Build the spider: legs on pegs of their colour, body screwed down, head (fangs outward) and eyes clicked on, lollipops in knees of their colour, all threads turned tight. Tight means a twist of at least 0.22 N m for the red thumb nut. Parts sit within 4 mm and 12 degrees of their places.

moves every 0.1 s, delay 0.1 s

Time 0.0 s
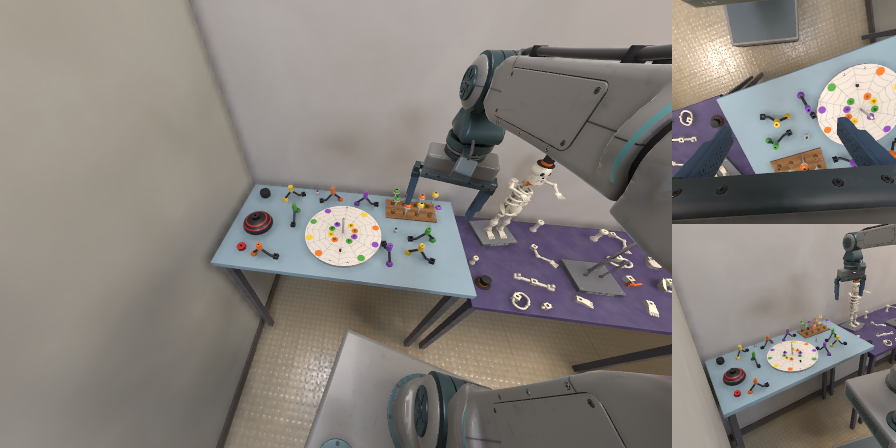C549 R553584327500600500407500536110e545519240

hold
B500500502
B500500506
B500500513
B500500521
B500500528
B500500534
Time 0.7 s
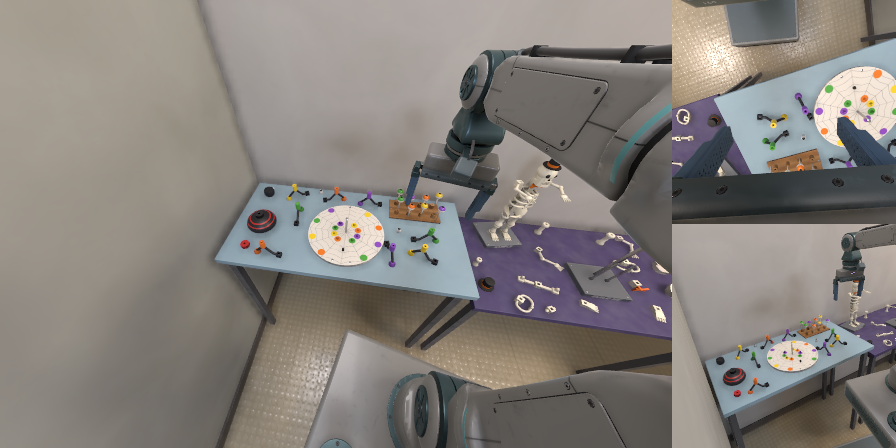C549 R553584327500600500407500536110e545519240

R499500500 B500500540
B500500546
B500500552
B500500557
B500500563
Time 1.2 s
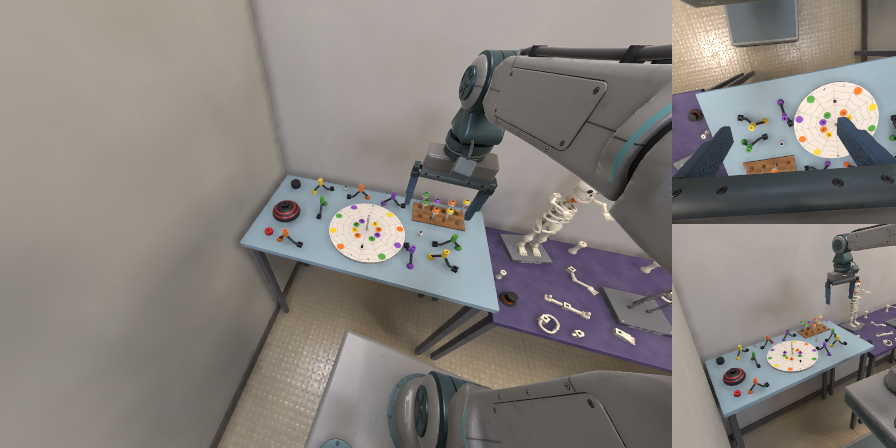C549 R552584327500600500407500536110e545519240

B500500568
B500500573
B500500576
B500500580
B500500584
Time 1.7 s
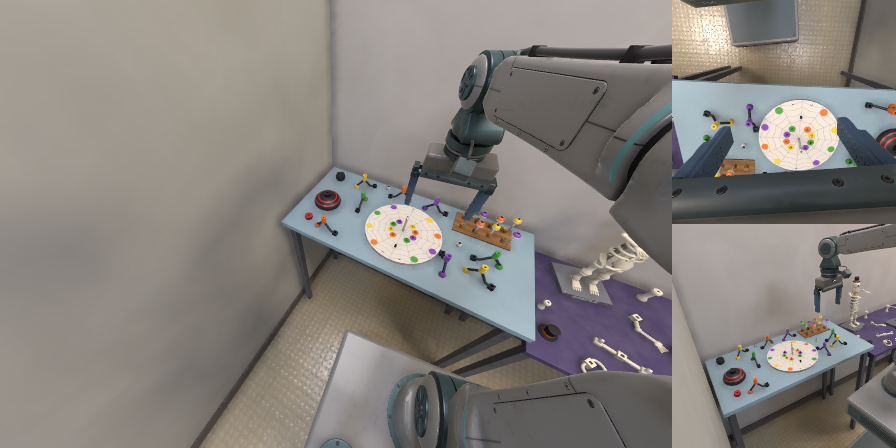C549 R552584327500600500407500536110e545519240

R499500500 B500500588
B500500590
B500500592
B500500593
B500500594
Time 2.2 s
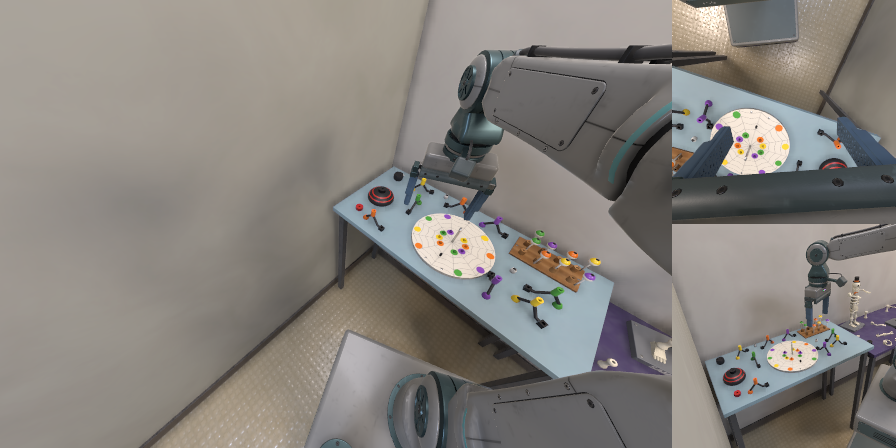C549 R552584327500600500407500536110e545519240

B500500594
B500500595
B500500594
B500500593
B500500591
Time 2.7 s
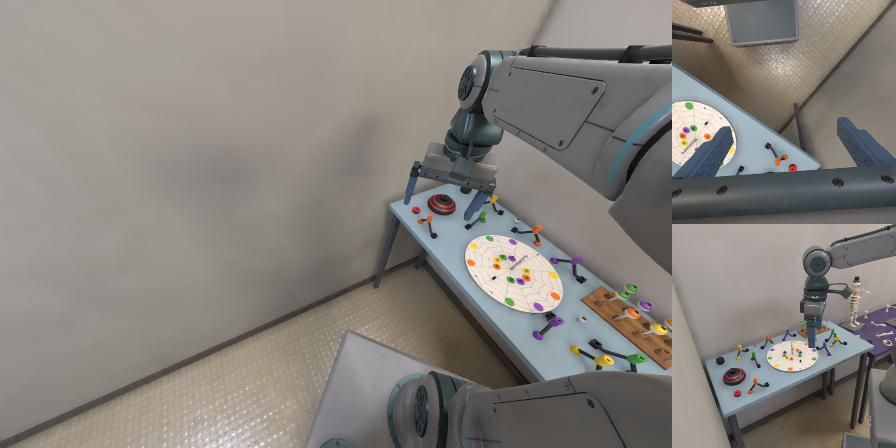C549 R552584327500600500407500536110e545519240

B500500590
B500500587
B500500584
B500500580
B500500576
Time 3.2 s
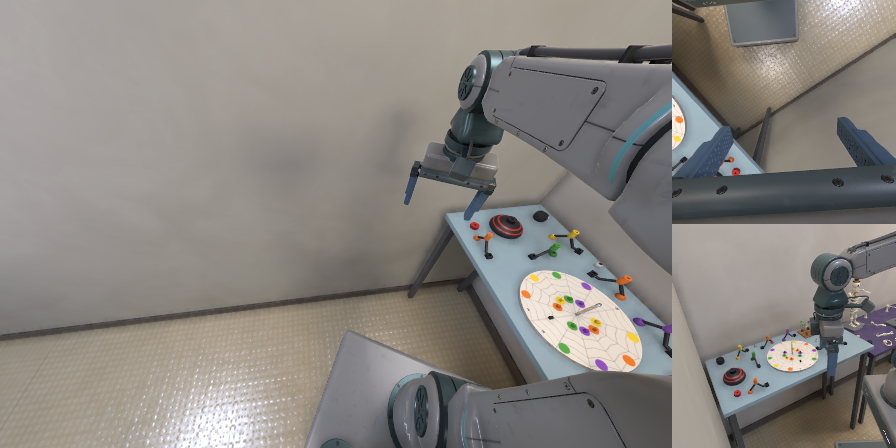C549 R552584327500600500407500536110e545519240

B500500572
R501500500 B500500567
B500500562
B500500556
B500500550
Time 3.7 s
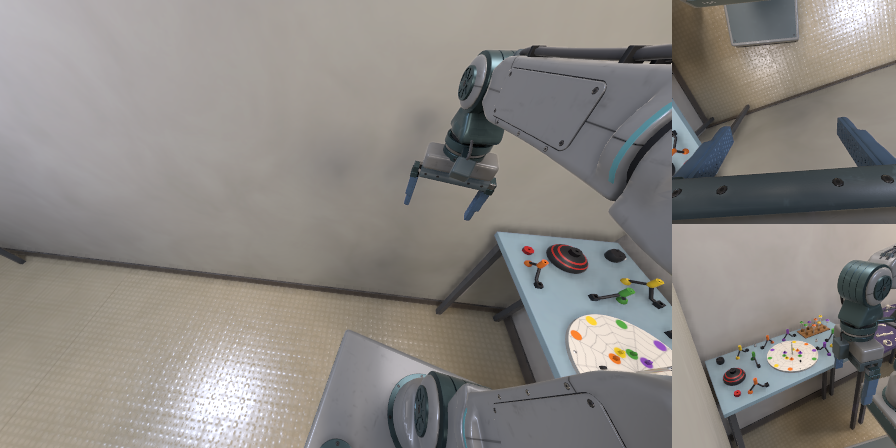C549 R552584327500600500407500536110e545519240

B500500544
B500500538
B500500532
R501500500 B500500525
B500500518
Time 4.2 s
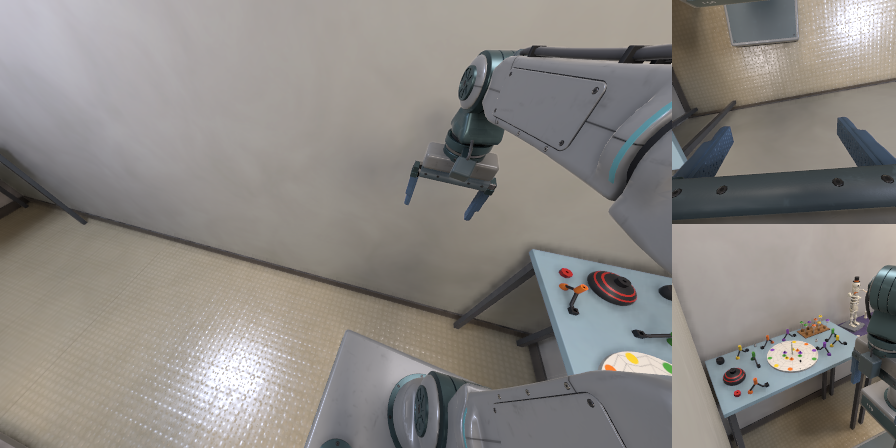C549 R552584327500600500407500536110e546519240

B500500511
B501500505
B509500501
R501500500 B525500500
B542500499
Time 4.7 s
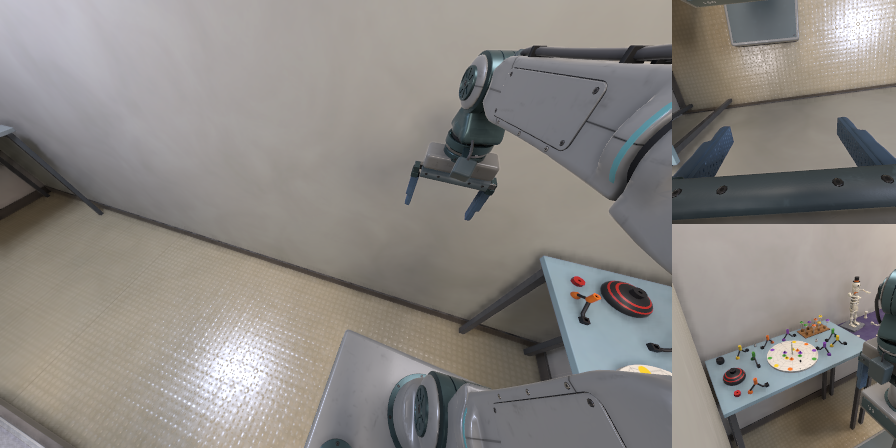C549 R553584328500600500407500536110e546519241

R502501503 B553500499
B554500499
B547500499
B534500500
hold
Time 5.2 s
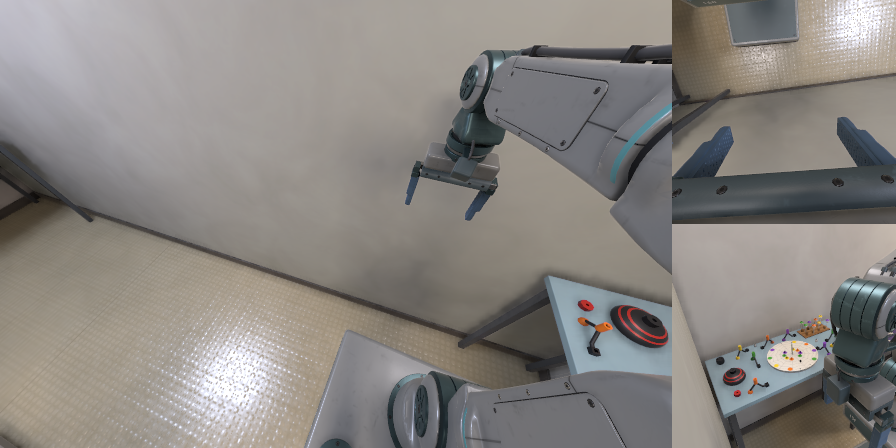C550 R553585327500600499407500536110e546519241

B504500497
B500500490
B503500482
B505500473
B507500466
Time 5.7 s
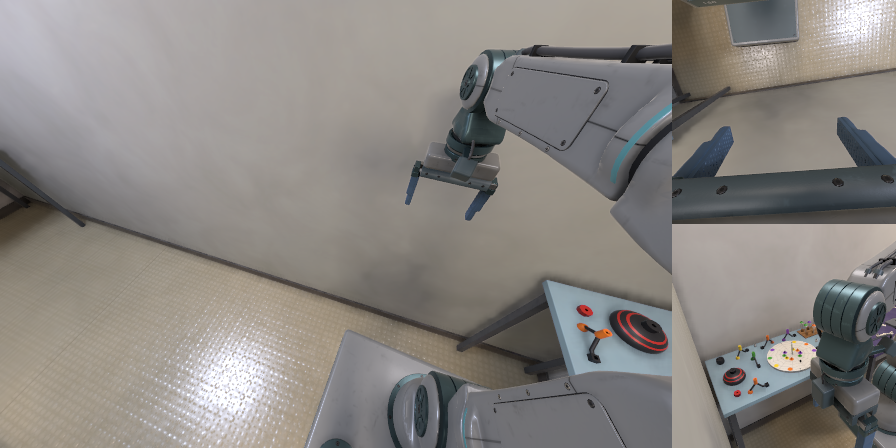C549 R553584327500600500407500536110e546519240

B508500459
R501500500 B509499452
B511499445
B512499440
B513499435
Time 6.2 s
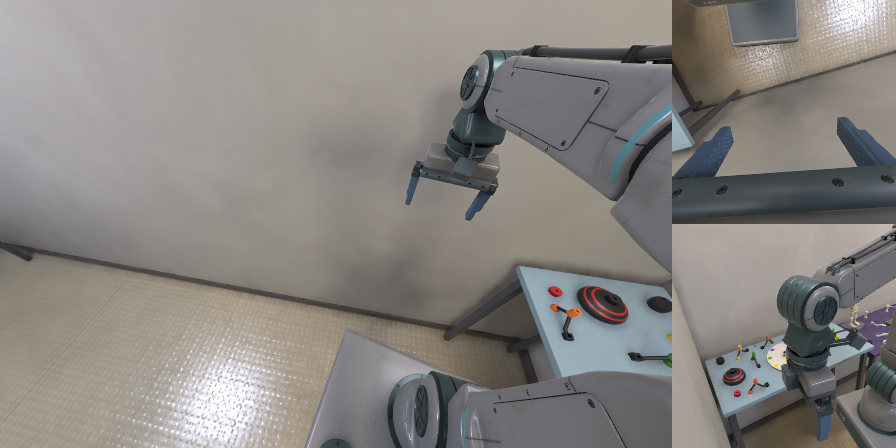C549 R553584327500600500407500536110e546519240

B514499430
R501500500 B515499424
B516499420
B517499416
B518498413
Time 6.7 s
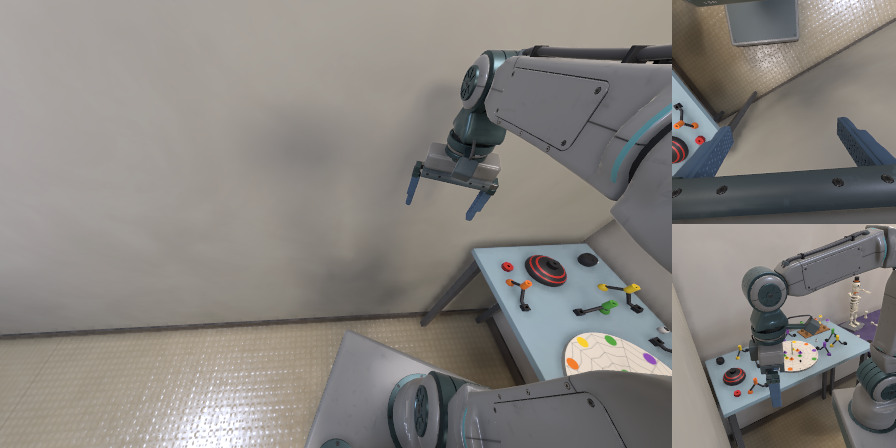C549 R553584327500600500407500536110e546519241

B518498411
B518498409
B518498409
B518498408
B518498408
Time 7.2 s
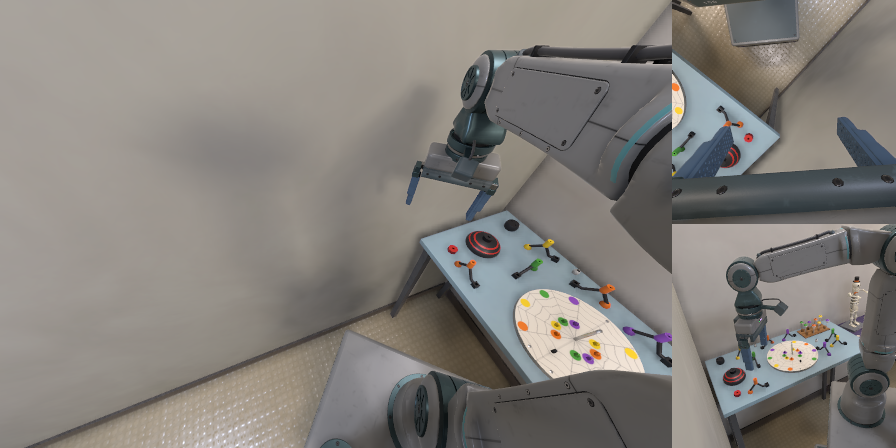C549 R553584327500600500407500536110e546519241

B518498409
B518498410
B518498413
B517498416
B516498419
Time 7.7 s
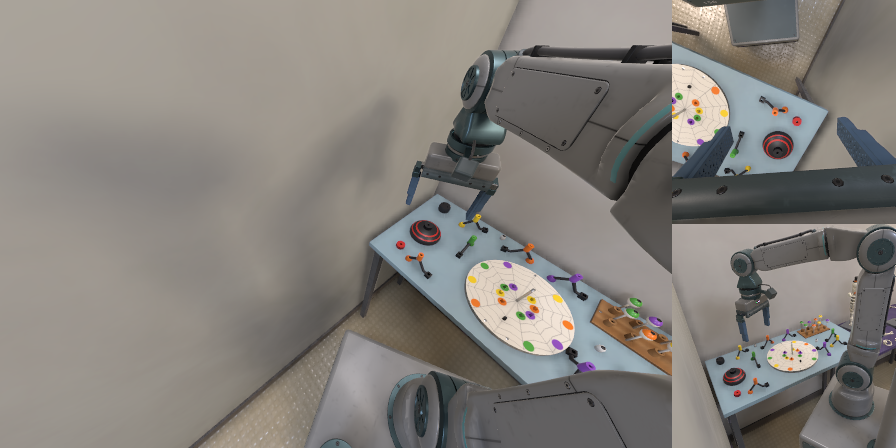C549 R553584327500600500407500536110e546519241

B515498423
B515498427
B514498432
B512499438
B511499444
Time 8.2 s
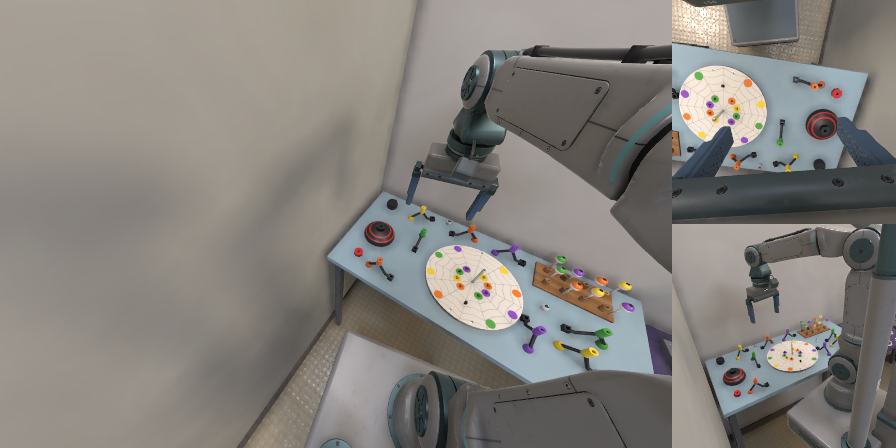C549 R553584327500600500407500536110e546519240

B510499450
B509499455
R500500500 B507499462
B505499470
B504499477
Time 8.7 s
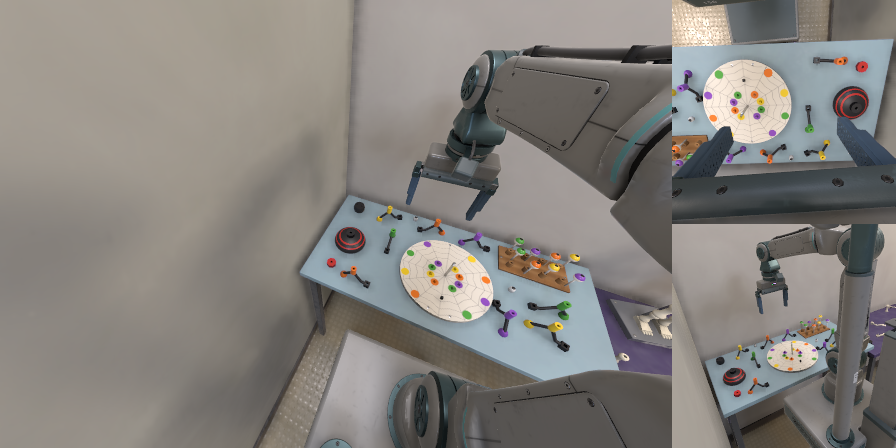C549 R553584327500600500407500536110e546519240

R499500500 B503499485
B501499492
R499500500
hold
hold
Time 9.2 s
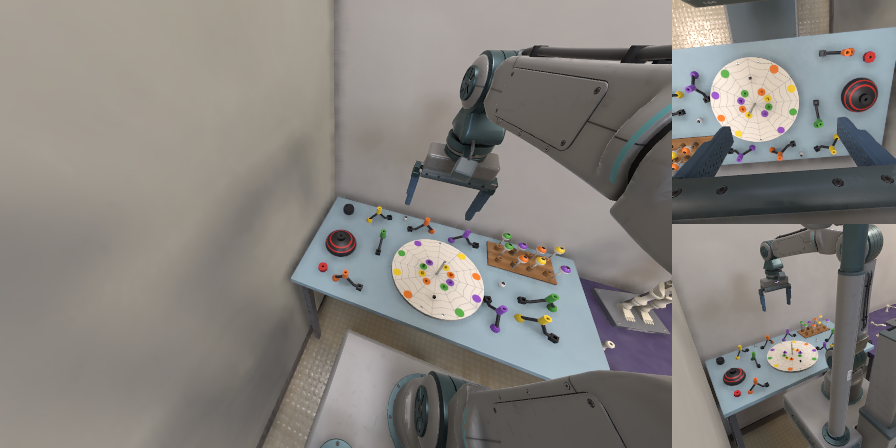C549 R553584327500600500407500536110e546519240

hold
R495504500 B500500500
R486510501500500500460
R468523502500501500460
R450535503500502500460
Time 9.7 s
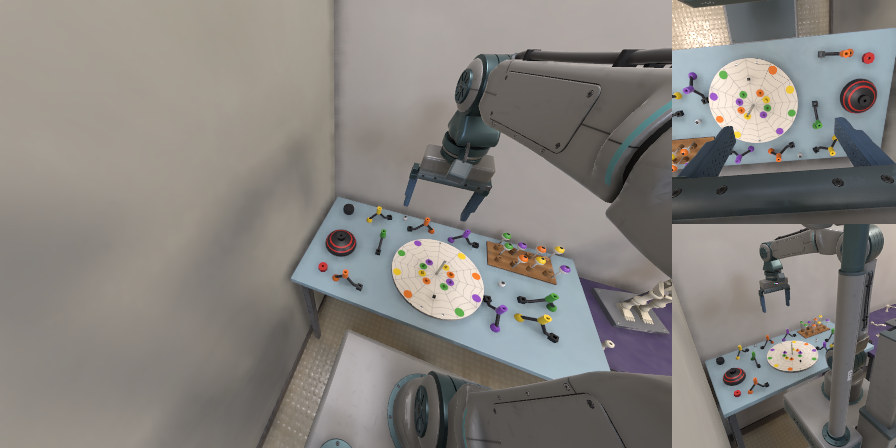C549 R549587327500600500407500537074e545519240

R436545504500502500463
R430550505500502500500
R430552505500502500500
R435552504501502501500
R452551503501502501500
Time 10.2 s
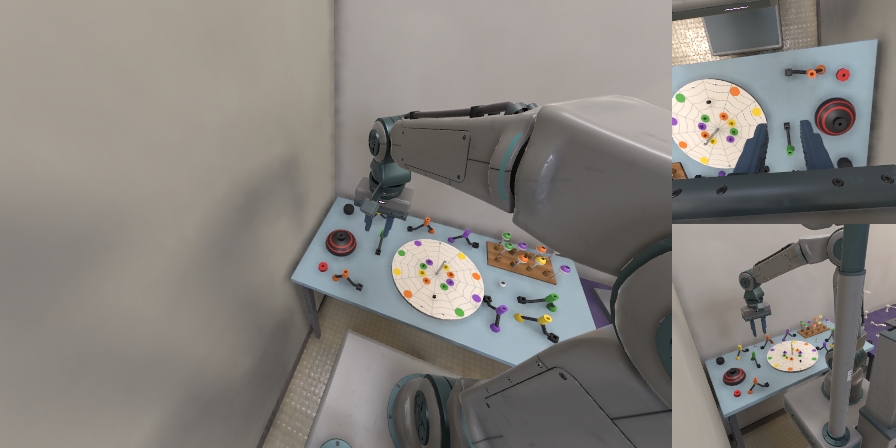C549 R514613329501600499408501540033e545519254

R470552501
R487552501
R495551501
R500548500
R501543500
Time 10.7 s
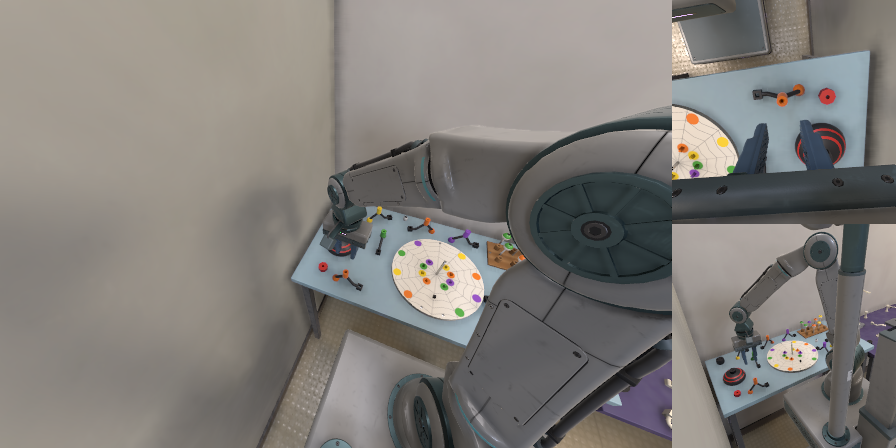C549 R506636330500600500409500541033e543524272

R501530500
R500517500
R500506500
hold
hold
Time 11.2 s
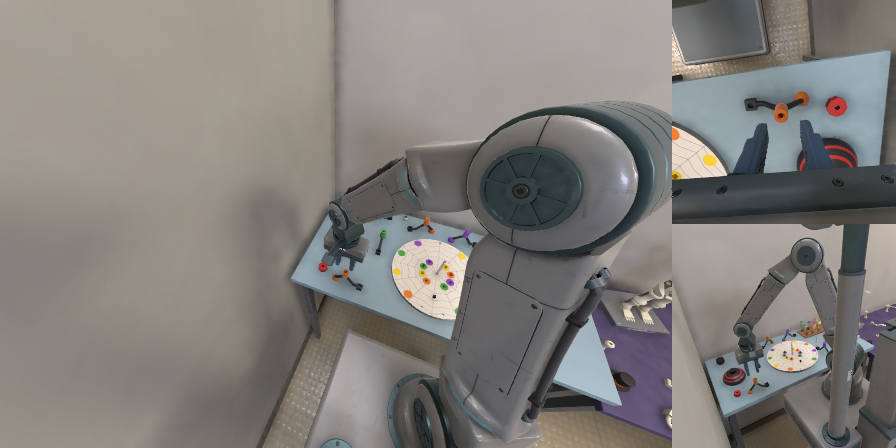C549 R507647329500600500409500541033e542526278

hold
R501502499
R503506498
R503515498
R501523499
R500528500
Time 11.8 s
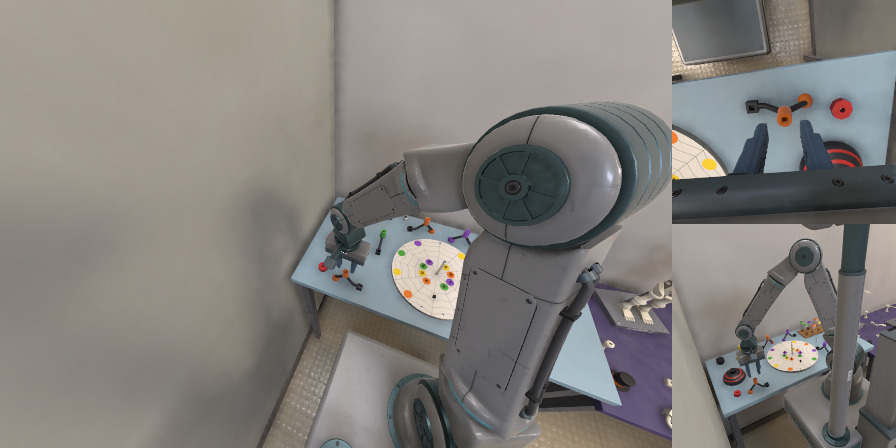C549 R507652329500600500409500541033e542527282

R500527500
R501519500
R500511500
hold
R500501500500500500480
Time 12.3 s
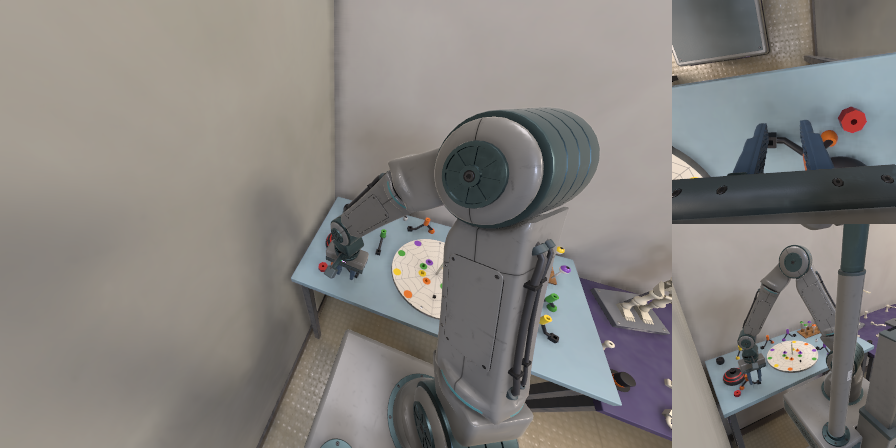C549 R507661329500600500409500541033e540531288

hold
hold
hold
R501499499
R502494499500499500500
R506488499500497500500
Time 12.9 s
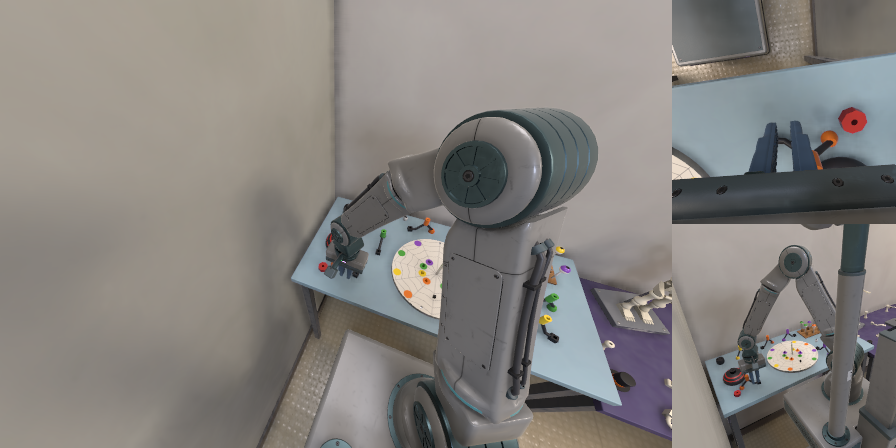C549 R508660329500600500409500541013e540530288

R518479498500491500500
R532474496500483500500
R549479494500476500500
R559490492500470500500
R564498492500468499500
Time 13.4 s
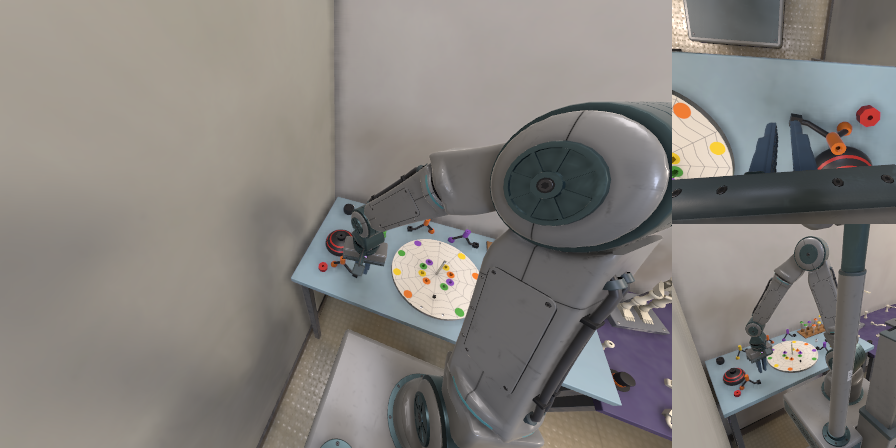C549 R525651327500600500401500511013e550525276

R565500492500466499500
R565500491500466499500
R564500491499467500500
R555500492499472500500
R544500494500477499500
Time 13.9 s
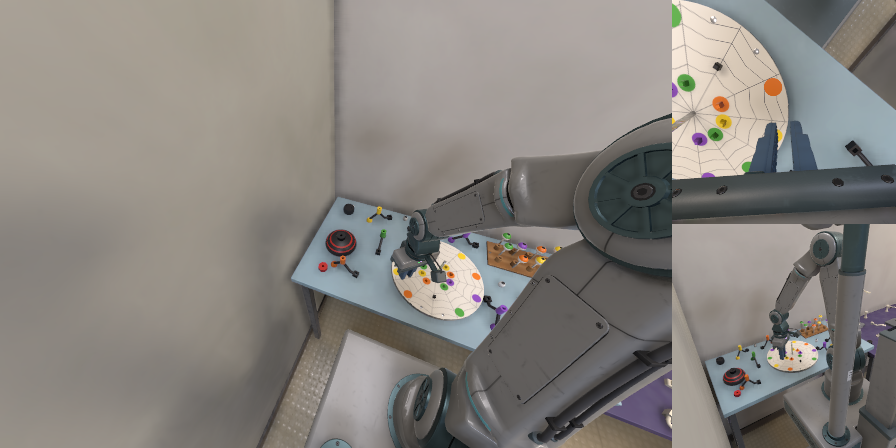C549 R556651323499600500409499458013e560523269

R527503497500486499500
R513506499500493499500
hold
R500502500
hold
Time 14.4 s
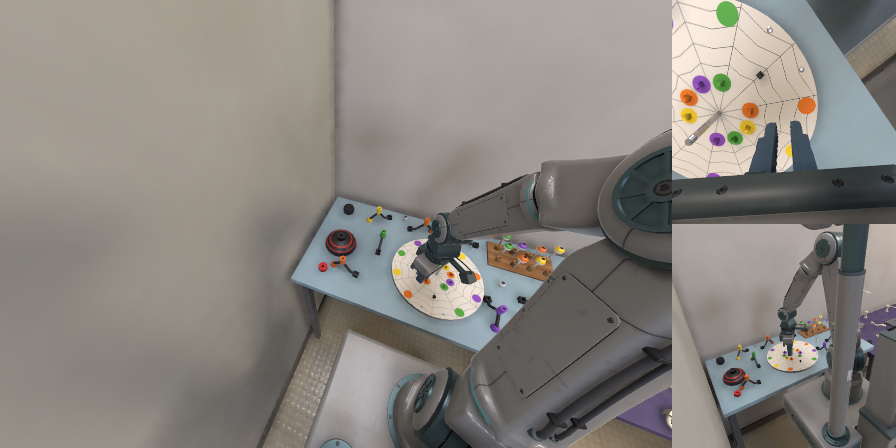C549 R564653322500600500416500446013e564524269

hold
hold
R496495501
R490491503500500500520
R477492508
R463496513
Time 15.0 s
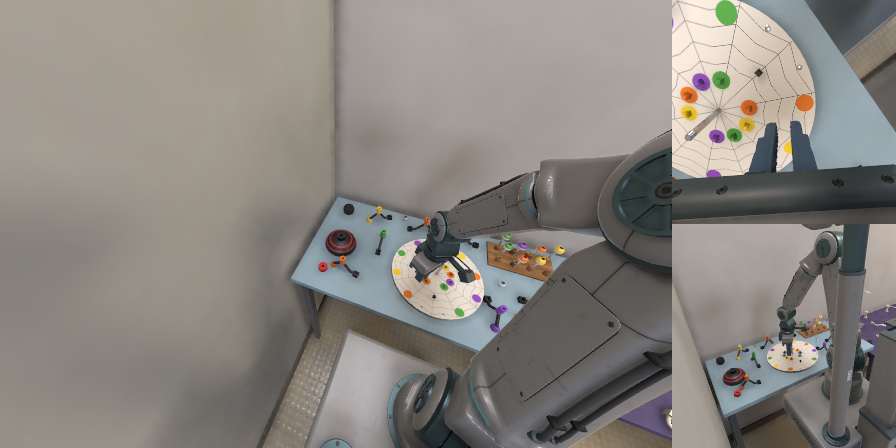C549 R561650323500600500416500446013e561523268

R450499517500501500500
R442500519
R439500520
R439500521500501501500e489509527
R439500521e488511528
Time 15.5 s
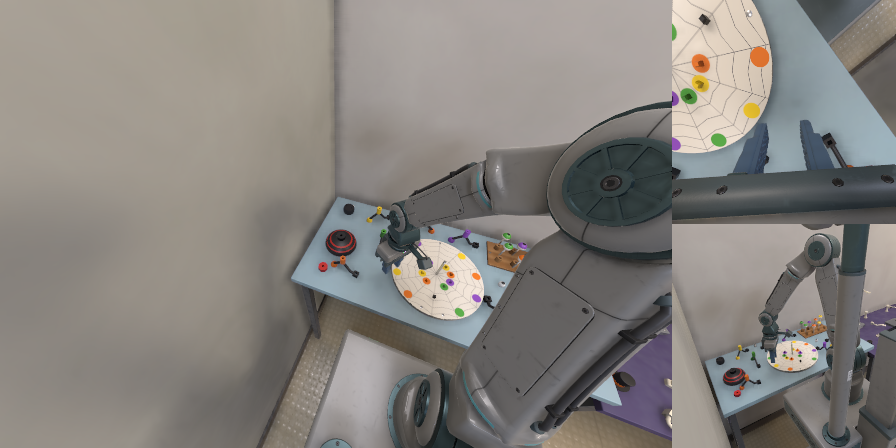C549 R535650332501600500415500447033e556526278

R440500520e484512529
R445500518500501500500e481512526
R453500516e483511522
R468501511
R483500506
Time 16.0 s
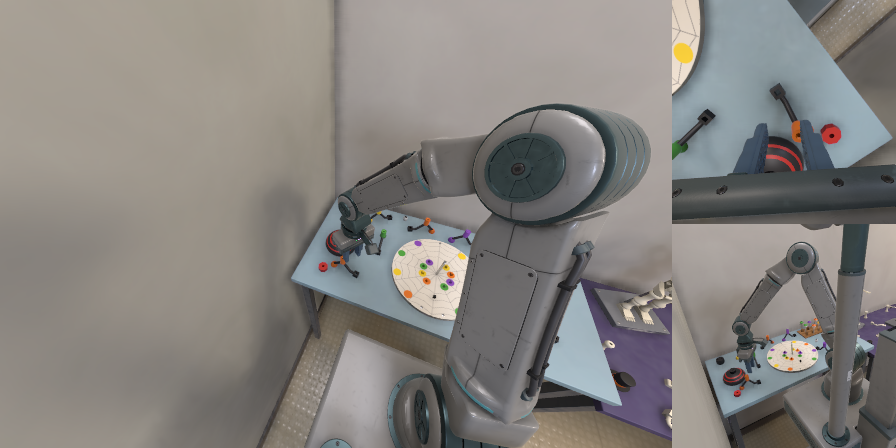C549 R508650340501600499414500448033e548532291

R494500502
hold
R500500500
hold
hold
R501502500501501500500
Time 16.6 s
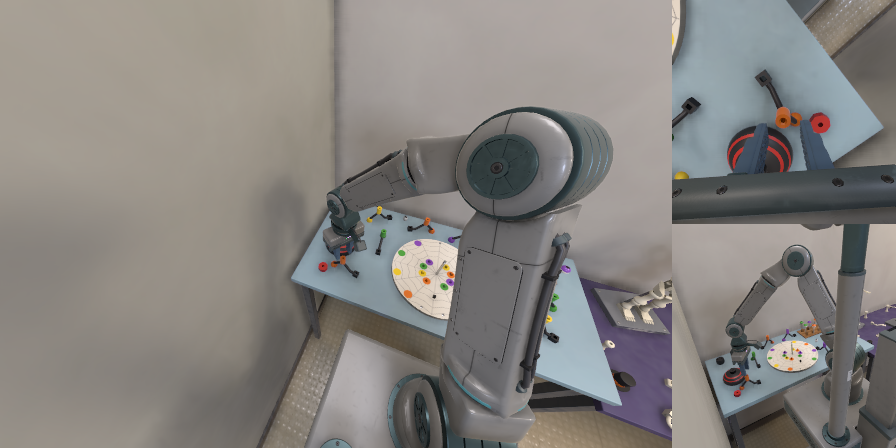C549 R505650341500600500414500448033e547532291

R501505501
R501511501
R500518500
R500522500
R500521499
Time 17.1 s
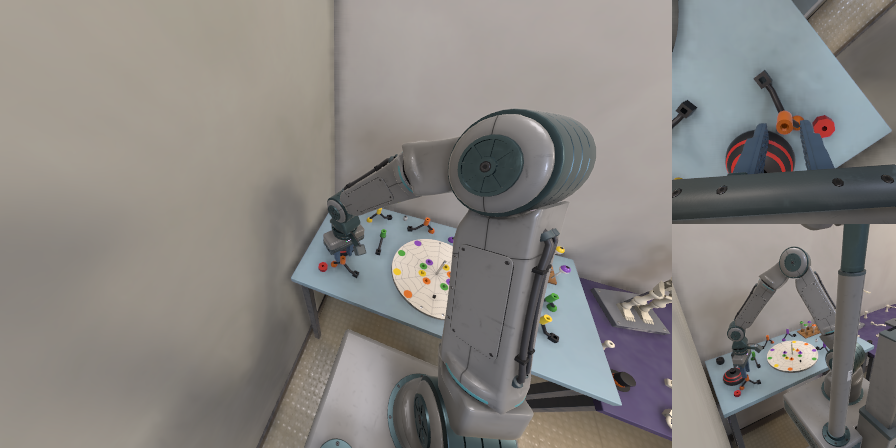C549 R505656342500600500414500449033e546534295

R500515500
R500509500
hold
R501501500500500500480
hold
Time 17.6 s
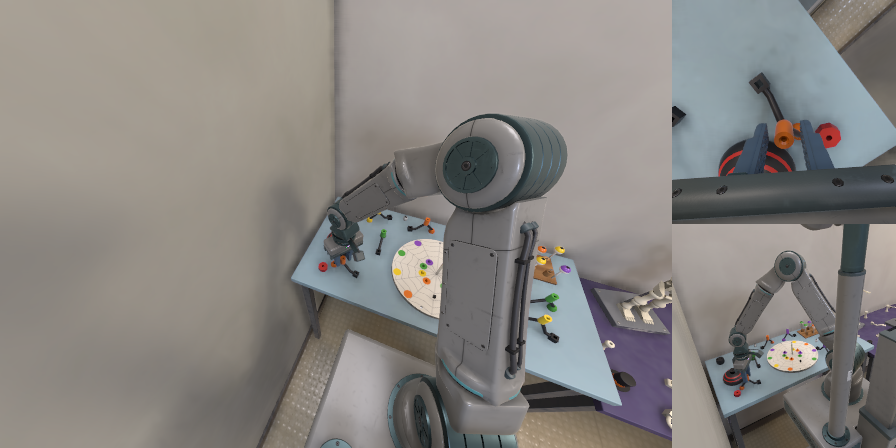C549 R505661342500600500414500449018e545536298

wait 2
R500498500500500500495
R502493499500499500500
R506486498500497500500
R520478493500490500500
R535474488500481500500
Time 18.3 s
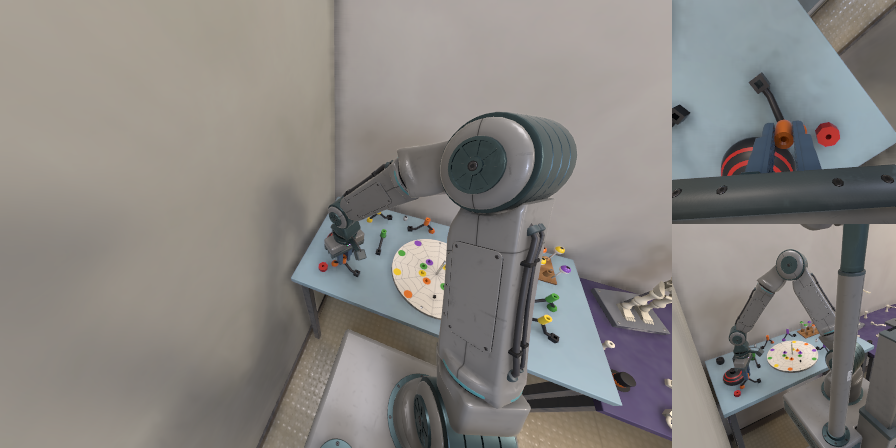C549 R507657341500600500415500447017e548533294

R551480482500473500500
R560490479499468500500
R565498478499466500500
R566500478499465500500
R566500477500464499500
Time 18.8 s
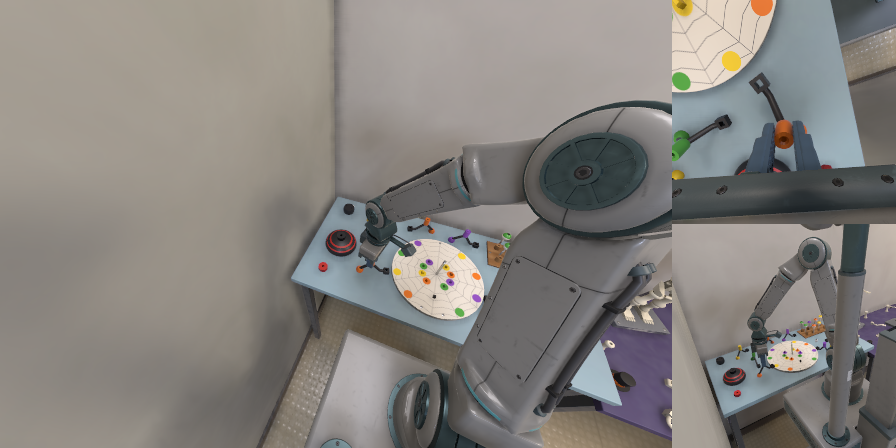C549 R534651332499600500451500413017e562526277

R564500477500465499500e525495472
R557500480500469499500
R547501484500475500500
R529504490500484500500
R514507495500492499500
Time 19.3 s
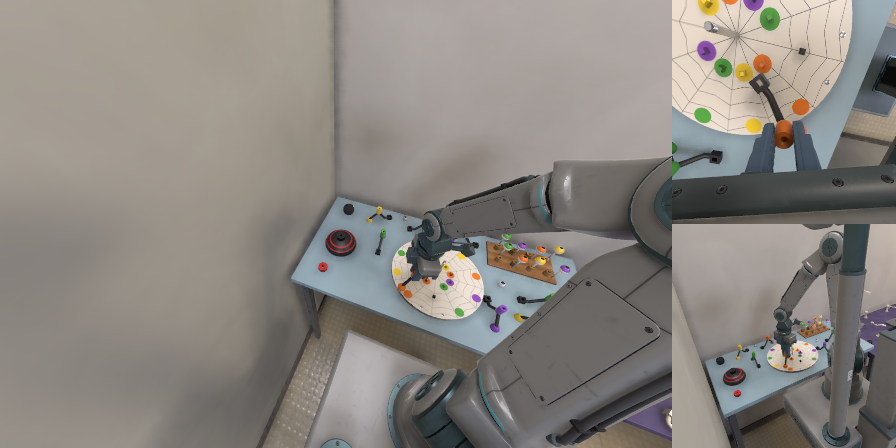C549 R562651323499600501501501400017e572525266

hold
hold
R500500500500500500500
hold
hold
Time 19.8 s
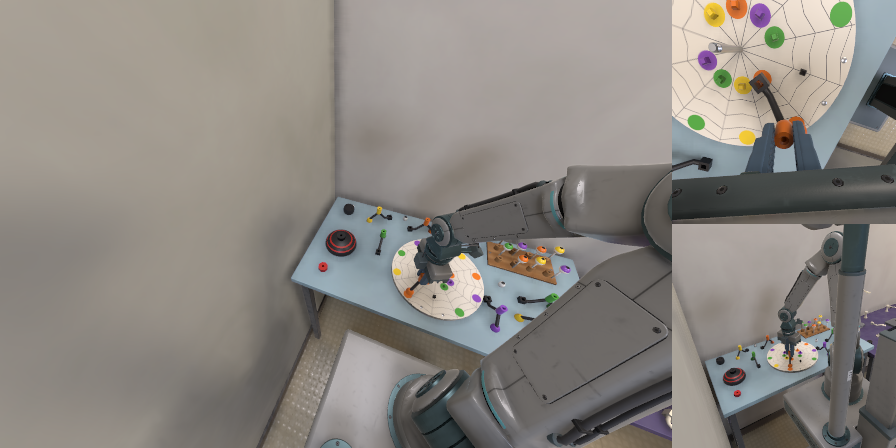C549 R563653322500600500505500400017e573525268

hold
R500500500
R500502500501501501500
R500506500
R500509500
R500511500
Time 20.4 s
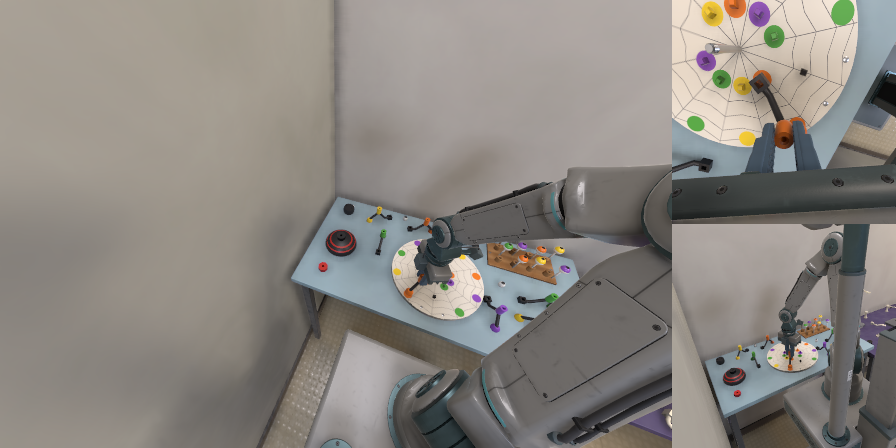C549 R563655322499600501504501400017e574526269

R499510500
R500508499
R500504500
hold
hold
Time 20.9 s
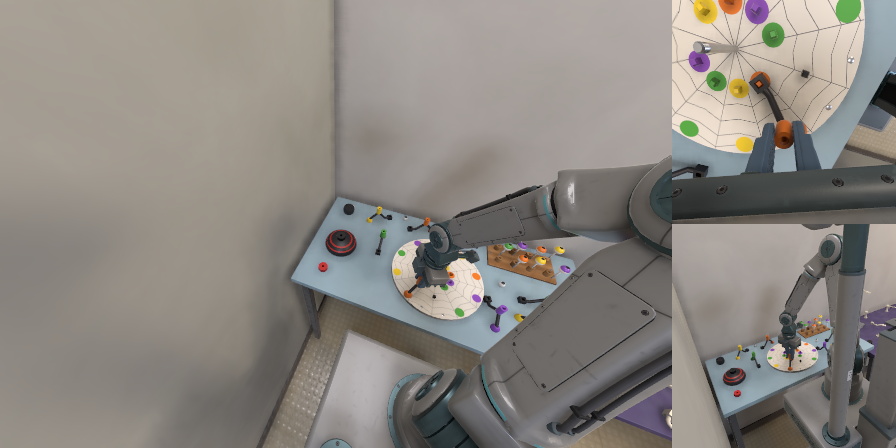C549 R563658322499600501504501400017e576528272

R500501500500500500515
hold
hold
hold
R500496500
R500490500
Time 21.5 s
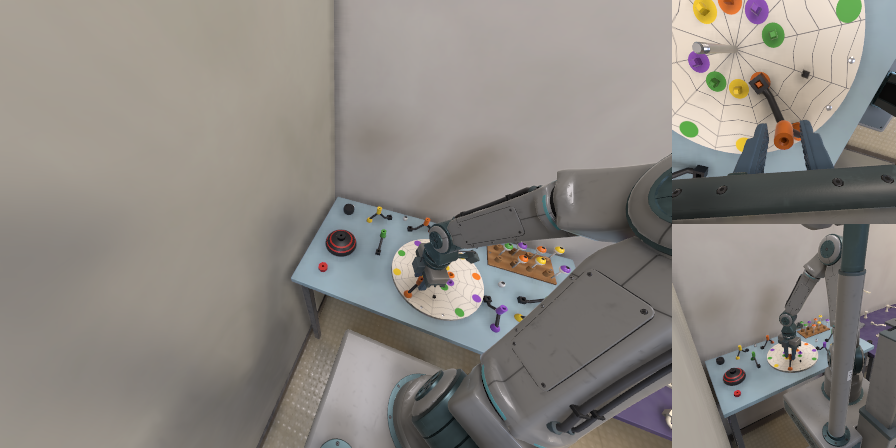C549 R563658322499600501504501400032e576527272

R504483499500501500500
R512477496500503500500
R526479491500507500500
R542488485500512500500
R556497481499515500500
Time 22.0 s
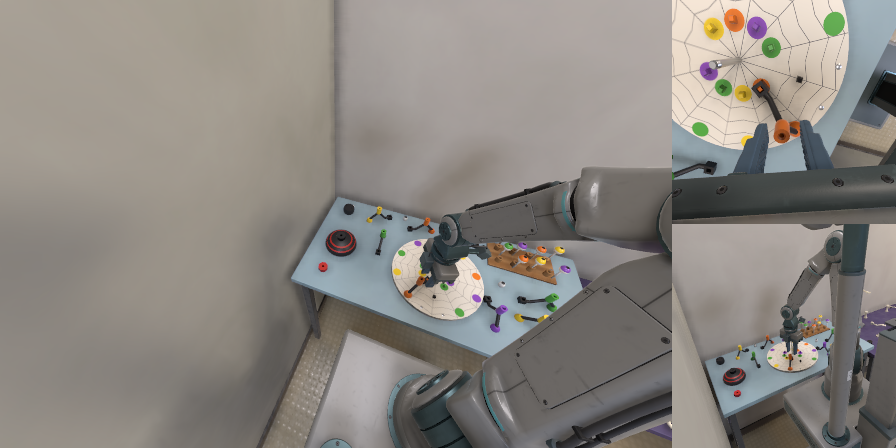C549 R570650320499600501498501400032e572524261

R563500479499517500500
R565500478499518500500
R565500477500518499500
R565500477500518499500
R565500477499518499500
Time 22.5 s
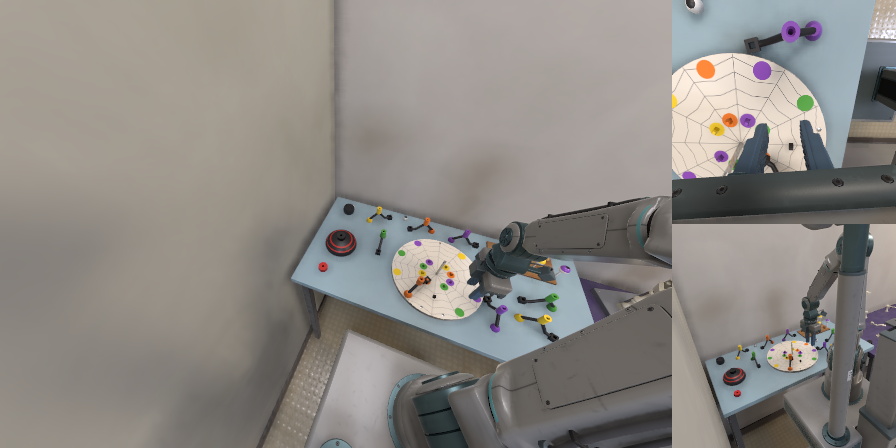C549 R601649310499600501469501405032e580525255

R565500477499518500500
R565500477499518500500e528511488
R562500478500517499500
R557500480500516499500
R544501485500512499500
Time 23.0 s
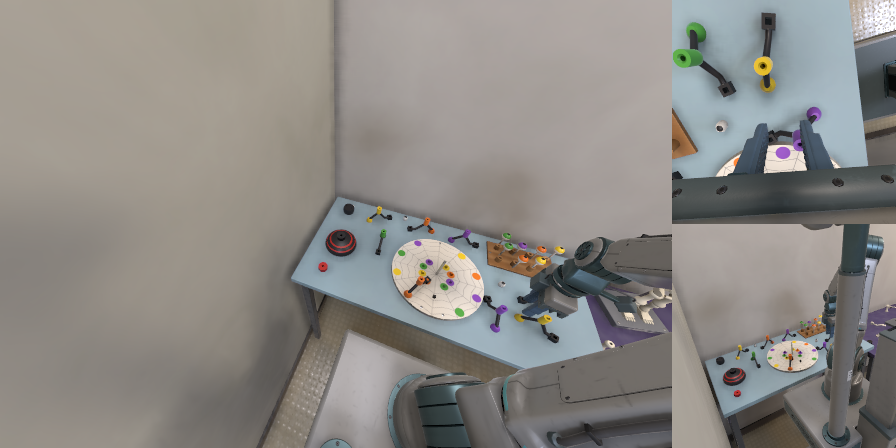C549 R636649298499600500439500421032e593530250

R528504490499508499500
R513505495
hold
R501501500
hold
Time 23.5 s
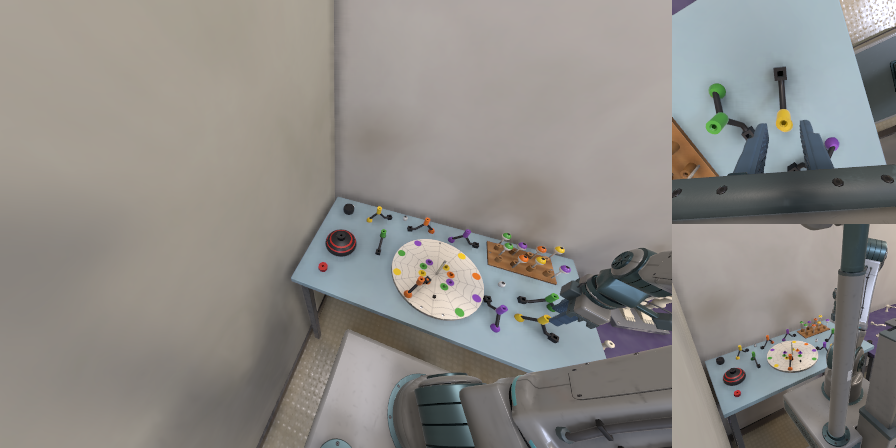C549 R643651295500600500434500425032e597533249

hold
R499502501
R498504502
R498511501
R499517500
R500521500
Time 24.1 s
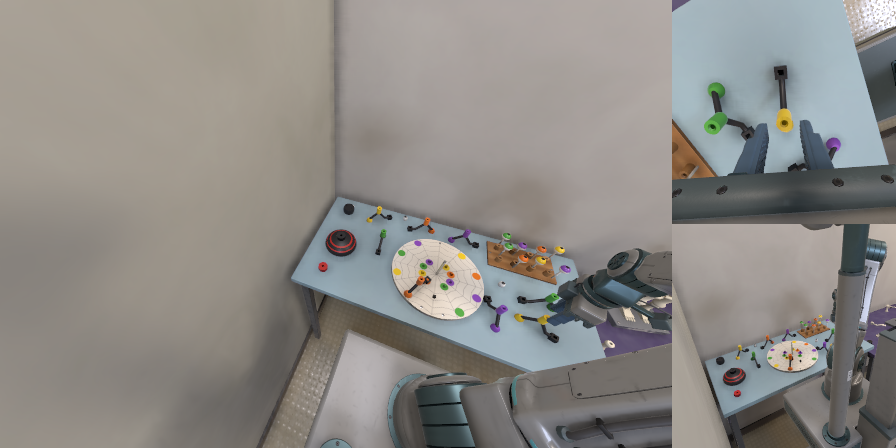C549 R643654295500600500434500425032e599534251

R500520501
R500514500
R500508500
hold
R500501500501500500480
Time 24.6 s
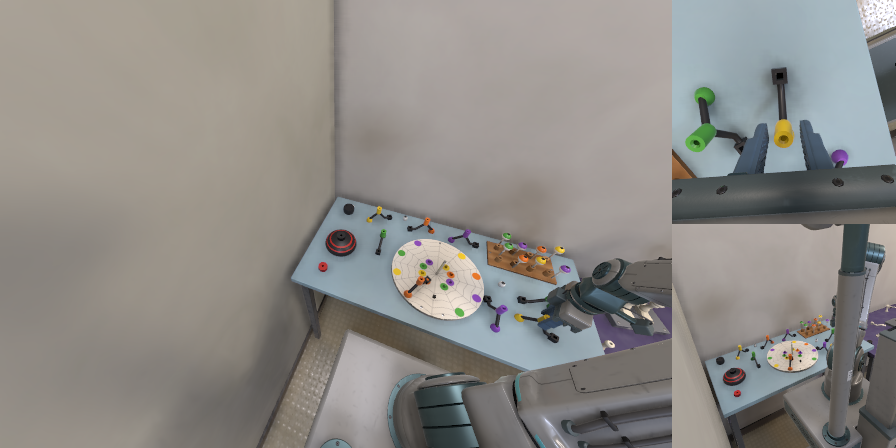C549 R643661296500600500434500425032e603537252

hold
hold
hold
R500499501
R500494501500501500494
R498486503500503500500
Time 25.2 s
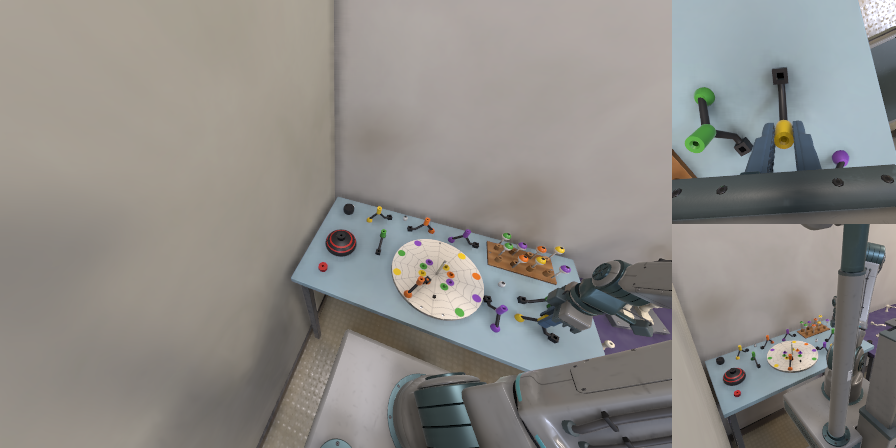C549 R643661296500600500434500425018e603536252

R492472511500511500500
R484462522500522500500
R475466537500535500500
R467479547500545500500
R463492553500551501500
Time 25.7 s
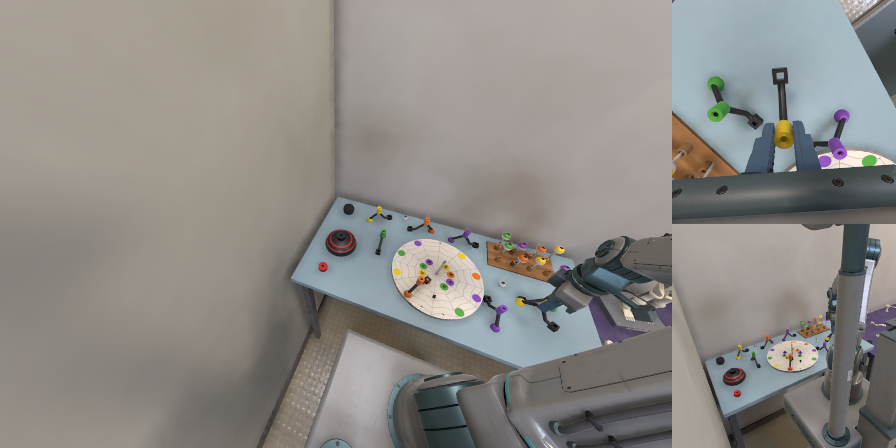C549 R636647306500600500412500453018e591530258

R462497554500553501500
R462499553501554500500
R463500553501554500500
R463500553501554500500
R465501551500552500500e488508533
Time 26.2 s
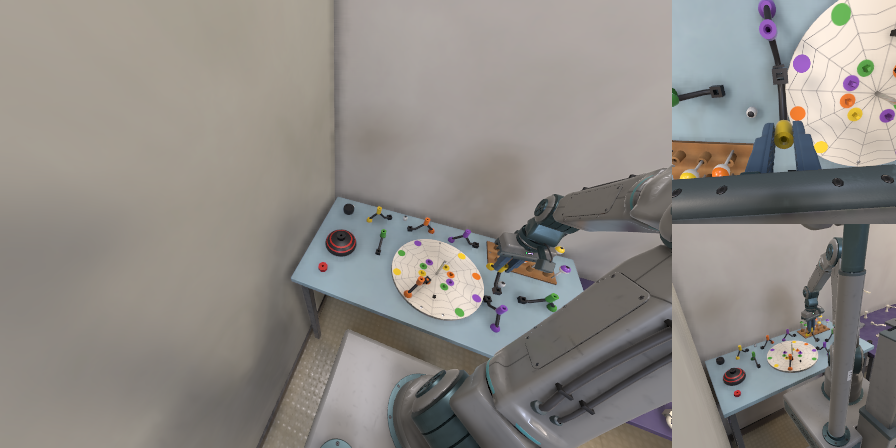C549 R617646332500600500409500541018e582531275

R470508543500543500500
R477515532501532500500
R488518518501519500500
R495515507
hold
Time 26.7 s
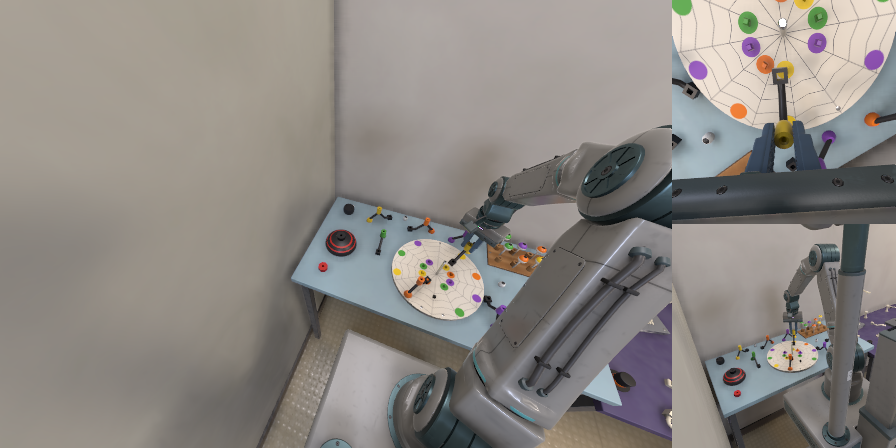C549 R605651349500600500446500584018e580536287

R500503499
hold
hold
hold
R500501500
R499502501499501501500
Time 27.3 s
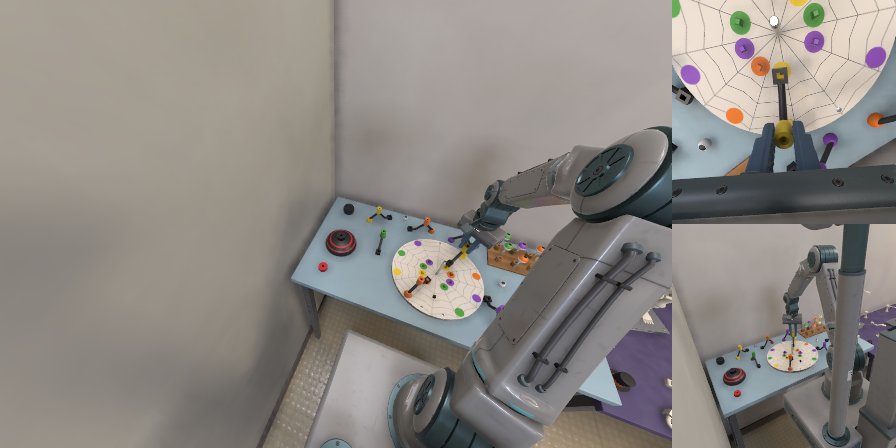C549 R605653349500600500446500584018e580536287

R499506501
R500509500
R500511499
R500510500
R500508500
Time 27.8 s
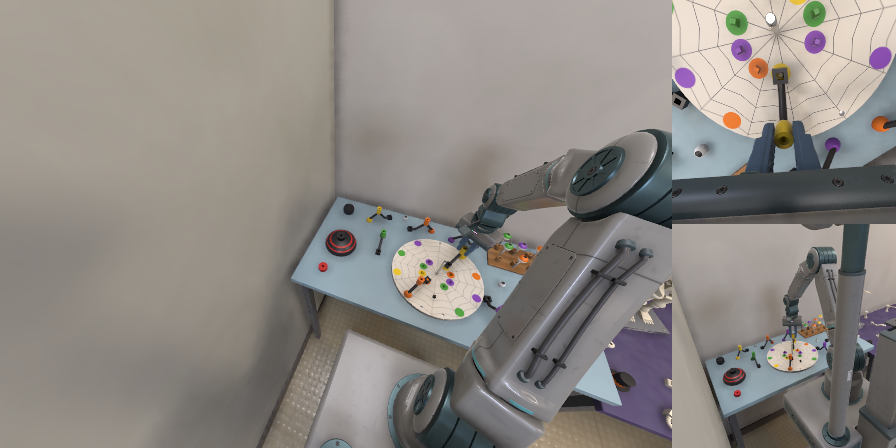C549 R605657349499600499447500585018e581538290

R500505500
hold
R500500500500500500515
hold
hold
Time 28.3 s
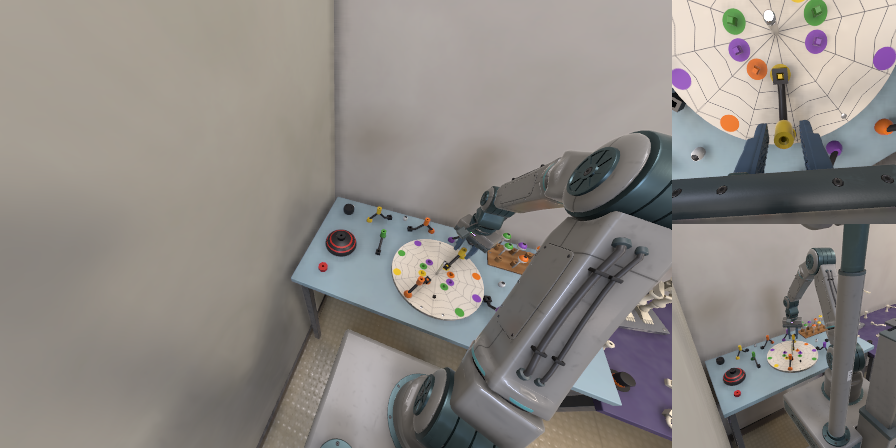C549 R605658349499600499447500585033e582539290

hold
R500499500
R500494500
R499488501
R497479506500499500500
R493476514500498500500
R485481530500496500500
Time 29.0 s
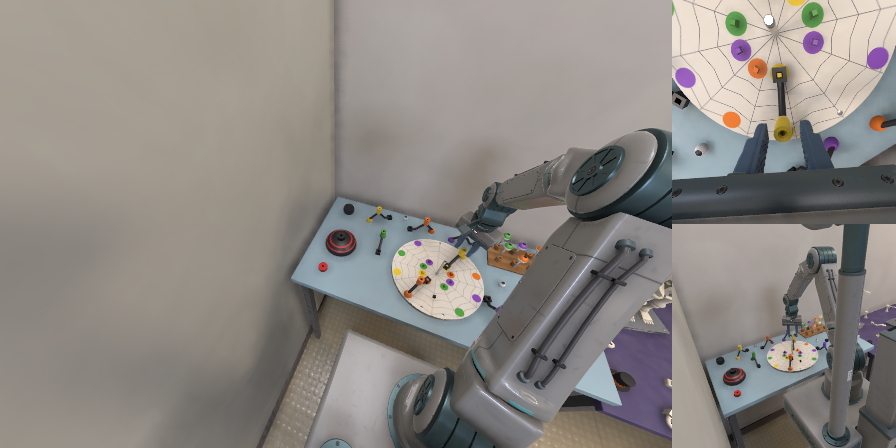C549 R604653350499600499446500584033e579536288

R477492543500495500500
R471499554500494500500
R470501556501494499500
R471500554501495499500
R475501547501495500500
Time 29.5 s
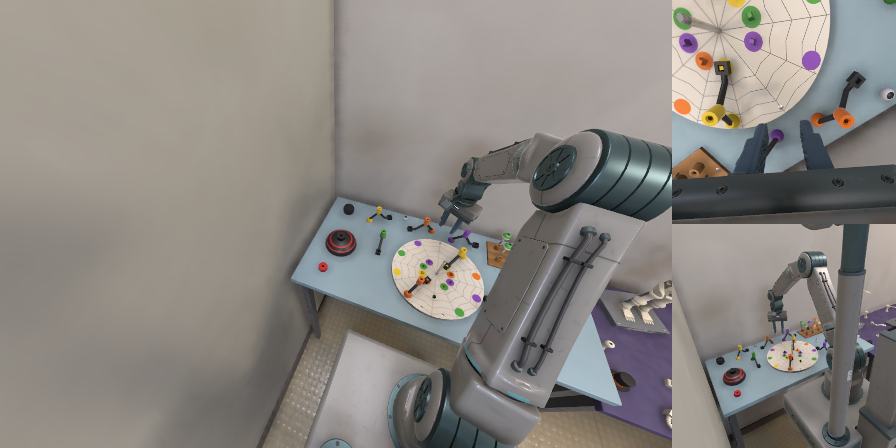C549 R592649373500600500439500579033e575545302

R484503532
R491505517501498500500
R497504506
hold
R501500500500500500500
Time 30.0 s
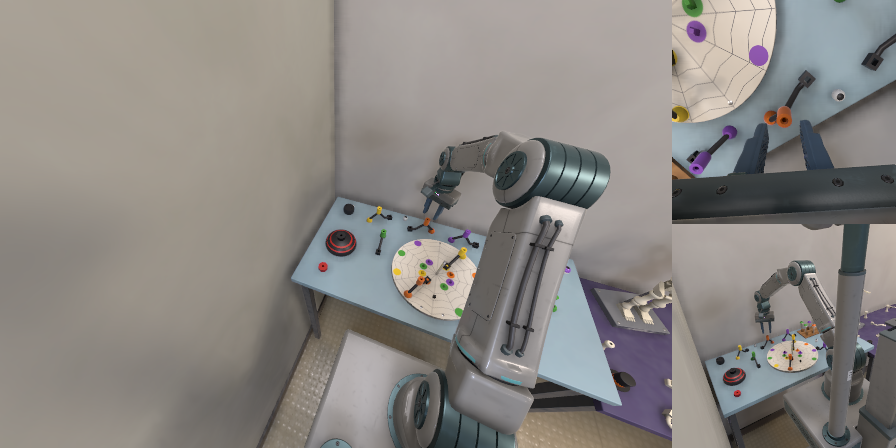C549 R585651385500600500435500576033e574550308

hold
hold
R500502499
R500505499500501500500
R500511499
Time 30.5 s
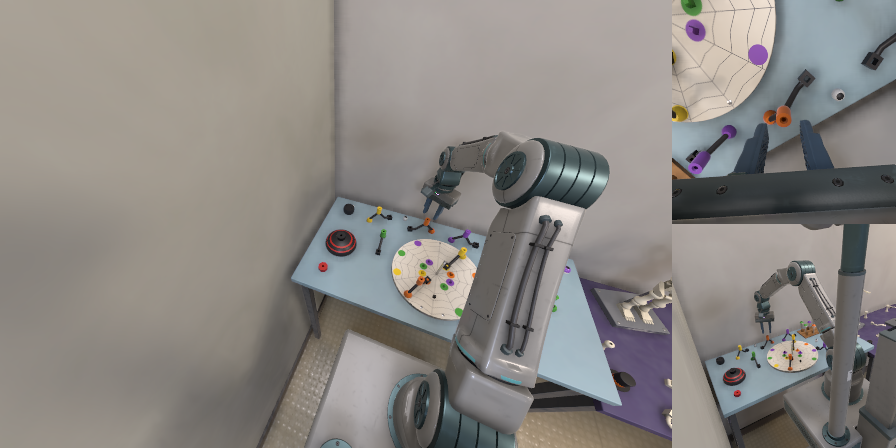C549 R586651385500600500435500576033e574550308

R499517500
R500520500
R500520500
R500514500
R500509499
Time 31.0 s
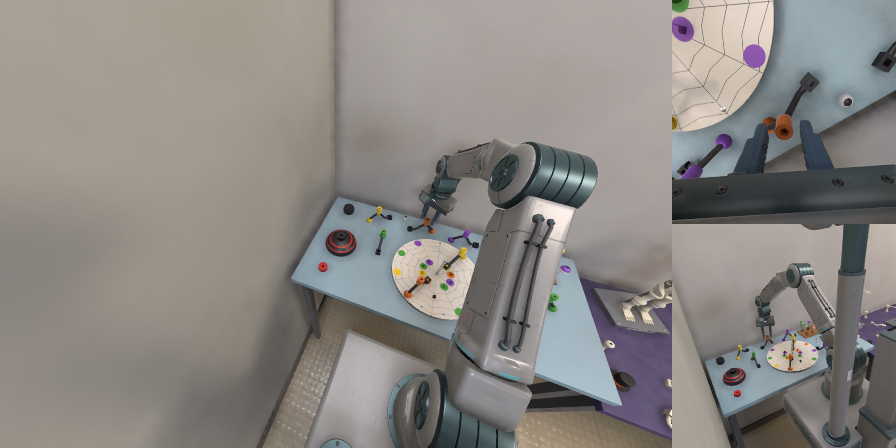C549 R585660385500600500436500577033e575554311

hold
R500501500500500500480
hold
hold
hold
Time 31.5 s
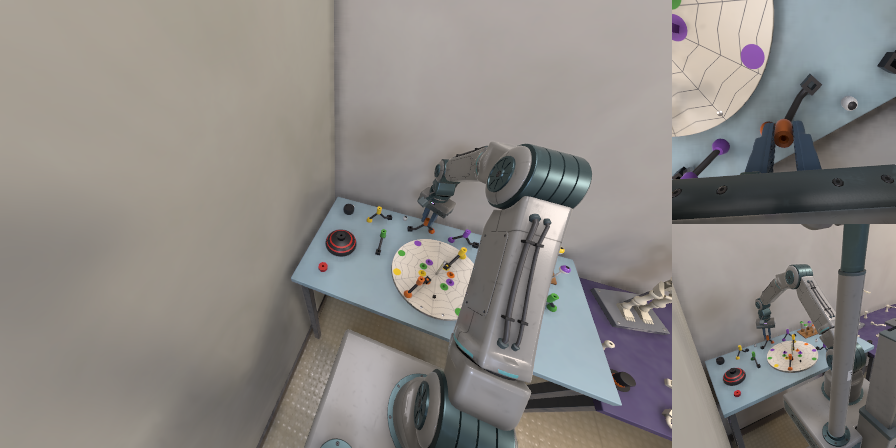C549 R585661385500600500436500577018e575554312

R500499499
R500495499500500500495
R501488497
R505472489
R511457476e503471470
R519449460500499500500
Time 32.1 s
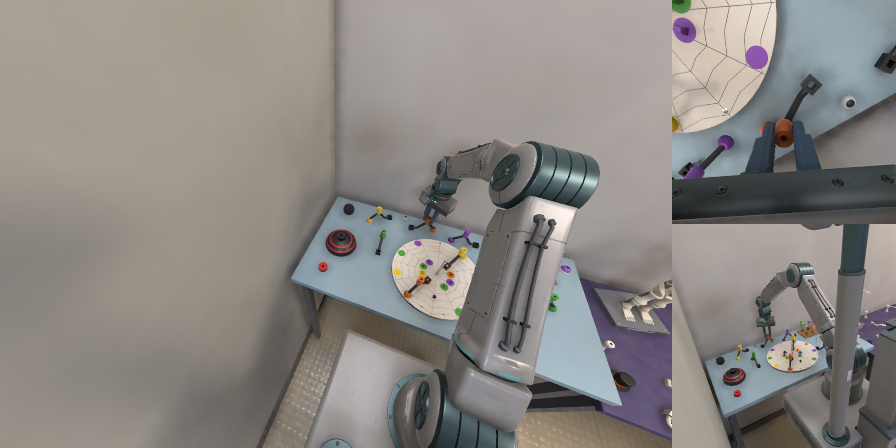C549 R587654382500600500436500577018e575547305

R524453447
R527468440
R528484438499499500500
R528496438
R527502440499499501500
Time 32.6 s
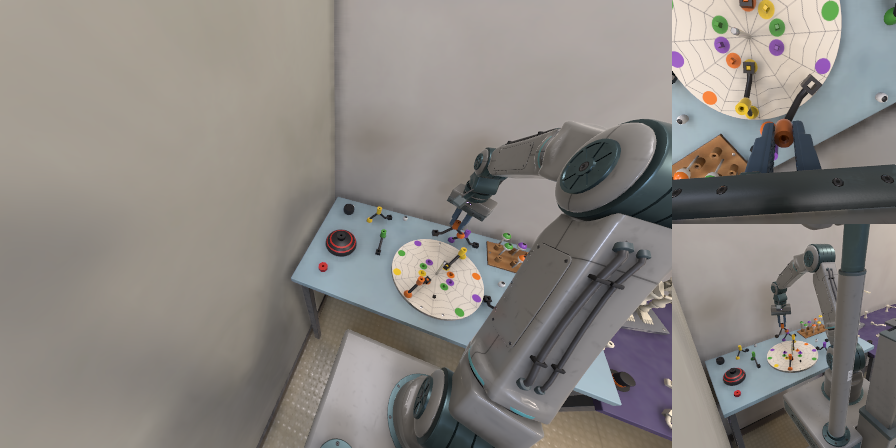C549 R599637355500600500435500576018e575531282

R524510447
R519521458500499500500
R512531475
R505535488
R501528497499500500500
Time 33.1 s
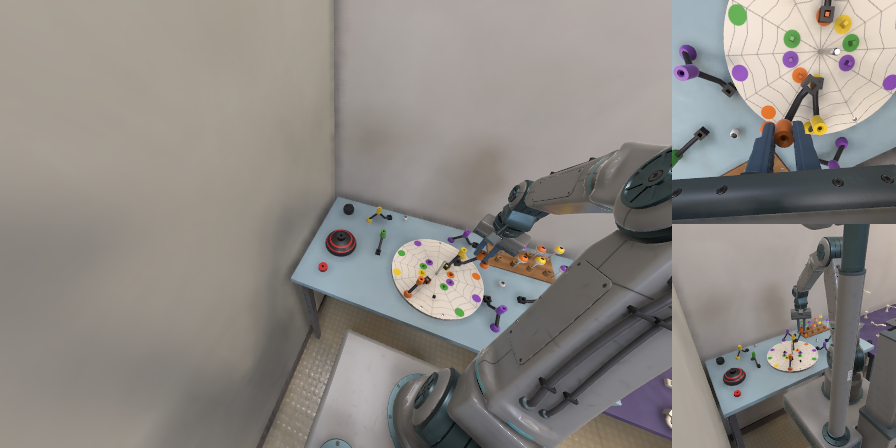C549 R608646335500600500434499575018e578530277

R500518500
hold
R500502500
hold
hold
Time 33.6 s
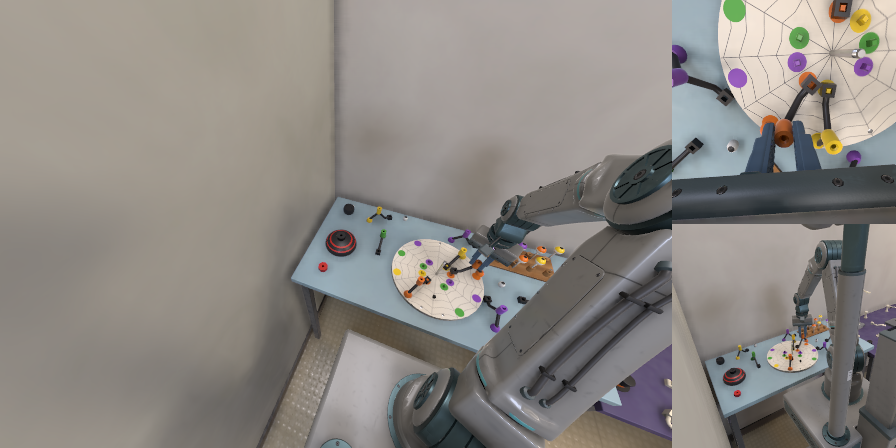C549 R609653334500600500434500575018e580532279

R500501500
R500502501
R500505500
R501508500
R501511500
R500511500
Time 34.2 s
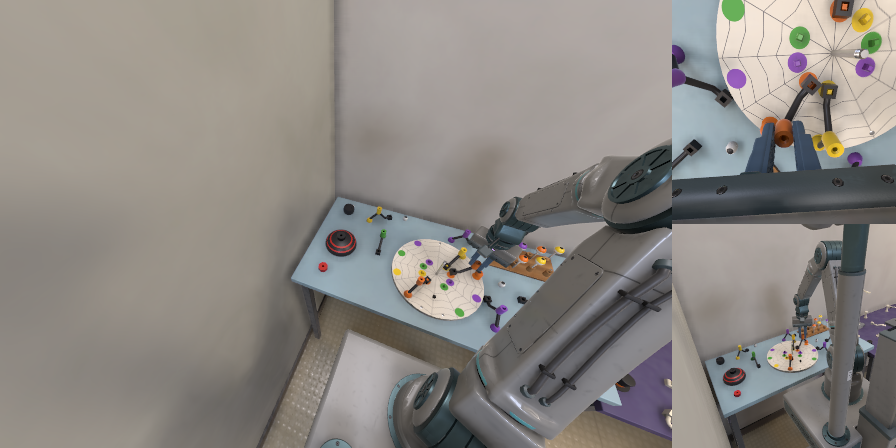C549 R609655334500600500434500575018e581533281

R499508500
R500504500
hold
R500500500500500500515
hold
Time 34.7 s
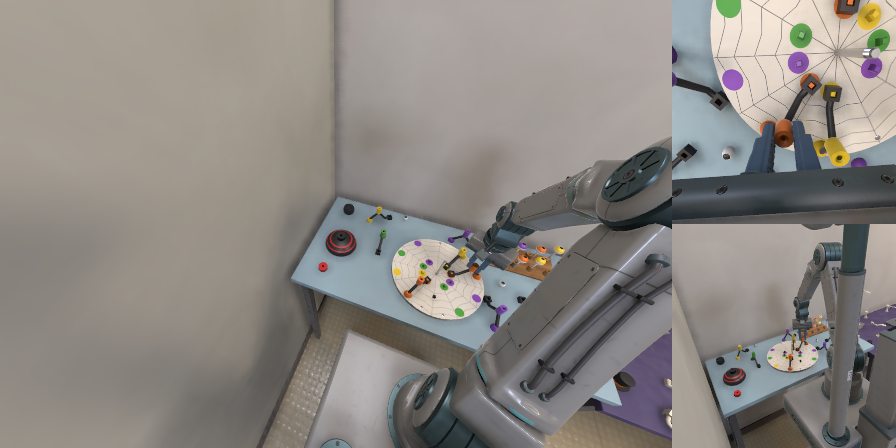C549 R609658334500600500434500575018e582534282

hold
hold
R500499500
R500494500
R501488499
R507480496500501500500
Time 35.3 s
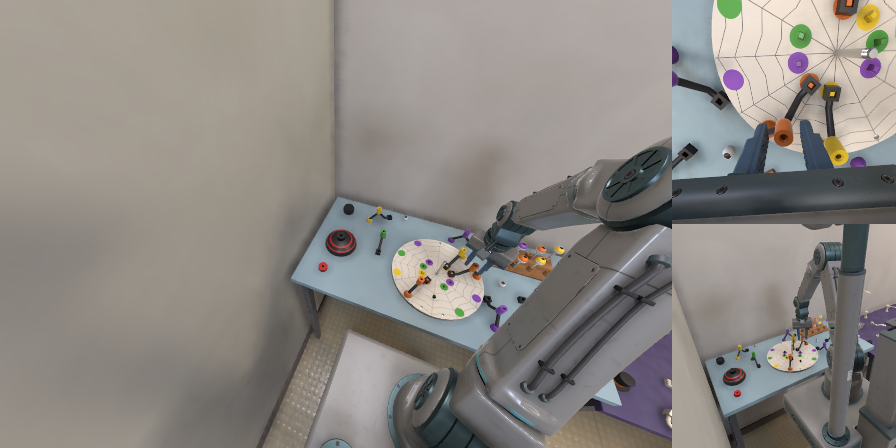C549 R609656334500600500434500575033e581533281

R515477492500502500500
R530482486500503500500
R544492479500505500500
R555499473500506500500
R559500471500507500500e526508488
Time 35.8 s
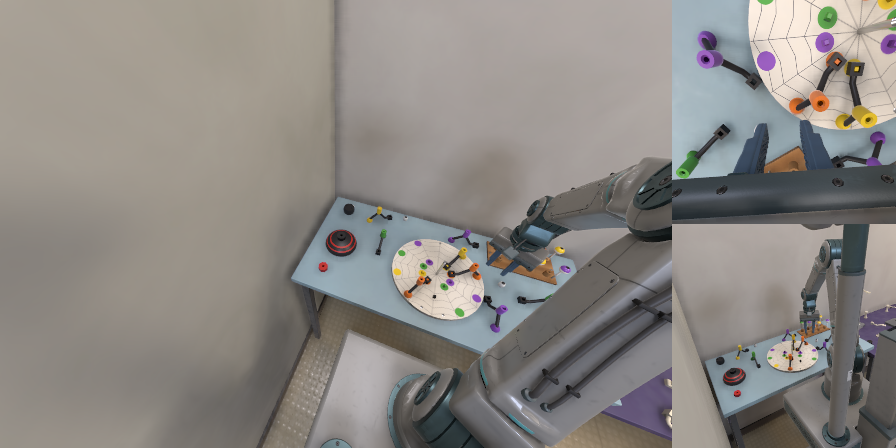C549 R625649326500600500439500579033e584532275

R559500470500507500500
R559500471500507500500
R555500473500506499500
R548501477500505499500
R533503484500504500500
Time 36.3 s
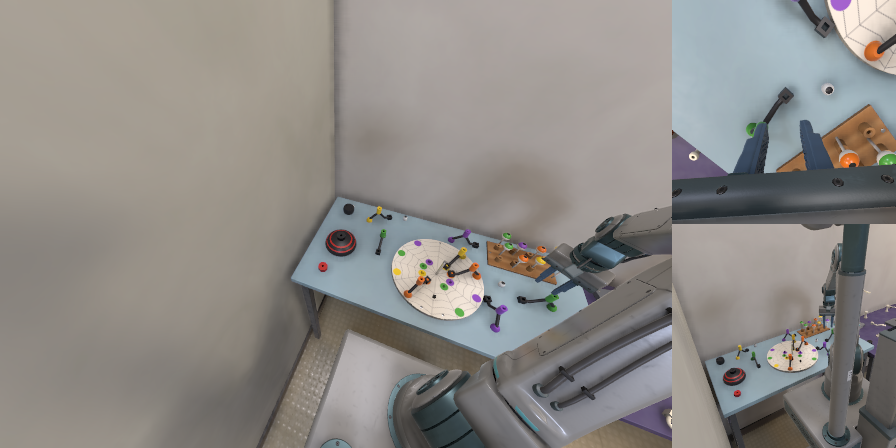C549 R653649313500600500448500585033e597537270

R518504491500502500500
R506503497
R501501499
R500500500
hold
hold
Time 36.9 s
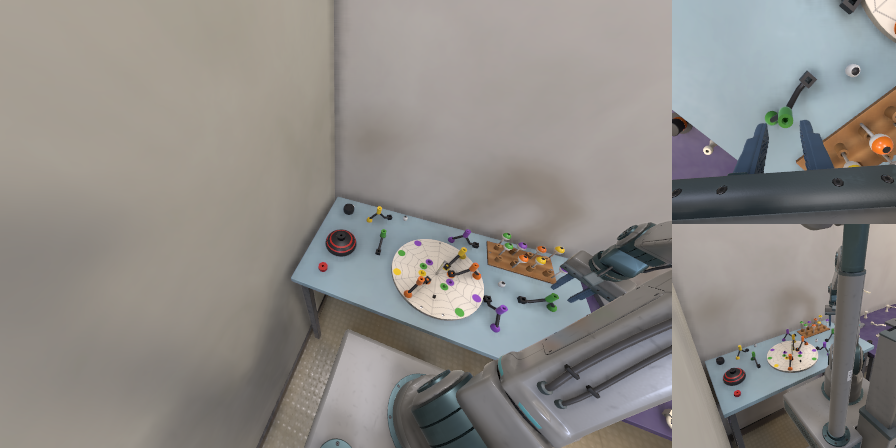C549 R658650311500600500449500586033e600539270

hold
R499502501500501500500
R499505502
R499512501
R500517500
R500521500
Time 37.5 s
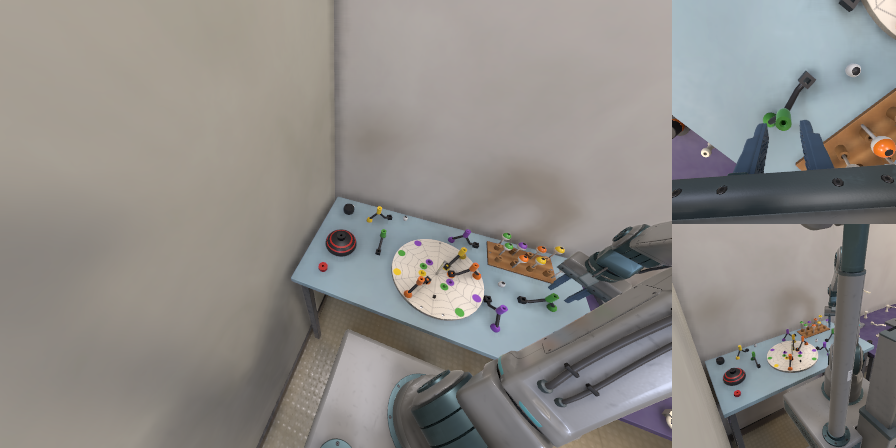C549 R657654311500600500450500587033e602540271

R500521500
R500515500
R500509500
hold
R500501500500500500480
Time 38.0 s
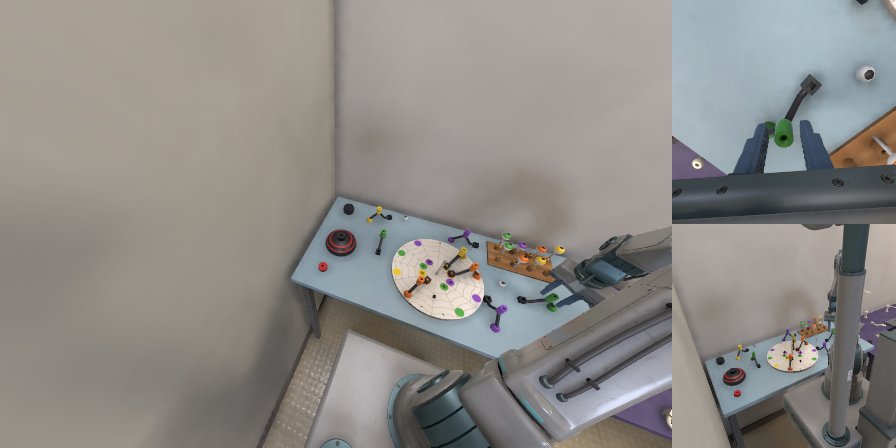C549 R657661311500600500450500587033e604543273

hold
hold
hold
R500499500
R499494500500501500495
R496487500
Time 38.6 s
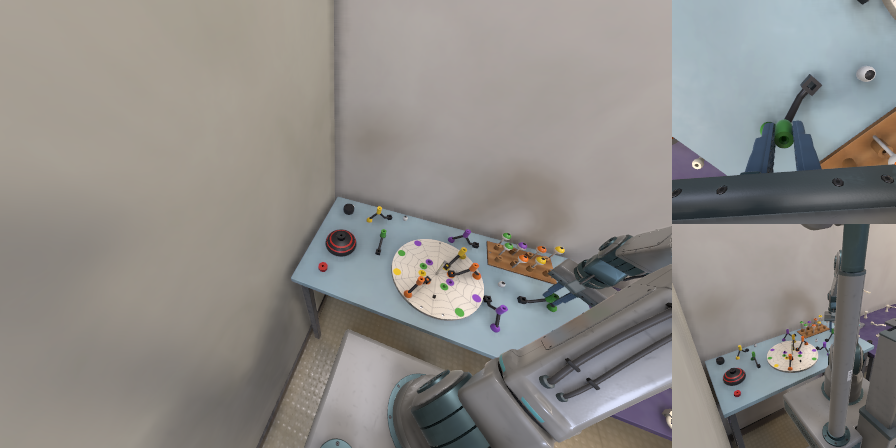C549 R657660311500600500450500587017e604543273

R486472500500506500500
R473458501500512500500
R455454501500520500500
R441462501500526500500
R433478502500530500500
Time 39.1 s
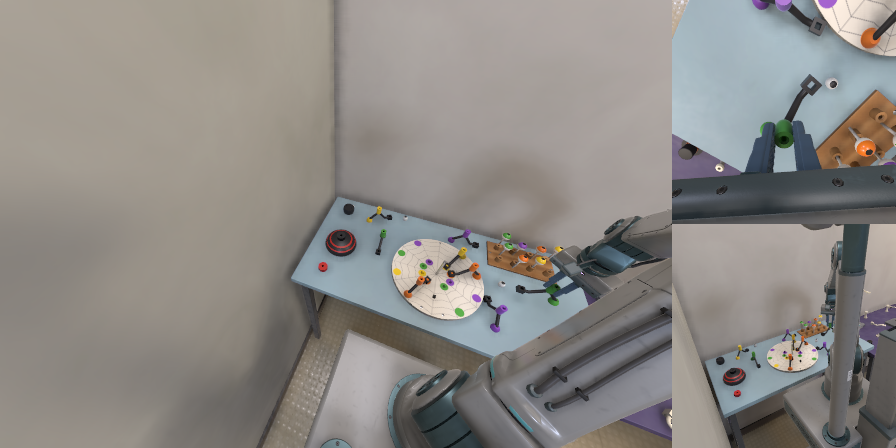C549 R638642311501600500478500598017e586530268

R432490502500531501500
R431498502500531501500
R432501501500531501500
R432506501500530501500
R435512501500529501500
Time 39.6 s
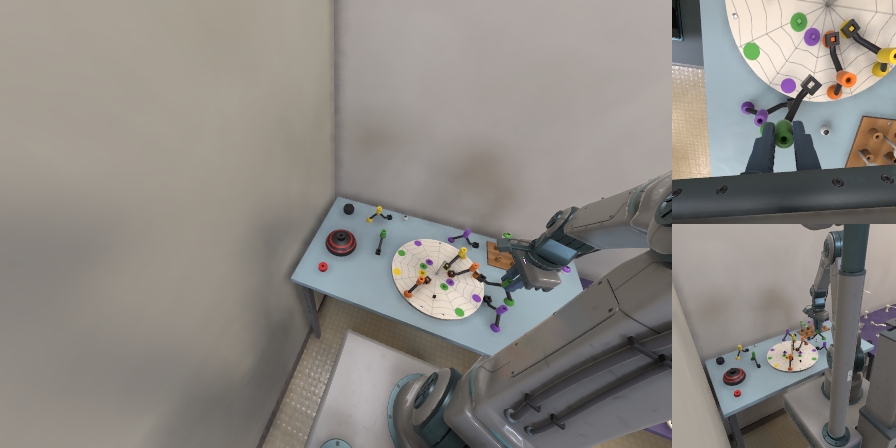C549 R607641312500600500526500597017e566522263

R447522501500524501500
R461528501500518500500
R479526501500510500500
R491517501
R498508500501501501500
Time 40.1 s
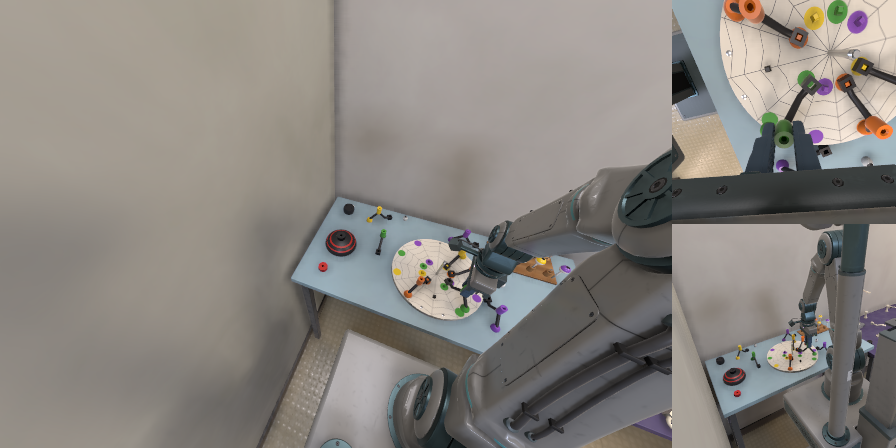C549 R590652312500600500550500586017e563523266

hold
hold
hold
R501500500
R501502500499500500500
R501506500
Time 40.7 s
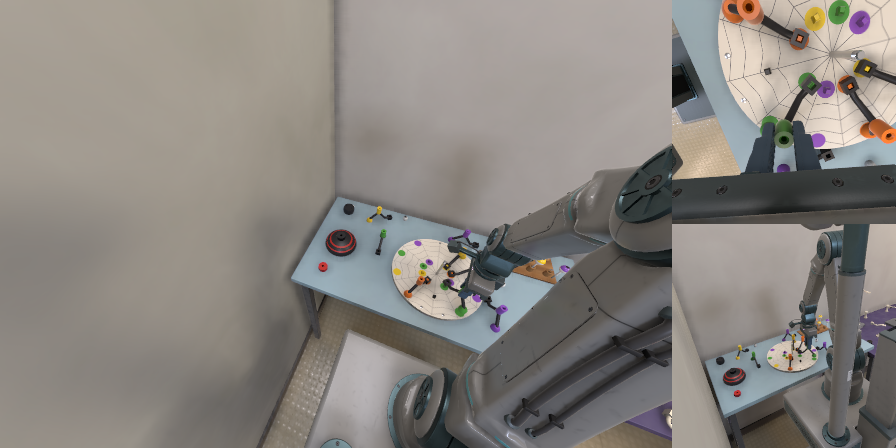C549 R590653312499600500551500586017e564523267

R500509500e508503506
R500511500
R501510499
R500508500
R500504500
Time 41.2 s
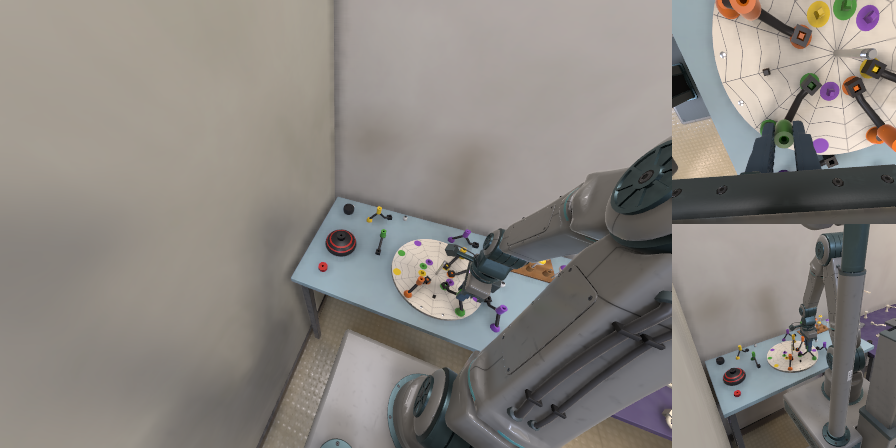C549 R590658312499600499551501586017e567525271

hold
R500500500500500500515
hold
hold
hold
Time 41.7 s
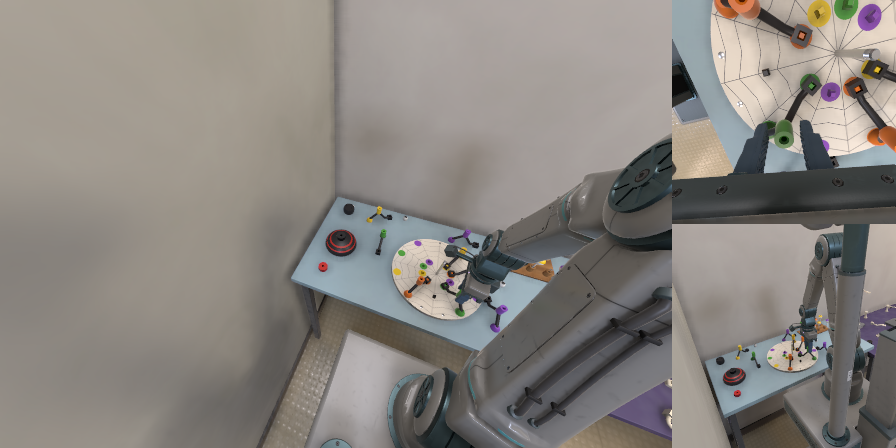C549 R590658312499600499551501586032e567525271

R500499500
R500494500
R501488500
R507480497501501499500
R516476494500503499500
R532482488500505500500
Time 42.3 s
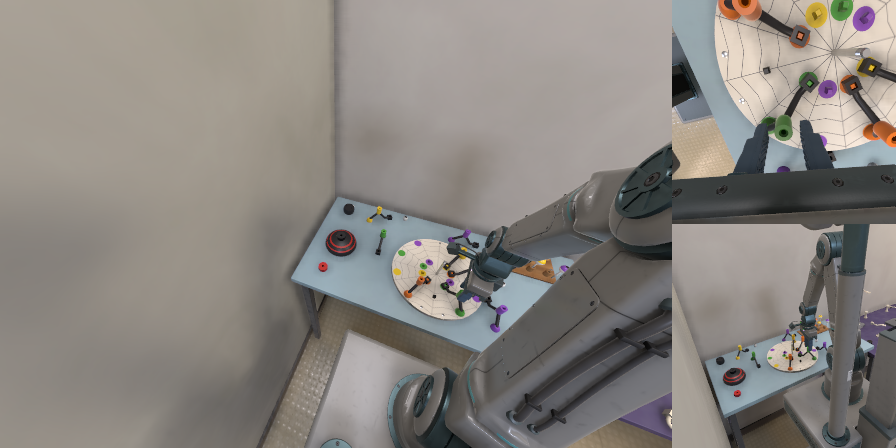C549 R593651311500600500552500586032e564523265

R546492483500506500500
R553499481500506500500
R549501481500506500500
R534504486500505500500
R520506492
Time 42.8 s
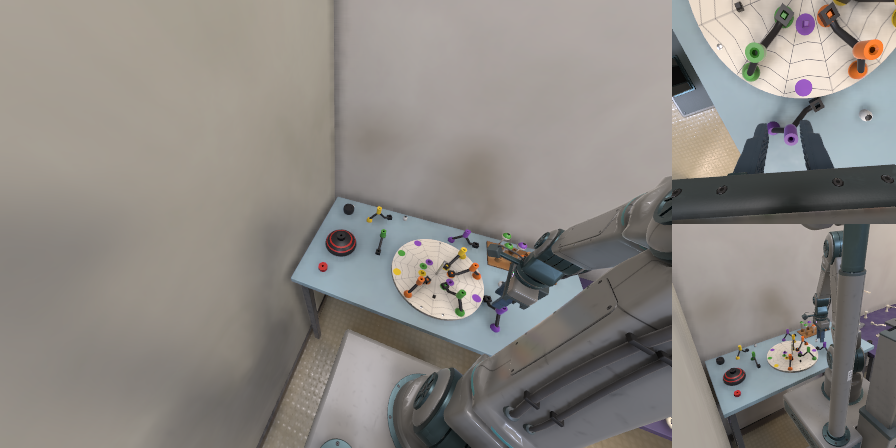C549 R614649303500600500560500580032e572524265

R507504498500501499500
R502501500
R500500500
hold
hold
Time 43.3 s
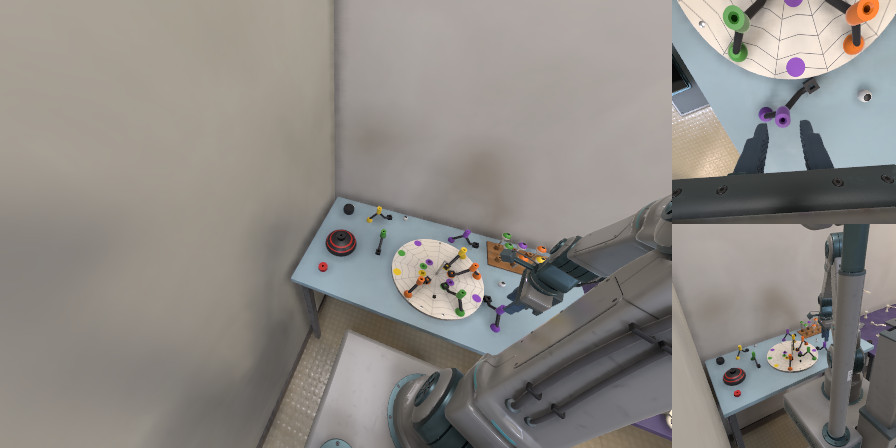C549 R617651302500600500561500579032e573525265

R499502500
R499505500
R499511500
R500517500
R500520500
R500520500
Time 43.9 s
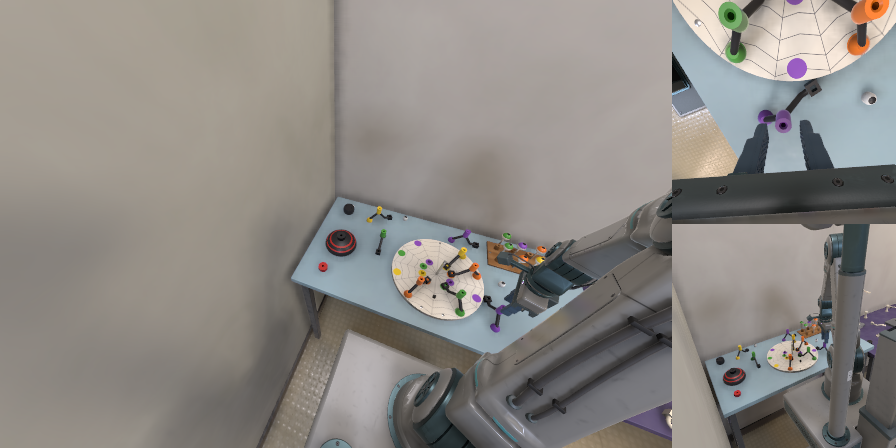C549 R617656302500600500561500579032e576527269

R499514500
R499509500
R500503500500500500500
R500501500500500500480
hold
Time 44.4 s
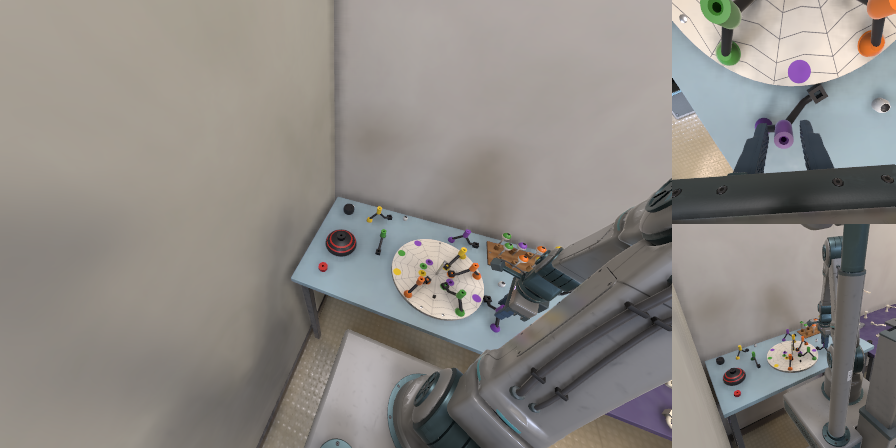C549 R617661302500600500561500579032e579529271

hold
hold
R500499500
R500495500500500500495
R500487500
R499473502500497500500
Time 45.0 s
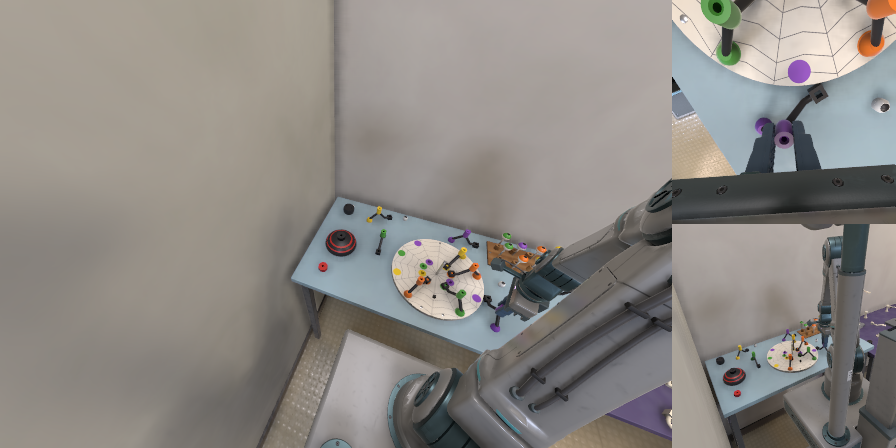C549 R616660302500600500561500579017e578528270

R497461505500492500500
R491461512500480500500
R485470520499467501500
R480484527499457501500
R478494530499453500500
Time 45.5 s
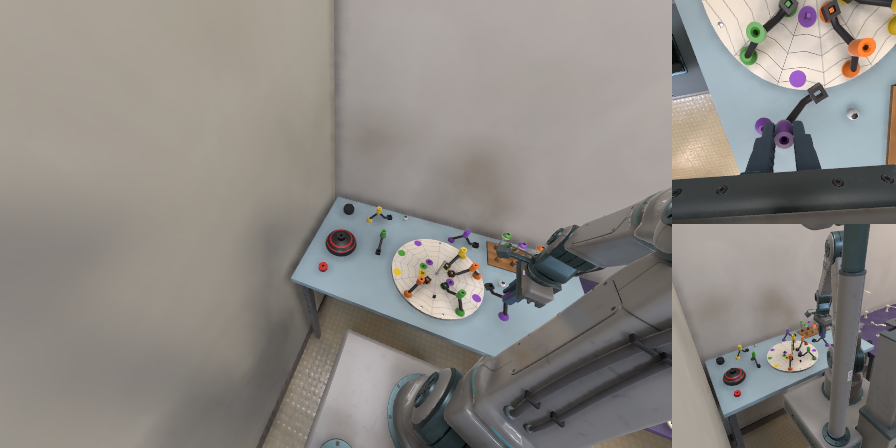C549 R611644309500600500524500597017e568523263

R479501529500454500500
R481506526500459501500
R487515518500472501500
R493523509500484500500e515507513
R497522503
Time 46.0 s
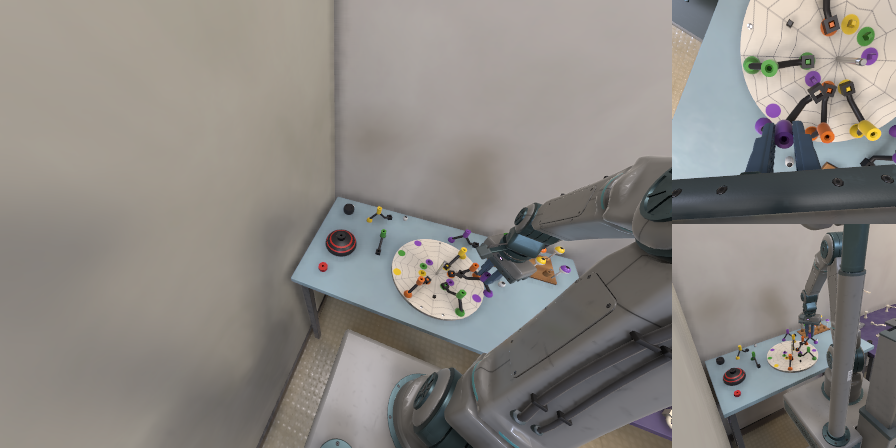C549 R603647320500600499468501595017e572525269

R500516500501498500500
hold
hold
R500500500
hold
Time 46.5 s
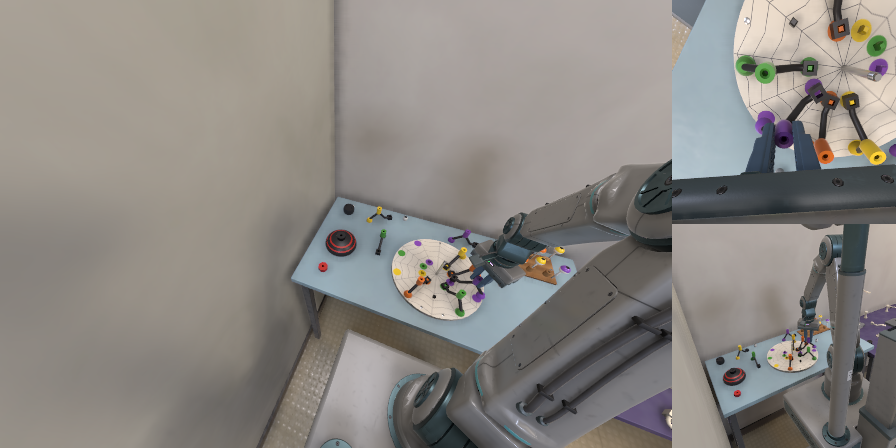C549 R603653320500600500464500593017e574527271

hold
R500501500
R500502500
R500506500
R500509500
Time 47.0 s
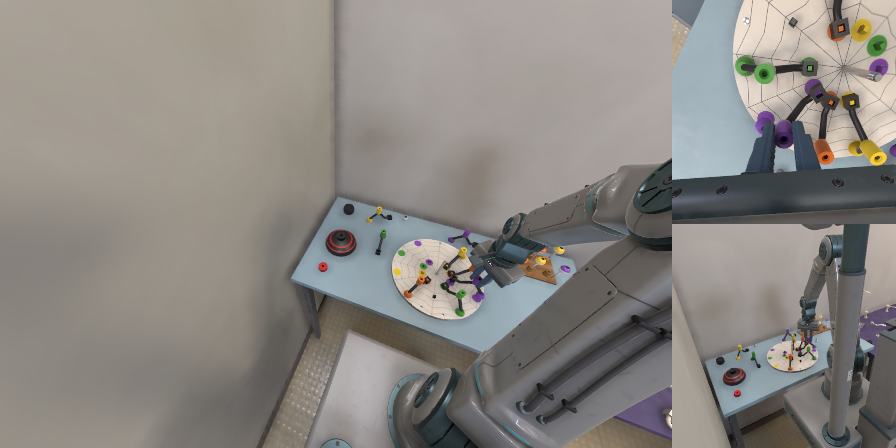C549 R603653320500600500464500593017e575527272

R500511500
R500510500
R500507500
R500505500
hold
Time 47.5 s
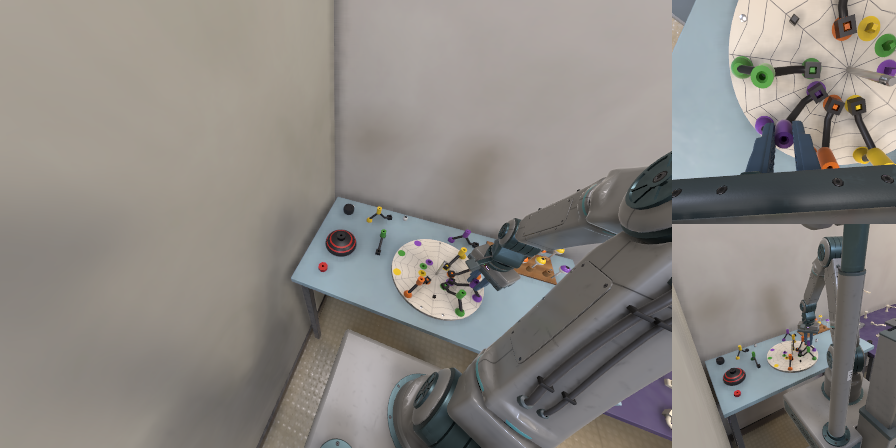C549 R603658320500600500464500593017e577529274

R500501500500500500515
hold
hold
hold
R500498500
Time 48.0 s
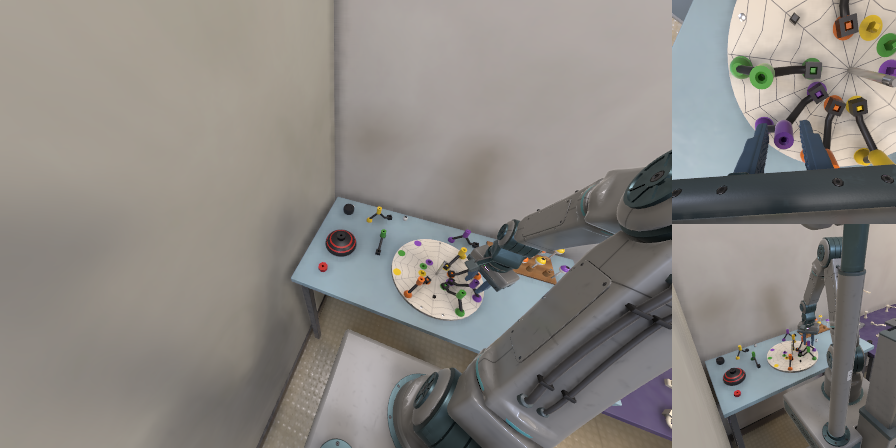C549 R603658320500600500464500593032e577529275

R500494500
R501488501500499500500
R502480507500495500500
R505476515500488500500
R509482531500476500500
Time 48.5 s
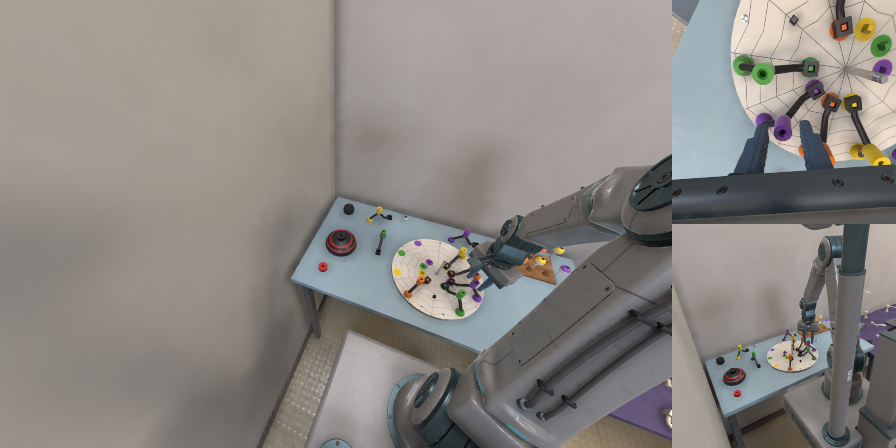C549 R603653322500600500460500592032e575527272

R513492545499464500500
R517500556499456500500
R518501560500452500500
R518500562500450500500
R518500562500450500500
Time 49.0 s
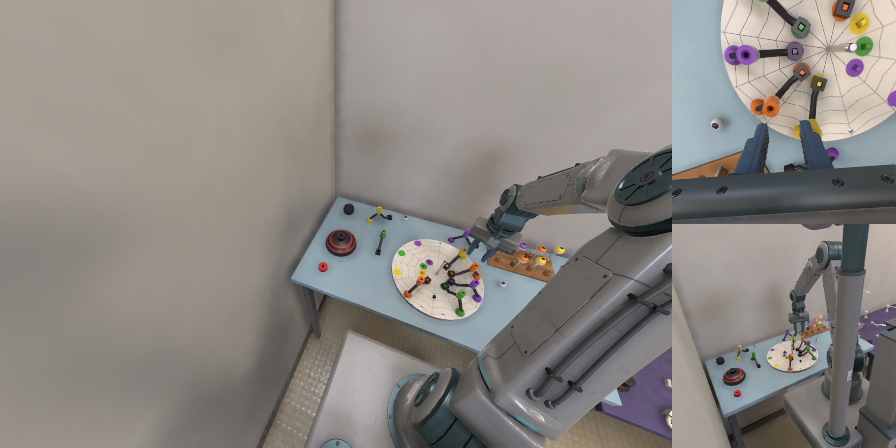C549 R611649349500600499408500539032e587537284

R517501557500454500500
R515501549501461500500
R510503533501473500500
R506505519501485499500
R502504507500494499500
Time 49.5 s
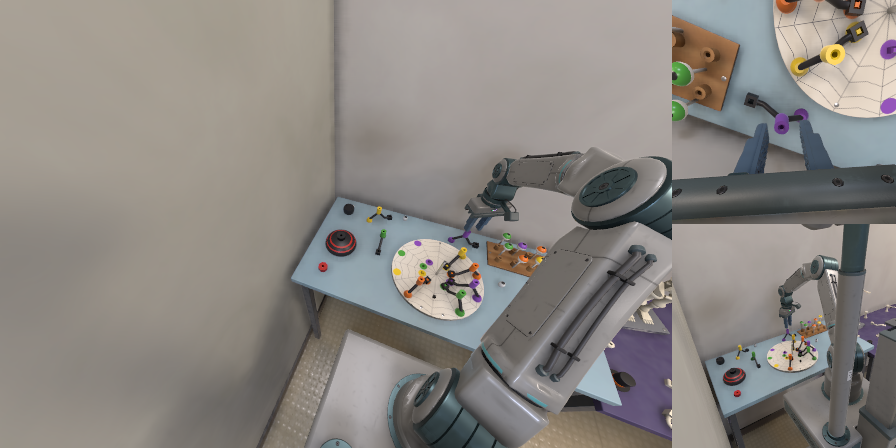C549 R617650369499600499401499483032e596551295

hold
hold
hold
R500502499
R500505499501500500500
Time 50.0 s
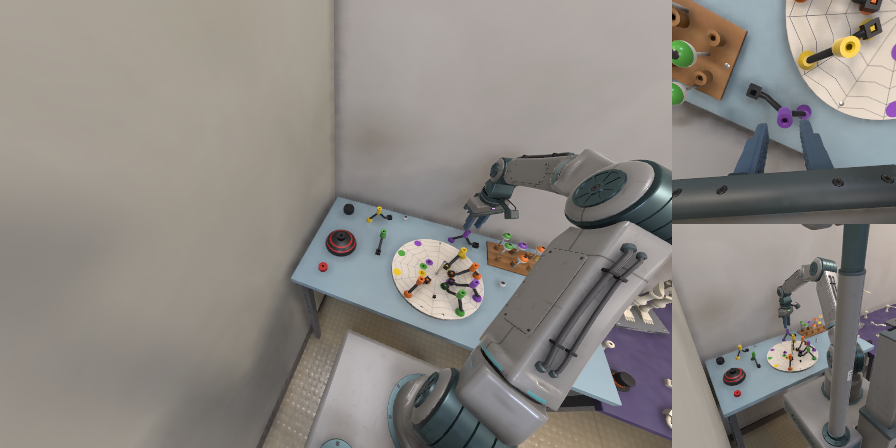C549 R618651371500600499402500481032e596551296

R500511499e506505500
R500517500
R500521500
R500521500
R500515500
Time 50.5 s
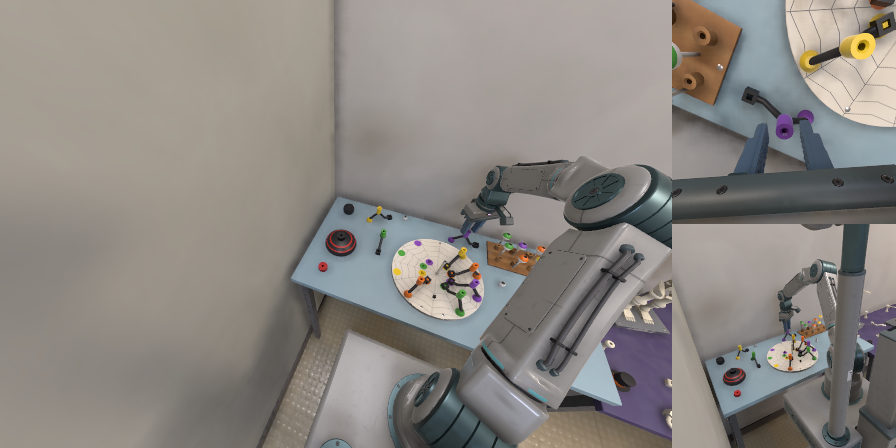C549 R618659370500600500402500481032e599554297

R500509500
hold
R499500500500500500480
hold
R500500500
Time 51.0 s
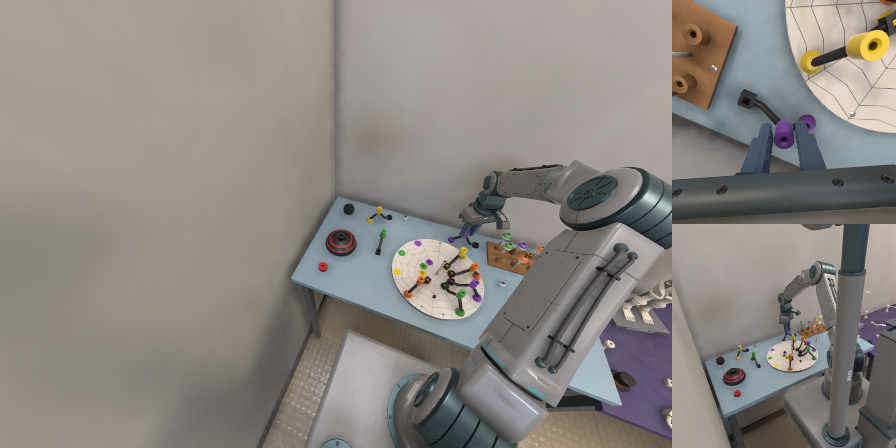C549 R618661371500600500402500481017e599555298

hold
R500499499
R500494500
R499486500
R495468499500504500500
R487453496500510500500
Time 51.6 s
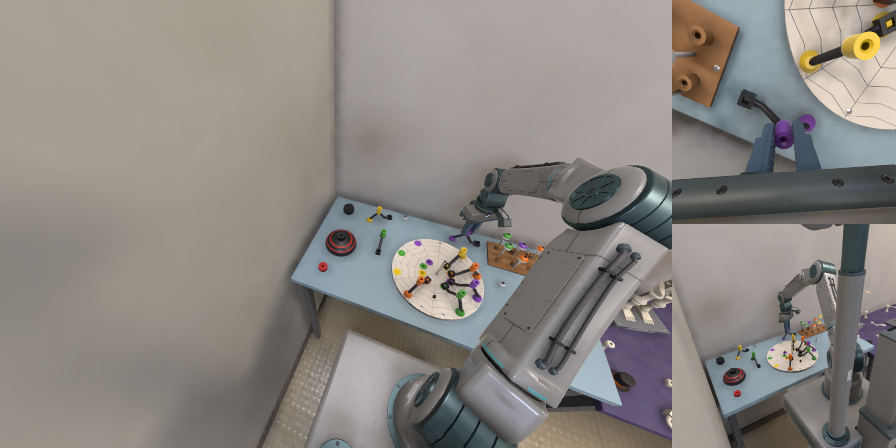C549 R617656370500600500402500482017e597553296

R468447491500522501500
R450455486500534501500
R438471484500544500500
R434488483500547500500
R438506484500544501500
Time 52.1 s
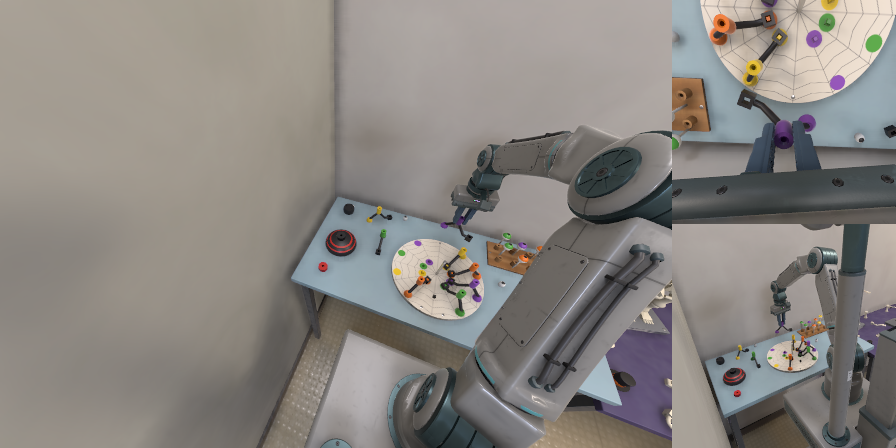C549 R593637364501600500408500539017e578536288

R448518486500538501500
R466530490499525501500
R483536495500513501500
R495531499
R499519500500501500500
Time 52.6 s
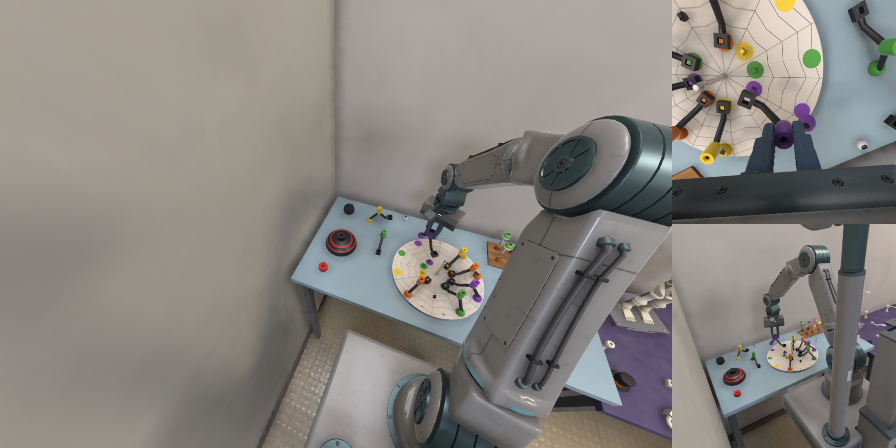C549 R578651359499600500430500571017e571536292

R500507500
hold
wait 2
R500500500
hold
R500502500500501500500
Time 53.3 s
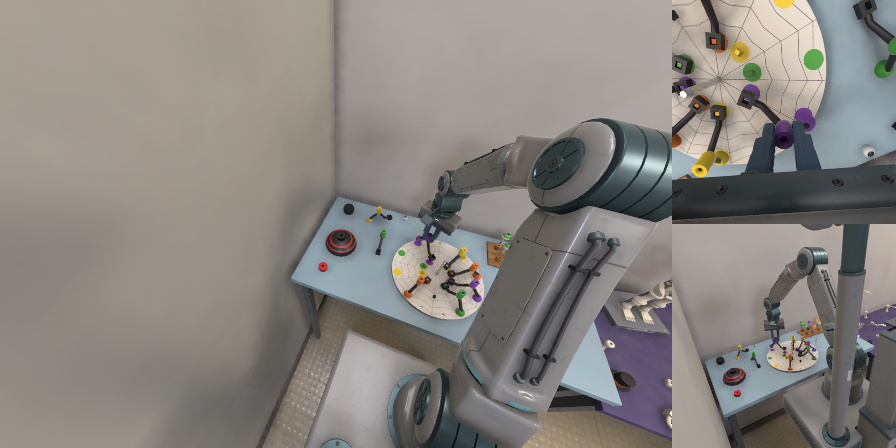C549 R578653359500600500430500571017e571536293

R501504499e504502502
R501508499e505504504
R501510500e504505506
R499512500e502505507
R499510500e501504506
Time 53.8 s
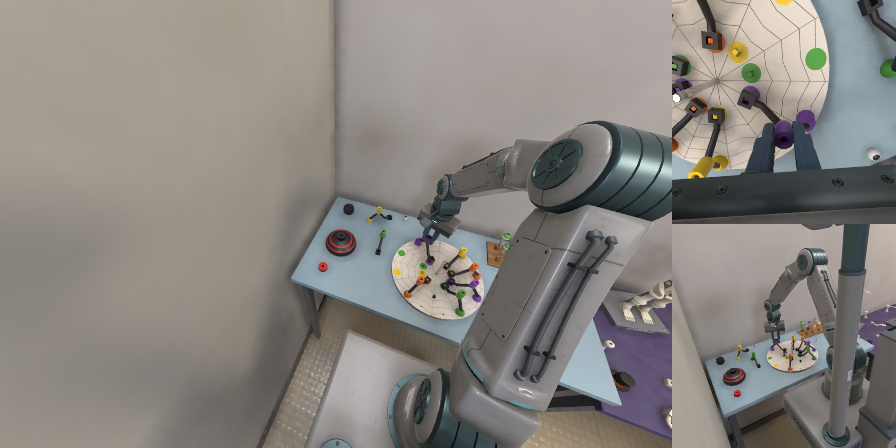C549 R578657359500600499430500572017e573538295

R500507500e501503504
Re500502502
hold
R500501500500500500515
hold
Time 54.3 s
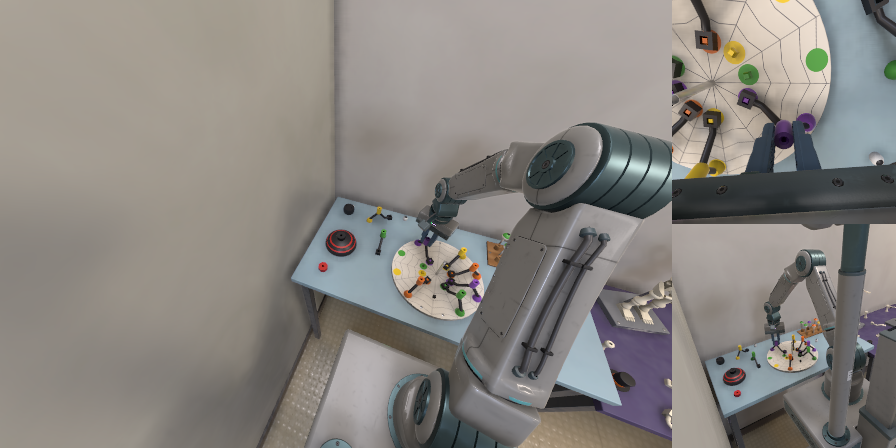C549 R578659359500600499430500572033e573539296

hold
hold
R500497500
R500492500
R497484501500499500500
R492476502500497500500
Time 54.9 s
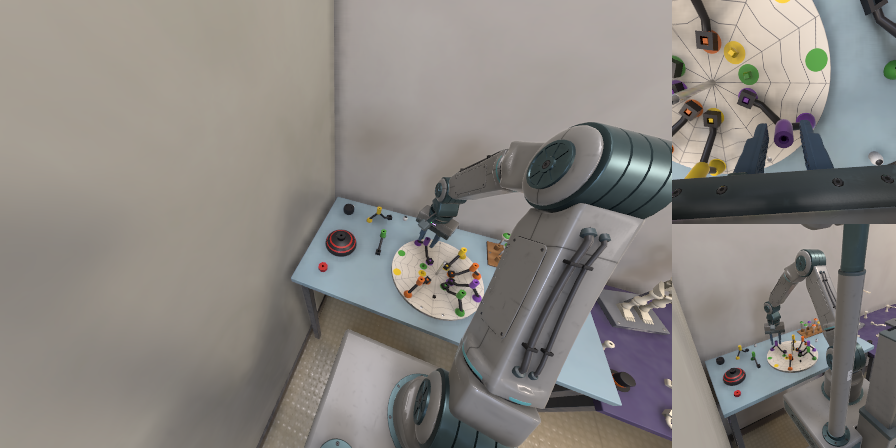C549 R578656359500600499430500572032e572538295

R480477506500492500500
R465485511500487500500
R451495515500482500500
R443499518500479500500
R443500517500479500500
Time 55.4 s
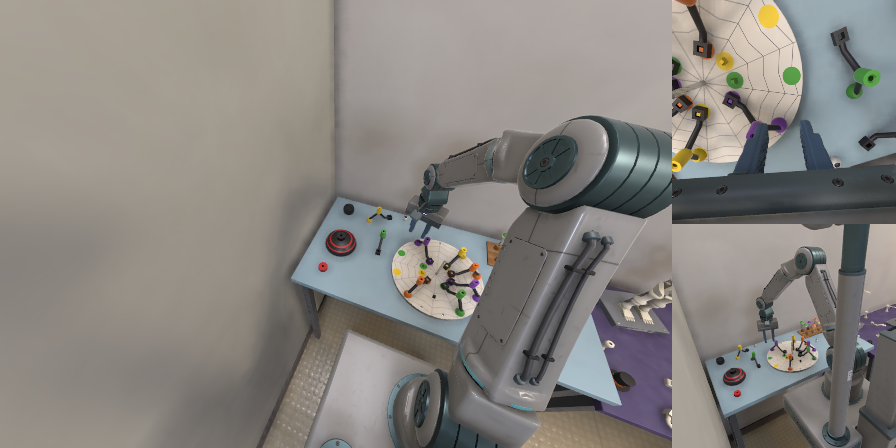C549 R562649364500600500417500556032e565537296

R448500516501481500500
R461502512501485500500e492507512
R476504508500491500500
R490504504500496500500
R496502501
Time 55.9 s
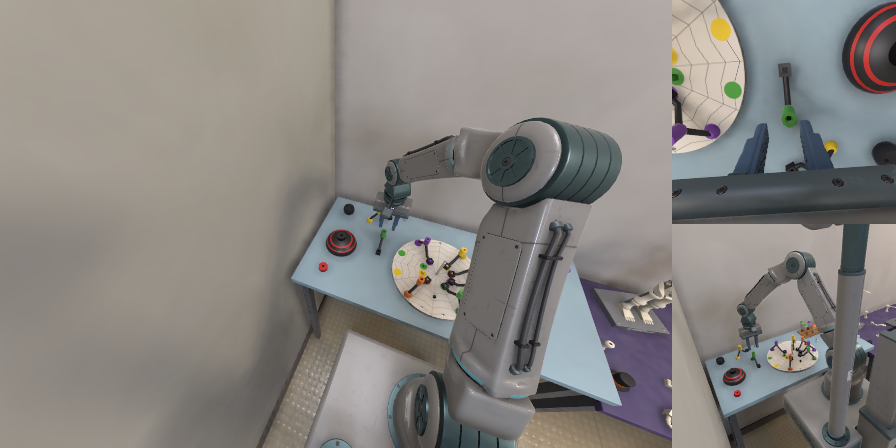C549 R543650370500600500406500534032e561540301

hold
hold
hold
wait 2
R501502500
R501505500500501500500
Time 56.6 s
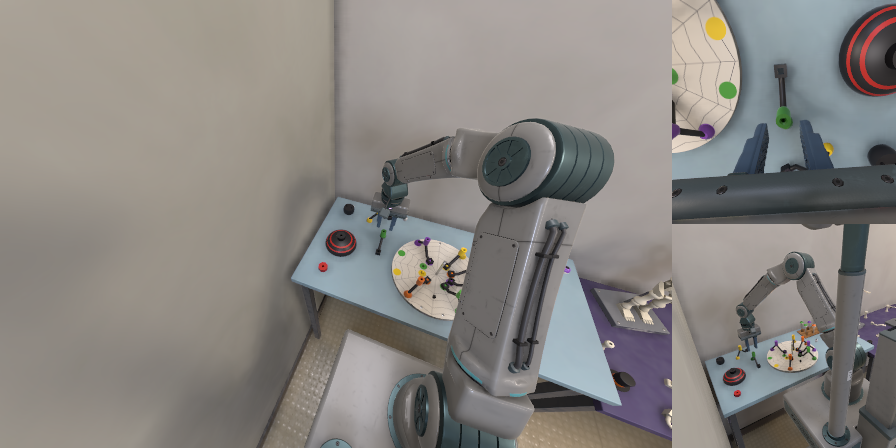C549 R542651370500600500406500533032e561540301

R501512500
R500517500
R500521499
R500520499
R500515500
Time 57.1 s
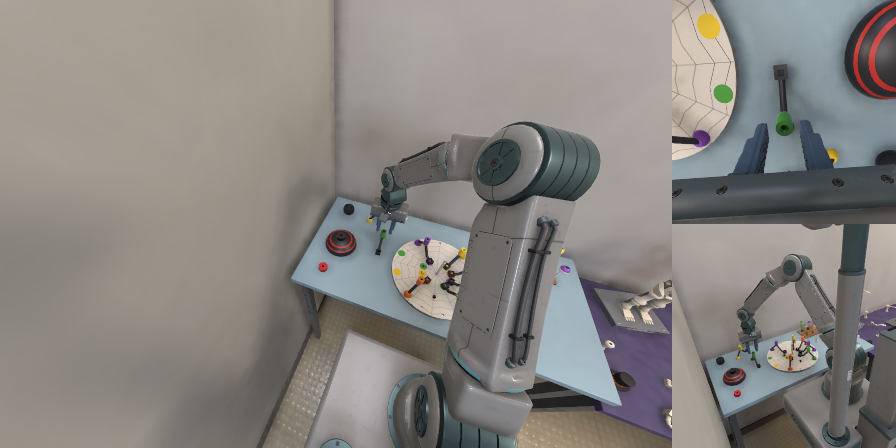C549 R542658370500600500406500534032e561543305

R500508500
R500503500
R500501500500500500480
hold
hold
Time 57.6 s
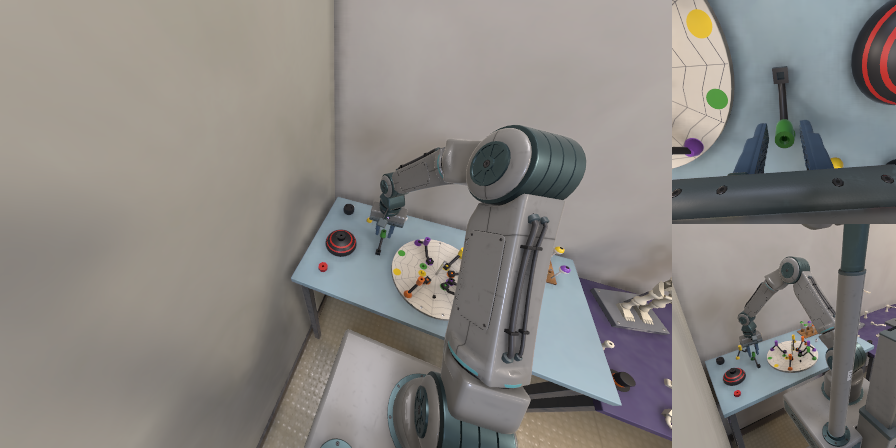C549 R542661370500600500406500534018e561544306

hold
R500499499
R501493499500498501500
R503486497500495501500
R510477492500485500500
R517473485500473500500
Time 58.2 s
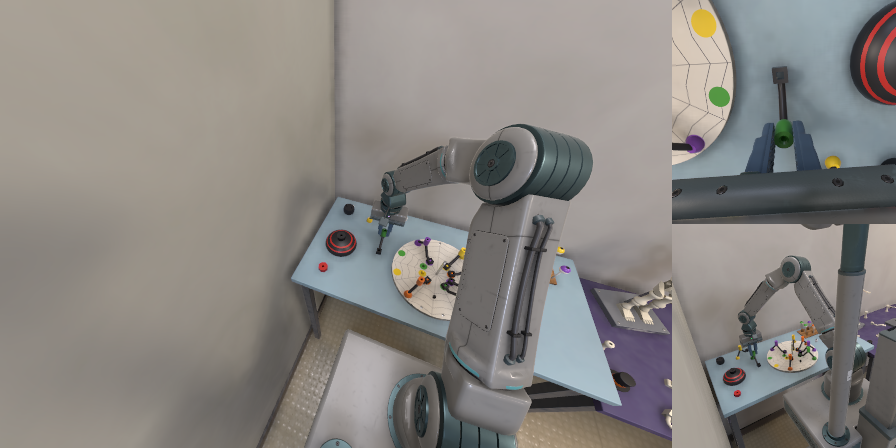C549 R543658369500600500404500529018e562542303

R526478478500461500500
R531489474499453500500
R533498472499450500500
R532500473499450500500
R529501476500455500500e526497479
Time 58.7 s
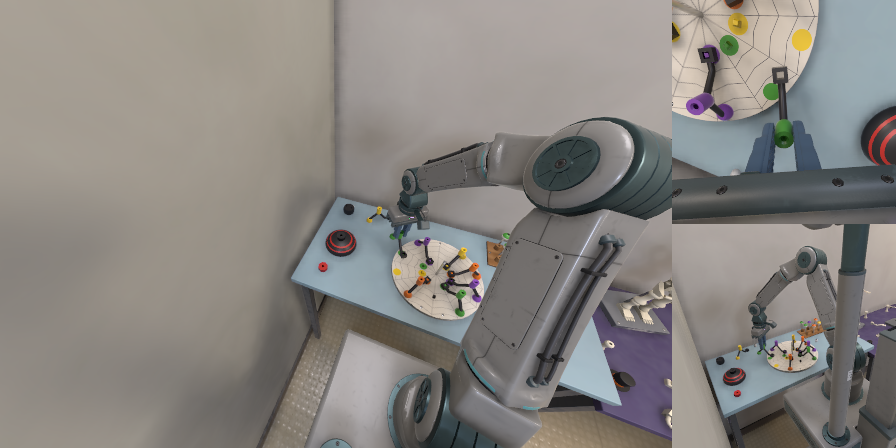C549 R557651358499600500409499459018e574536290

R524501480500463500500e522499483
R514505487500477500500
R507507494500489500500
R501507499
hold
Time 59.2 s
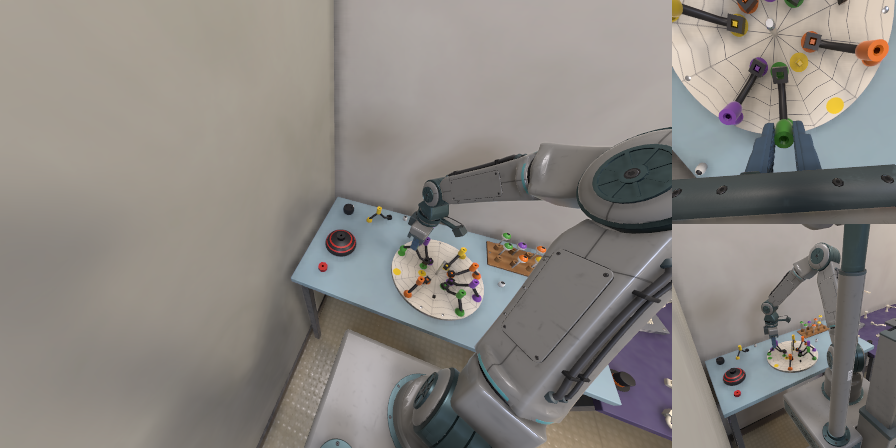C549 R565653351499600500436499423018e581536286

R500500500500500499500
hold
hold
R500501500
R500502500501500500500
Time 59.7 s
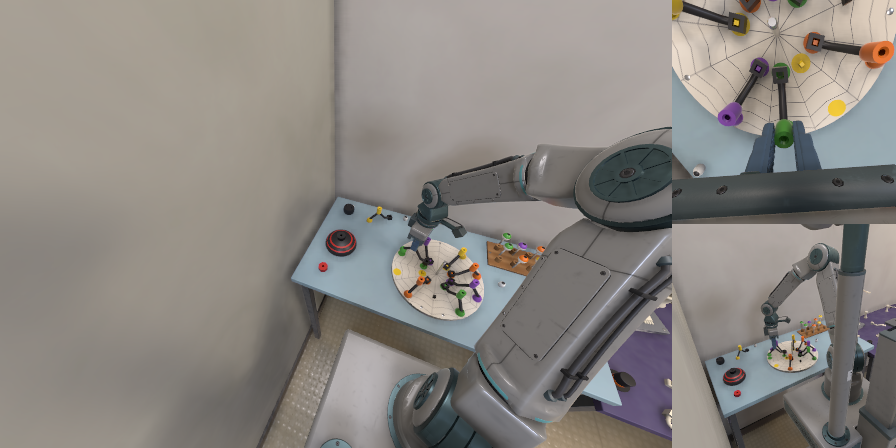C549 R565653351500600500436500423018e581536287

R500506500
R500509500
R500511500
R500511500
R500508500
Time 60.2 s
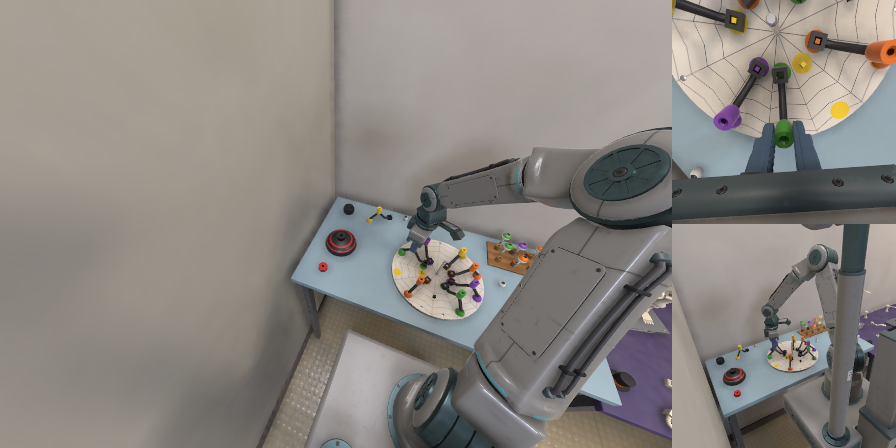C549 R565656351500600501436501423018e581538289

R500504500
hold
R500501500500500500515
hold
hold
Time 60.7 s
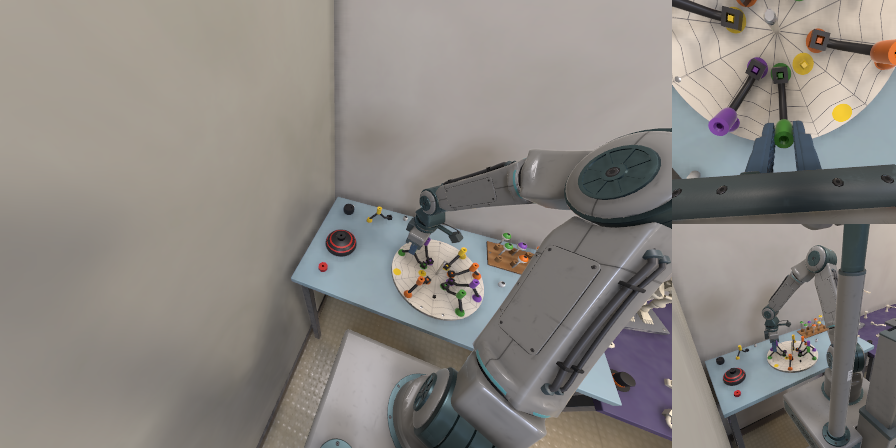C549 R565658351500600501436501423033e581538290

hold
R500499500
R500494500
R500487501
R497479506500499500500
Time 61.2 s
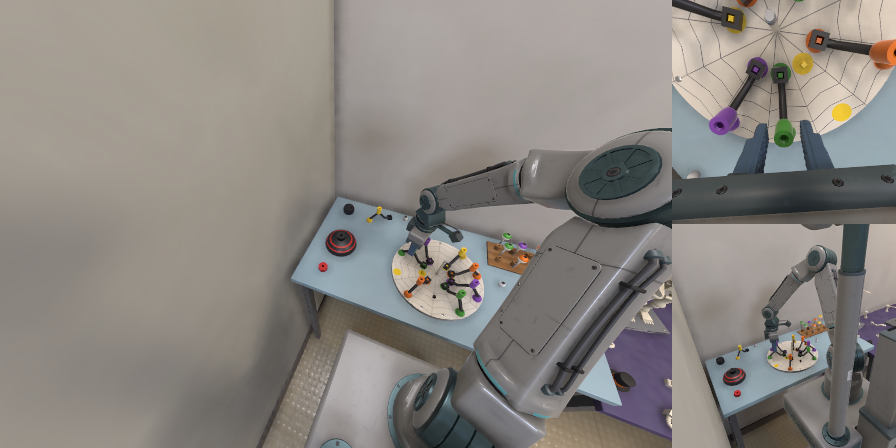C549 R565656351500600501436501423033e581537288

R493476514500497500500
R486483529499494500500
R480492543499492500500
R475499554499490500500
R473500557500490500500
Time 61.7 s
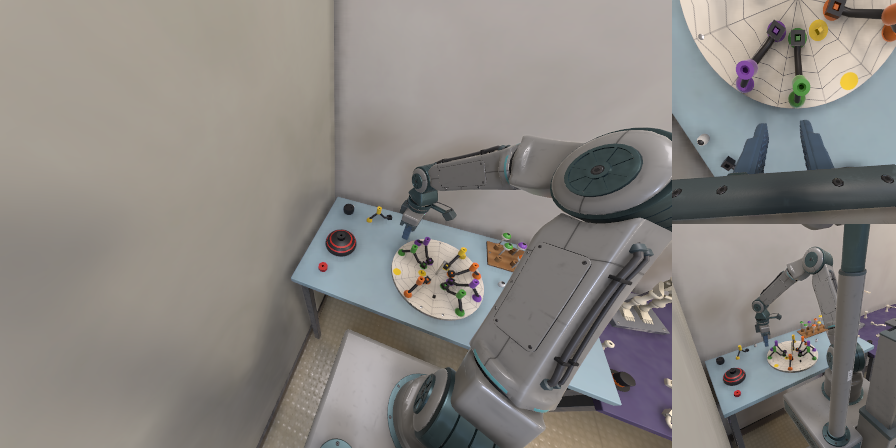C549 R558649367500600500445500417033e579542297

R471500558501489500500
R471501558501489500500
R474501554500490500500
R478501547500492499500
R485502532500494500500
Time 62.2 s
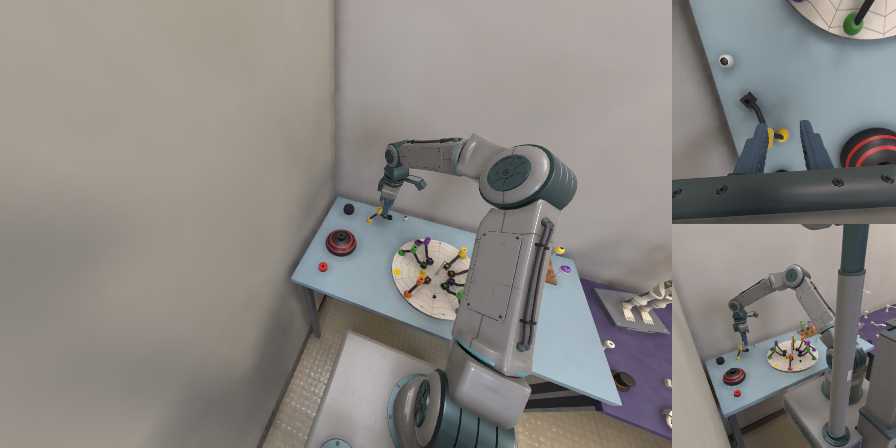C549 R544649394500600499460499408033e572559317

R491504518501497500500
R498504507501499500500
hold
hold
hold
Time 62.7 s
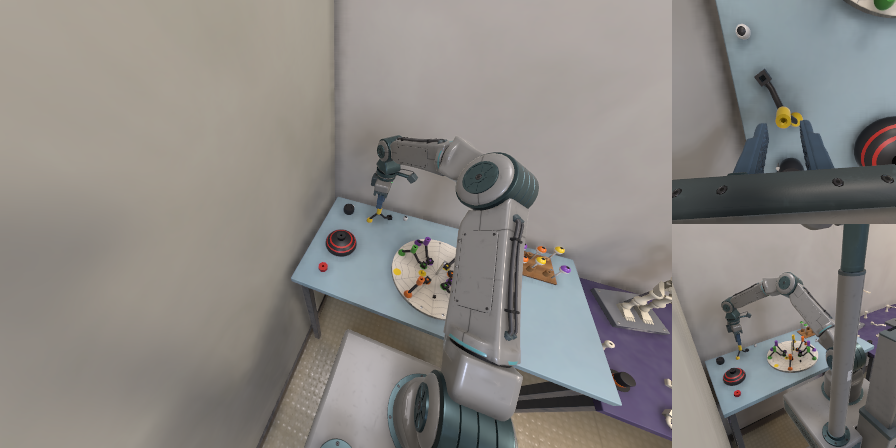C549 R542651399500600500463500407033e570563320

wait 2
R500501500
R501504500
R501511500e504507503
R500518500
R500522500
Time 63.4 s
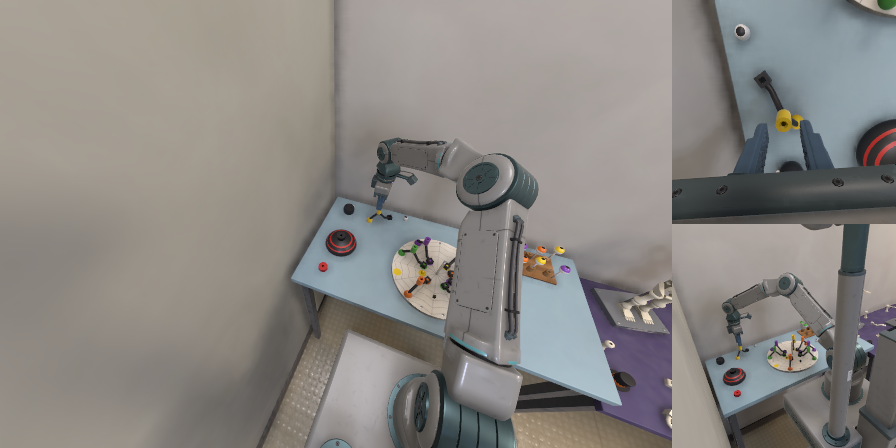C549 R542654399500600500463500407033e571565321

R500521500
R500515500
R500508500
hold
R500501500500500500480
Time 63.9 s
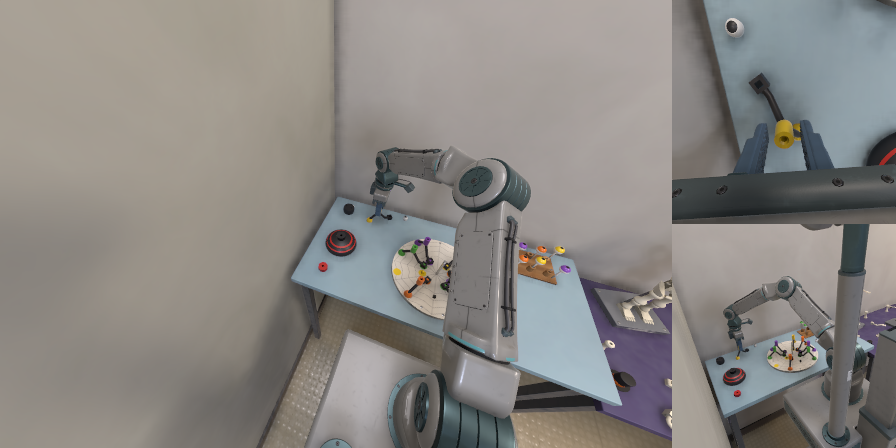C549 R542661399500600500463500407033e571568323

R500500500
hold
hold
R500499500
R500496499500500500495
R501489497
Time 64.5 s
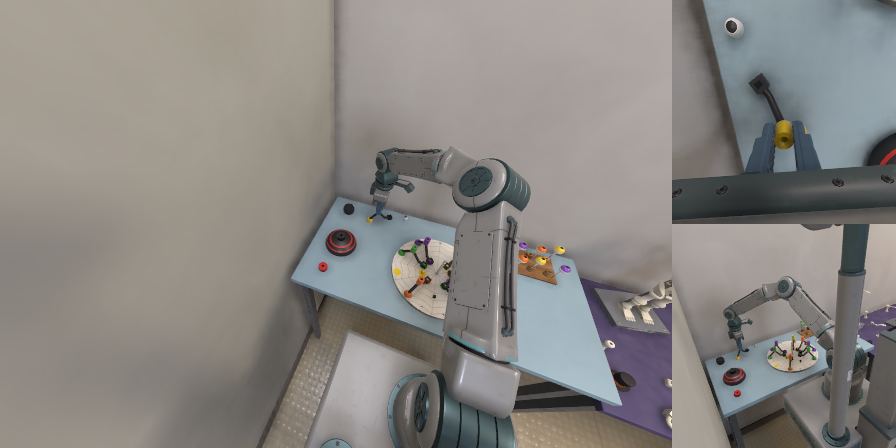C549 R542660399500600500463500407017e571568323

R503474489500501500500
R506459478500502500500
R511450462500503500500
R515452448500505500500
R517465440500506500500
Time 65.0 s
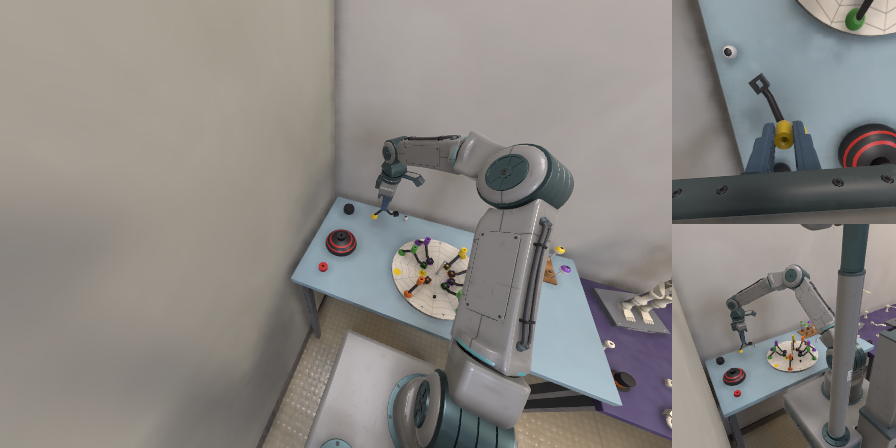C549 R546642385500600501459501409017e574550308

R518480436499506500500e510458446
R518492436499506501500
R518498436499506501500
R518500437499506500500
R517504439499505500500
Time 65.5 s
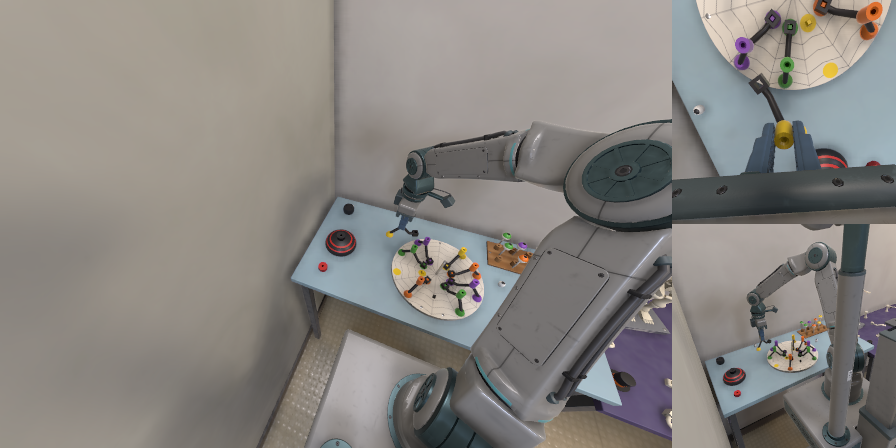C549 R555637354500600501450500414017e575532282

R514513449499504500500
R511523460499504500500
R507531477
R504534489
R501526497
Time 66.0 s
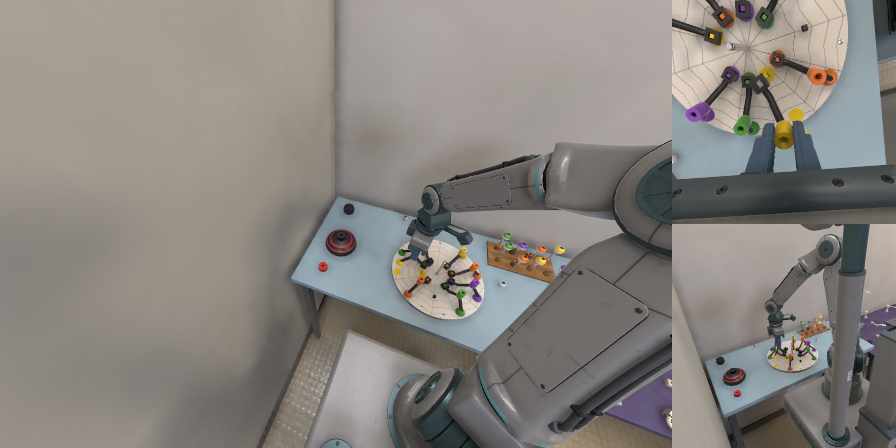C549 R560650337500600499445499416017e574528275

R499516500
hold
R500502500
hold
hold
hold
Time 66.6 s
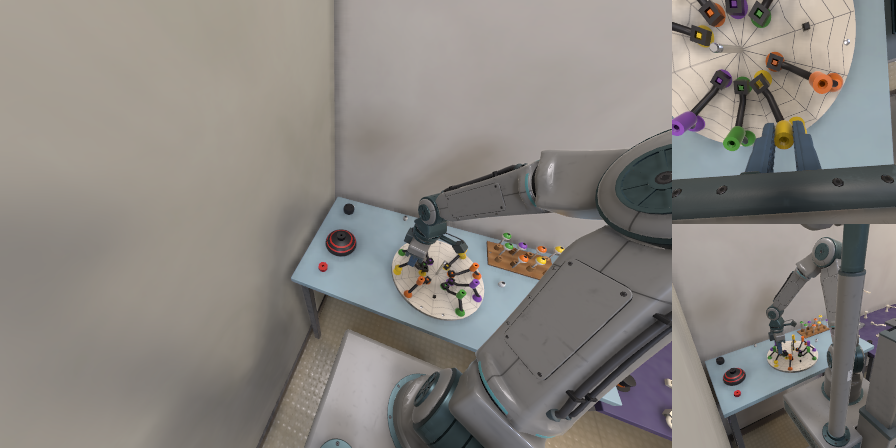C549 R560652337500600500445500416017e576530278

R500501500
R500502500500501500500
R500506500
R500509500
R500512500
R500511500
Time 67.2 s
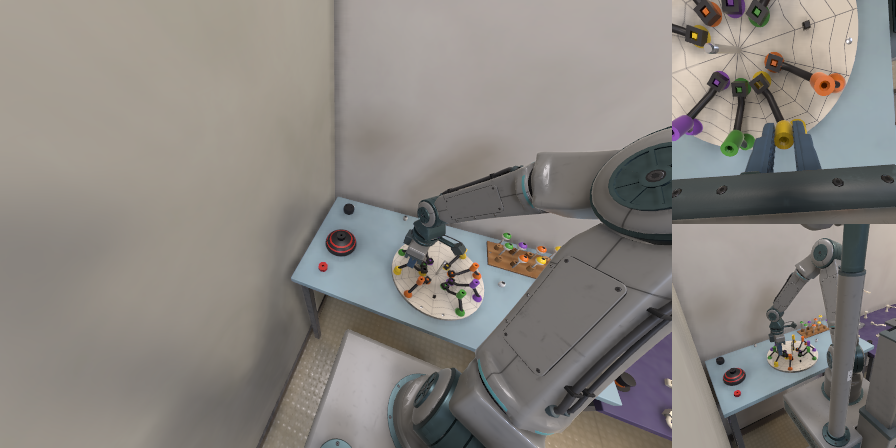C549 R560656337500600499445500417017e576531281

R500508500
R500505500
hold
R500501500500500500515
hold
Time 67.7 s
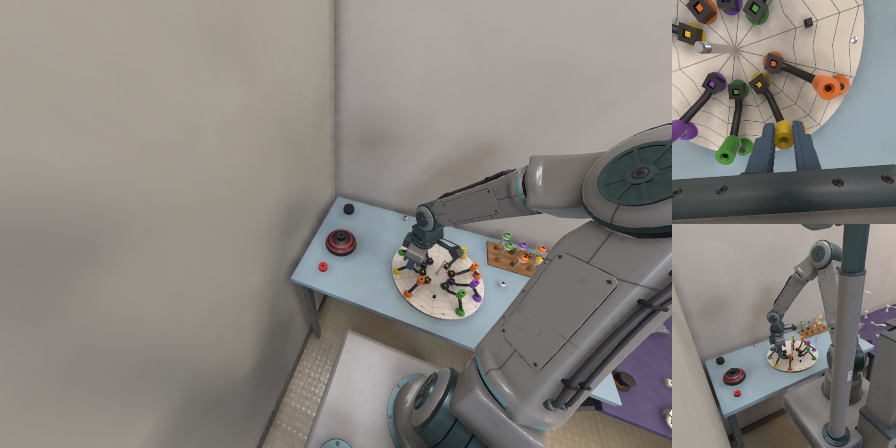C549 R560658337500600500444500417026e577532283

hold
hold
R500498500
R497494502
R491489505500499500515
R477488513
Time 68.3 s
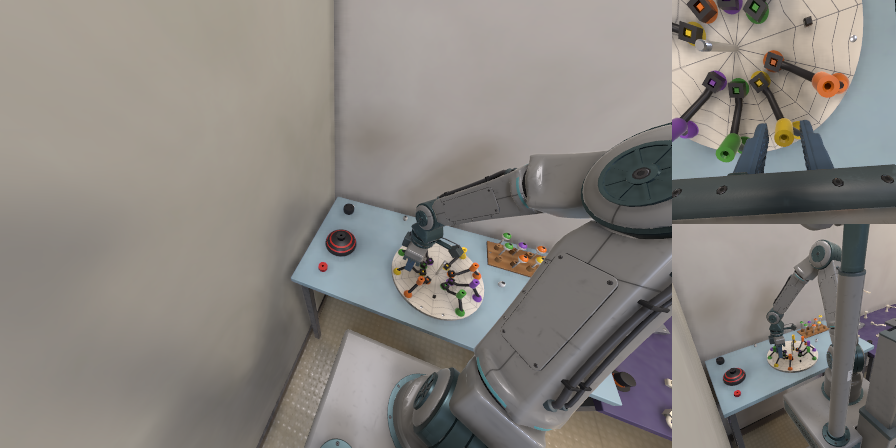C549 R558656338500600500445500417032e576532282

R463490521500499500500
R451495528500499500500
R446498531e485513531
R443500532501498500500e483516534
R443500532
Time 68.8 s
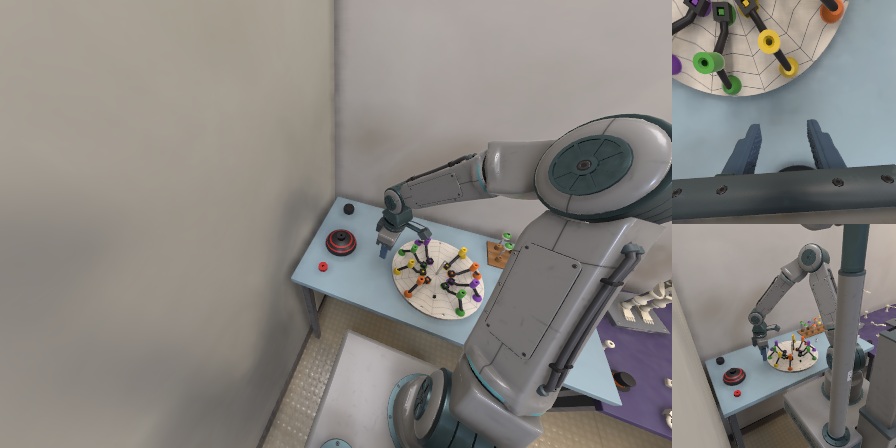C549 R535654351500600500446500416047e569536294

R442500532501498500500
R443500532
R448500529500499501500
R455500525500499501500
R469499517
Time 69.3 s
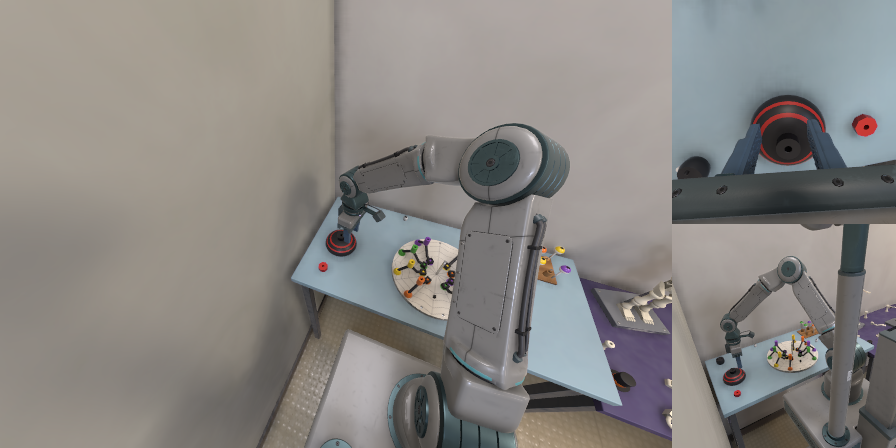C549 R507654366500600500449499414047e556546309

R483499510501499500500
R494499504
hold
hold
hold
hold
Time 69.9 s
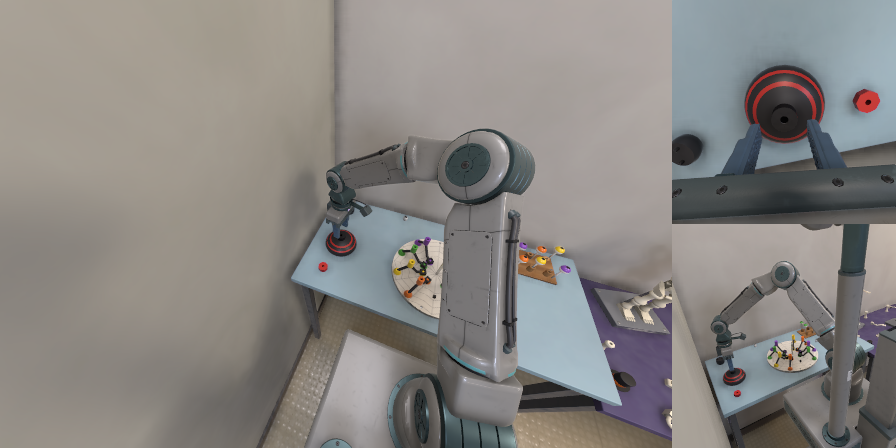C549 R504653368500600500449500414047e553548311

R501502499
R501504499
R501509499
R500513500
R500517499
R500516500
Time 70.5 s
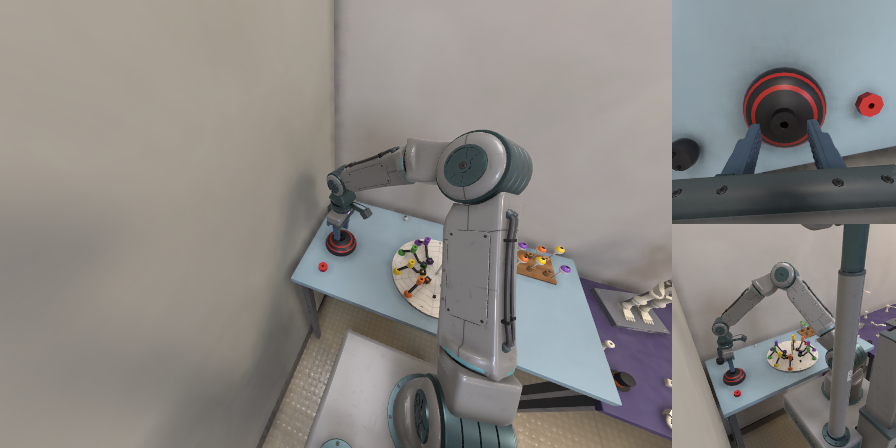C549 R504657368500600500449500414047e553550313

R501512500
R501507500
hold
R499500500500500500479
hold
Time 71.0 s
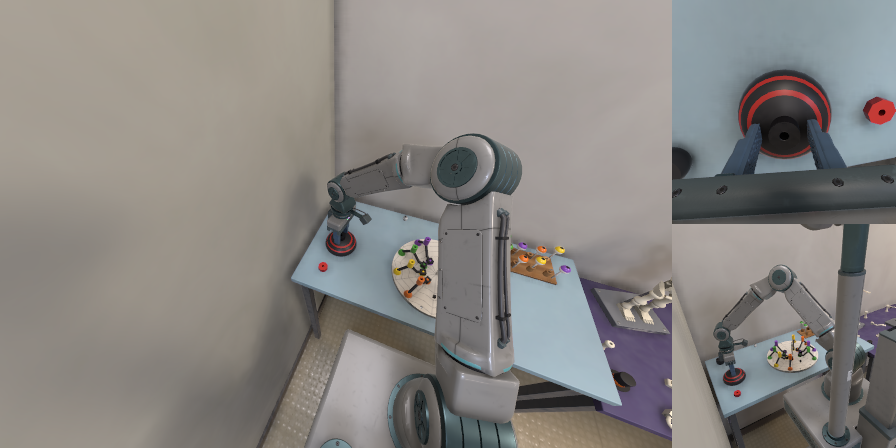C549 R504662368500600500449500414045e552552315

R500500500
hold
R500499500500500500495
R501495499
R503488498
R512472495
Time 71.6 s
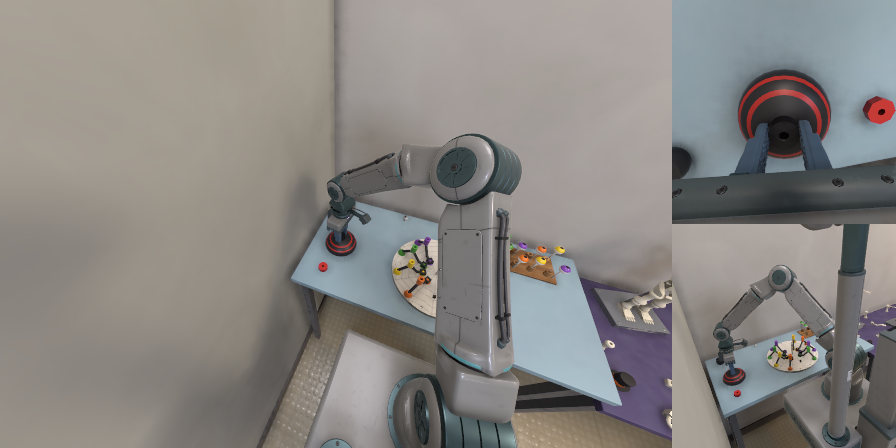C549 R504661367500600500449500414030e553550313

R524456491e520474473
R541445484e528466459
R554445478
R561459475
R563475474
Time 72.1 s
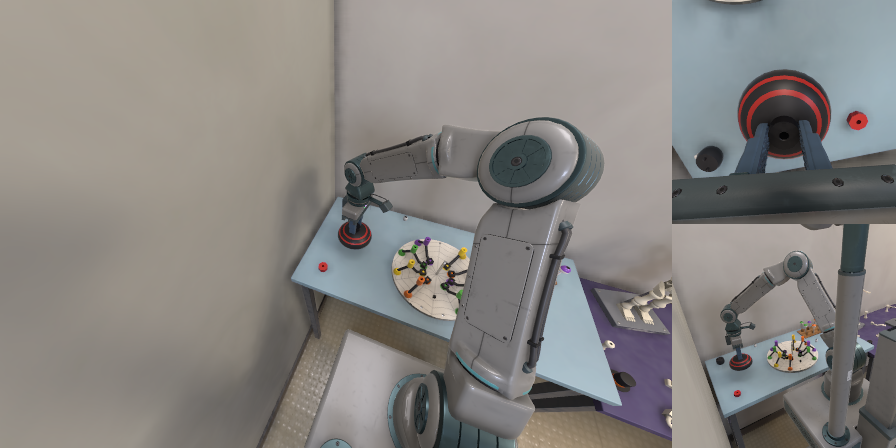C549 R522639361500600501449501414030e564535293

R563490474
R564497474
R563499474
R563500474e514491469
R563500474
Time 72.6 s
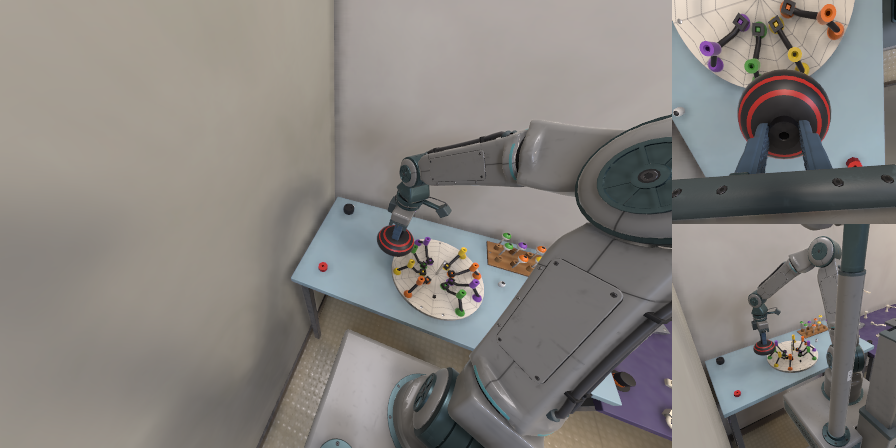C549 R553635348500600501449500414030e572527275

R563500474
R558499476
R550500480
R535502486
R519504492
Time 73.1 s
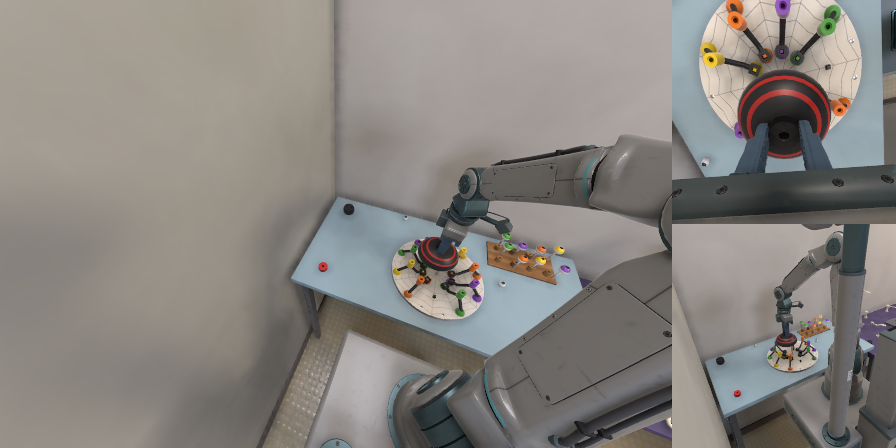C549 R581635337500600501449500414030e576526264

R507503497
hold
R500500500
hold
hold
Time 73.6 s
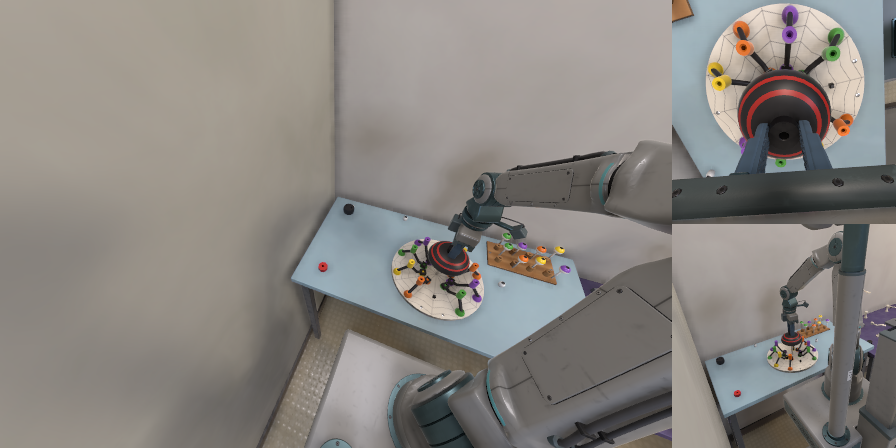C549 R584636335500600500449500414030e577526264

R500500500
R499502500
R499504500500500499500
R499505500
R500505500
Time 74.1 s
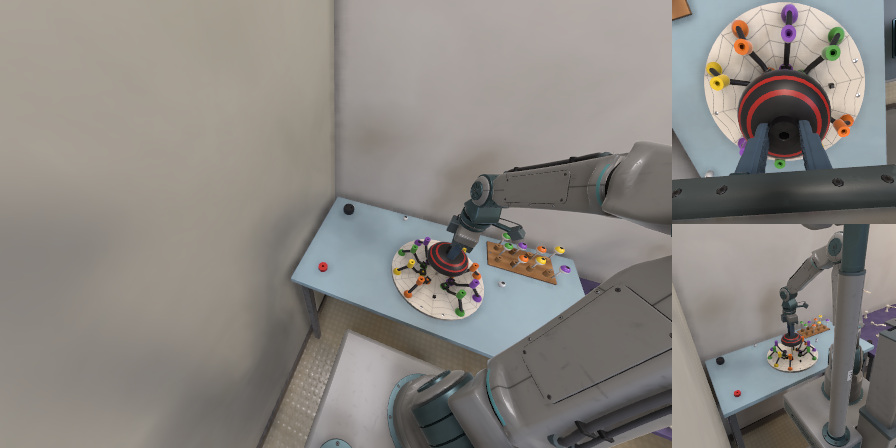C549 R584638335501600500449501414030e577526265

R500505500
R500505500
R500504500
R500504500
R500505500
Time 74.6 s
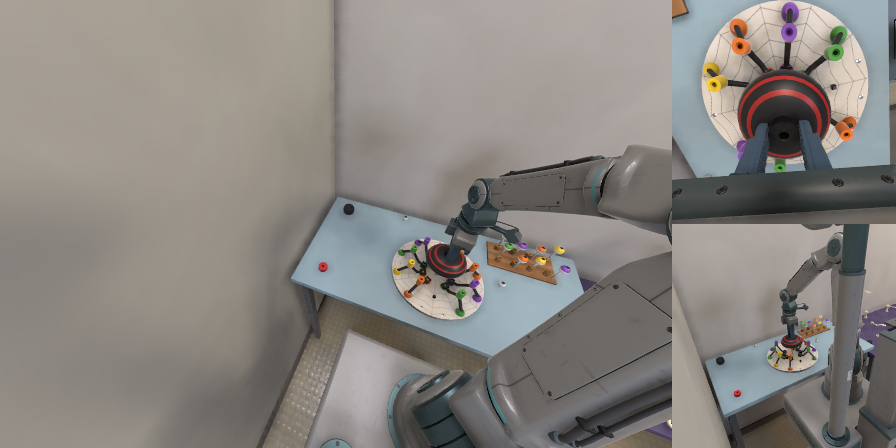C549 R584640336501600500449501414030e578527266

R500505500
R500505500
R500503500
hold
hold
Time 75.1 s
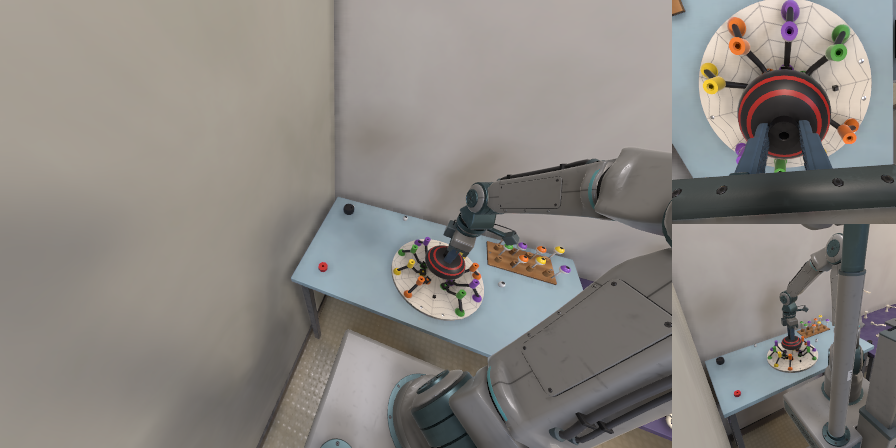C549 R584642336501600500449501414030e580527267

hold
R500501500
R500503499
R500509499
R500514500
R500520500
R500522500
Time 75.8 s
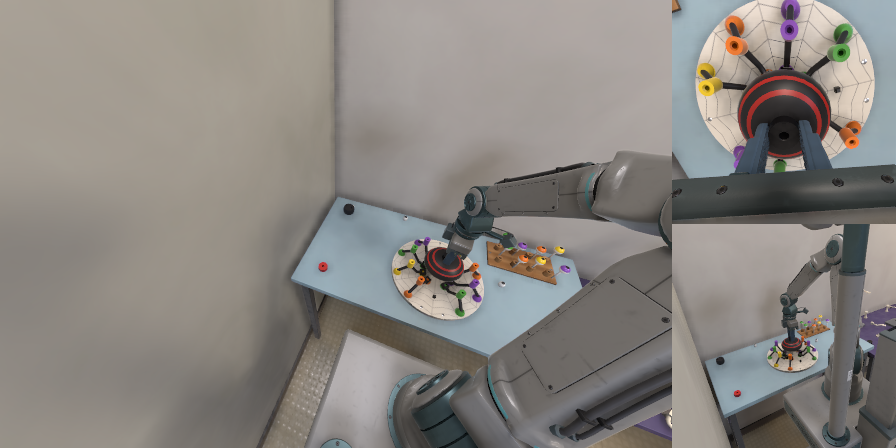C549 R584647335501600500449501414030e582529270

R500521500
R500517500
R500511499
R500506500
R500502500
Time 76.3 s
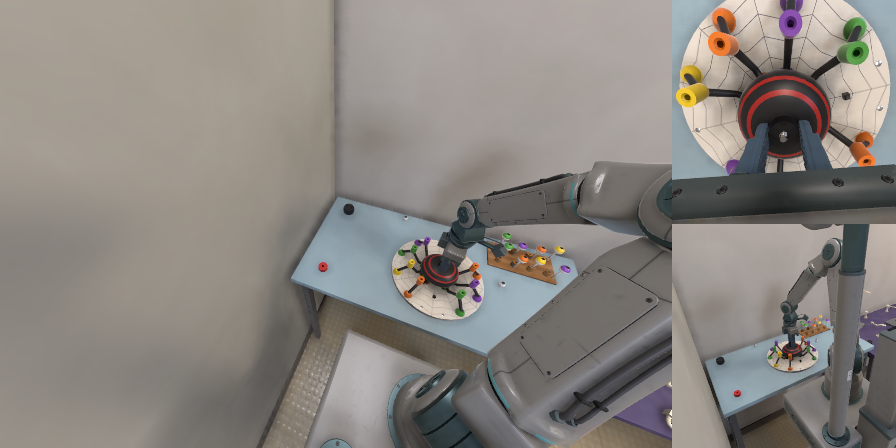C549 R584655335501600501449501414030e585532275

R500501500499500500515
hold
R500500500500500500500
hold
R500499500
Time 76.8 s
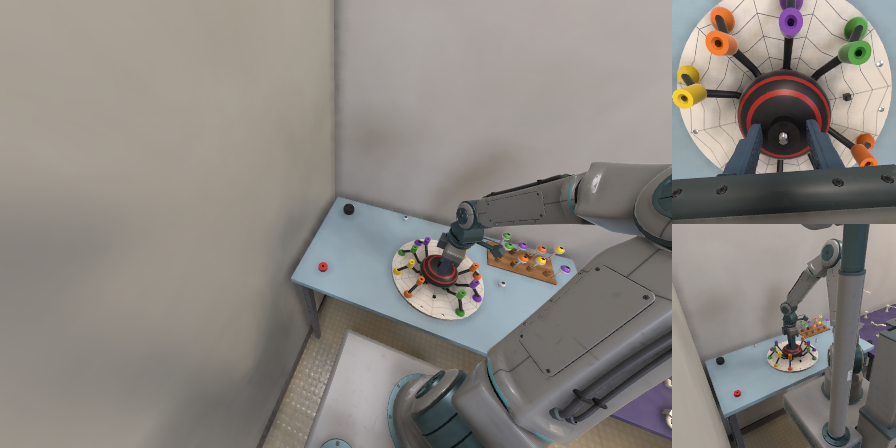C549 R584656335501600500449500414045e585533275

R500494500
R497488500500499500500
R488483501500496500500
R476483502500491500500
R460489503500485500500
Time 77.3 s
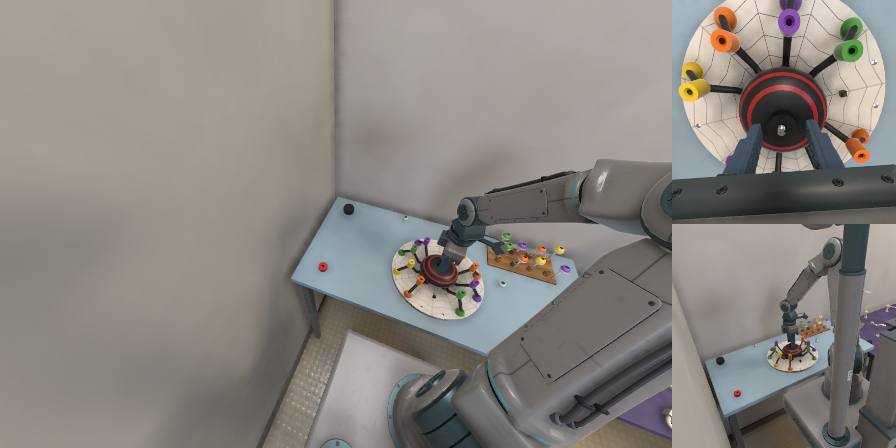C549 R579650336501600500454501411045e582530272

R446495504500480500500e488498507
R437499505500477500500
R435500505499476500500
R434500505499476501500
R434500506500476501500
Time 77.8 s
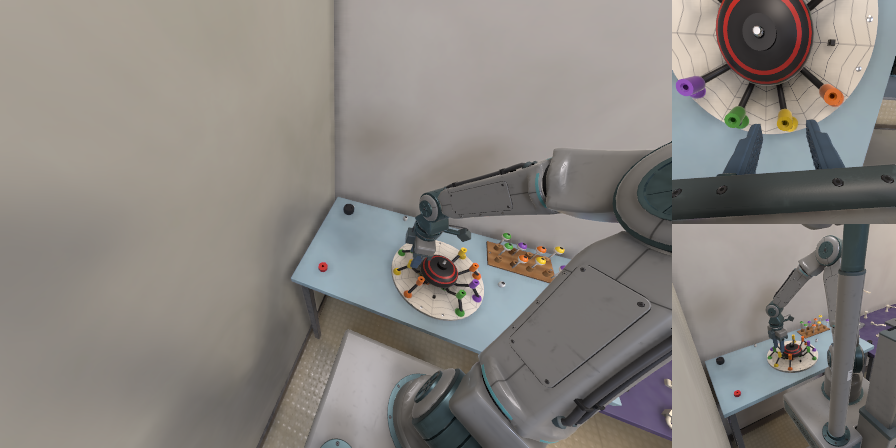C549 R553649338501600500486500401045e575530279

R434500506500476501500
R435500505500476500500
R434501505500476500500
R435504505500476501500
R435513505500476501500
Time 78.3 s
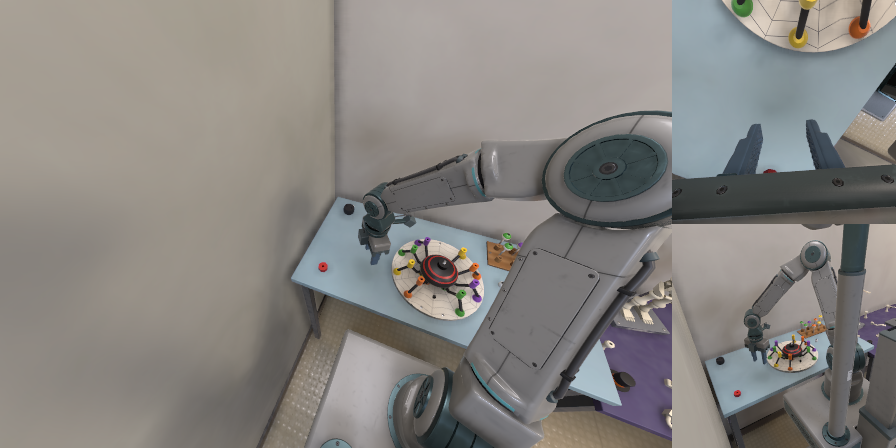C549 R517649340501600500532500405045e566535293

R436523505500476501500
R440531505500478500500
R448534504500481500500e471533540
R465527502500487500500e479526528
R481516501500493501500
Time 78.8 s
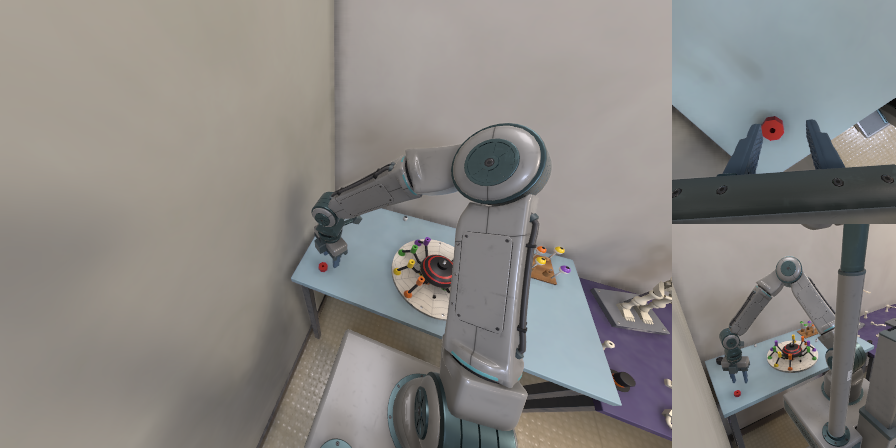C549 R491662342501600499561499421045e552549312

R494505501
hold
R500500500
hold
hold
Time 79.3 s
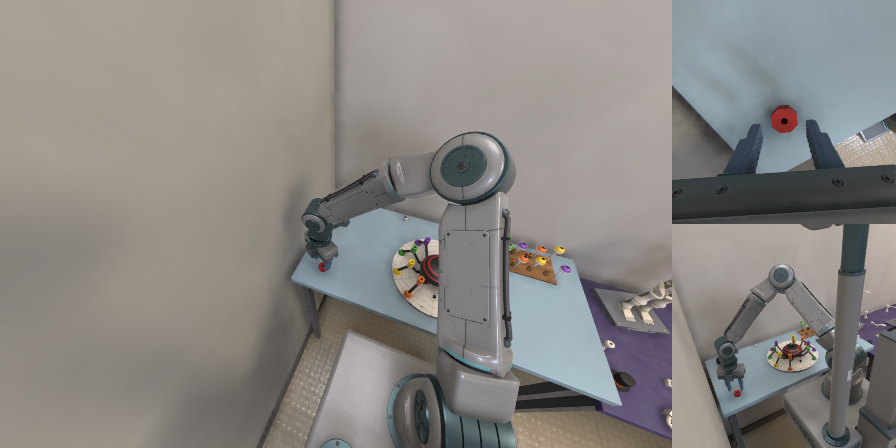C549 R488664342500600499564500423045e551551314

R501502500
R501506500
R501513500
R501518500
R500517500
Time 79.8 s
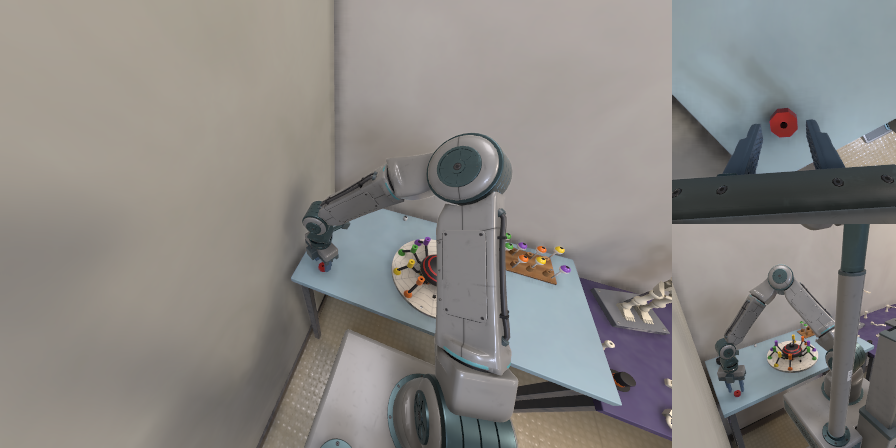C549 R489669342500600500564500423045e550553316

R500511500
R500504500501501500500
R501501500501501500479
hold
hold
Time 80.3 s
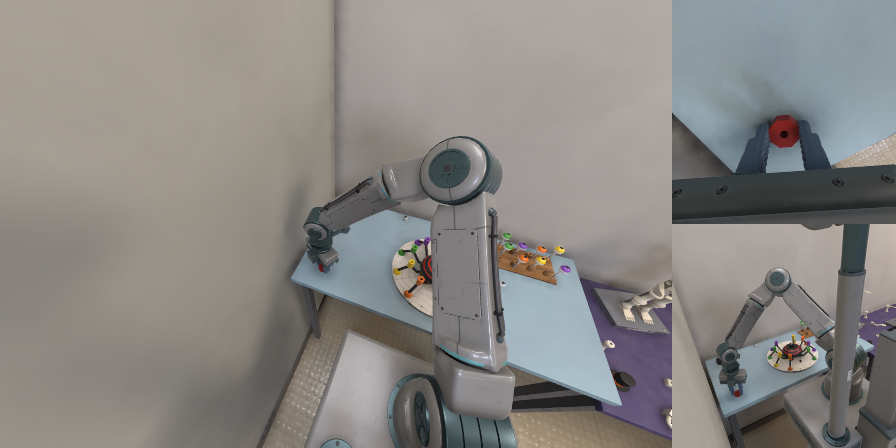C549 R489672342500600500563500422030e549554317

hold
R500499500
R501495500
R504487499
R515468498500498500500
R530452496500497500500
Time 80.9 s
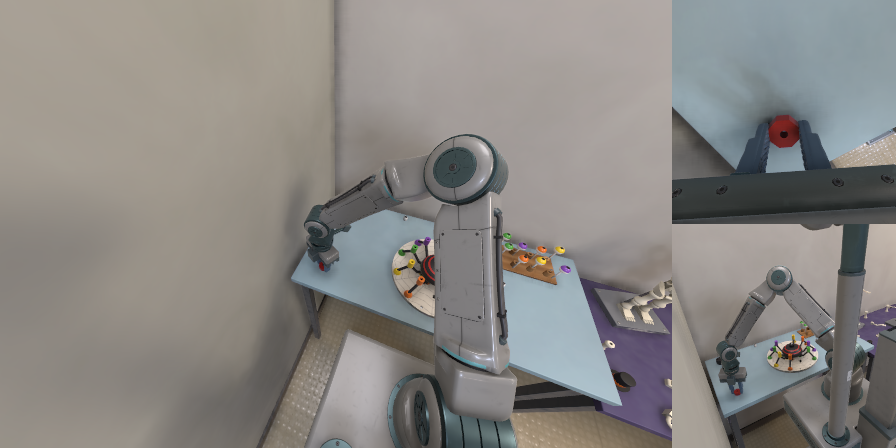C549 R491666342500600500564500423030e552550313

R549443495500496500500
R563448492499495500500e550467450
R570464492499495500500e549475452
R573481492499494499500e543484457
R572494492499494499500
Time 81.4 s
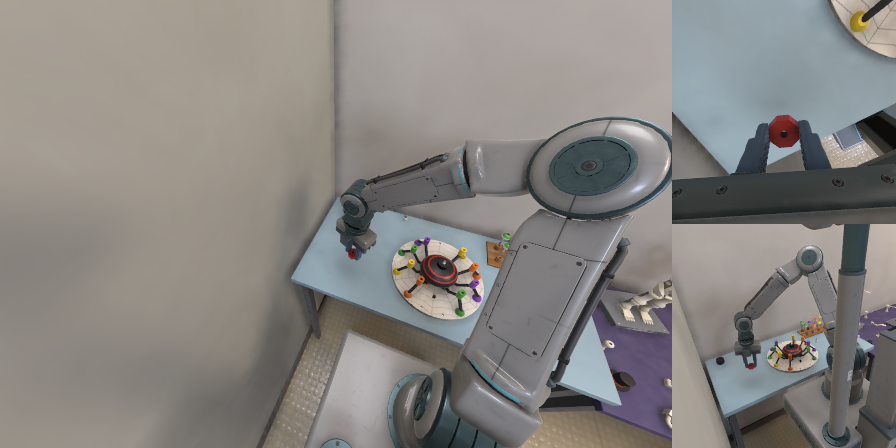C549 R524645339500600500571500430030e574536290

R572499491499494500500
R572500491500495500500
R572500492500494500500
R571500492500494499500
R571501492499494499500
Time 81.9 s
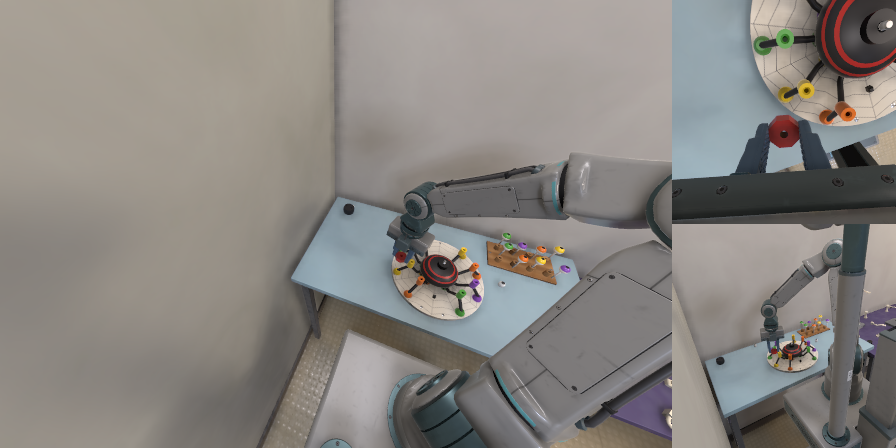C549 R559645335500600500578500437030e591534273

R567501492500495499500e530508471
R559501493500496500500
R542503495500497500500
R524505498
R509504500500499499500
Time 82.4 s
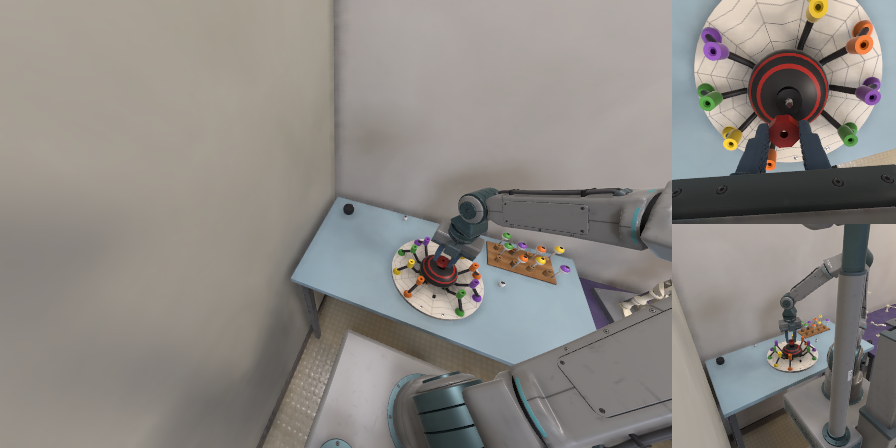C549 R581646332499600500581500441030e602538262

hold
R500500499
hold
hold
R500500501
R502501503
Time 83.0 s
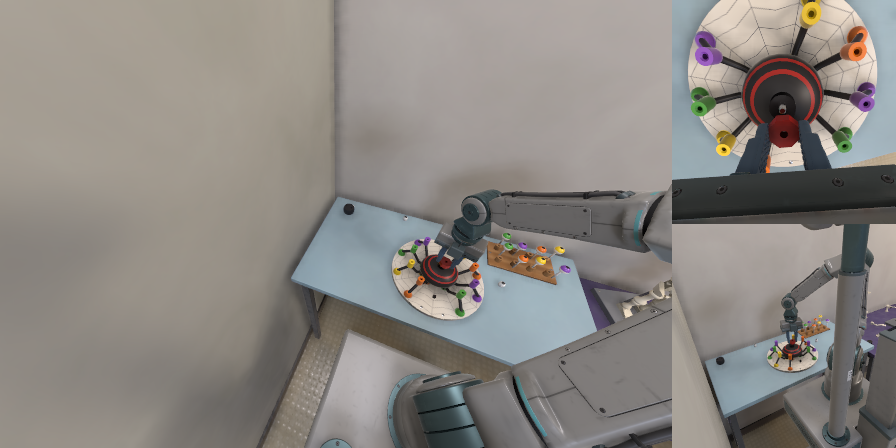C549 R582646332500600500581500441030e602538262

R504501505
R504501505
R504501505
R504502505
R504503504
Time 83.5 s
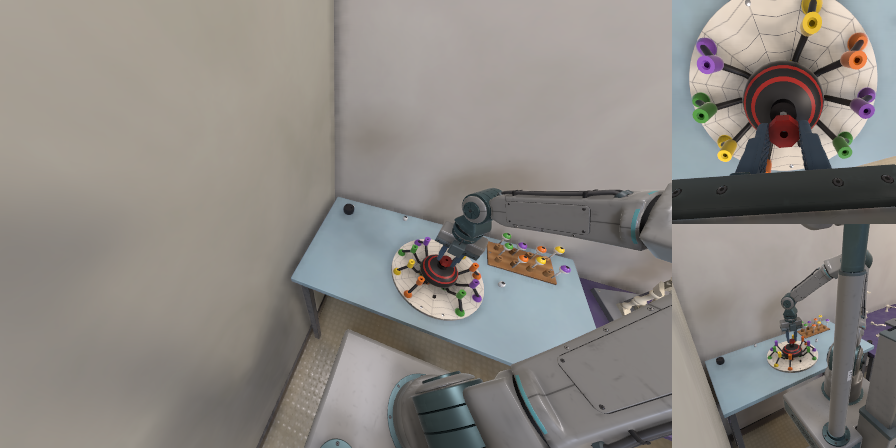C549 R583647334500600500581500441030e604540264

R503504503
R501504502
R500505501
R500506500
R500505500
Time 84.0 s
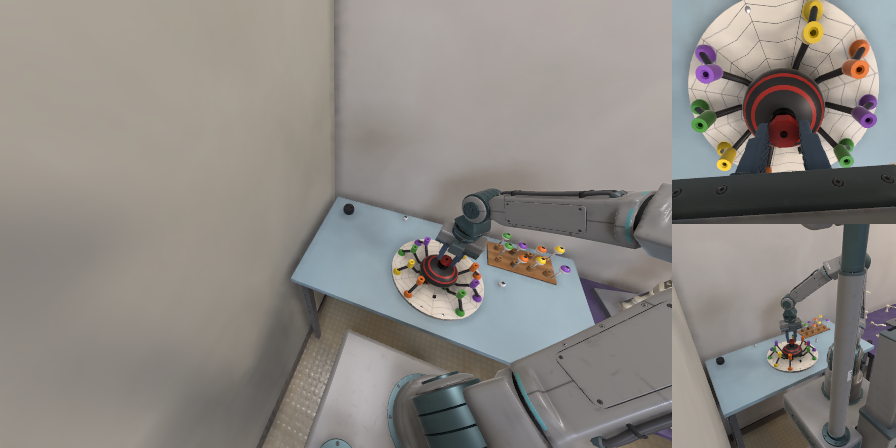C549 R584649336500600500581500441030e605541266

R500503500
hold
hold
R500502500500508500500
R500501500500519500500
R500500500500535500500
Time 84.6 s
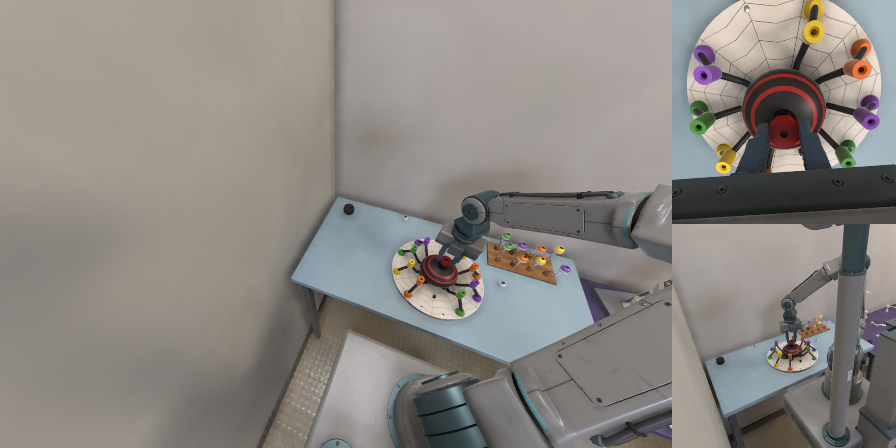C549 R584650336500600500577500436030e604540266

R500500500500548500500
R500500500500556500500
R500500500501559500500
R501500500501560500500
R501500500501560500500
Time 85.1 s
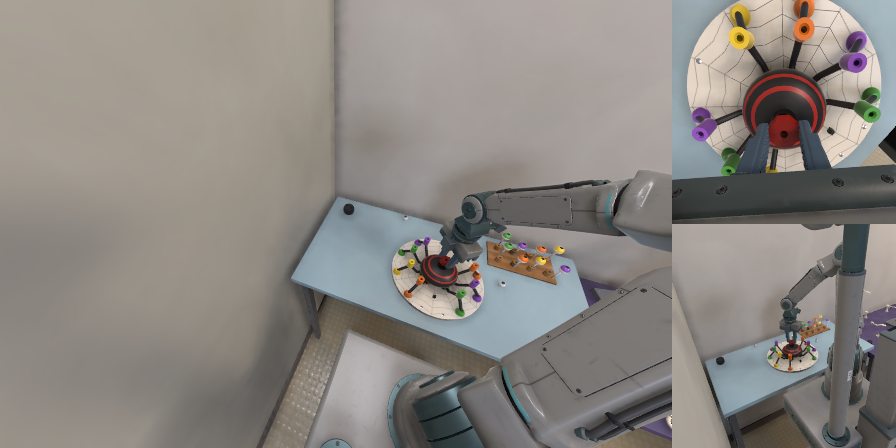C549 R584650336500600500491500400030e591533269

R501500500501560500500
R501500500501560500500e482493505
R501500500501560500500
R501500500501559500500
R501500500501560500500
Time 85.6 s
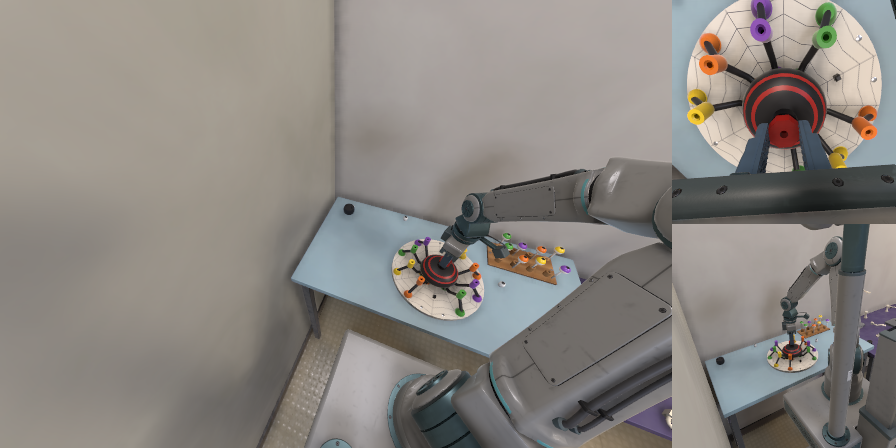C549 R584650335500600500415500447030e582530272

R501500500501560500500
R501500501501560500500
R501500501501559500500
R501500501501560500500
R501500500501560500500
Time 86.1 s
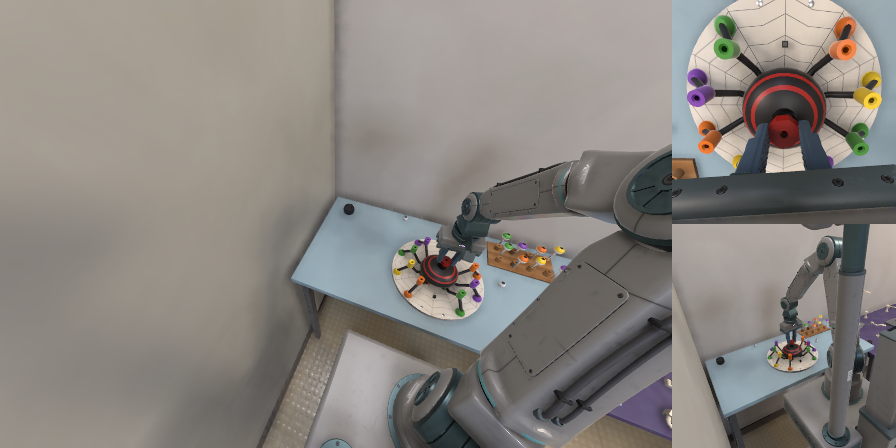C549 R584650336500600500411500545030e574528275

R501500500501560500500
R501500500501560500500e490498502
R501500500501560500500
R501499500501560500500
R502499500501560500500
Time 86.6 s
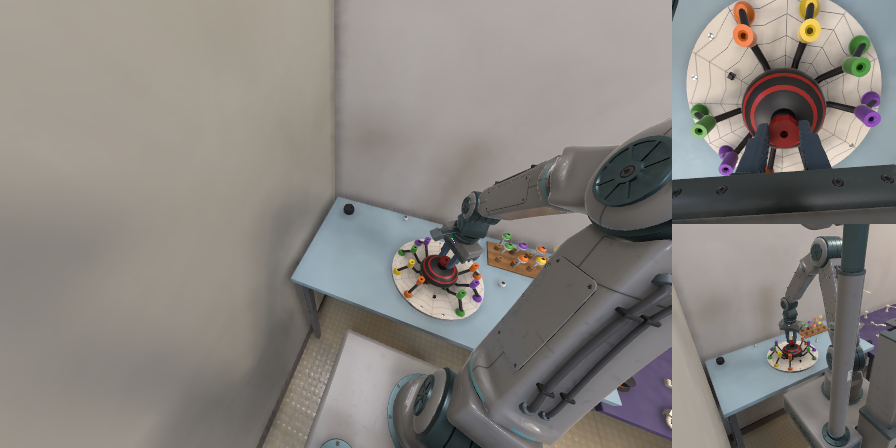C549 R584650335499600500493500600030e568527277

R502499500501560500500
R502499500501560499500
R501499500501560499500
R501499500501560500500
R501499500501559500500
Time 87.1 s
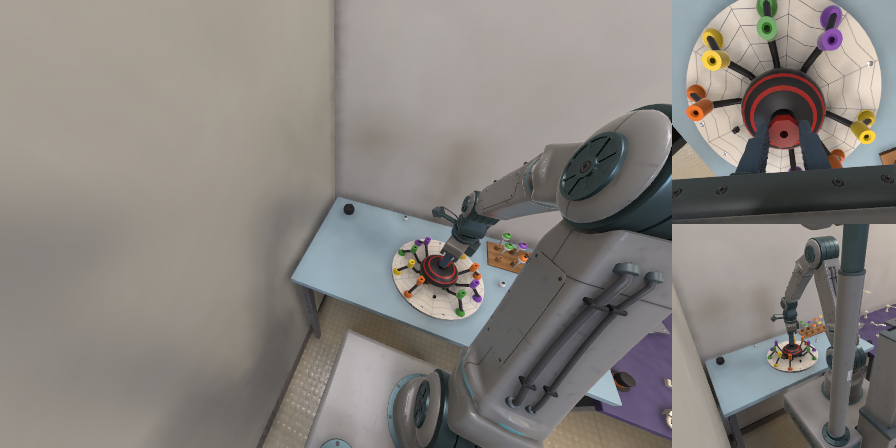C549 R584650336500600500582500557030e562527279

R501499500501559499500e492500502
R501499500501556500500
R501499500501544500500e489500503
R501499500501530499500
R501499500501515499500
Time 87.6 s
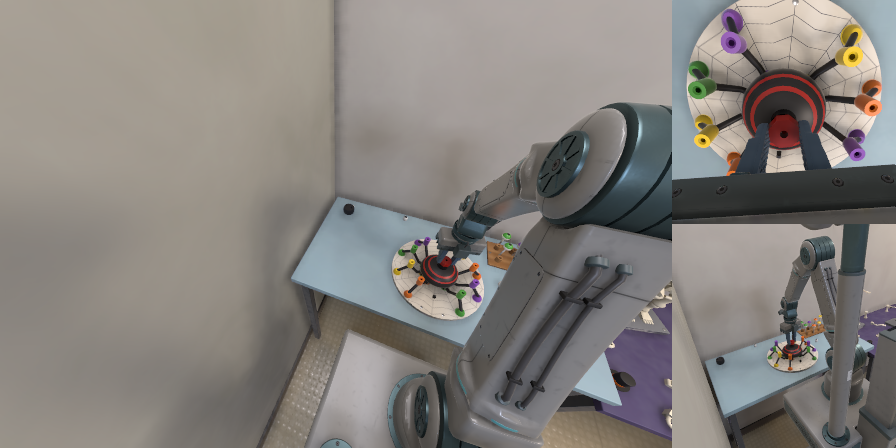C549 R584650336500600500595500468030e557527281

hold
hold
R500500500500500500500
hold
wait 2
R500500500500499500515
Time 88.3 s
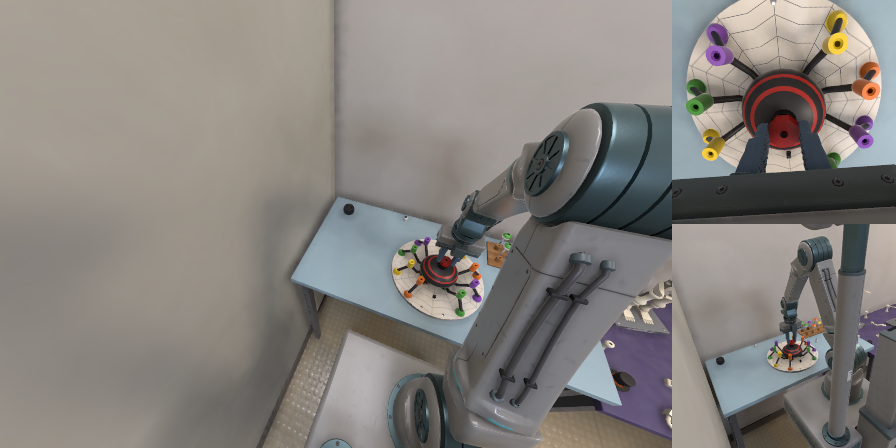C549 R584650336500600500593500463030e557527282

hold
hold
R500500500500495500500
R501499500500488500500
R501499500500472500500
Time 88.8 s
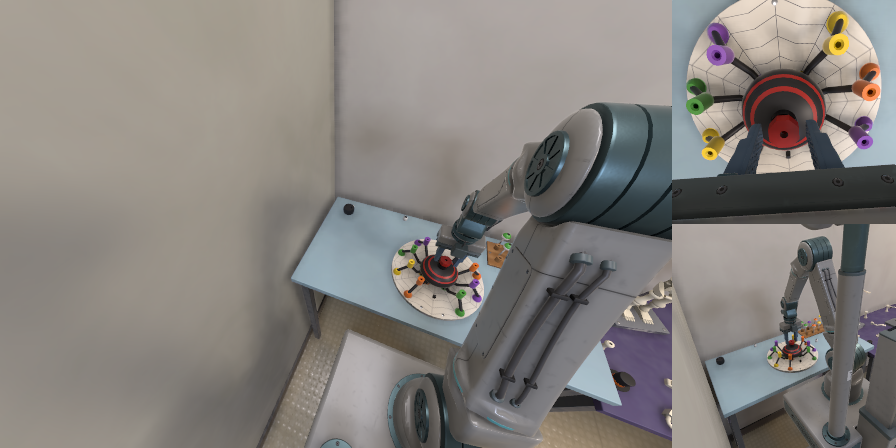C549 R584650336500600500595500468045e557527281

R501499499500456499500
R500500499500446499500
R500500500500443500500
R500500500499441500500
R500500500499441500500
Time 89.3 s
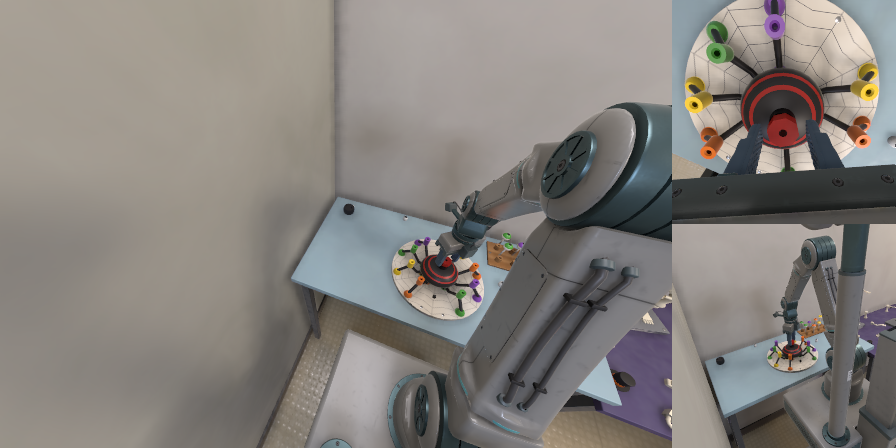C549 R584650336500600501589500546045e562527279

R499500500500441500500
R500500500500441500500
R501500500500441500500
R500500500499441499500
R500500500499441500500e514501495
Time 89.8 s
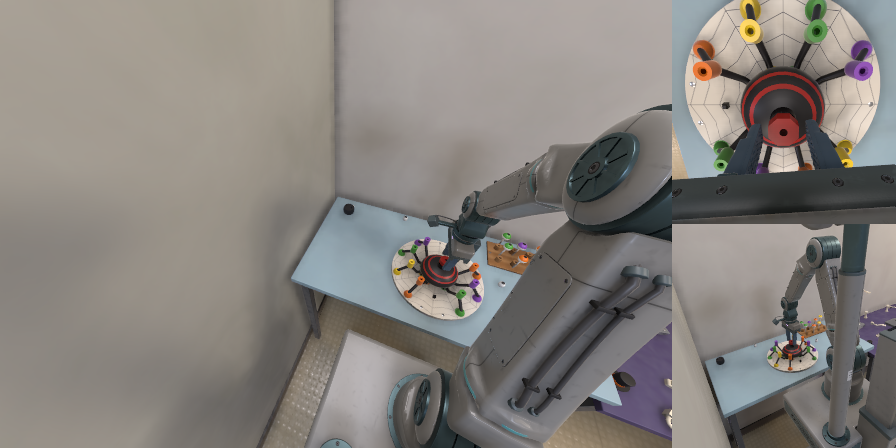C549 R584650336500600500498500600045e566527278

R500500500500441500500
R501500500500441500500
R500500500500441500500
R499500500499441499500
R500500500499441500500
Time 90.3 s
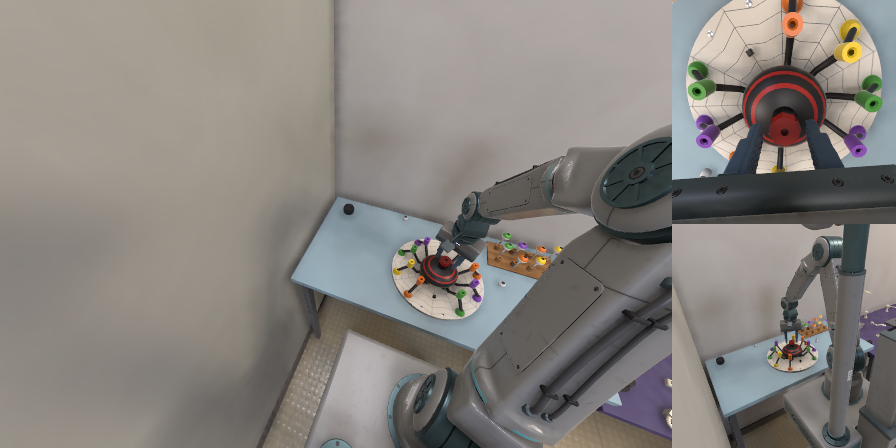C549 R584650336500600500419500559045e573528275

R500500499499441500500
R500501500500441500500e516503494
R500501500500441500500
R500500500500441500500
R500500500500442500500
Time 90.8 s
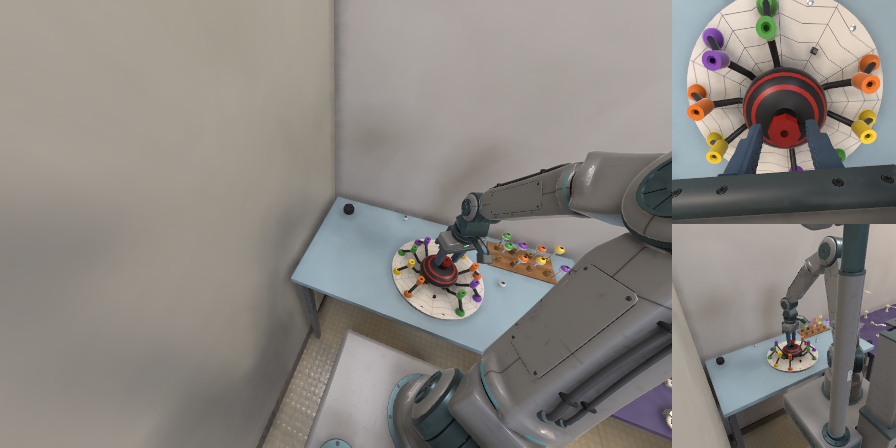C549 R584650336500600500407500463045e580529273

R500500500500442500500
R500500500499441500500e520506494
R500500500500441499500
R500500500500441500500
R500500499500441500500
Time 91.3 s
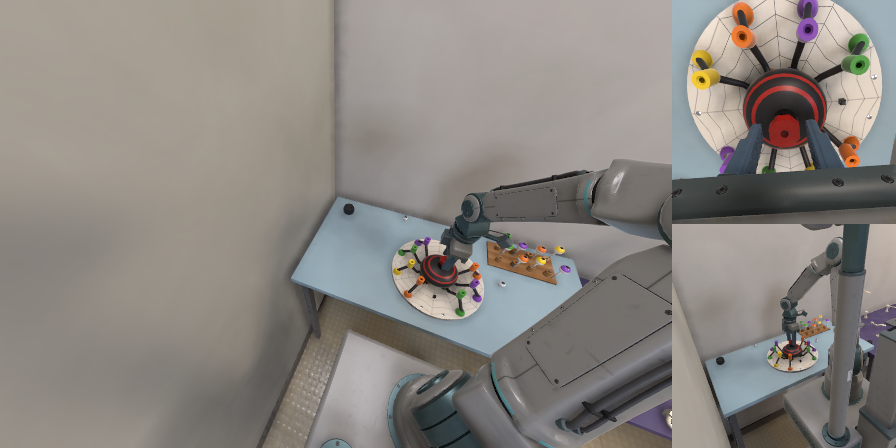C549 R584650336500600500483500402045e589532270

R500500500499441500500e526511494
R500501500499441500500
R500501500500442500500
R500501500500444500500
R500500500500456500500
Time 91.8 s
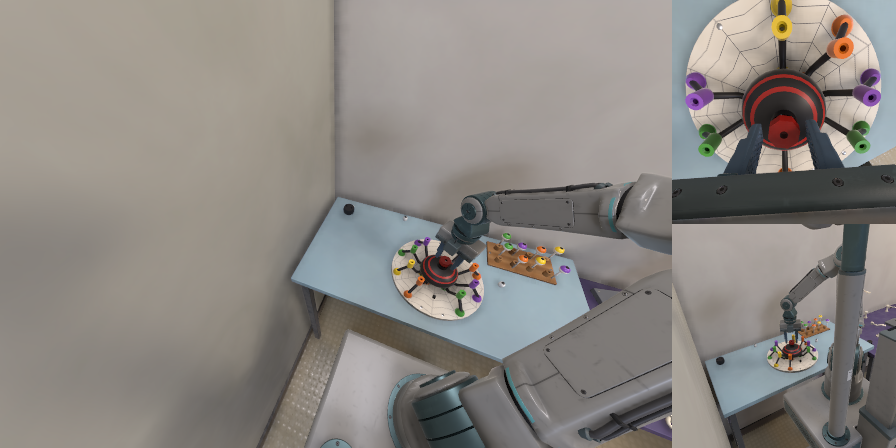C549 R584650336500600500574500433045e601539267

R500500500500471500500
R500500500500486500500
R499500499500495500480
R500500500
hold
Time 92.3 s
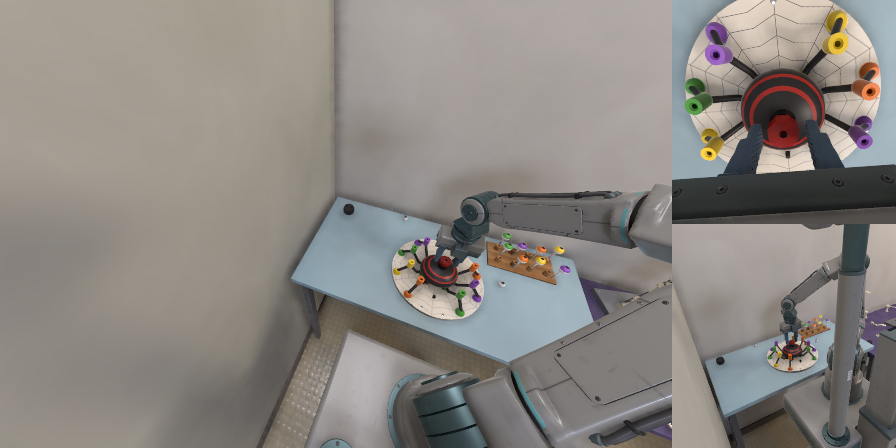C549 R584650336500600500593500464030e605541266

hold
R500500500500501500500
R500500500500507500500
R500500500500516500500
R500500500500531500500
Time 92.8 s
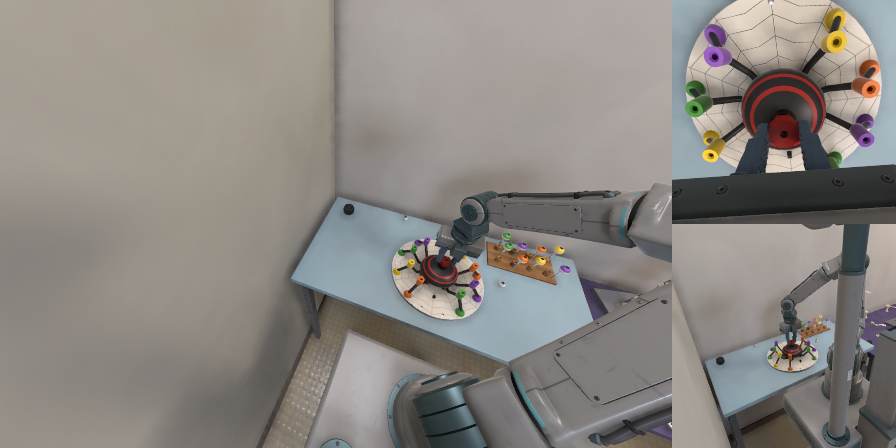C549 R584650336500600500587500451030e603540267

R501500500500545500500
R501500500500555500500
R501499500500559500500
R501499500501560500500e477489505
R501499500501560500500
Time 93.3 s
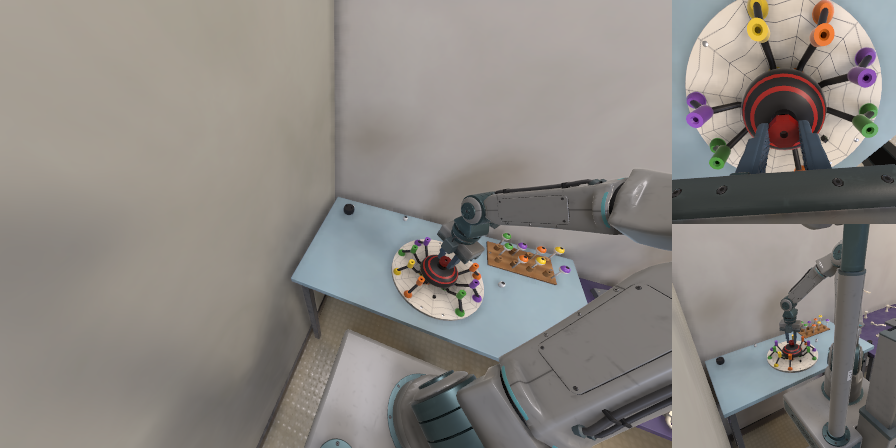C549 R584650335500600500521500402030e592534270

R501499500501560500500
R501499500501560500500
R501499500501560500500
R501499500501560499500
R501499500501560499500
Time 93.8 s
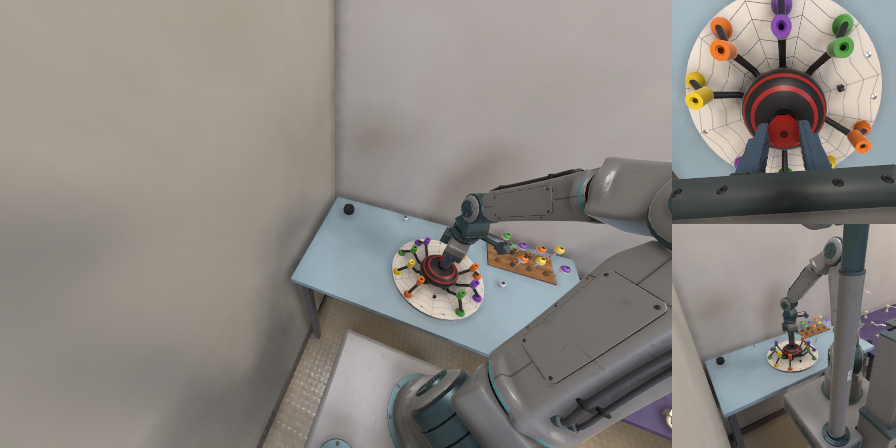C549 R584651335500600500427499432030e582530273

R501499500501560499500
R501499500501560499500
R501499500501559499500
R501499500500559499500
R501499500500560499500e488498503
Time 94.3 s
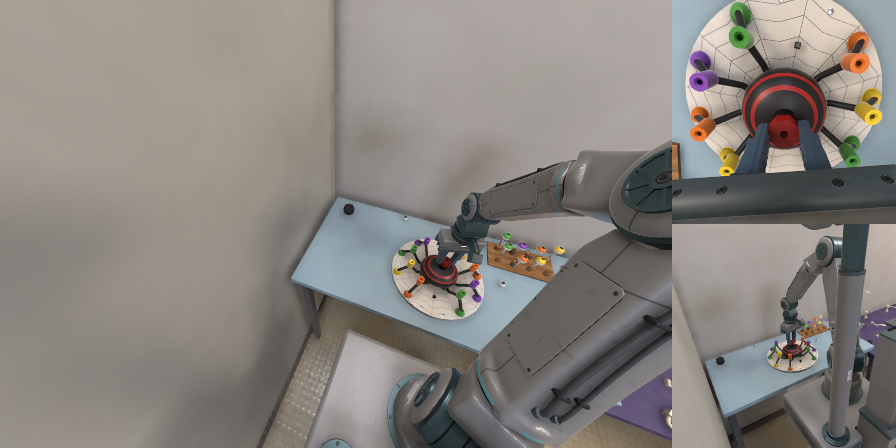C549 R584651336499600500404500527030e574528276

R501499500501560499500
R501499500500560499500
R501499500500560499500
R501499500500560499500
R501499500500560500500
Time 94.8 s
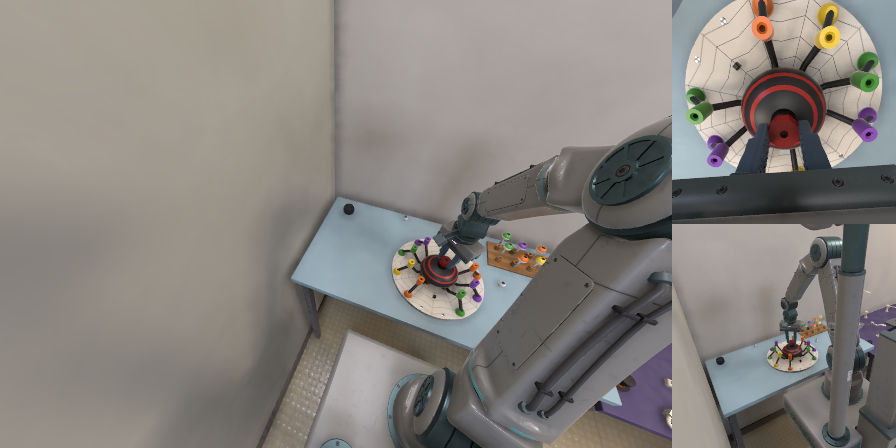C549 R584651336500600500485500599030e568528277

R501499500500560500500
R501499500500560499500
R501499500500559499500
R501499500500559500500
R501499500501560500500
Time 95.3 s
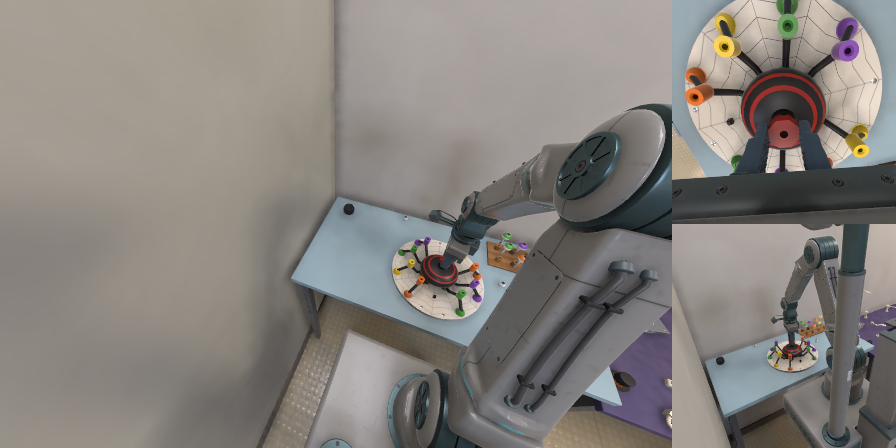C549 R584651335500600500569500572030e562527280

R501499500501560500500e492499502
R501499500500560500500
R501498500500556500500
R501499500500551500500
R501498500500537500500
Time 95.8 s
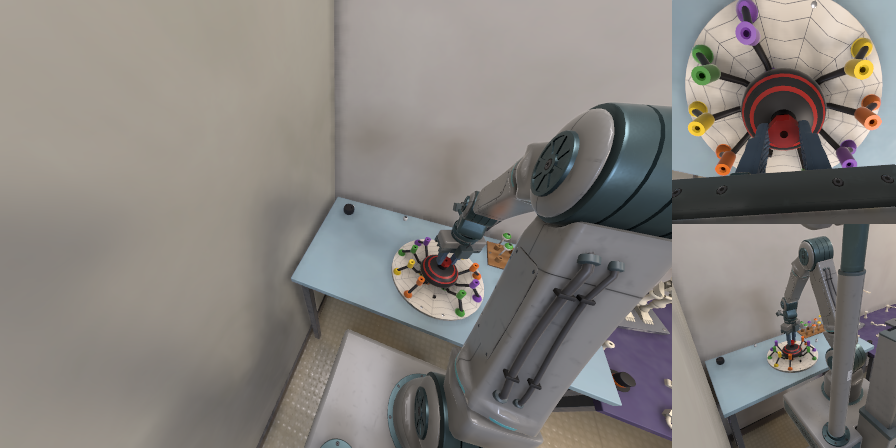C549 R584651335500600500598500483030e558528282

R501498500500521499500e491500502
R501498500500508499500
hold
hold
R501498500501500500515
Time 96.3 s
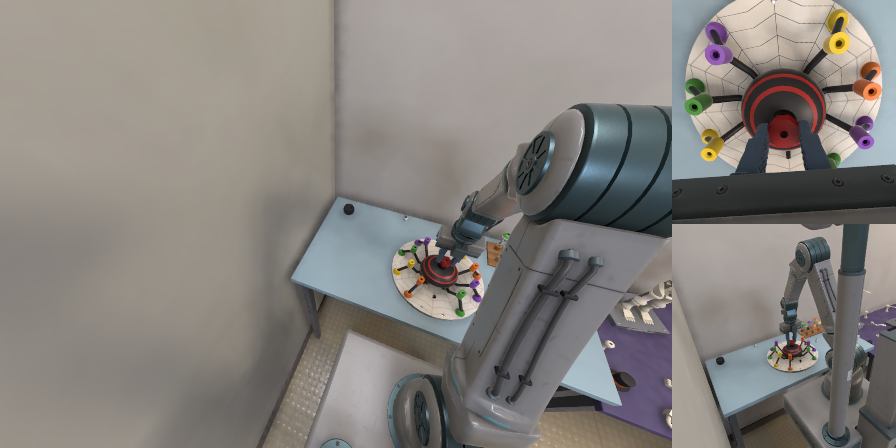C549 R584651335500600500593500464030e556528283

hold
hold
hold
R500501500499499499500
R500500500499494500500e496501502
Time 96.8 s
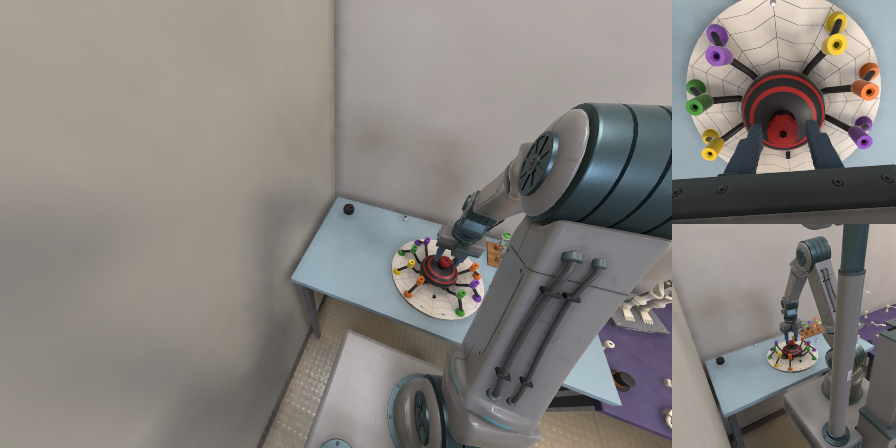C549 R584650336500600500593500464045e556528282

R500498500500487500500
R499498500500472500500
R500498499500457500500
R500500500499446500500
R500500500500442500500
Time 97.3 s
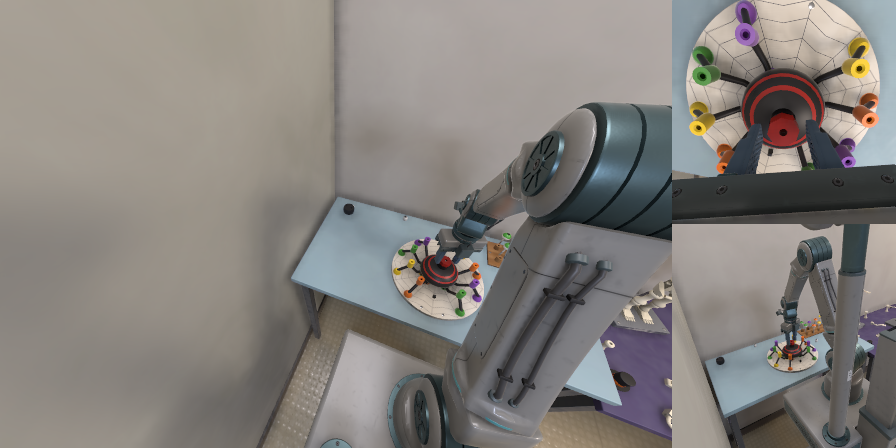C549 R584650336500600500596500527045e557527281

R500500500500441500500
R500500500500441500500
R500500500500441499500
R500500500500441500500
R500500500499441500500
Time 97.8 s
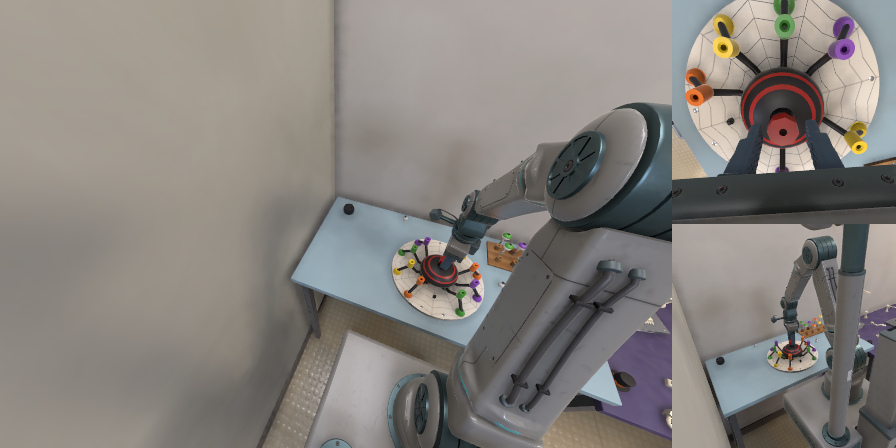C549 R584650336500600501537499593045e562527279

R501500500499441500500
R500500500500441500500
R500500499500442500500
R500500500500442500500
R500500500499441499500
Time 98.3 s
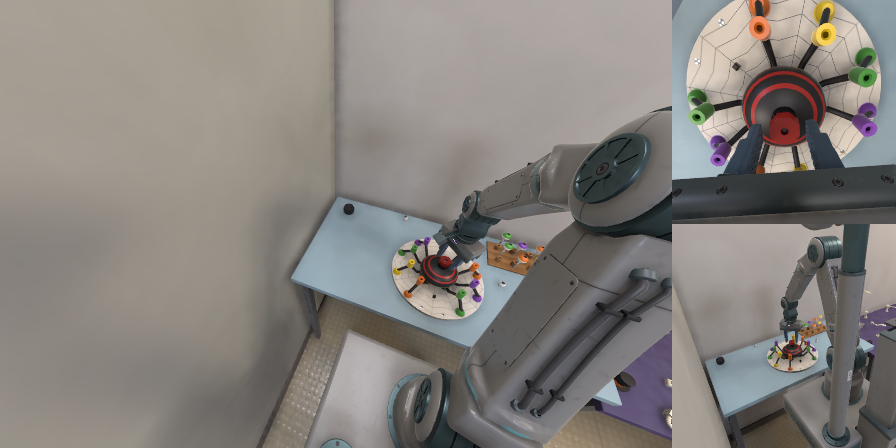C549 R584650336500600500441500581045e567527277

R500500500499441499500
R500500500500441500500
R500500500500441500500
R500500500500441500500
R500500500499441500500
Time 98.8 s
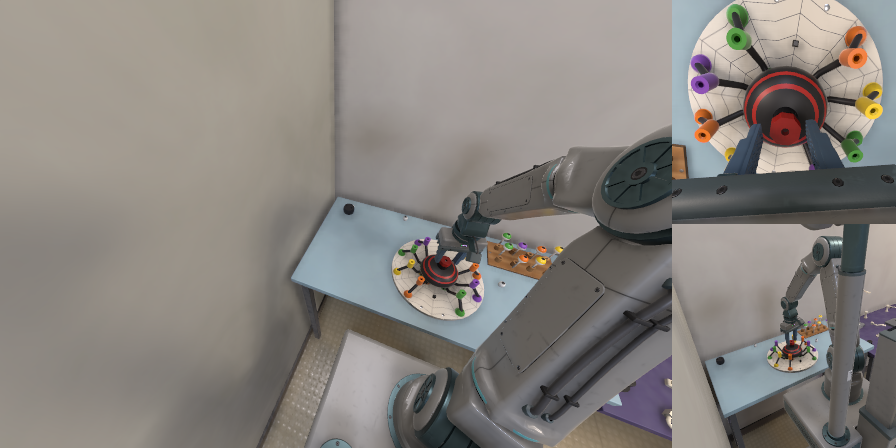C549 R584650336500600501400500492045e572528275

R500500500499441500500
R500500500500441499500e516503495
R500500499500441499500
R500500500500441500500
R500501500499441500500
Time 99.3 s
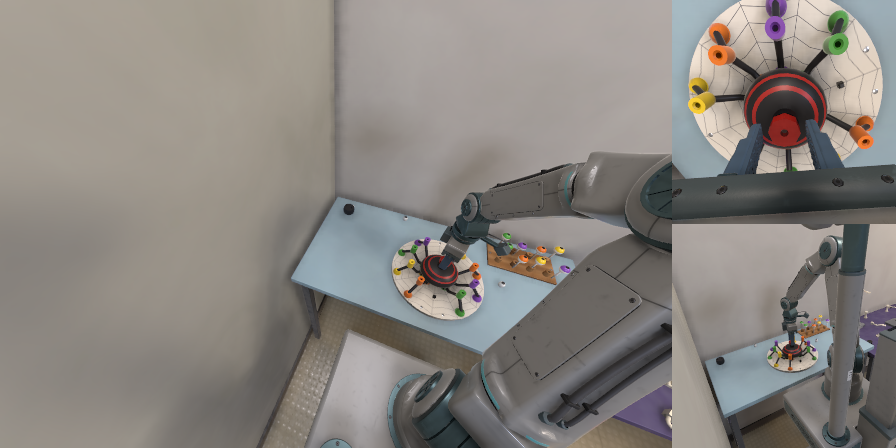C549 R584650336500600500454501411045e579529273

R500501500499441500500
R500500500500441500500
R500500500500442500500
R500500499500442500500
R500500500499442500500
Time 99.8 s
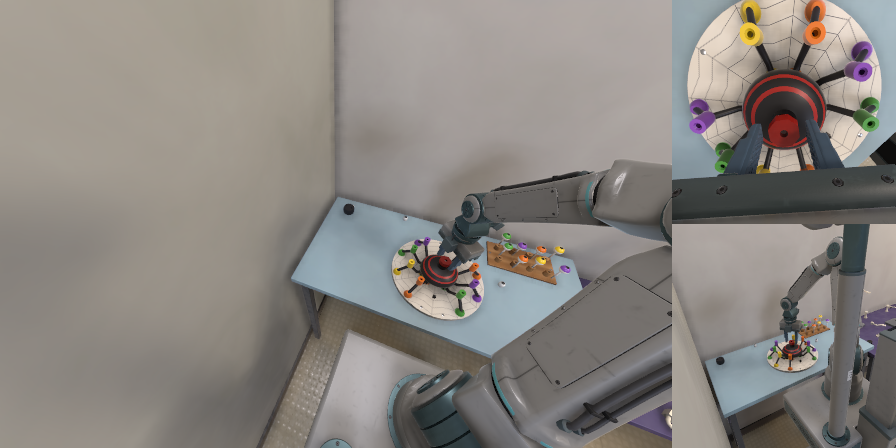C549 R584650335500600500559500419045e588532270

R500500500500444500500e526512493
R500500500500456500500
R500500500500471500500e517509495
R500500500500485500500
R500501500500494500480
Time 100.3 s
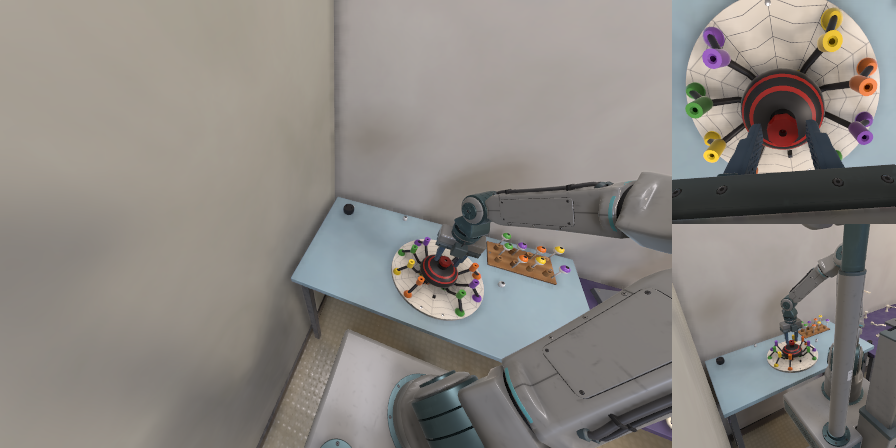C549 R584650336500600500593500463045e598536268

R500500500
hold
hold
R501500500500501500500
R501500500500508500500
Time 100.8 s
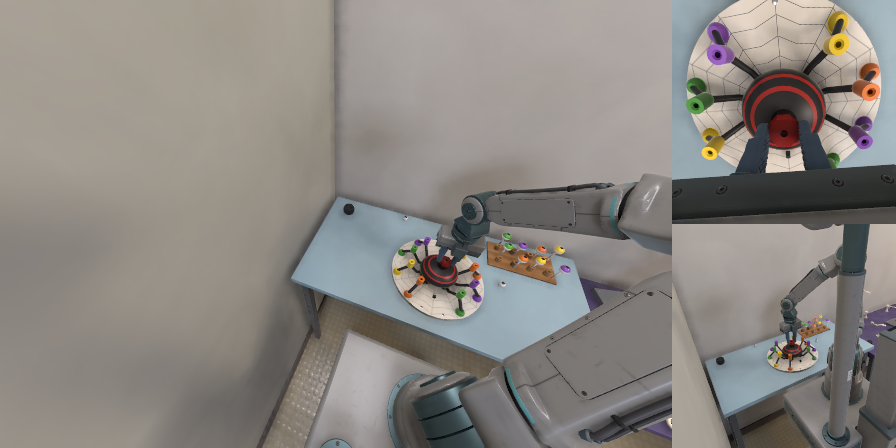C549 R584650336500600500593500464030e598537268

R501500500500517500500
R501500500500531500500
R501500500500545500500
R500500500500555500500
R500500500500559500500
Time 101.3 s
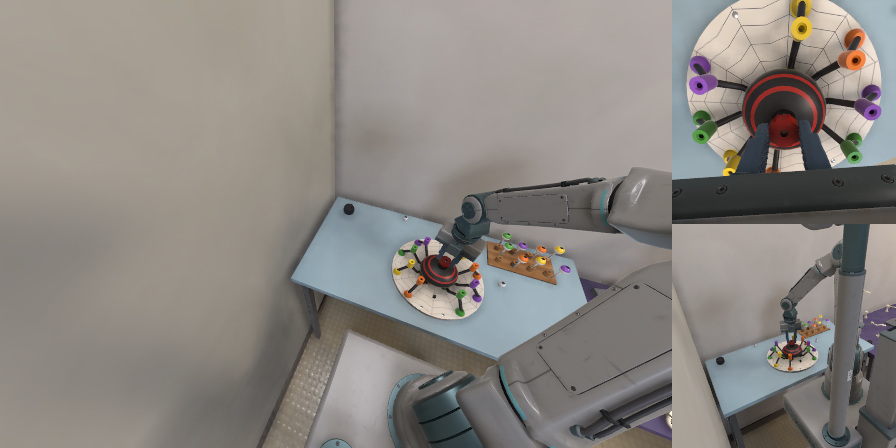C549 R584650336500600500558500419030e591533270

R500499500501560500500
R501499500501560500500
R501499500501560500500
R501499500501560500500
R501499500501560500500
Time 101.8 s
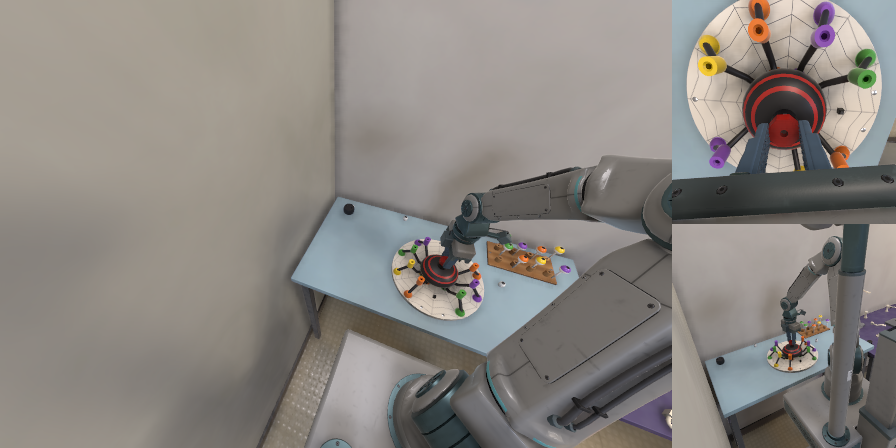C549 R584650335500600500460500408030e580530273

R501499500501560500500
R501499500501560500500
R501499500501560500500
R501499500501560499500
R501499501501560499500
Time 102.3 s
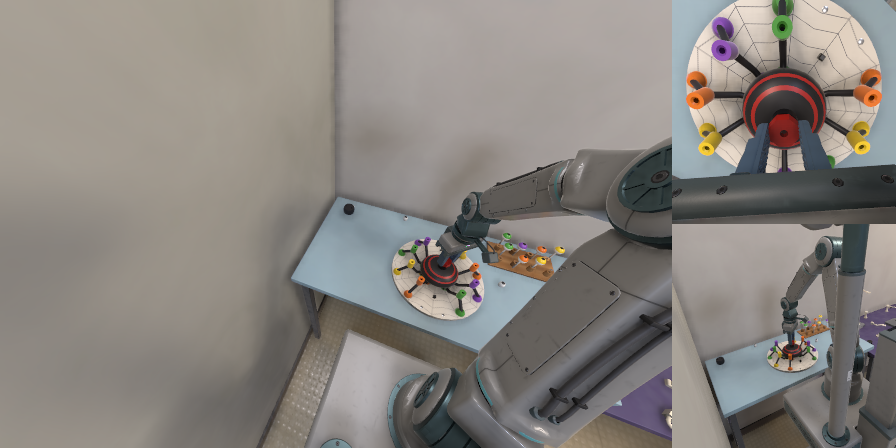C549 R584650335500600500401500487030e573528275

R501499501501559499500
R501499501501559499500
R501499501501560499500e490498502
R501499500501560499500
R501499500501560499500
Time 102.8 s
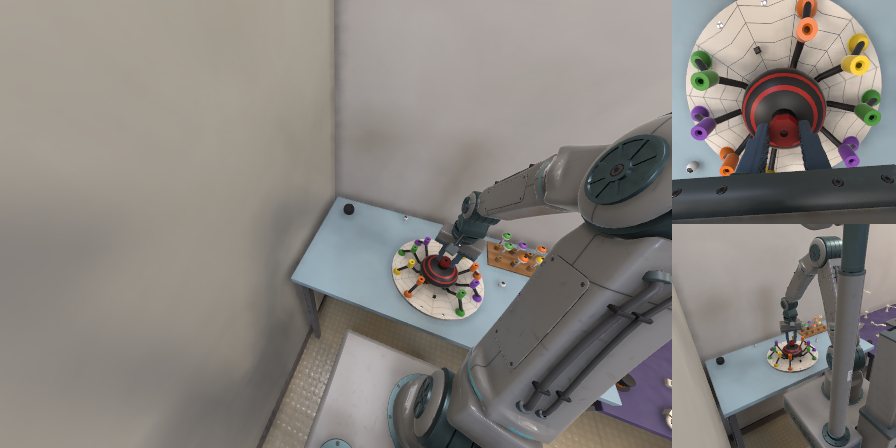C549 R584650336499600500438500578030e568527277

R501499500501560499500
R501499500501560499500
R501499500501560500500
R501499500501559500500
R501499500501559500500
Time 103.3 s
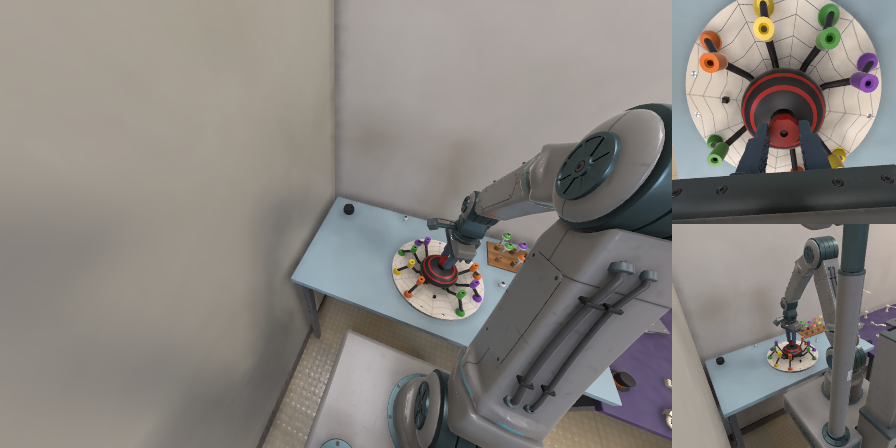C549 R584650335500600500535500594030e562527279

R501499500501560500500
R501499500501560500500
R501499500501560500500
R501499500501560500500
R501499500501557500500
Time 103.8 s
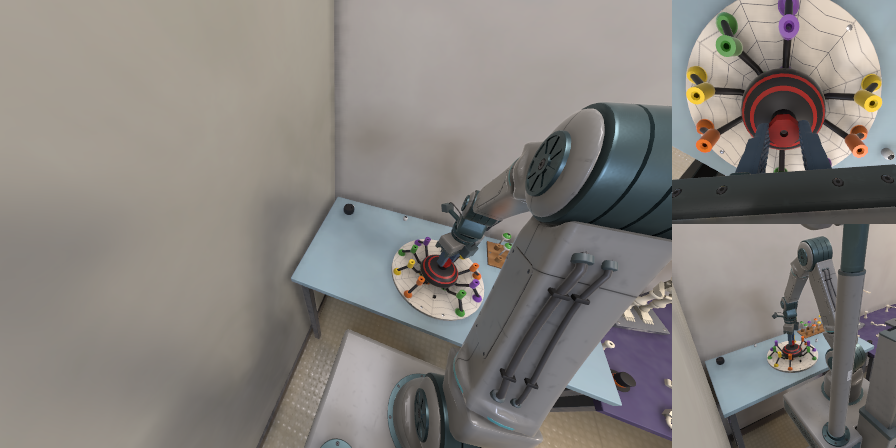C549 R584651336500600500600500508030e556528282

R501499500501551500500
R501499500501536500500
R501499500501521499500
hold
hold
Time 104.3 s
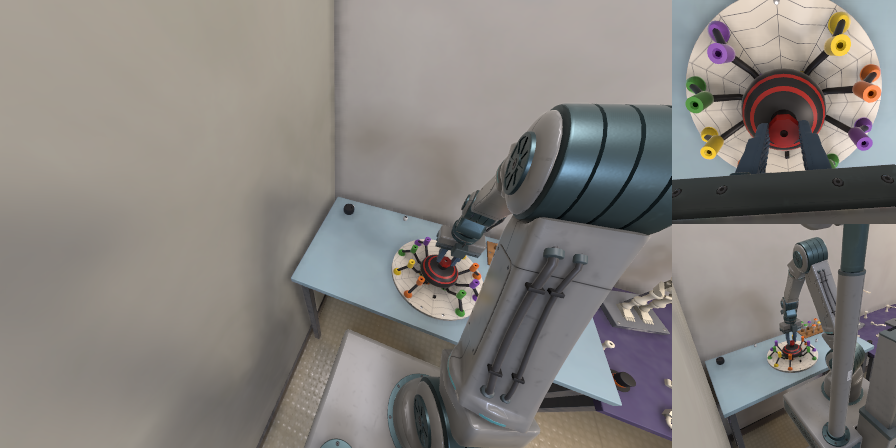C549 R584651336500600500593500464030e553528283

R501499500500500500500
hold
hold
R500500500500500500500
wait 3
R500500500500499500515
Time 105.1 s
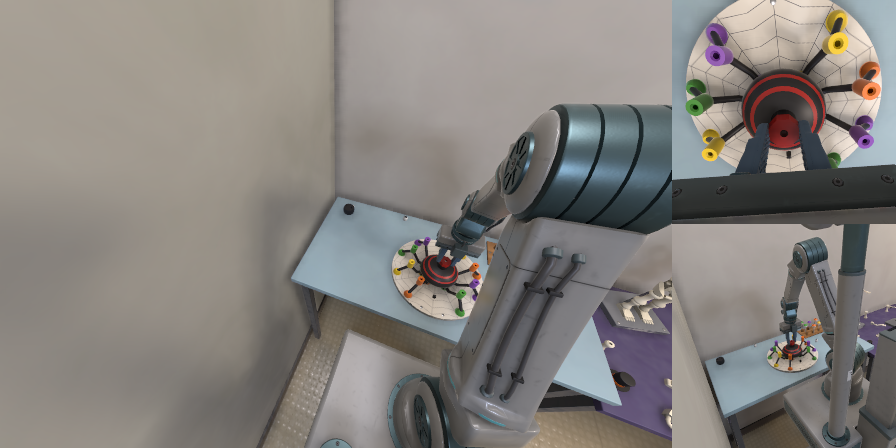C549 R584651336500600500593500463030e553528284

hold
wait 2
R500500500500499500500
R501499500500493500500
R501499500500483500500
R500499499500467499500
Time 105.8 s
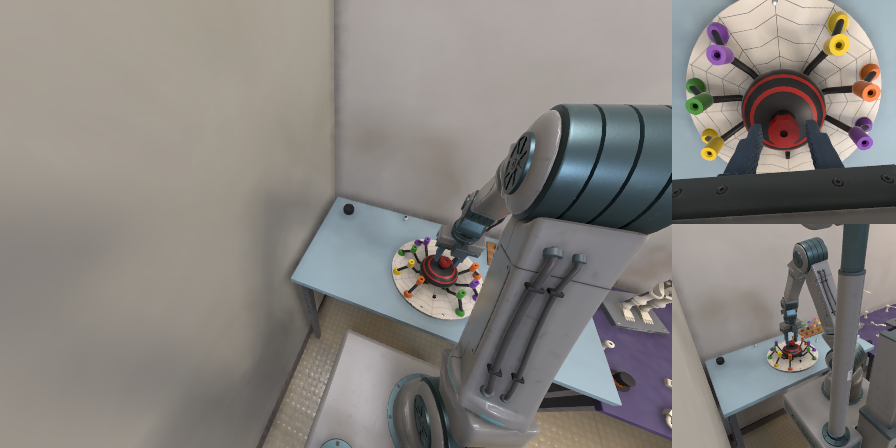C549 R584650336500600500595500469045e554528283

R500500499500453499500
R500500500500444500500
R501500500499442500500
R501500500499441500500
R500500500500441500500
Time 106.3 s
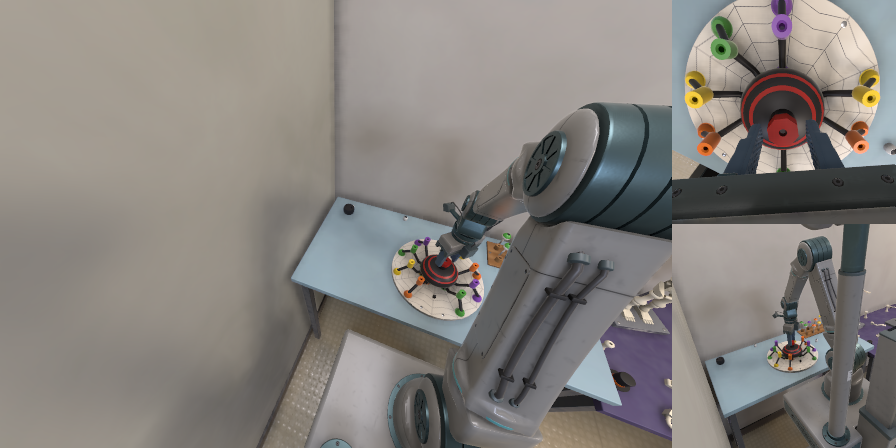C549 R584650336500600500580500560045e558527281

R500500500500441500500
R500500500500441500500
R499500500499441499500
R500500500499441499500
R500500500499441500500
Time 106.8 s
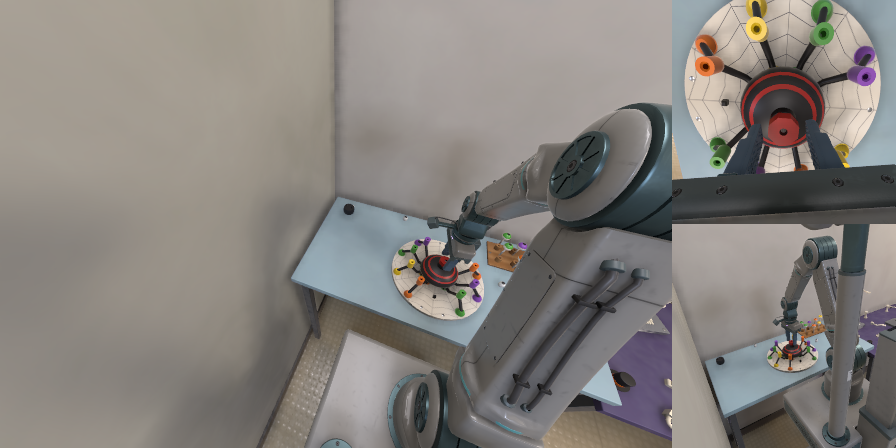C549 R584650336501600500501500600045e563527279

R500500500500441500500
R500500500500441500500
R500500500500441500500
R500500500499441500500e514501495
R501500500499441500500
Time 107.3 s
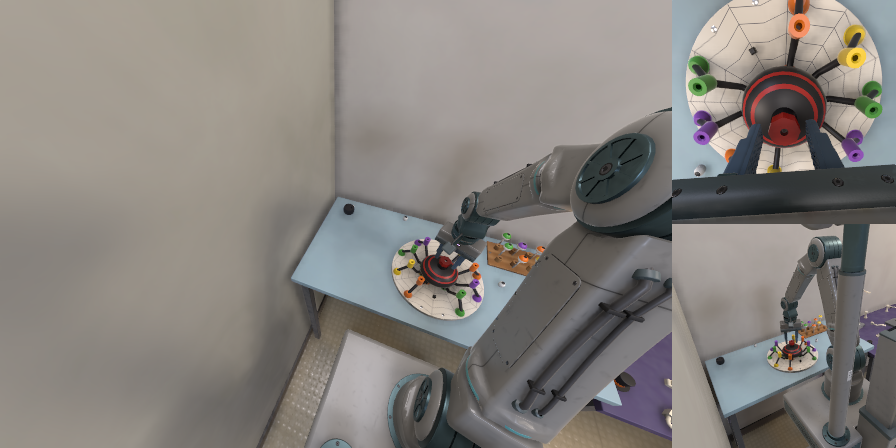C549 R584650336500600501416500554045e569527277

R500500500499442499500
R500500500500442499500
R499500500500441500500
R500500499499441500500
R500500499499441500500
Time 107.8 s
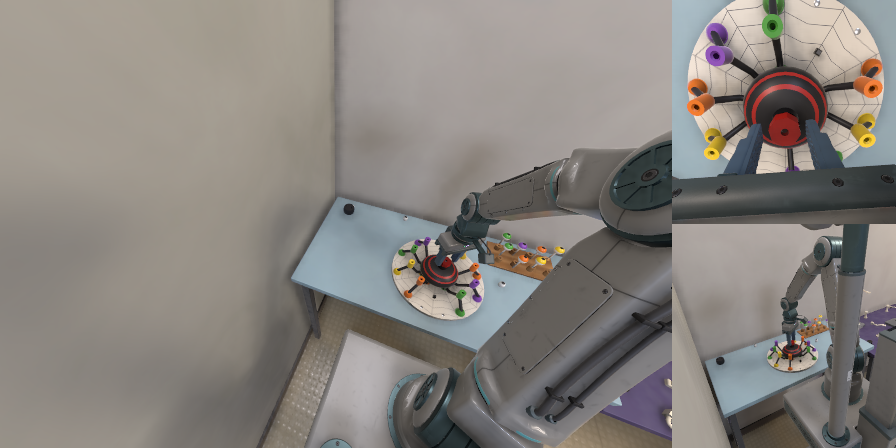C549 R584650336500600500414500448045e574528275

R500500500500441500500
R500500500500441500500e518504494
R501500500500441499500
R500500500500441499500
R500500500499441500500
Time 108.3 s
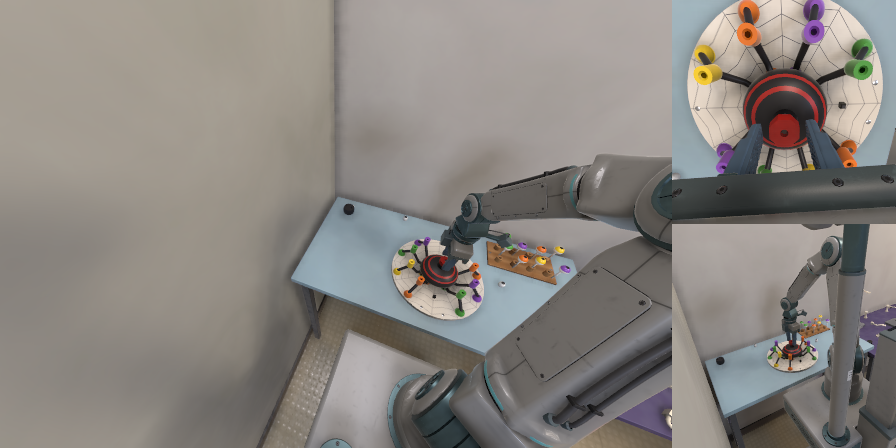C549 R584650336500600501489501401045e582530272

R500500500499441500500
R500501500500442500500
R500500500500443500500
R500500500500447500500
R500500500500460500500
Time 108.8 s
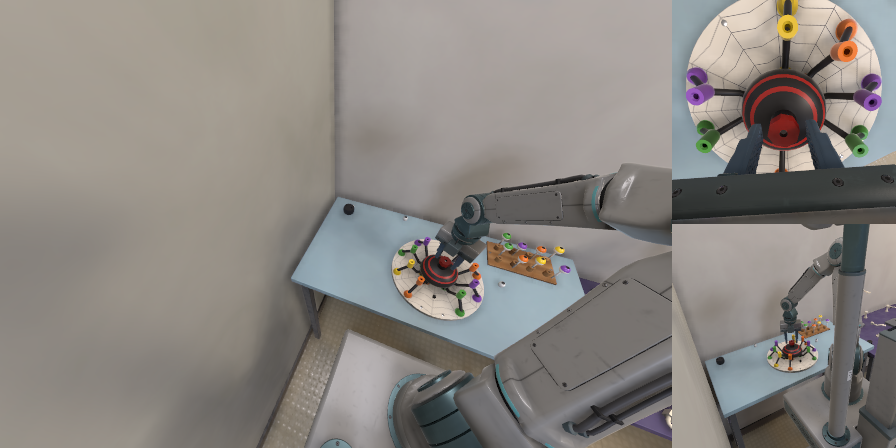C549 R584650336500600500578500437045e593534269

R500500500500475500500
R500500500500489500500
R500500500500497500480
R500500500500500500500
hold
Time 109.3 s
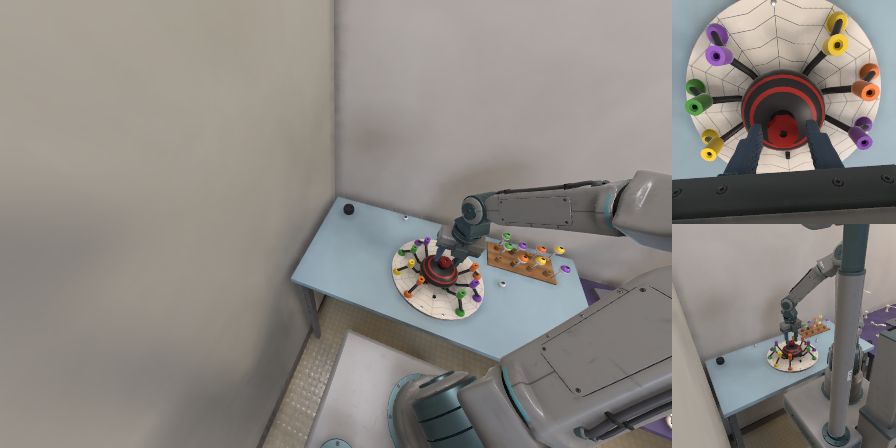C549 R584650336500600501593500464030e595535268

hold
R501500499500502500500
R501500499500510500500
R501500499500520500500
R500500499500536500500
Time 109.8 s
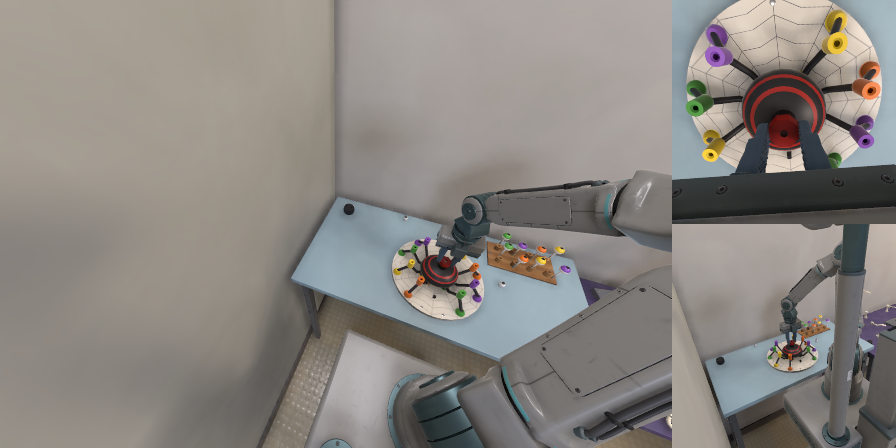C549 R584650336500600501590500457030e594534269

R500500500500549500500
R500500500500557500500
R500500500500556500500
R500500500500543500500
R500500500500529500500
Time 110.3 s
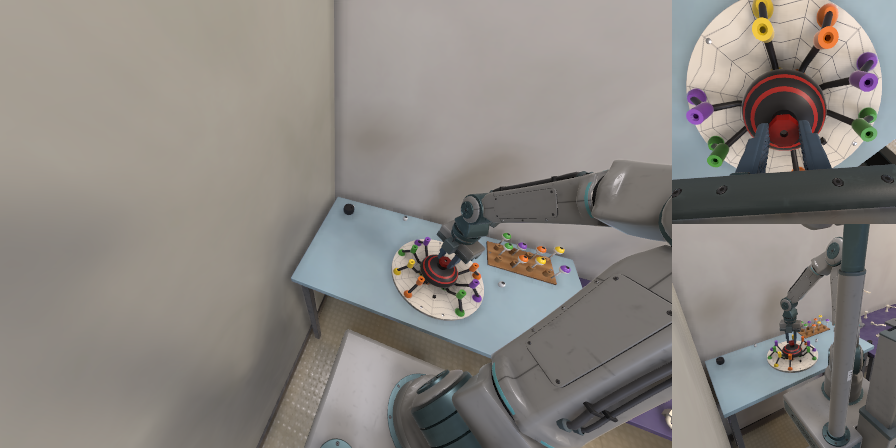C549 R584650336500600500528500404030e584531272

R501500500500521500500
R501500500501520500500
R501500500501520500500
R500500500501523500500
R500500500501536500500
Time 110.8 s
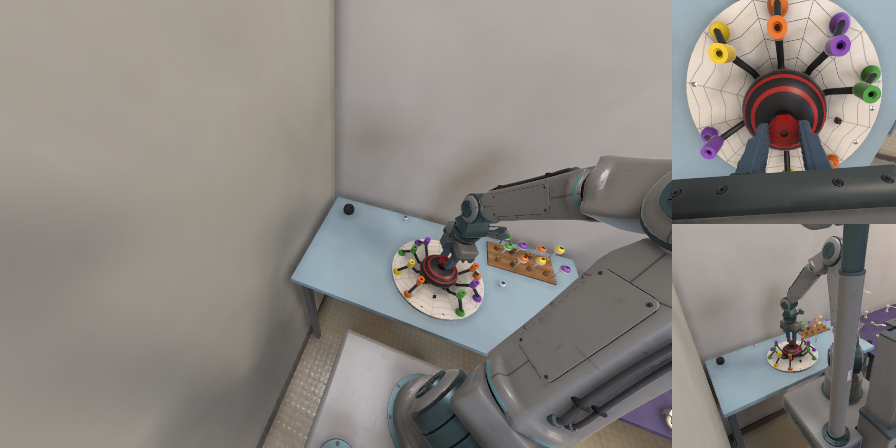C549 R584650336500600500490500400030e581530273

R500500500501550500500
R500500500501558500500
R501500500501560500500
R501500500501560500500
R501500501501560500500e489498502
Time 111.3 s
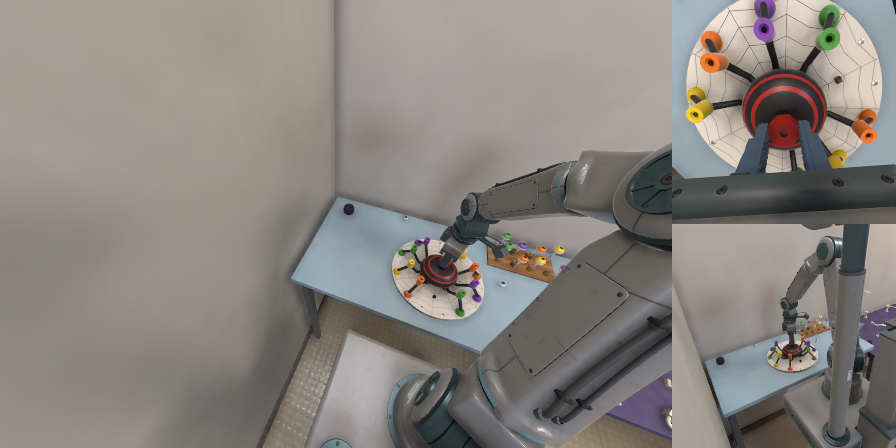C549 R584651335500600499411500454030e574528276

R501499501501560500500
R501499501502556499500
R501499501501543499500
R501499501501529499500
R501499501501521499500
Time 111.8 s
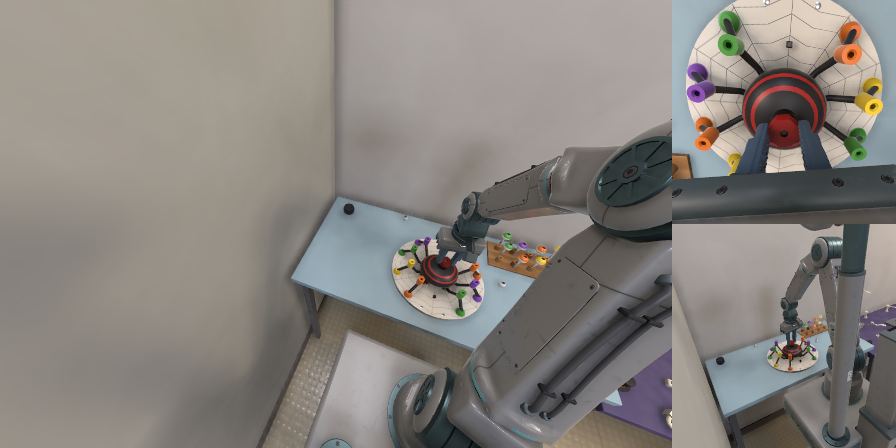C549 R584650335500600500406500534030e570528277

R501499501501520499500
R501499501501520499500
R501499501501523499500
R501499501501536499500
R502499501501550499500
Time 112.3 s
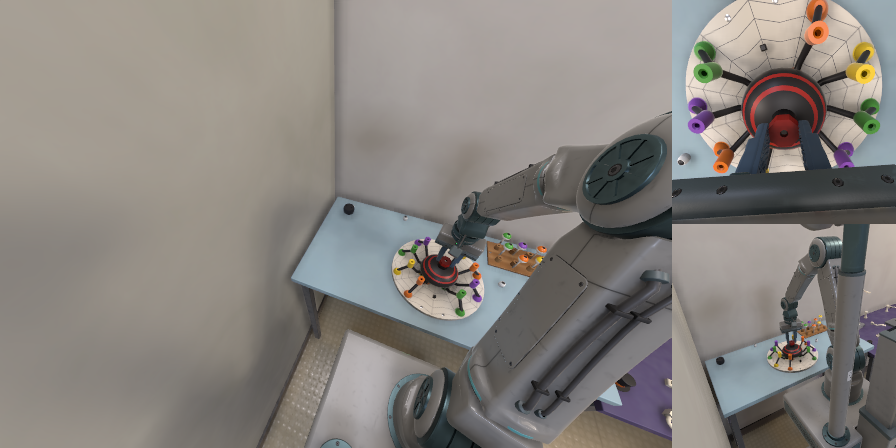C549 R584650335500600500423500564030e567527278

R502499501501558499500
R502499500500559499500
R502499500500560500500
R502499500500556500500
R502499500500543499500
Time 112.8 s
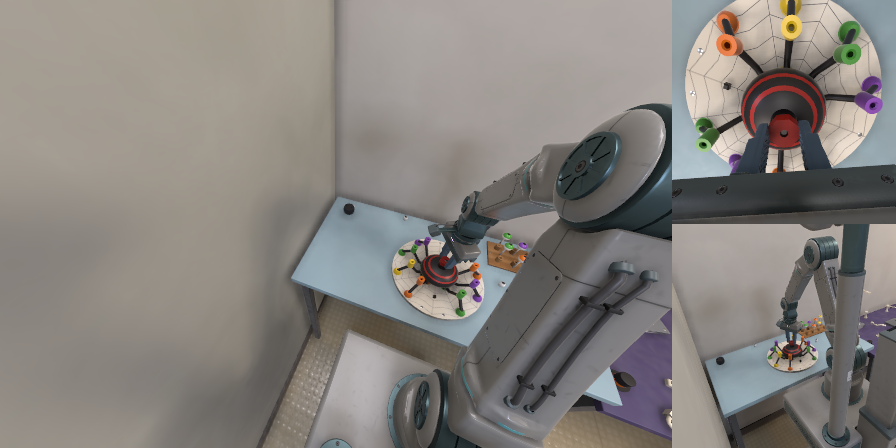C549 R584650335500600500520500598030e562527280

R502499500500529499500
R502499500500522500500
R502499500500520500500
R502499500500520500500
R502499500500523500500
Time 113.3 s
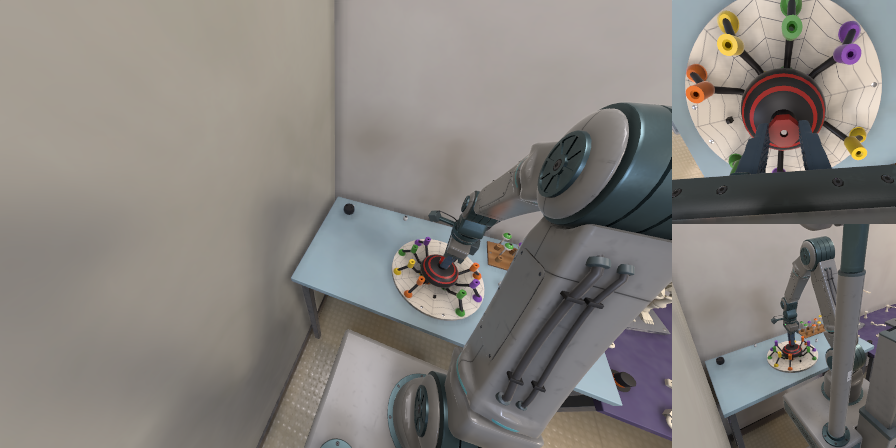C549 R584651336500600500556500583030e559527281

R502499500501536500500
R502499500501550500500
R501499500501558500500e492500503
R501499500501558500500
R501499500501552500500
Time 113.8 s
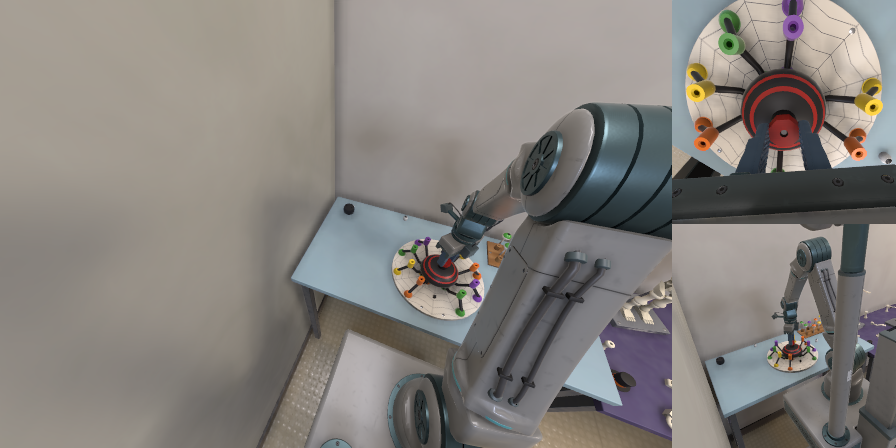C549 R584651336500600500599500513030e555528282

R501499500500544500500
R501499500500531500500
R501499500500520500500
hold
hold
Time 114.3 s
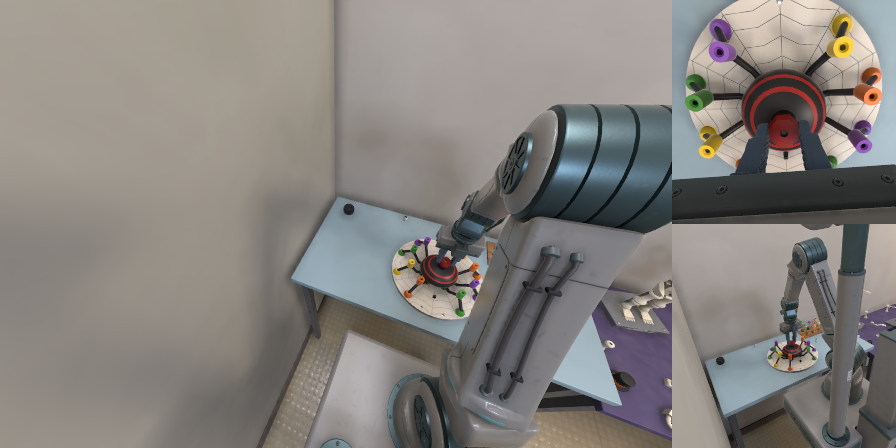C549 R584651336500600500593500464030e552528284

R501499500500500500515
hold
hold
R499500499500495500500
R500500499500488500500
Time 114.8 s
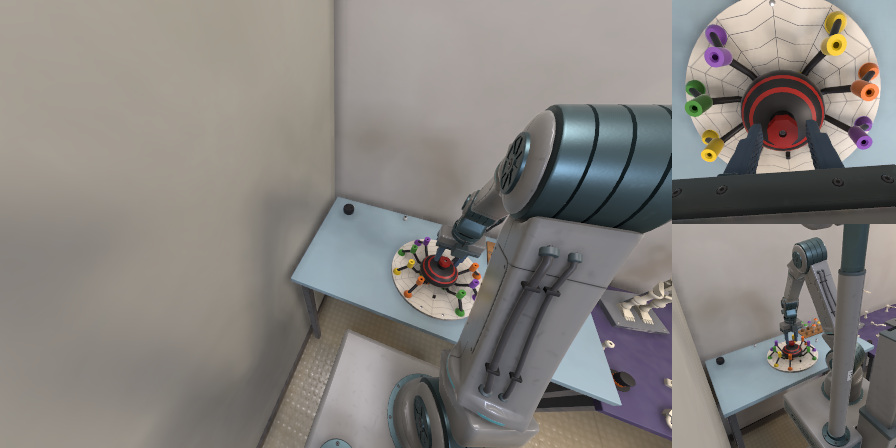C549 R584651336500600500594500465045e552528284

R500500499500474499500
R500500500500458499500
R499500500500446500500
R500500500499442500500
R501500500499441500500
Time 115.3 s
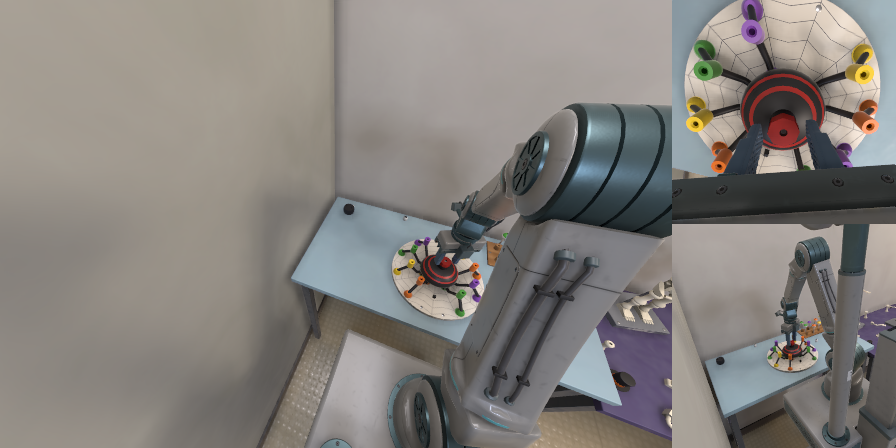C549 R584651336500600501597500525045e556527282

R500500500499440500500
R500500500500440500500
R500500500500440500500
R500500500500440500500
R500500500499440500500
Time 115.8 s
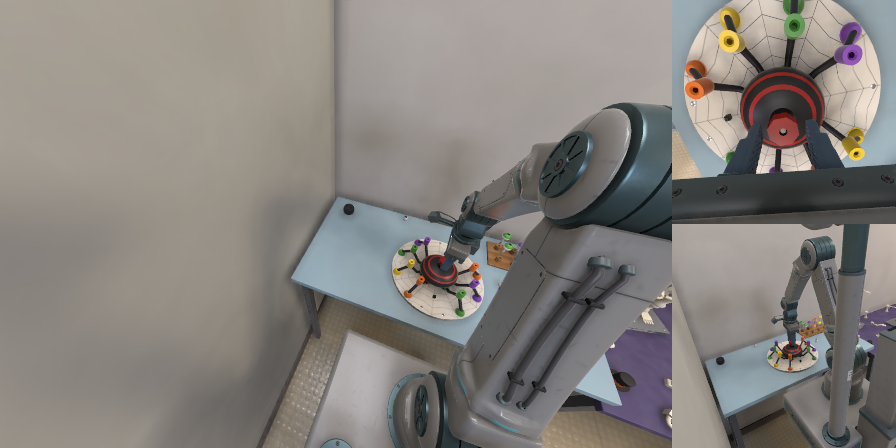C549 R584651336500600500518500598045e562527280

R500500500499440499500
R500500500500440499500
R500500500500440500500
R501500499499440500500
R500500500499440500500
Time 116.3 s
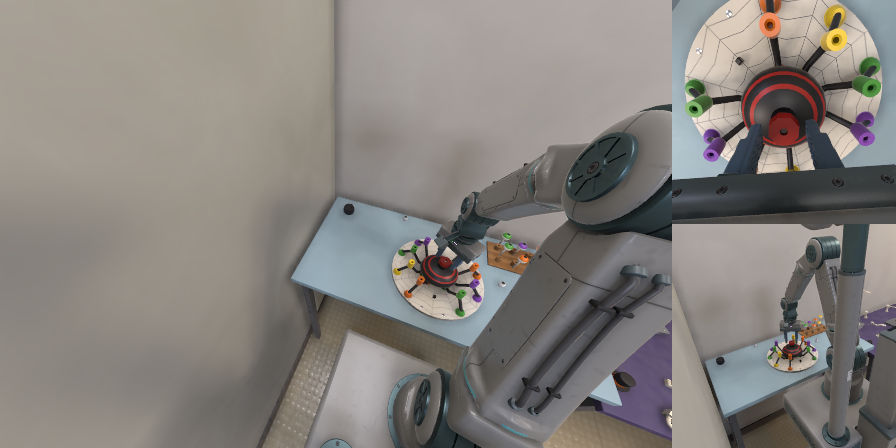C549 R584651336500600501432500573045e566527278

R500500500499440500500
R500500500500441500500
R500500500500442500500
R500500500500452500500
R500500500499466500500
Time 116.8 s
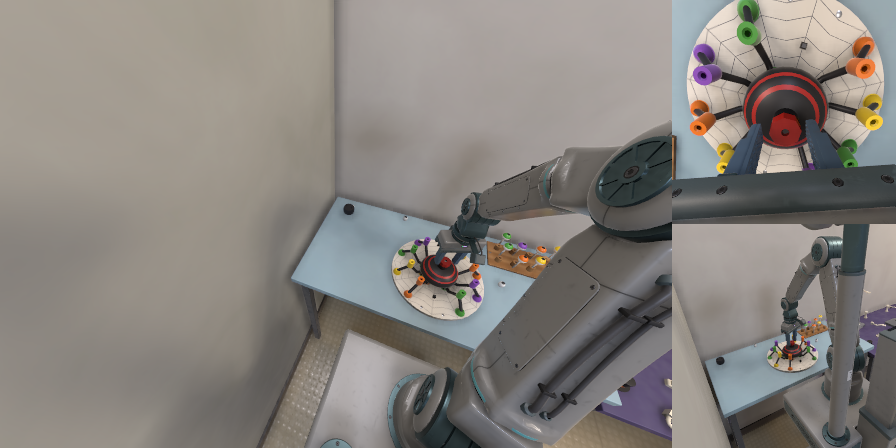C549 R584651336500600501402500481045e572528276

R500500500500482499500
R500500500500493500480
hold
hold
hold
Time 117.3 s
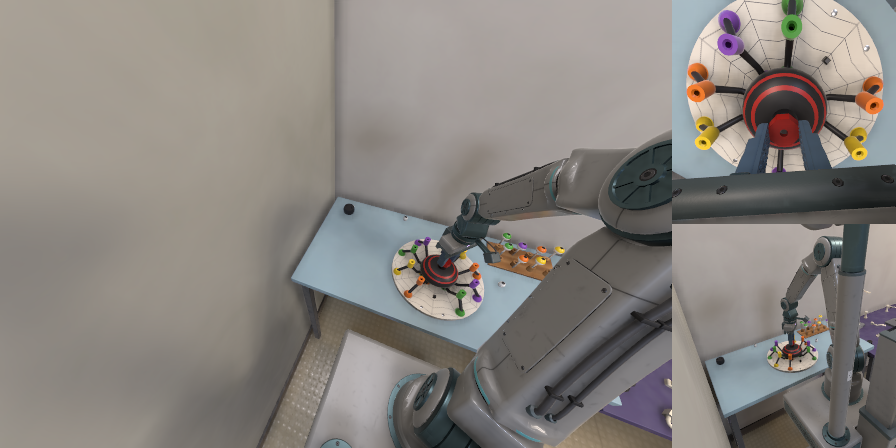C549 R584651336500600500409500459030e573528276

hold
R501500500500505500500
R501500500500513500500
R501500500500521500500
R501500500500527500500
R501500500500530500500
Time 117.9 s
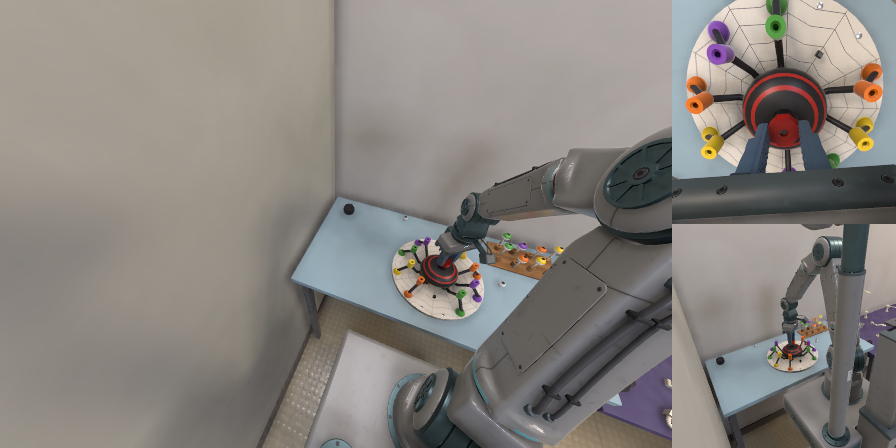C549 R584651336500600500402500482030e571528276

R501500500500531500500
R501500500500531500500
R501500500501531500500
R501500500501531500500
R501500500501531500500
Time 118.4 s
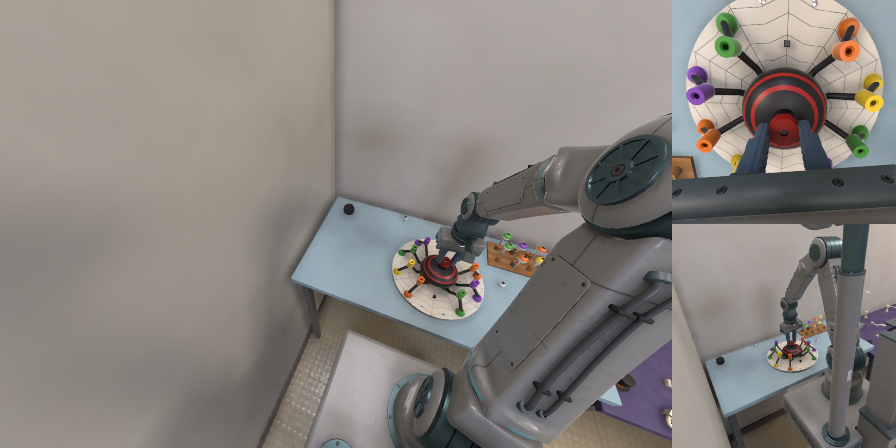C549 R584651335500600500406500534030e568527277

R501500500501531500500
R501500500501531500500
R501500500501531500500e498500501
R501500500501530500500
R501500500501530500500
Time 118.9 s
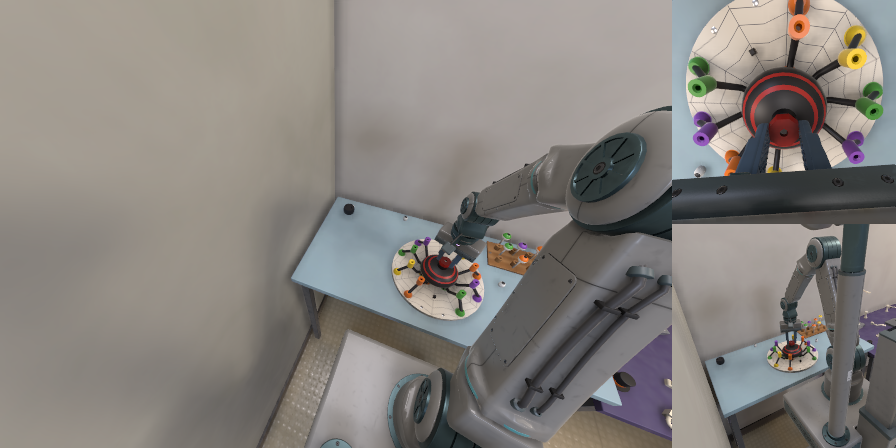C549 R584651336501600500436500576030e566527278

R500500500500495500500
hold
hold
hold
hold
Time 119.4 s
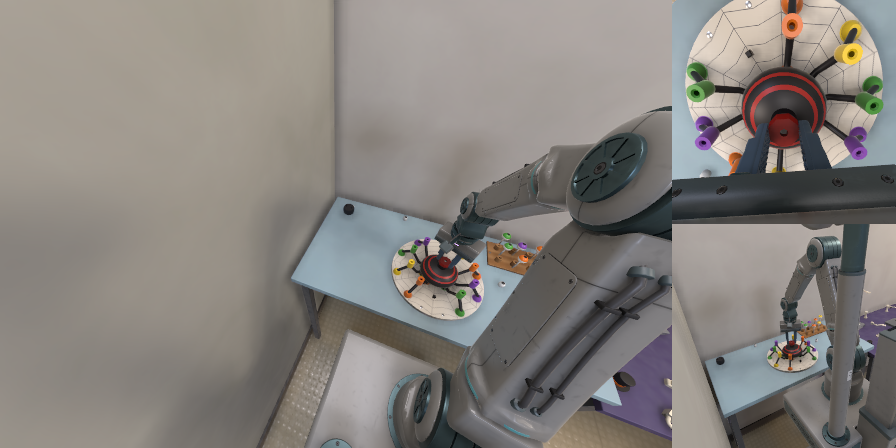C549 R584651336500600500433500574030e566527278

R500501500500503500500
R500501500500508500500
R500501500500512500500
R500501500500513500500
R500501500500511500500
R500500500500500500500
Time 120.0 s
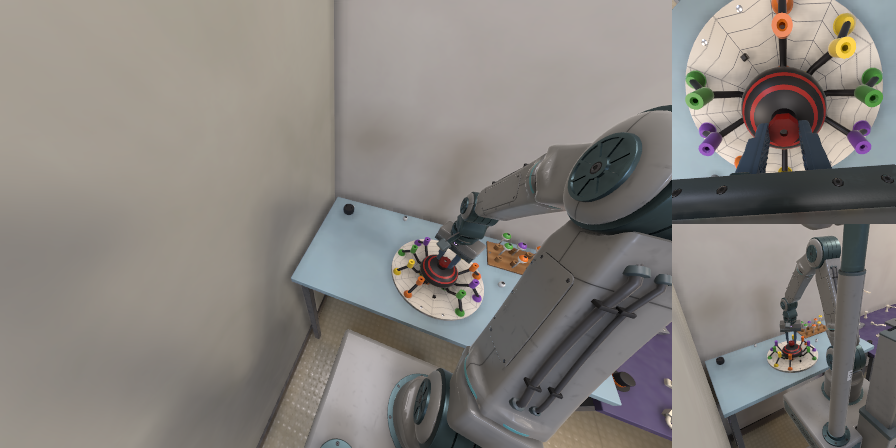C549 R584651336501600500443500582030e565527279

hold
hold
hold
hold
R500500500500498500513
hold
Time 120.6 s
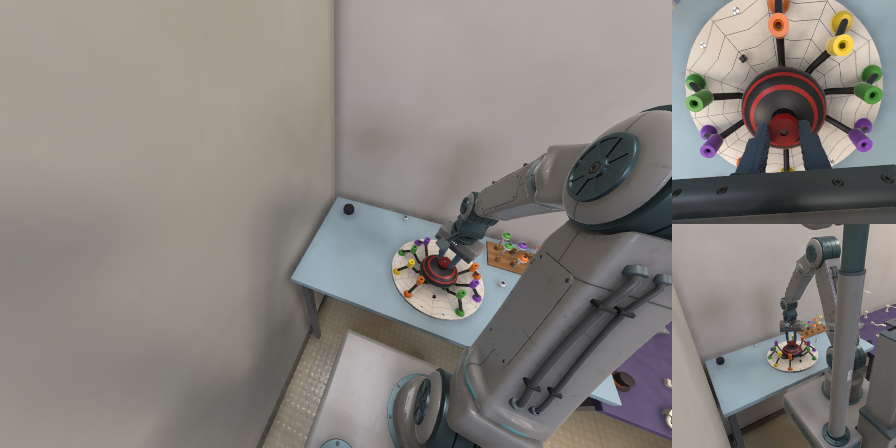C549 R584651336501600500442500582035e565527279

hold
hold
hold
R500496500
R499489501500500500516
R493485507500499500500
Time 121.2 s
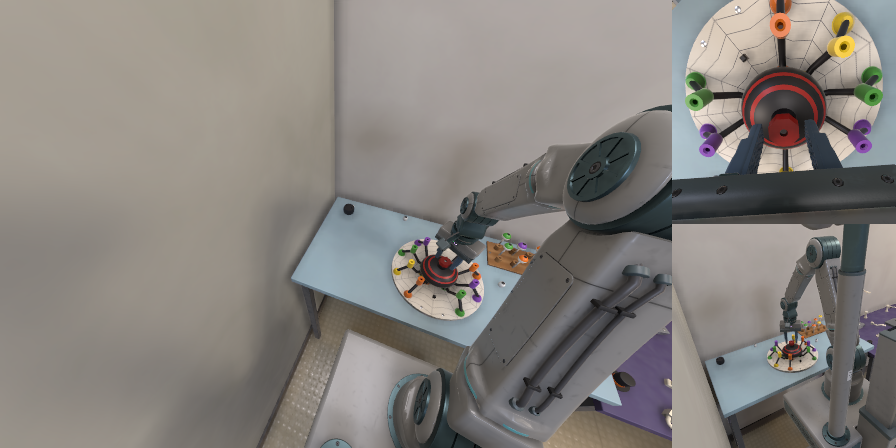C549 R584650336501600500441500581043e565527277

R485486516500497500500
R473491529500494500500
R463496540500491500500
R455499548500489500500
R452501550500489500500
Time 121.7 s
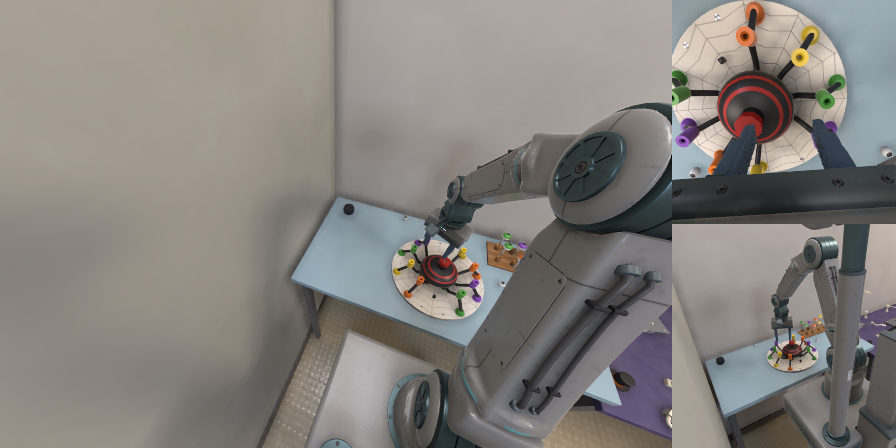C549 R572645348501600500434500575059e561529284

R452500550500489500500
R452500550500489500500
R452500551500489500500
R452501551500489500500
R452500551501489501500
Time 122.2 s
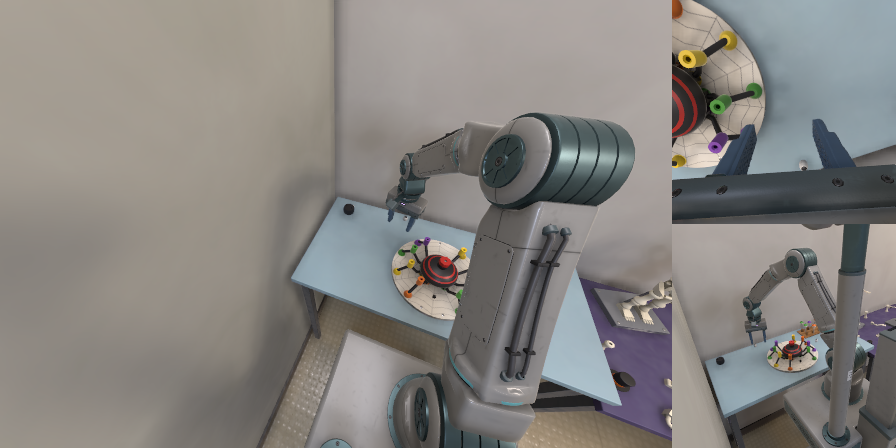C549 R548645373501600499421501561059e554540302

R453500550501489501500
R453504550501489500500
R452511550500489500500
R454521549500490500500
R458531545501491500500
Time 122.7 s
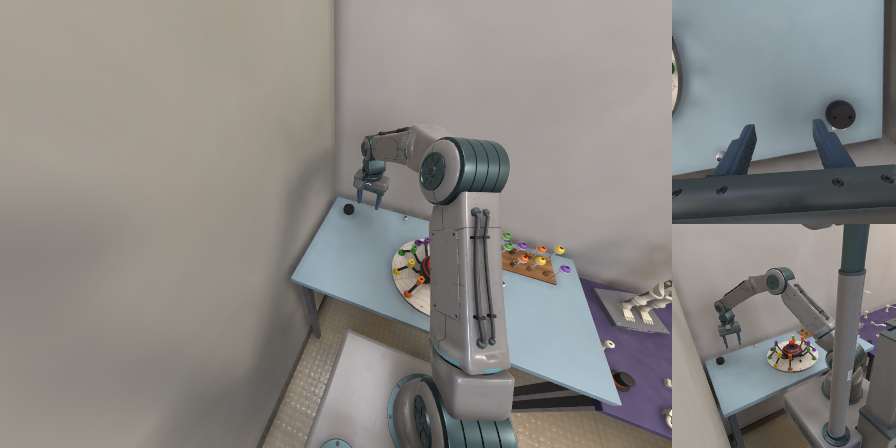C549 R524648398500600499411501545059e544560321

R468531534501493500500
R480523521501495500500
R493511511
hold
hold
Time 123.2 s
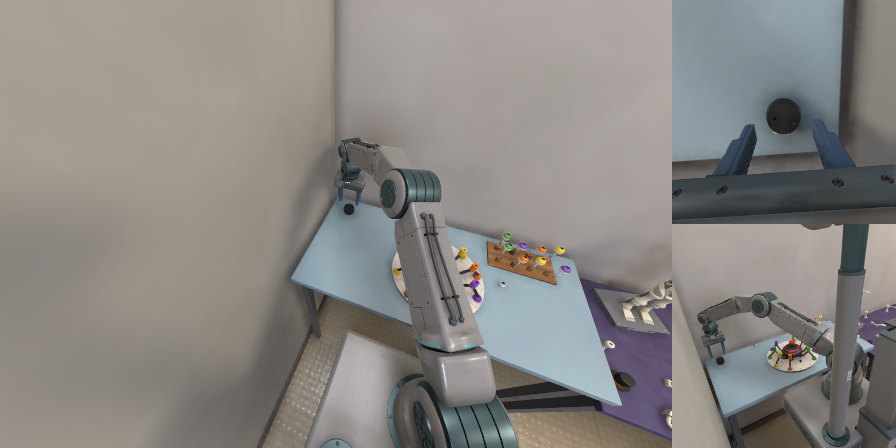C549 R512659410500600500407501537059e537576329

hold
hold
R500500500
hold
R501499500
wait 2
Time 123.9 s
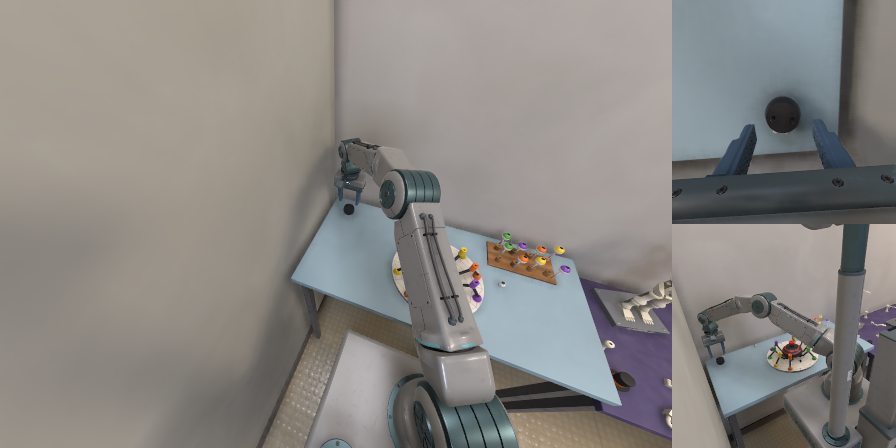C549 R513659410500600500407500537059e537576329

hold
R500503499
R501506498
R501515499
R501522500
R500527500
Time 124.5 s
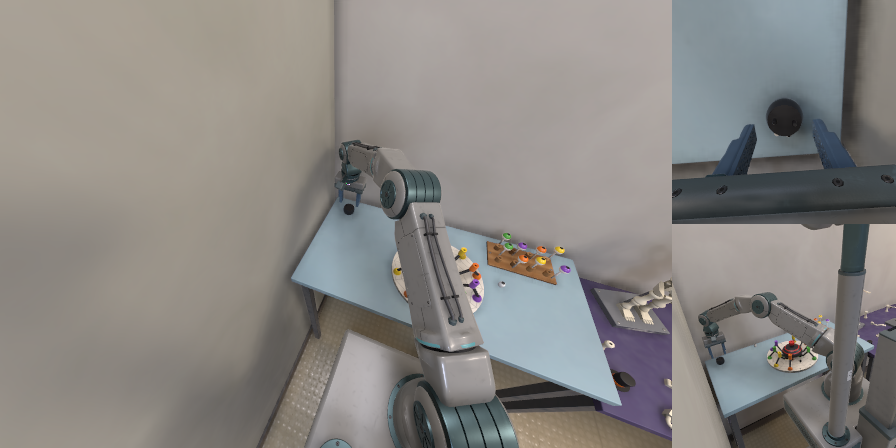C549 R513664410500600500407500537059e537577330

R500525500
R500519500
R500511500
hold
R500501499500500500460
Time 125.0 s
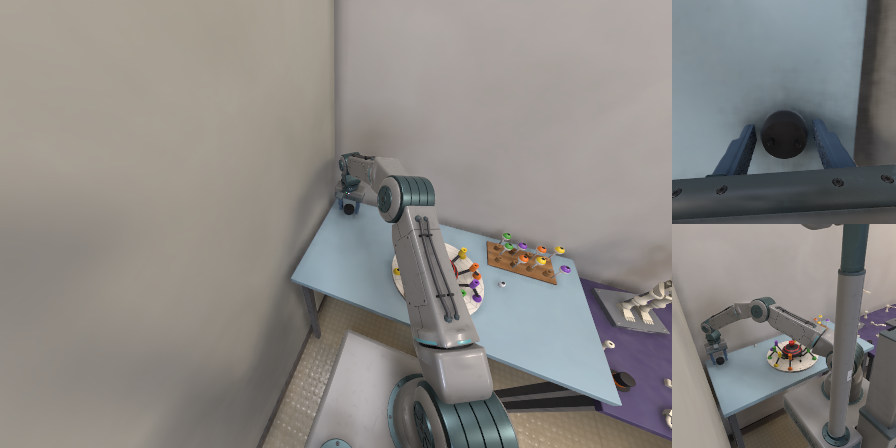C549 R513672410500600500407500537059e537581331

R500500500500500500460
R500500500500500500460
R500500500500500500490
R500499500500501500490
R500494499500501500490
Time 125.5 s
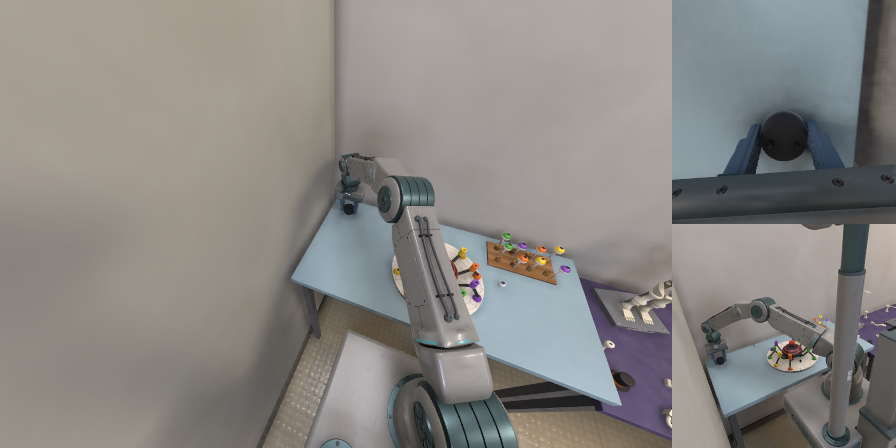C549 R513672410500600500407500538045e537581331

R502486497500503500500
R509469487500511501500
R518454475500522501500e515449477
R528446460500536500500e517433464
R534452448500546500500
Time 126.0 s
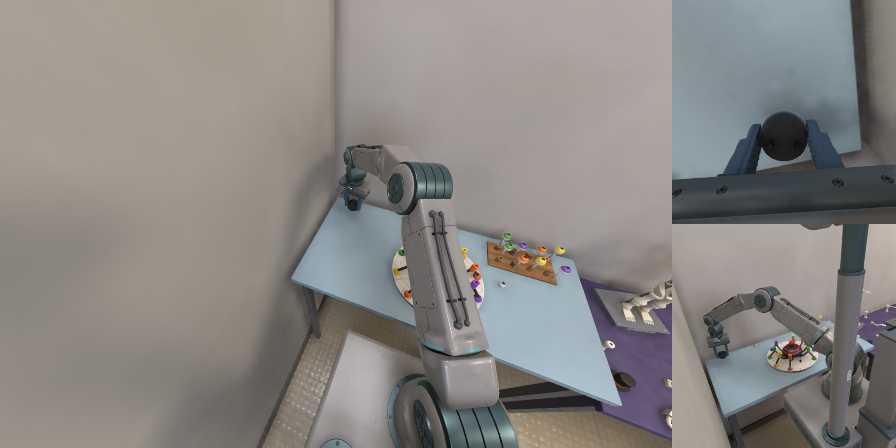C549 R519656401500600501421500562045e541563323

R538469442500551500500
R540485440499553501500
R540496440499554501500
R540499440499554500500
R540499440500553500500
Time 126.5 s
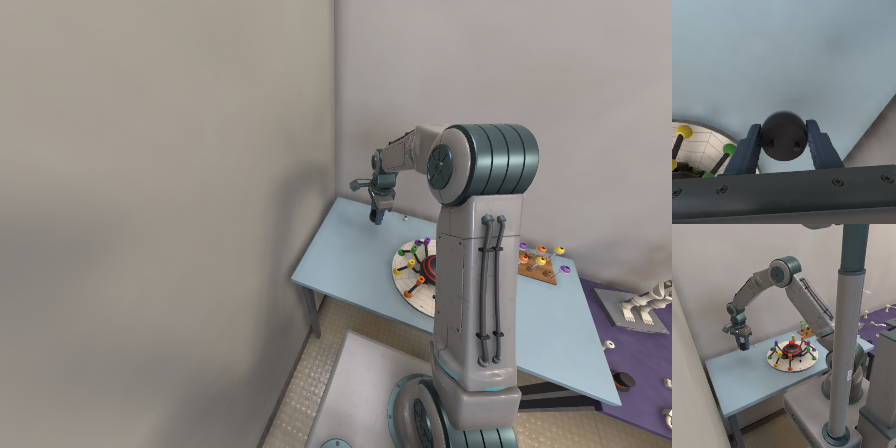C549 R540648369500600500509500600045e545538300

R540500440500553500500
R540500440499553500500
R539500440499553500500
R539500441499553500500
R539500441500553500500
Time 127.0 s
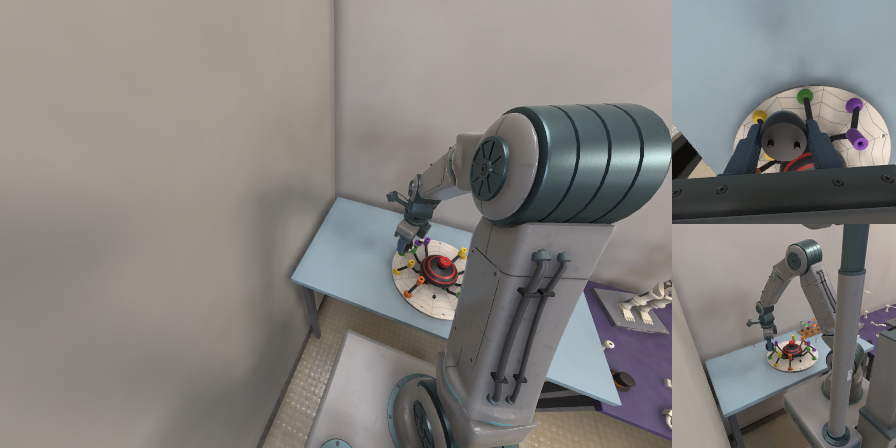C549 R558648343500600500579500561045e546527281

R539500441500552500500
R538501443499550500500
R532509452499543500500
R524519465499533500500
R514531480499518499500
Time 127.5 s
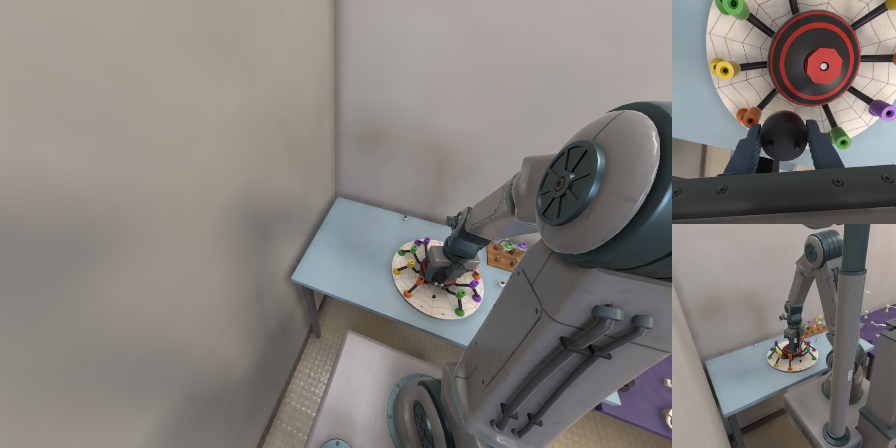C549 R575651318499600500599501487045e550523270

R506536492500507499500
R502530499
R500518500500500500500
R500507500
hold
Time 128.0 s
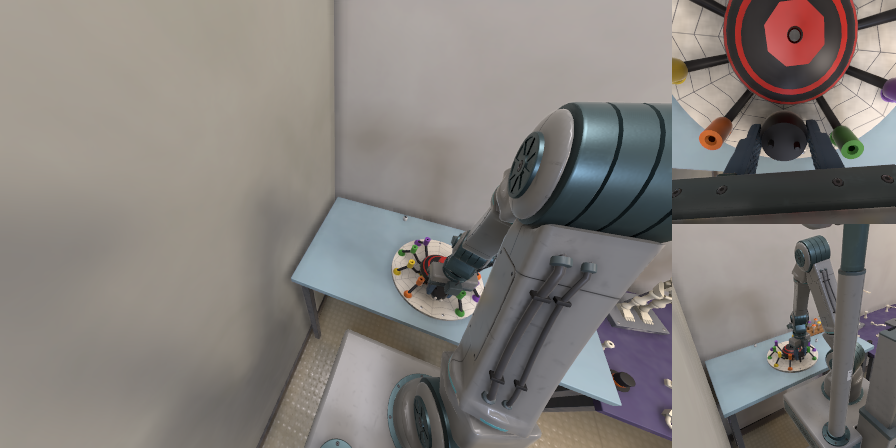C549 R576663315500600500598500480045e552527281

hold
R500500500
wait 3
R500502500
R500504500
R500506500
R500506500
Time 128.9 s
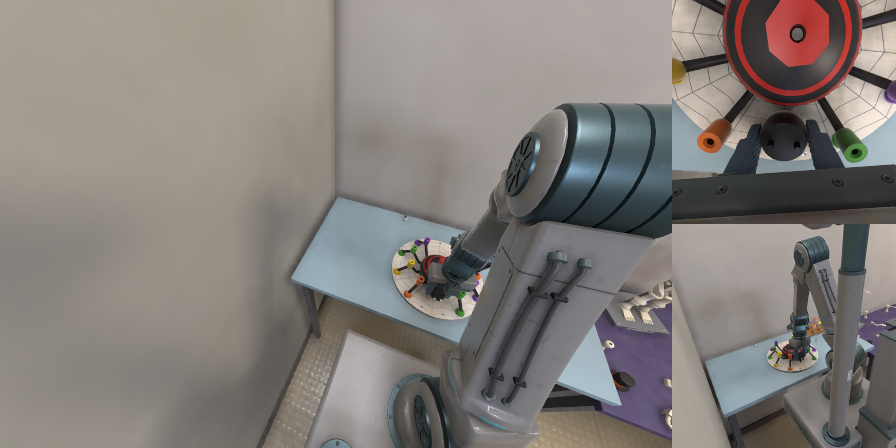C549 R576665315500600500598500481045e553528283

R500506500
R500506500
R500506500
R500505500
R501505500
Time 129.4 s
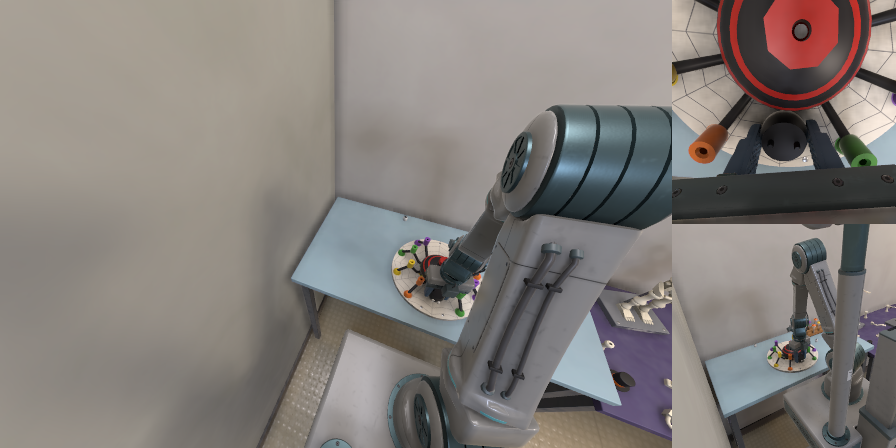C549 R576668315500600500598500481045e554529286

R501506500
R501506500
R501506500
R501507500500500500500
R501509500
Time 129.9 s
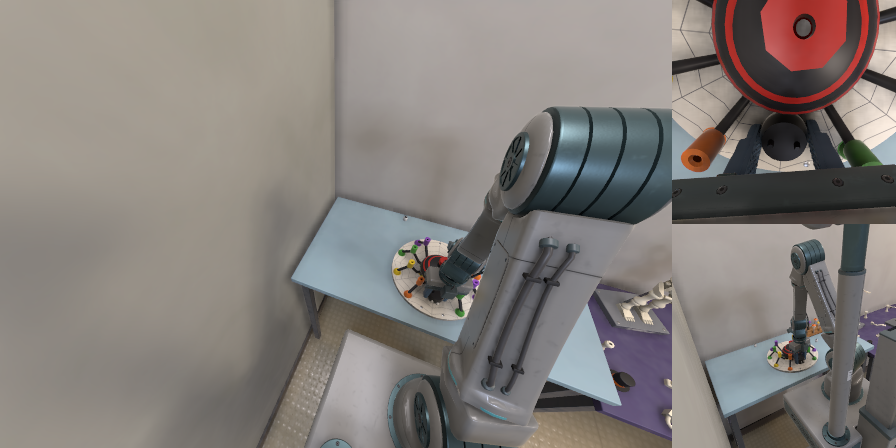C549 R576669316499600500598501481045e555530288

R501512500
R501514500
hold
R501501501
hold
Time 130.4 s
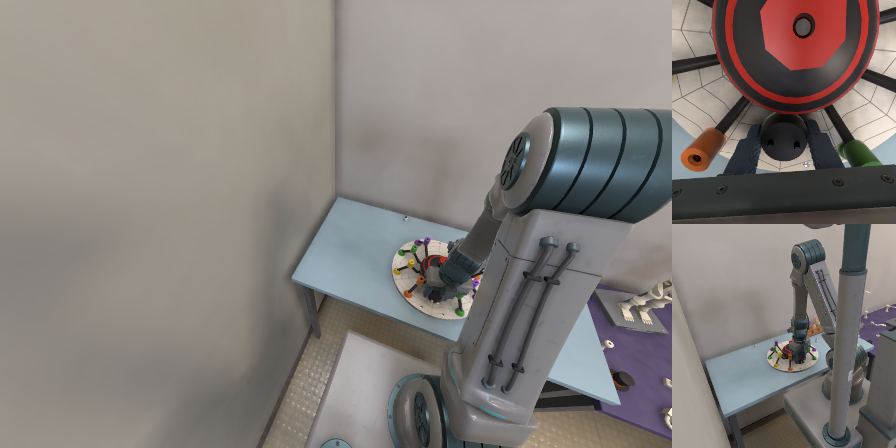C549 R576669316499600500598501481045e555530287

hold
hold
hold
hold
R500500500500500500500
hold
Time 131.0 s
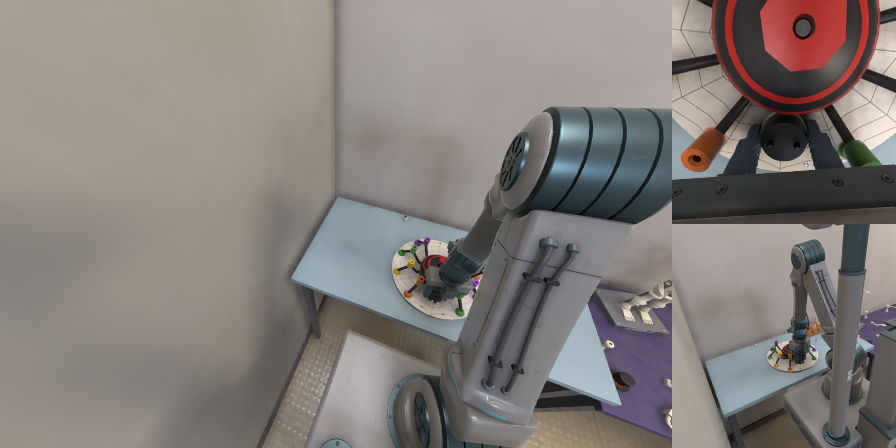C549 R576669315499600500598501481045e555530287

hold
hold
R500500500500500500510
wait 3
R500498500
R501493500
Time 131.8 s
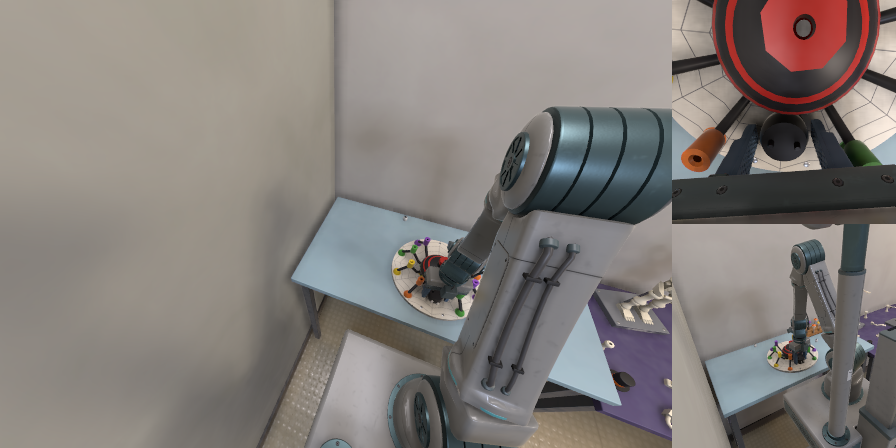C549 R576669315499600500598501481055e555530287

R501483500
R501466500
R506456501500496500472
R519457503500487500500
R535470506500475499500
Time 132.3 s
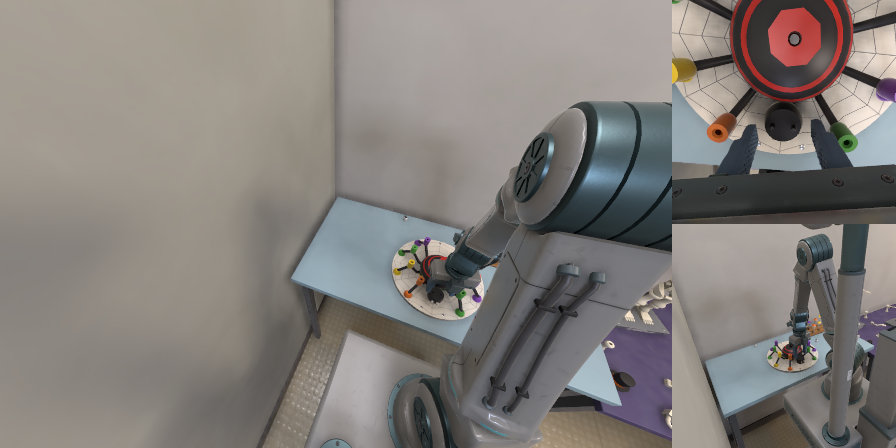C549 R578655316499600500599501485029e552524273

R553484510500463499500
R563495511499455499500
R569499512499451500500
R570503512500449500500
R570508513500449500500
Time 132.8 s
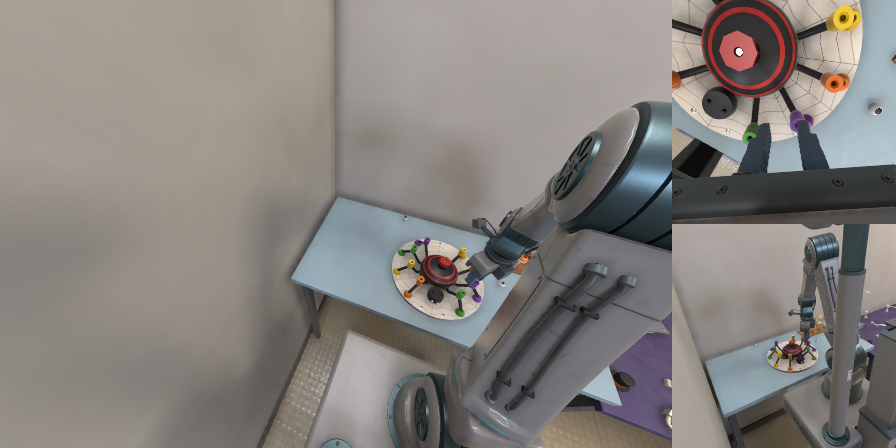C549 R606649321499600499586501551027e565528279

R567517512500452499500
R559528511500457499500
R545532508500467499500
R527527505500480499500
R511515503500491499500
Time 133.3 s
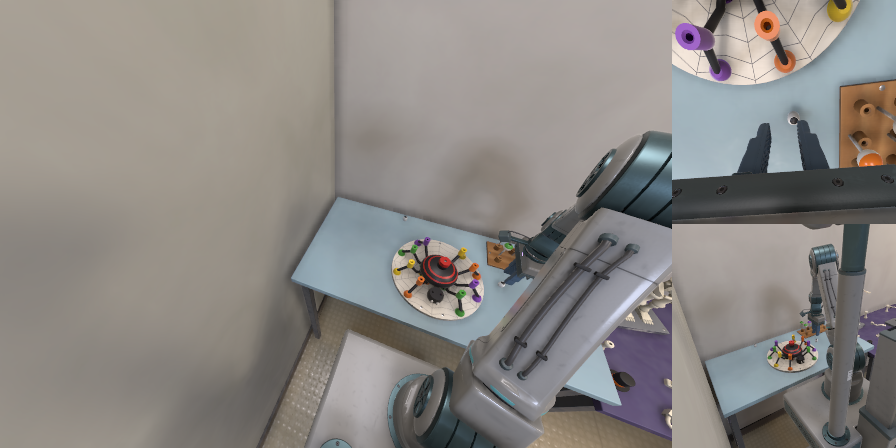C549 R634660326500600499532501595027e585540289

R502506501
hold
hold
hold
hold
hold
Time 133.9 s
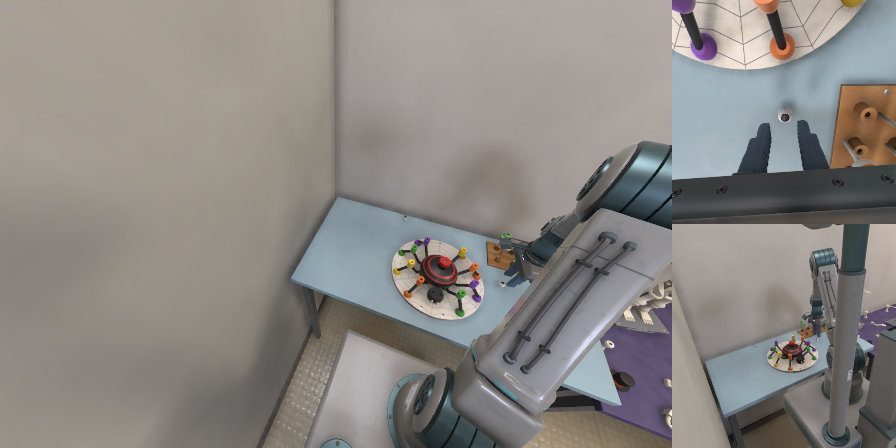C549 R636663327501600500528500596027e587541290

R499501501500499500500
R498504502
R498510502
R499516501
R500519500
R501519499
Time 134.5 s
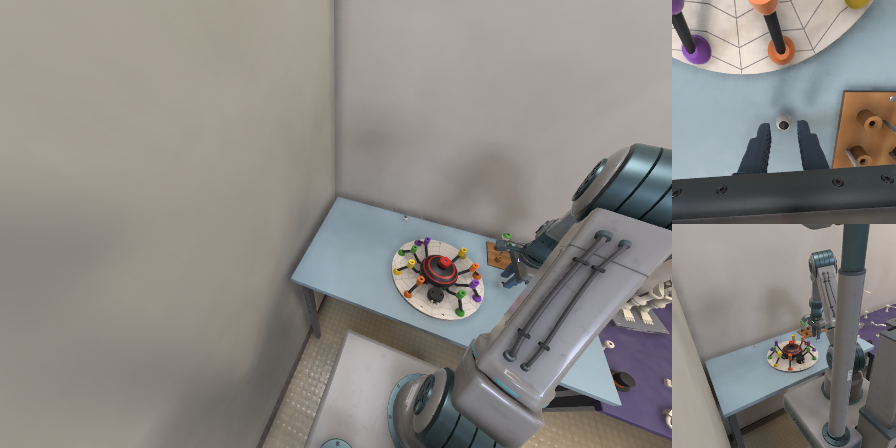C549 R635668327501600499527500596027e588543292

R501513499
R500508500
hold
R499501501501500500473
R500500500
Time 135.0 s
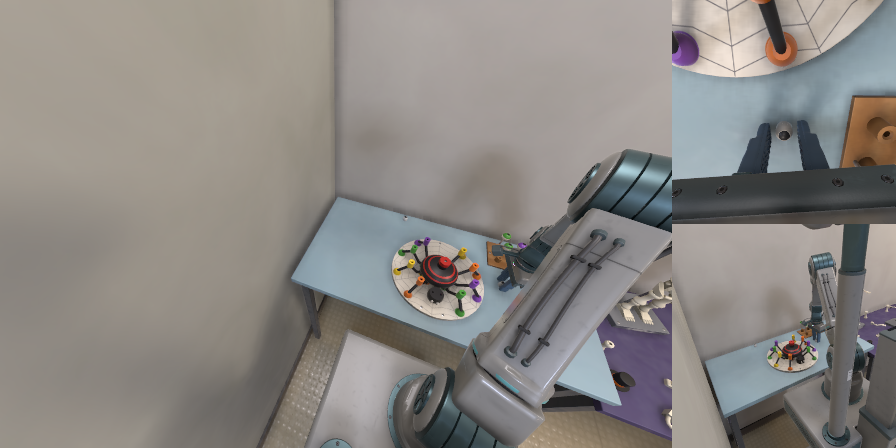C549 R635672327501600500527500596018e590545294

hold
hold
R500499500
R500495500
R497488499
R488473498
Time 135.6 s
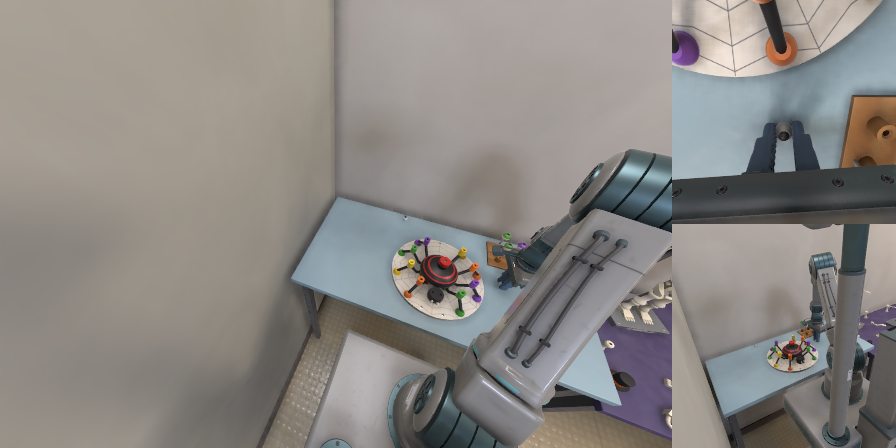C549 R635671327501600500527500596016e589544293

R475458495
R458450491
R445453487
R437468486499500501500
R435483485
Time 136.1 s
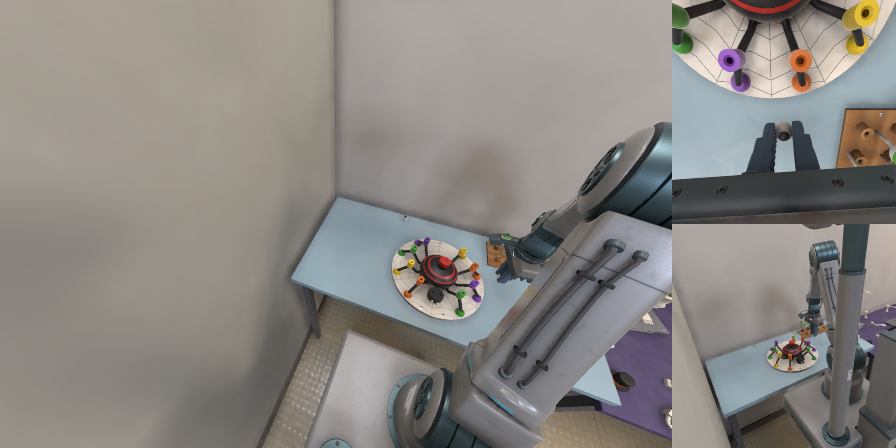C549 R614650323501600501527499596016e570528279

R434495485
R435499485500500501500
R440502486
R449506489
R466516493
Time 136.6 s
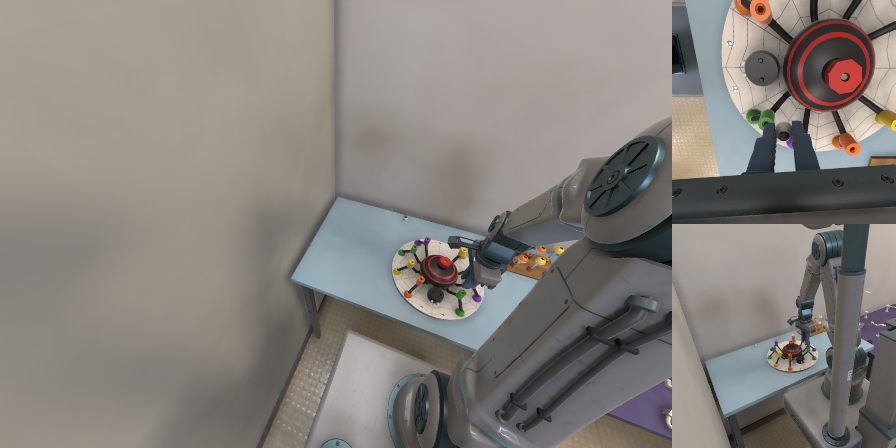C549 R586649316501600500527500596016e557522267

R481524496
R494523498
R498516500
R500507500
hold
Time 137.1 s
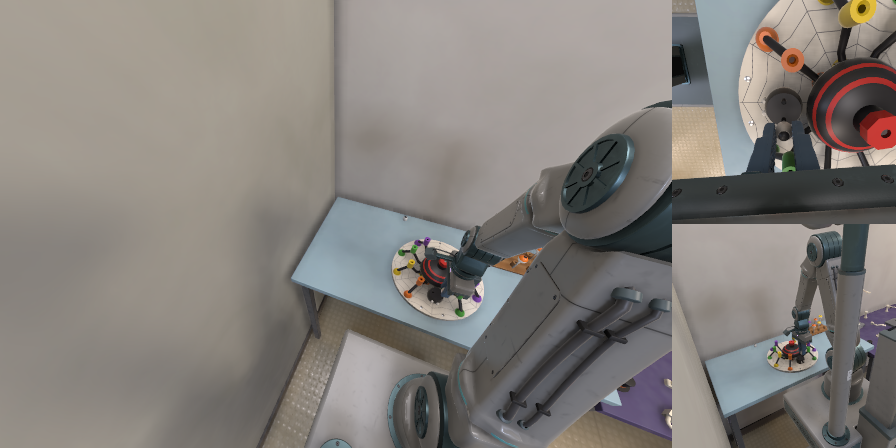C549 R579658314500600500527500596016e558524274

hold
hold
R500501500
R500503500500500499500
R500505500
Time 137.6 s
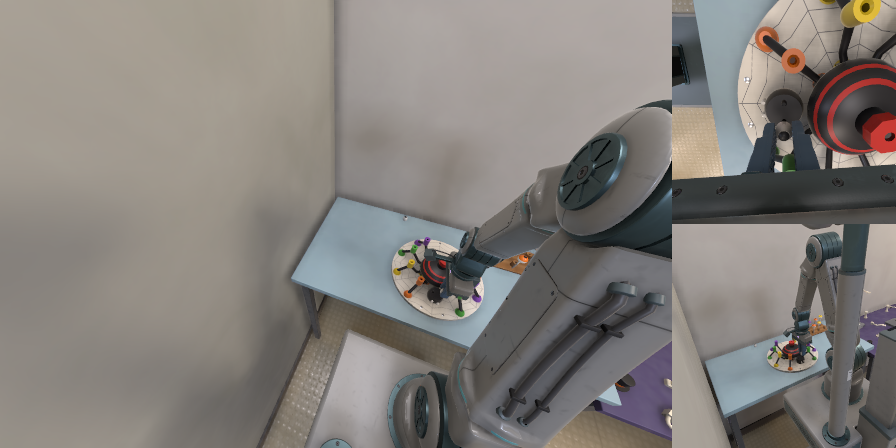C549 R579658314500600500527500596016e558524274

R500506500
R500506500
R500505500
R500505500
R501506500
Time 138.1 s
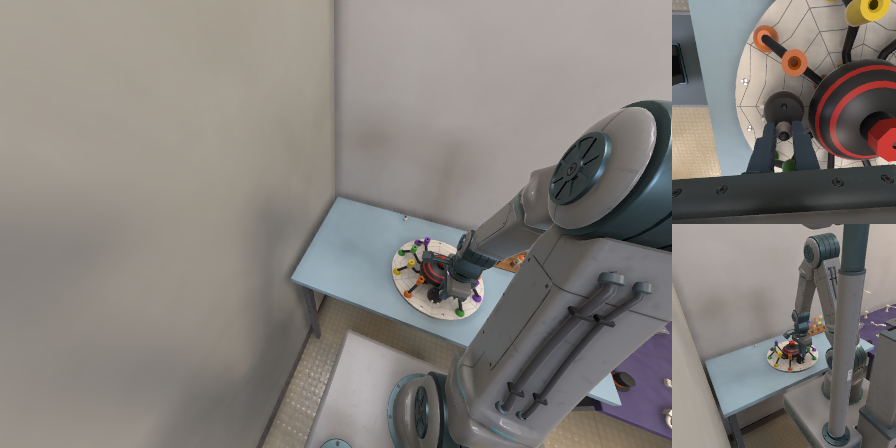C549 R579661314501600500527500596016e558525277

R501506500
R501506500
R501508500
R501510500
R501511500
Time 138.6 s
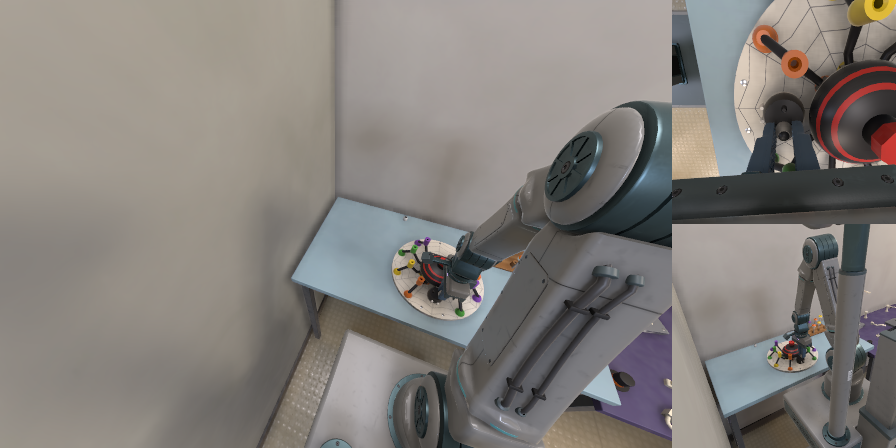C549 R579662315501600500527500596016e559526278

hold
R501501500
hold
hold
hold
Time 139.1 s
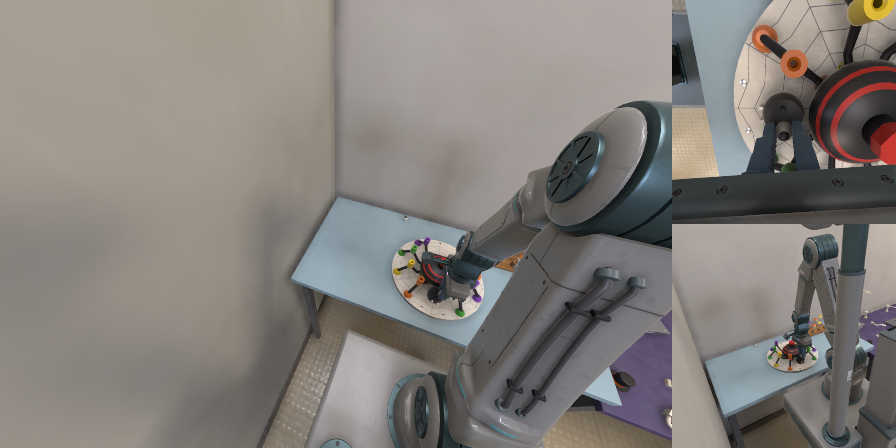C549 R579662314501600500527500596016e559526277

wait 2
R501503499
R501506499
R501509499
R501511499
R501513499
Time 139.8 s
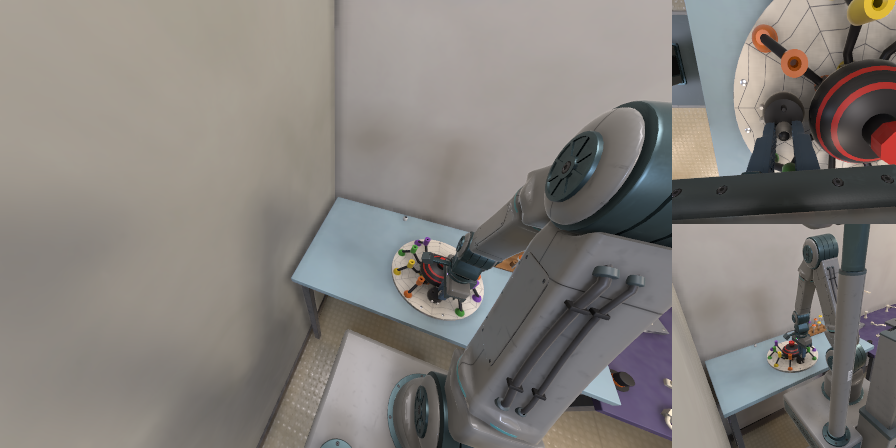C549 R579662315501600500527499596016e559526278

R501514499
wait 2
R501513499
R501512499
R501508499
R501505499
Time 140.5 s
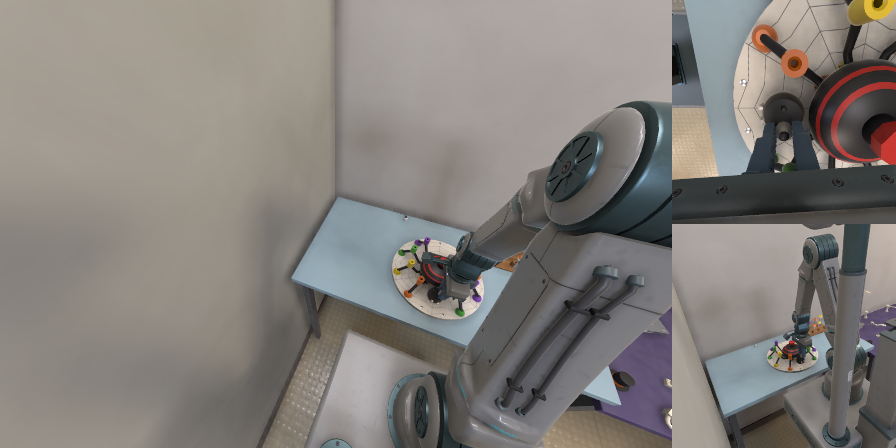C549 R579662315501600501527499596016e559526277

R501504499
R501503499
hold
R501502499499500500510
hold
hold
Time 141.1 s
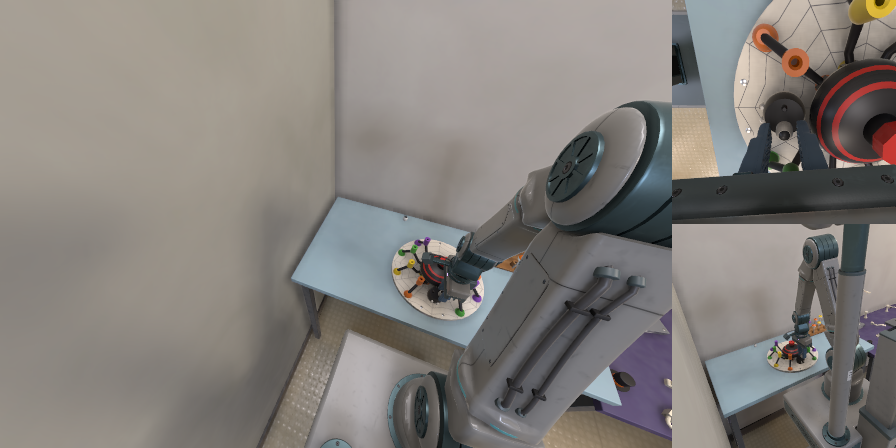C549 R579662314501600500527500596026e559526278

hold
hold
R500495500
R500487501
R499471505501498500500
R499460512501494500500
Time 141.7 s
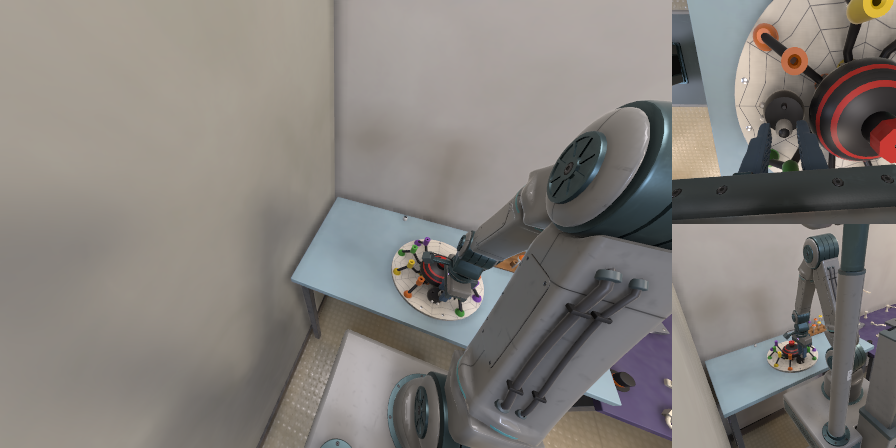C549 R579657315501600500527500596026e557524273

R497462529501485500500
R496474547501476499500
R494488562501468498500
R494496568502464498500
R493500570502463498500
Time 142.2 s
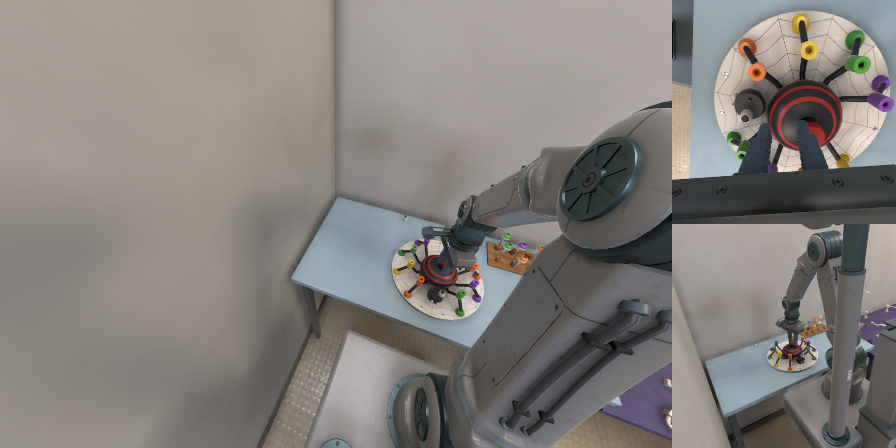C549 R577645334502600502491498600026e556525276

R494501570502463498500
R493501571502463497500
R493504570502463497500
R493515570502463497500
R494526569502464497500
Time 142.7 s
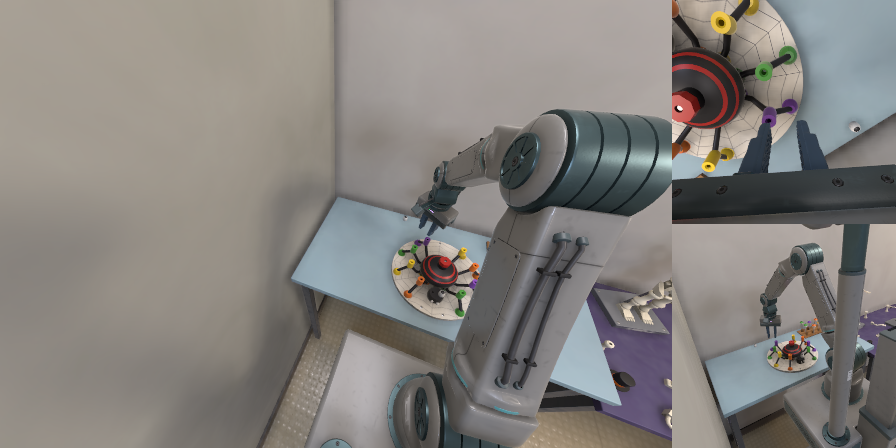C549 R573646369503600507433497574026e560537298

R494537566502466496500
R494539558502470496500
R496532540502479497500
R498519523501488499500
R500507509501495499500
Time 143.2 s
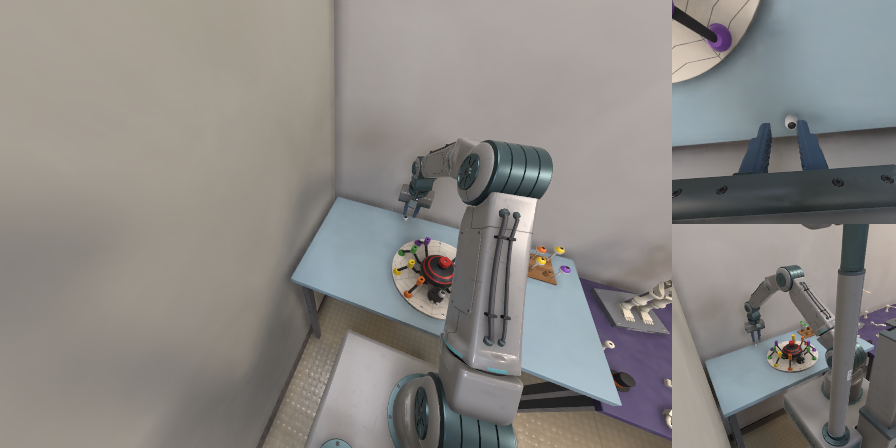C549 R571662396504599511406500534026e564556317

hold
hold
hold
hold
hold
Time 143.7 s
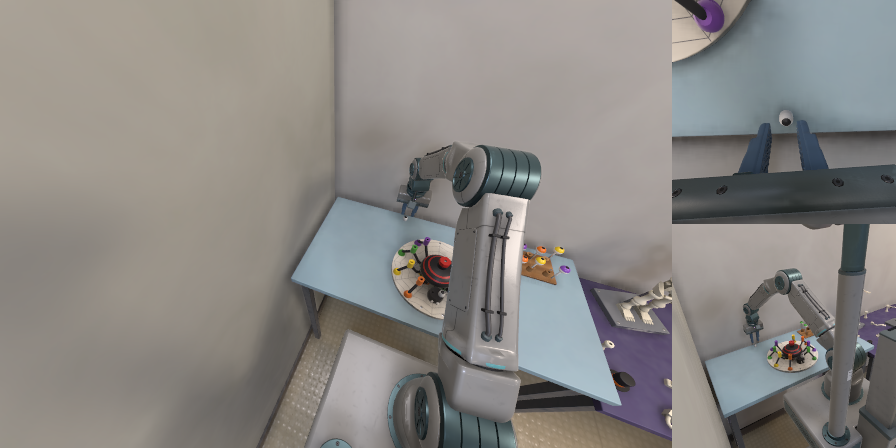C549 R571663398504599511405500531026e564557317

hold
R499500499
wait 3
R500501500503500500500
R499503500505500499500
R500508501508500497500
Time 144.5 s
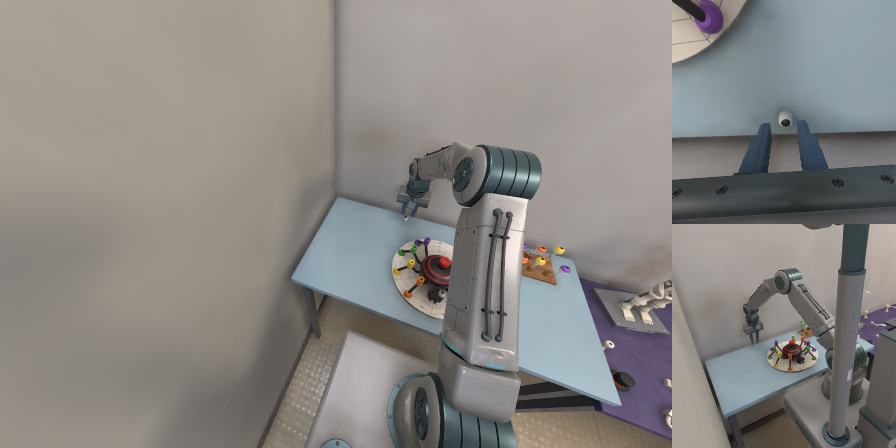C549 R570664398504599513405500531026e563556316

R499514502509500497500
R501519503506500498500
R501519504
R502514504
R501508502501500500500
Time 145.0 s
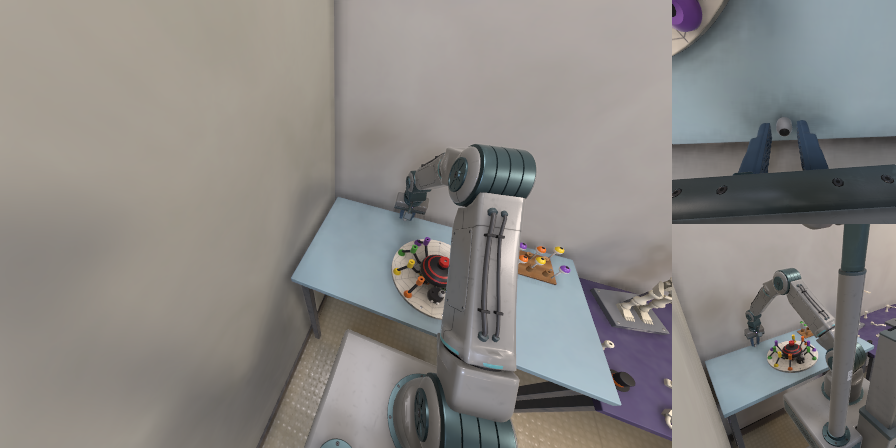C549 R570671399507597522405500531026e562558318

hold
R500501500500500500474
hold
hold
hold
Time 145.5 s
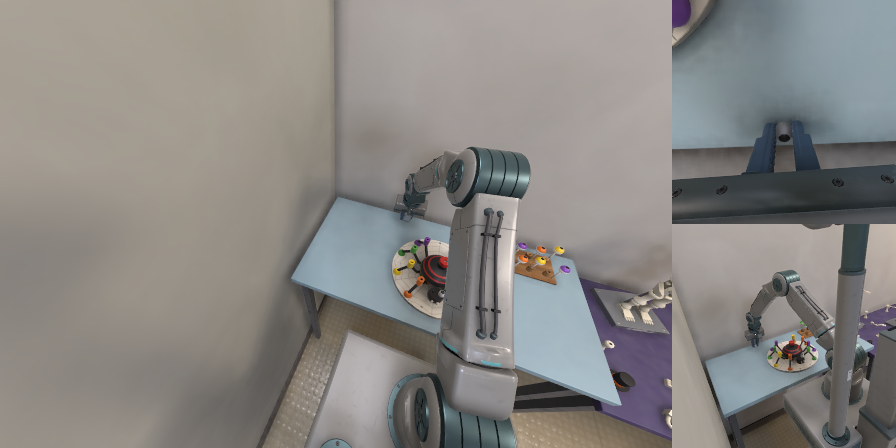C549 R570672399507597523405500531016e562558319

R500499499
R500495499
R500488497500502500500
R501472486499508501500
R501457472499515502500
R502448454498524502500
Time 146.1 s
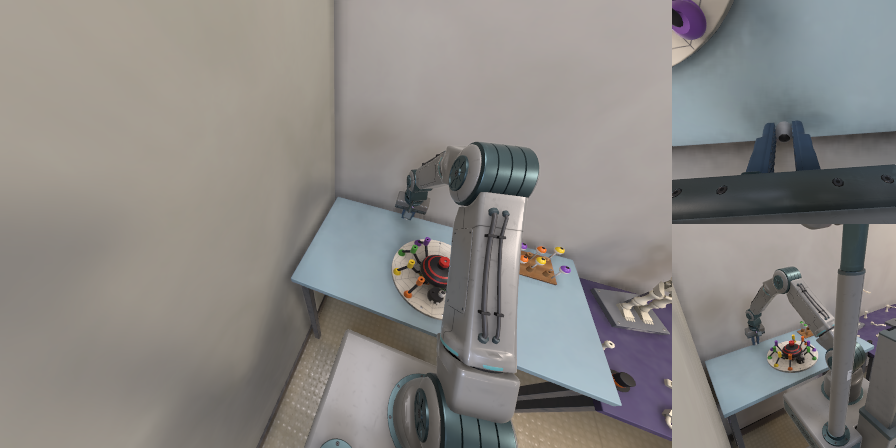C549 R571660392509597521410499544016e560550313

R502452440497532503500
R501467432496537503500
R502483429497538502500
R502495429497539501500
R502499429497539500500
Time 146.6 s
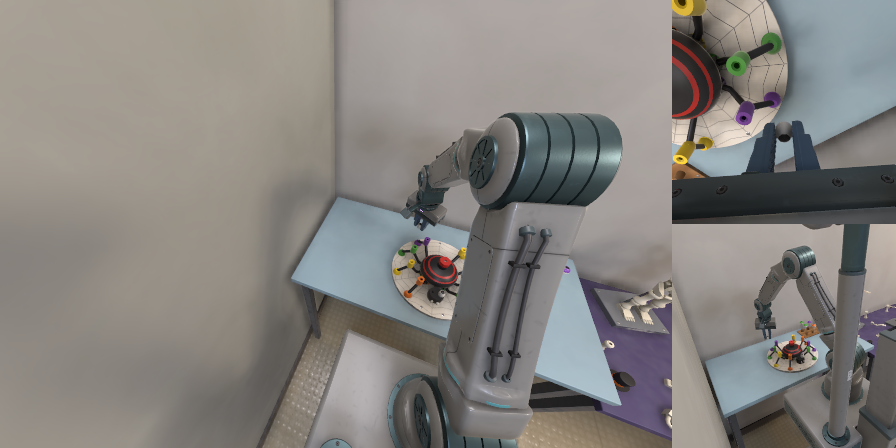C549 R572648362514598510448499585016e550532291

R502500428498539499500
R502501428498539498500
R502503429499538497500
R502506433499536496500
R502516445500530496500
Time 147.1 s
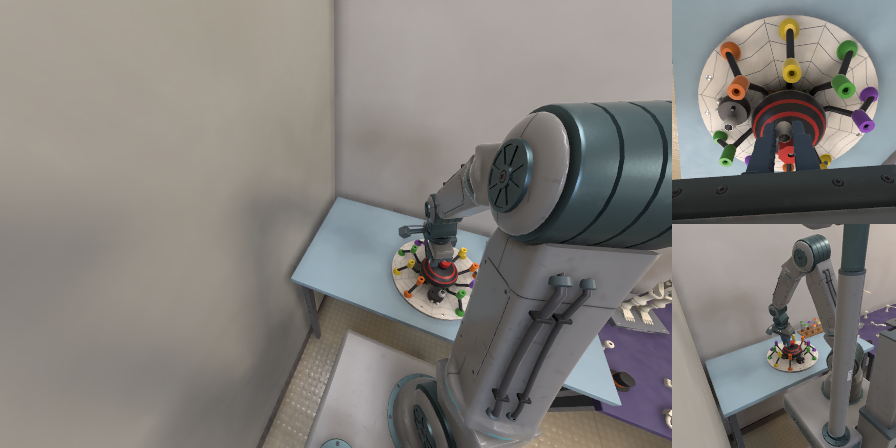C549 R573649325521598496516501599016e545524275

R501524459500523496500
R501524478499513498500
R500516491500505499500e499504513
R501508498e502502508
hold
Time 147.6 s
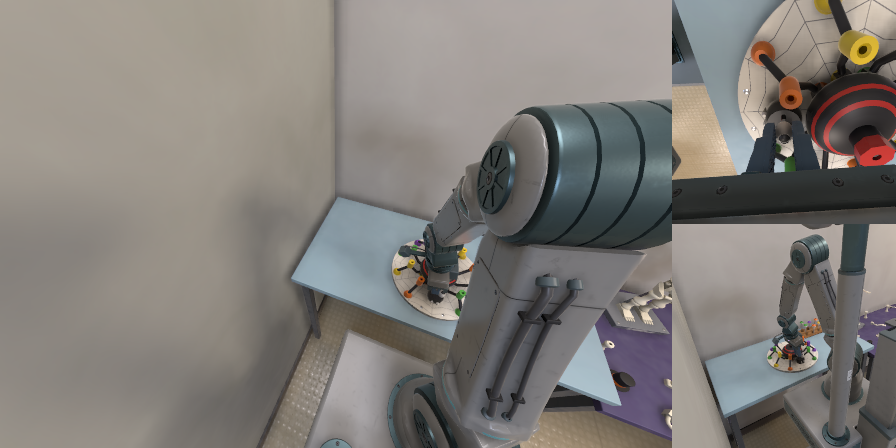C549 R573658316523597493531500595016e543526278

hold
hold
R500501500499500500500
R500503500
R500505500
R500506500
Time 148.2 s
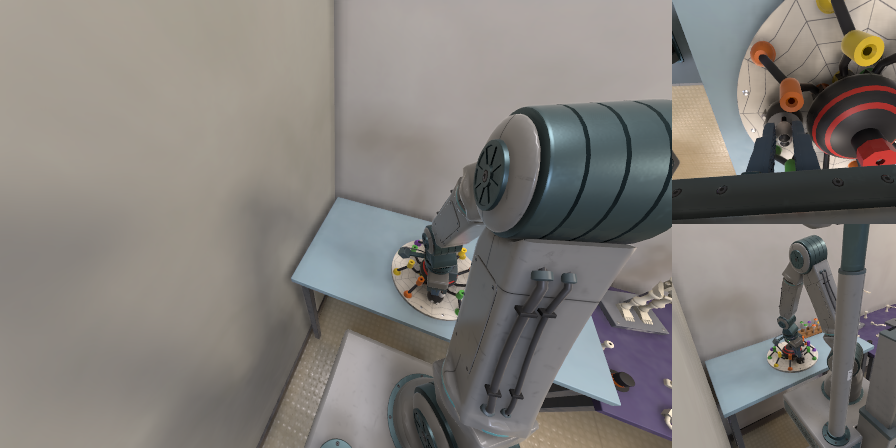C549 R574659316523597492531501595016e543526280

R500506500
R500505501
R500505500
R500506500
R500506500
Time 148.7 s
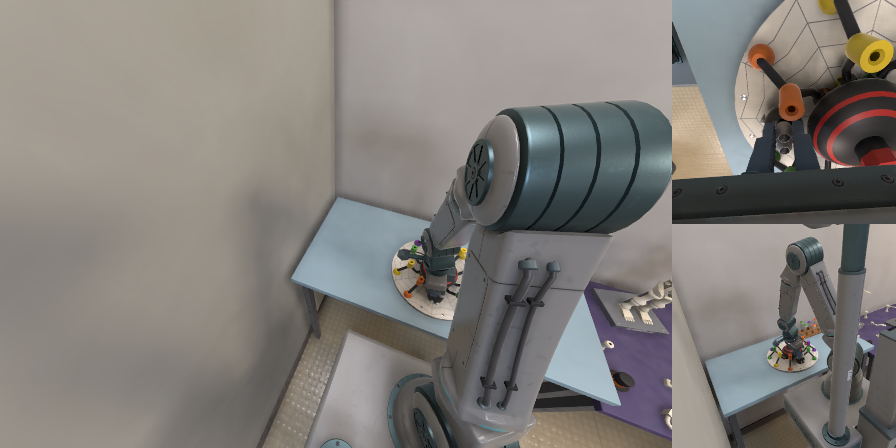C549 R574662316523597492531501595016e542528283

R500506500
R500507500
R500510500
R500511500
R500500501500500500500
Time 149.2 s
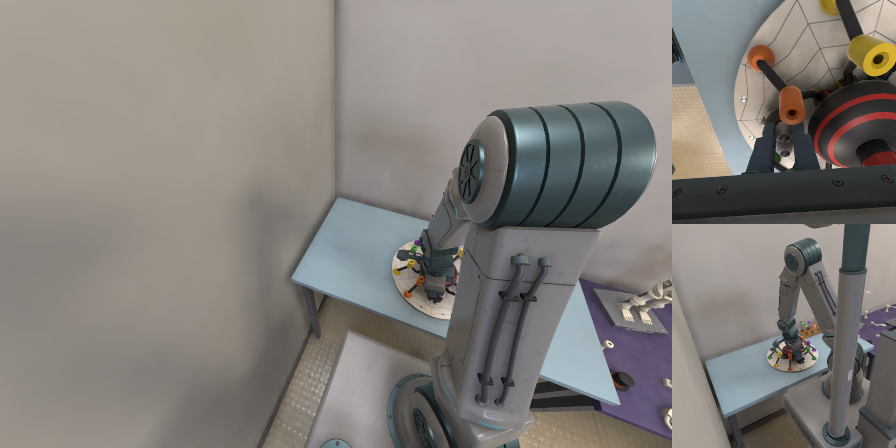C549 R574662317524597492531501595016e542528284

hold
R500500500
hold
hold
hold
R500501500
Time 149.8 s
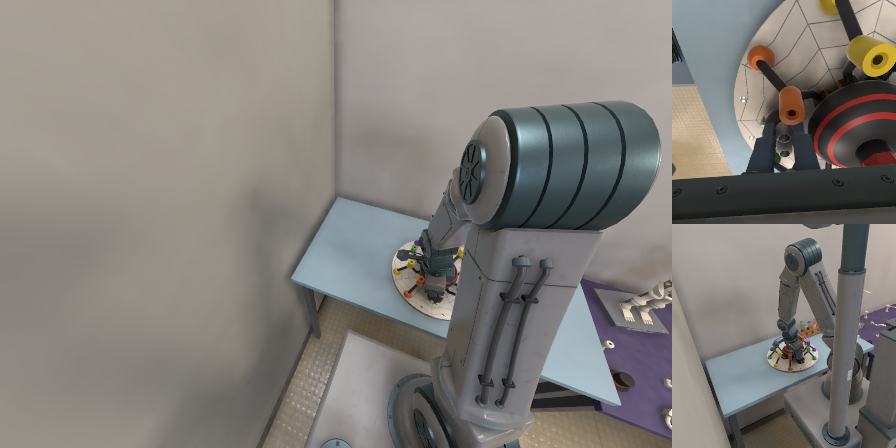C549 R573662316523597492531501595016e542528283

R500503500
R500506500
R500509500
R500512500
R500514500
R500515500
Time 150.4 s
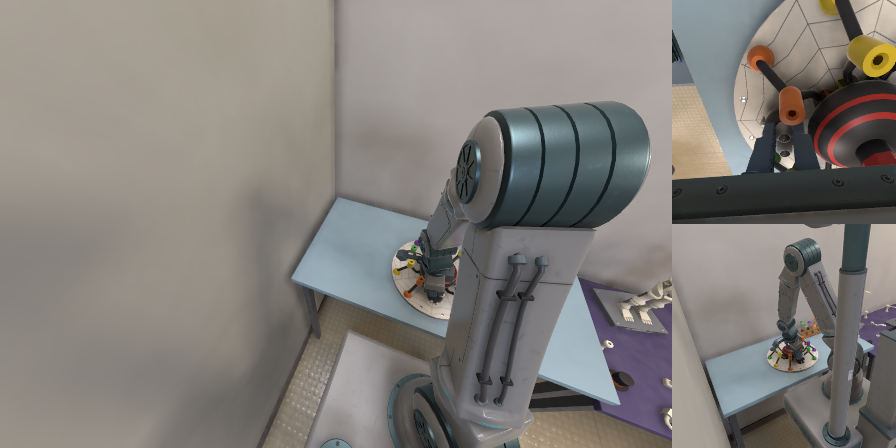C549 R574662317524597492532500595016e541528285

hold
hold
R500514499
R500512499
R500509499
R500505499
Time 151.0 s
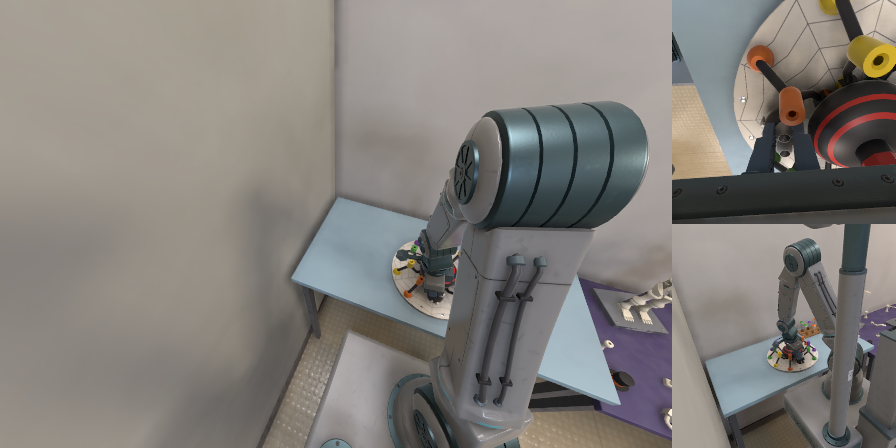C549 R573662317524597492532500595016e541528284

R500503499
R500502500
hold
R500502500500500501510
R500502500500500501509
hold
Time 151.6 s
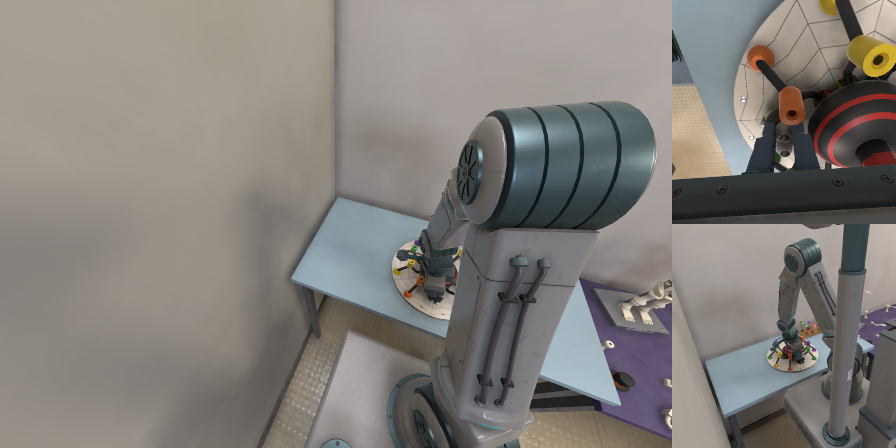C549 R573662316523597492531500595025e542528283

hold
R500499499
R500494500
R501487500
R505472501500498501500
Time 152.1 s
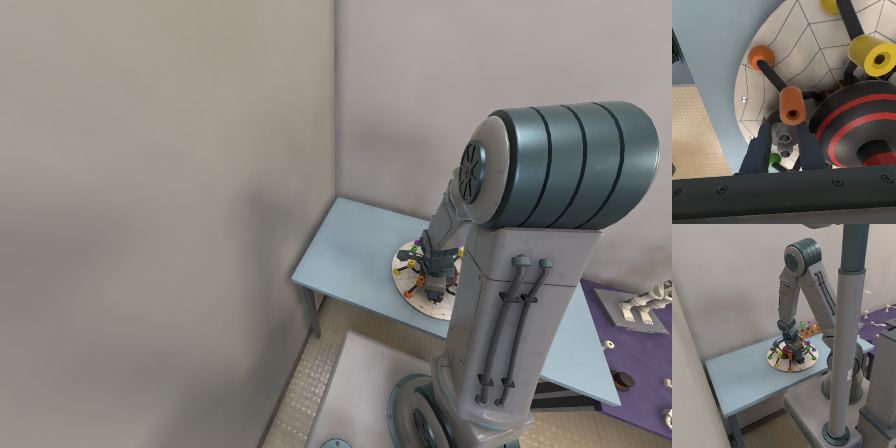C549 R573661316523597492531501595025e542527281

R512460503499495502508
R529461509499489503500
R545473514498483505500
R558488519497478506500
R564496521497476507500
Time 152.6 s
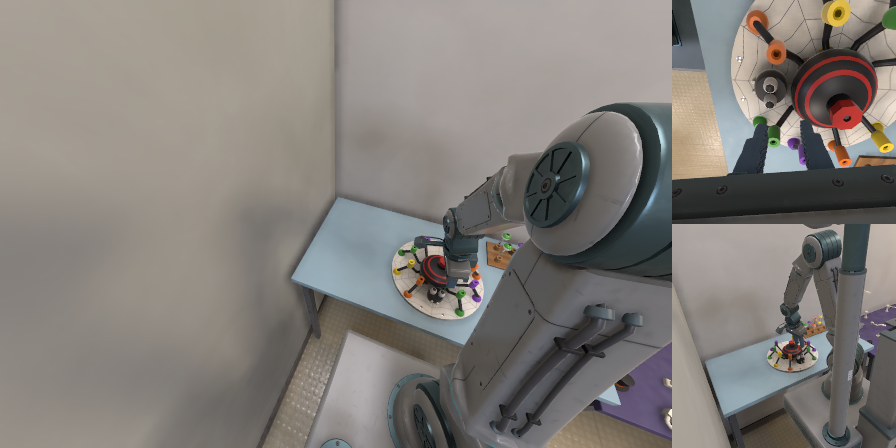C549 R586646321519598494514504599033e551523272

R566501521497474507500
R567501522498474506500
R566501521499473506500
R566501521500473506500
R566501521500473506500
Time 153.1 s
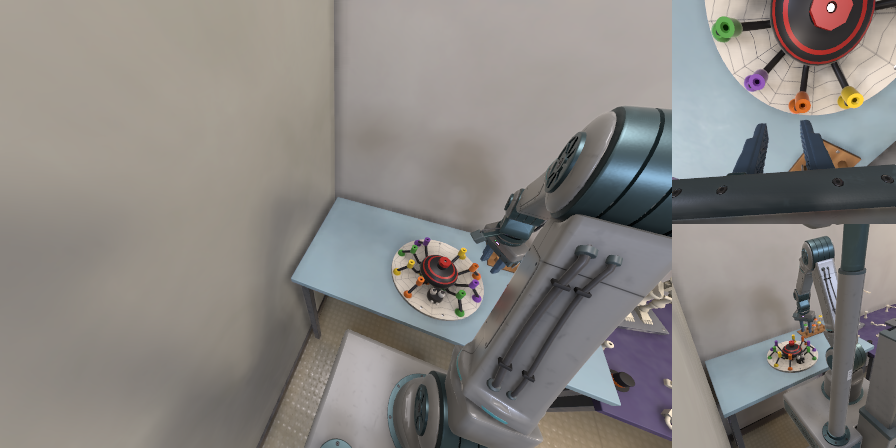C549 R619646331509600496470506595033e570532285

R565501521500474506500
R561503520501476505500
R554505518501478505500
R538508513501484503500
R522510508501491501500
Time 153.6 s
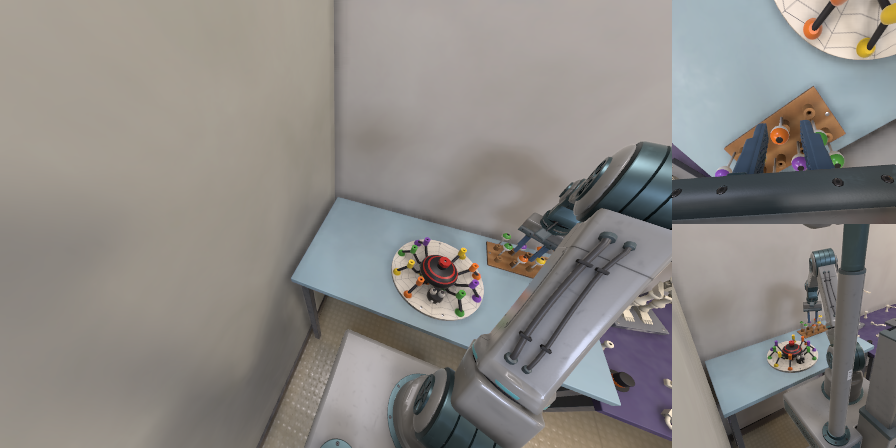C549 R649647341500600499434501575033e592546292

R508507503501496500500
hold
hold
hold
hold
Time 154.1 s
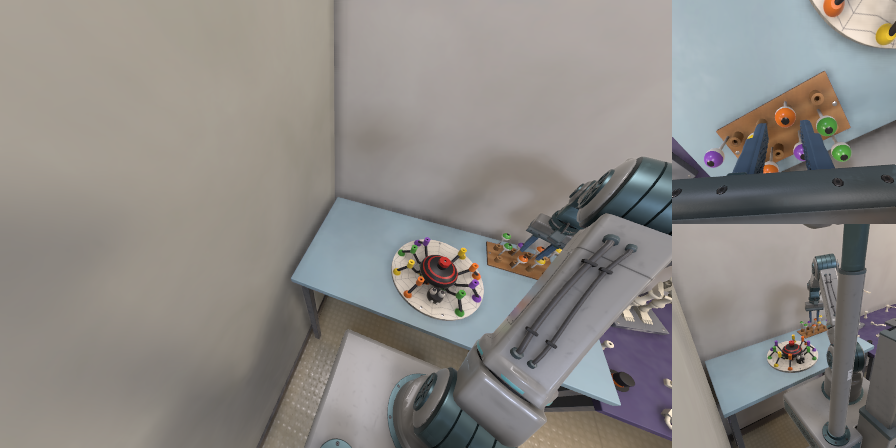C549 R652649343499600500430499572033e594547293

R499502500500501499500
R498505501
R498511501
R500516500
R500520499
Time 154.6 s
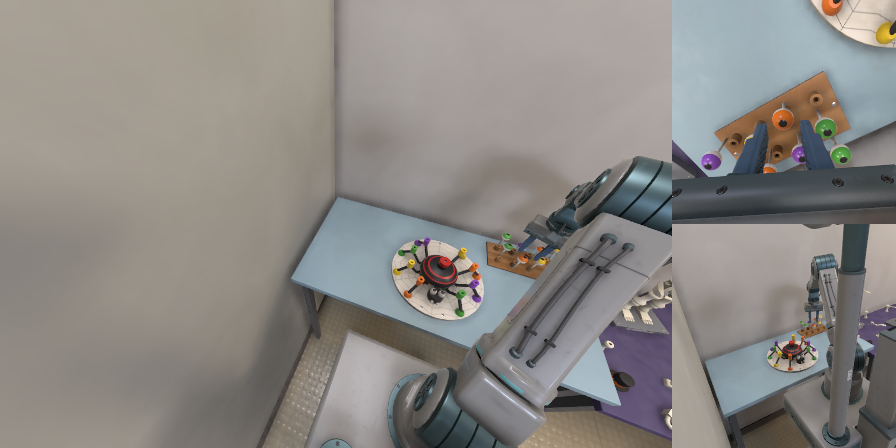C549 R652652343500600500431500572033e595549294

R500519500
R500514500
R500508500
hold
R500500500501500500487
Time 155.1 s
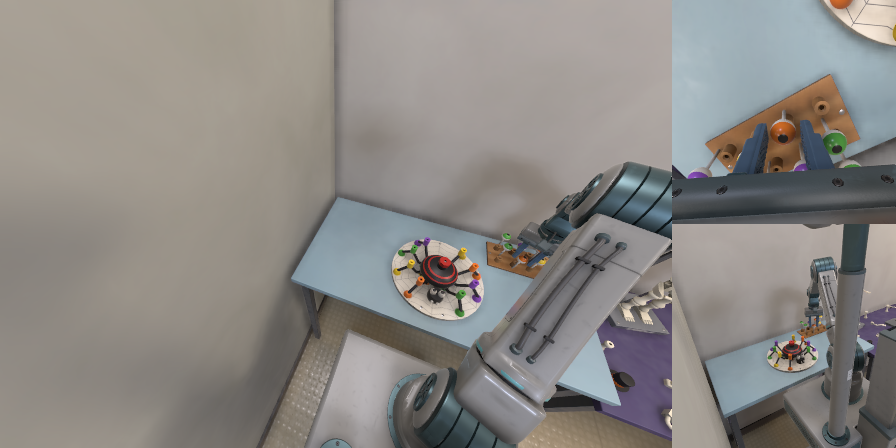C549 R652659343500600500431500572033e596551295

hold
hold
hold
R499499501
R500494500
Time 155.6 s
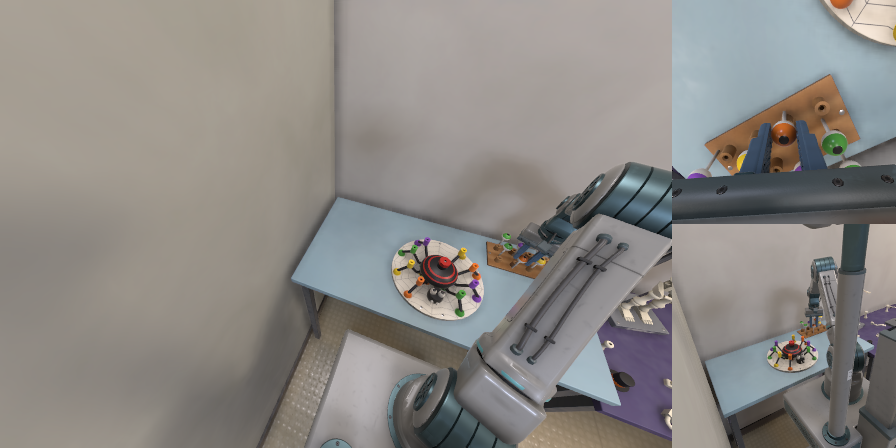C549 R652659343500600501431499572025e596551295

R499486500
R495469499
R486455497
R468451494
R450460490
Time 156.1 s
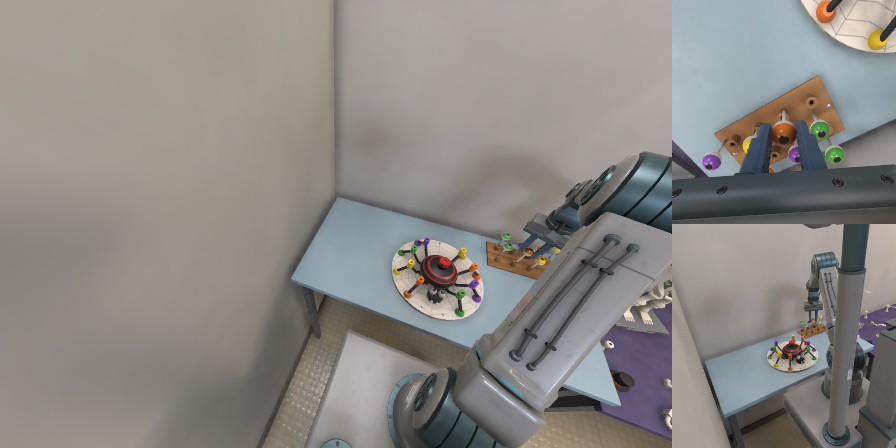C549 R646643342500600501431499572025e589542290

R437476488
R432490487
R434499487
R440501489
R458503492
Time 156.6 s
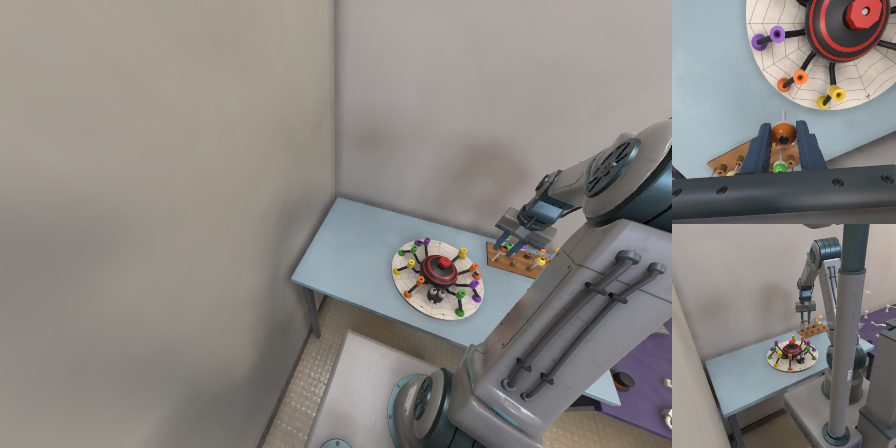C549 R615637336501600501431500572025e570528278

R476506495
R491505498
hold
hold
hold
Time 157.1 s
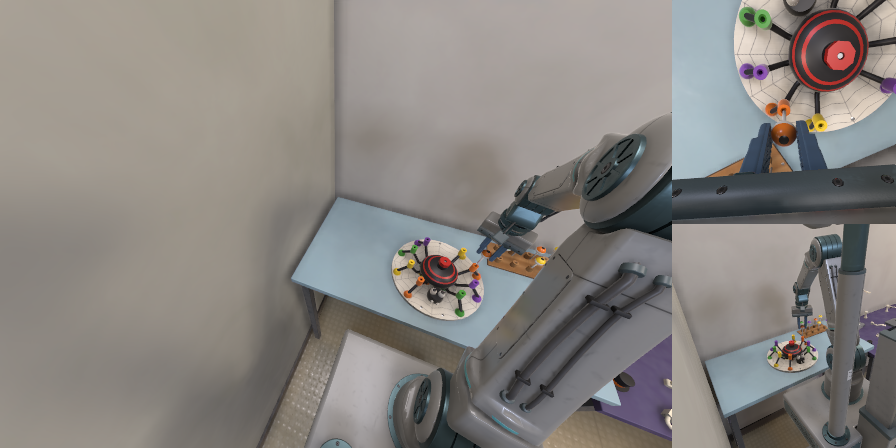C549 R608639334500600500431500572025e567527277

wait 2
R500502500500500499500
R500504501500500498500
R499508500
R500511500
R500514500
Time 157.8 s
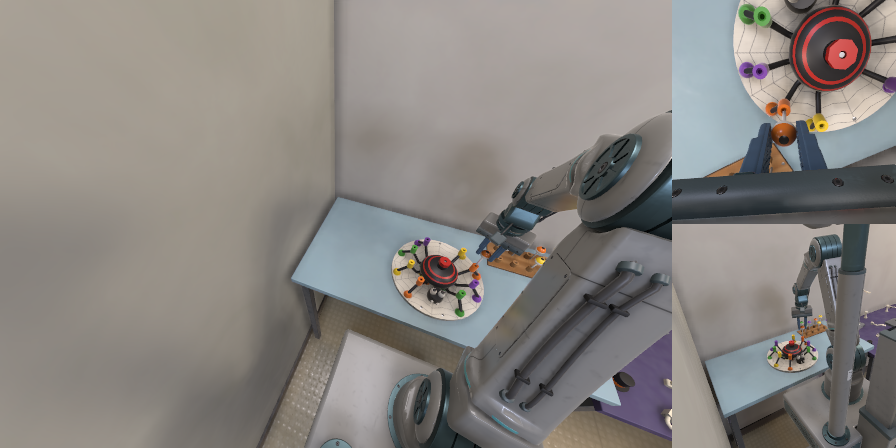C549 R608642334502600500431501572025e568528278

R500514500
R500510500
R500506500
hold
R500501500500500500516
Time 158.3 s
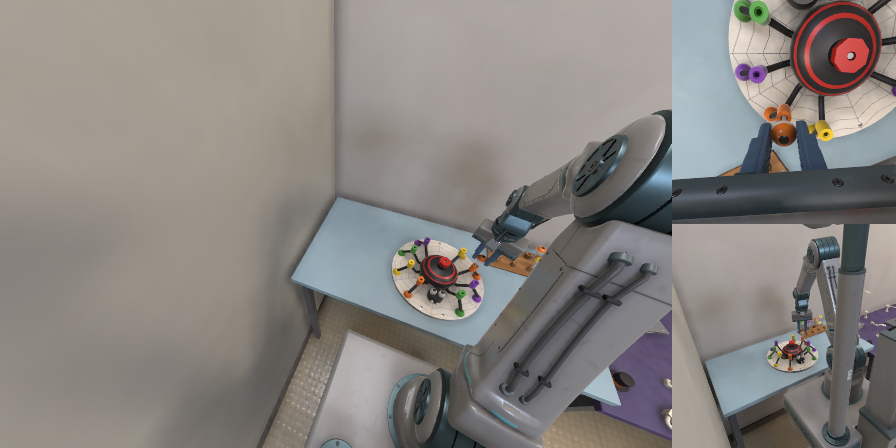C549 R608646334502600500431501572025e569529280

hold
hold
hold
R500498500
R500493500
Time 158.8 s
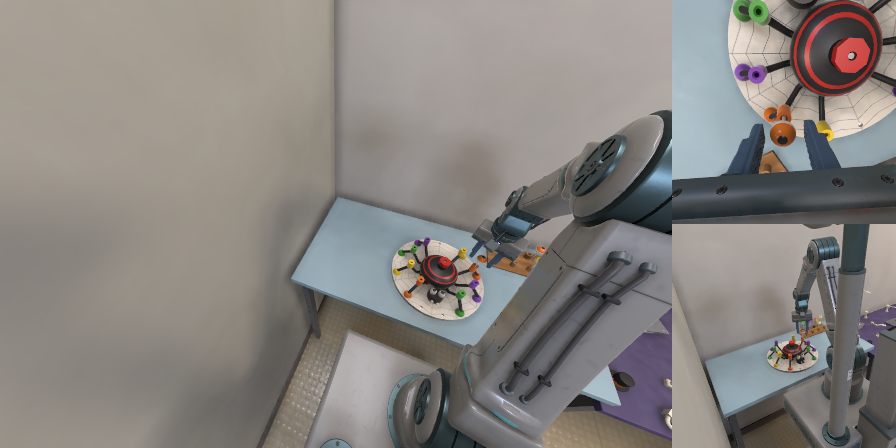C549 R608646334502600500431501572041e569529280

R502487500
R512480501500501500500
R524477503500501500493
R542482505500502501500
R555492506
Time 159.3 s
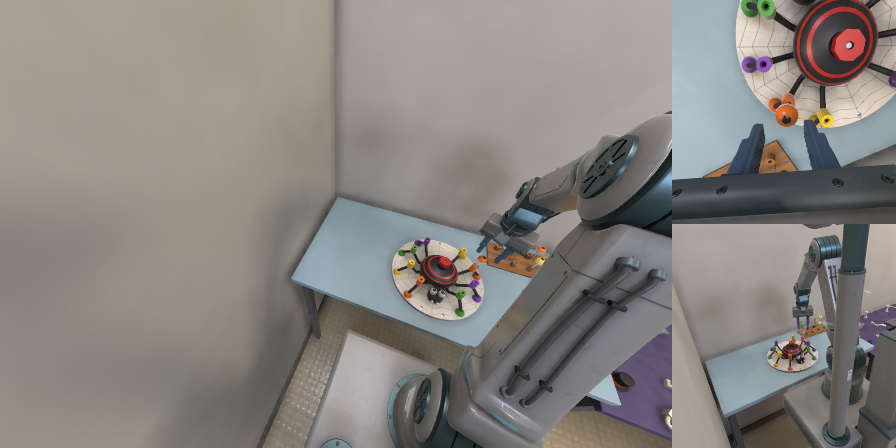C549 R615638335502600500431501573034e571529279

R564499506499502500500
R565501507500502500500
R565505507500502500500
R565512507500502500500
R561522507500502500500
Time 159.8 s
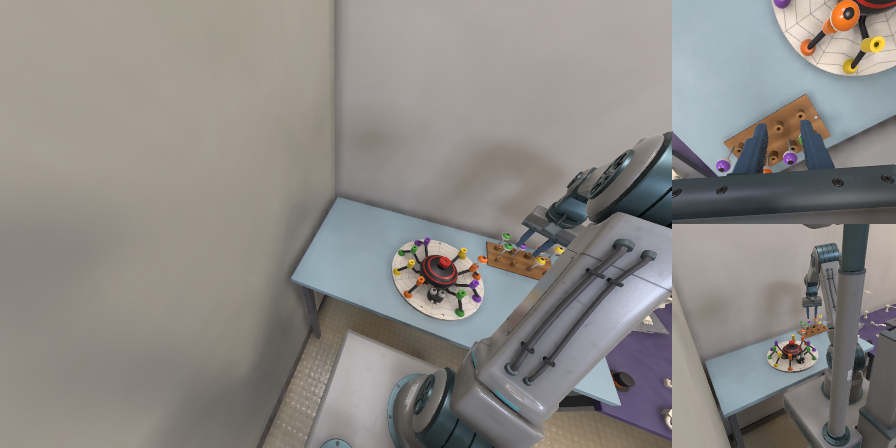C549 R646638339500600500434500575034e589541288

R552528506500502500500
R535525504
R519517502
R507506501
hold
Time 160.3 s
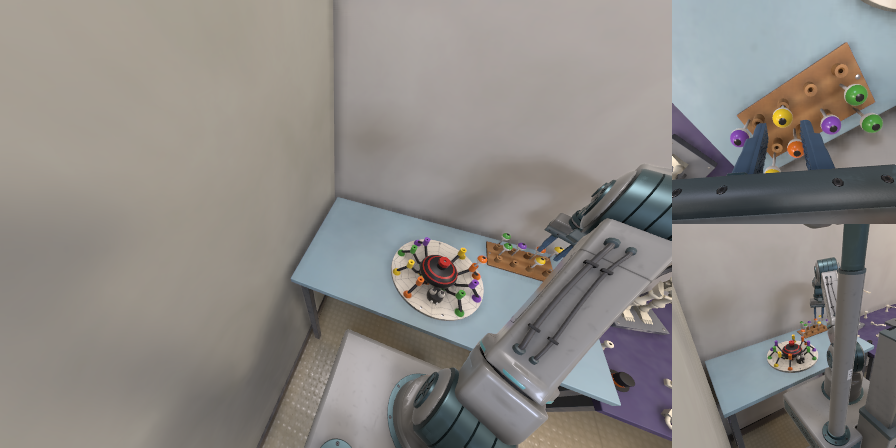C549 R665649341500600500436500577034e601553294

hold
R499500500
hold
R500501500
R499502500
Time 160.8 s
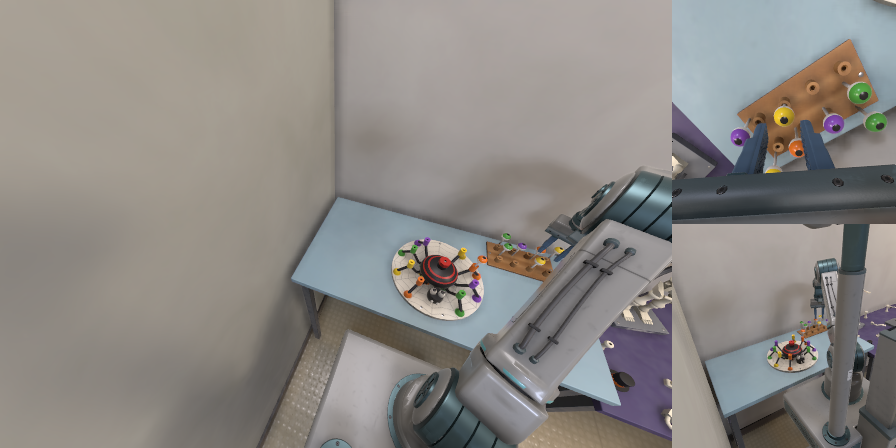C549 R665649341500600500436500577034e601553294

R499507500
R499514500
R500520500
R500522500
R500518500
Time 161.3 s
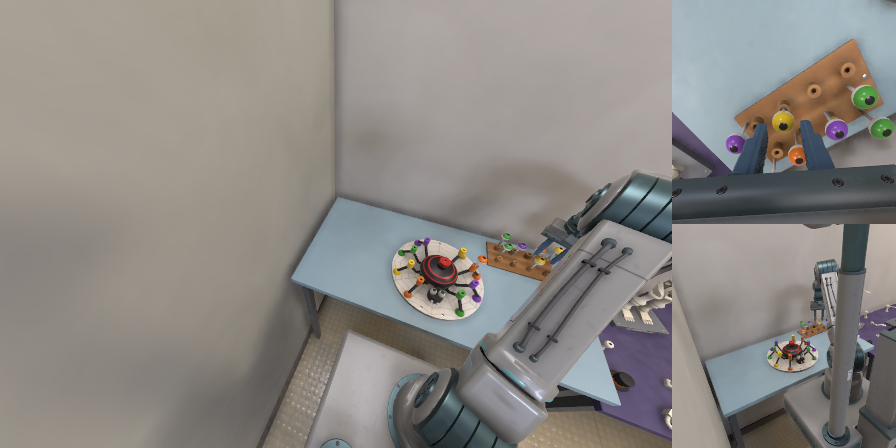C549 R665655341500600500436500577034e602556295

R500512500
R500505500
R500502500
R500500500500500500487
R500500500
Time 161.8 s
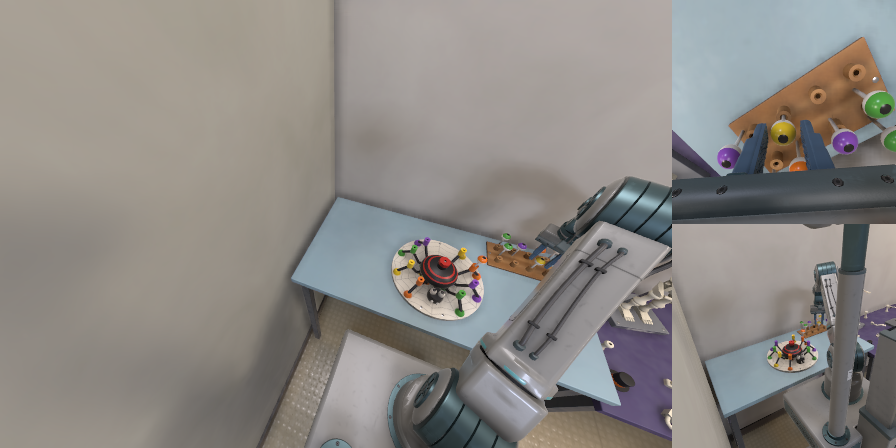C549 R665659341500600500436500577034e603557296

hold
hold
R500497500
R500493500500500500495
R498481500
R494465501
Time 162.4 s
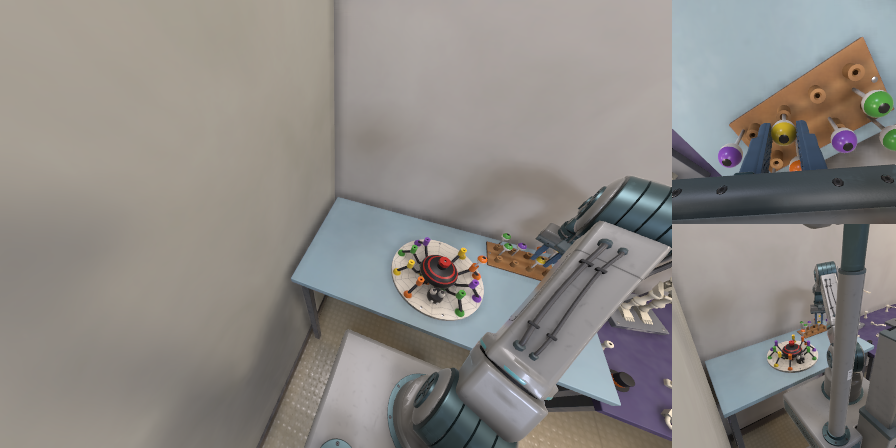C549 R665657341500600500436500577025e602556295

R483454502
R467453504
R451465507
R440480509
R435493509
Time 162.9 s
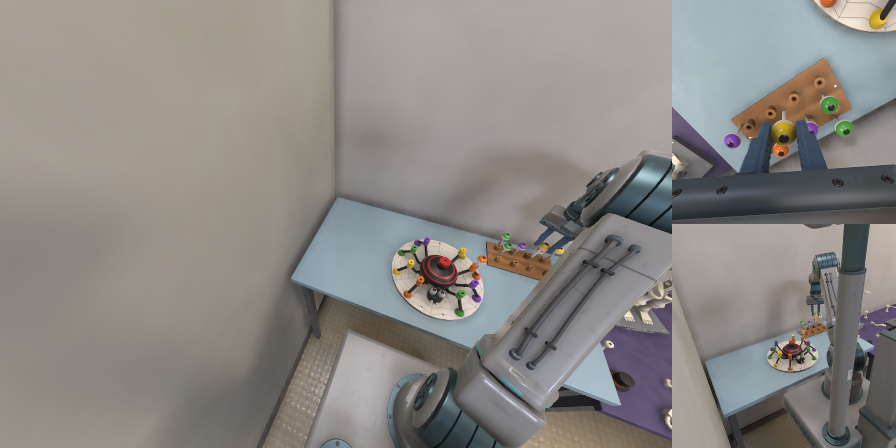C549 R647638344501600500436501576025e588541290

R434498509
R434499509501500501500
R434500510
R440500509
R448500507
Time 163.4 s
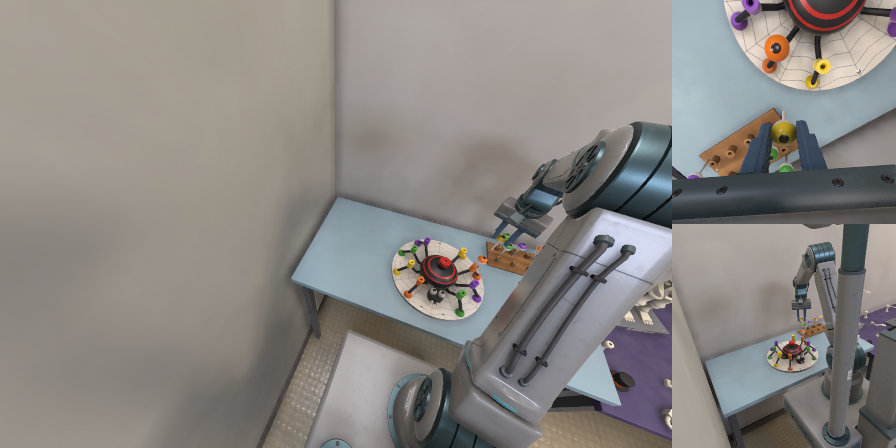C549 R617637348500600501436500577025e571532286

R464502505
R481504503
R493505501
hold
R500501500
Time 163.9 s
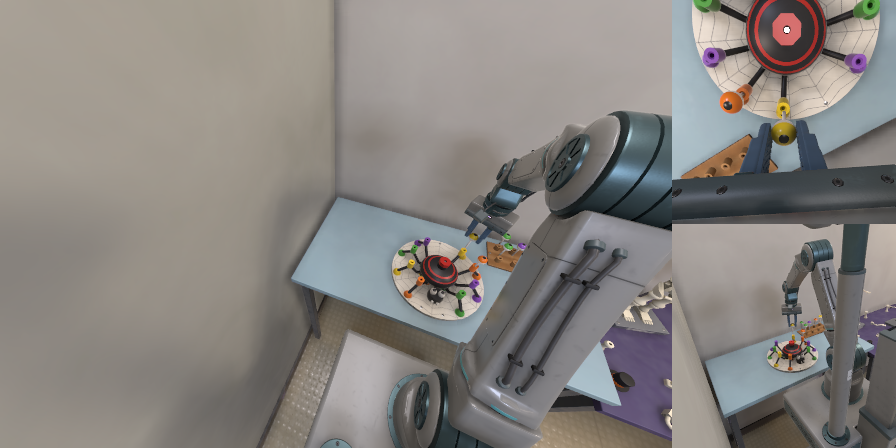C549 R604639349500600500436500577025e567531286

hold
hold
R500501500499500500500
R500503499
R500508500
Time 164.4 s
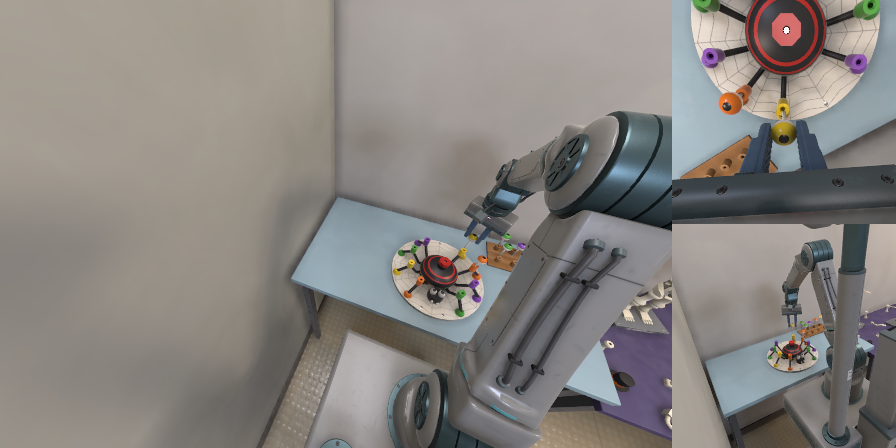C549 R605639349500600500436500577025e567532286

R501512499
R500514500
R500513500
R500510500
R500506500
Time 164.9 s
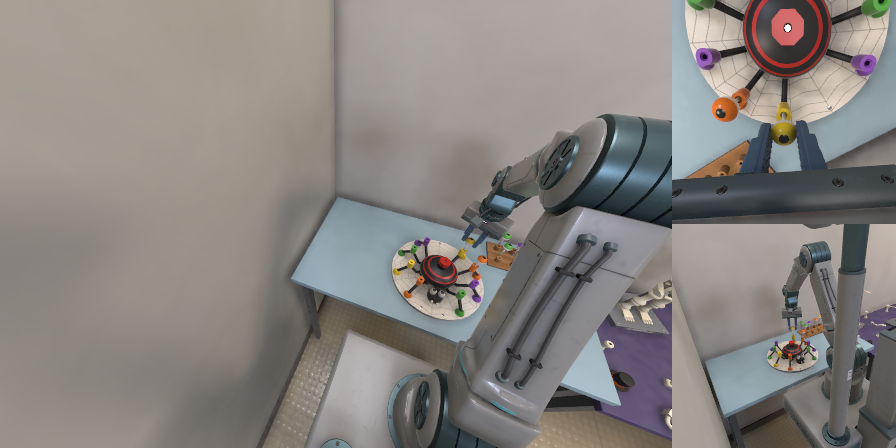C549 R605645349500600499436500577025e569533289

hold
R500501500500500500516
hold
hold
hold
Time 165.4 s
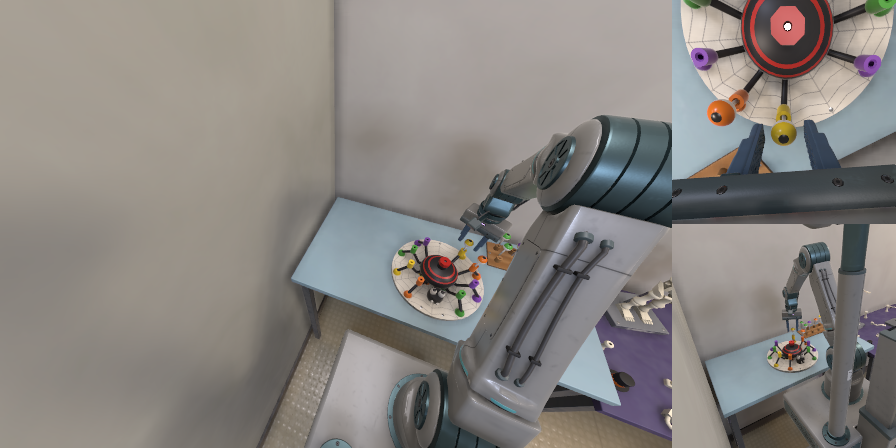C549 R605646349500600499436500577041e569534289

R500498500
R500493500
R501487500
R507480501
R517478502500501500493
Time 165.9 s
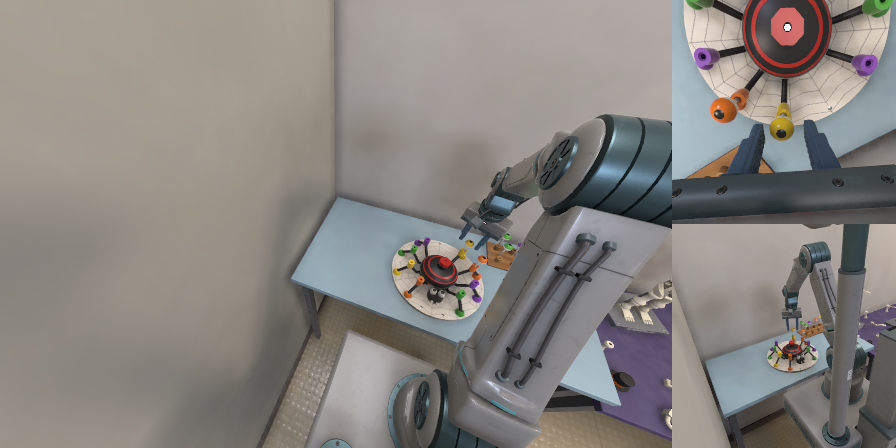C549 R605643349500600500436500577041e568532288

R535483504
R550493506
R561504508500501500500
R564511509
R561521508
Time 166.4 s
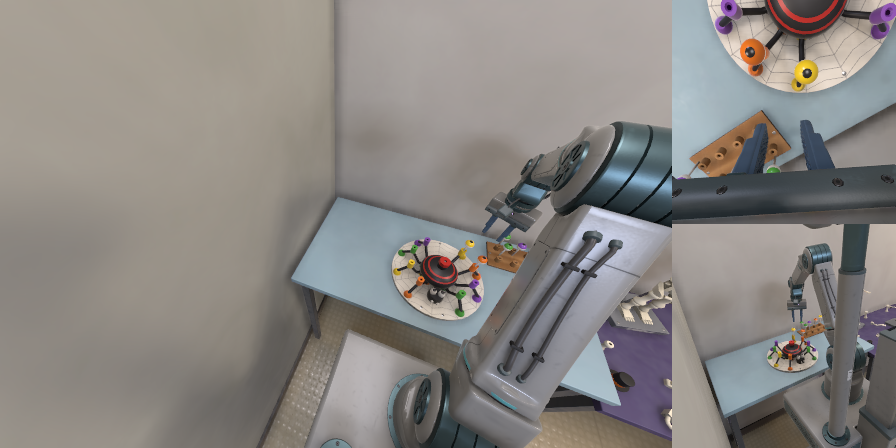C549 R630639353500600500437500578034e580539293

R554528507
R537526505500501499500
R520516503
R507506502
R502502500
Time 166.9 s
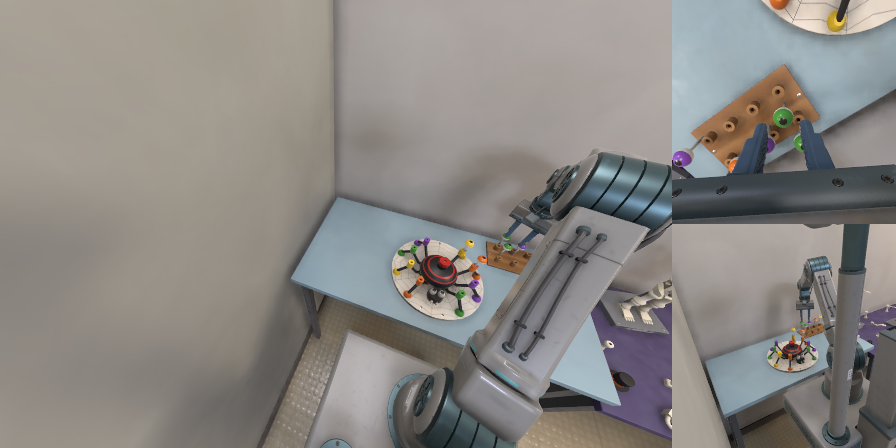C549 R646648355500600500438500578034e591550299

hold
hold
hold
R499502500
R499505500
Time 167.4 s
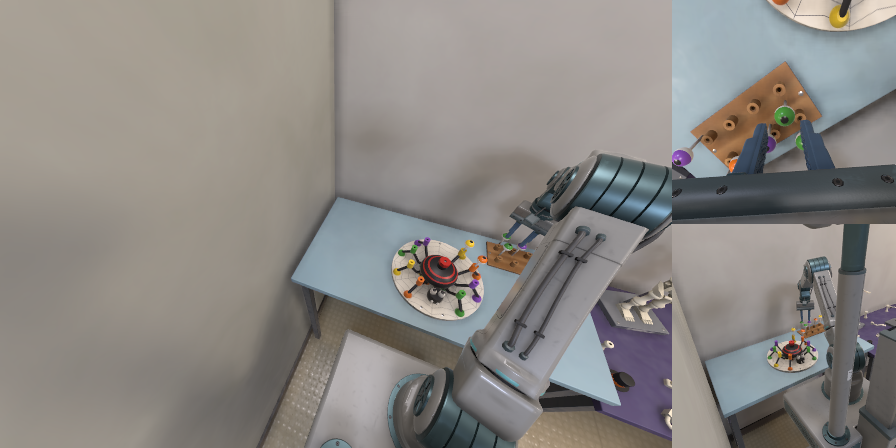C549 R646649355501600500438501578034e591550299

R499511500
R499517500
R500521500
R500521500
R500515500
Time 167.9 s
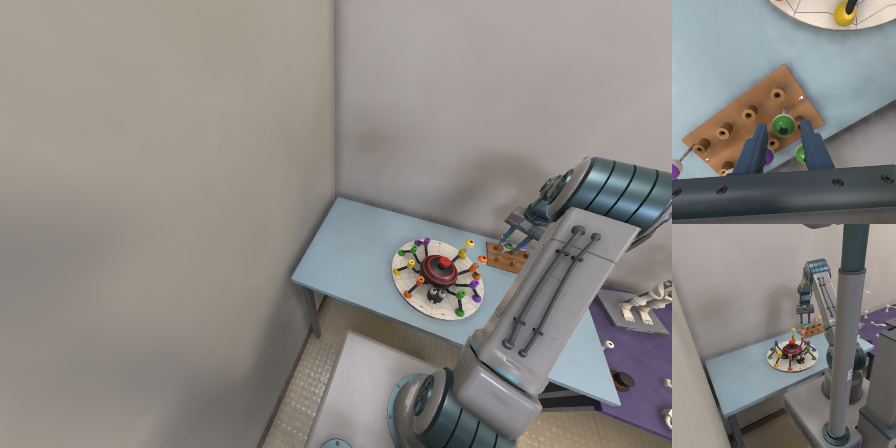C549 R646658355500600500438501578034e592553301

R500508500
R500502500501499500500
R500501500501499500487
R500500500500500500500
R500500500
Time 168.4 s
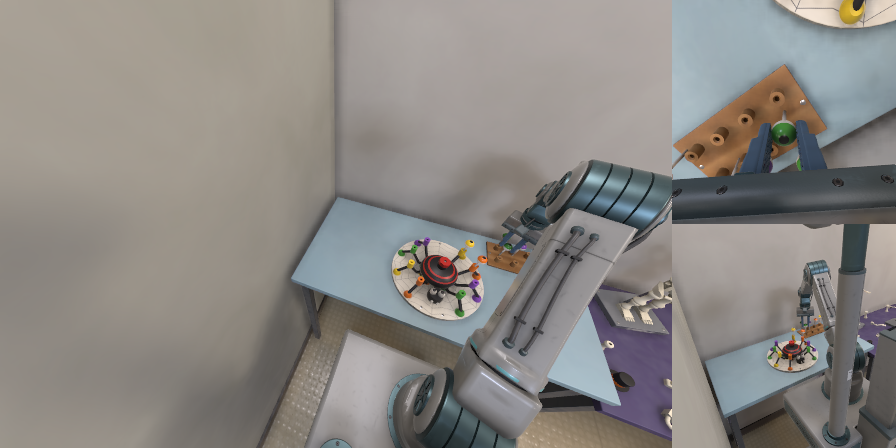C549 R646659355500600500437500578024e593554302

hold
R500499500500500500496
R500496500
R499489499
R495474496
R489460491
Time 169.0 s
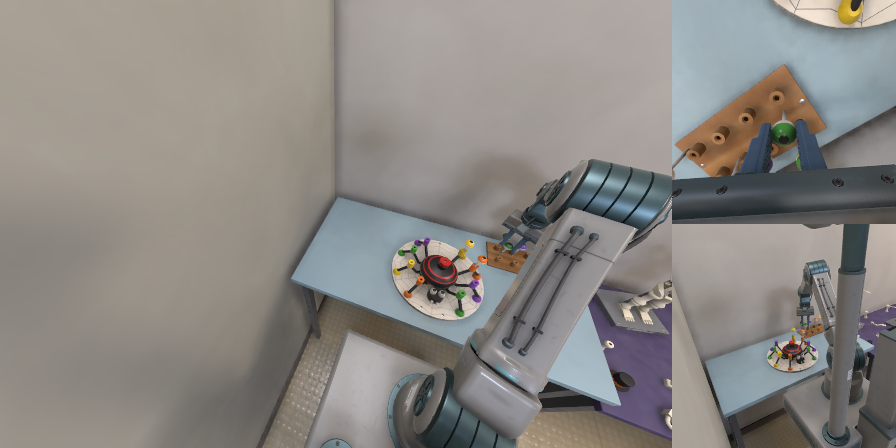C549 R646657355500600500437500578024e591552300

R474449480
R459445469
R447446460500500501500
R443452457
R442468455
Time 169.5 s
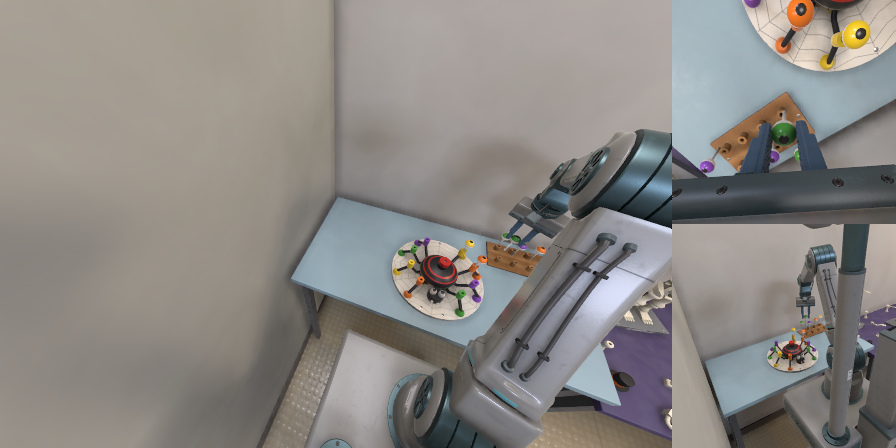C549 R629632342501600501437500578024e573530280

R441483455
R441500456
R443512457
R448526461
R456534467
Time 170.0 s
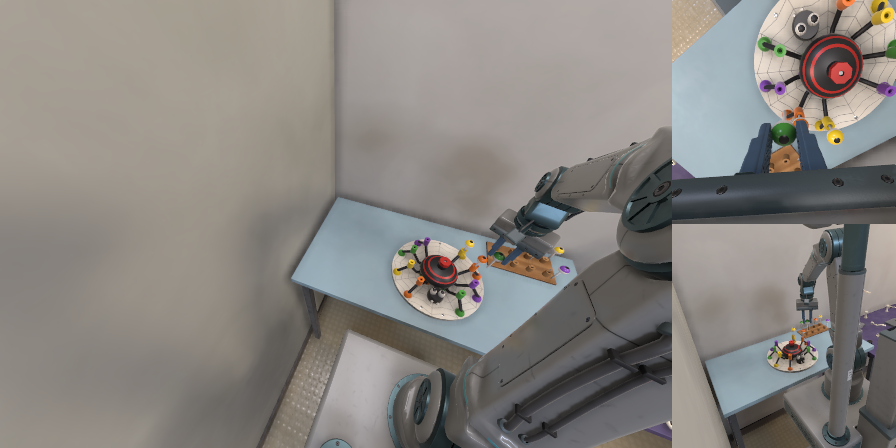C549 R598630318501600500437500578024e557520258

R472530479
R486520490
R496508497
hold
hold
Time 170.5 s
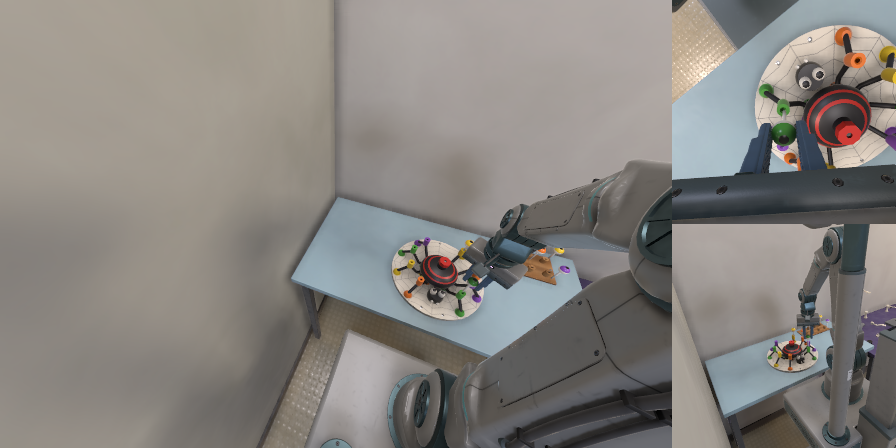C549 R590639312500600500437500578024e556520257

hold
hold
R501500500
hold
R501500501
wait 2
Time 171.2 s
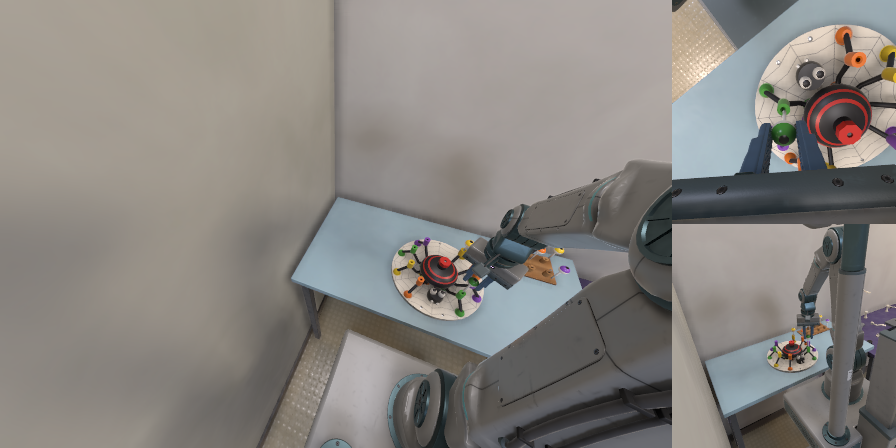C549 R590639312500600500437500578024e556520257

hold
R500502499500500499500
R500503499500500498500
R500507499
R500511500
R500515500
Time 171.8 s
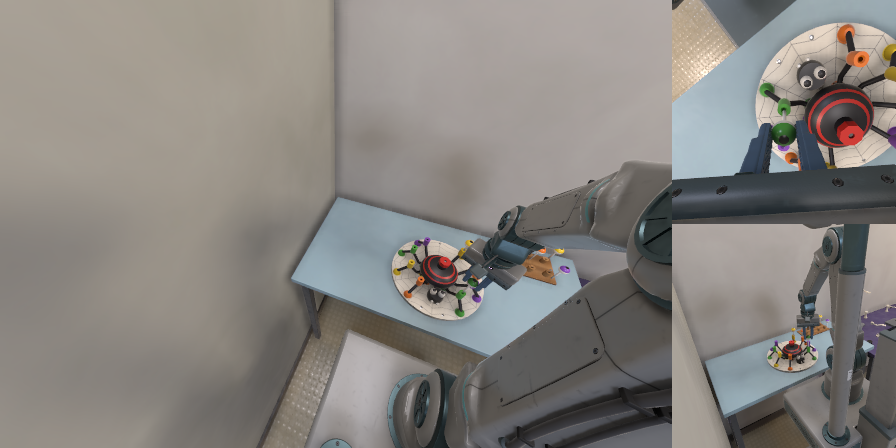C549 R590641312502600500437501578024e557520259

R500514500
R500510500
R500505500
hold
R500500500500500500516
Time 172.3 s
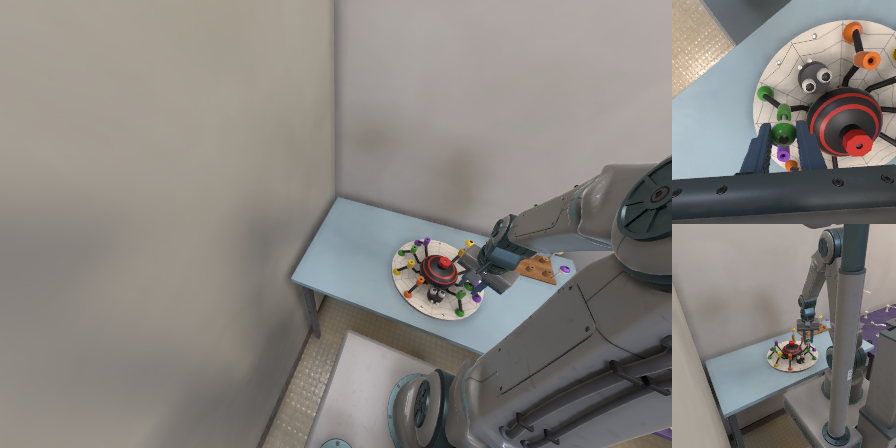C549 R590646312502600500437501578024e558521262

hold
hold
hold
hold
R500495500
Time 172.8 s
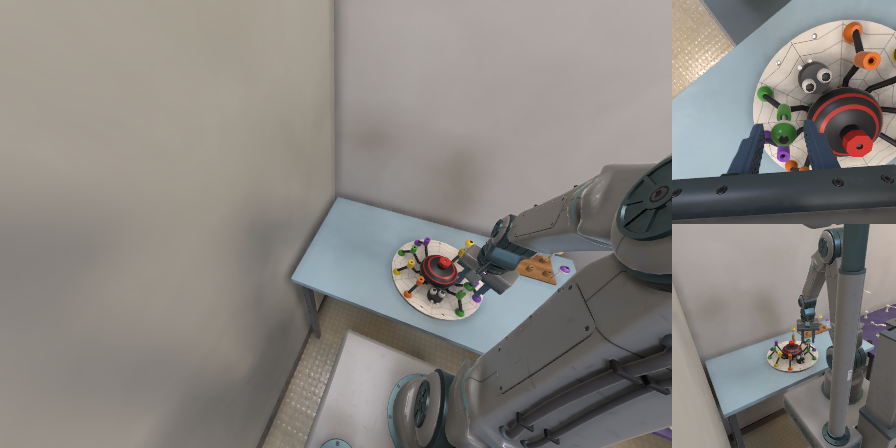C549 R590646312502600500437501578040e558521262

R501488500
R506479501
R515476503500501500493
R531483507
R547492511500501500500
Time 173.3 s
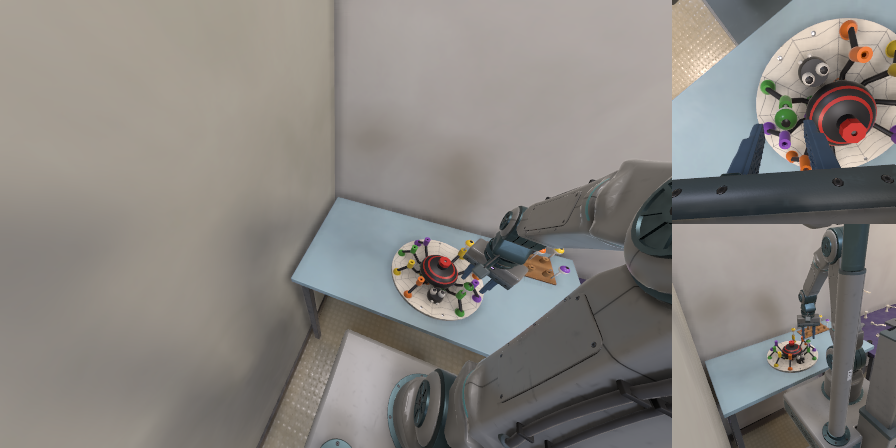C549 R596637313502600500438501578033e558520259

R558499514500501500500
R563500514500502500500
R564500514
R564500514500501500500
R564500515500501500500
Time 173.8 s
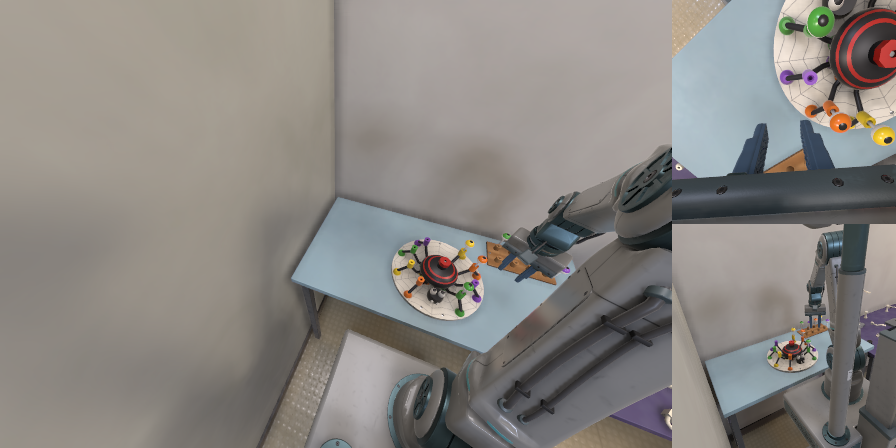C549 R623637320501600500439501580033e572527273

R564500515500502500500
R564500515
R563501515501502500500
R563506515
R563512515500502500500
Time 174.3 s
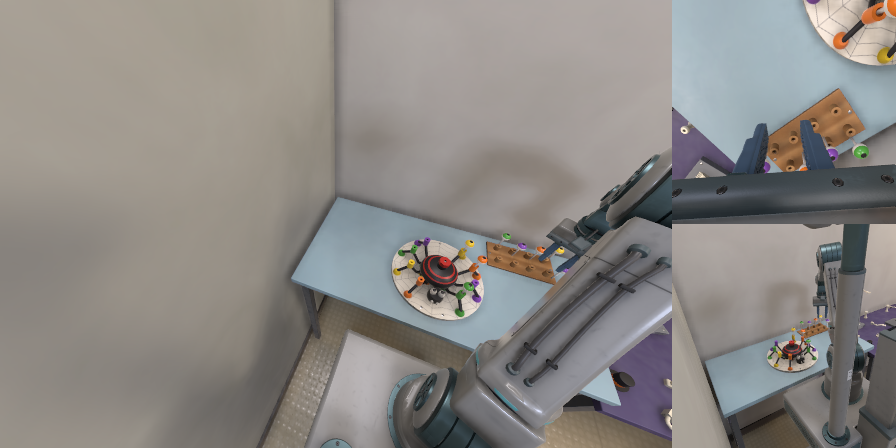C549 R658638328500600500442500581033e592540285

R558522514
R550529512
R534525508
R519516505
R507506503501501499500
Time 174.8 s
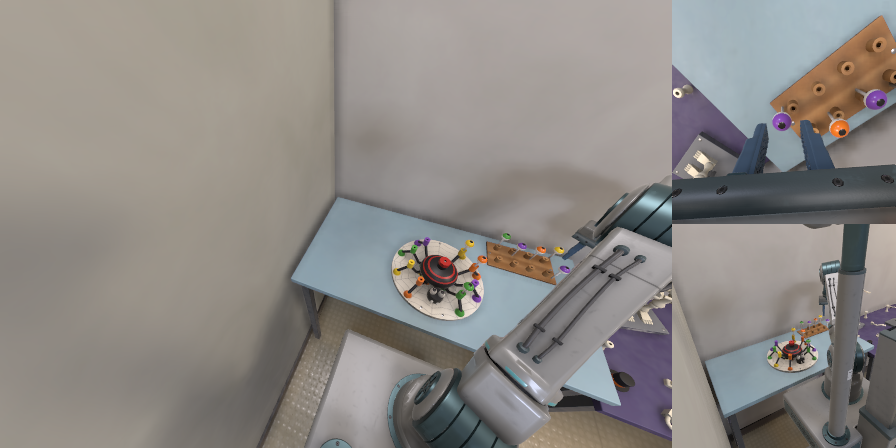C549 R679648333499600500443500582033e608559292

hold
hold
hold
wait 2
R499502500
R499505500
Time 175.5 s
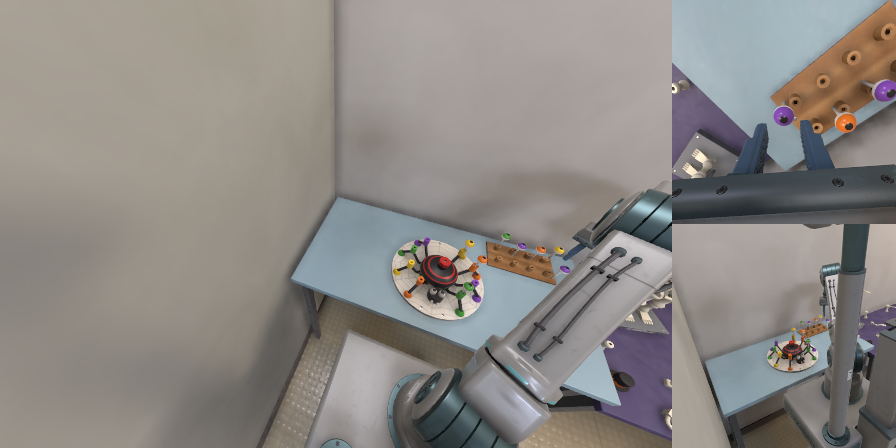C549 R680649334500600500444500583033e609559292

R499511500
R500517500
R500521499
R500521499
R500515500
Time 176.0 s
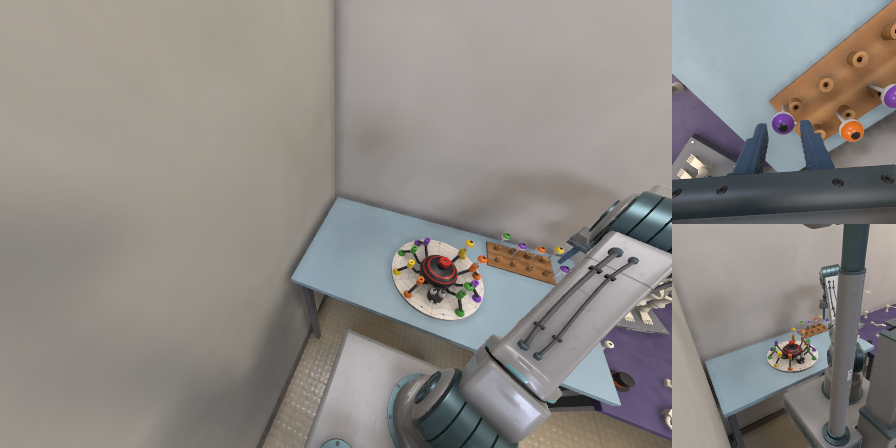C549 R680656333500600500444500583033e610562293

R500509500
hold
R500500500500499500487
hold
hold
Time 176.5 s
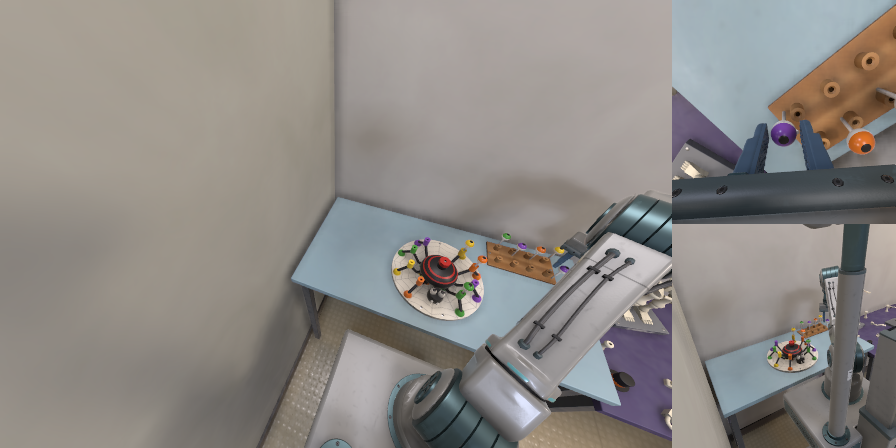C549 R680659333500600500443500582024e611563293

hold
R500499500
R500495500
R499488500
R496472499
R490459498
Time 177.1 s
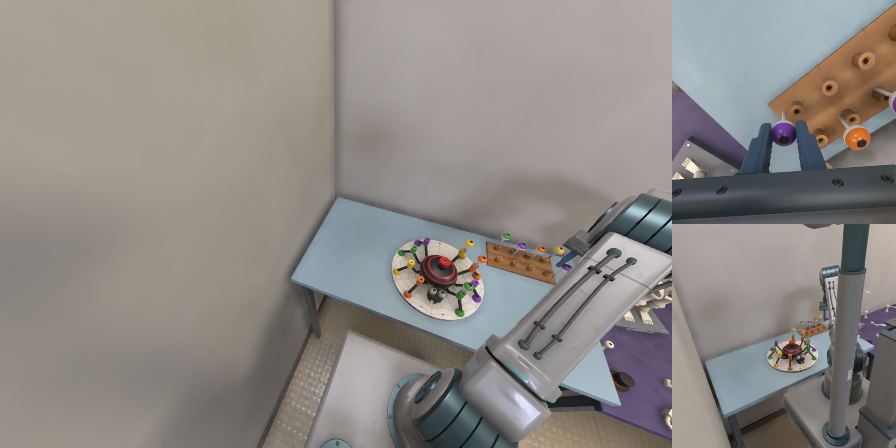C549 R679655333500600500443500582024e609561292

R475453496
R459457493
R445471491
R438485489
R434497489
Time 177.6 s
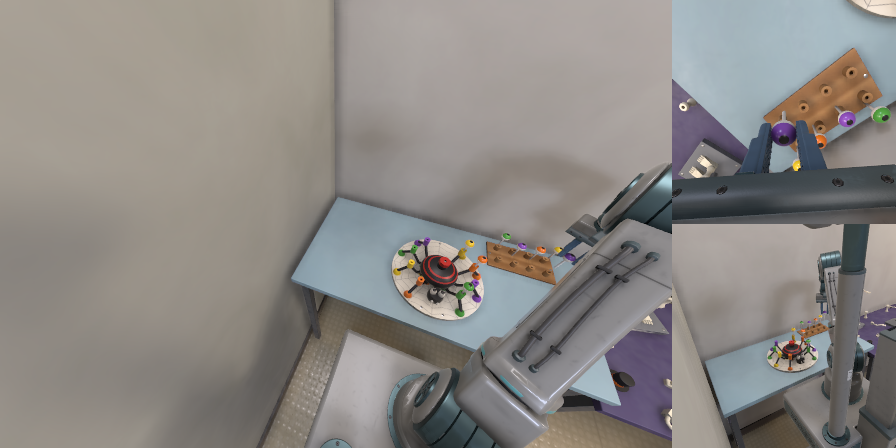C549 R659637330501600501443500582024e592541286

R433499489
R433500489
R434500489
R434500489
R435500489
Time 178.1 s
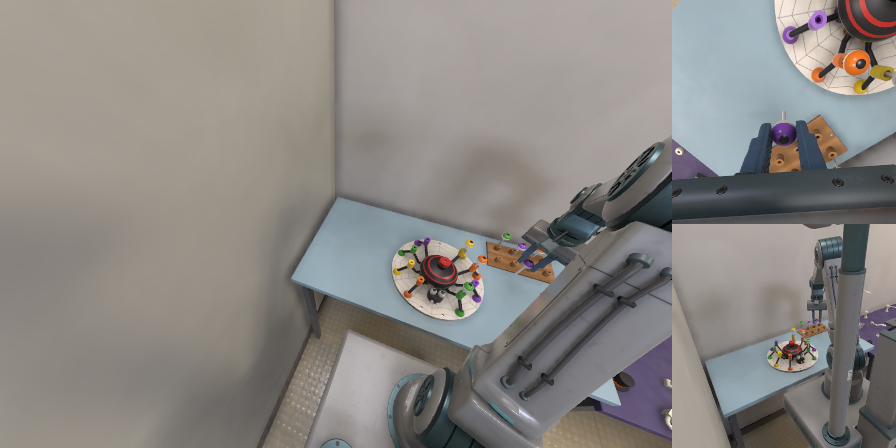C549 R626637324501600500443500582024e572528275

R439500490
R448500492
R464503494500501501500
R480505496
R493505499
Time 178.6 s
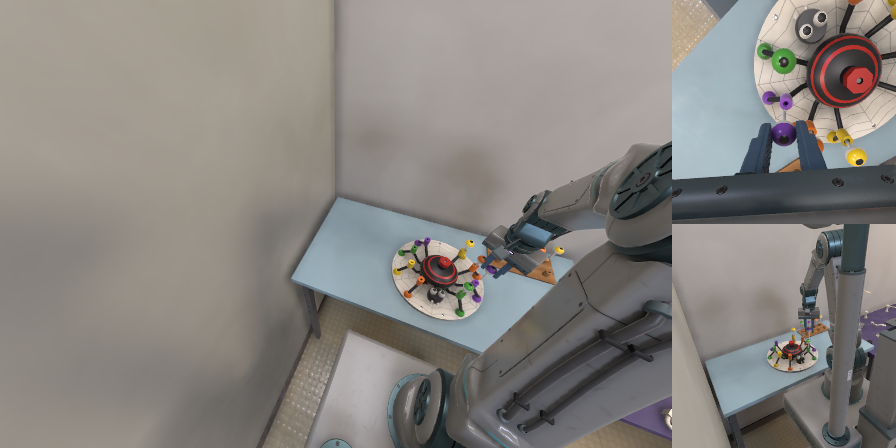C549 R603638320500600500443500582024e562523267

R498502500
hold
hold
R501501500
R501503501
R500508501
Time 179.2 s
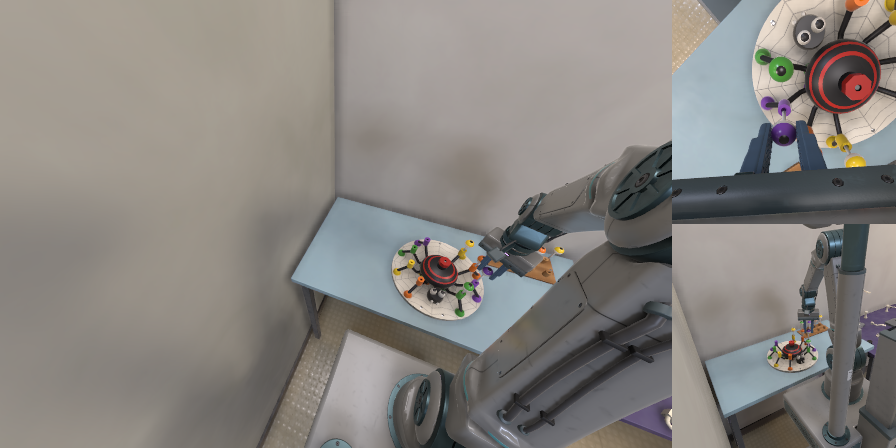C549 R603639320500600500443500582024e562523267

R500512500
R500515499
R500514500
R500510500
R500506500
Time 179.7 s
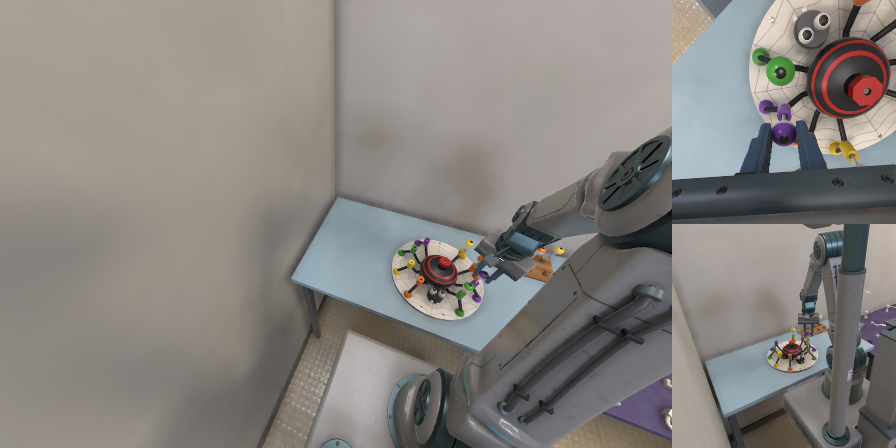C549 R603645320500600500443500582024e564524271

hold
R500501500500500500516
hold
R500500500
hold
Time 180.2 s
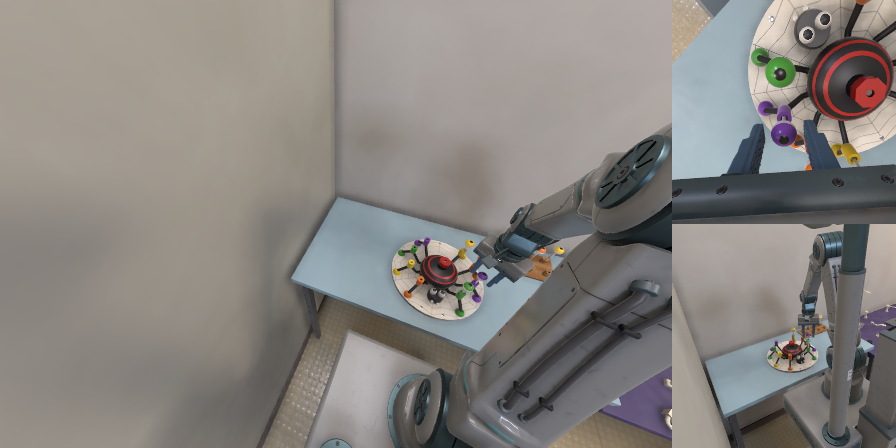C549 R603646320500600500443500582040e565525272

R500498500
R500493500
R503487502500500500493
R513479506500499500500
R526477511
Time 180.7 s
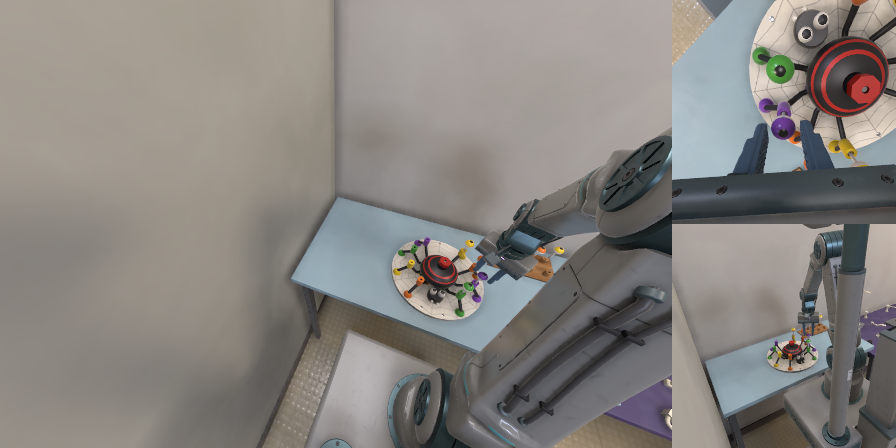C549 R606640322500600500443500582033e564524270

R543483519500498500500
R554493524500497500500
R562500528500497500500
R564501528500497500500
R564500528500497499500
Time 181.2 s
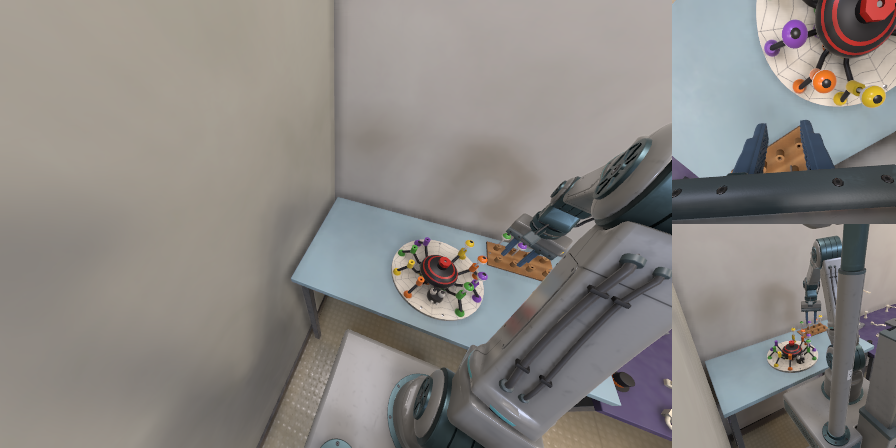C549 R631637333499600500440500580033e577532281

R564500529500497499500
R563504529500497499500
R563510529500497500500
R558520527500497500500
R552528524501497499500
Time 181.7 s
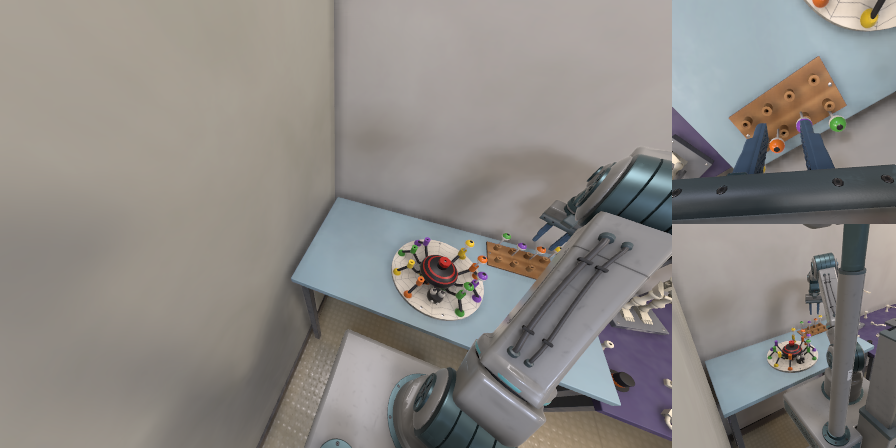C549 R662641347499600499436500576033e598552295

R536526517501498499500
R521518510
R507508504
hold
R500500500
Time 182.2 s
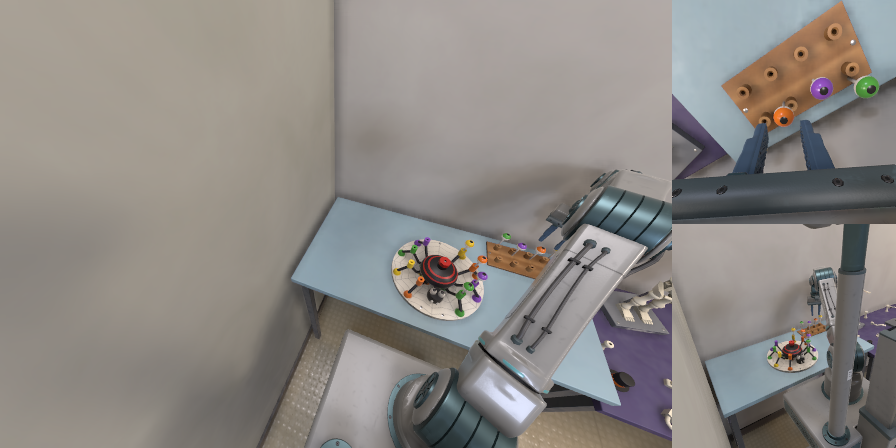C549 R672649352500600500434500575033e606564300

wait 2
R500501500500499500500
R500504500
R500512500
R500518500
R500522500
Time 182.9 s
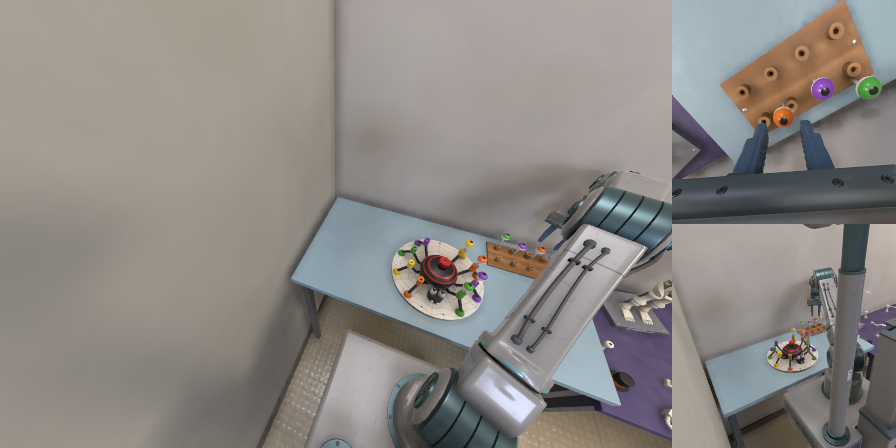C549 R672652352500600500434500575033e607565300

R500521500
R499515500
R500508500
R500503500
R500501500500500500487
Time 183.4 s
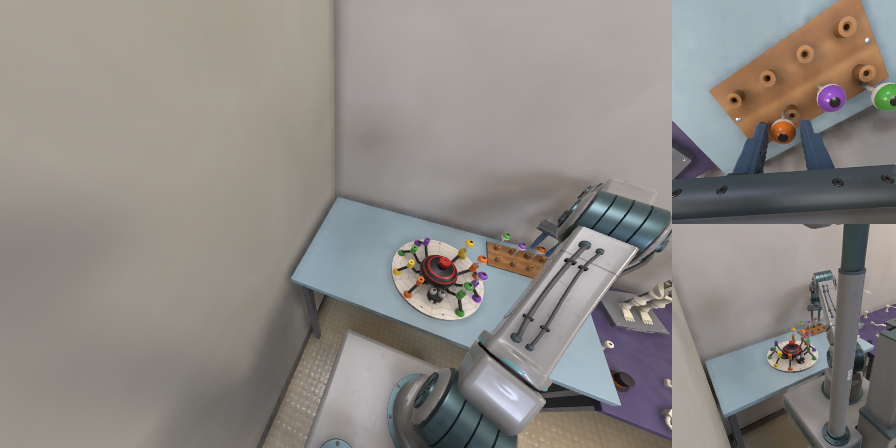C549 R672659352500600500434500575033e608568301

hold
hold
hold
R500499500
R500496500
R499490499
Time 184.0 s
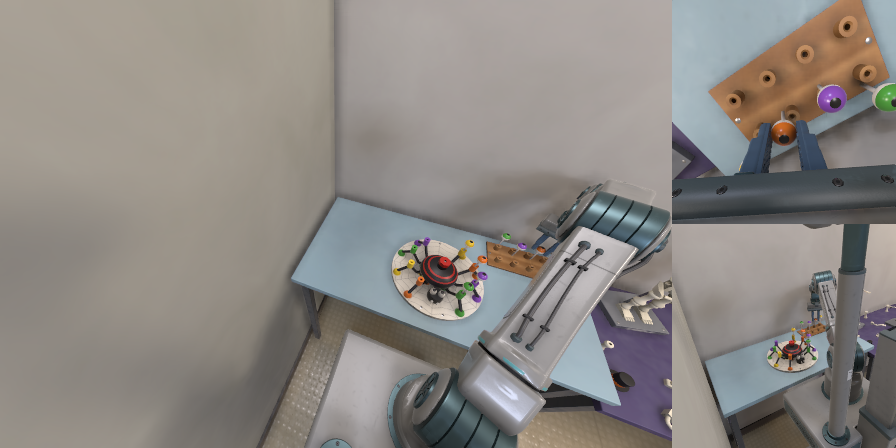C549 R672659352500600500434500575025e607568301

R495476498
R488462496
R471450493
R454447488
R439447484
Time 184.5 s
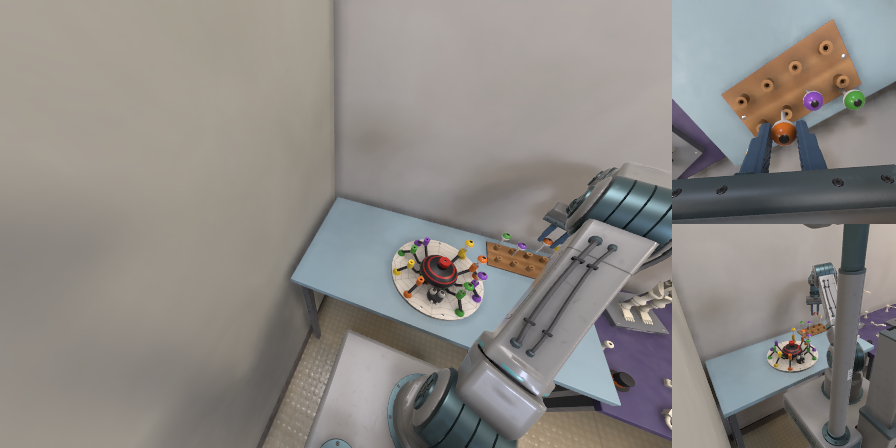C549 R662640349500600501434500575025e597552296

R434451482
R432464481
R431478481
R430491482
R431497482
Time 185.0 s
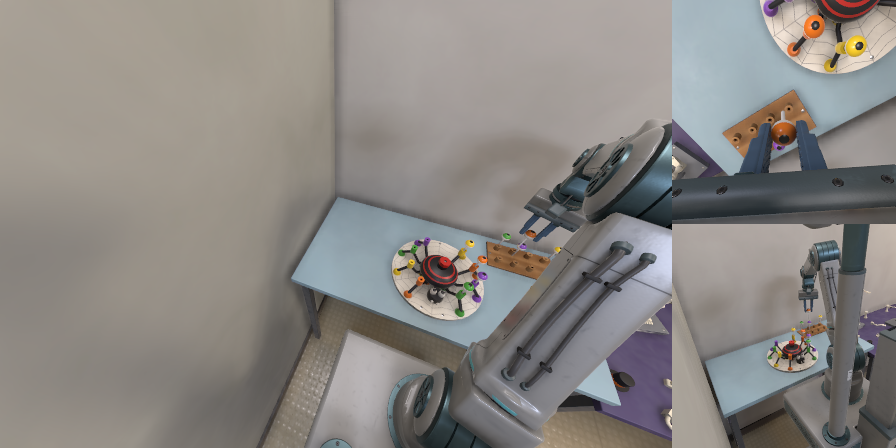C549 R629624340501600500434500575025e574530280

R431500482
R431500482
R431500482
R432502482
R432507482
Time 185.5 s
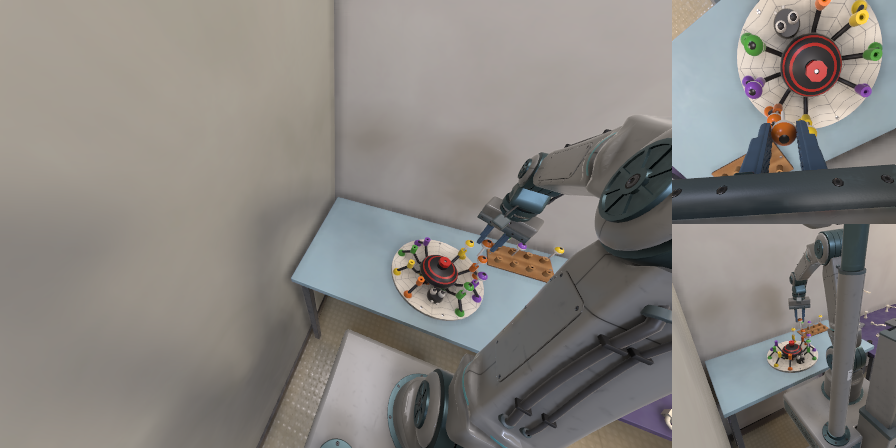C549 R594625331501600500433501575025e558522264

R433515482500500501500
R436526484
R444533486
R461529490
R478518494
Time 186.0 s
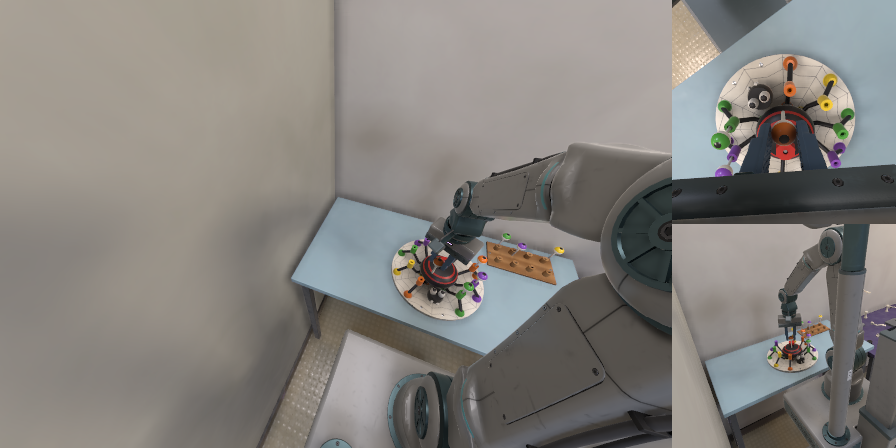C549 R566637323501600500434501575025e552520258

R491508497
hold
hold
hold
R501501500501500501500
R501503500502500502500
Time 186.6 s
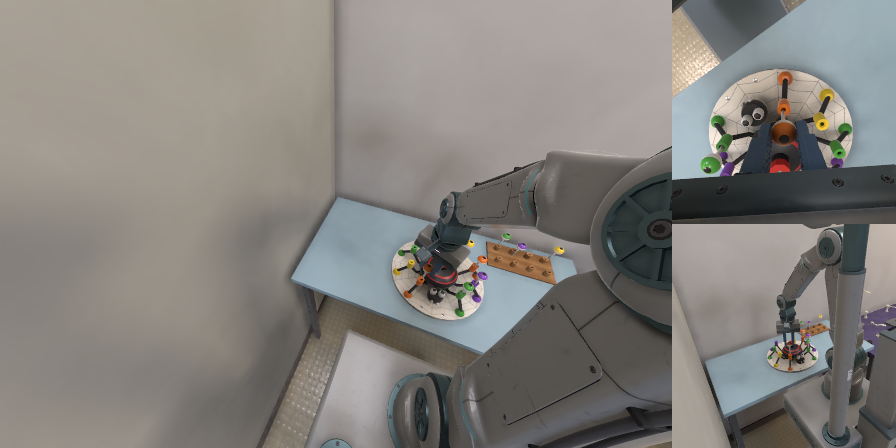C549 R563639322500600500433500575025e551520259

R501507500
R500512500
R500515500
R500514500
R500510500
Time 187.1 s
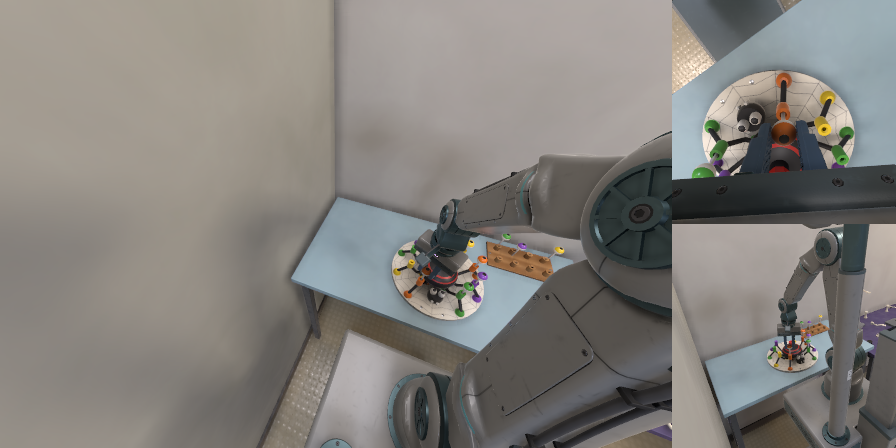C549 R563644322498600502434498575025e552521263

R500506500
hold
R500501500500500500516
hold
R500500500
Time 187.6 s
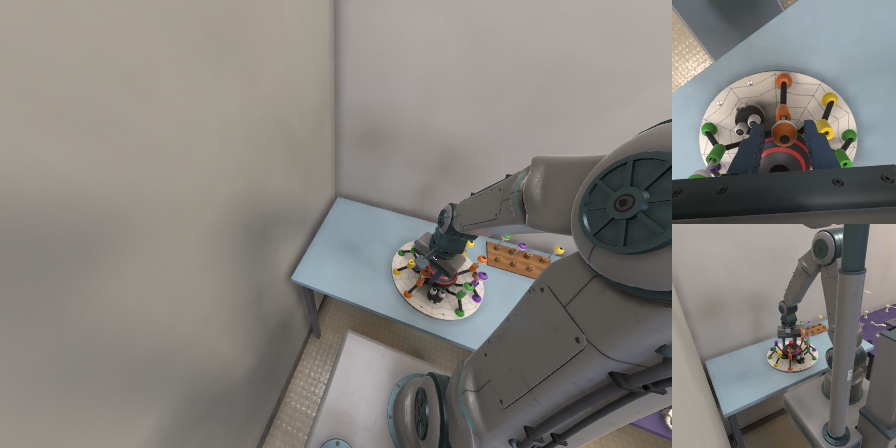C549 R563646322498600502434498575041e553521264

hold
R501498500
R501494500
R503487501500500500493
R512479504500498500500
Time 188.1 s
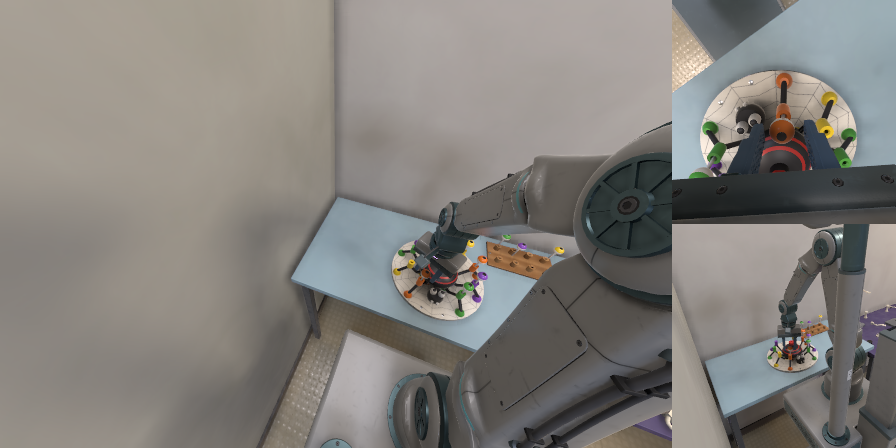C549 R564643322498600502433498575034e552521262

R525476508500497500500
R542483514500495500500
R555493519500493500500
R562499522499492499500
R564500522499492499500
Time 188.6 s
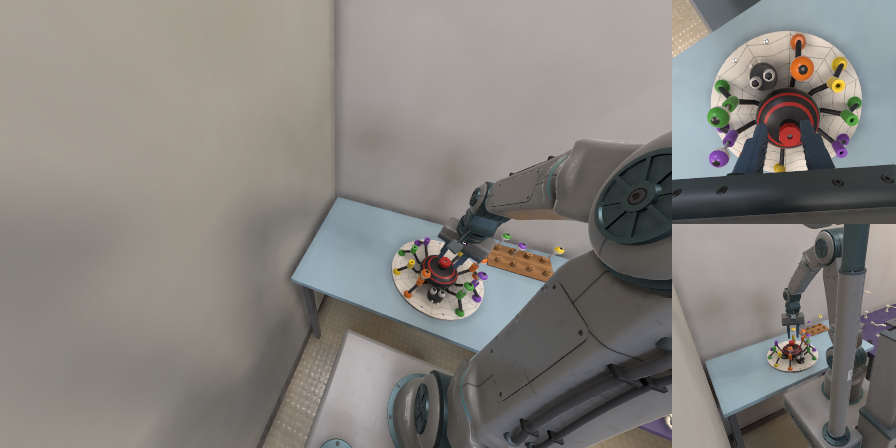C549 R585637330498600501427498568034e558522267

R564500521500492499500
R565500521500492499500
R565500522500492499500
R564500522500492499500
R564500522500492499500
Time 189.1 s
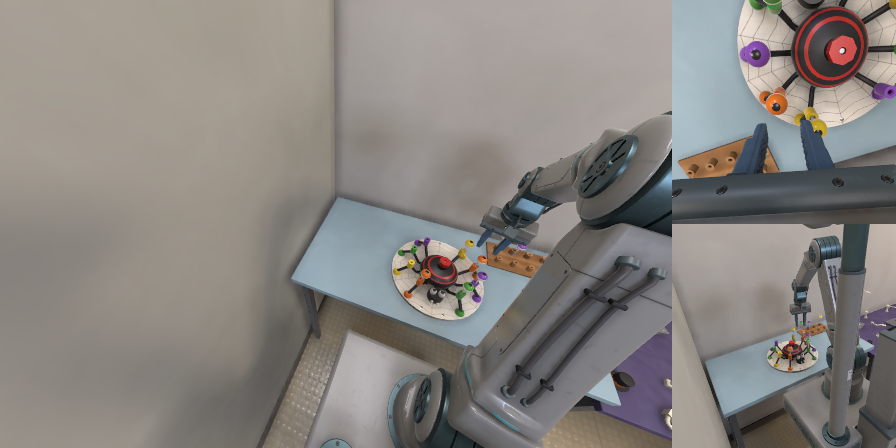C549 R617637341498600500418499557034e573530281

R564501522500492499500
R564505522500492499500
R563510522500492499500
R559520521500492499500
R552528518500493499500
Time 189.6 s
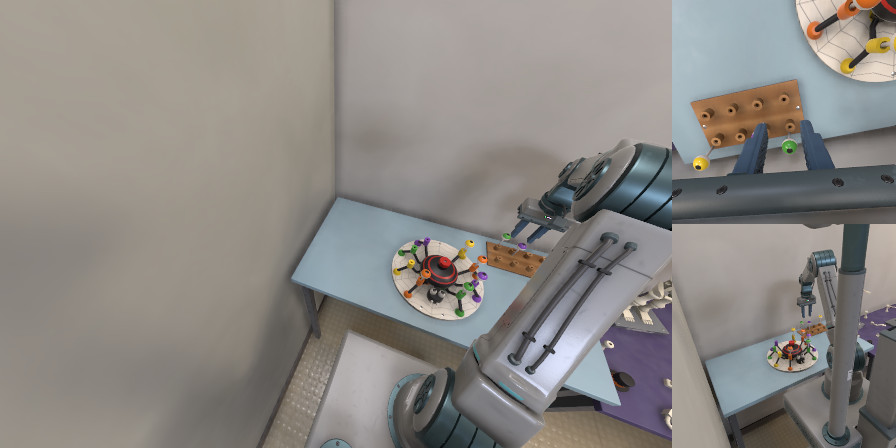C549 R648641352499600500411499545034e592547294

R536526513500495499500
R520517507
R506507503
R501502501
hold
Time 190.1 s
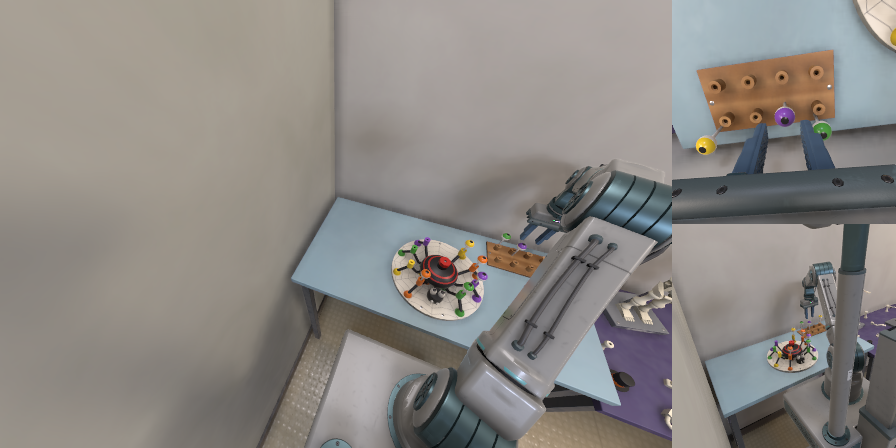C549 R658649355500600500409500541034e600557299

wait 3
R500502500
R500505501
R500512501
R500518500
R500522499
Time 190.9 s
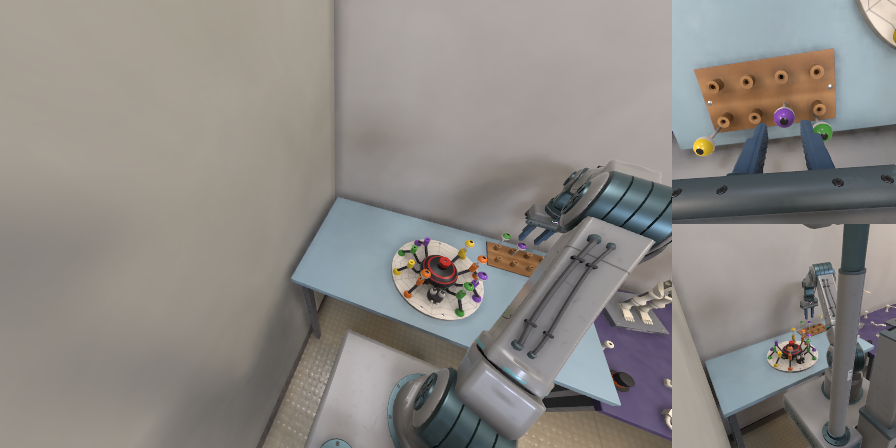C549 R658653356500600500409500541034e600558300

R500520500
R500515500
R500509500
hold
R500500500500500500487
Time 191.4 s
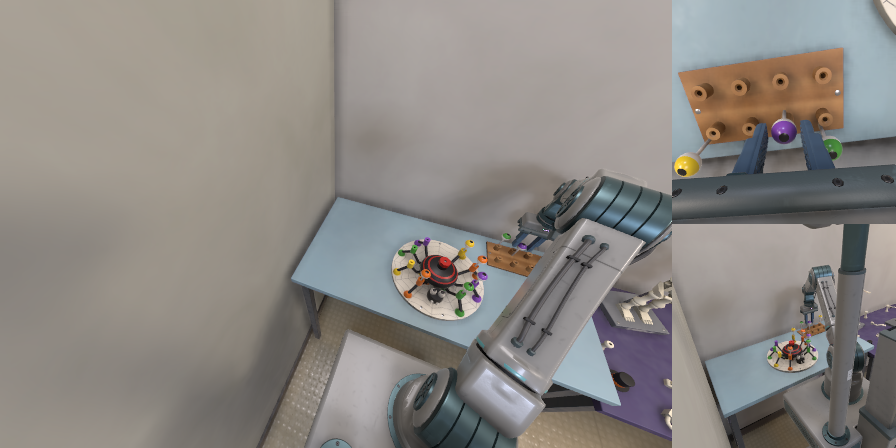C549 R658659356500600500409500541034e602561301

hold
hold
hold
hold
R500497500500500500495
R499491500
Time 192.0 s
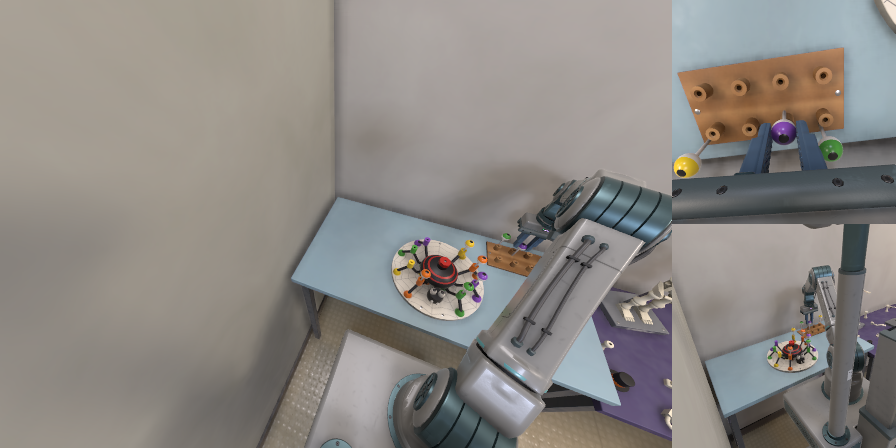C549 R658659356500600500409500541025e602561301

R496477500
R489464500
R473454501
R456450502
R441454503
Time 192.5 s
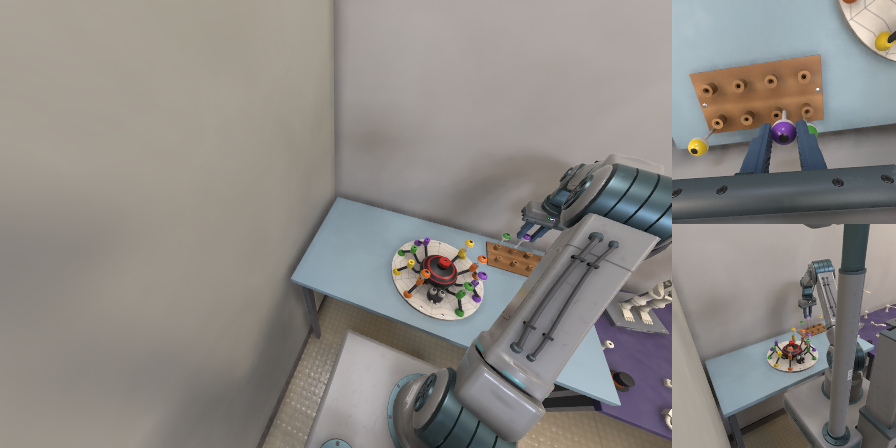C549 R648642356500600500409500541025e593549296

R435463503
R432478504
R432489504
R431497504500500501500
R432499504
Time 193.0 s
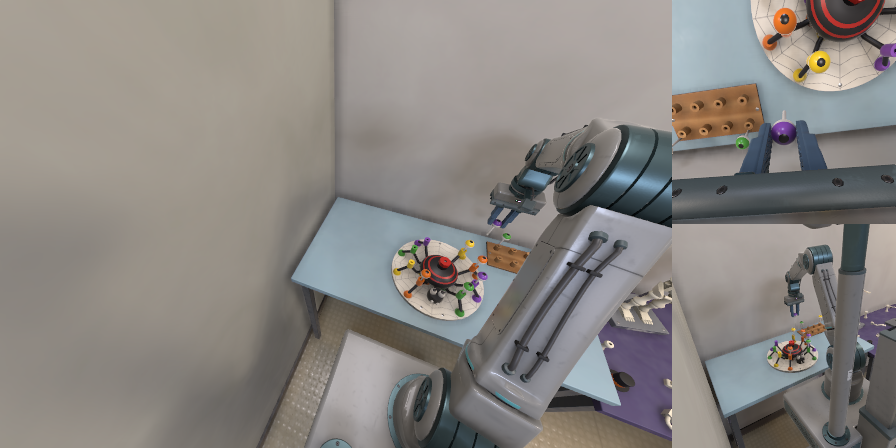C549 R612631358500600500409500541025e574535289

R432501504
R433503504
R437511503
R445519502
R462520502
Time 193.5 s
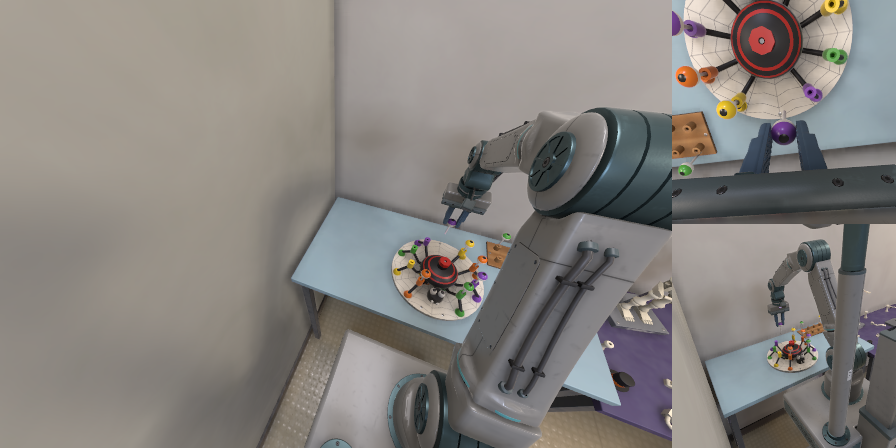C549 R581636359500600500409500541025e561531287

R479515502
R492508501
R498503500
hold
hold
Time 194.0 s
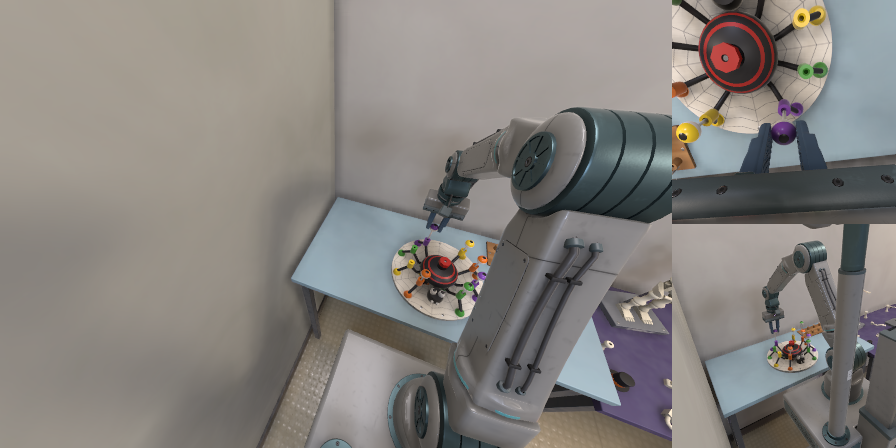C549 R578639359500600500409500541025e560531288

hold
R500501501
R500503501499500499500
R501508501
R501512500
R501514500
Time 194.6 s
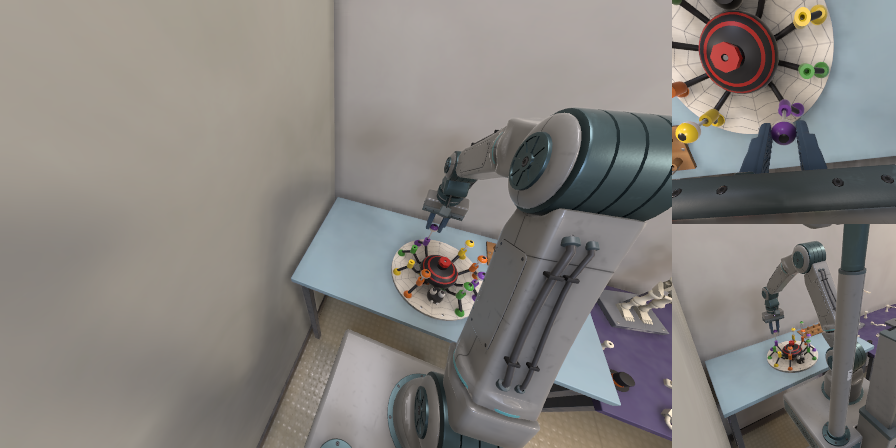C549 R578641359501600499409501541025e560532290

R500513500
R500510500
R500506500
R500502500
R500500499500500500516
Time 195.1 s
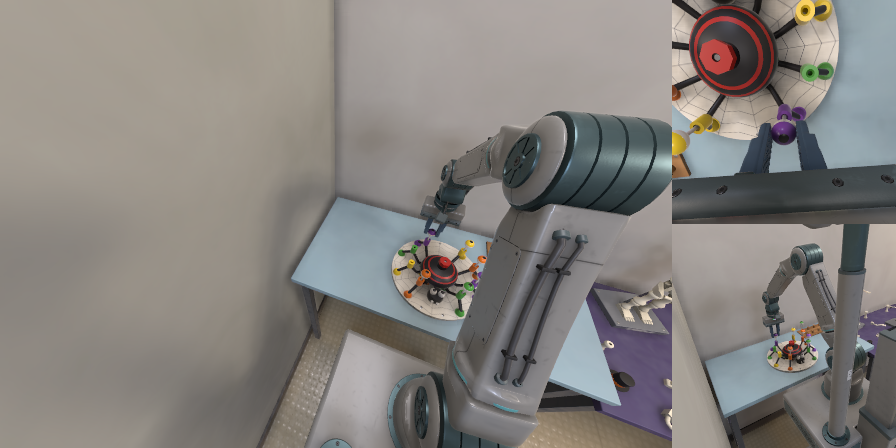C549 R578646360501600499409501541025e560534292

hold
R500500500
hold
R500499500
R500493500
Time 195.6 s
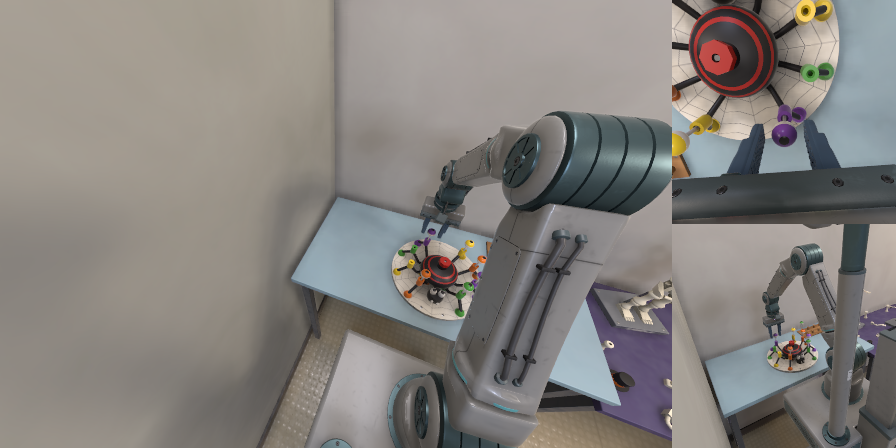C549 R578646359501600499409501541041e560533292

R501487500
R508480501501500500500
R519477501502501500493
R537482502504502499500
R552492502505502498500
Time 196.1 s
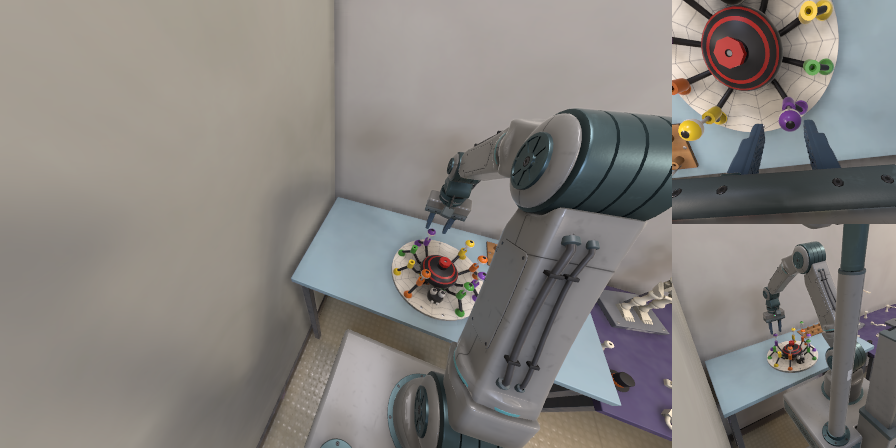C549 R585637360501600502409500542034e562531288

R564500503506502498500
R568500504506502498500
R570500504507503497500
R569501504507503497500
R569505504507502498500
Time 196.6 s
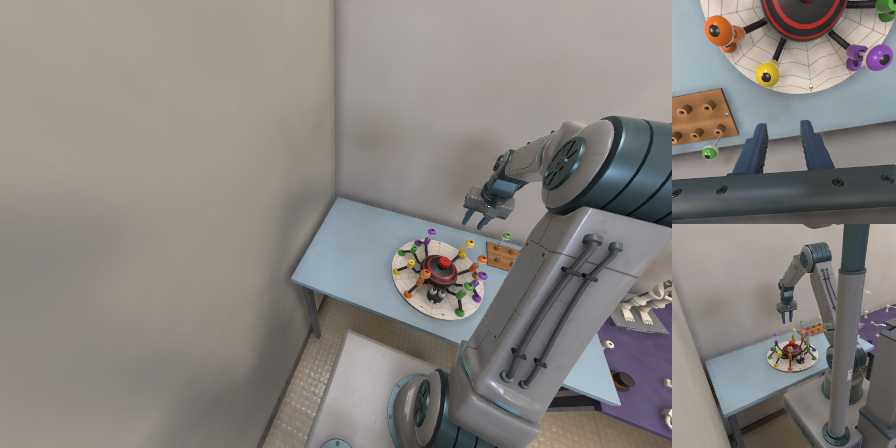C549 R615637362505599511411499546034e575535290

R568511503507502498500
R564522503506502498500
R556529503506502498500
R539526503
R522517502503501499500
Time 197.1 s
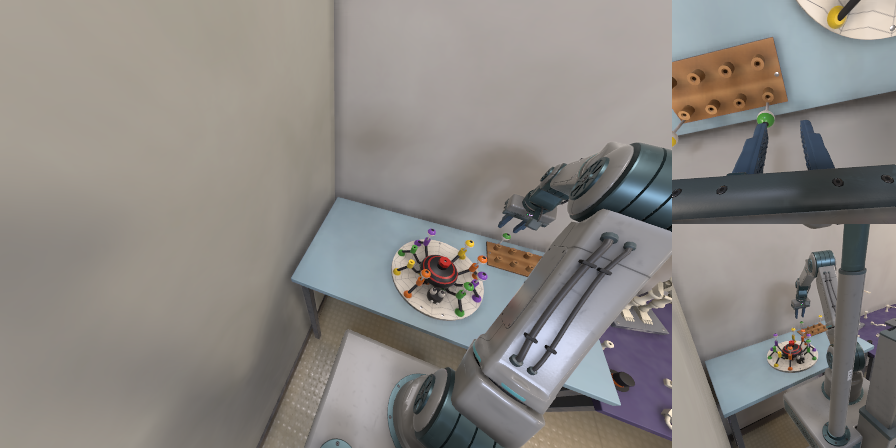C549 R646646364508597521413496548034e592546293

R507507501
hold
hold
hold
hold
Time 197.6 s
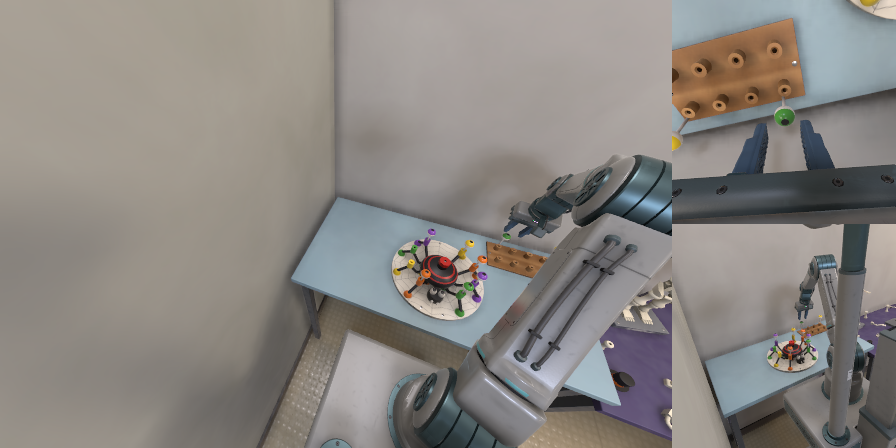C549 R649649364508597523413496549034e594548294

hold
hold
R499500500
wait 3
R500501500
R501504501
R501511503
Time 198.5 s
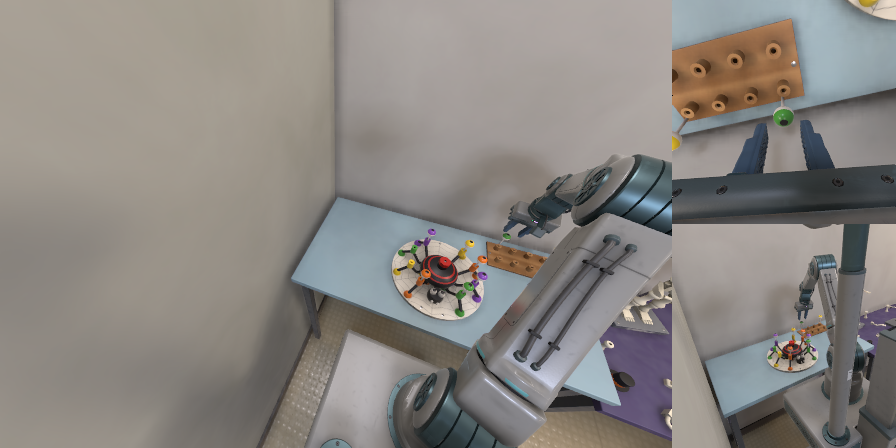C549 R649649364509597523413496549034e594548294

R502518505
R502521505
R502520505
R501515503
R501509502
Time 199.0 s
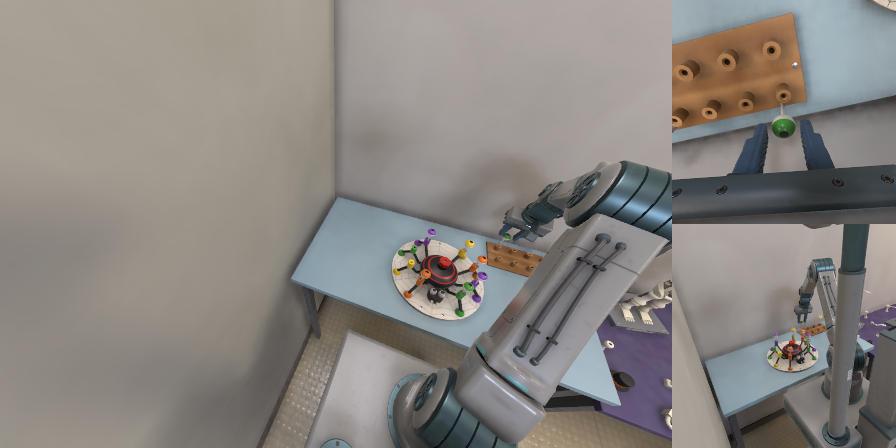C549 R650658366508597523413496549034e596553298

hold
R500500500500500499487
R500500500
hold
hold
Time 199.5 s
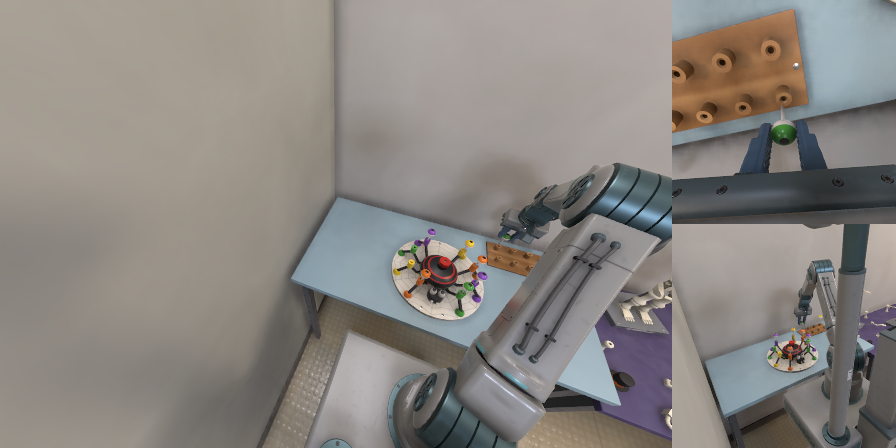C549 R650659367509597523413497549025e596553298

R500499499500500501495
R500496500
R500491500500500500500
R499479500
R495467499
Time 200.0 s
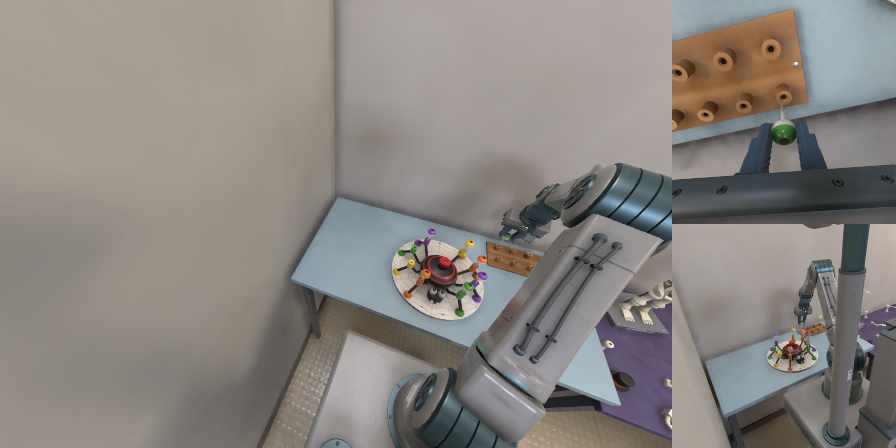C549 R650657366509597523413496549025e595552297

R483455497
R468450494
R451448492
R441451491
R435461490
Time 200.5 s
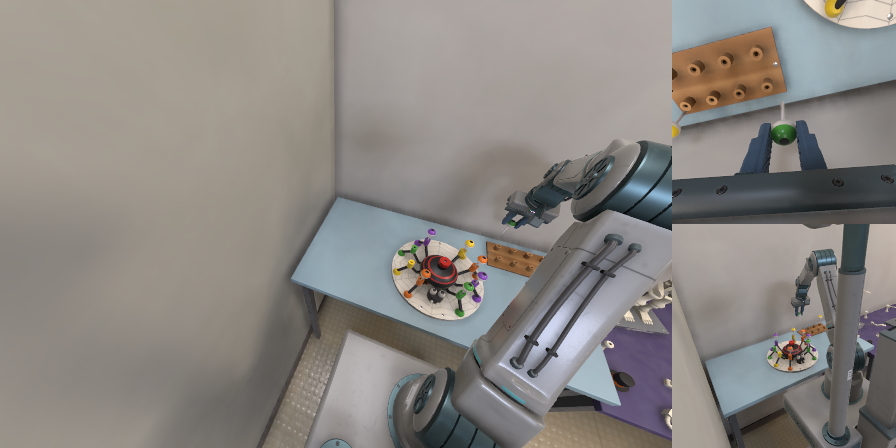C549 R636634364509597523413497549025e580536287

R434472489
R434485488
R435494489
R434500489
R434501490
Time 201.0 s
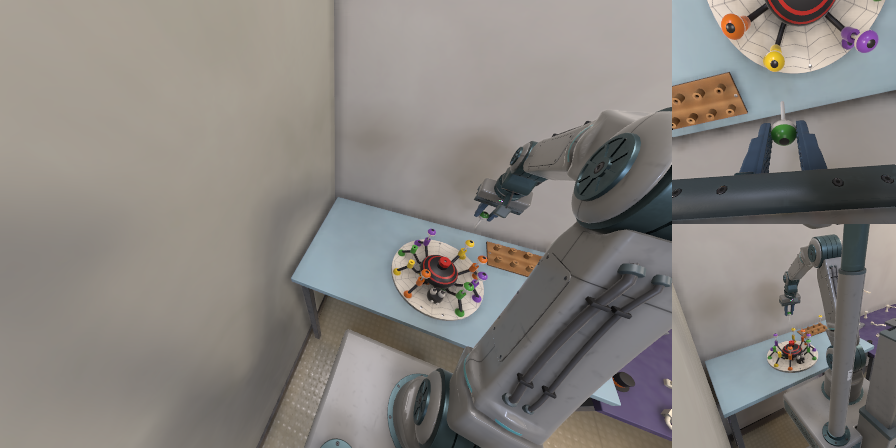C549 R603624358509597523413497549025e562525274

R434500489
R436501489500500501500
R441509490
R449518492
R466528495
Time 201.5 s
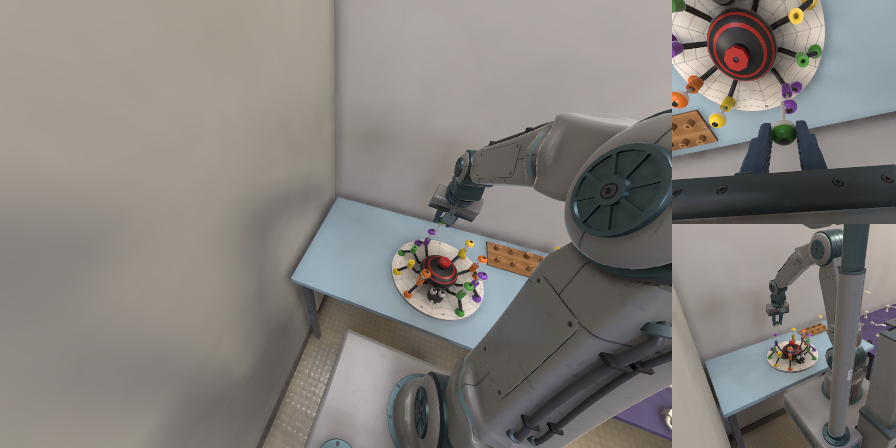C549 R570628352509597522413497549025e553522267

R481533497
R494527499
R498517500
R500506500
hold
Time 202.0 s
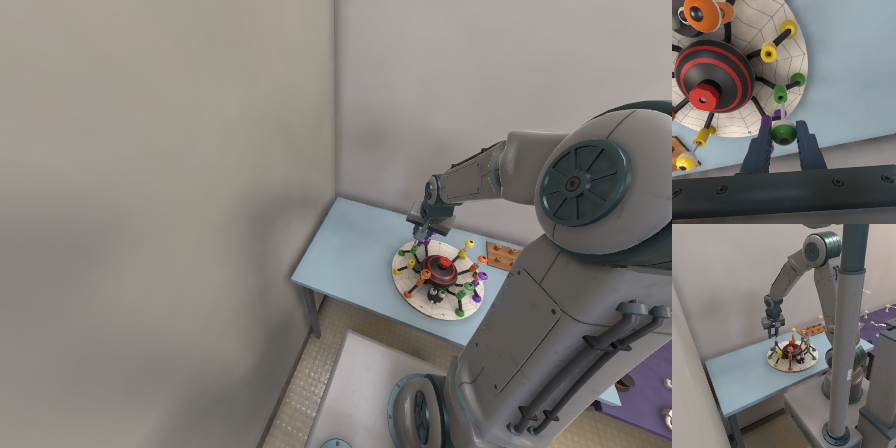C549 R565639351509597522413497549025e552524273

hold
hold
R501501500500500499500
R501503501500500498500
R501508500
R500512500
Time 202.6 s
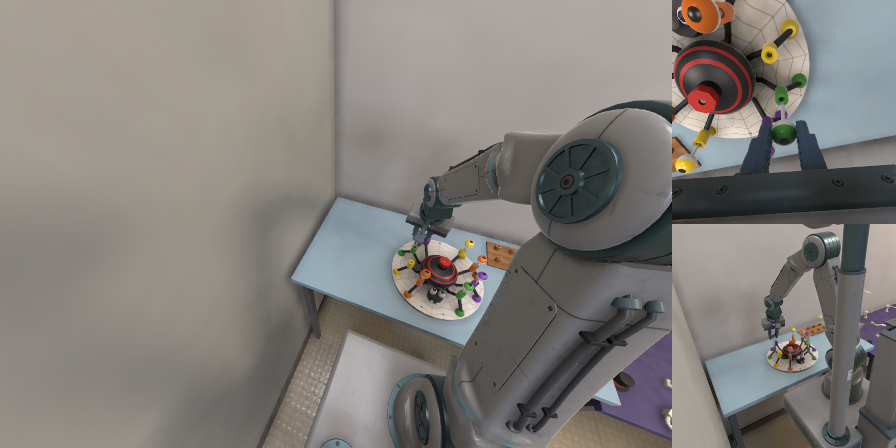C549 R565639352510597523413498549025e552524274

R501515499
R501514500
R500510500
R500506500
hold
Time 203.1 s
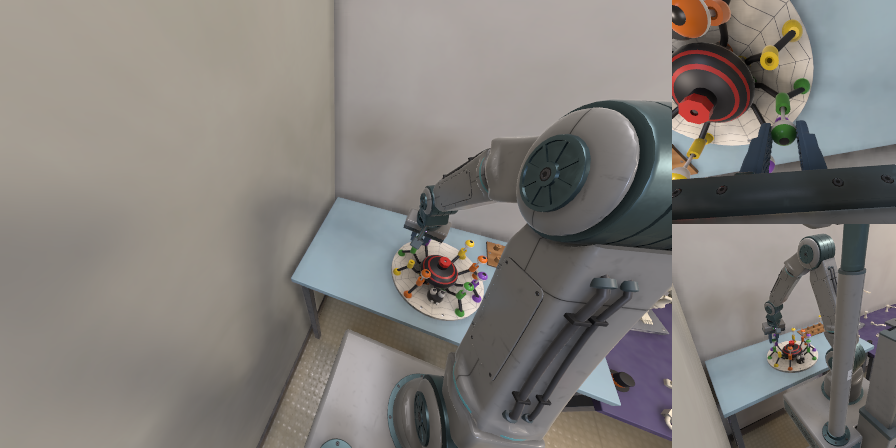C549 R565646352511597522413498549024e552525278

R500501500500500500516
hold
hold
hold
R500498500
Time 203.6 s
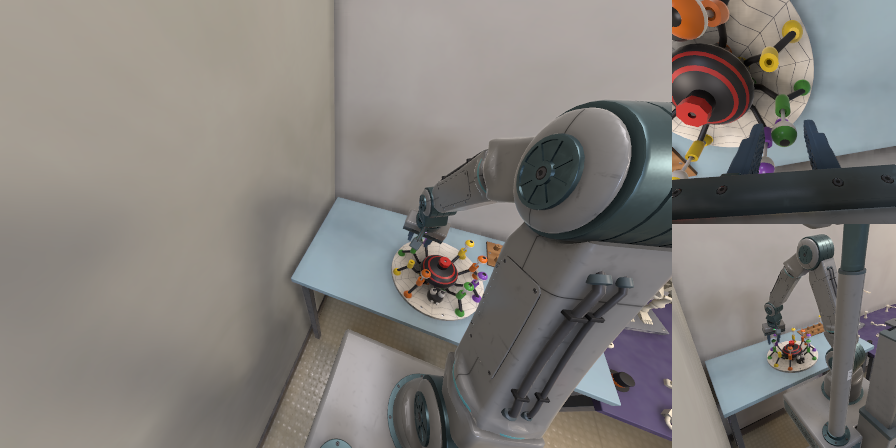C549 R565646352511597522413498549040e552525278

R501493500
R504486500500500500493
R516478499
R530474499
R549481499500501500500
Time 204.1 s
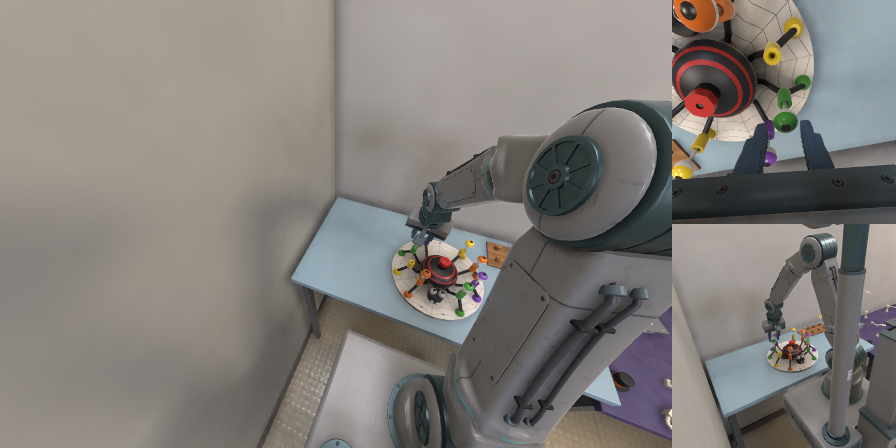C549 R569640352511597522413498549033e554524273

R562492498
R570500498
R572500498500501500500
R572500498
R571500498500501500500
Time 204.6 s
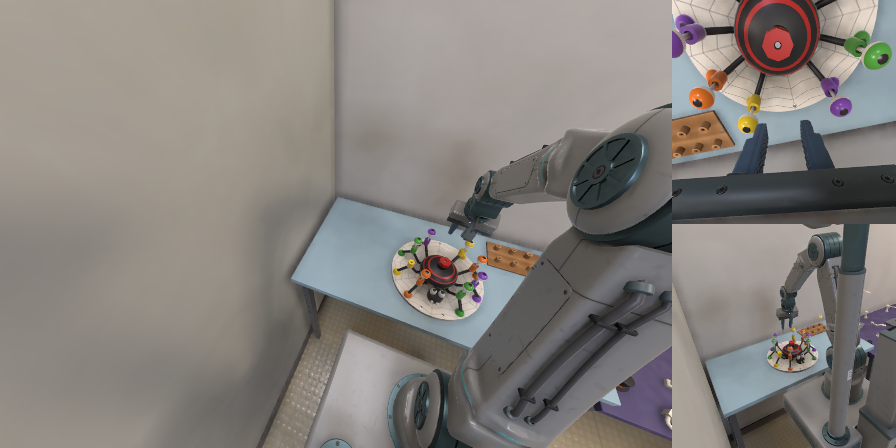C549 R604636351510597522413498550033e565526276

R571500498
R571500498500501500500
R571500498
R571500498500501501500
R571500498
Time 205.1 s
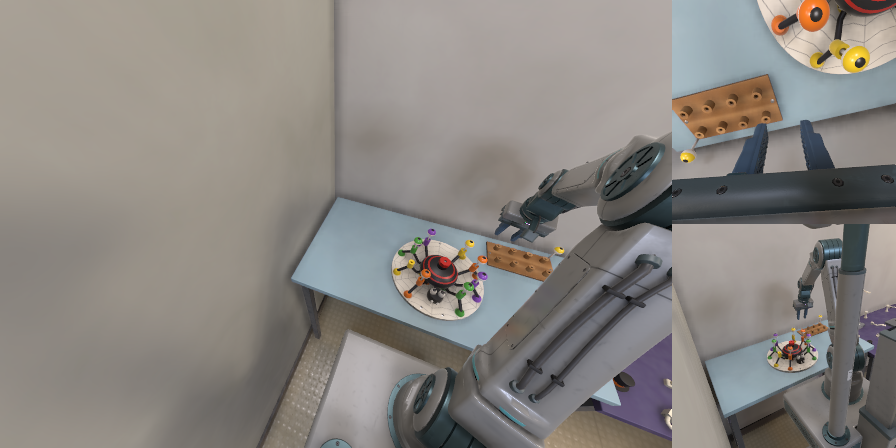C549 R636636350510597522414497551033e583534281

R571501498e543526506
R571505498
R570510498501501500500
R566522499
R558531499
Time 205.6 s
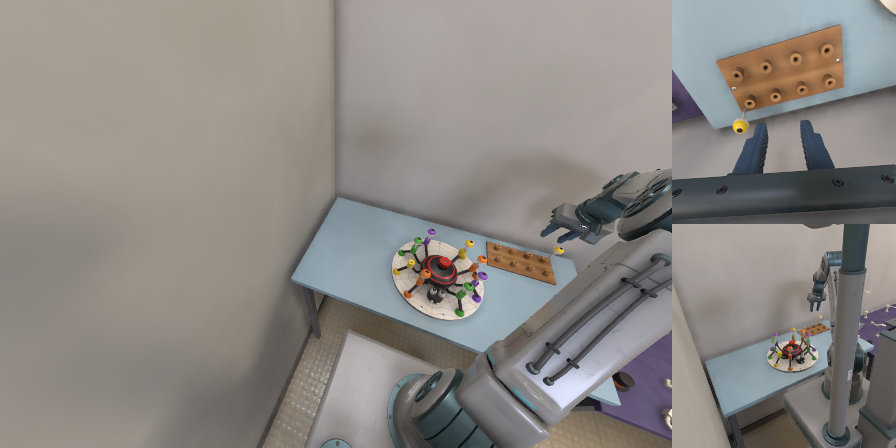C549 R674640350508597523415495552033e606551285

R541529499
R523518500
R508507501
hold
hold
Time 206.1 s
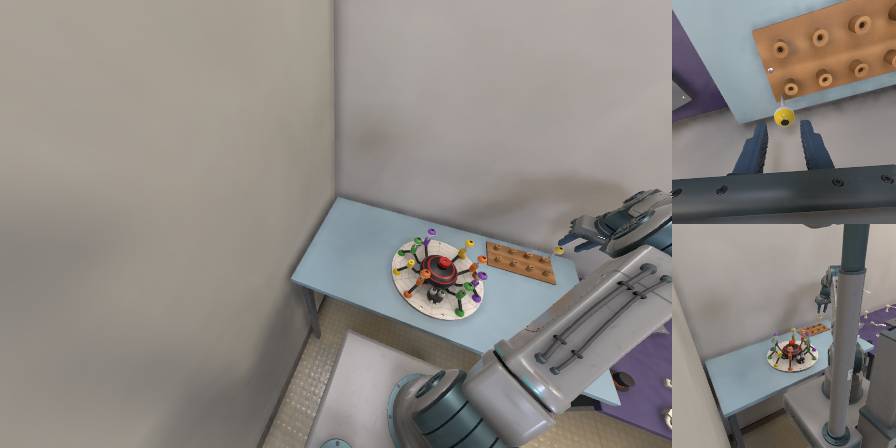C549 R686649349509597523415495552033e614562287

hold
R499501501
R500504501
R501511503
R501517504
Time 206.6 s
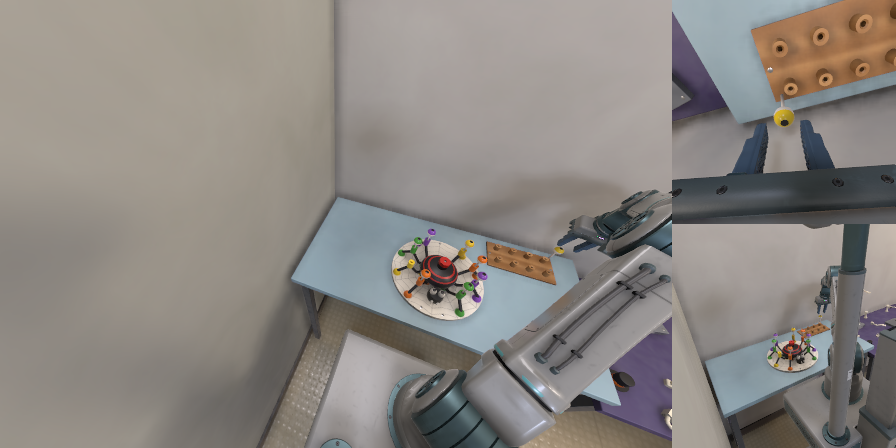C549 R686650350509597523415496552033e615563288

R501521505
R502519505
R502514503
R501508502
hold
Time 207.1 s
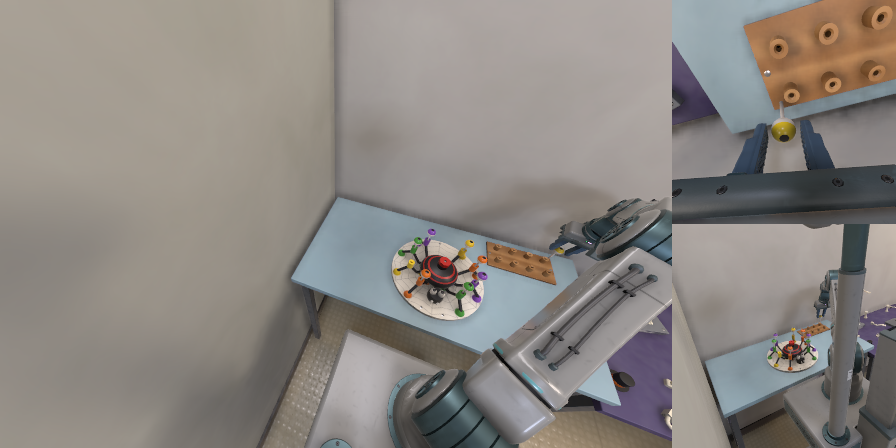C549 R687658352509597523415495552033e617568290

R500501500499500500487
hold
hold
hold
R500499500
R500496500500500500495
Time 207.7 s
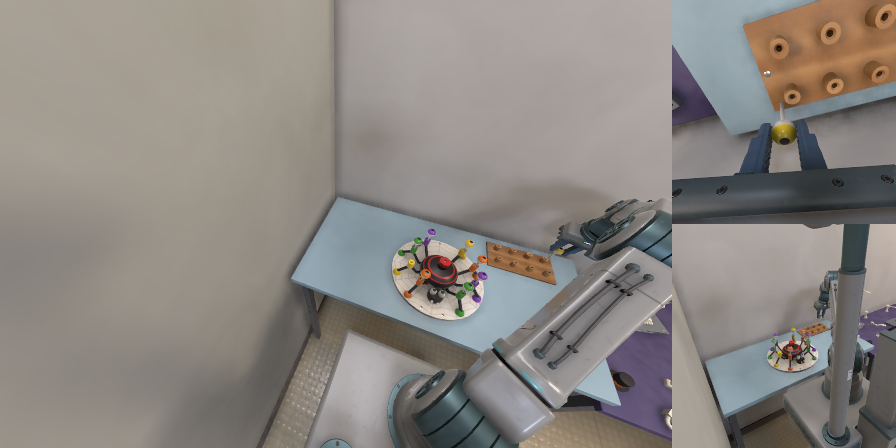C549 R687659352509597522415496552025e617568290

R499489500
R494475499
R487462498
R469450497
R452446495
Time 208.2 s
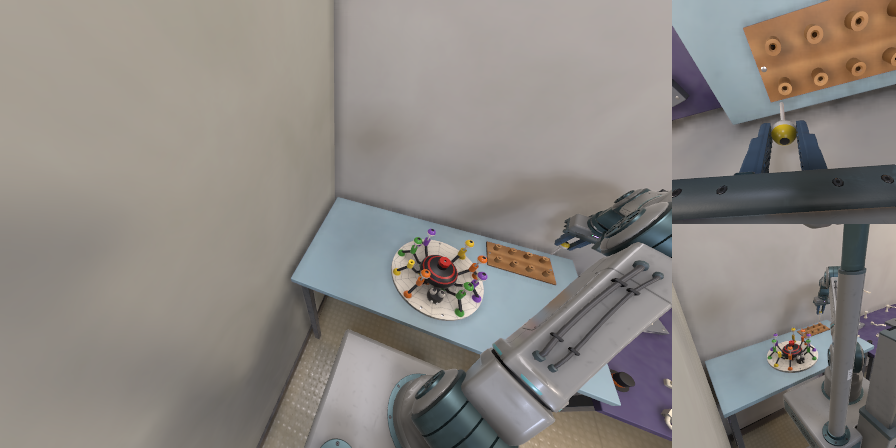C549 R682645351509597522415496552025e610558287

R437446494
R431452492500501501500
R429466492
R428480492500500501500
R428492493
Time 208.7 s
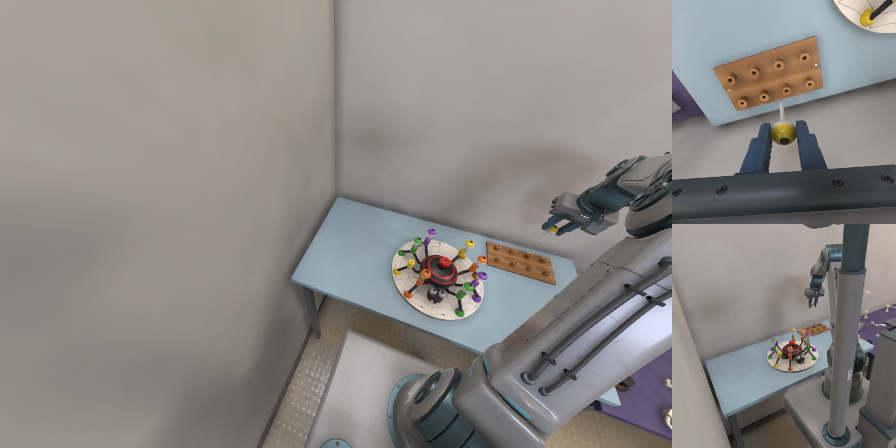C549 R645625347509597523415496553025e586534277

R428497493
R429499493
R429500493
R429500492
R429500492
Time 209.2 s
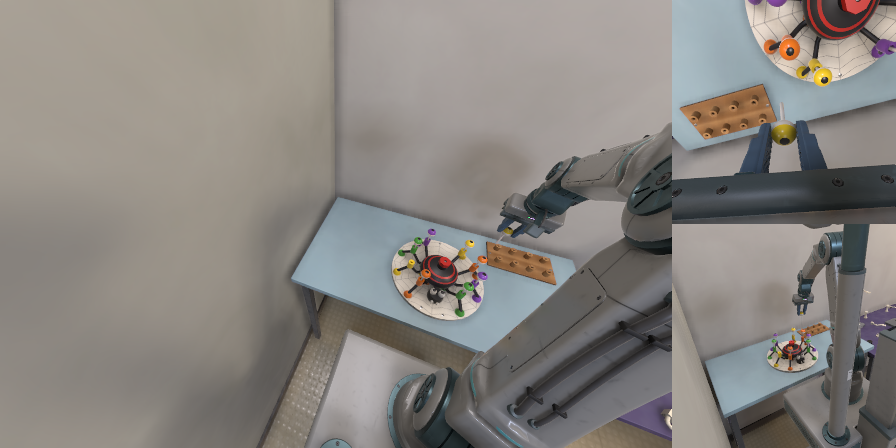C549 R613624344509597522415496553025e566523267

R429500493
R429502493
R429507493
R430514493
R434526494
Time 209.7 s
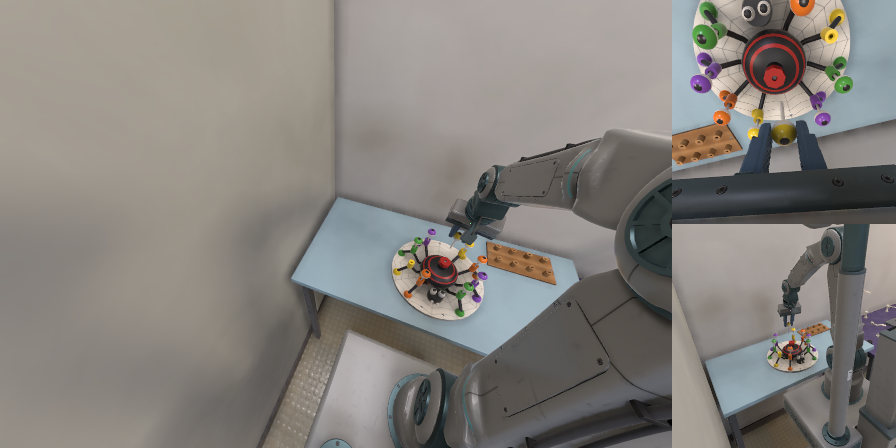C549 R578627340509597522415496553025e553520257

R442534494
R459530495
R476518497
R490508499
hold
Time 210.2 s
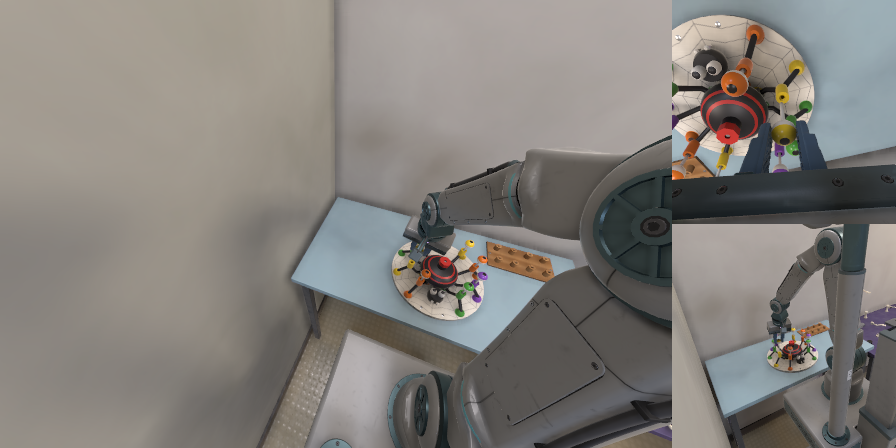C549 R560639337509597522415496553025e551520261

hold
hold
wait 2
R501501500
R501503500
R500507500499500500500
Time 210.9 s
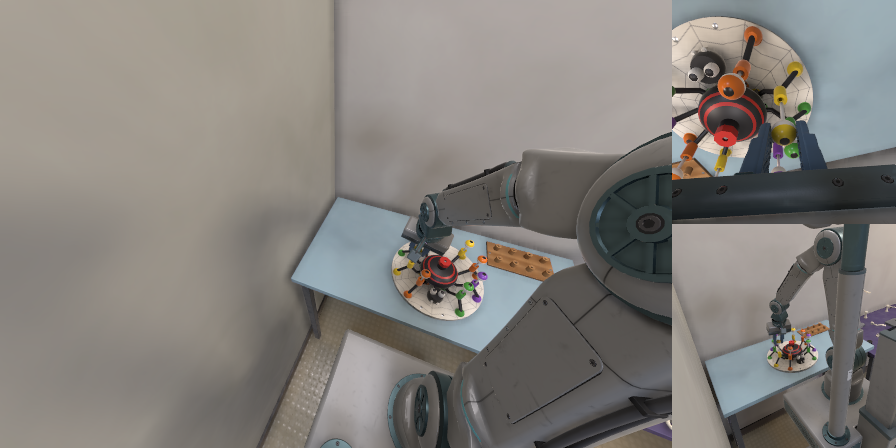C549 R560639338509597522415496553025e551521262

R500511499
R500514500
R500514500
R500510500
R500506500
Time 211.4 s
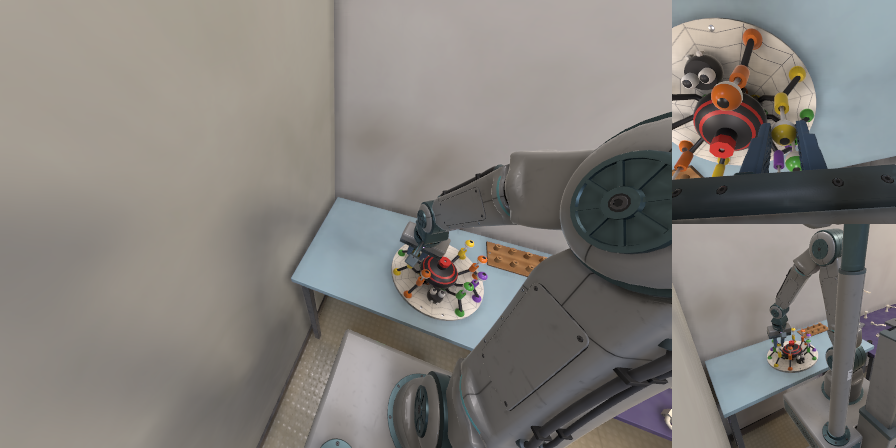C549 R560645337509597521415496553025e553522267

hold
R500501499500500500516
hold
R500500500
hold
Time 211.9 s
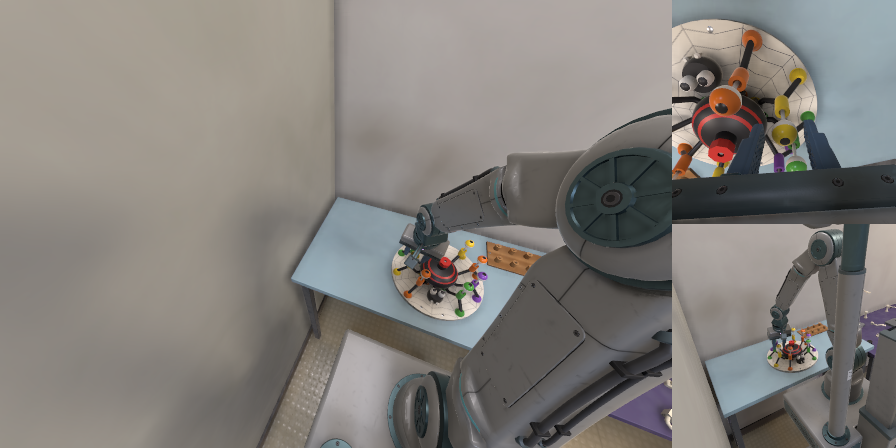C549 R560646337509597521415496553041e553522267

R500499500
R500494500
R501487500500501500500
R508479499499503501500
R517477498496507503503
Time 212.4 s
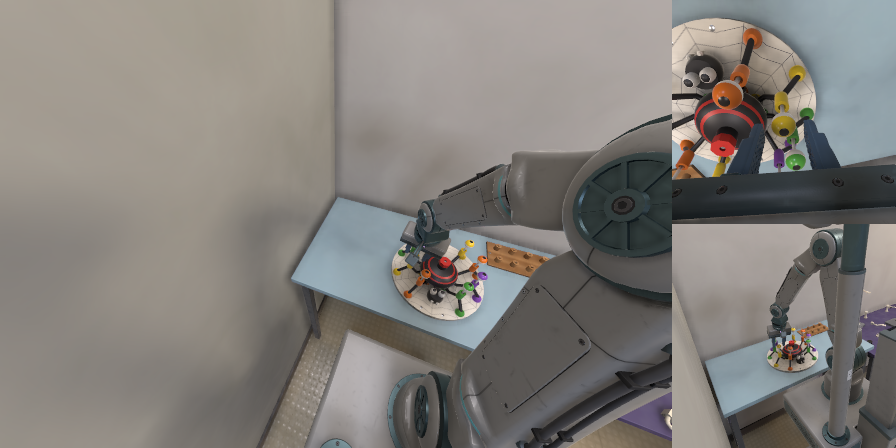C549 R561641337509597521416496554041e552521264

R534484498493515506500
R547495497490521508500
R551509496488522508500
R544517496489520506500
R528518498493513504500
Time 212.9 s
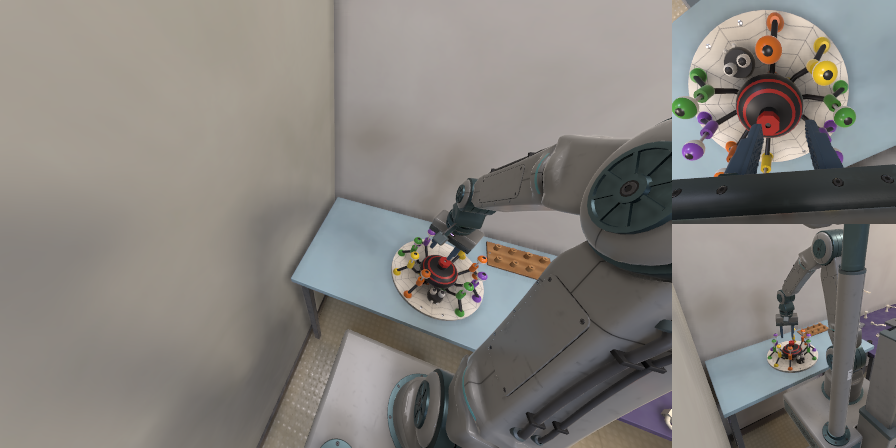C549 R582641336501600501439499579044e560524271

R514514499497506501500
R504507499499502500500
hold
hold
hold
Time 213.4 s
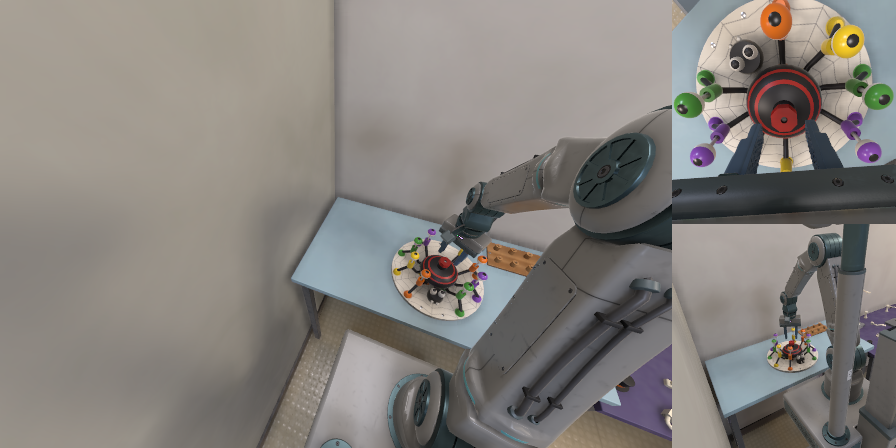C549 R584644336500600500442500581044e563525275

R499503500
R499507500
R499514500
R500518500
R500516500
R500510500
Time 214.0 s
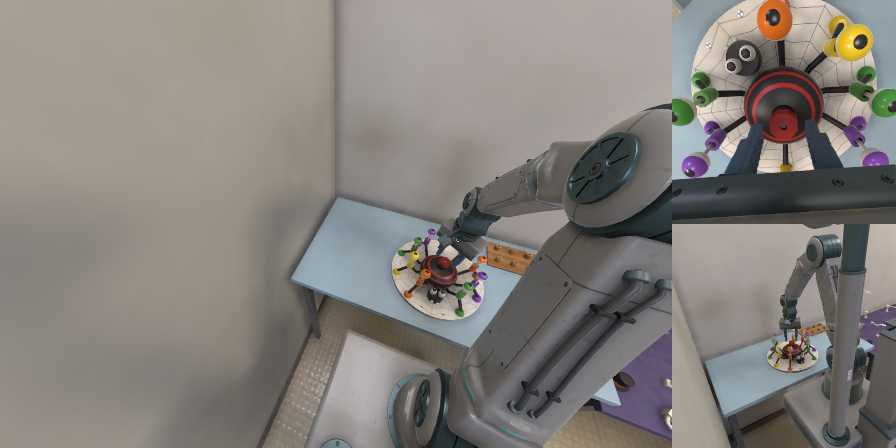C549 R584650336500600500442500581044e564527279

R500505500
hold
hold
hold
R500499500500500500481
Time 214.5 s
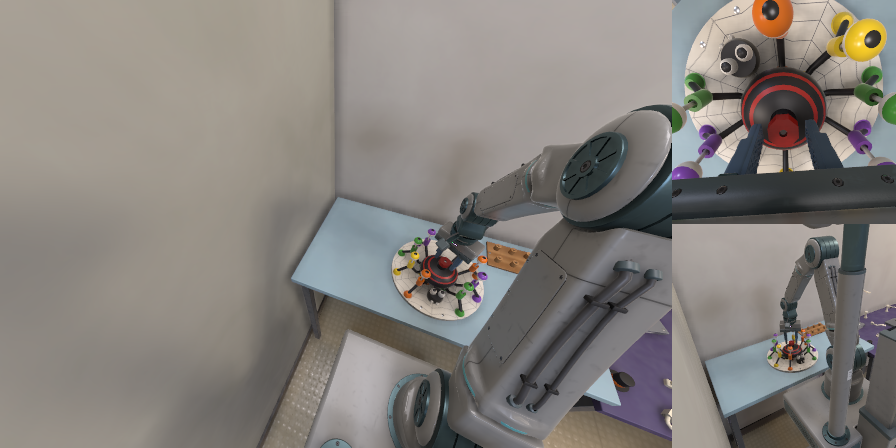C549 R584652336500600500442500581044e565528280

hold
hold
hold
R500500500501503500500
R500500500501509500500
R500500500500515500500
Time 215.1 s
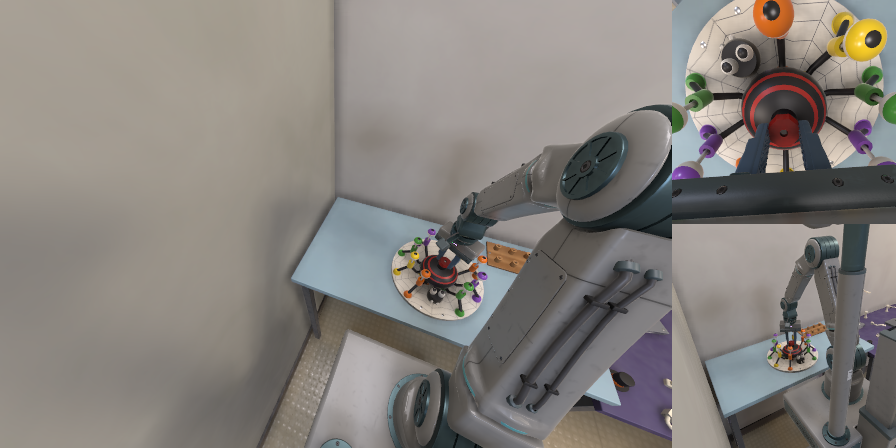C549 R584652336500600500443500582030e564528280

R500500500500519500500
R500500500500520500500
R500500500500520500500
R500500500500520500500
R500500500500520500500
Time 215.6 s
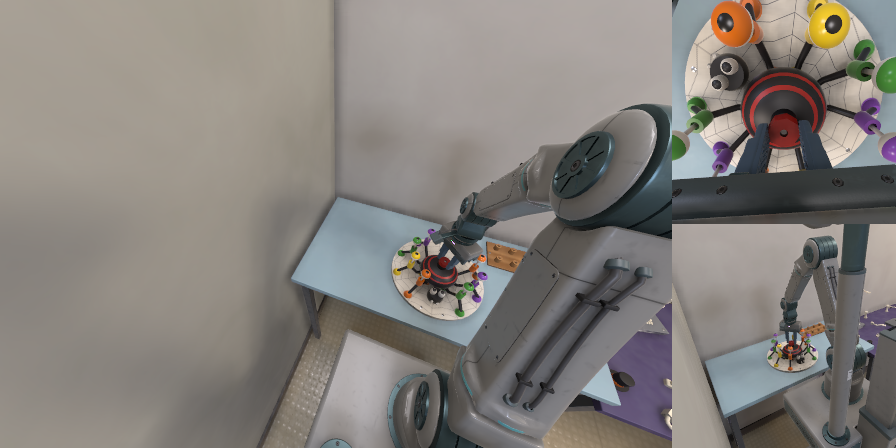C549 R584652336500600500475500597031e562528280

R500500500500516500500
R500500500500509500500
hold
hold
hold
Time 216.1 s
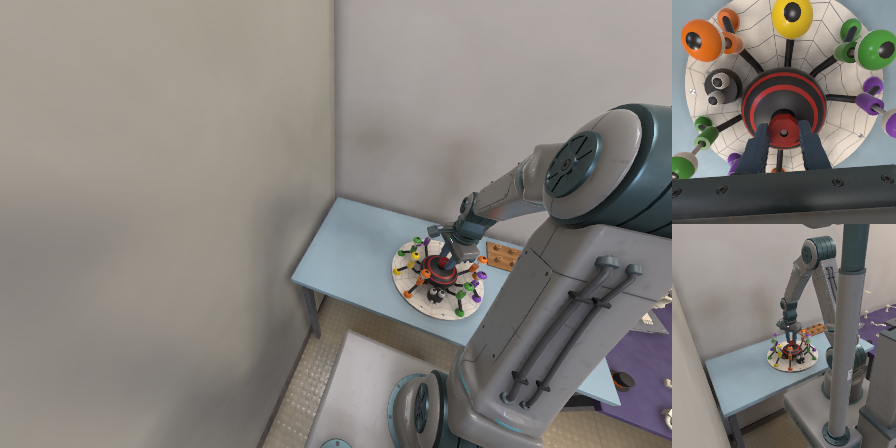C549 R584652336500600500489501599030e562528281

hold
hold
hold
hold
hold
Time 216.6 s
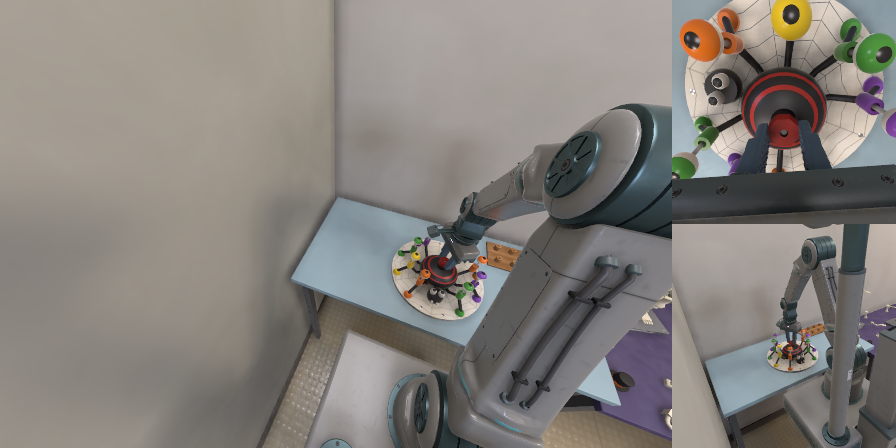C549 R584652336500600500489501599030e562528281

hold
hold
R500499500501506500500
R500499500501512500500
R500499500501514500500
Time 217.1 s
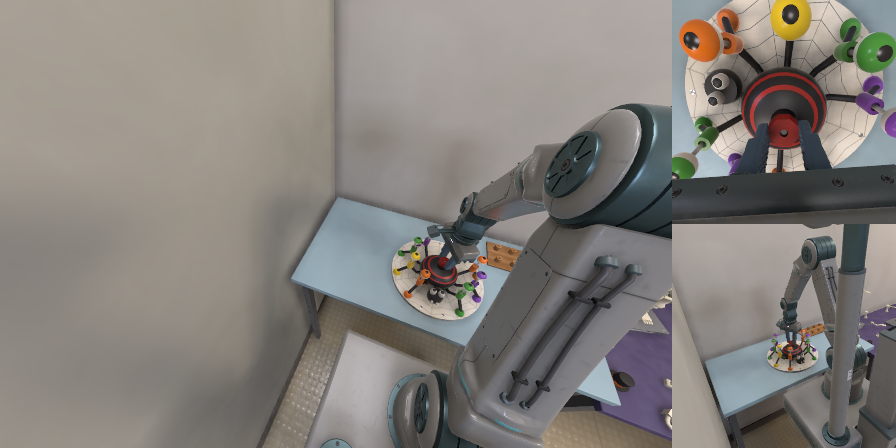C549 R584652335500600500493500600030e561528281

R500500500500498500500
hold
hold
hold
hold
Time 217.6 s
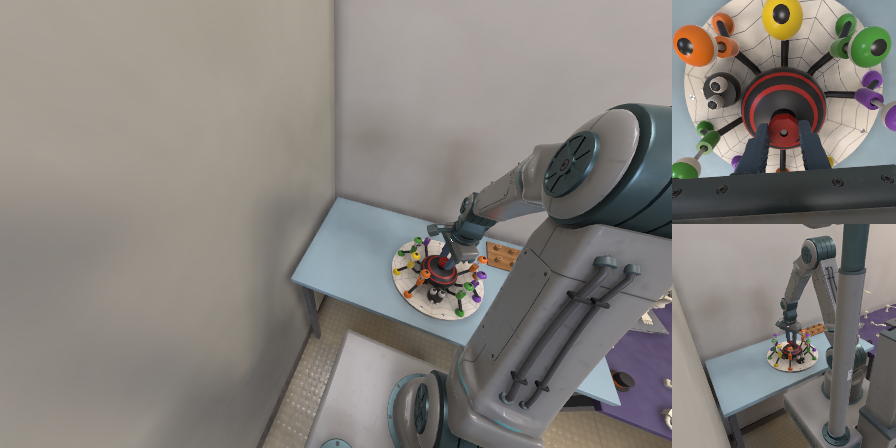C549 R584652336500600500495500600030e561528281

hold
hold
hold
hold
hold
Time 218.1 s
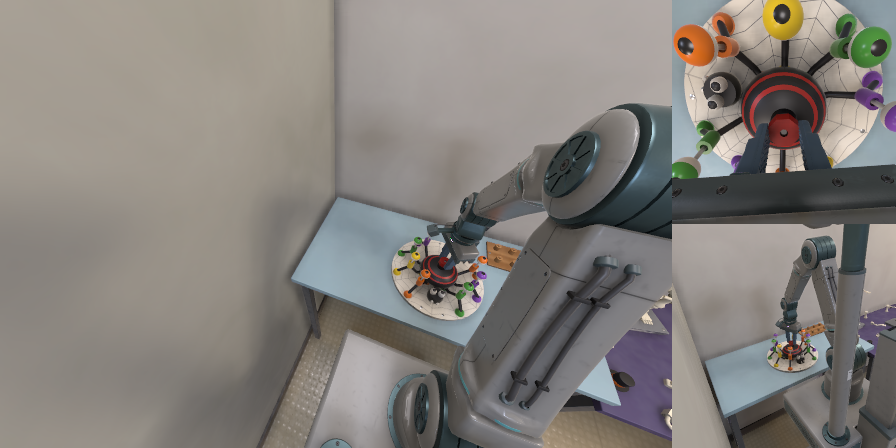C549 R584652336500600500495500600030e561528281

hold
R500500500500499500513
hold
hold
R500497500
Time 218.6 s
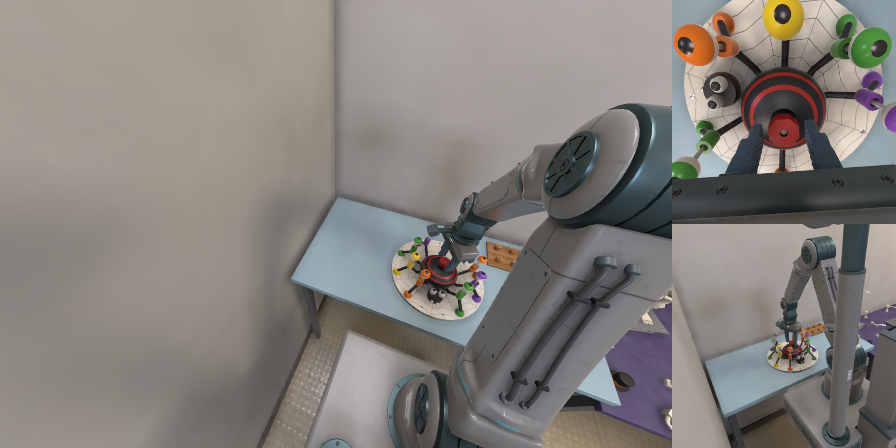C549 R584652336500600500494500600043e561528281

R500493500
R500482500
R500468500
R500457500
R500453500
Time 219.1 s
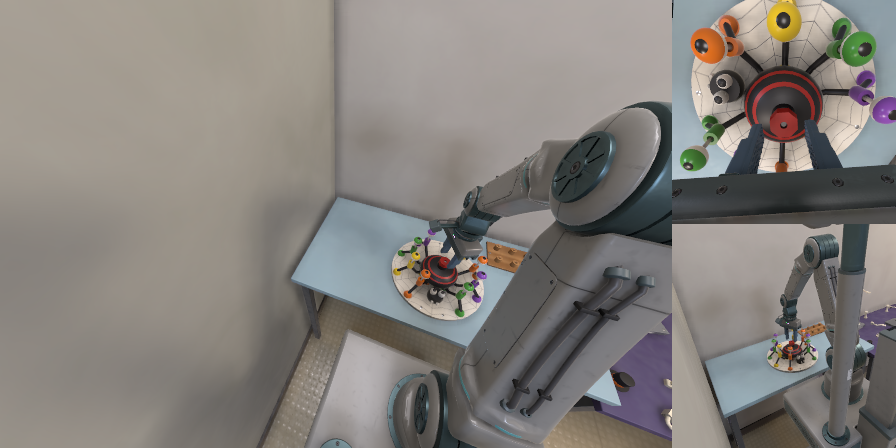C549 R584643336500600500494500600043e559524273

R500462499
R500476500
R500490500
hold
hold
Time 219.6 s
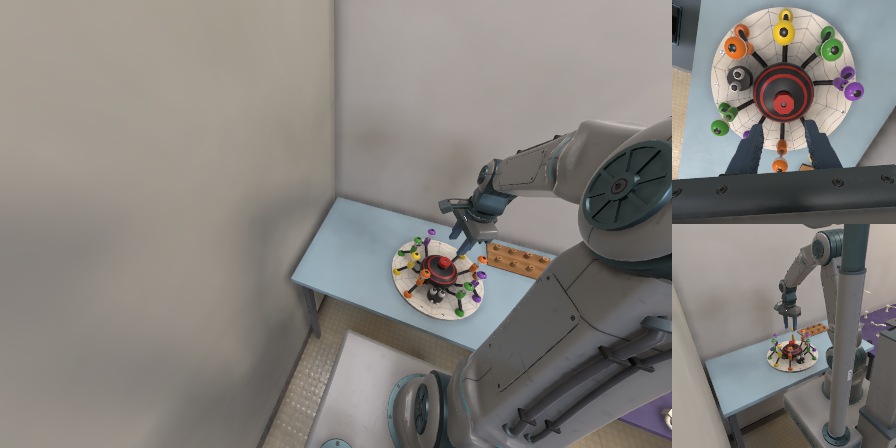C549 R584629336500600500494500600043e557522267

hold
hold
hold
R501500500
hold
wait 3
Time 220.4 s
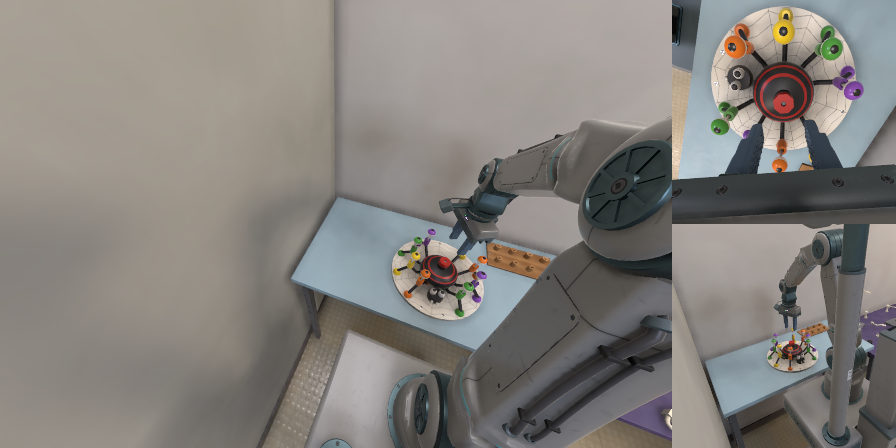C549 R584629336500600500494500600043e557522267

hold
hold
hold
hold
hold
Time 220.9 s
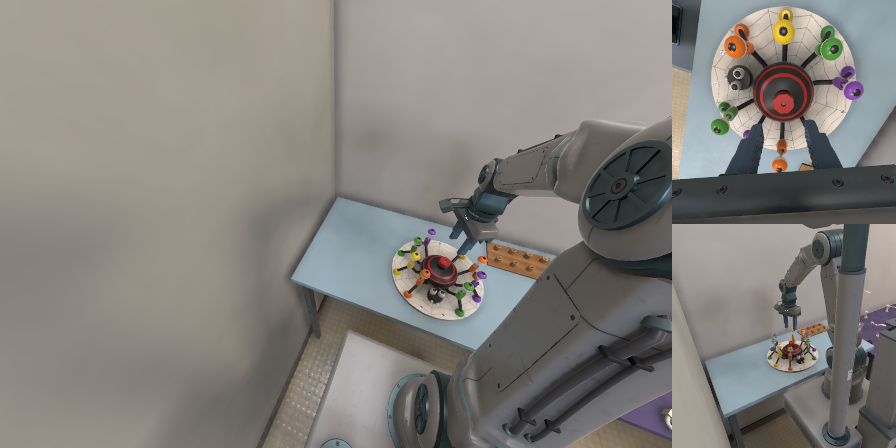C549 R584629336500600500494500600043e557522267

done
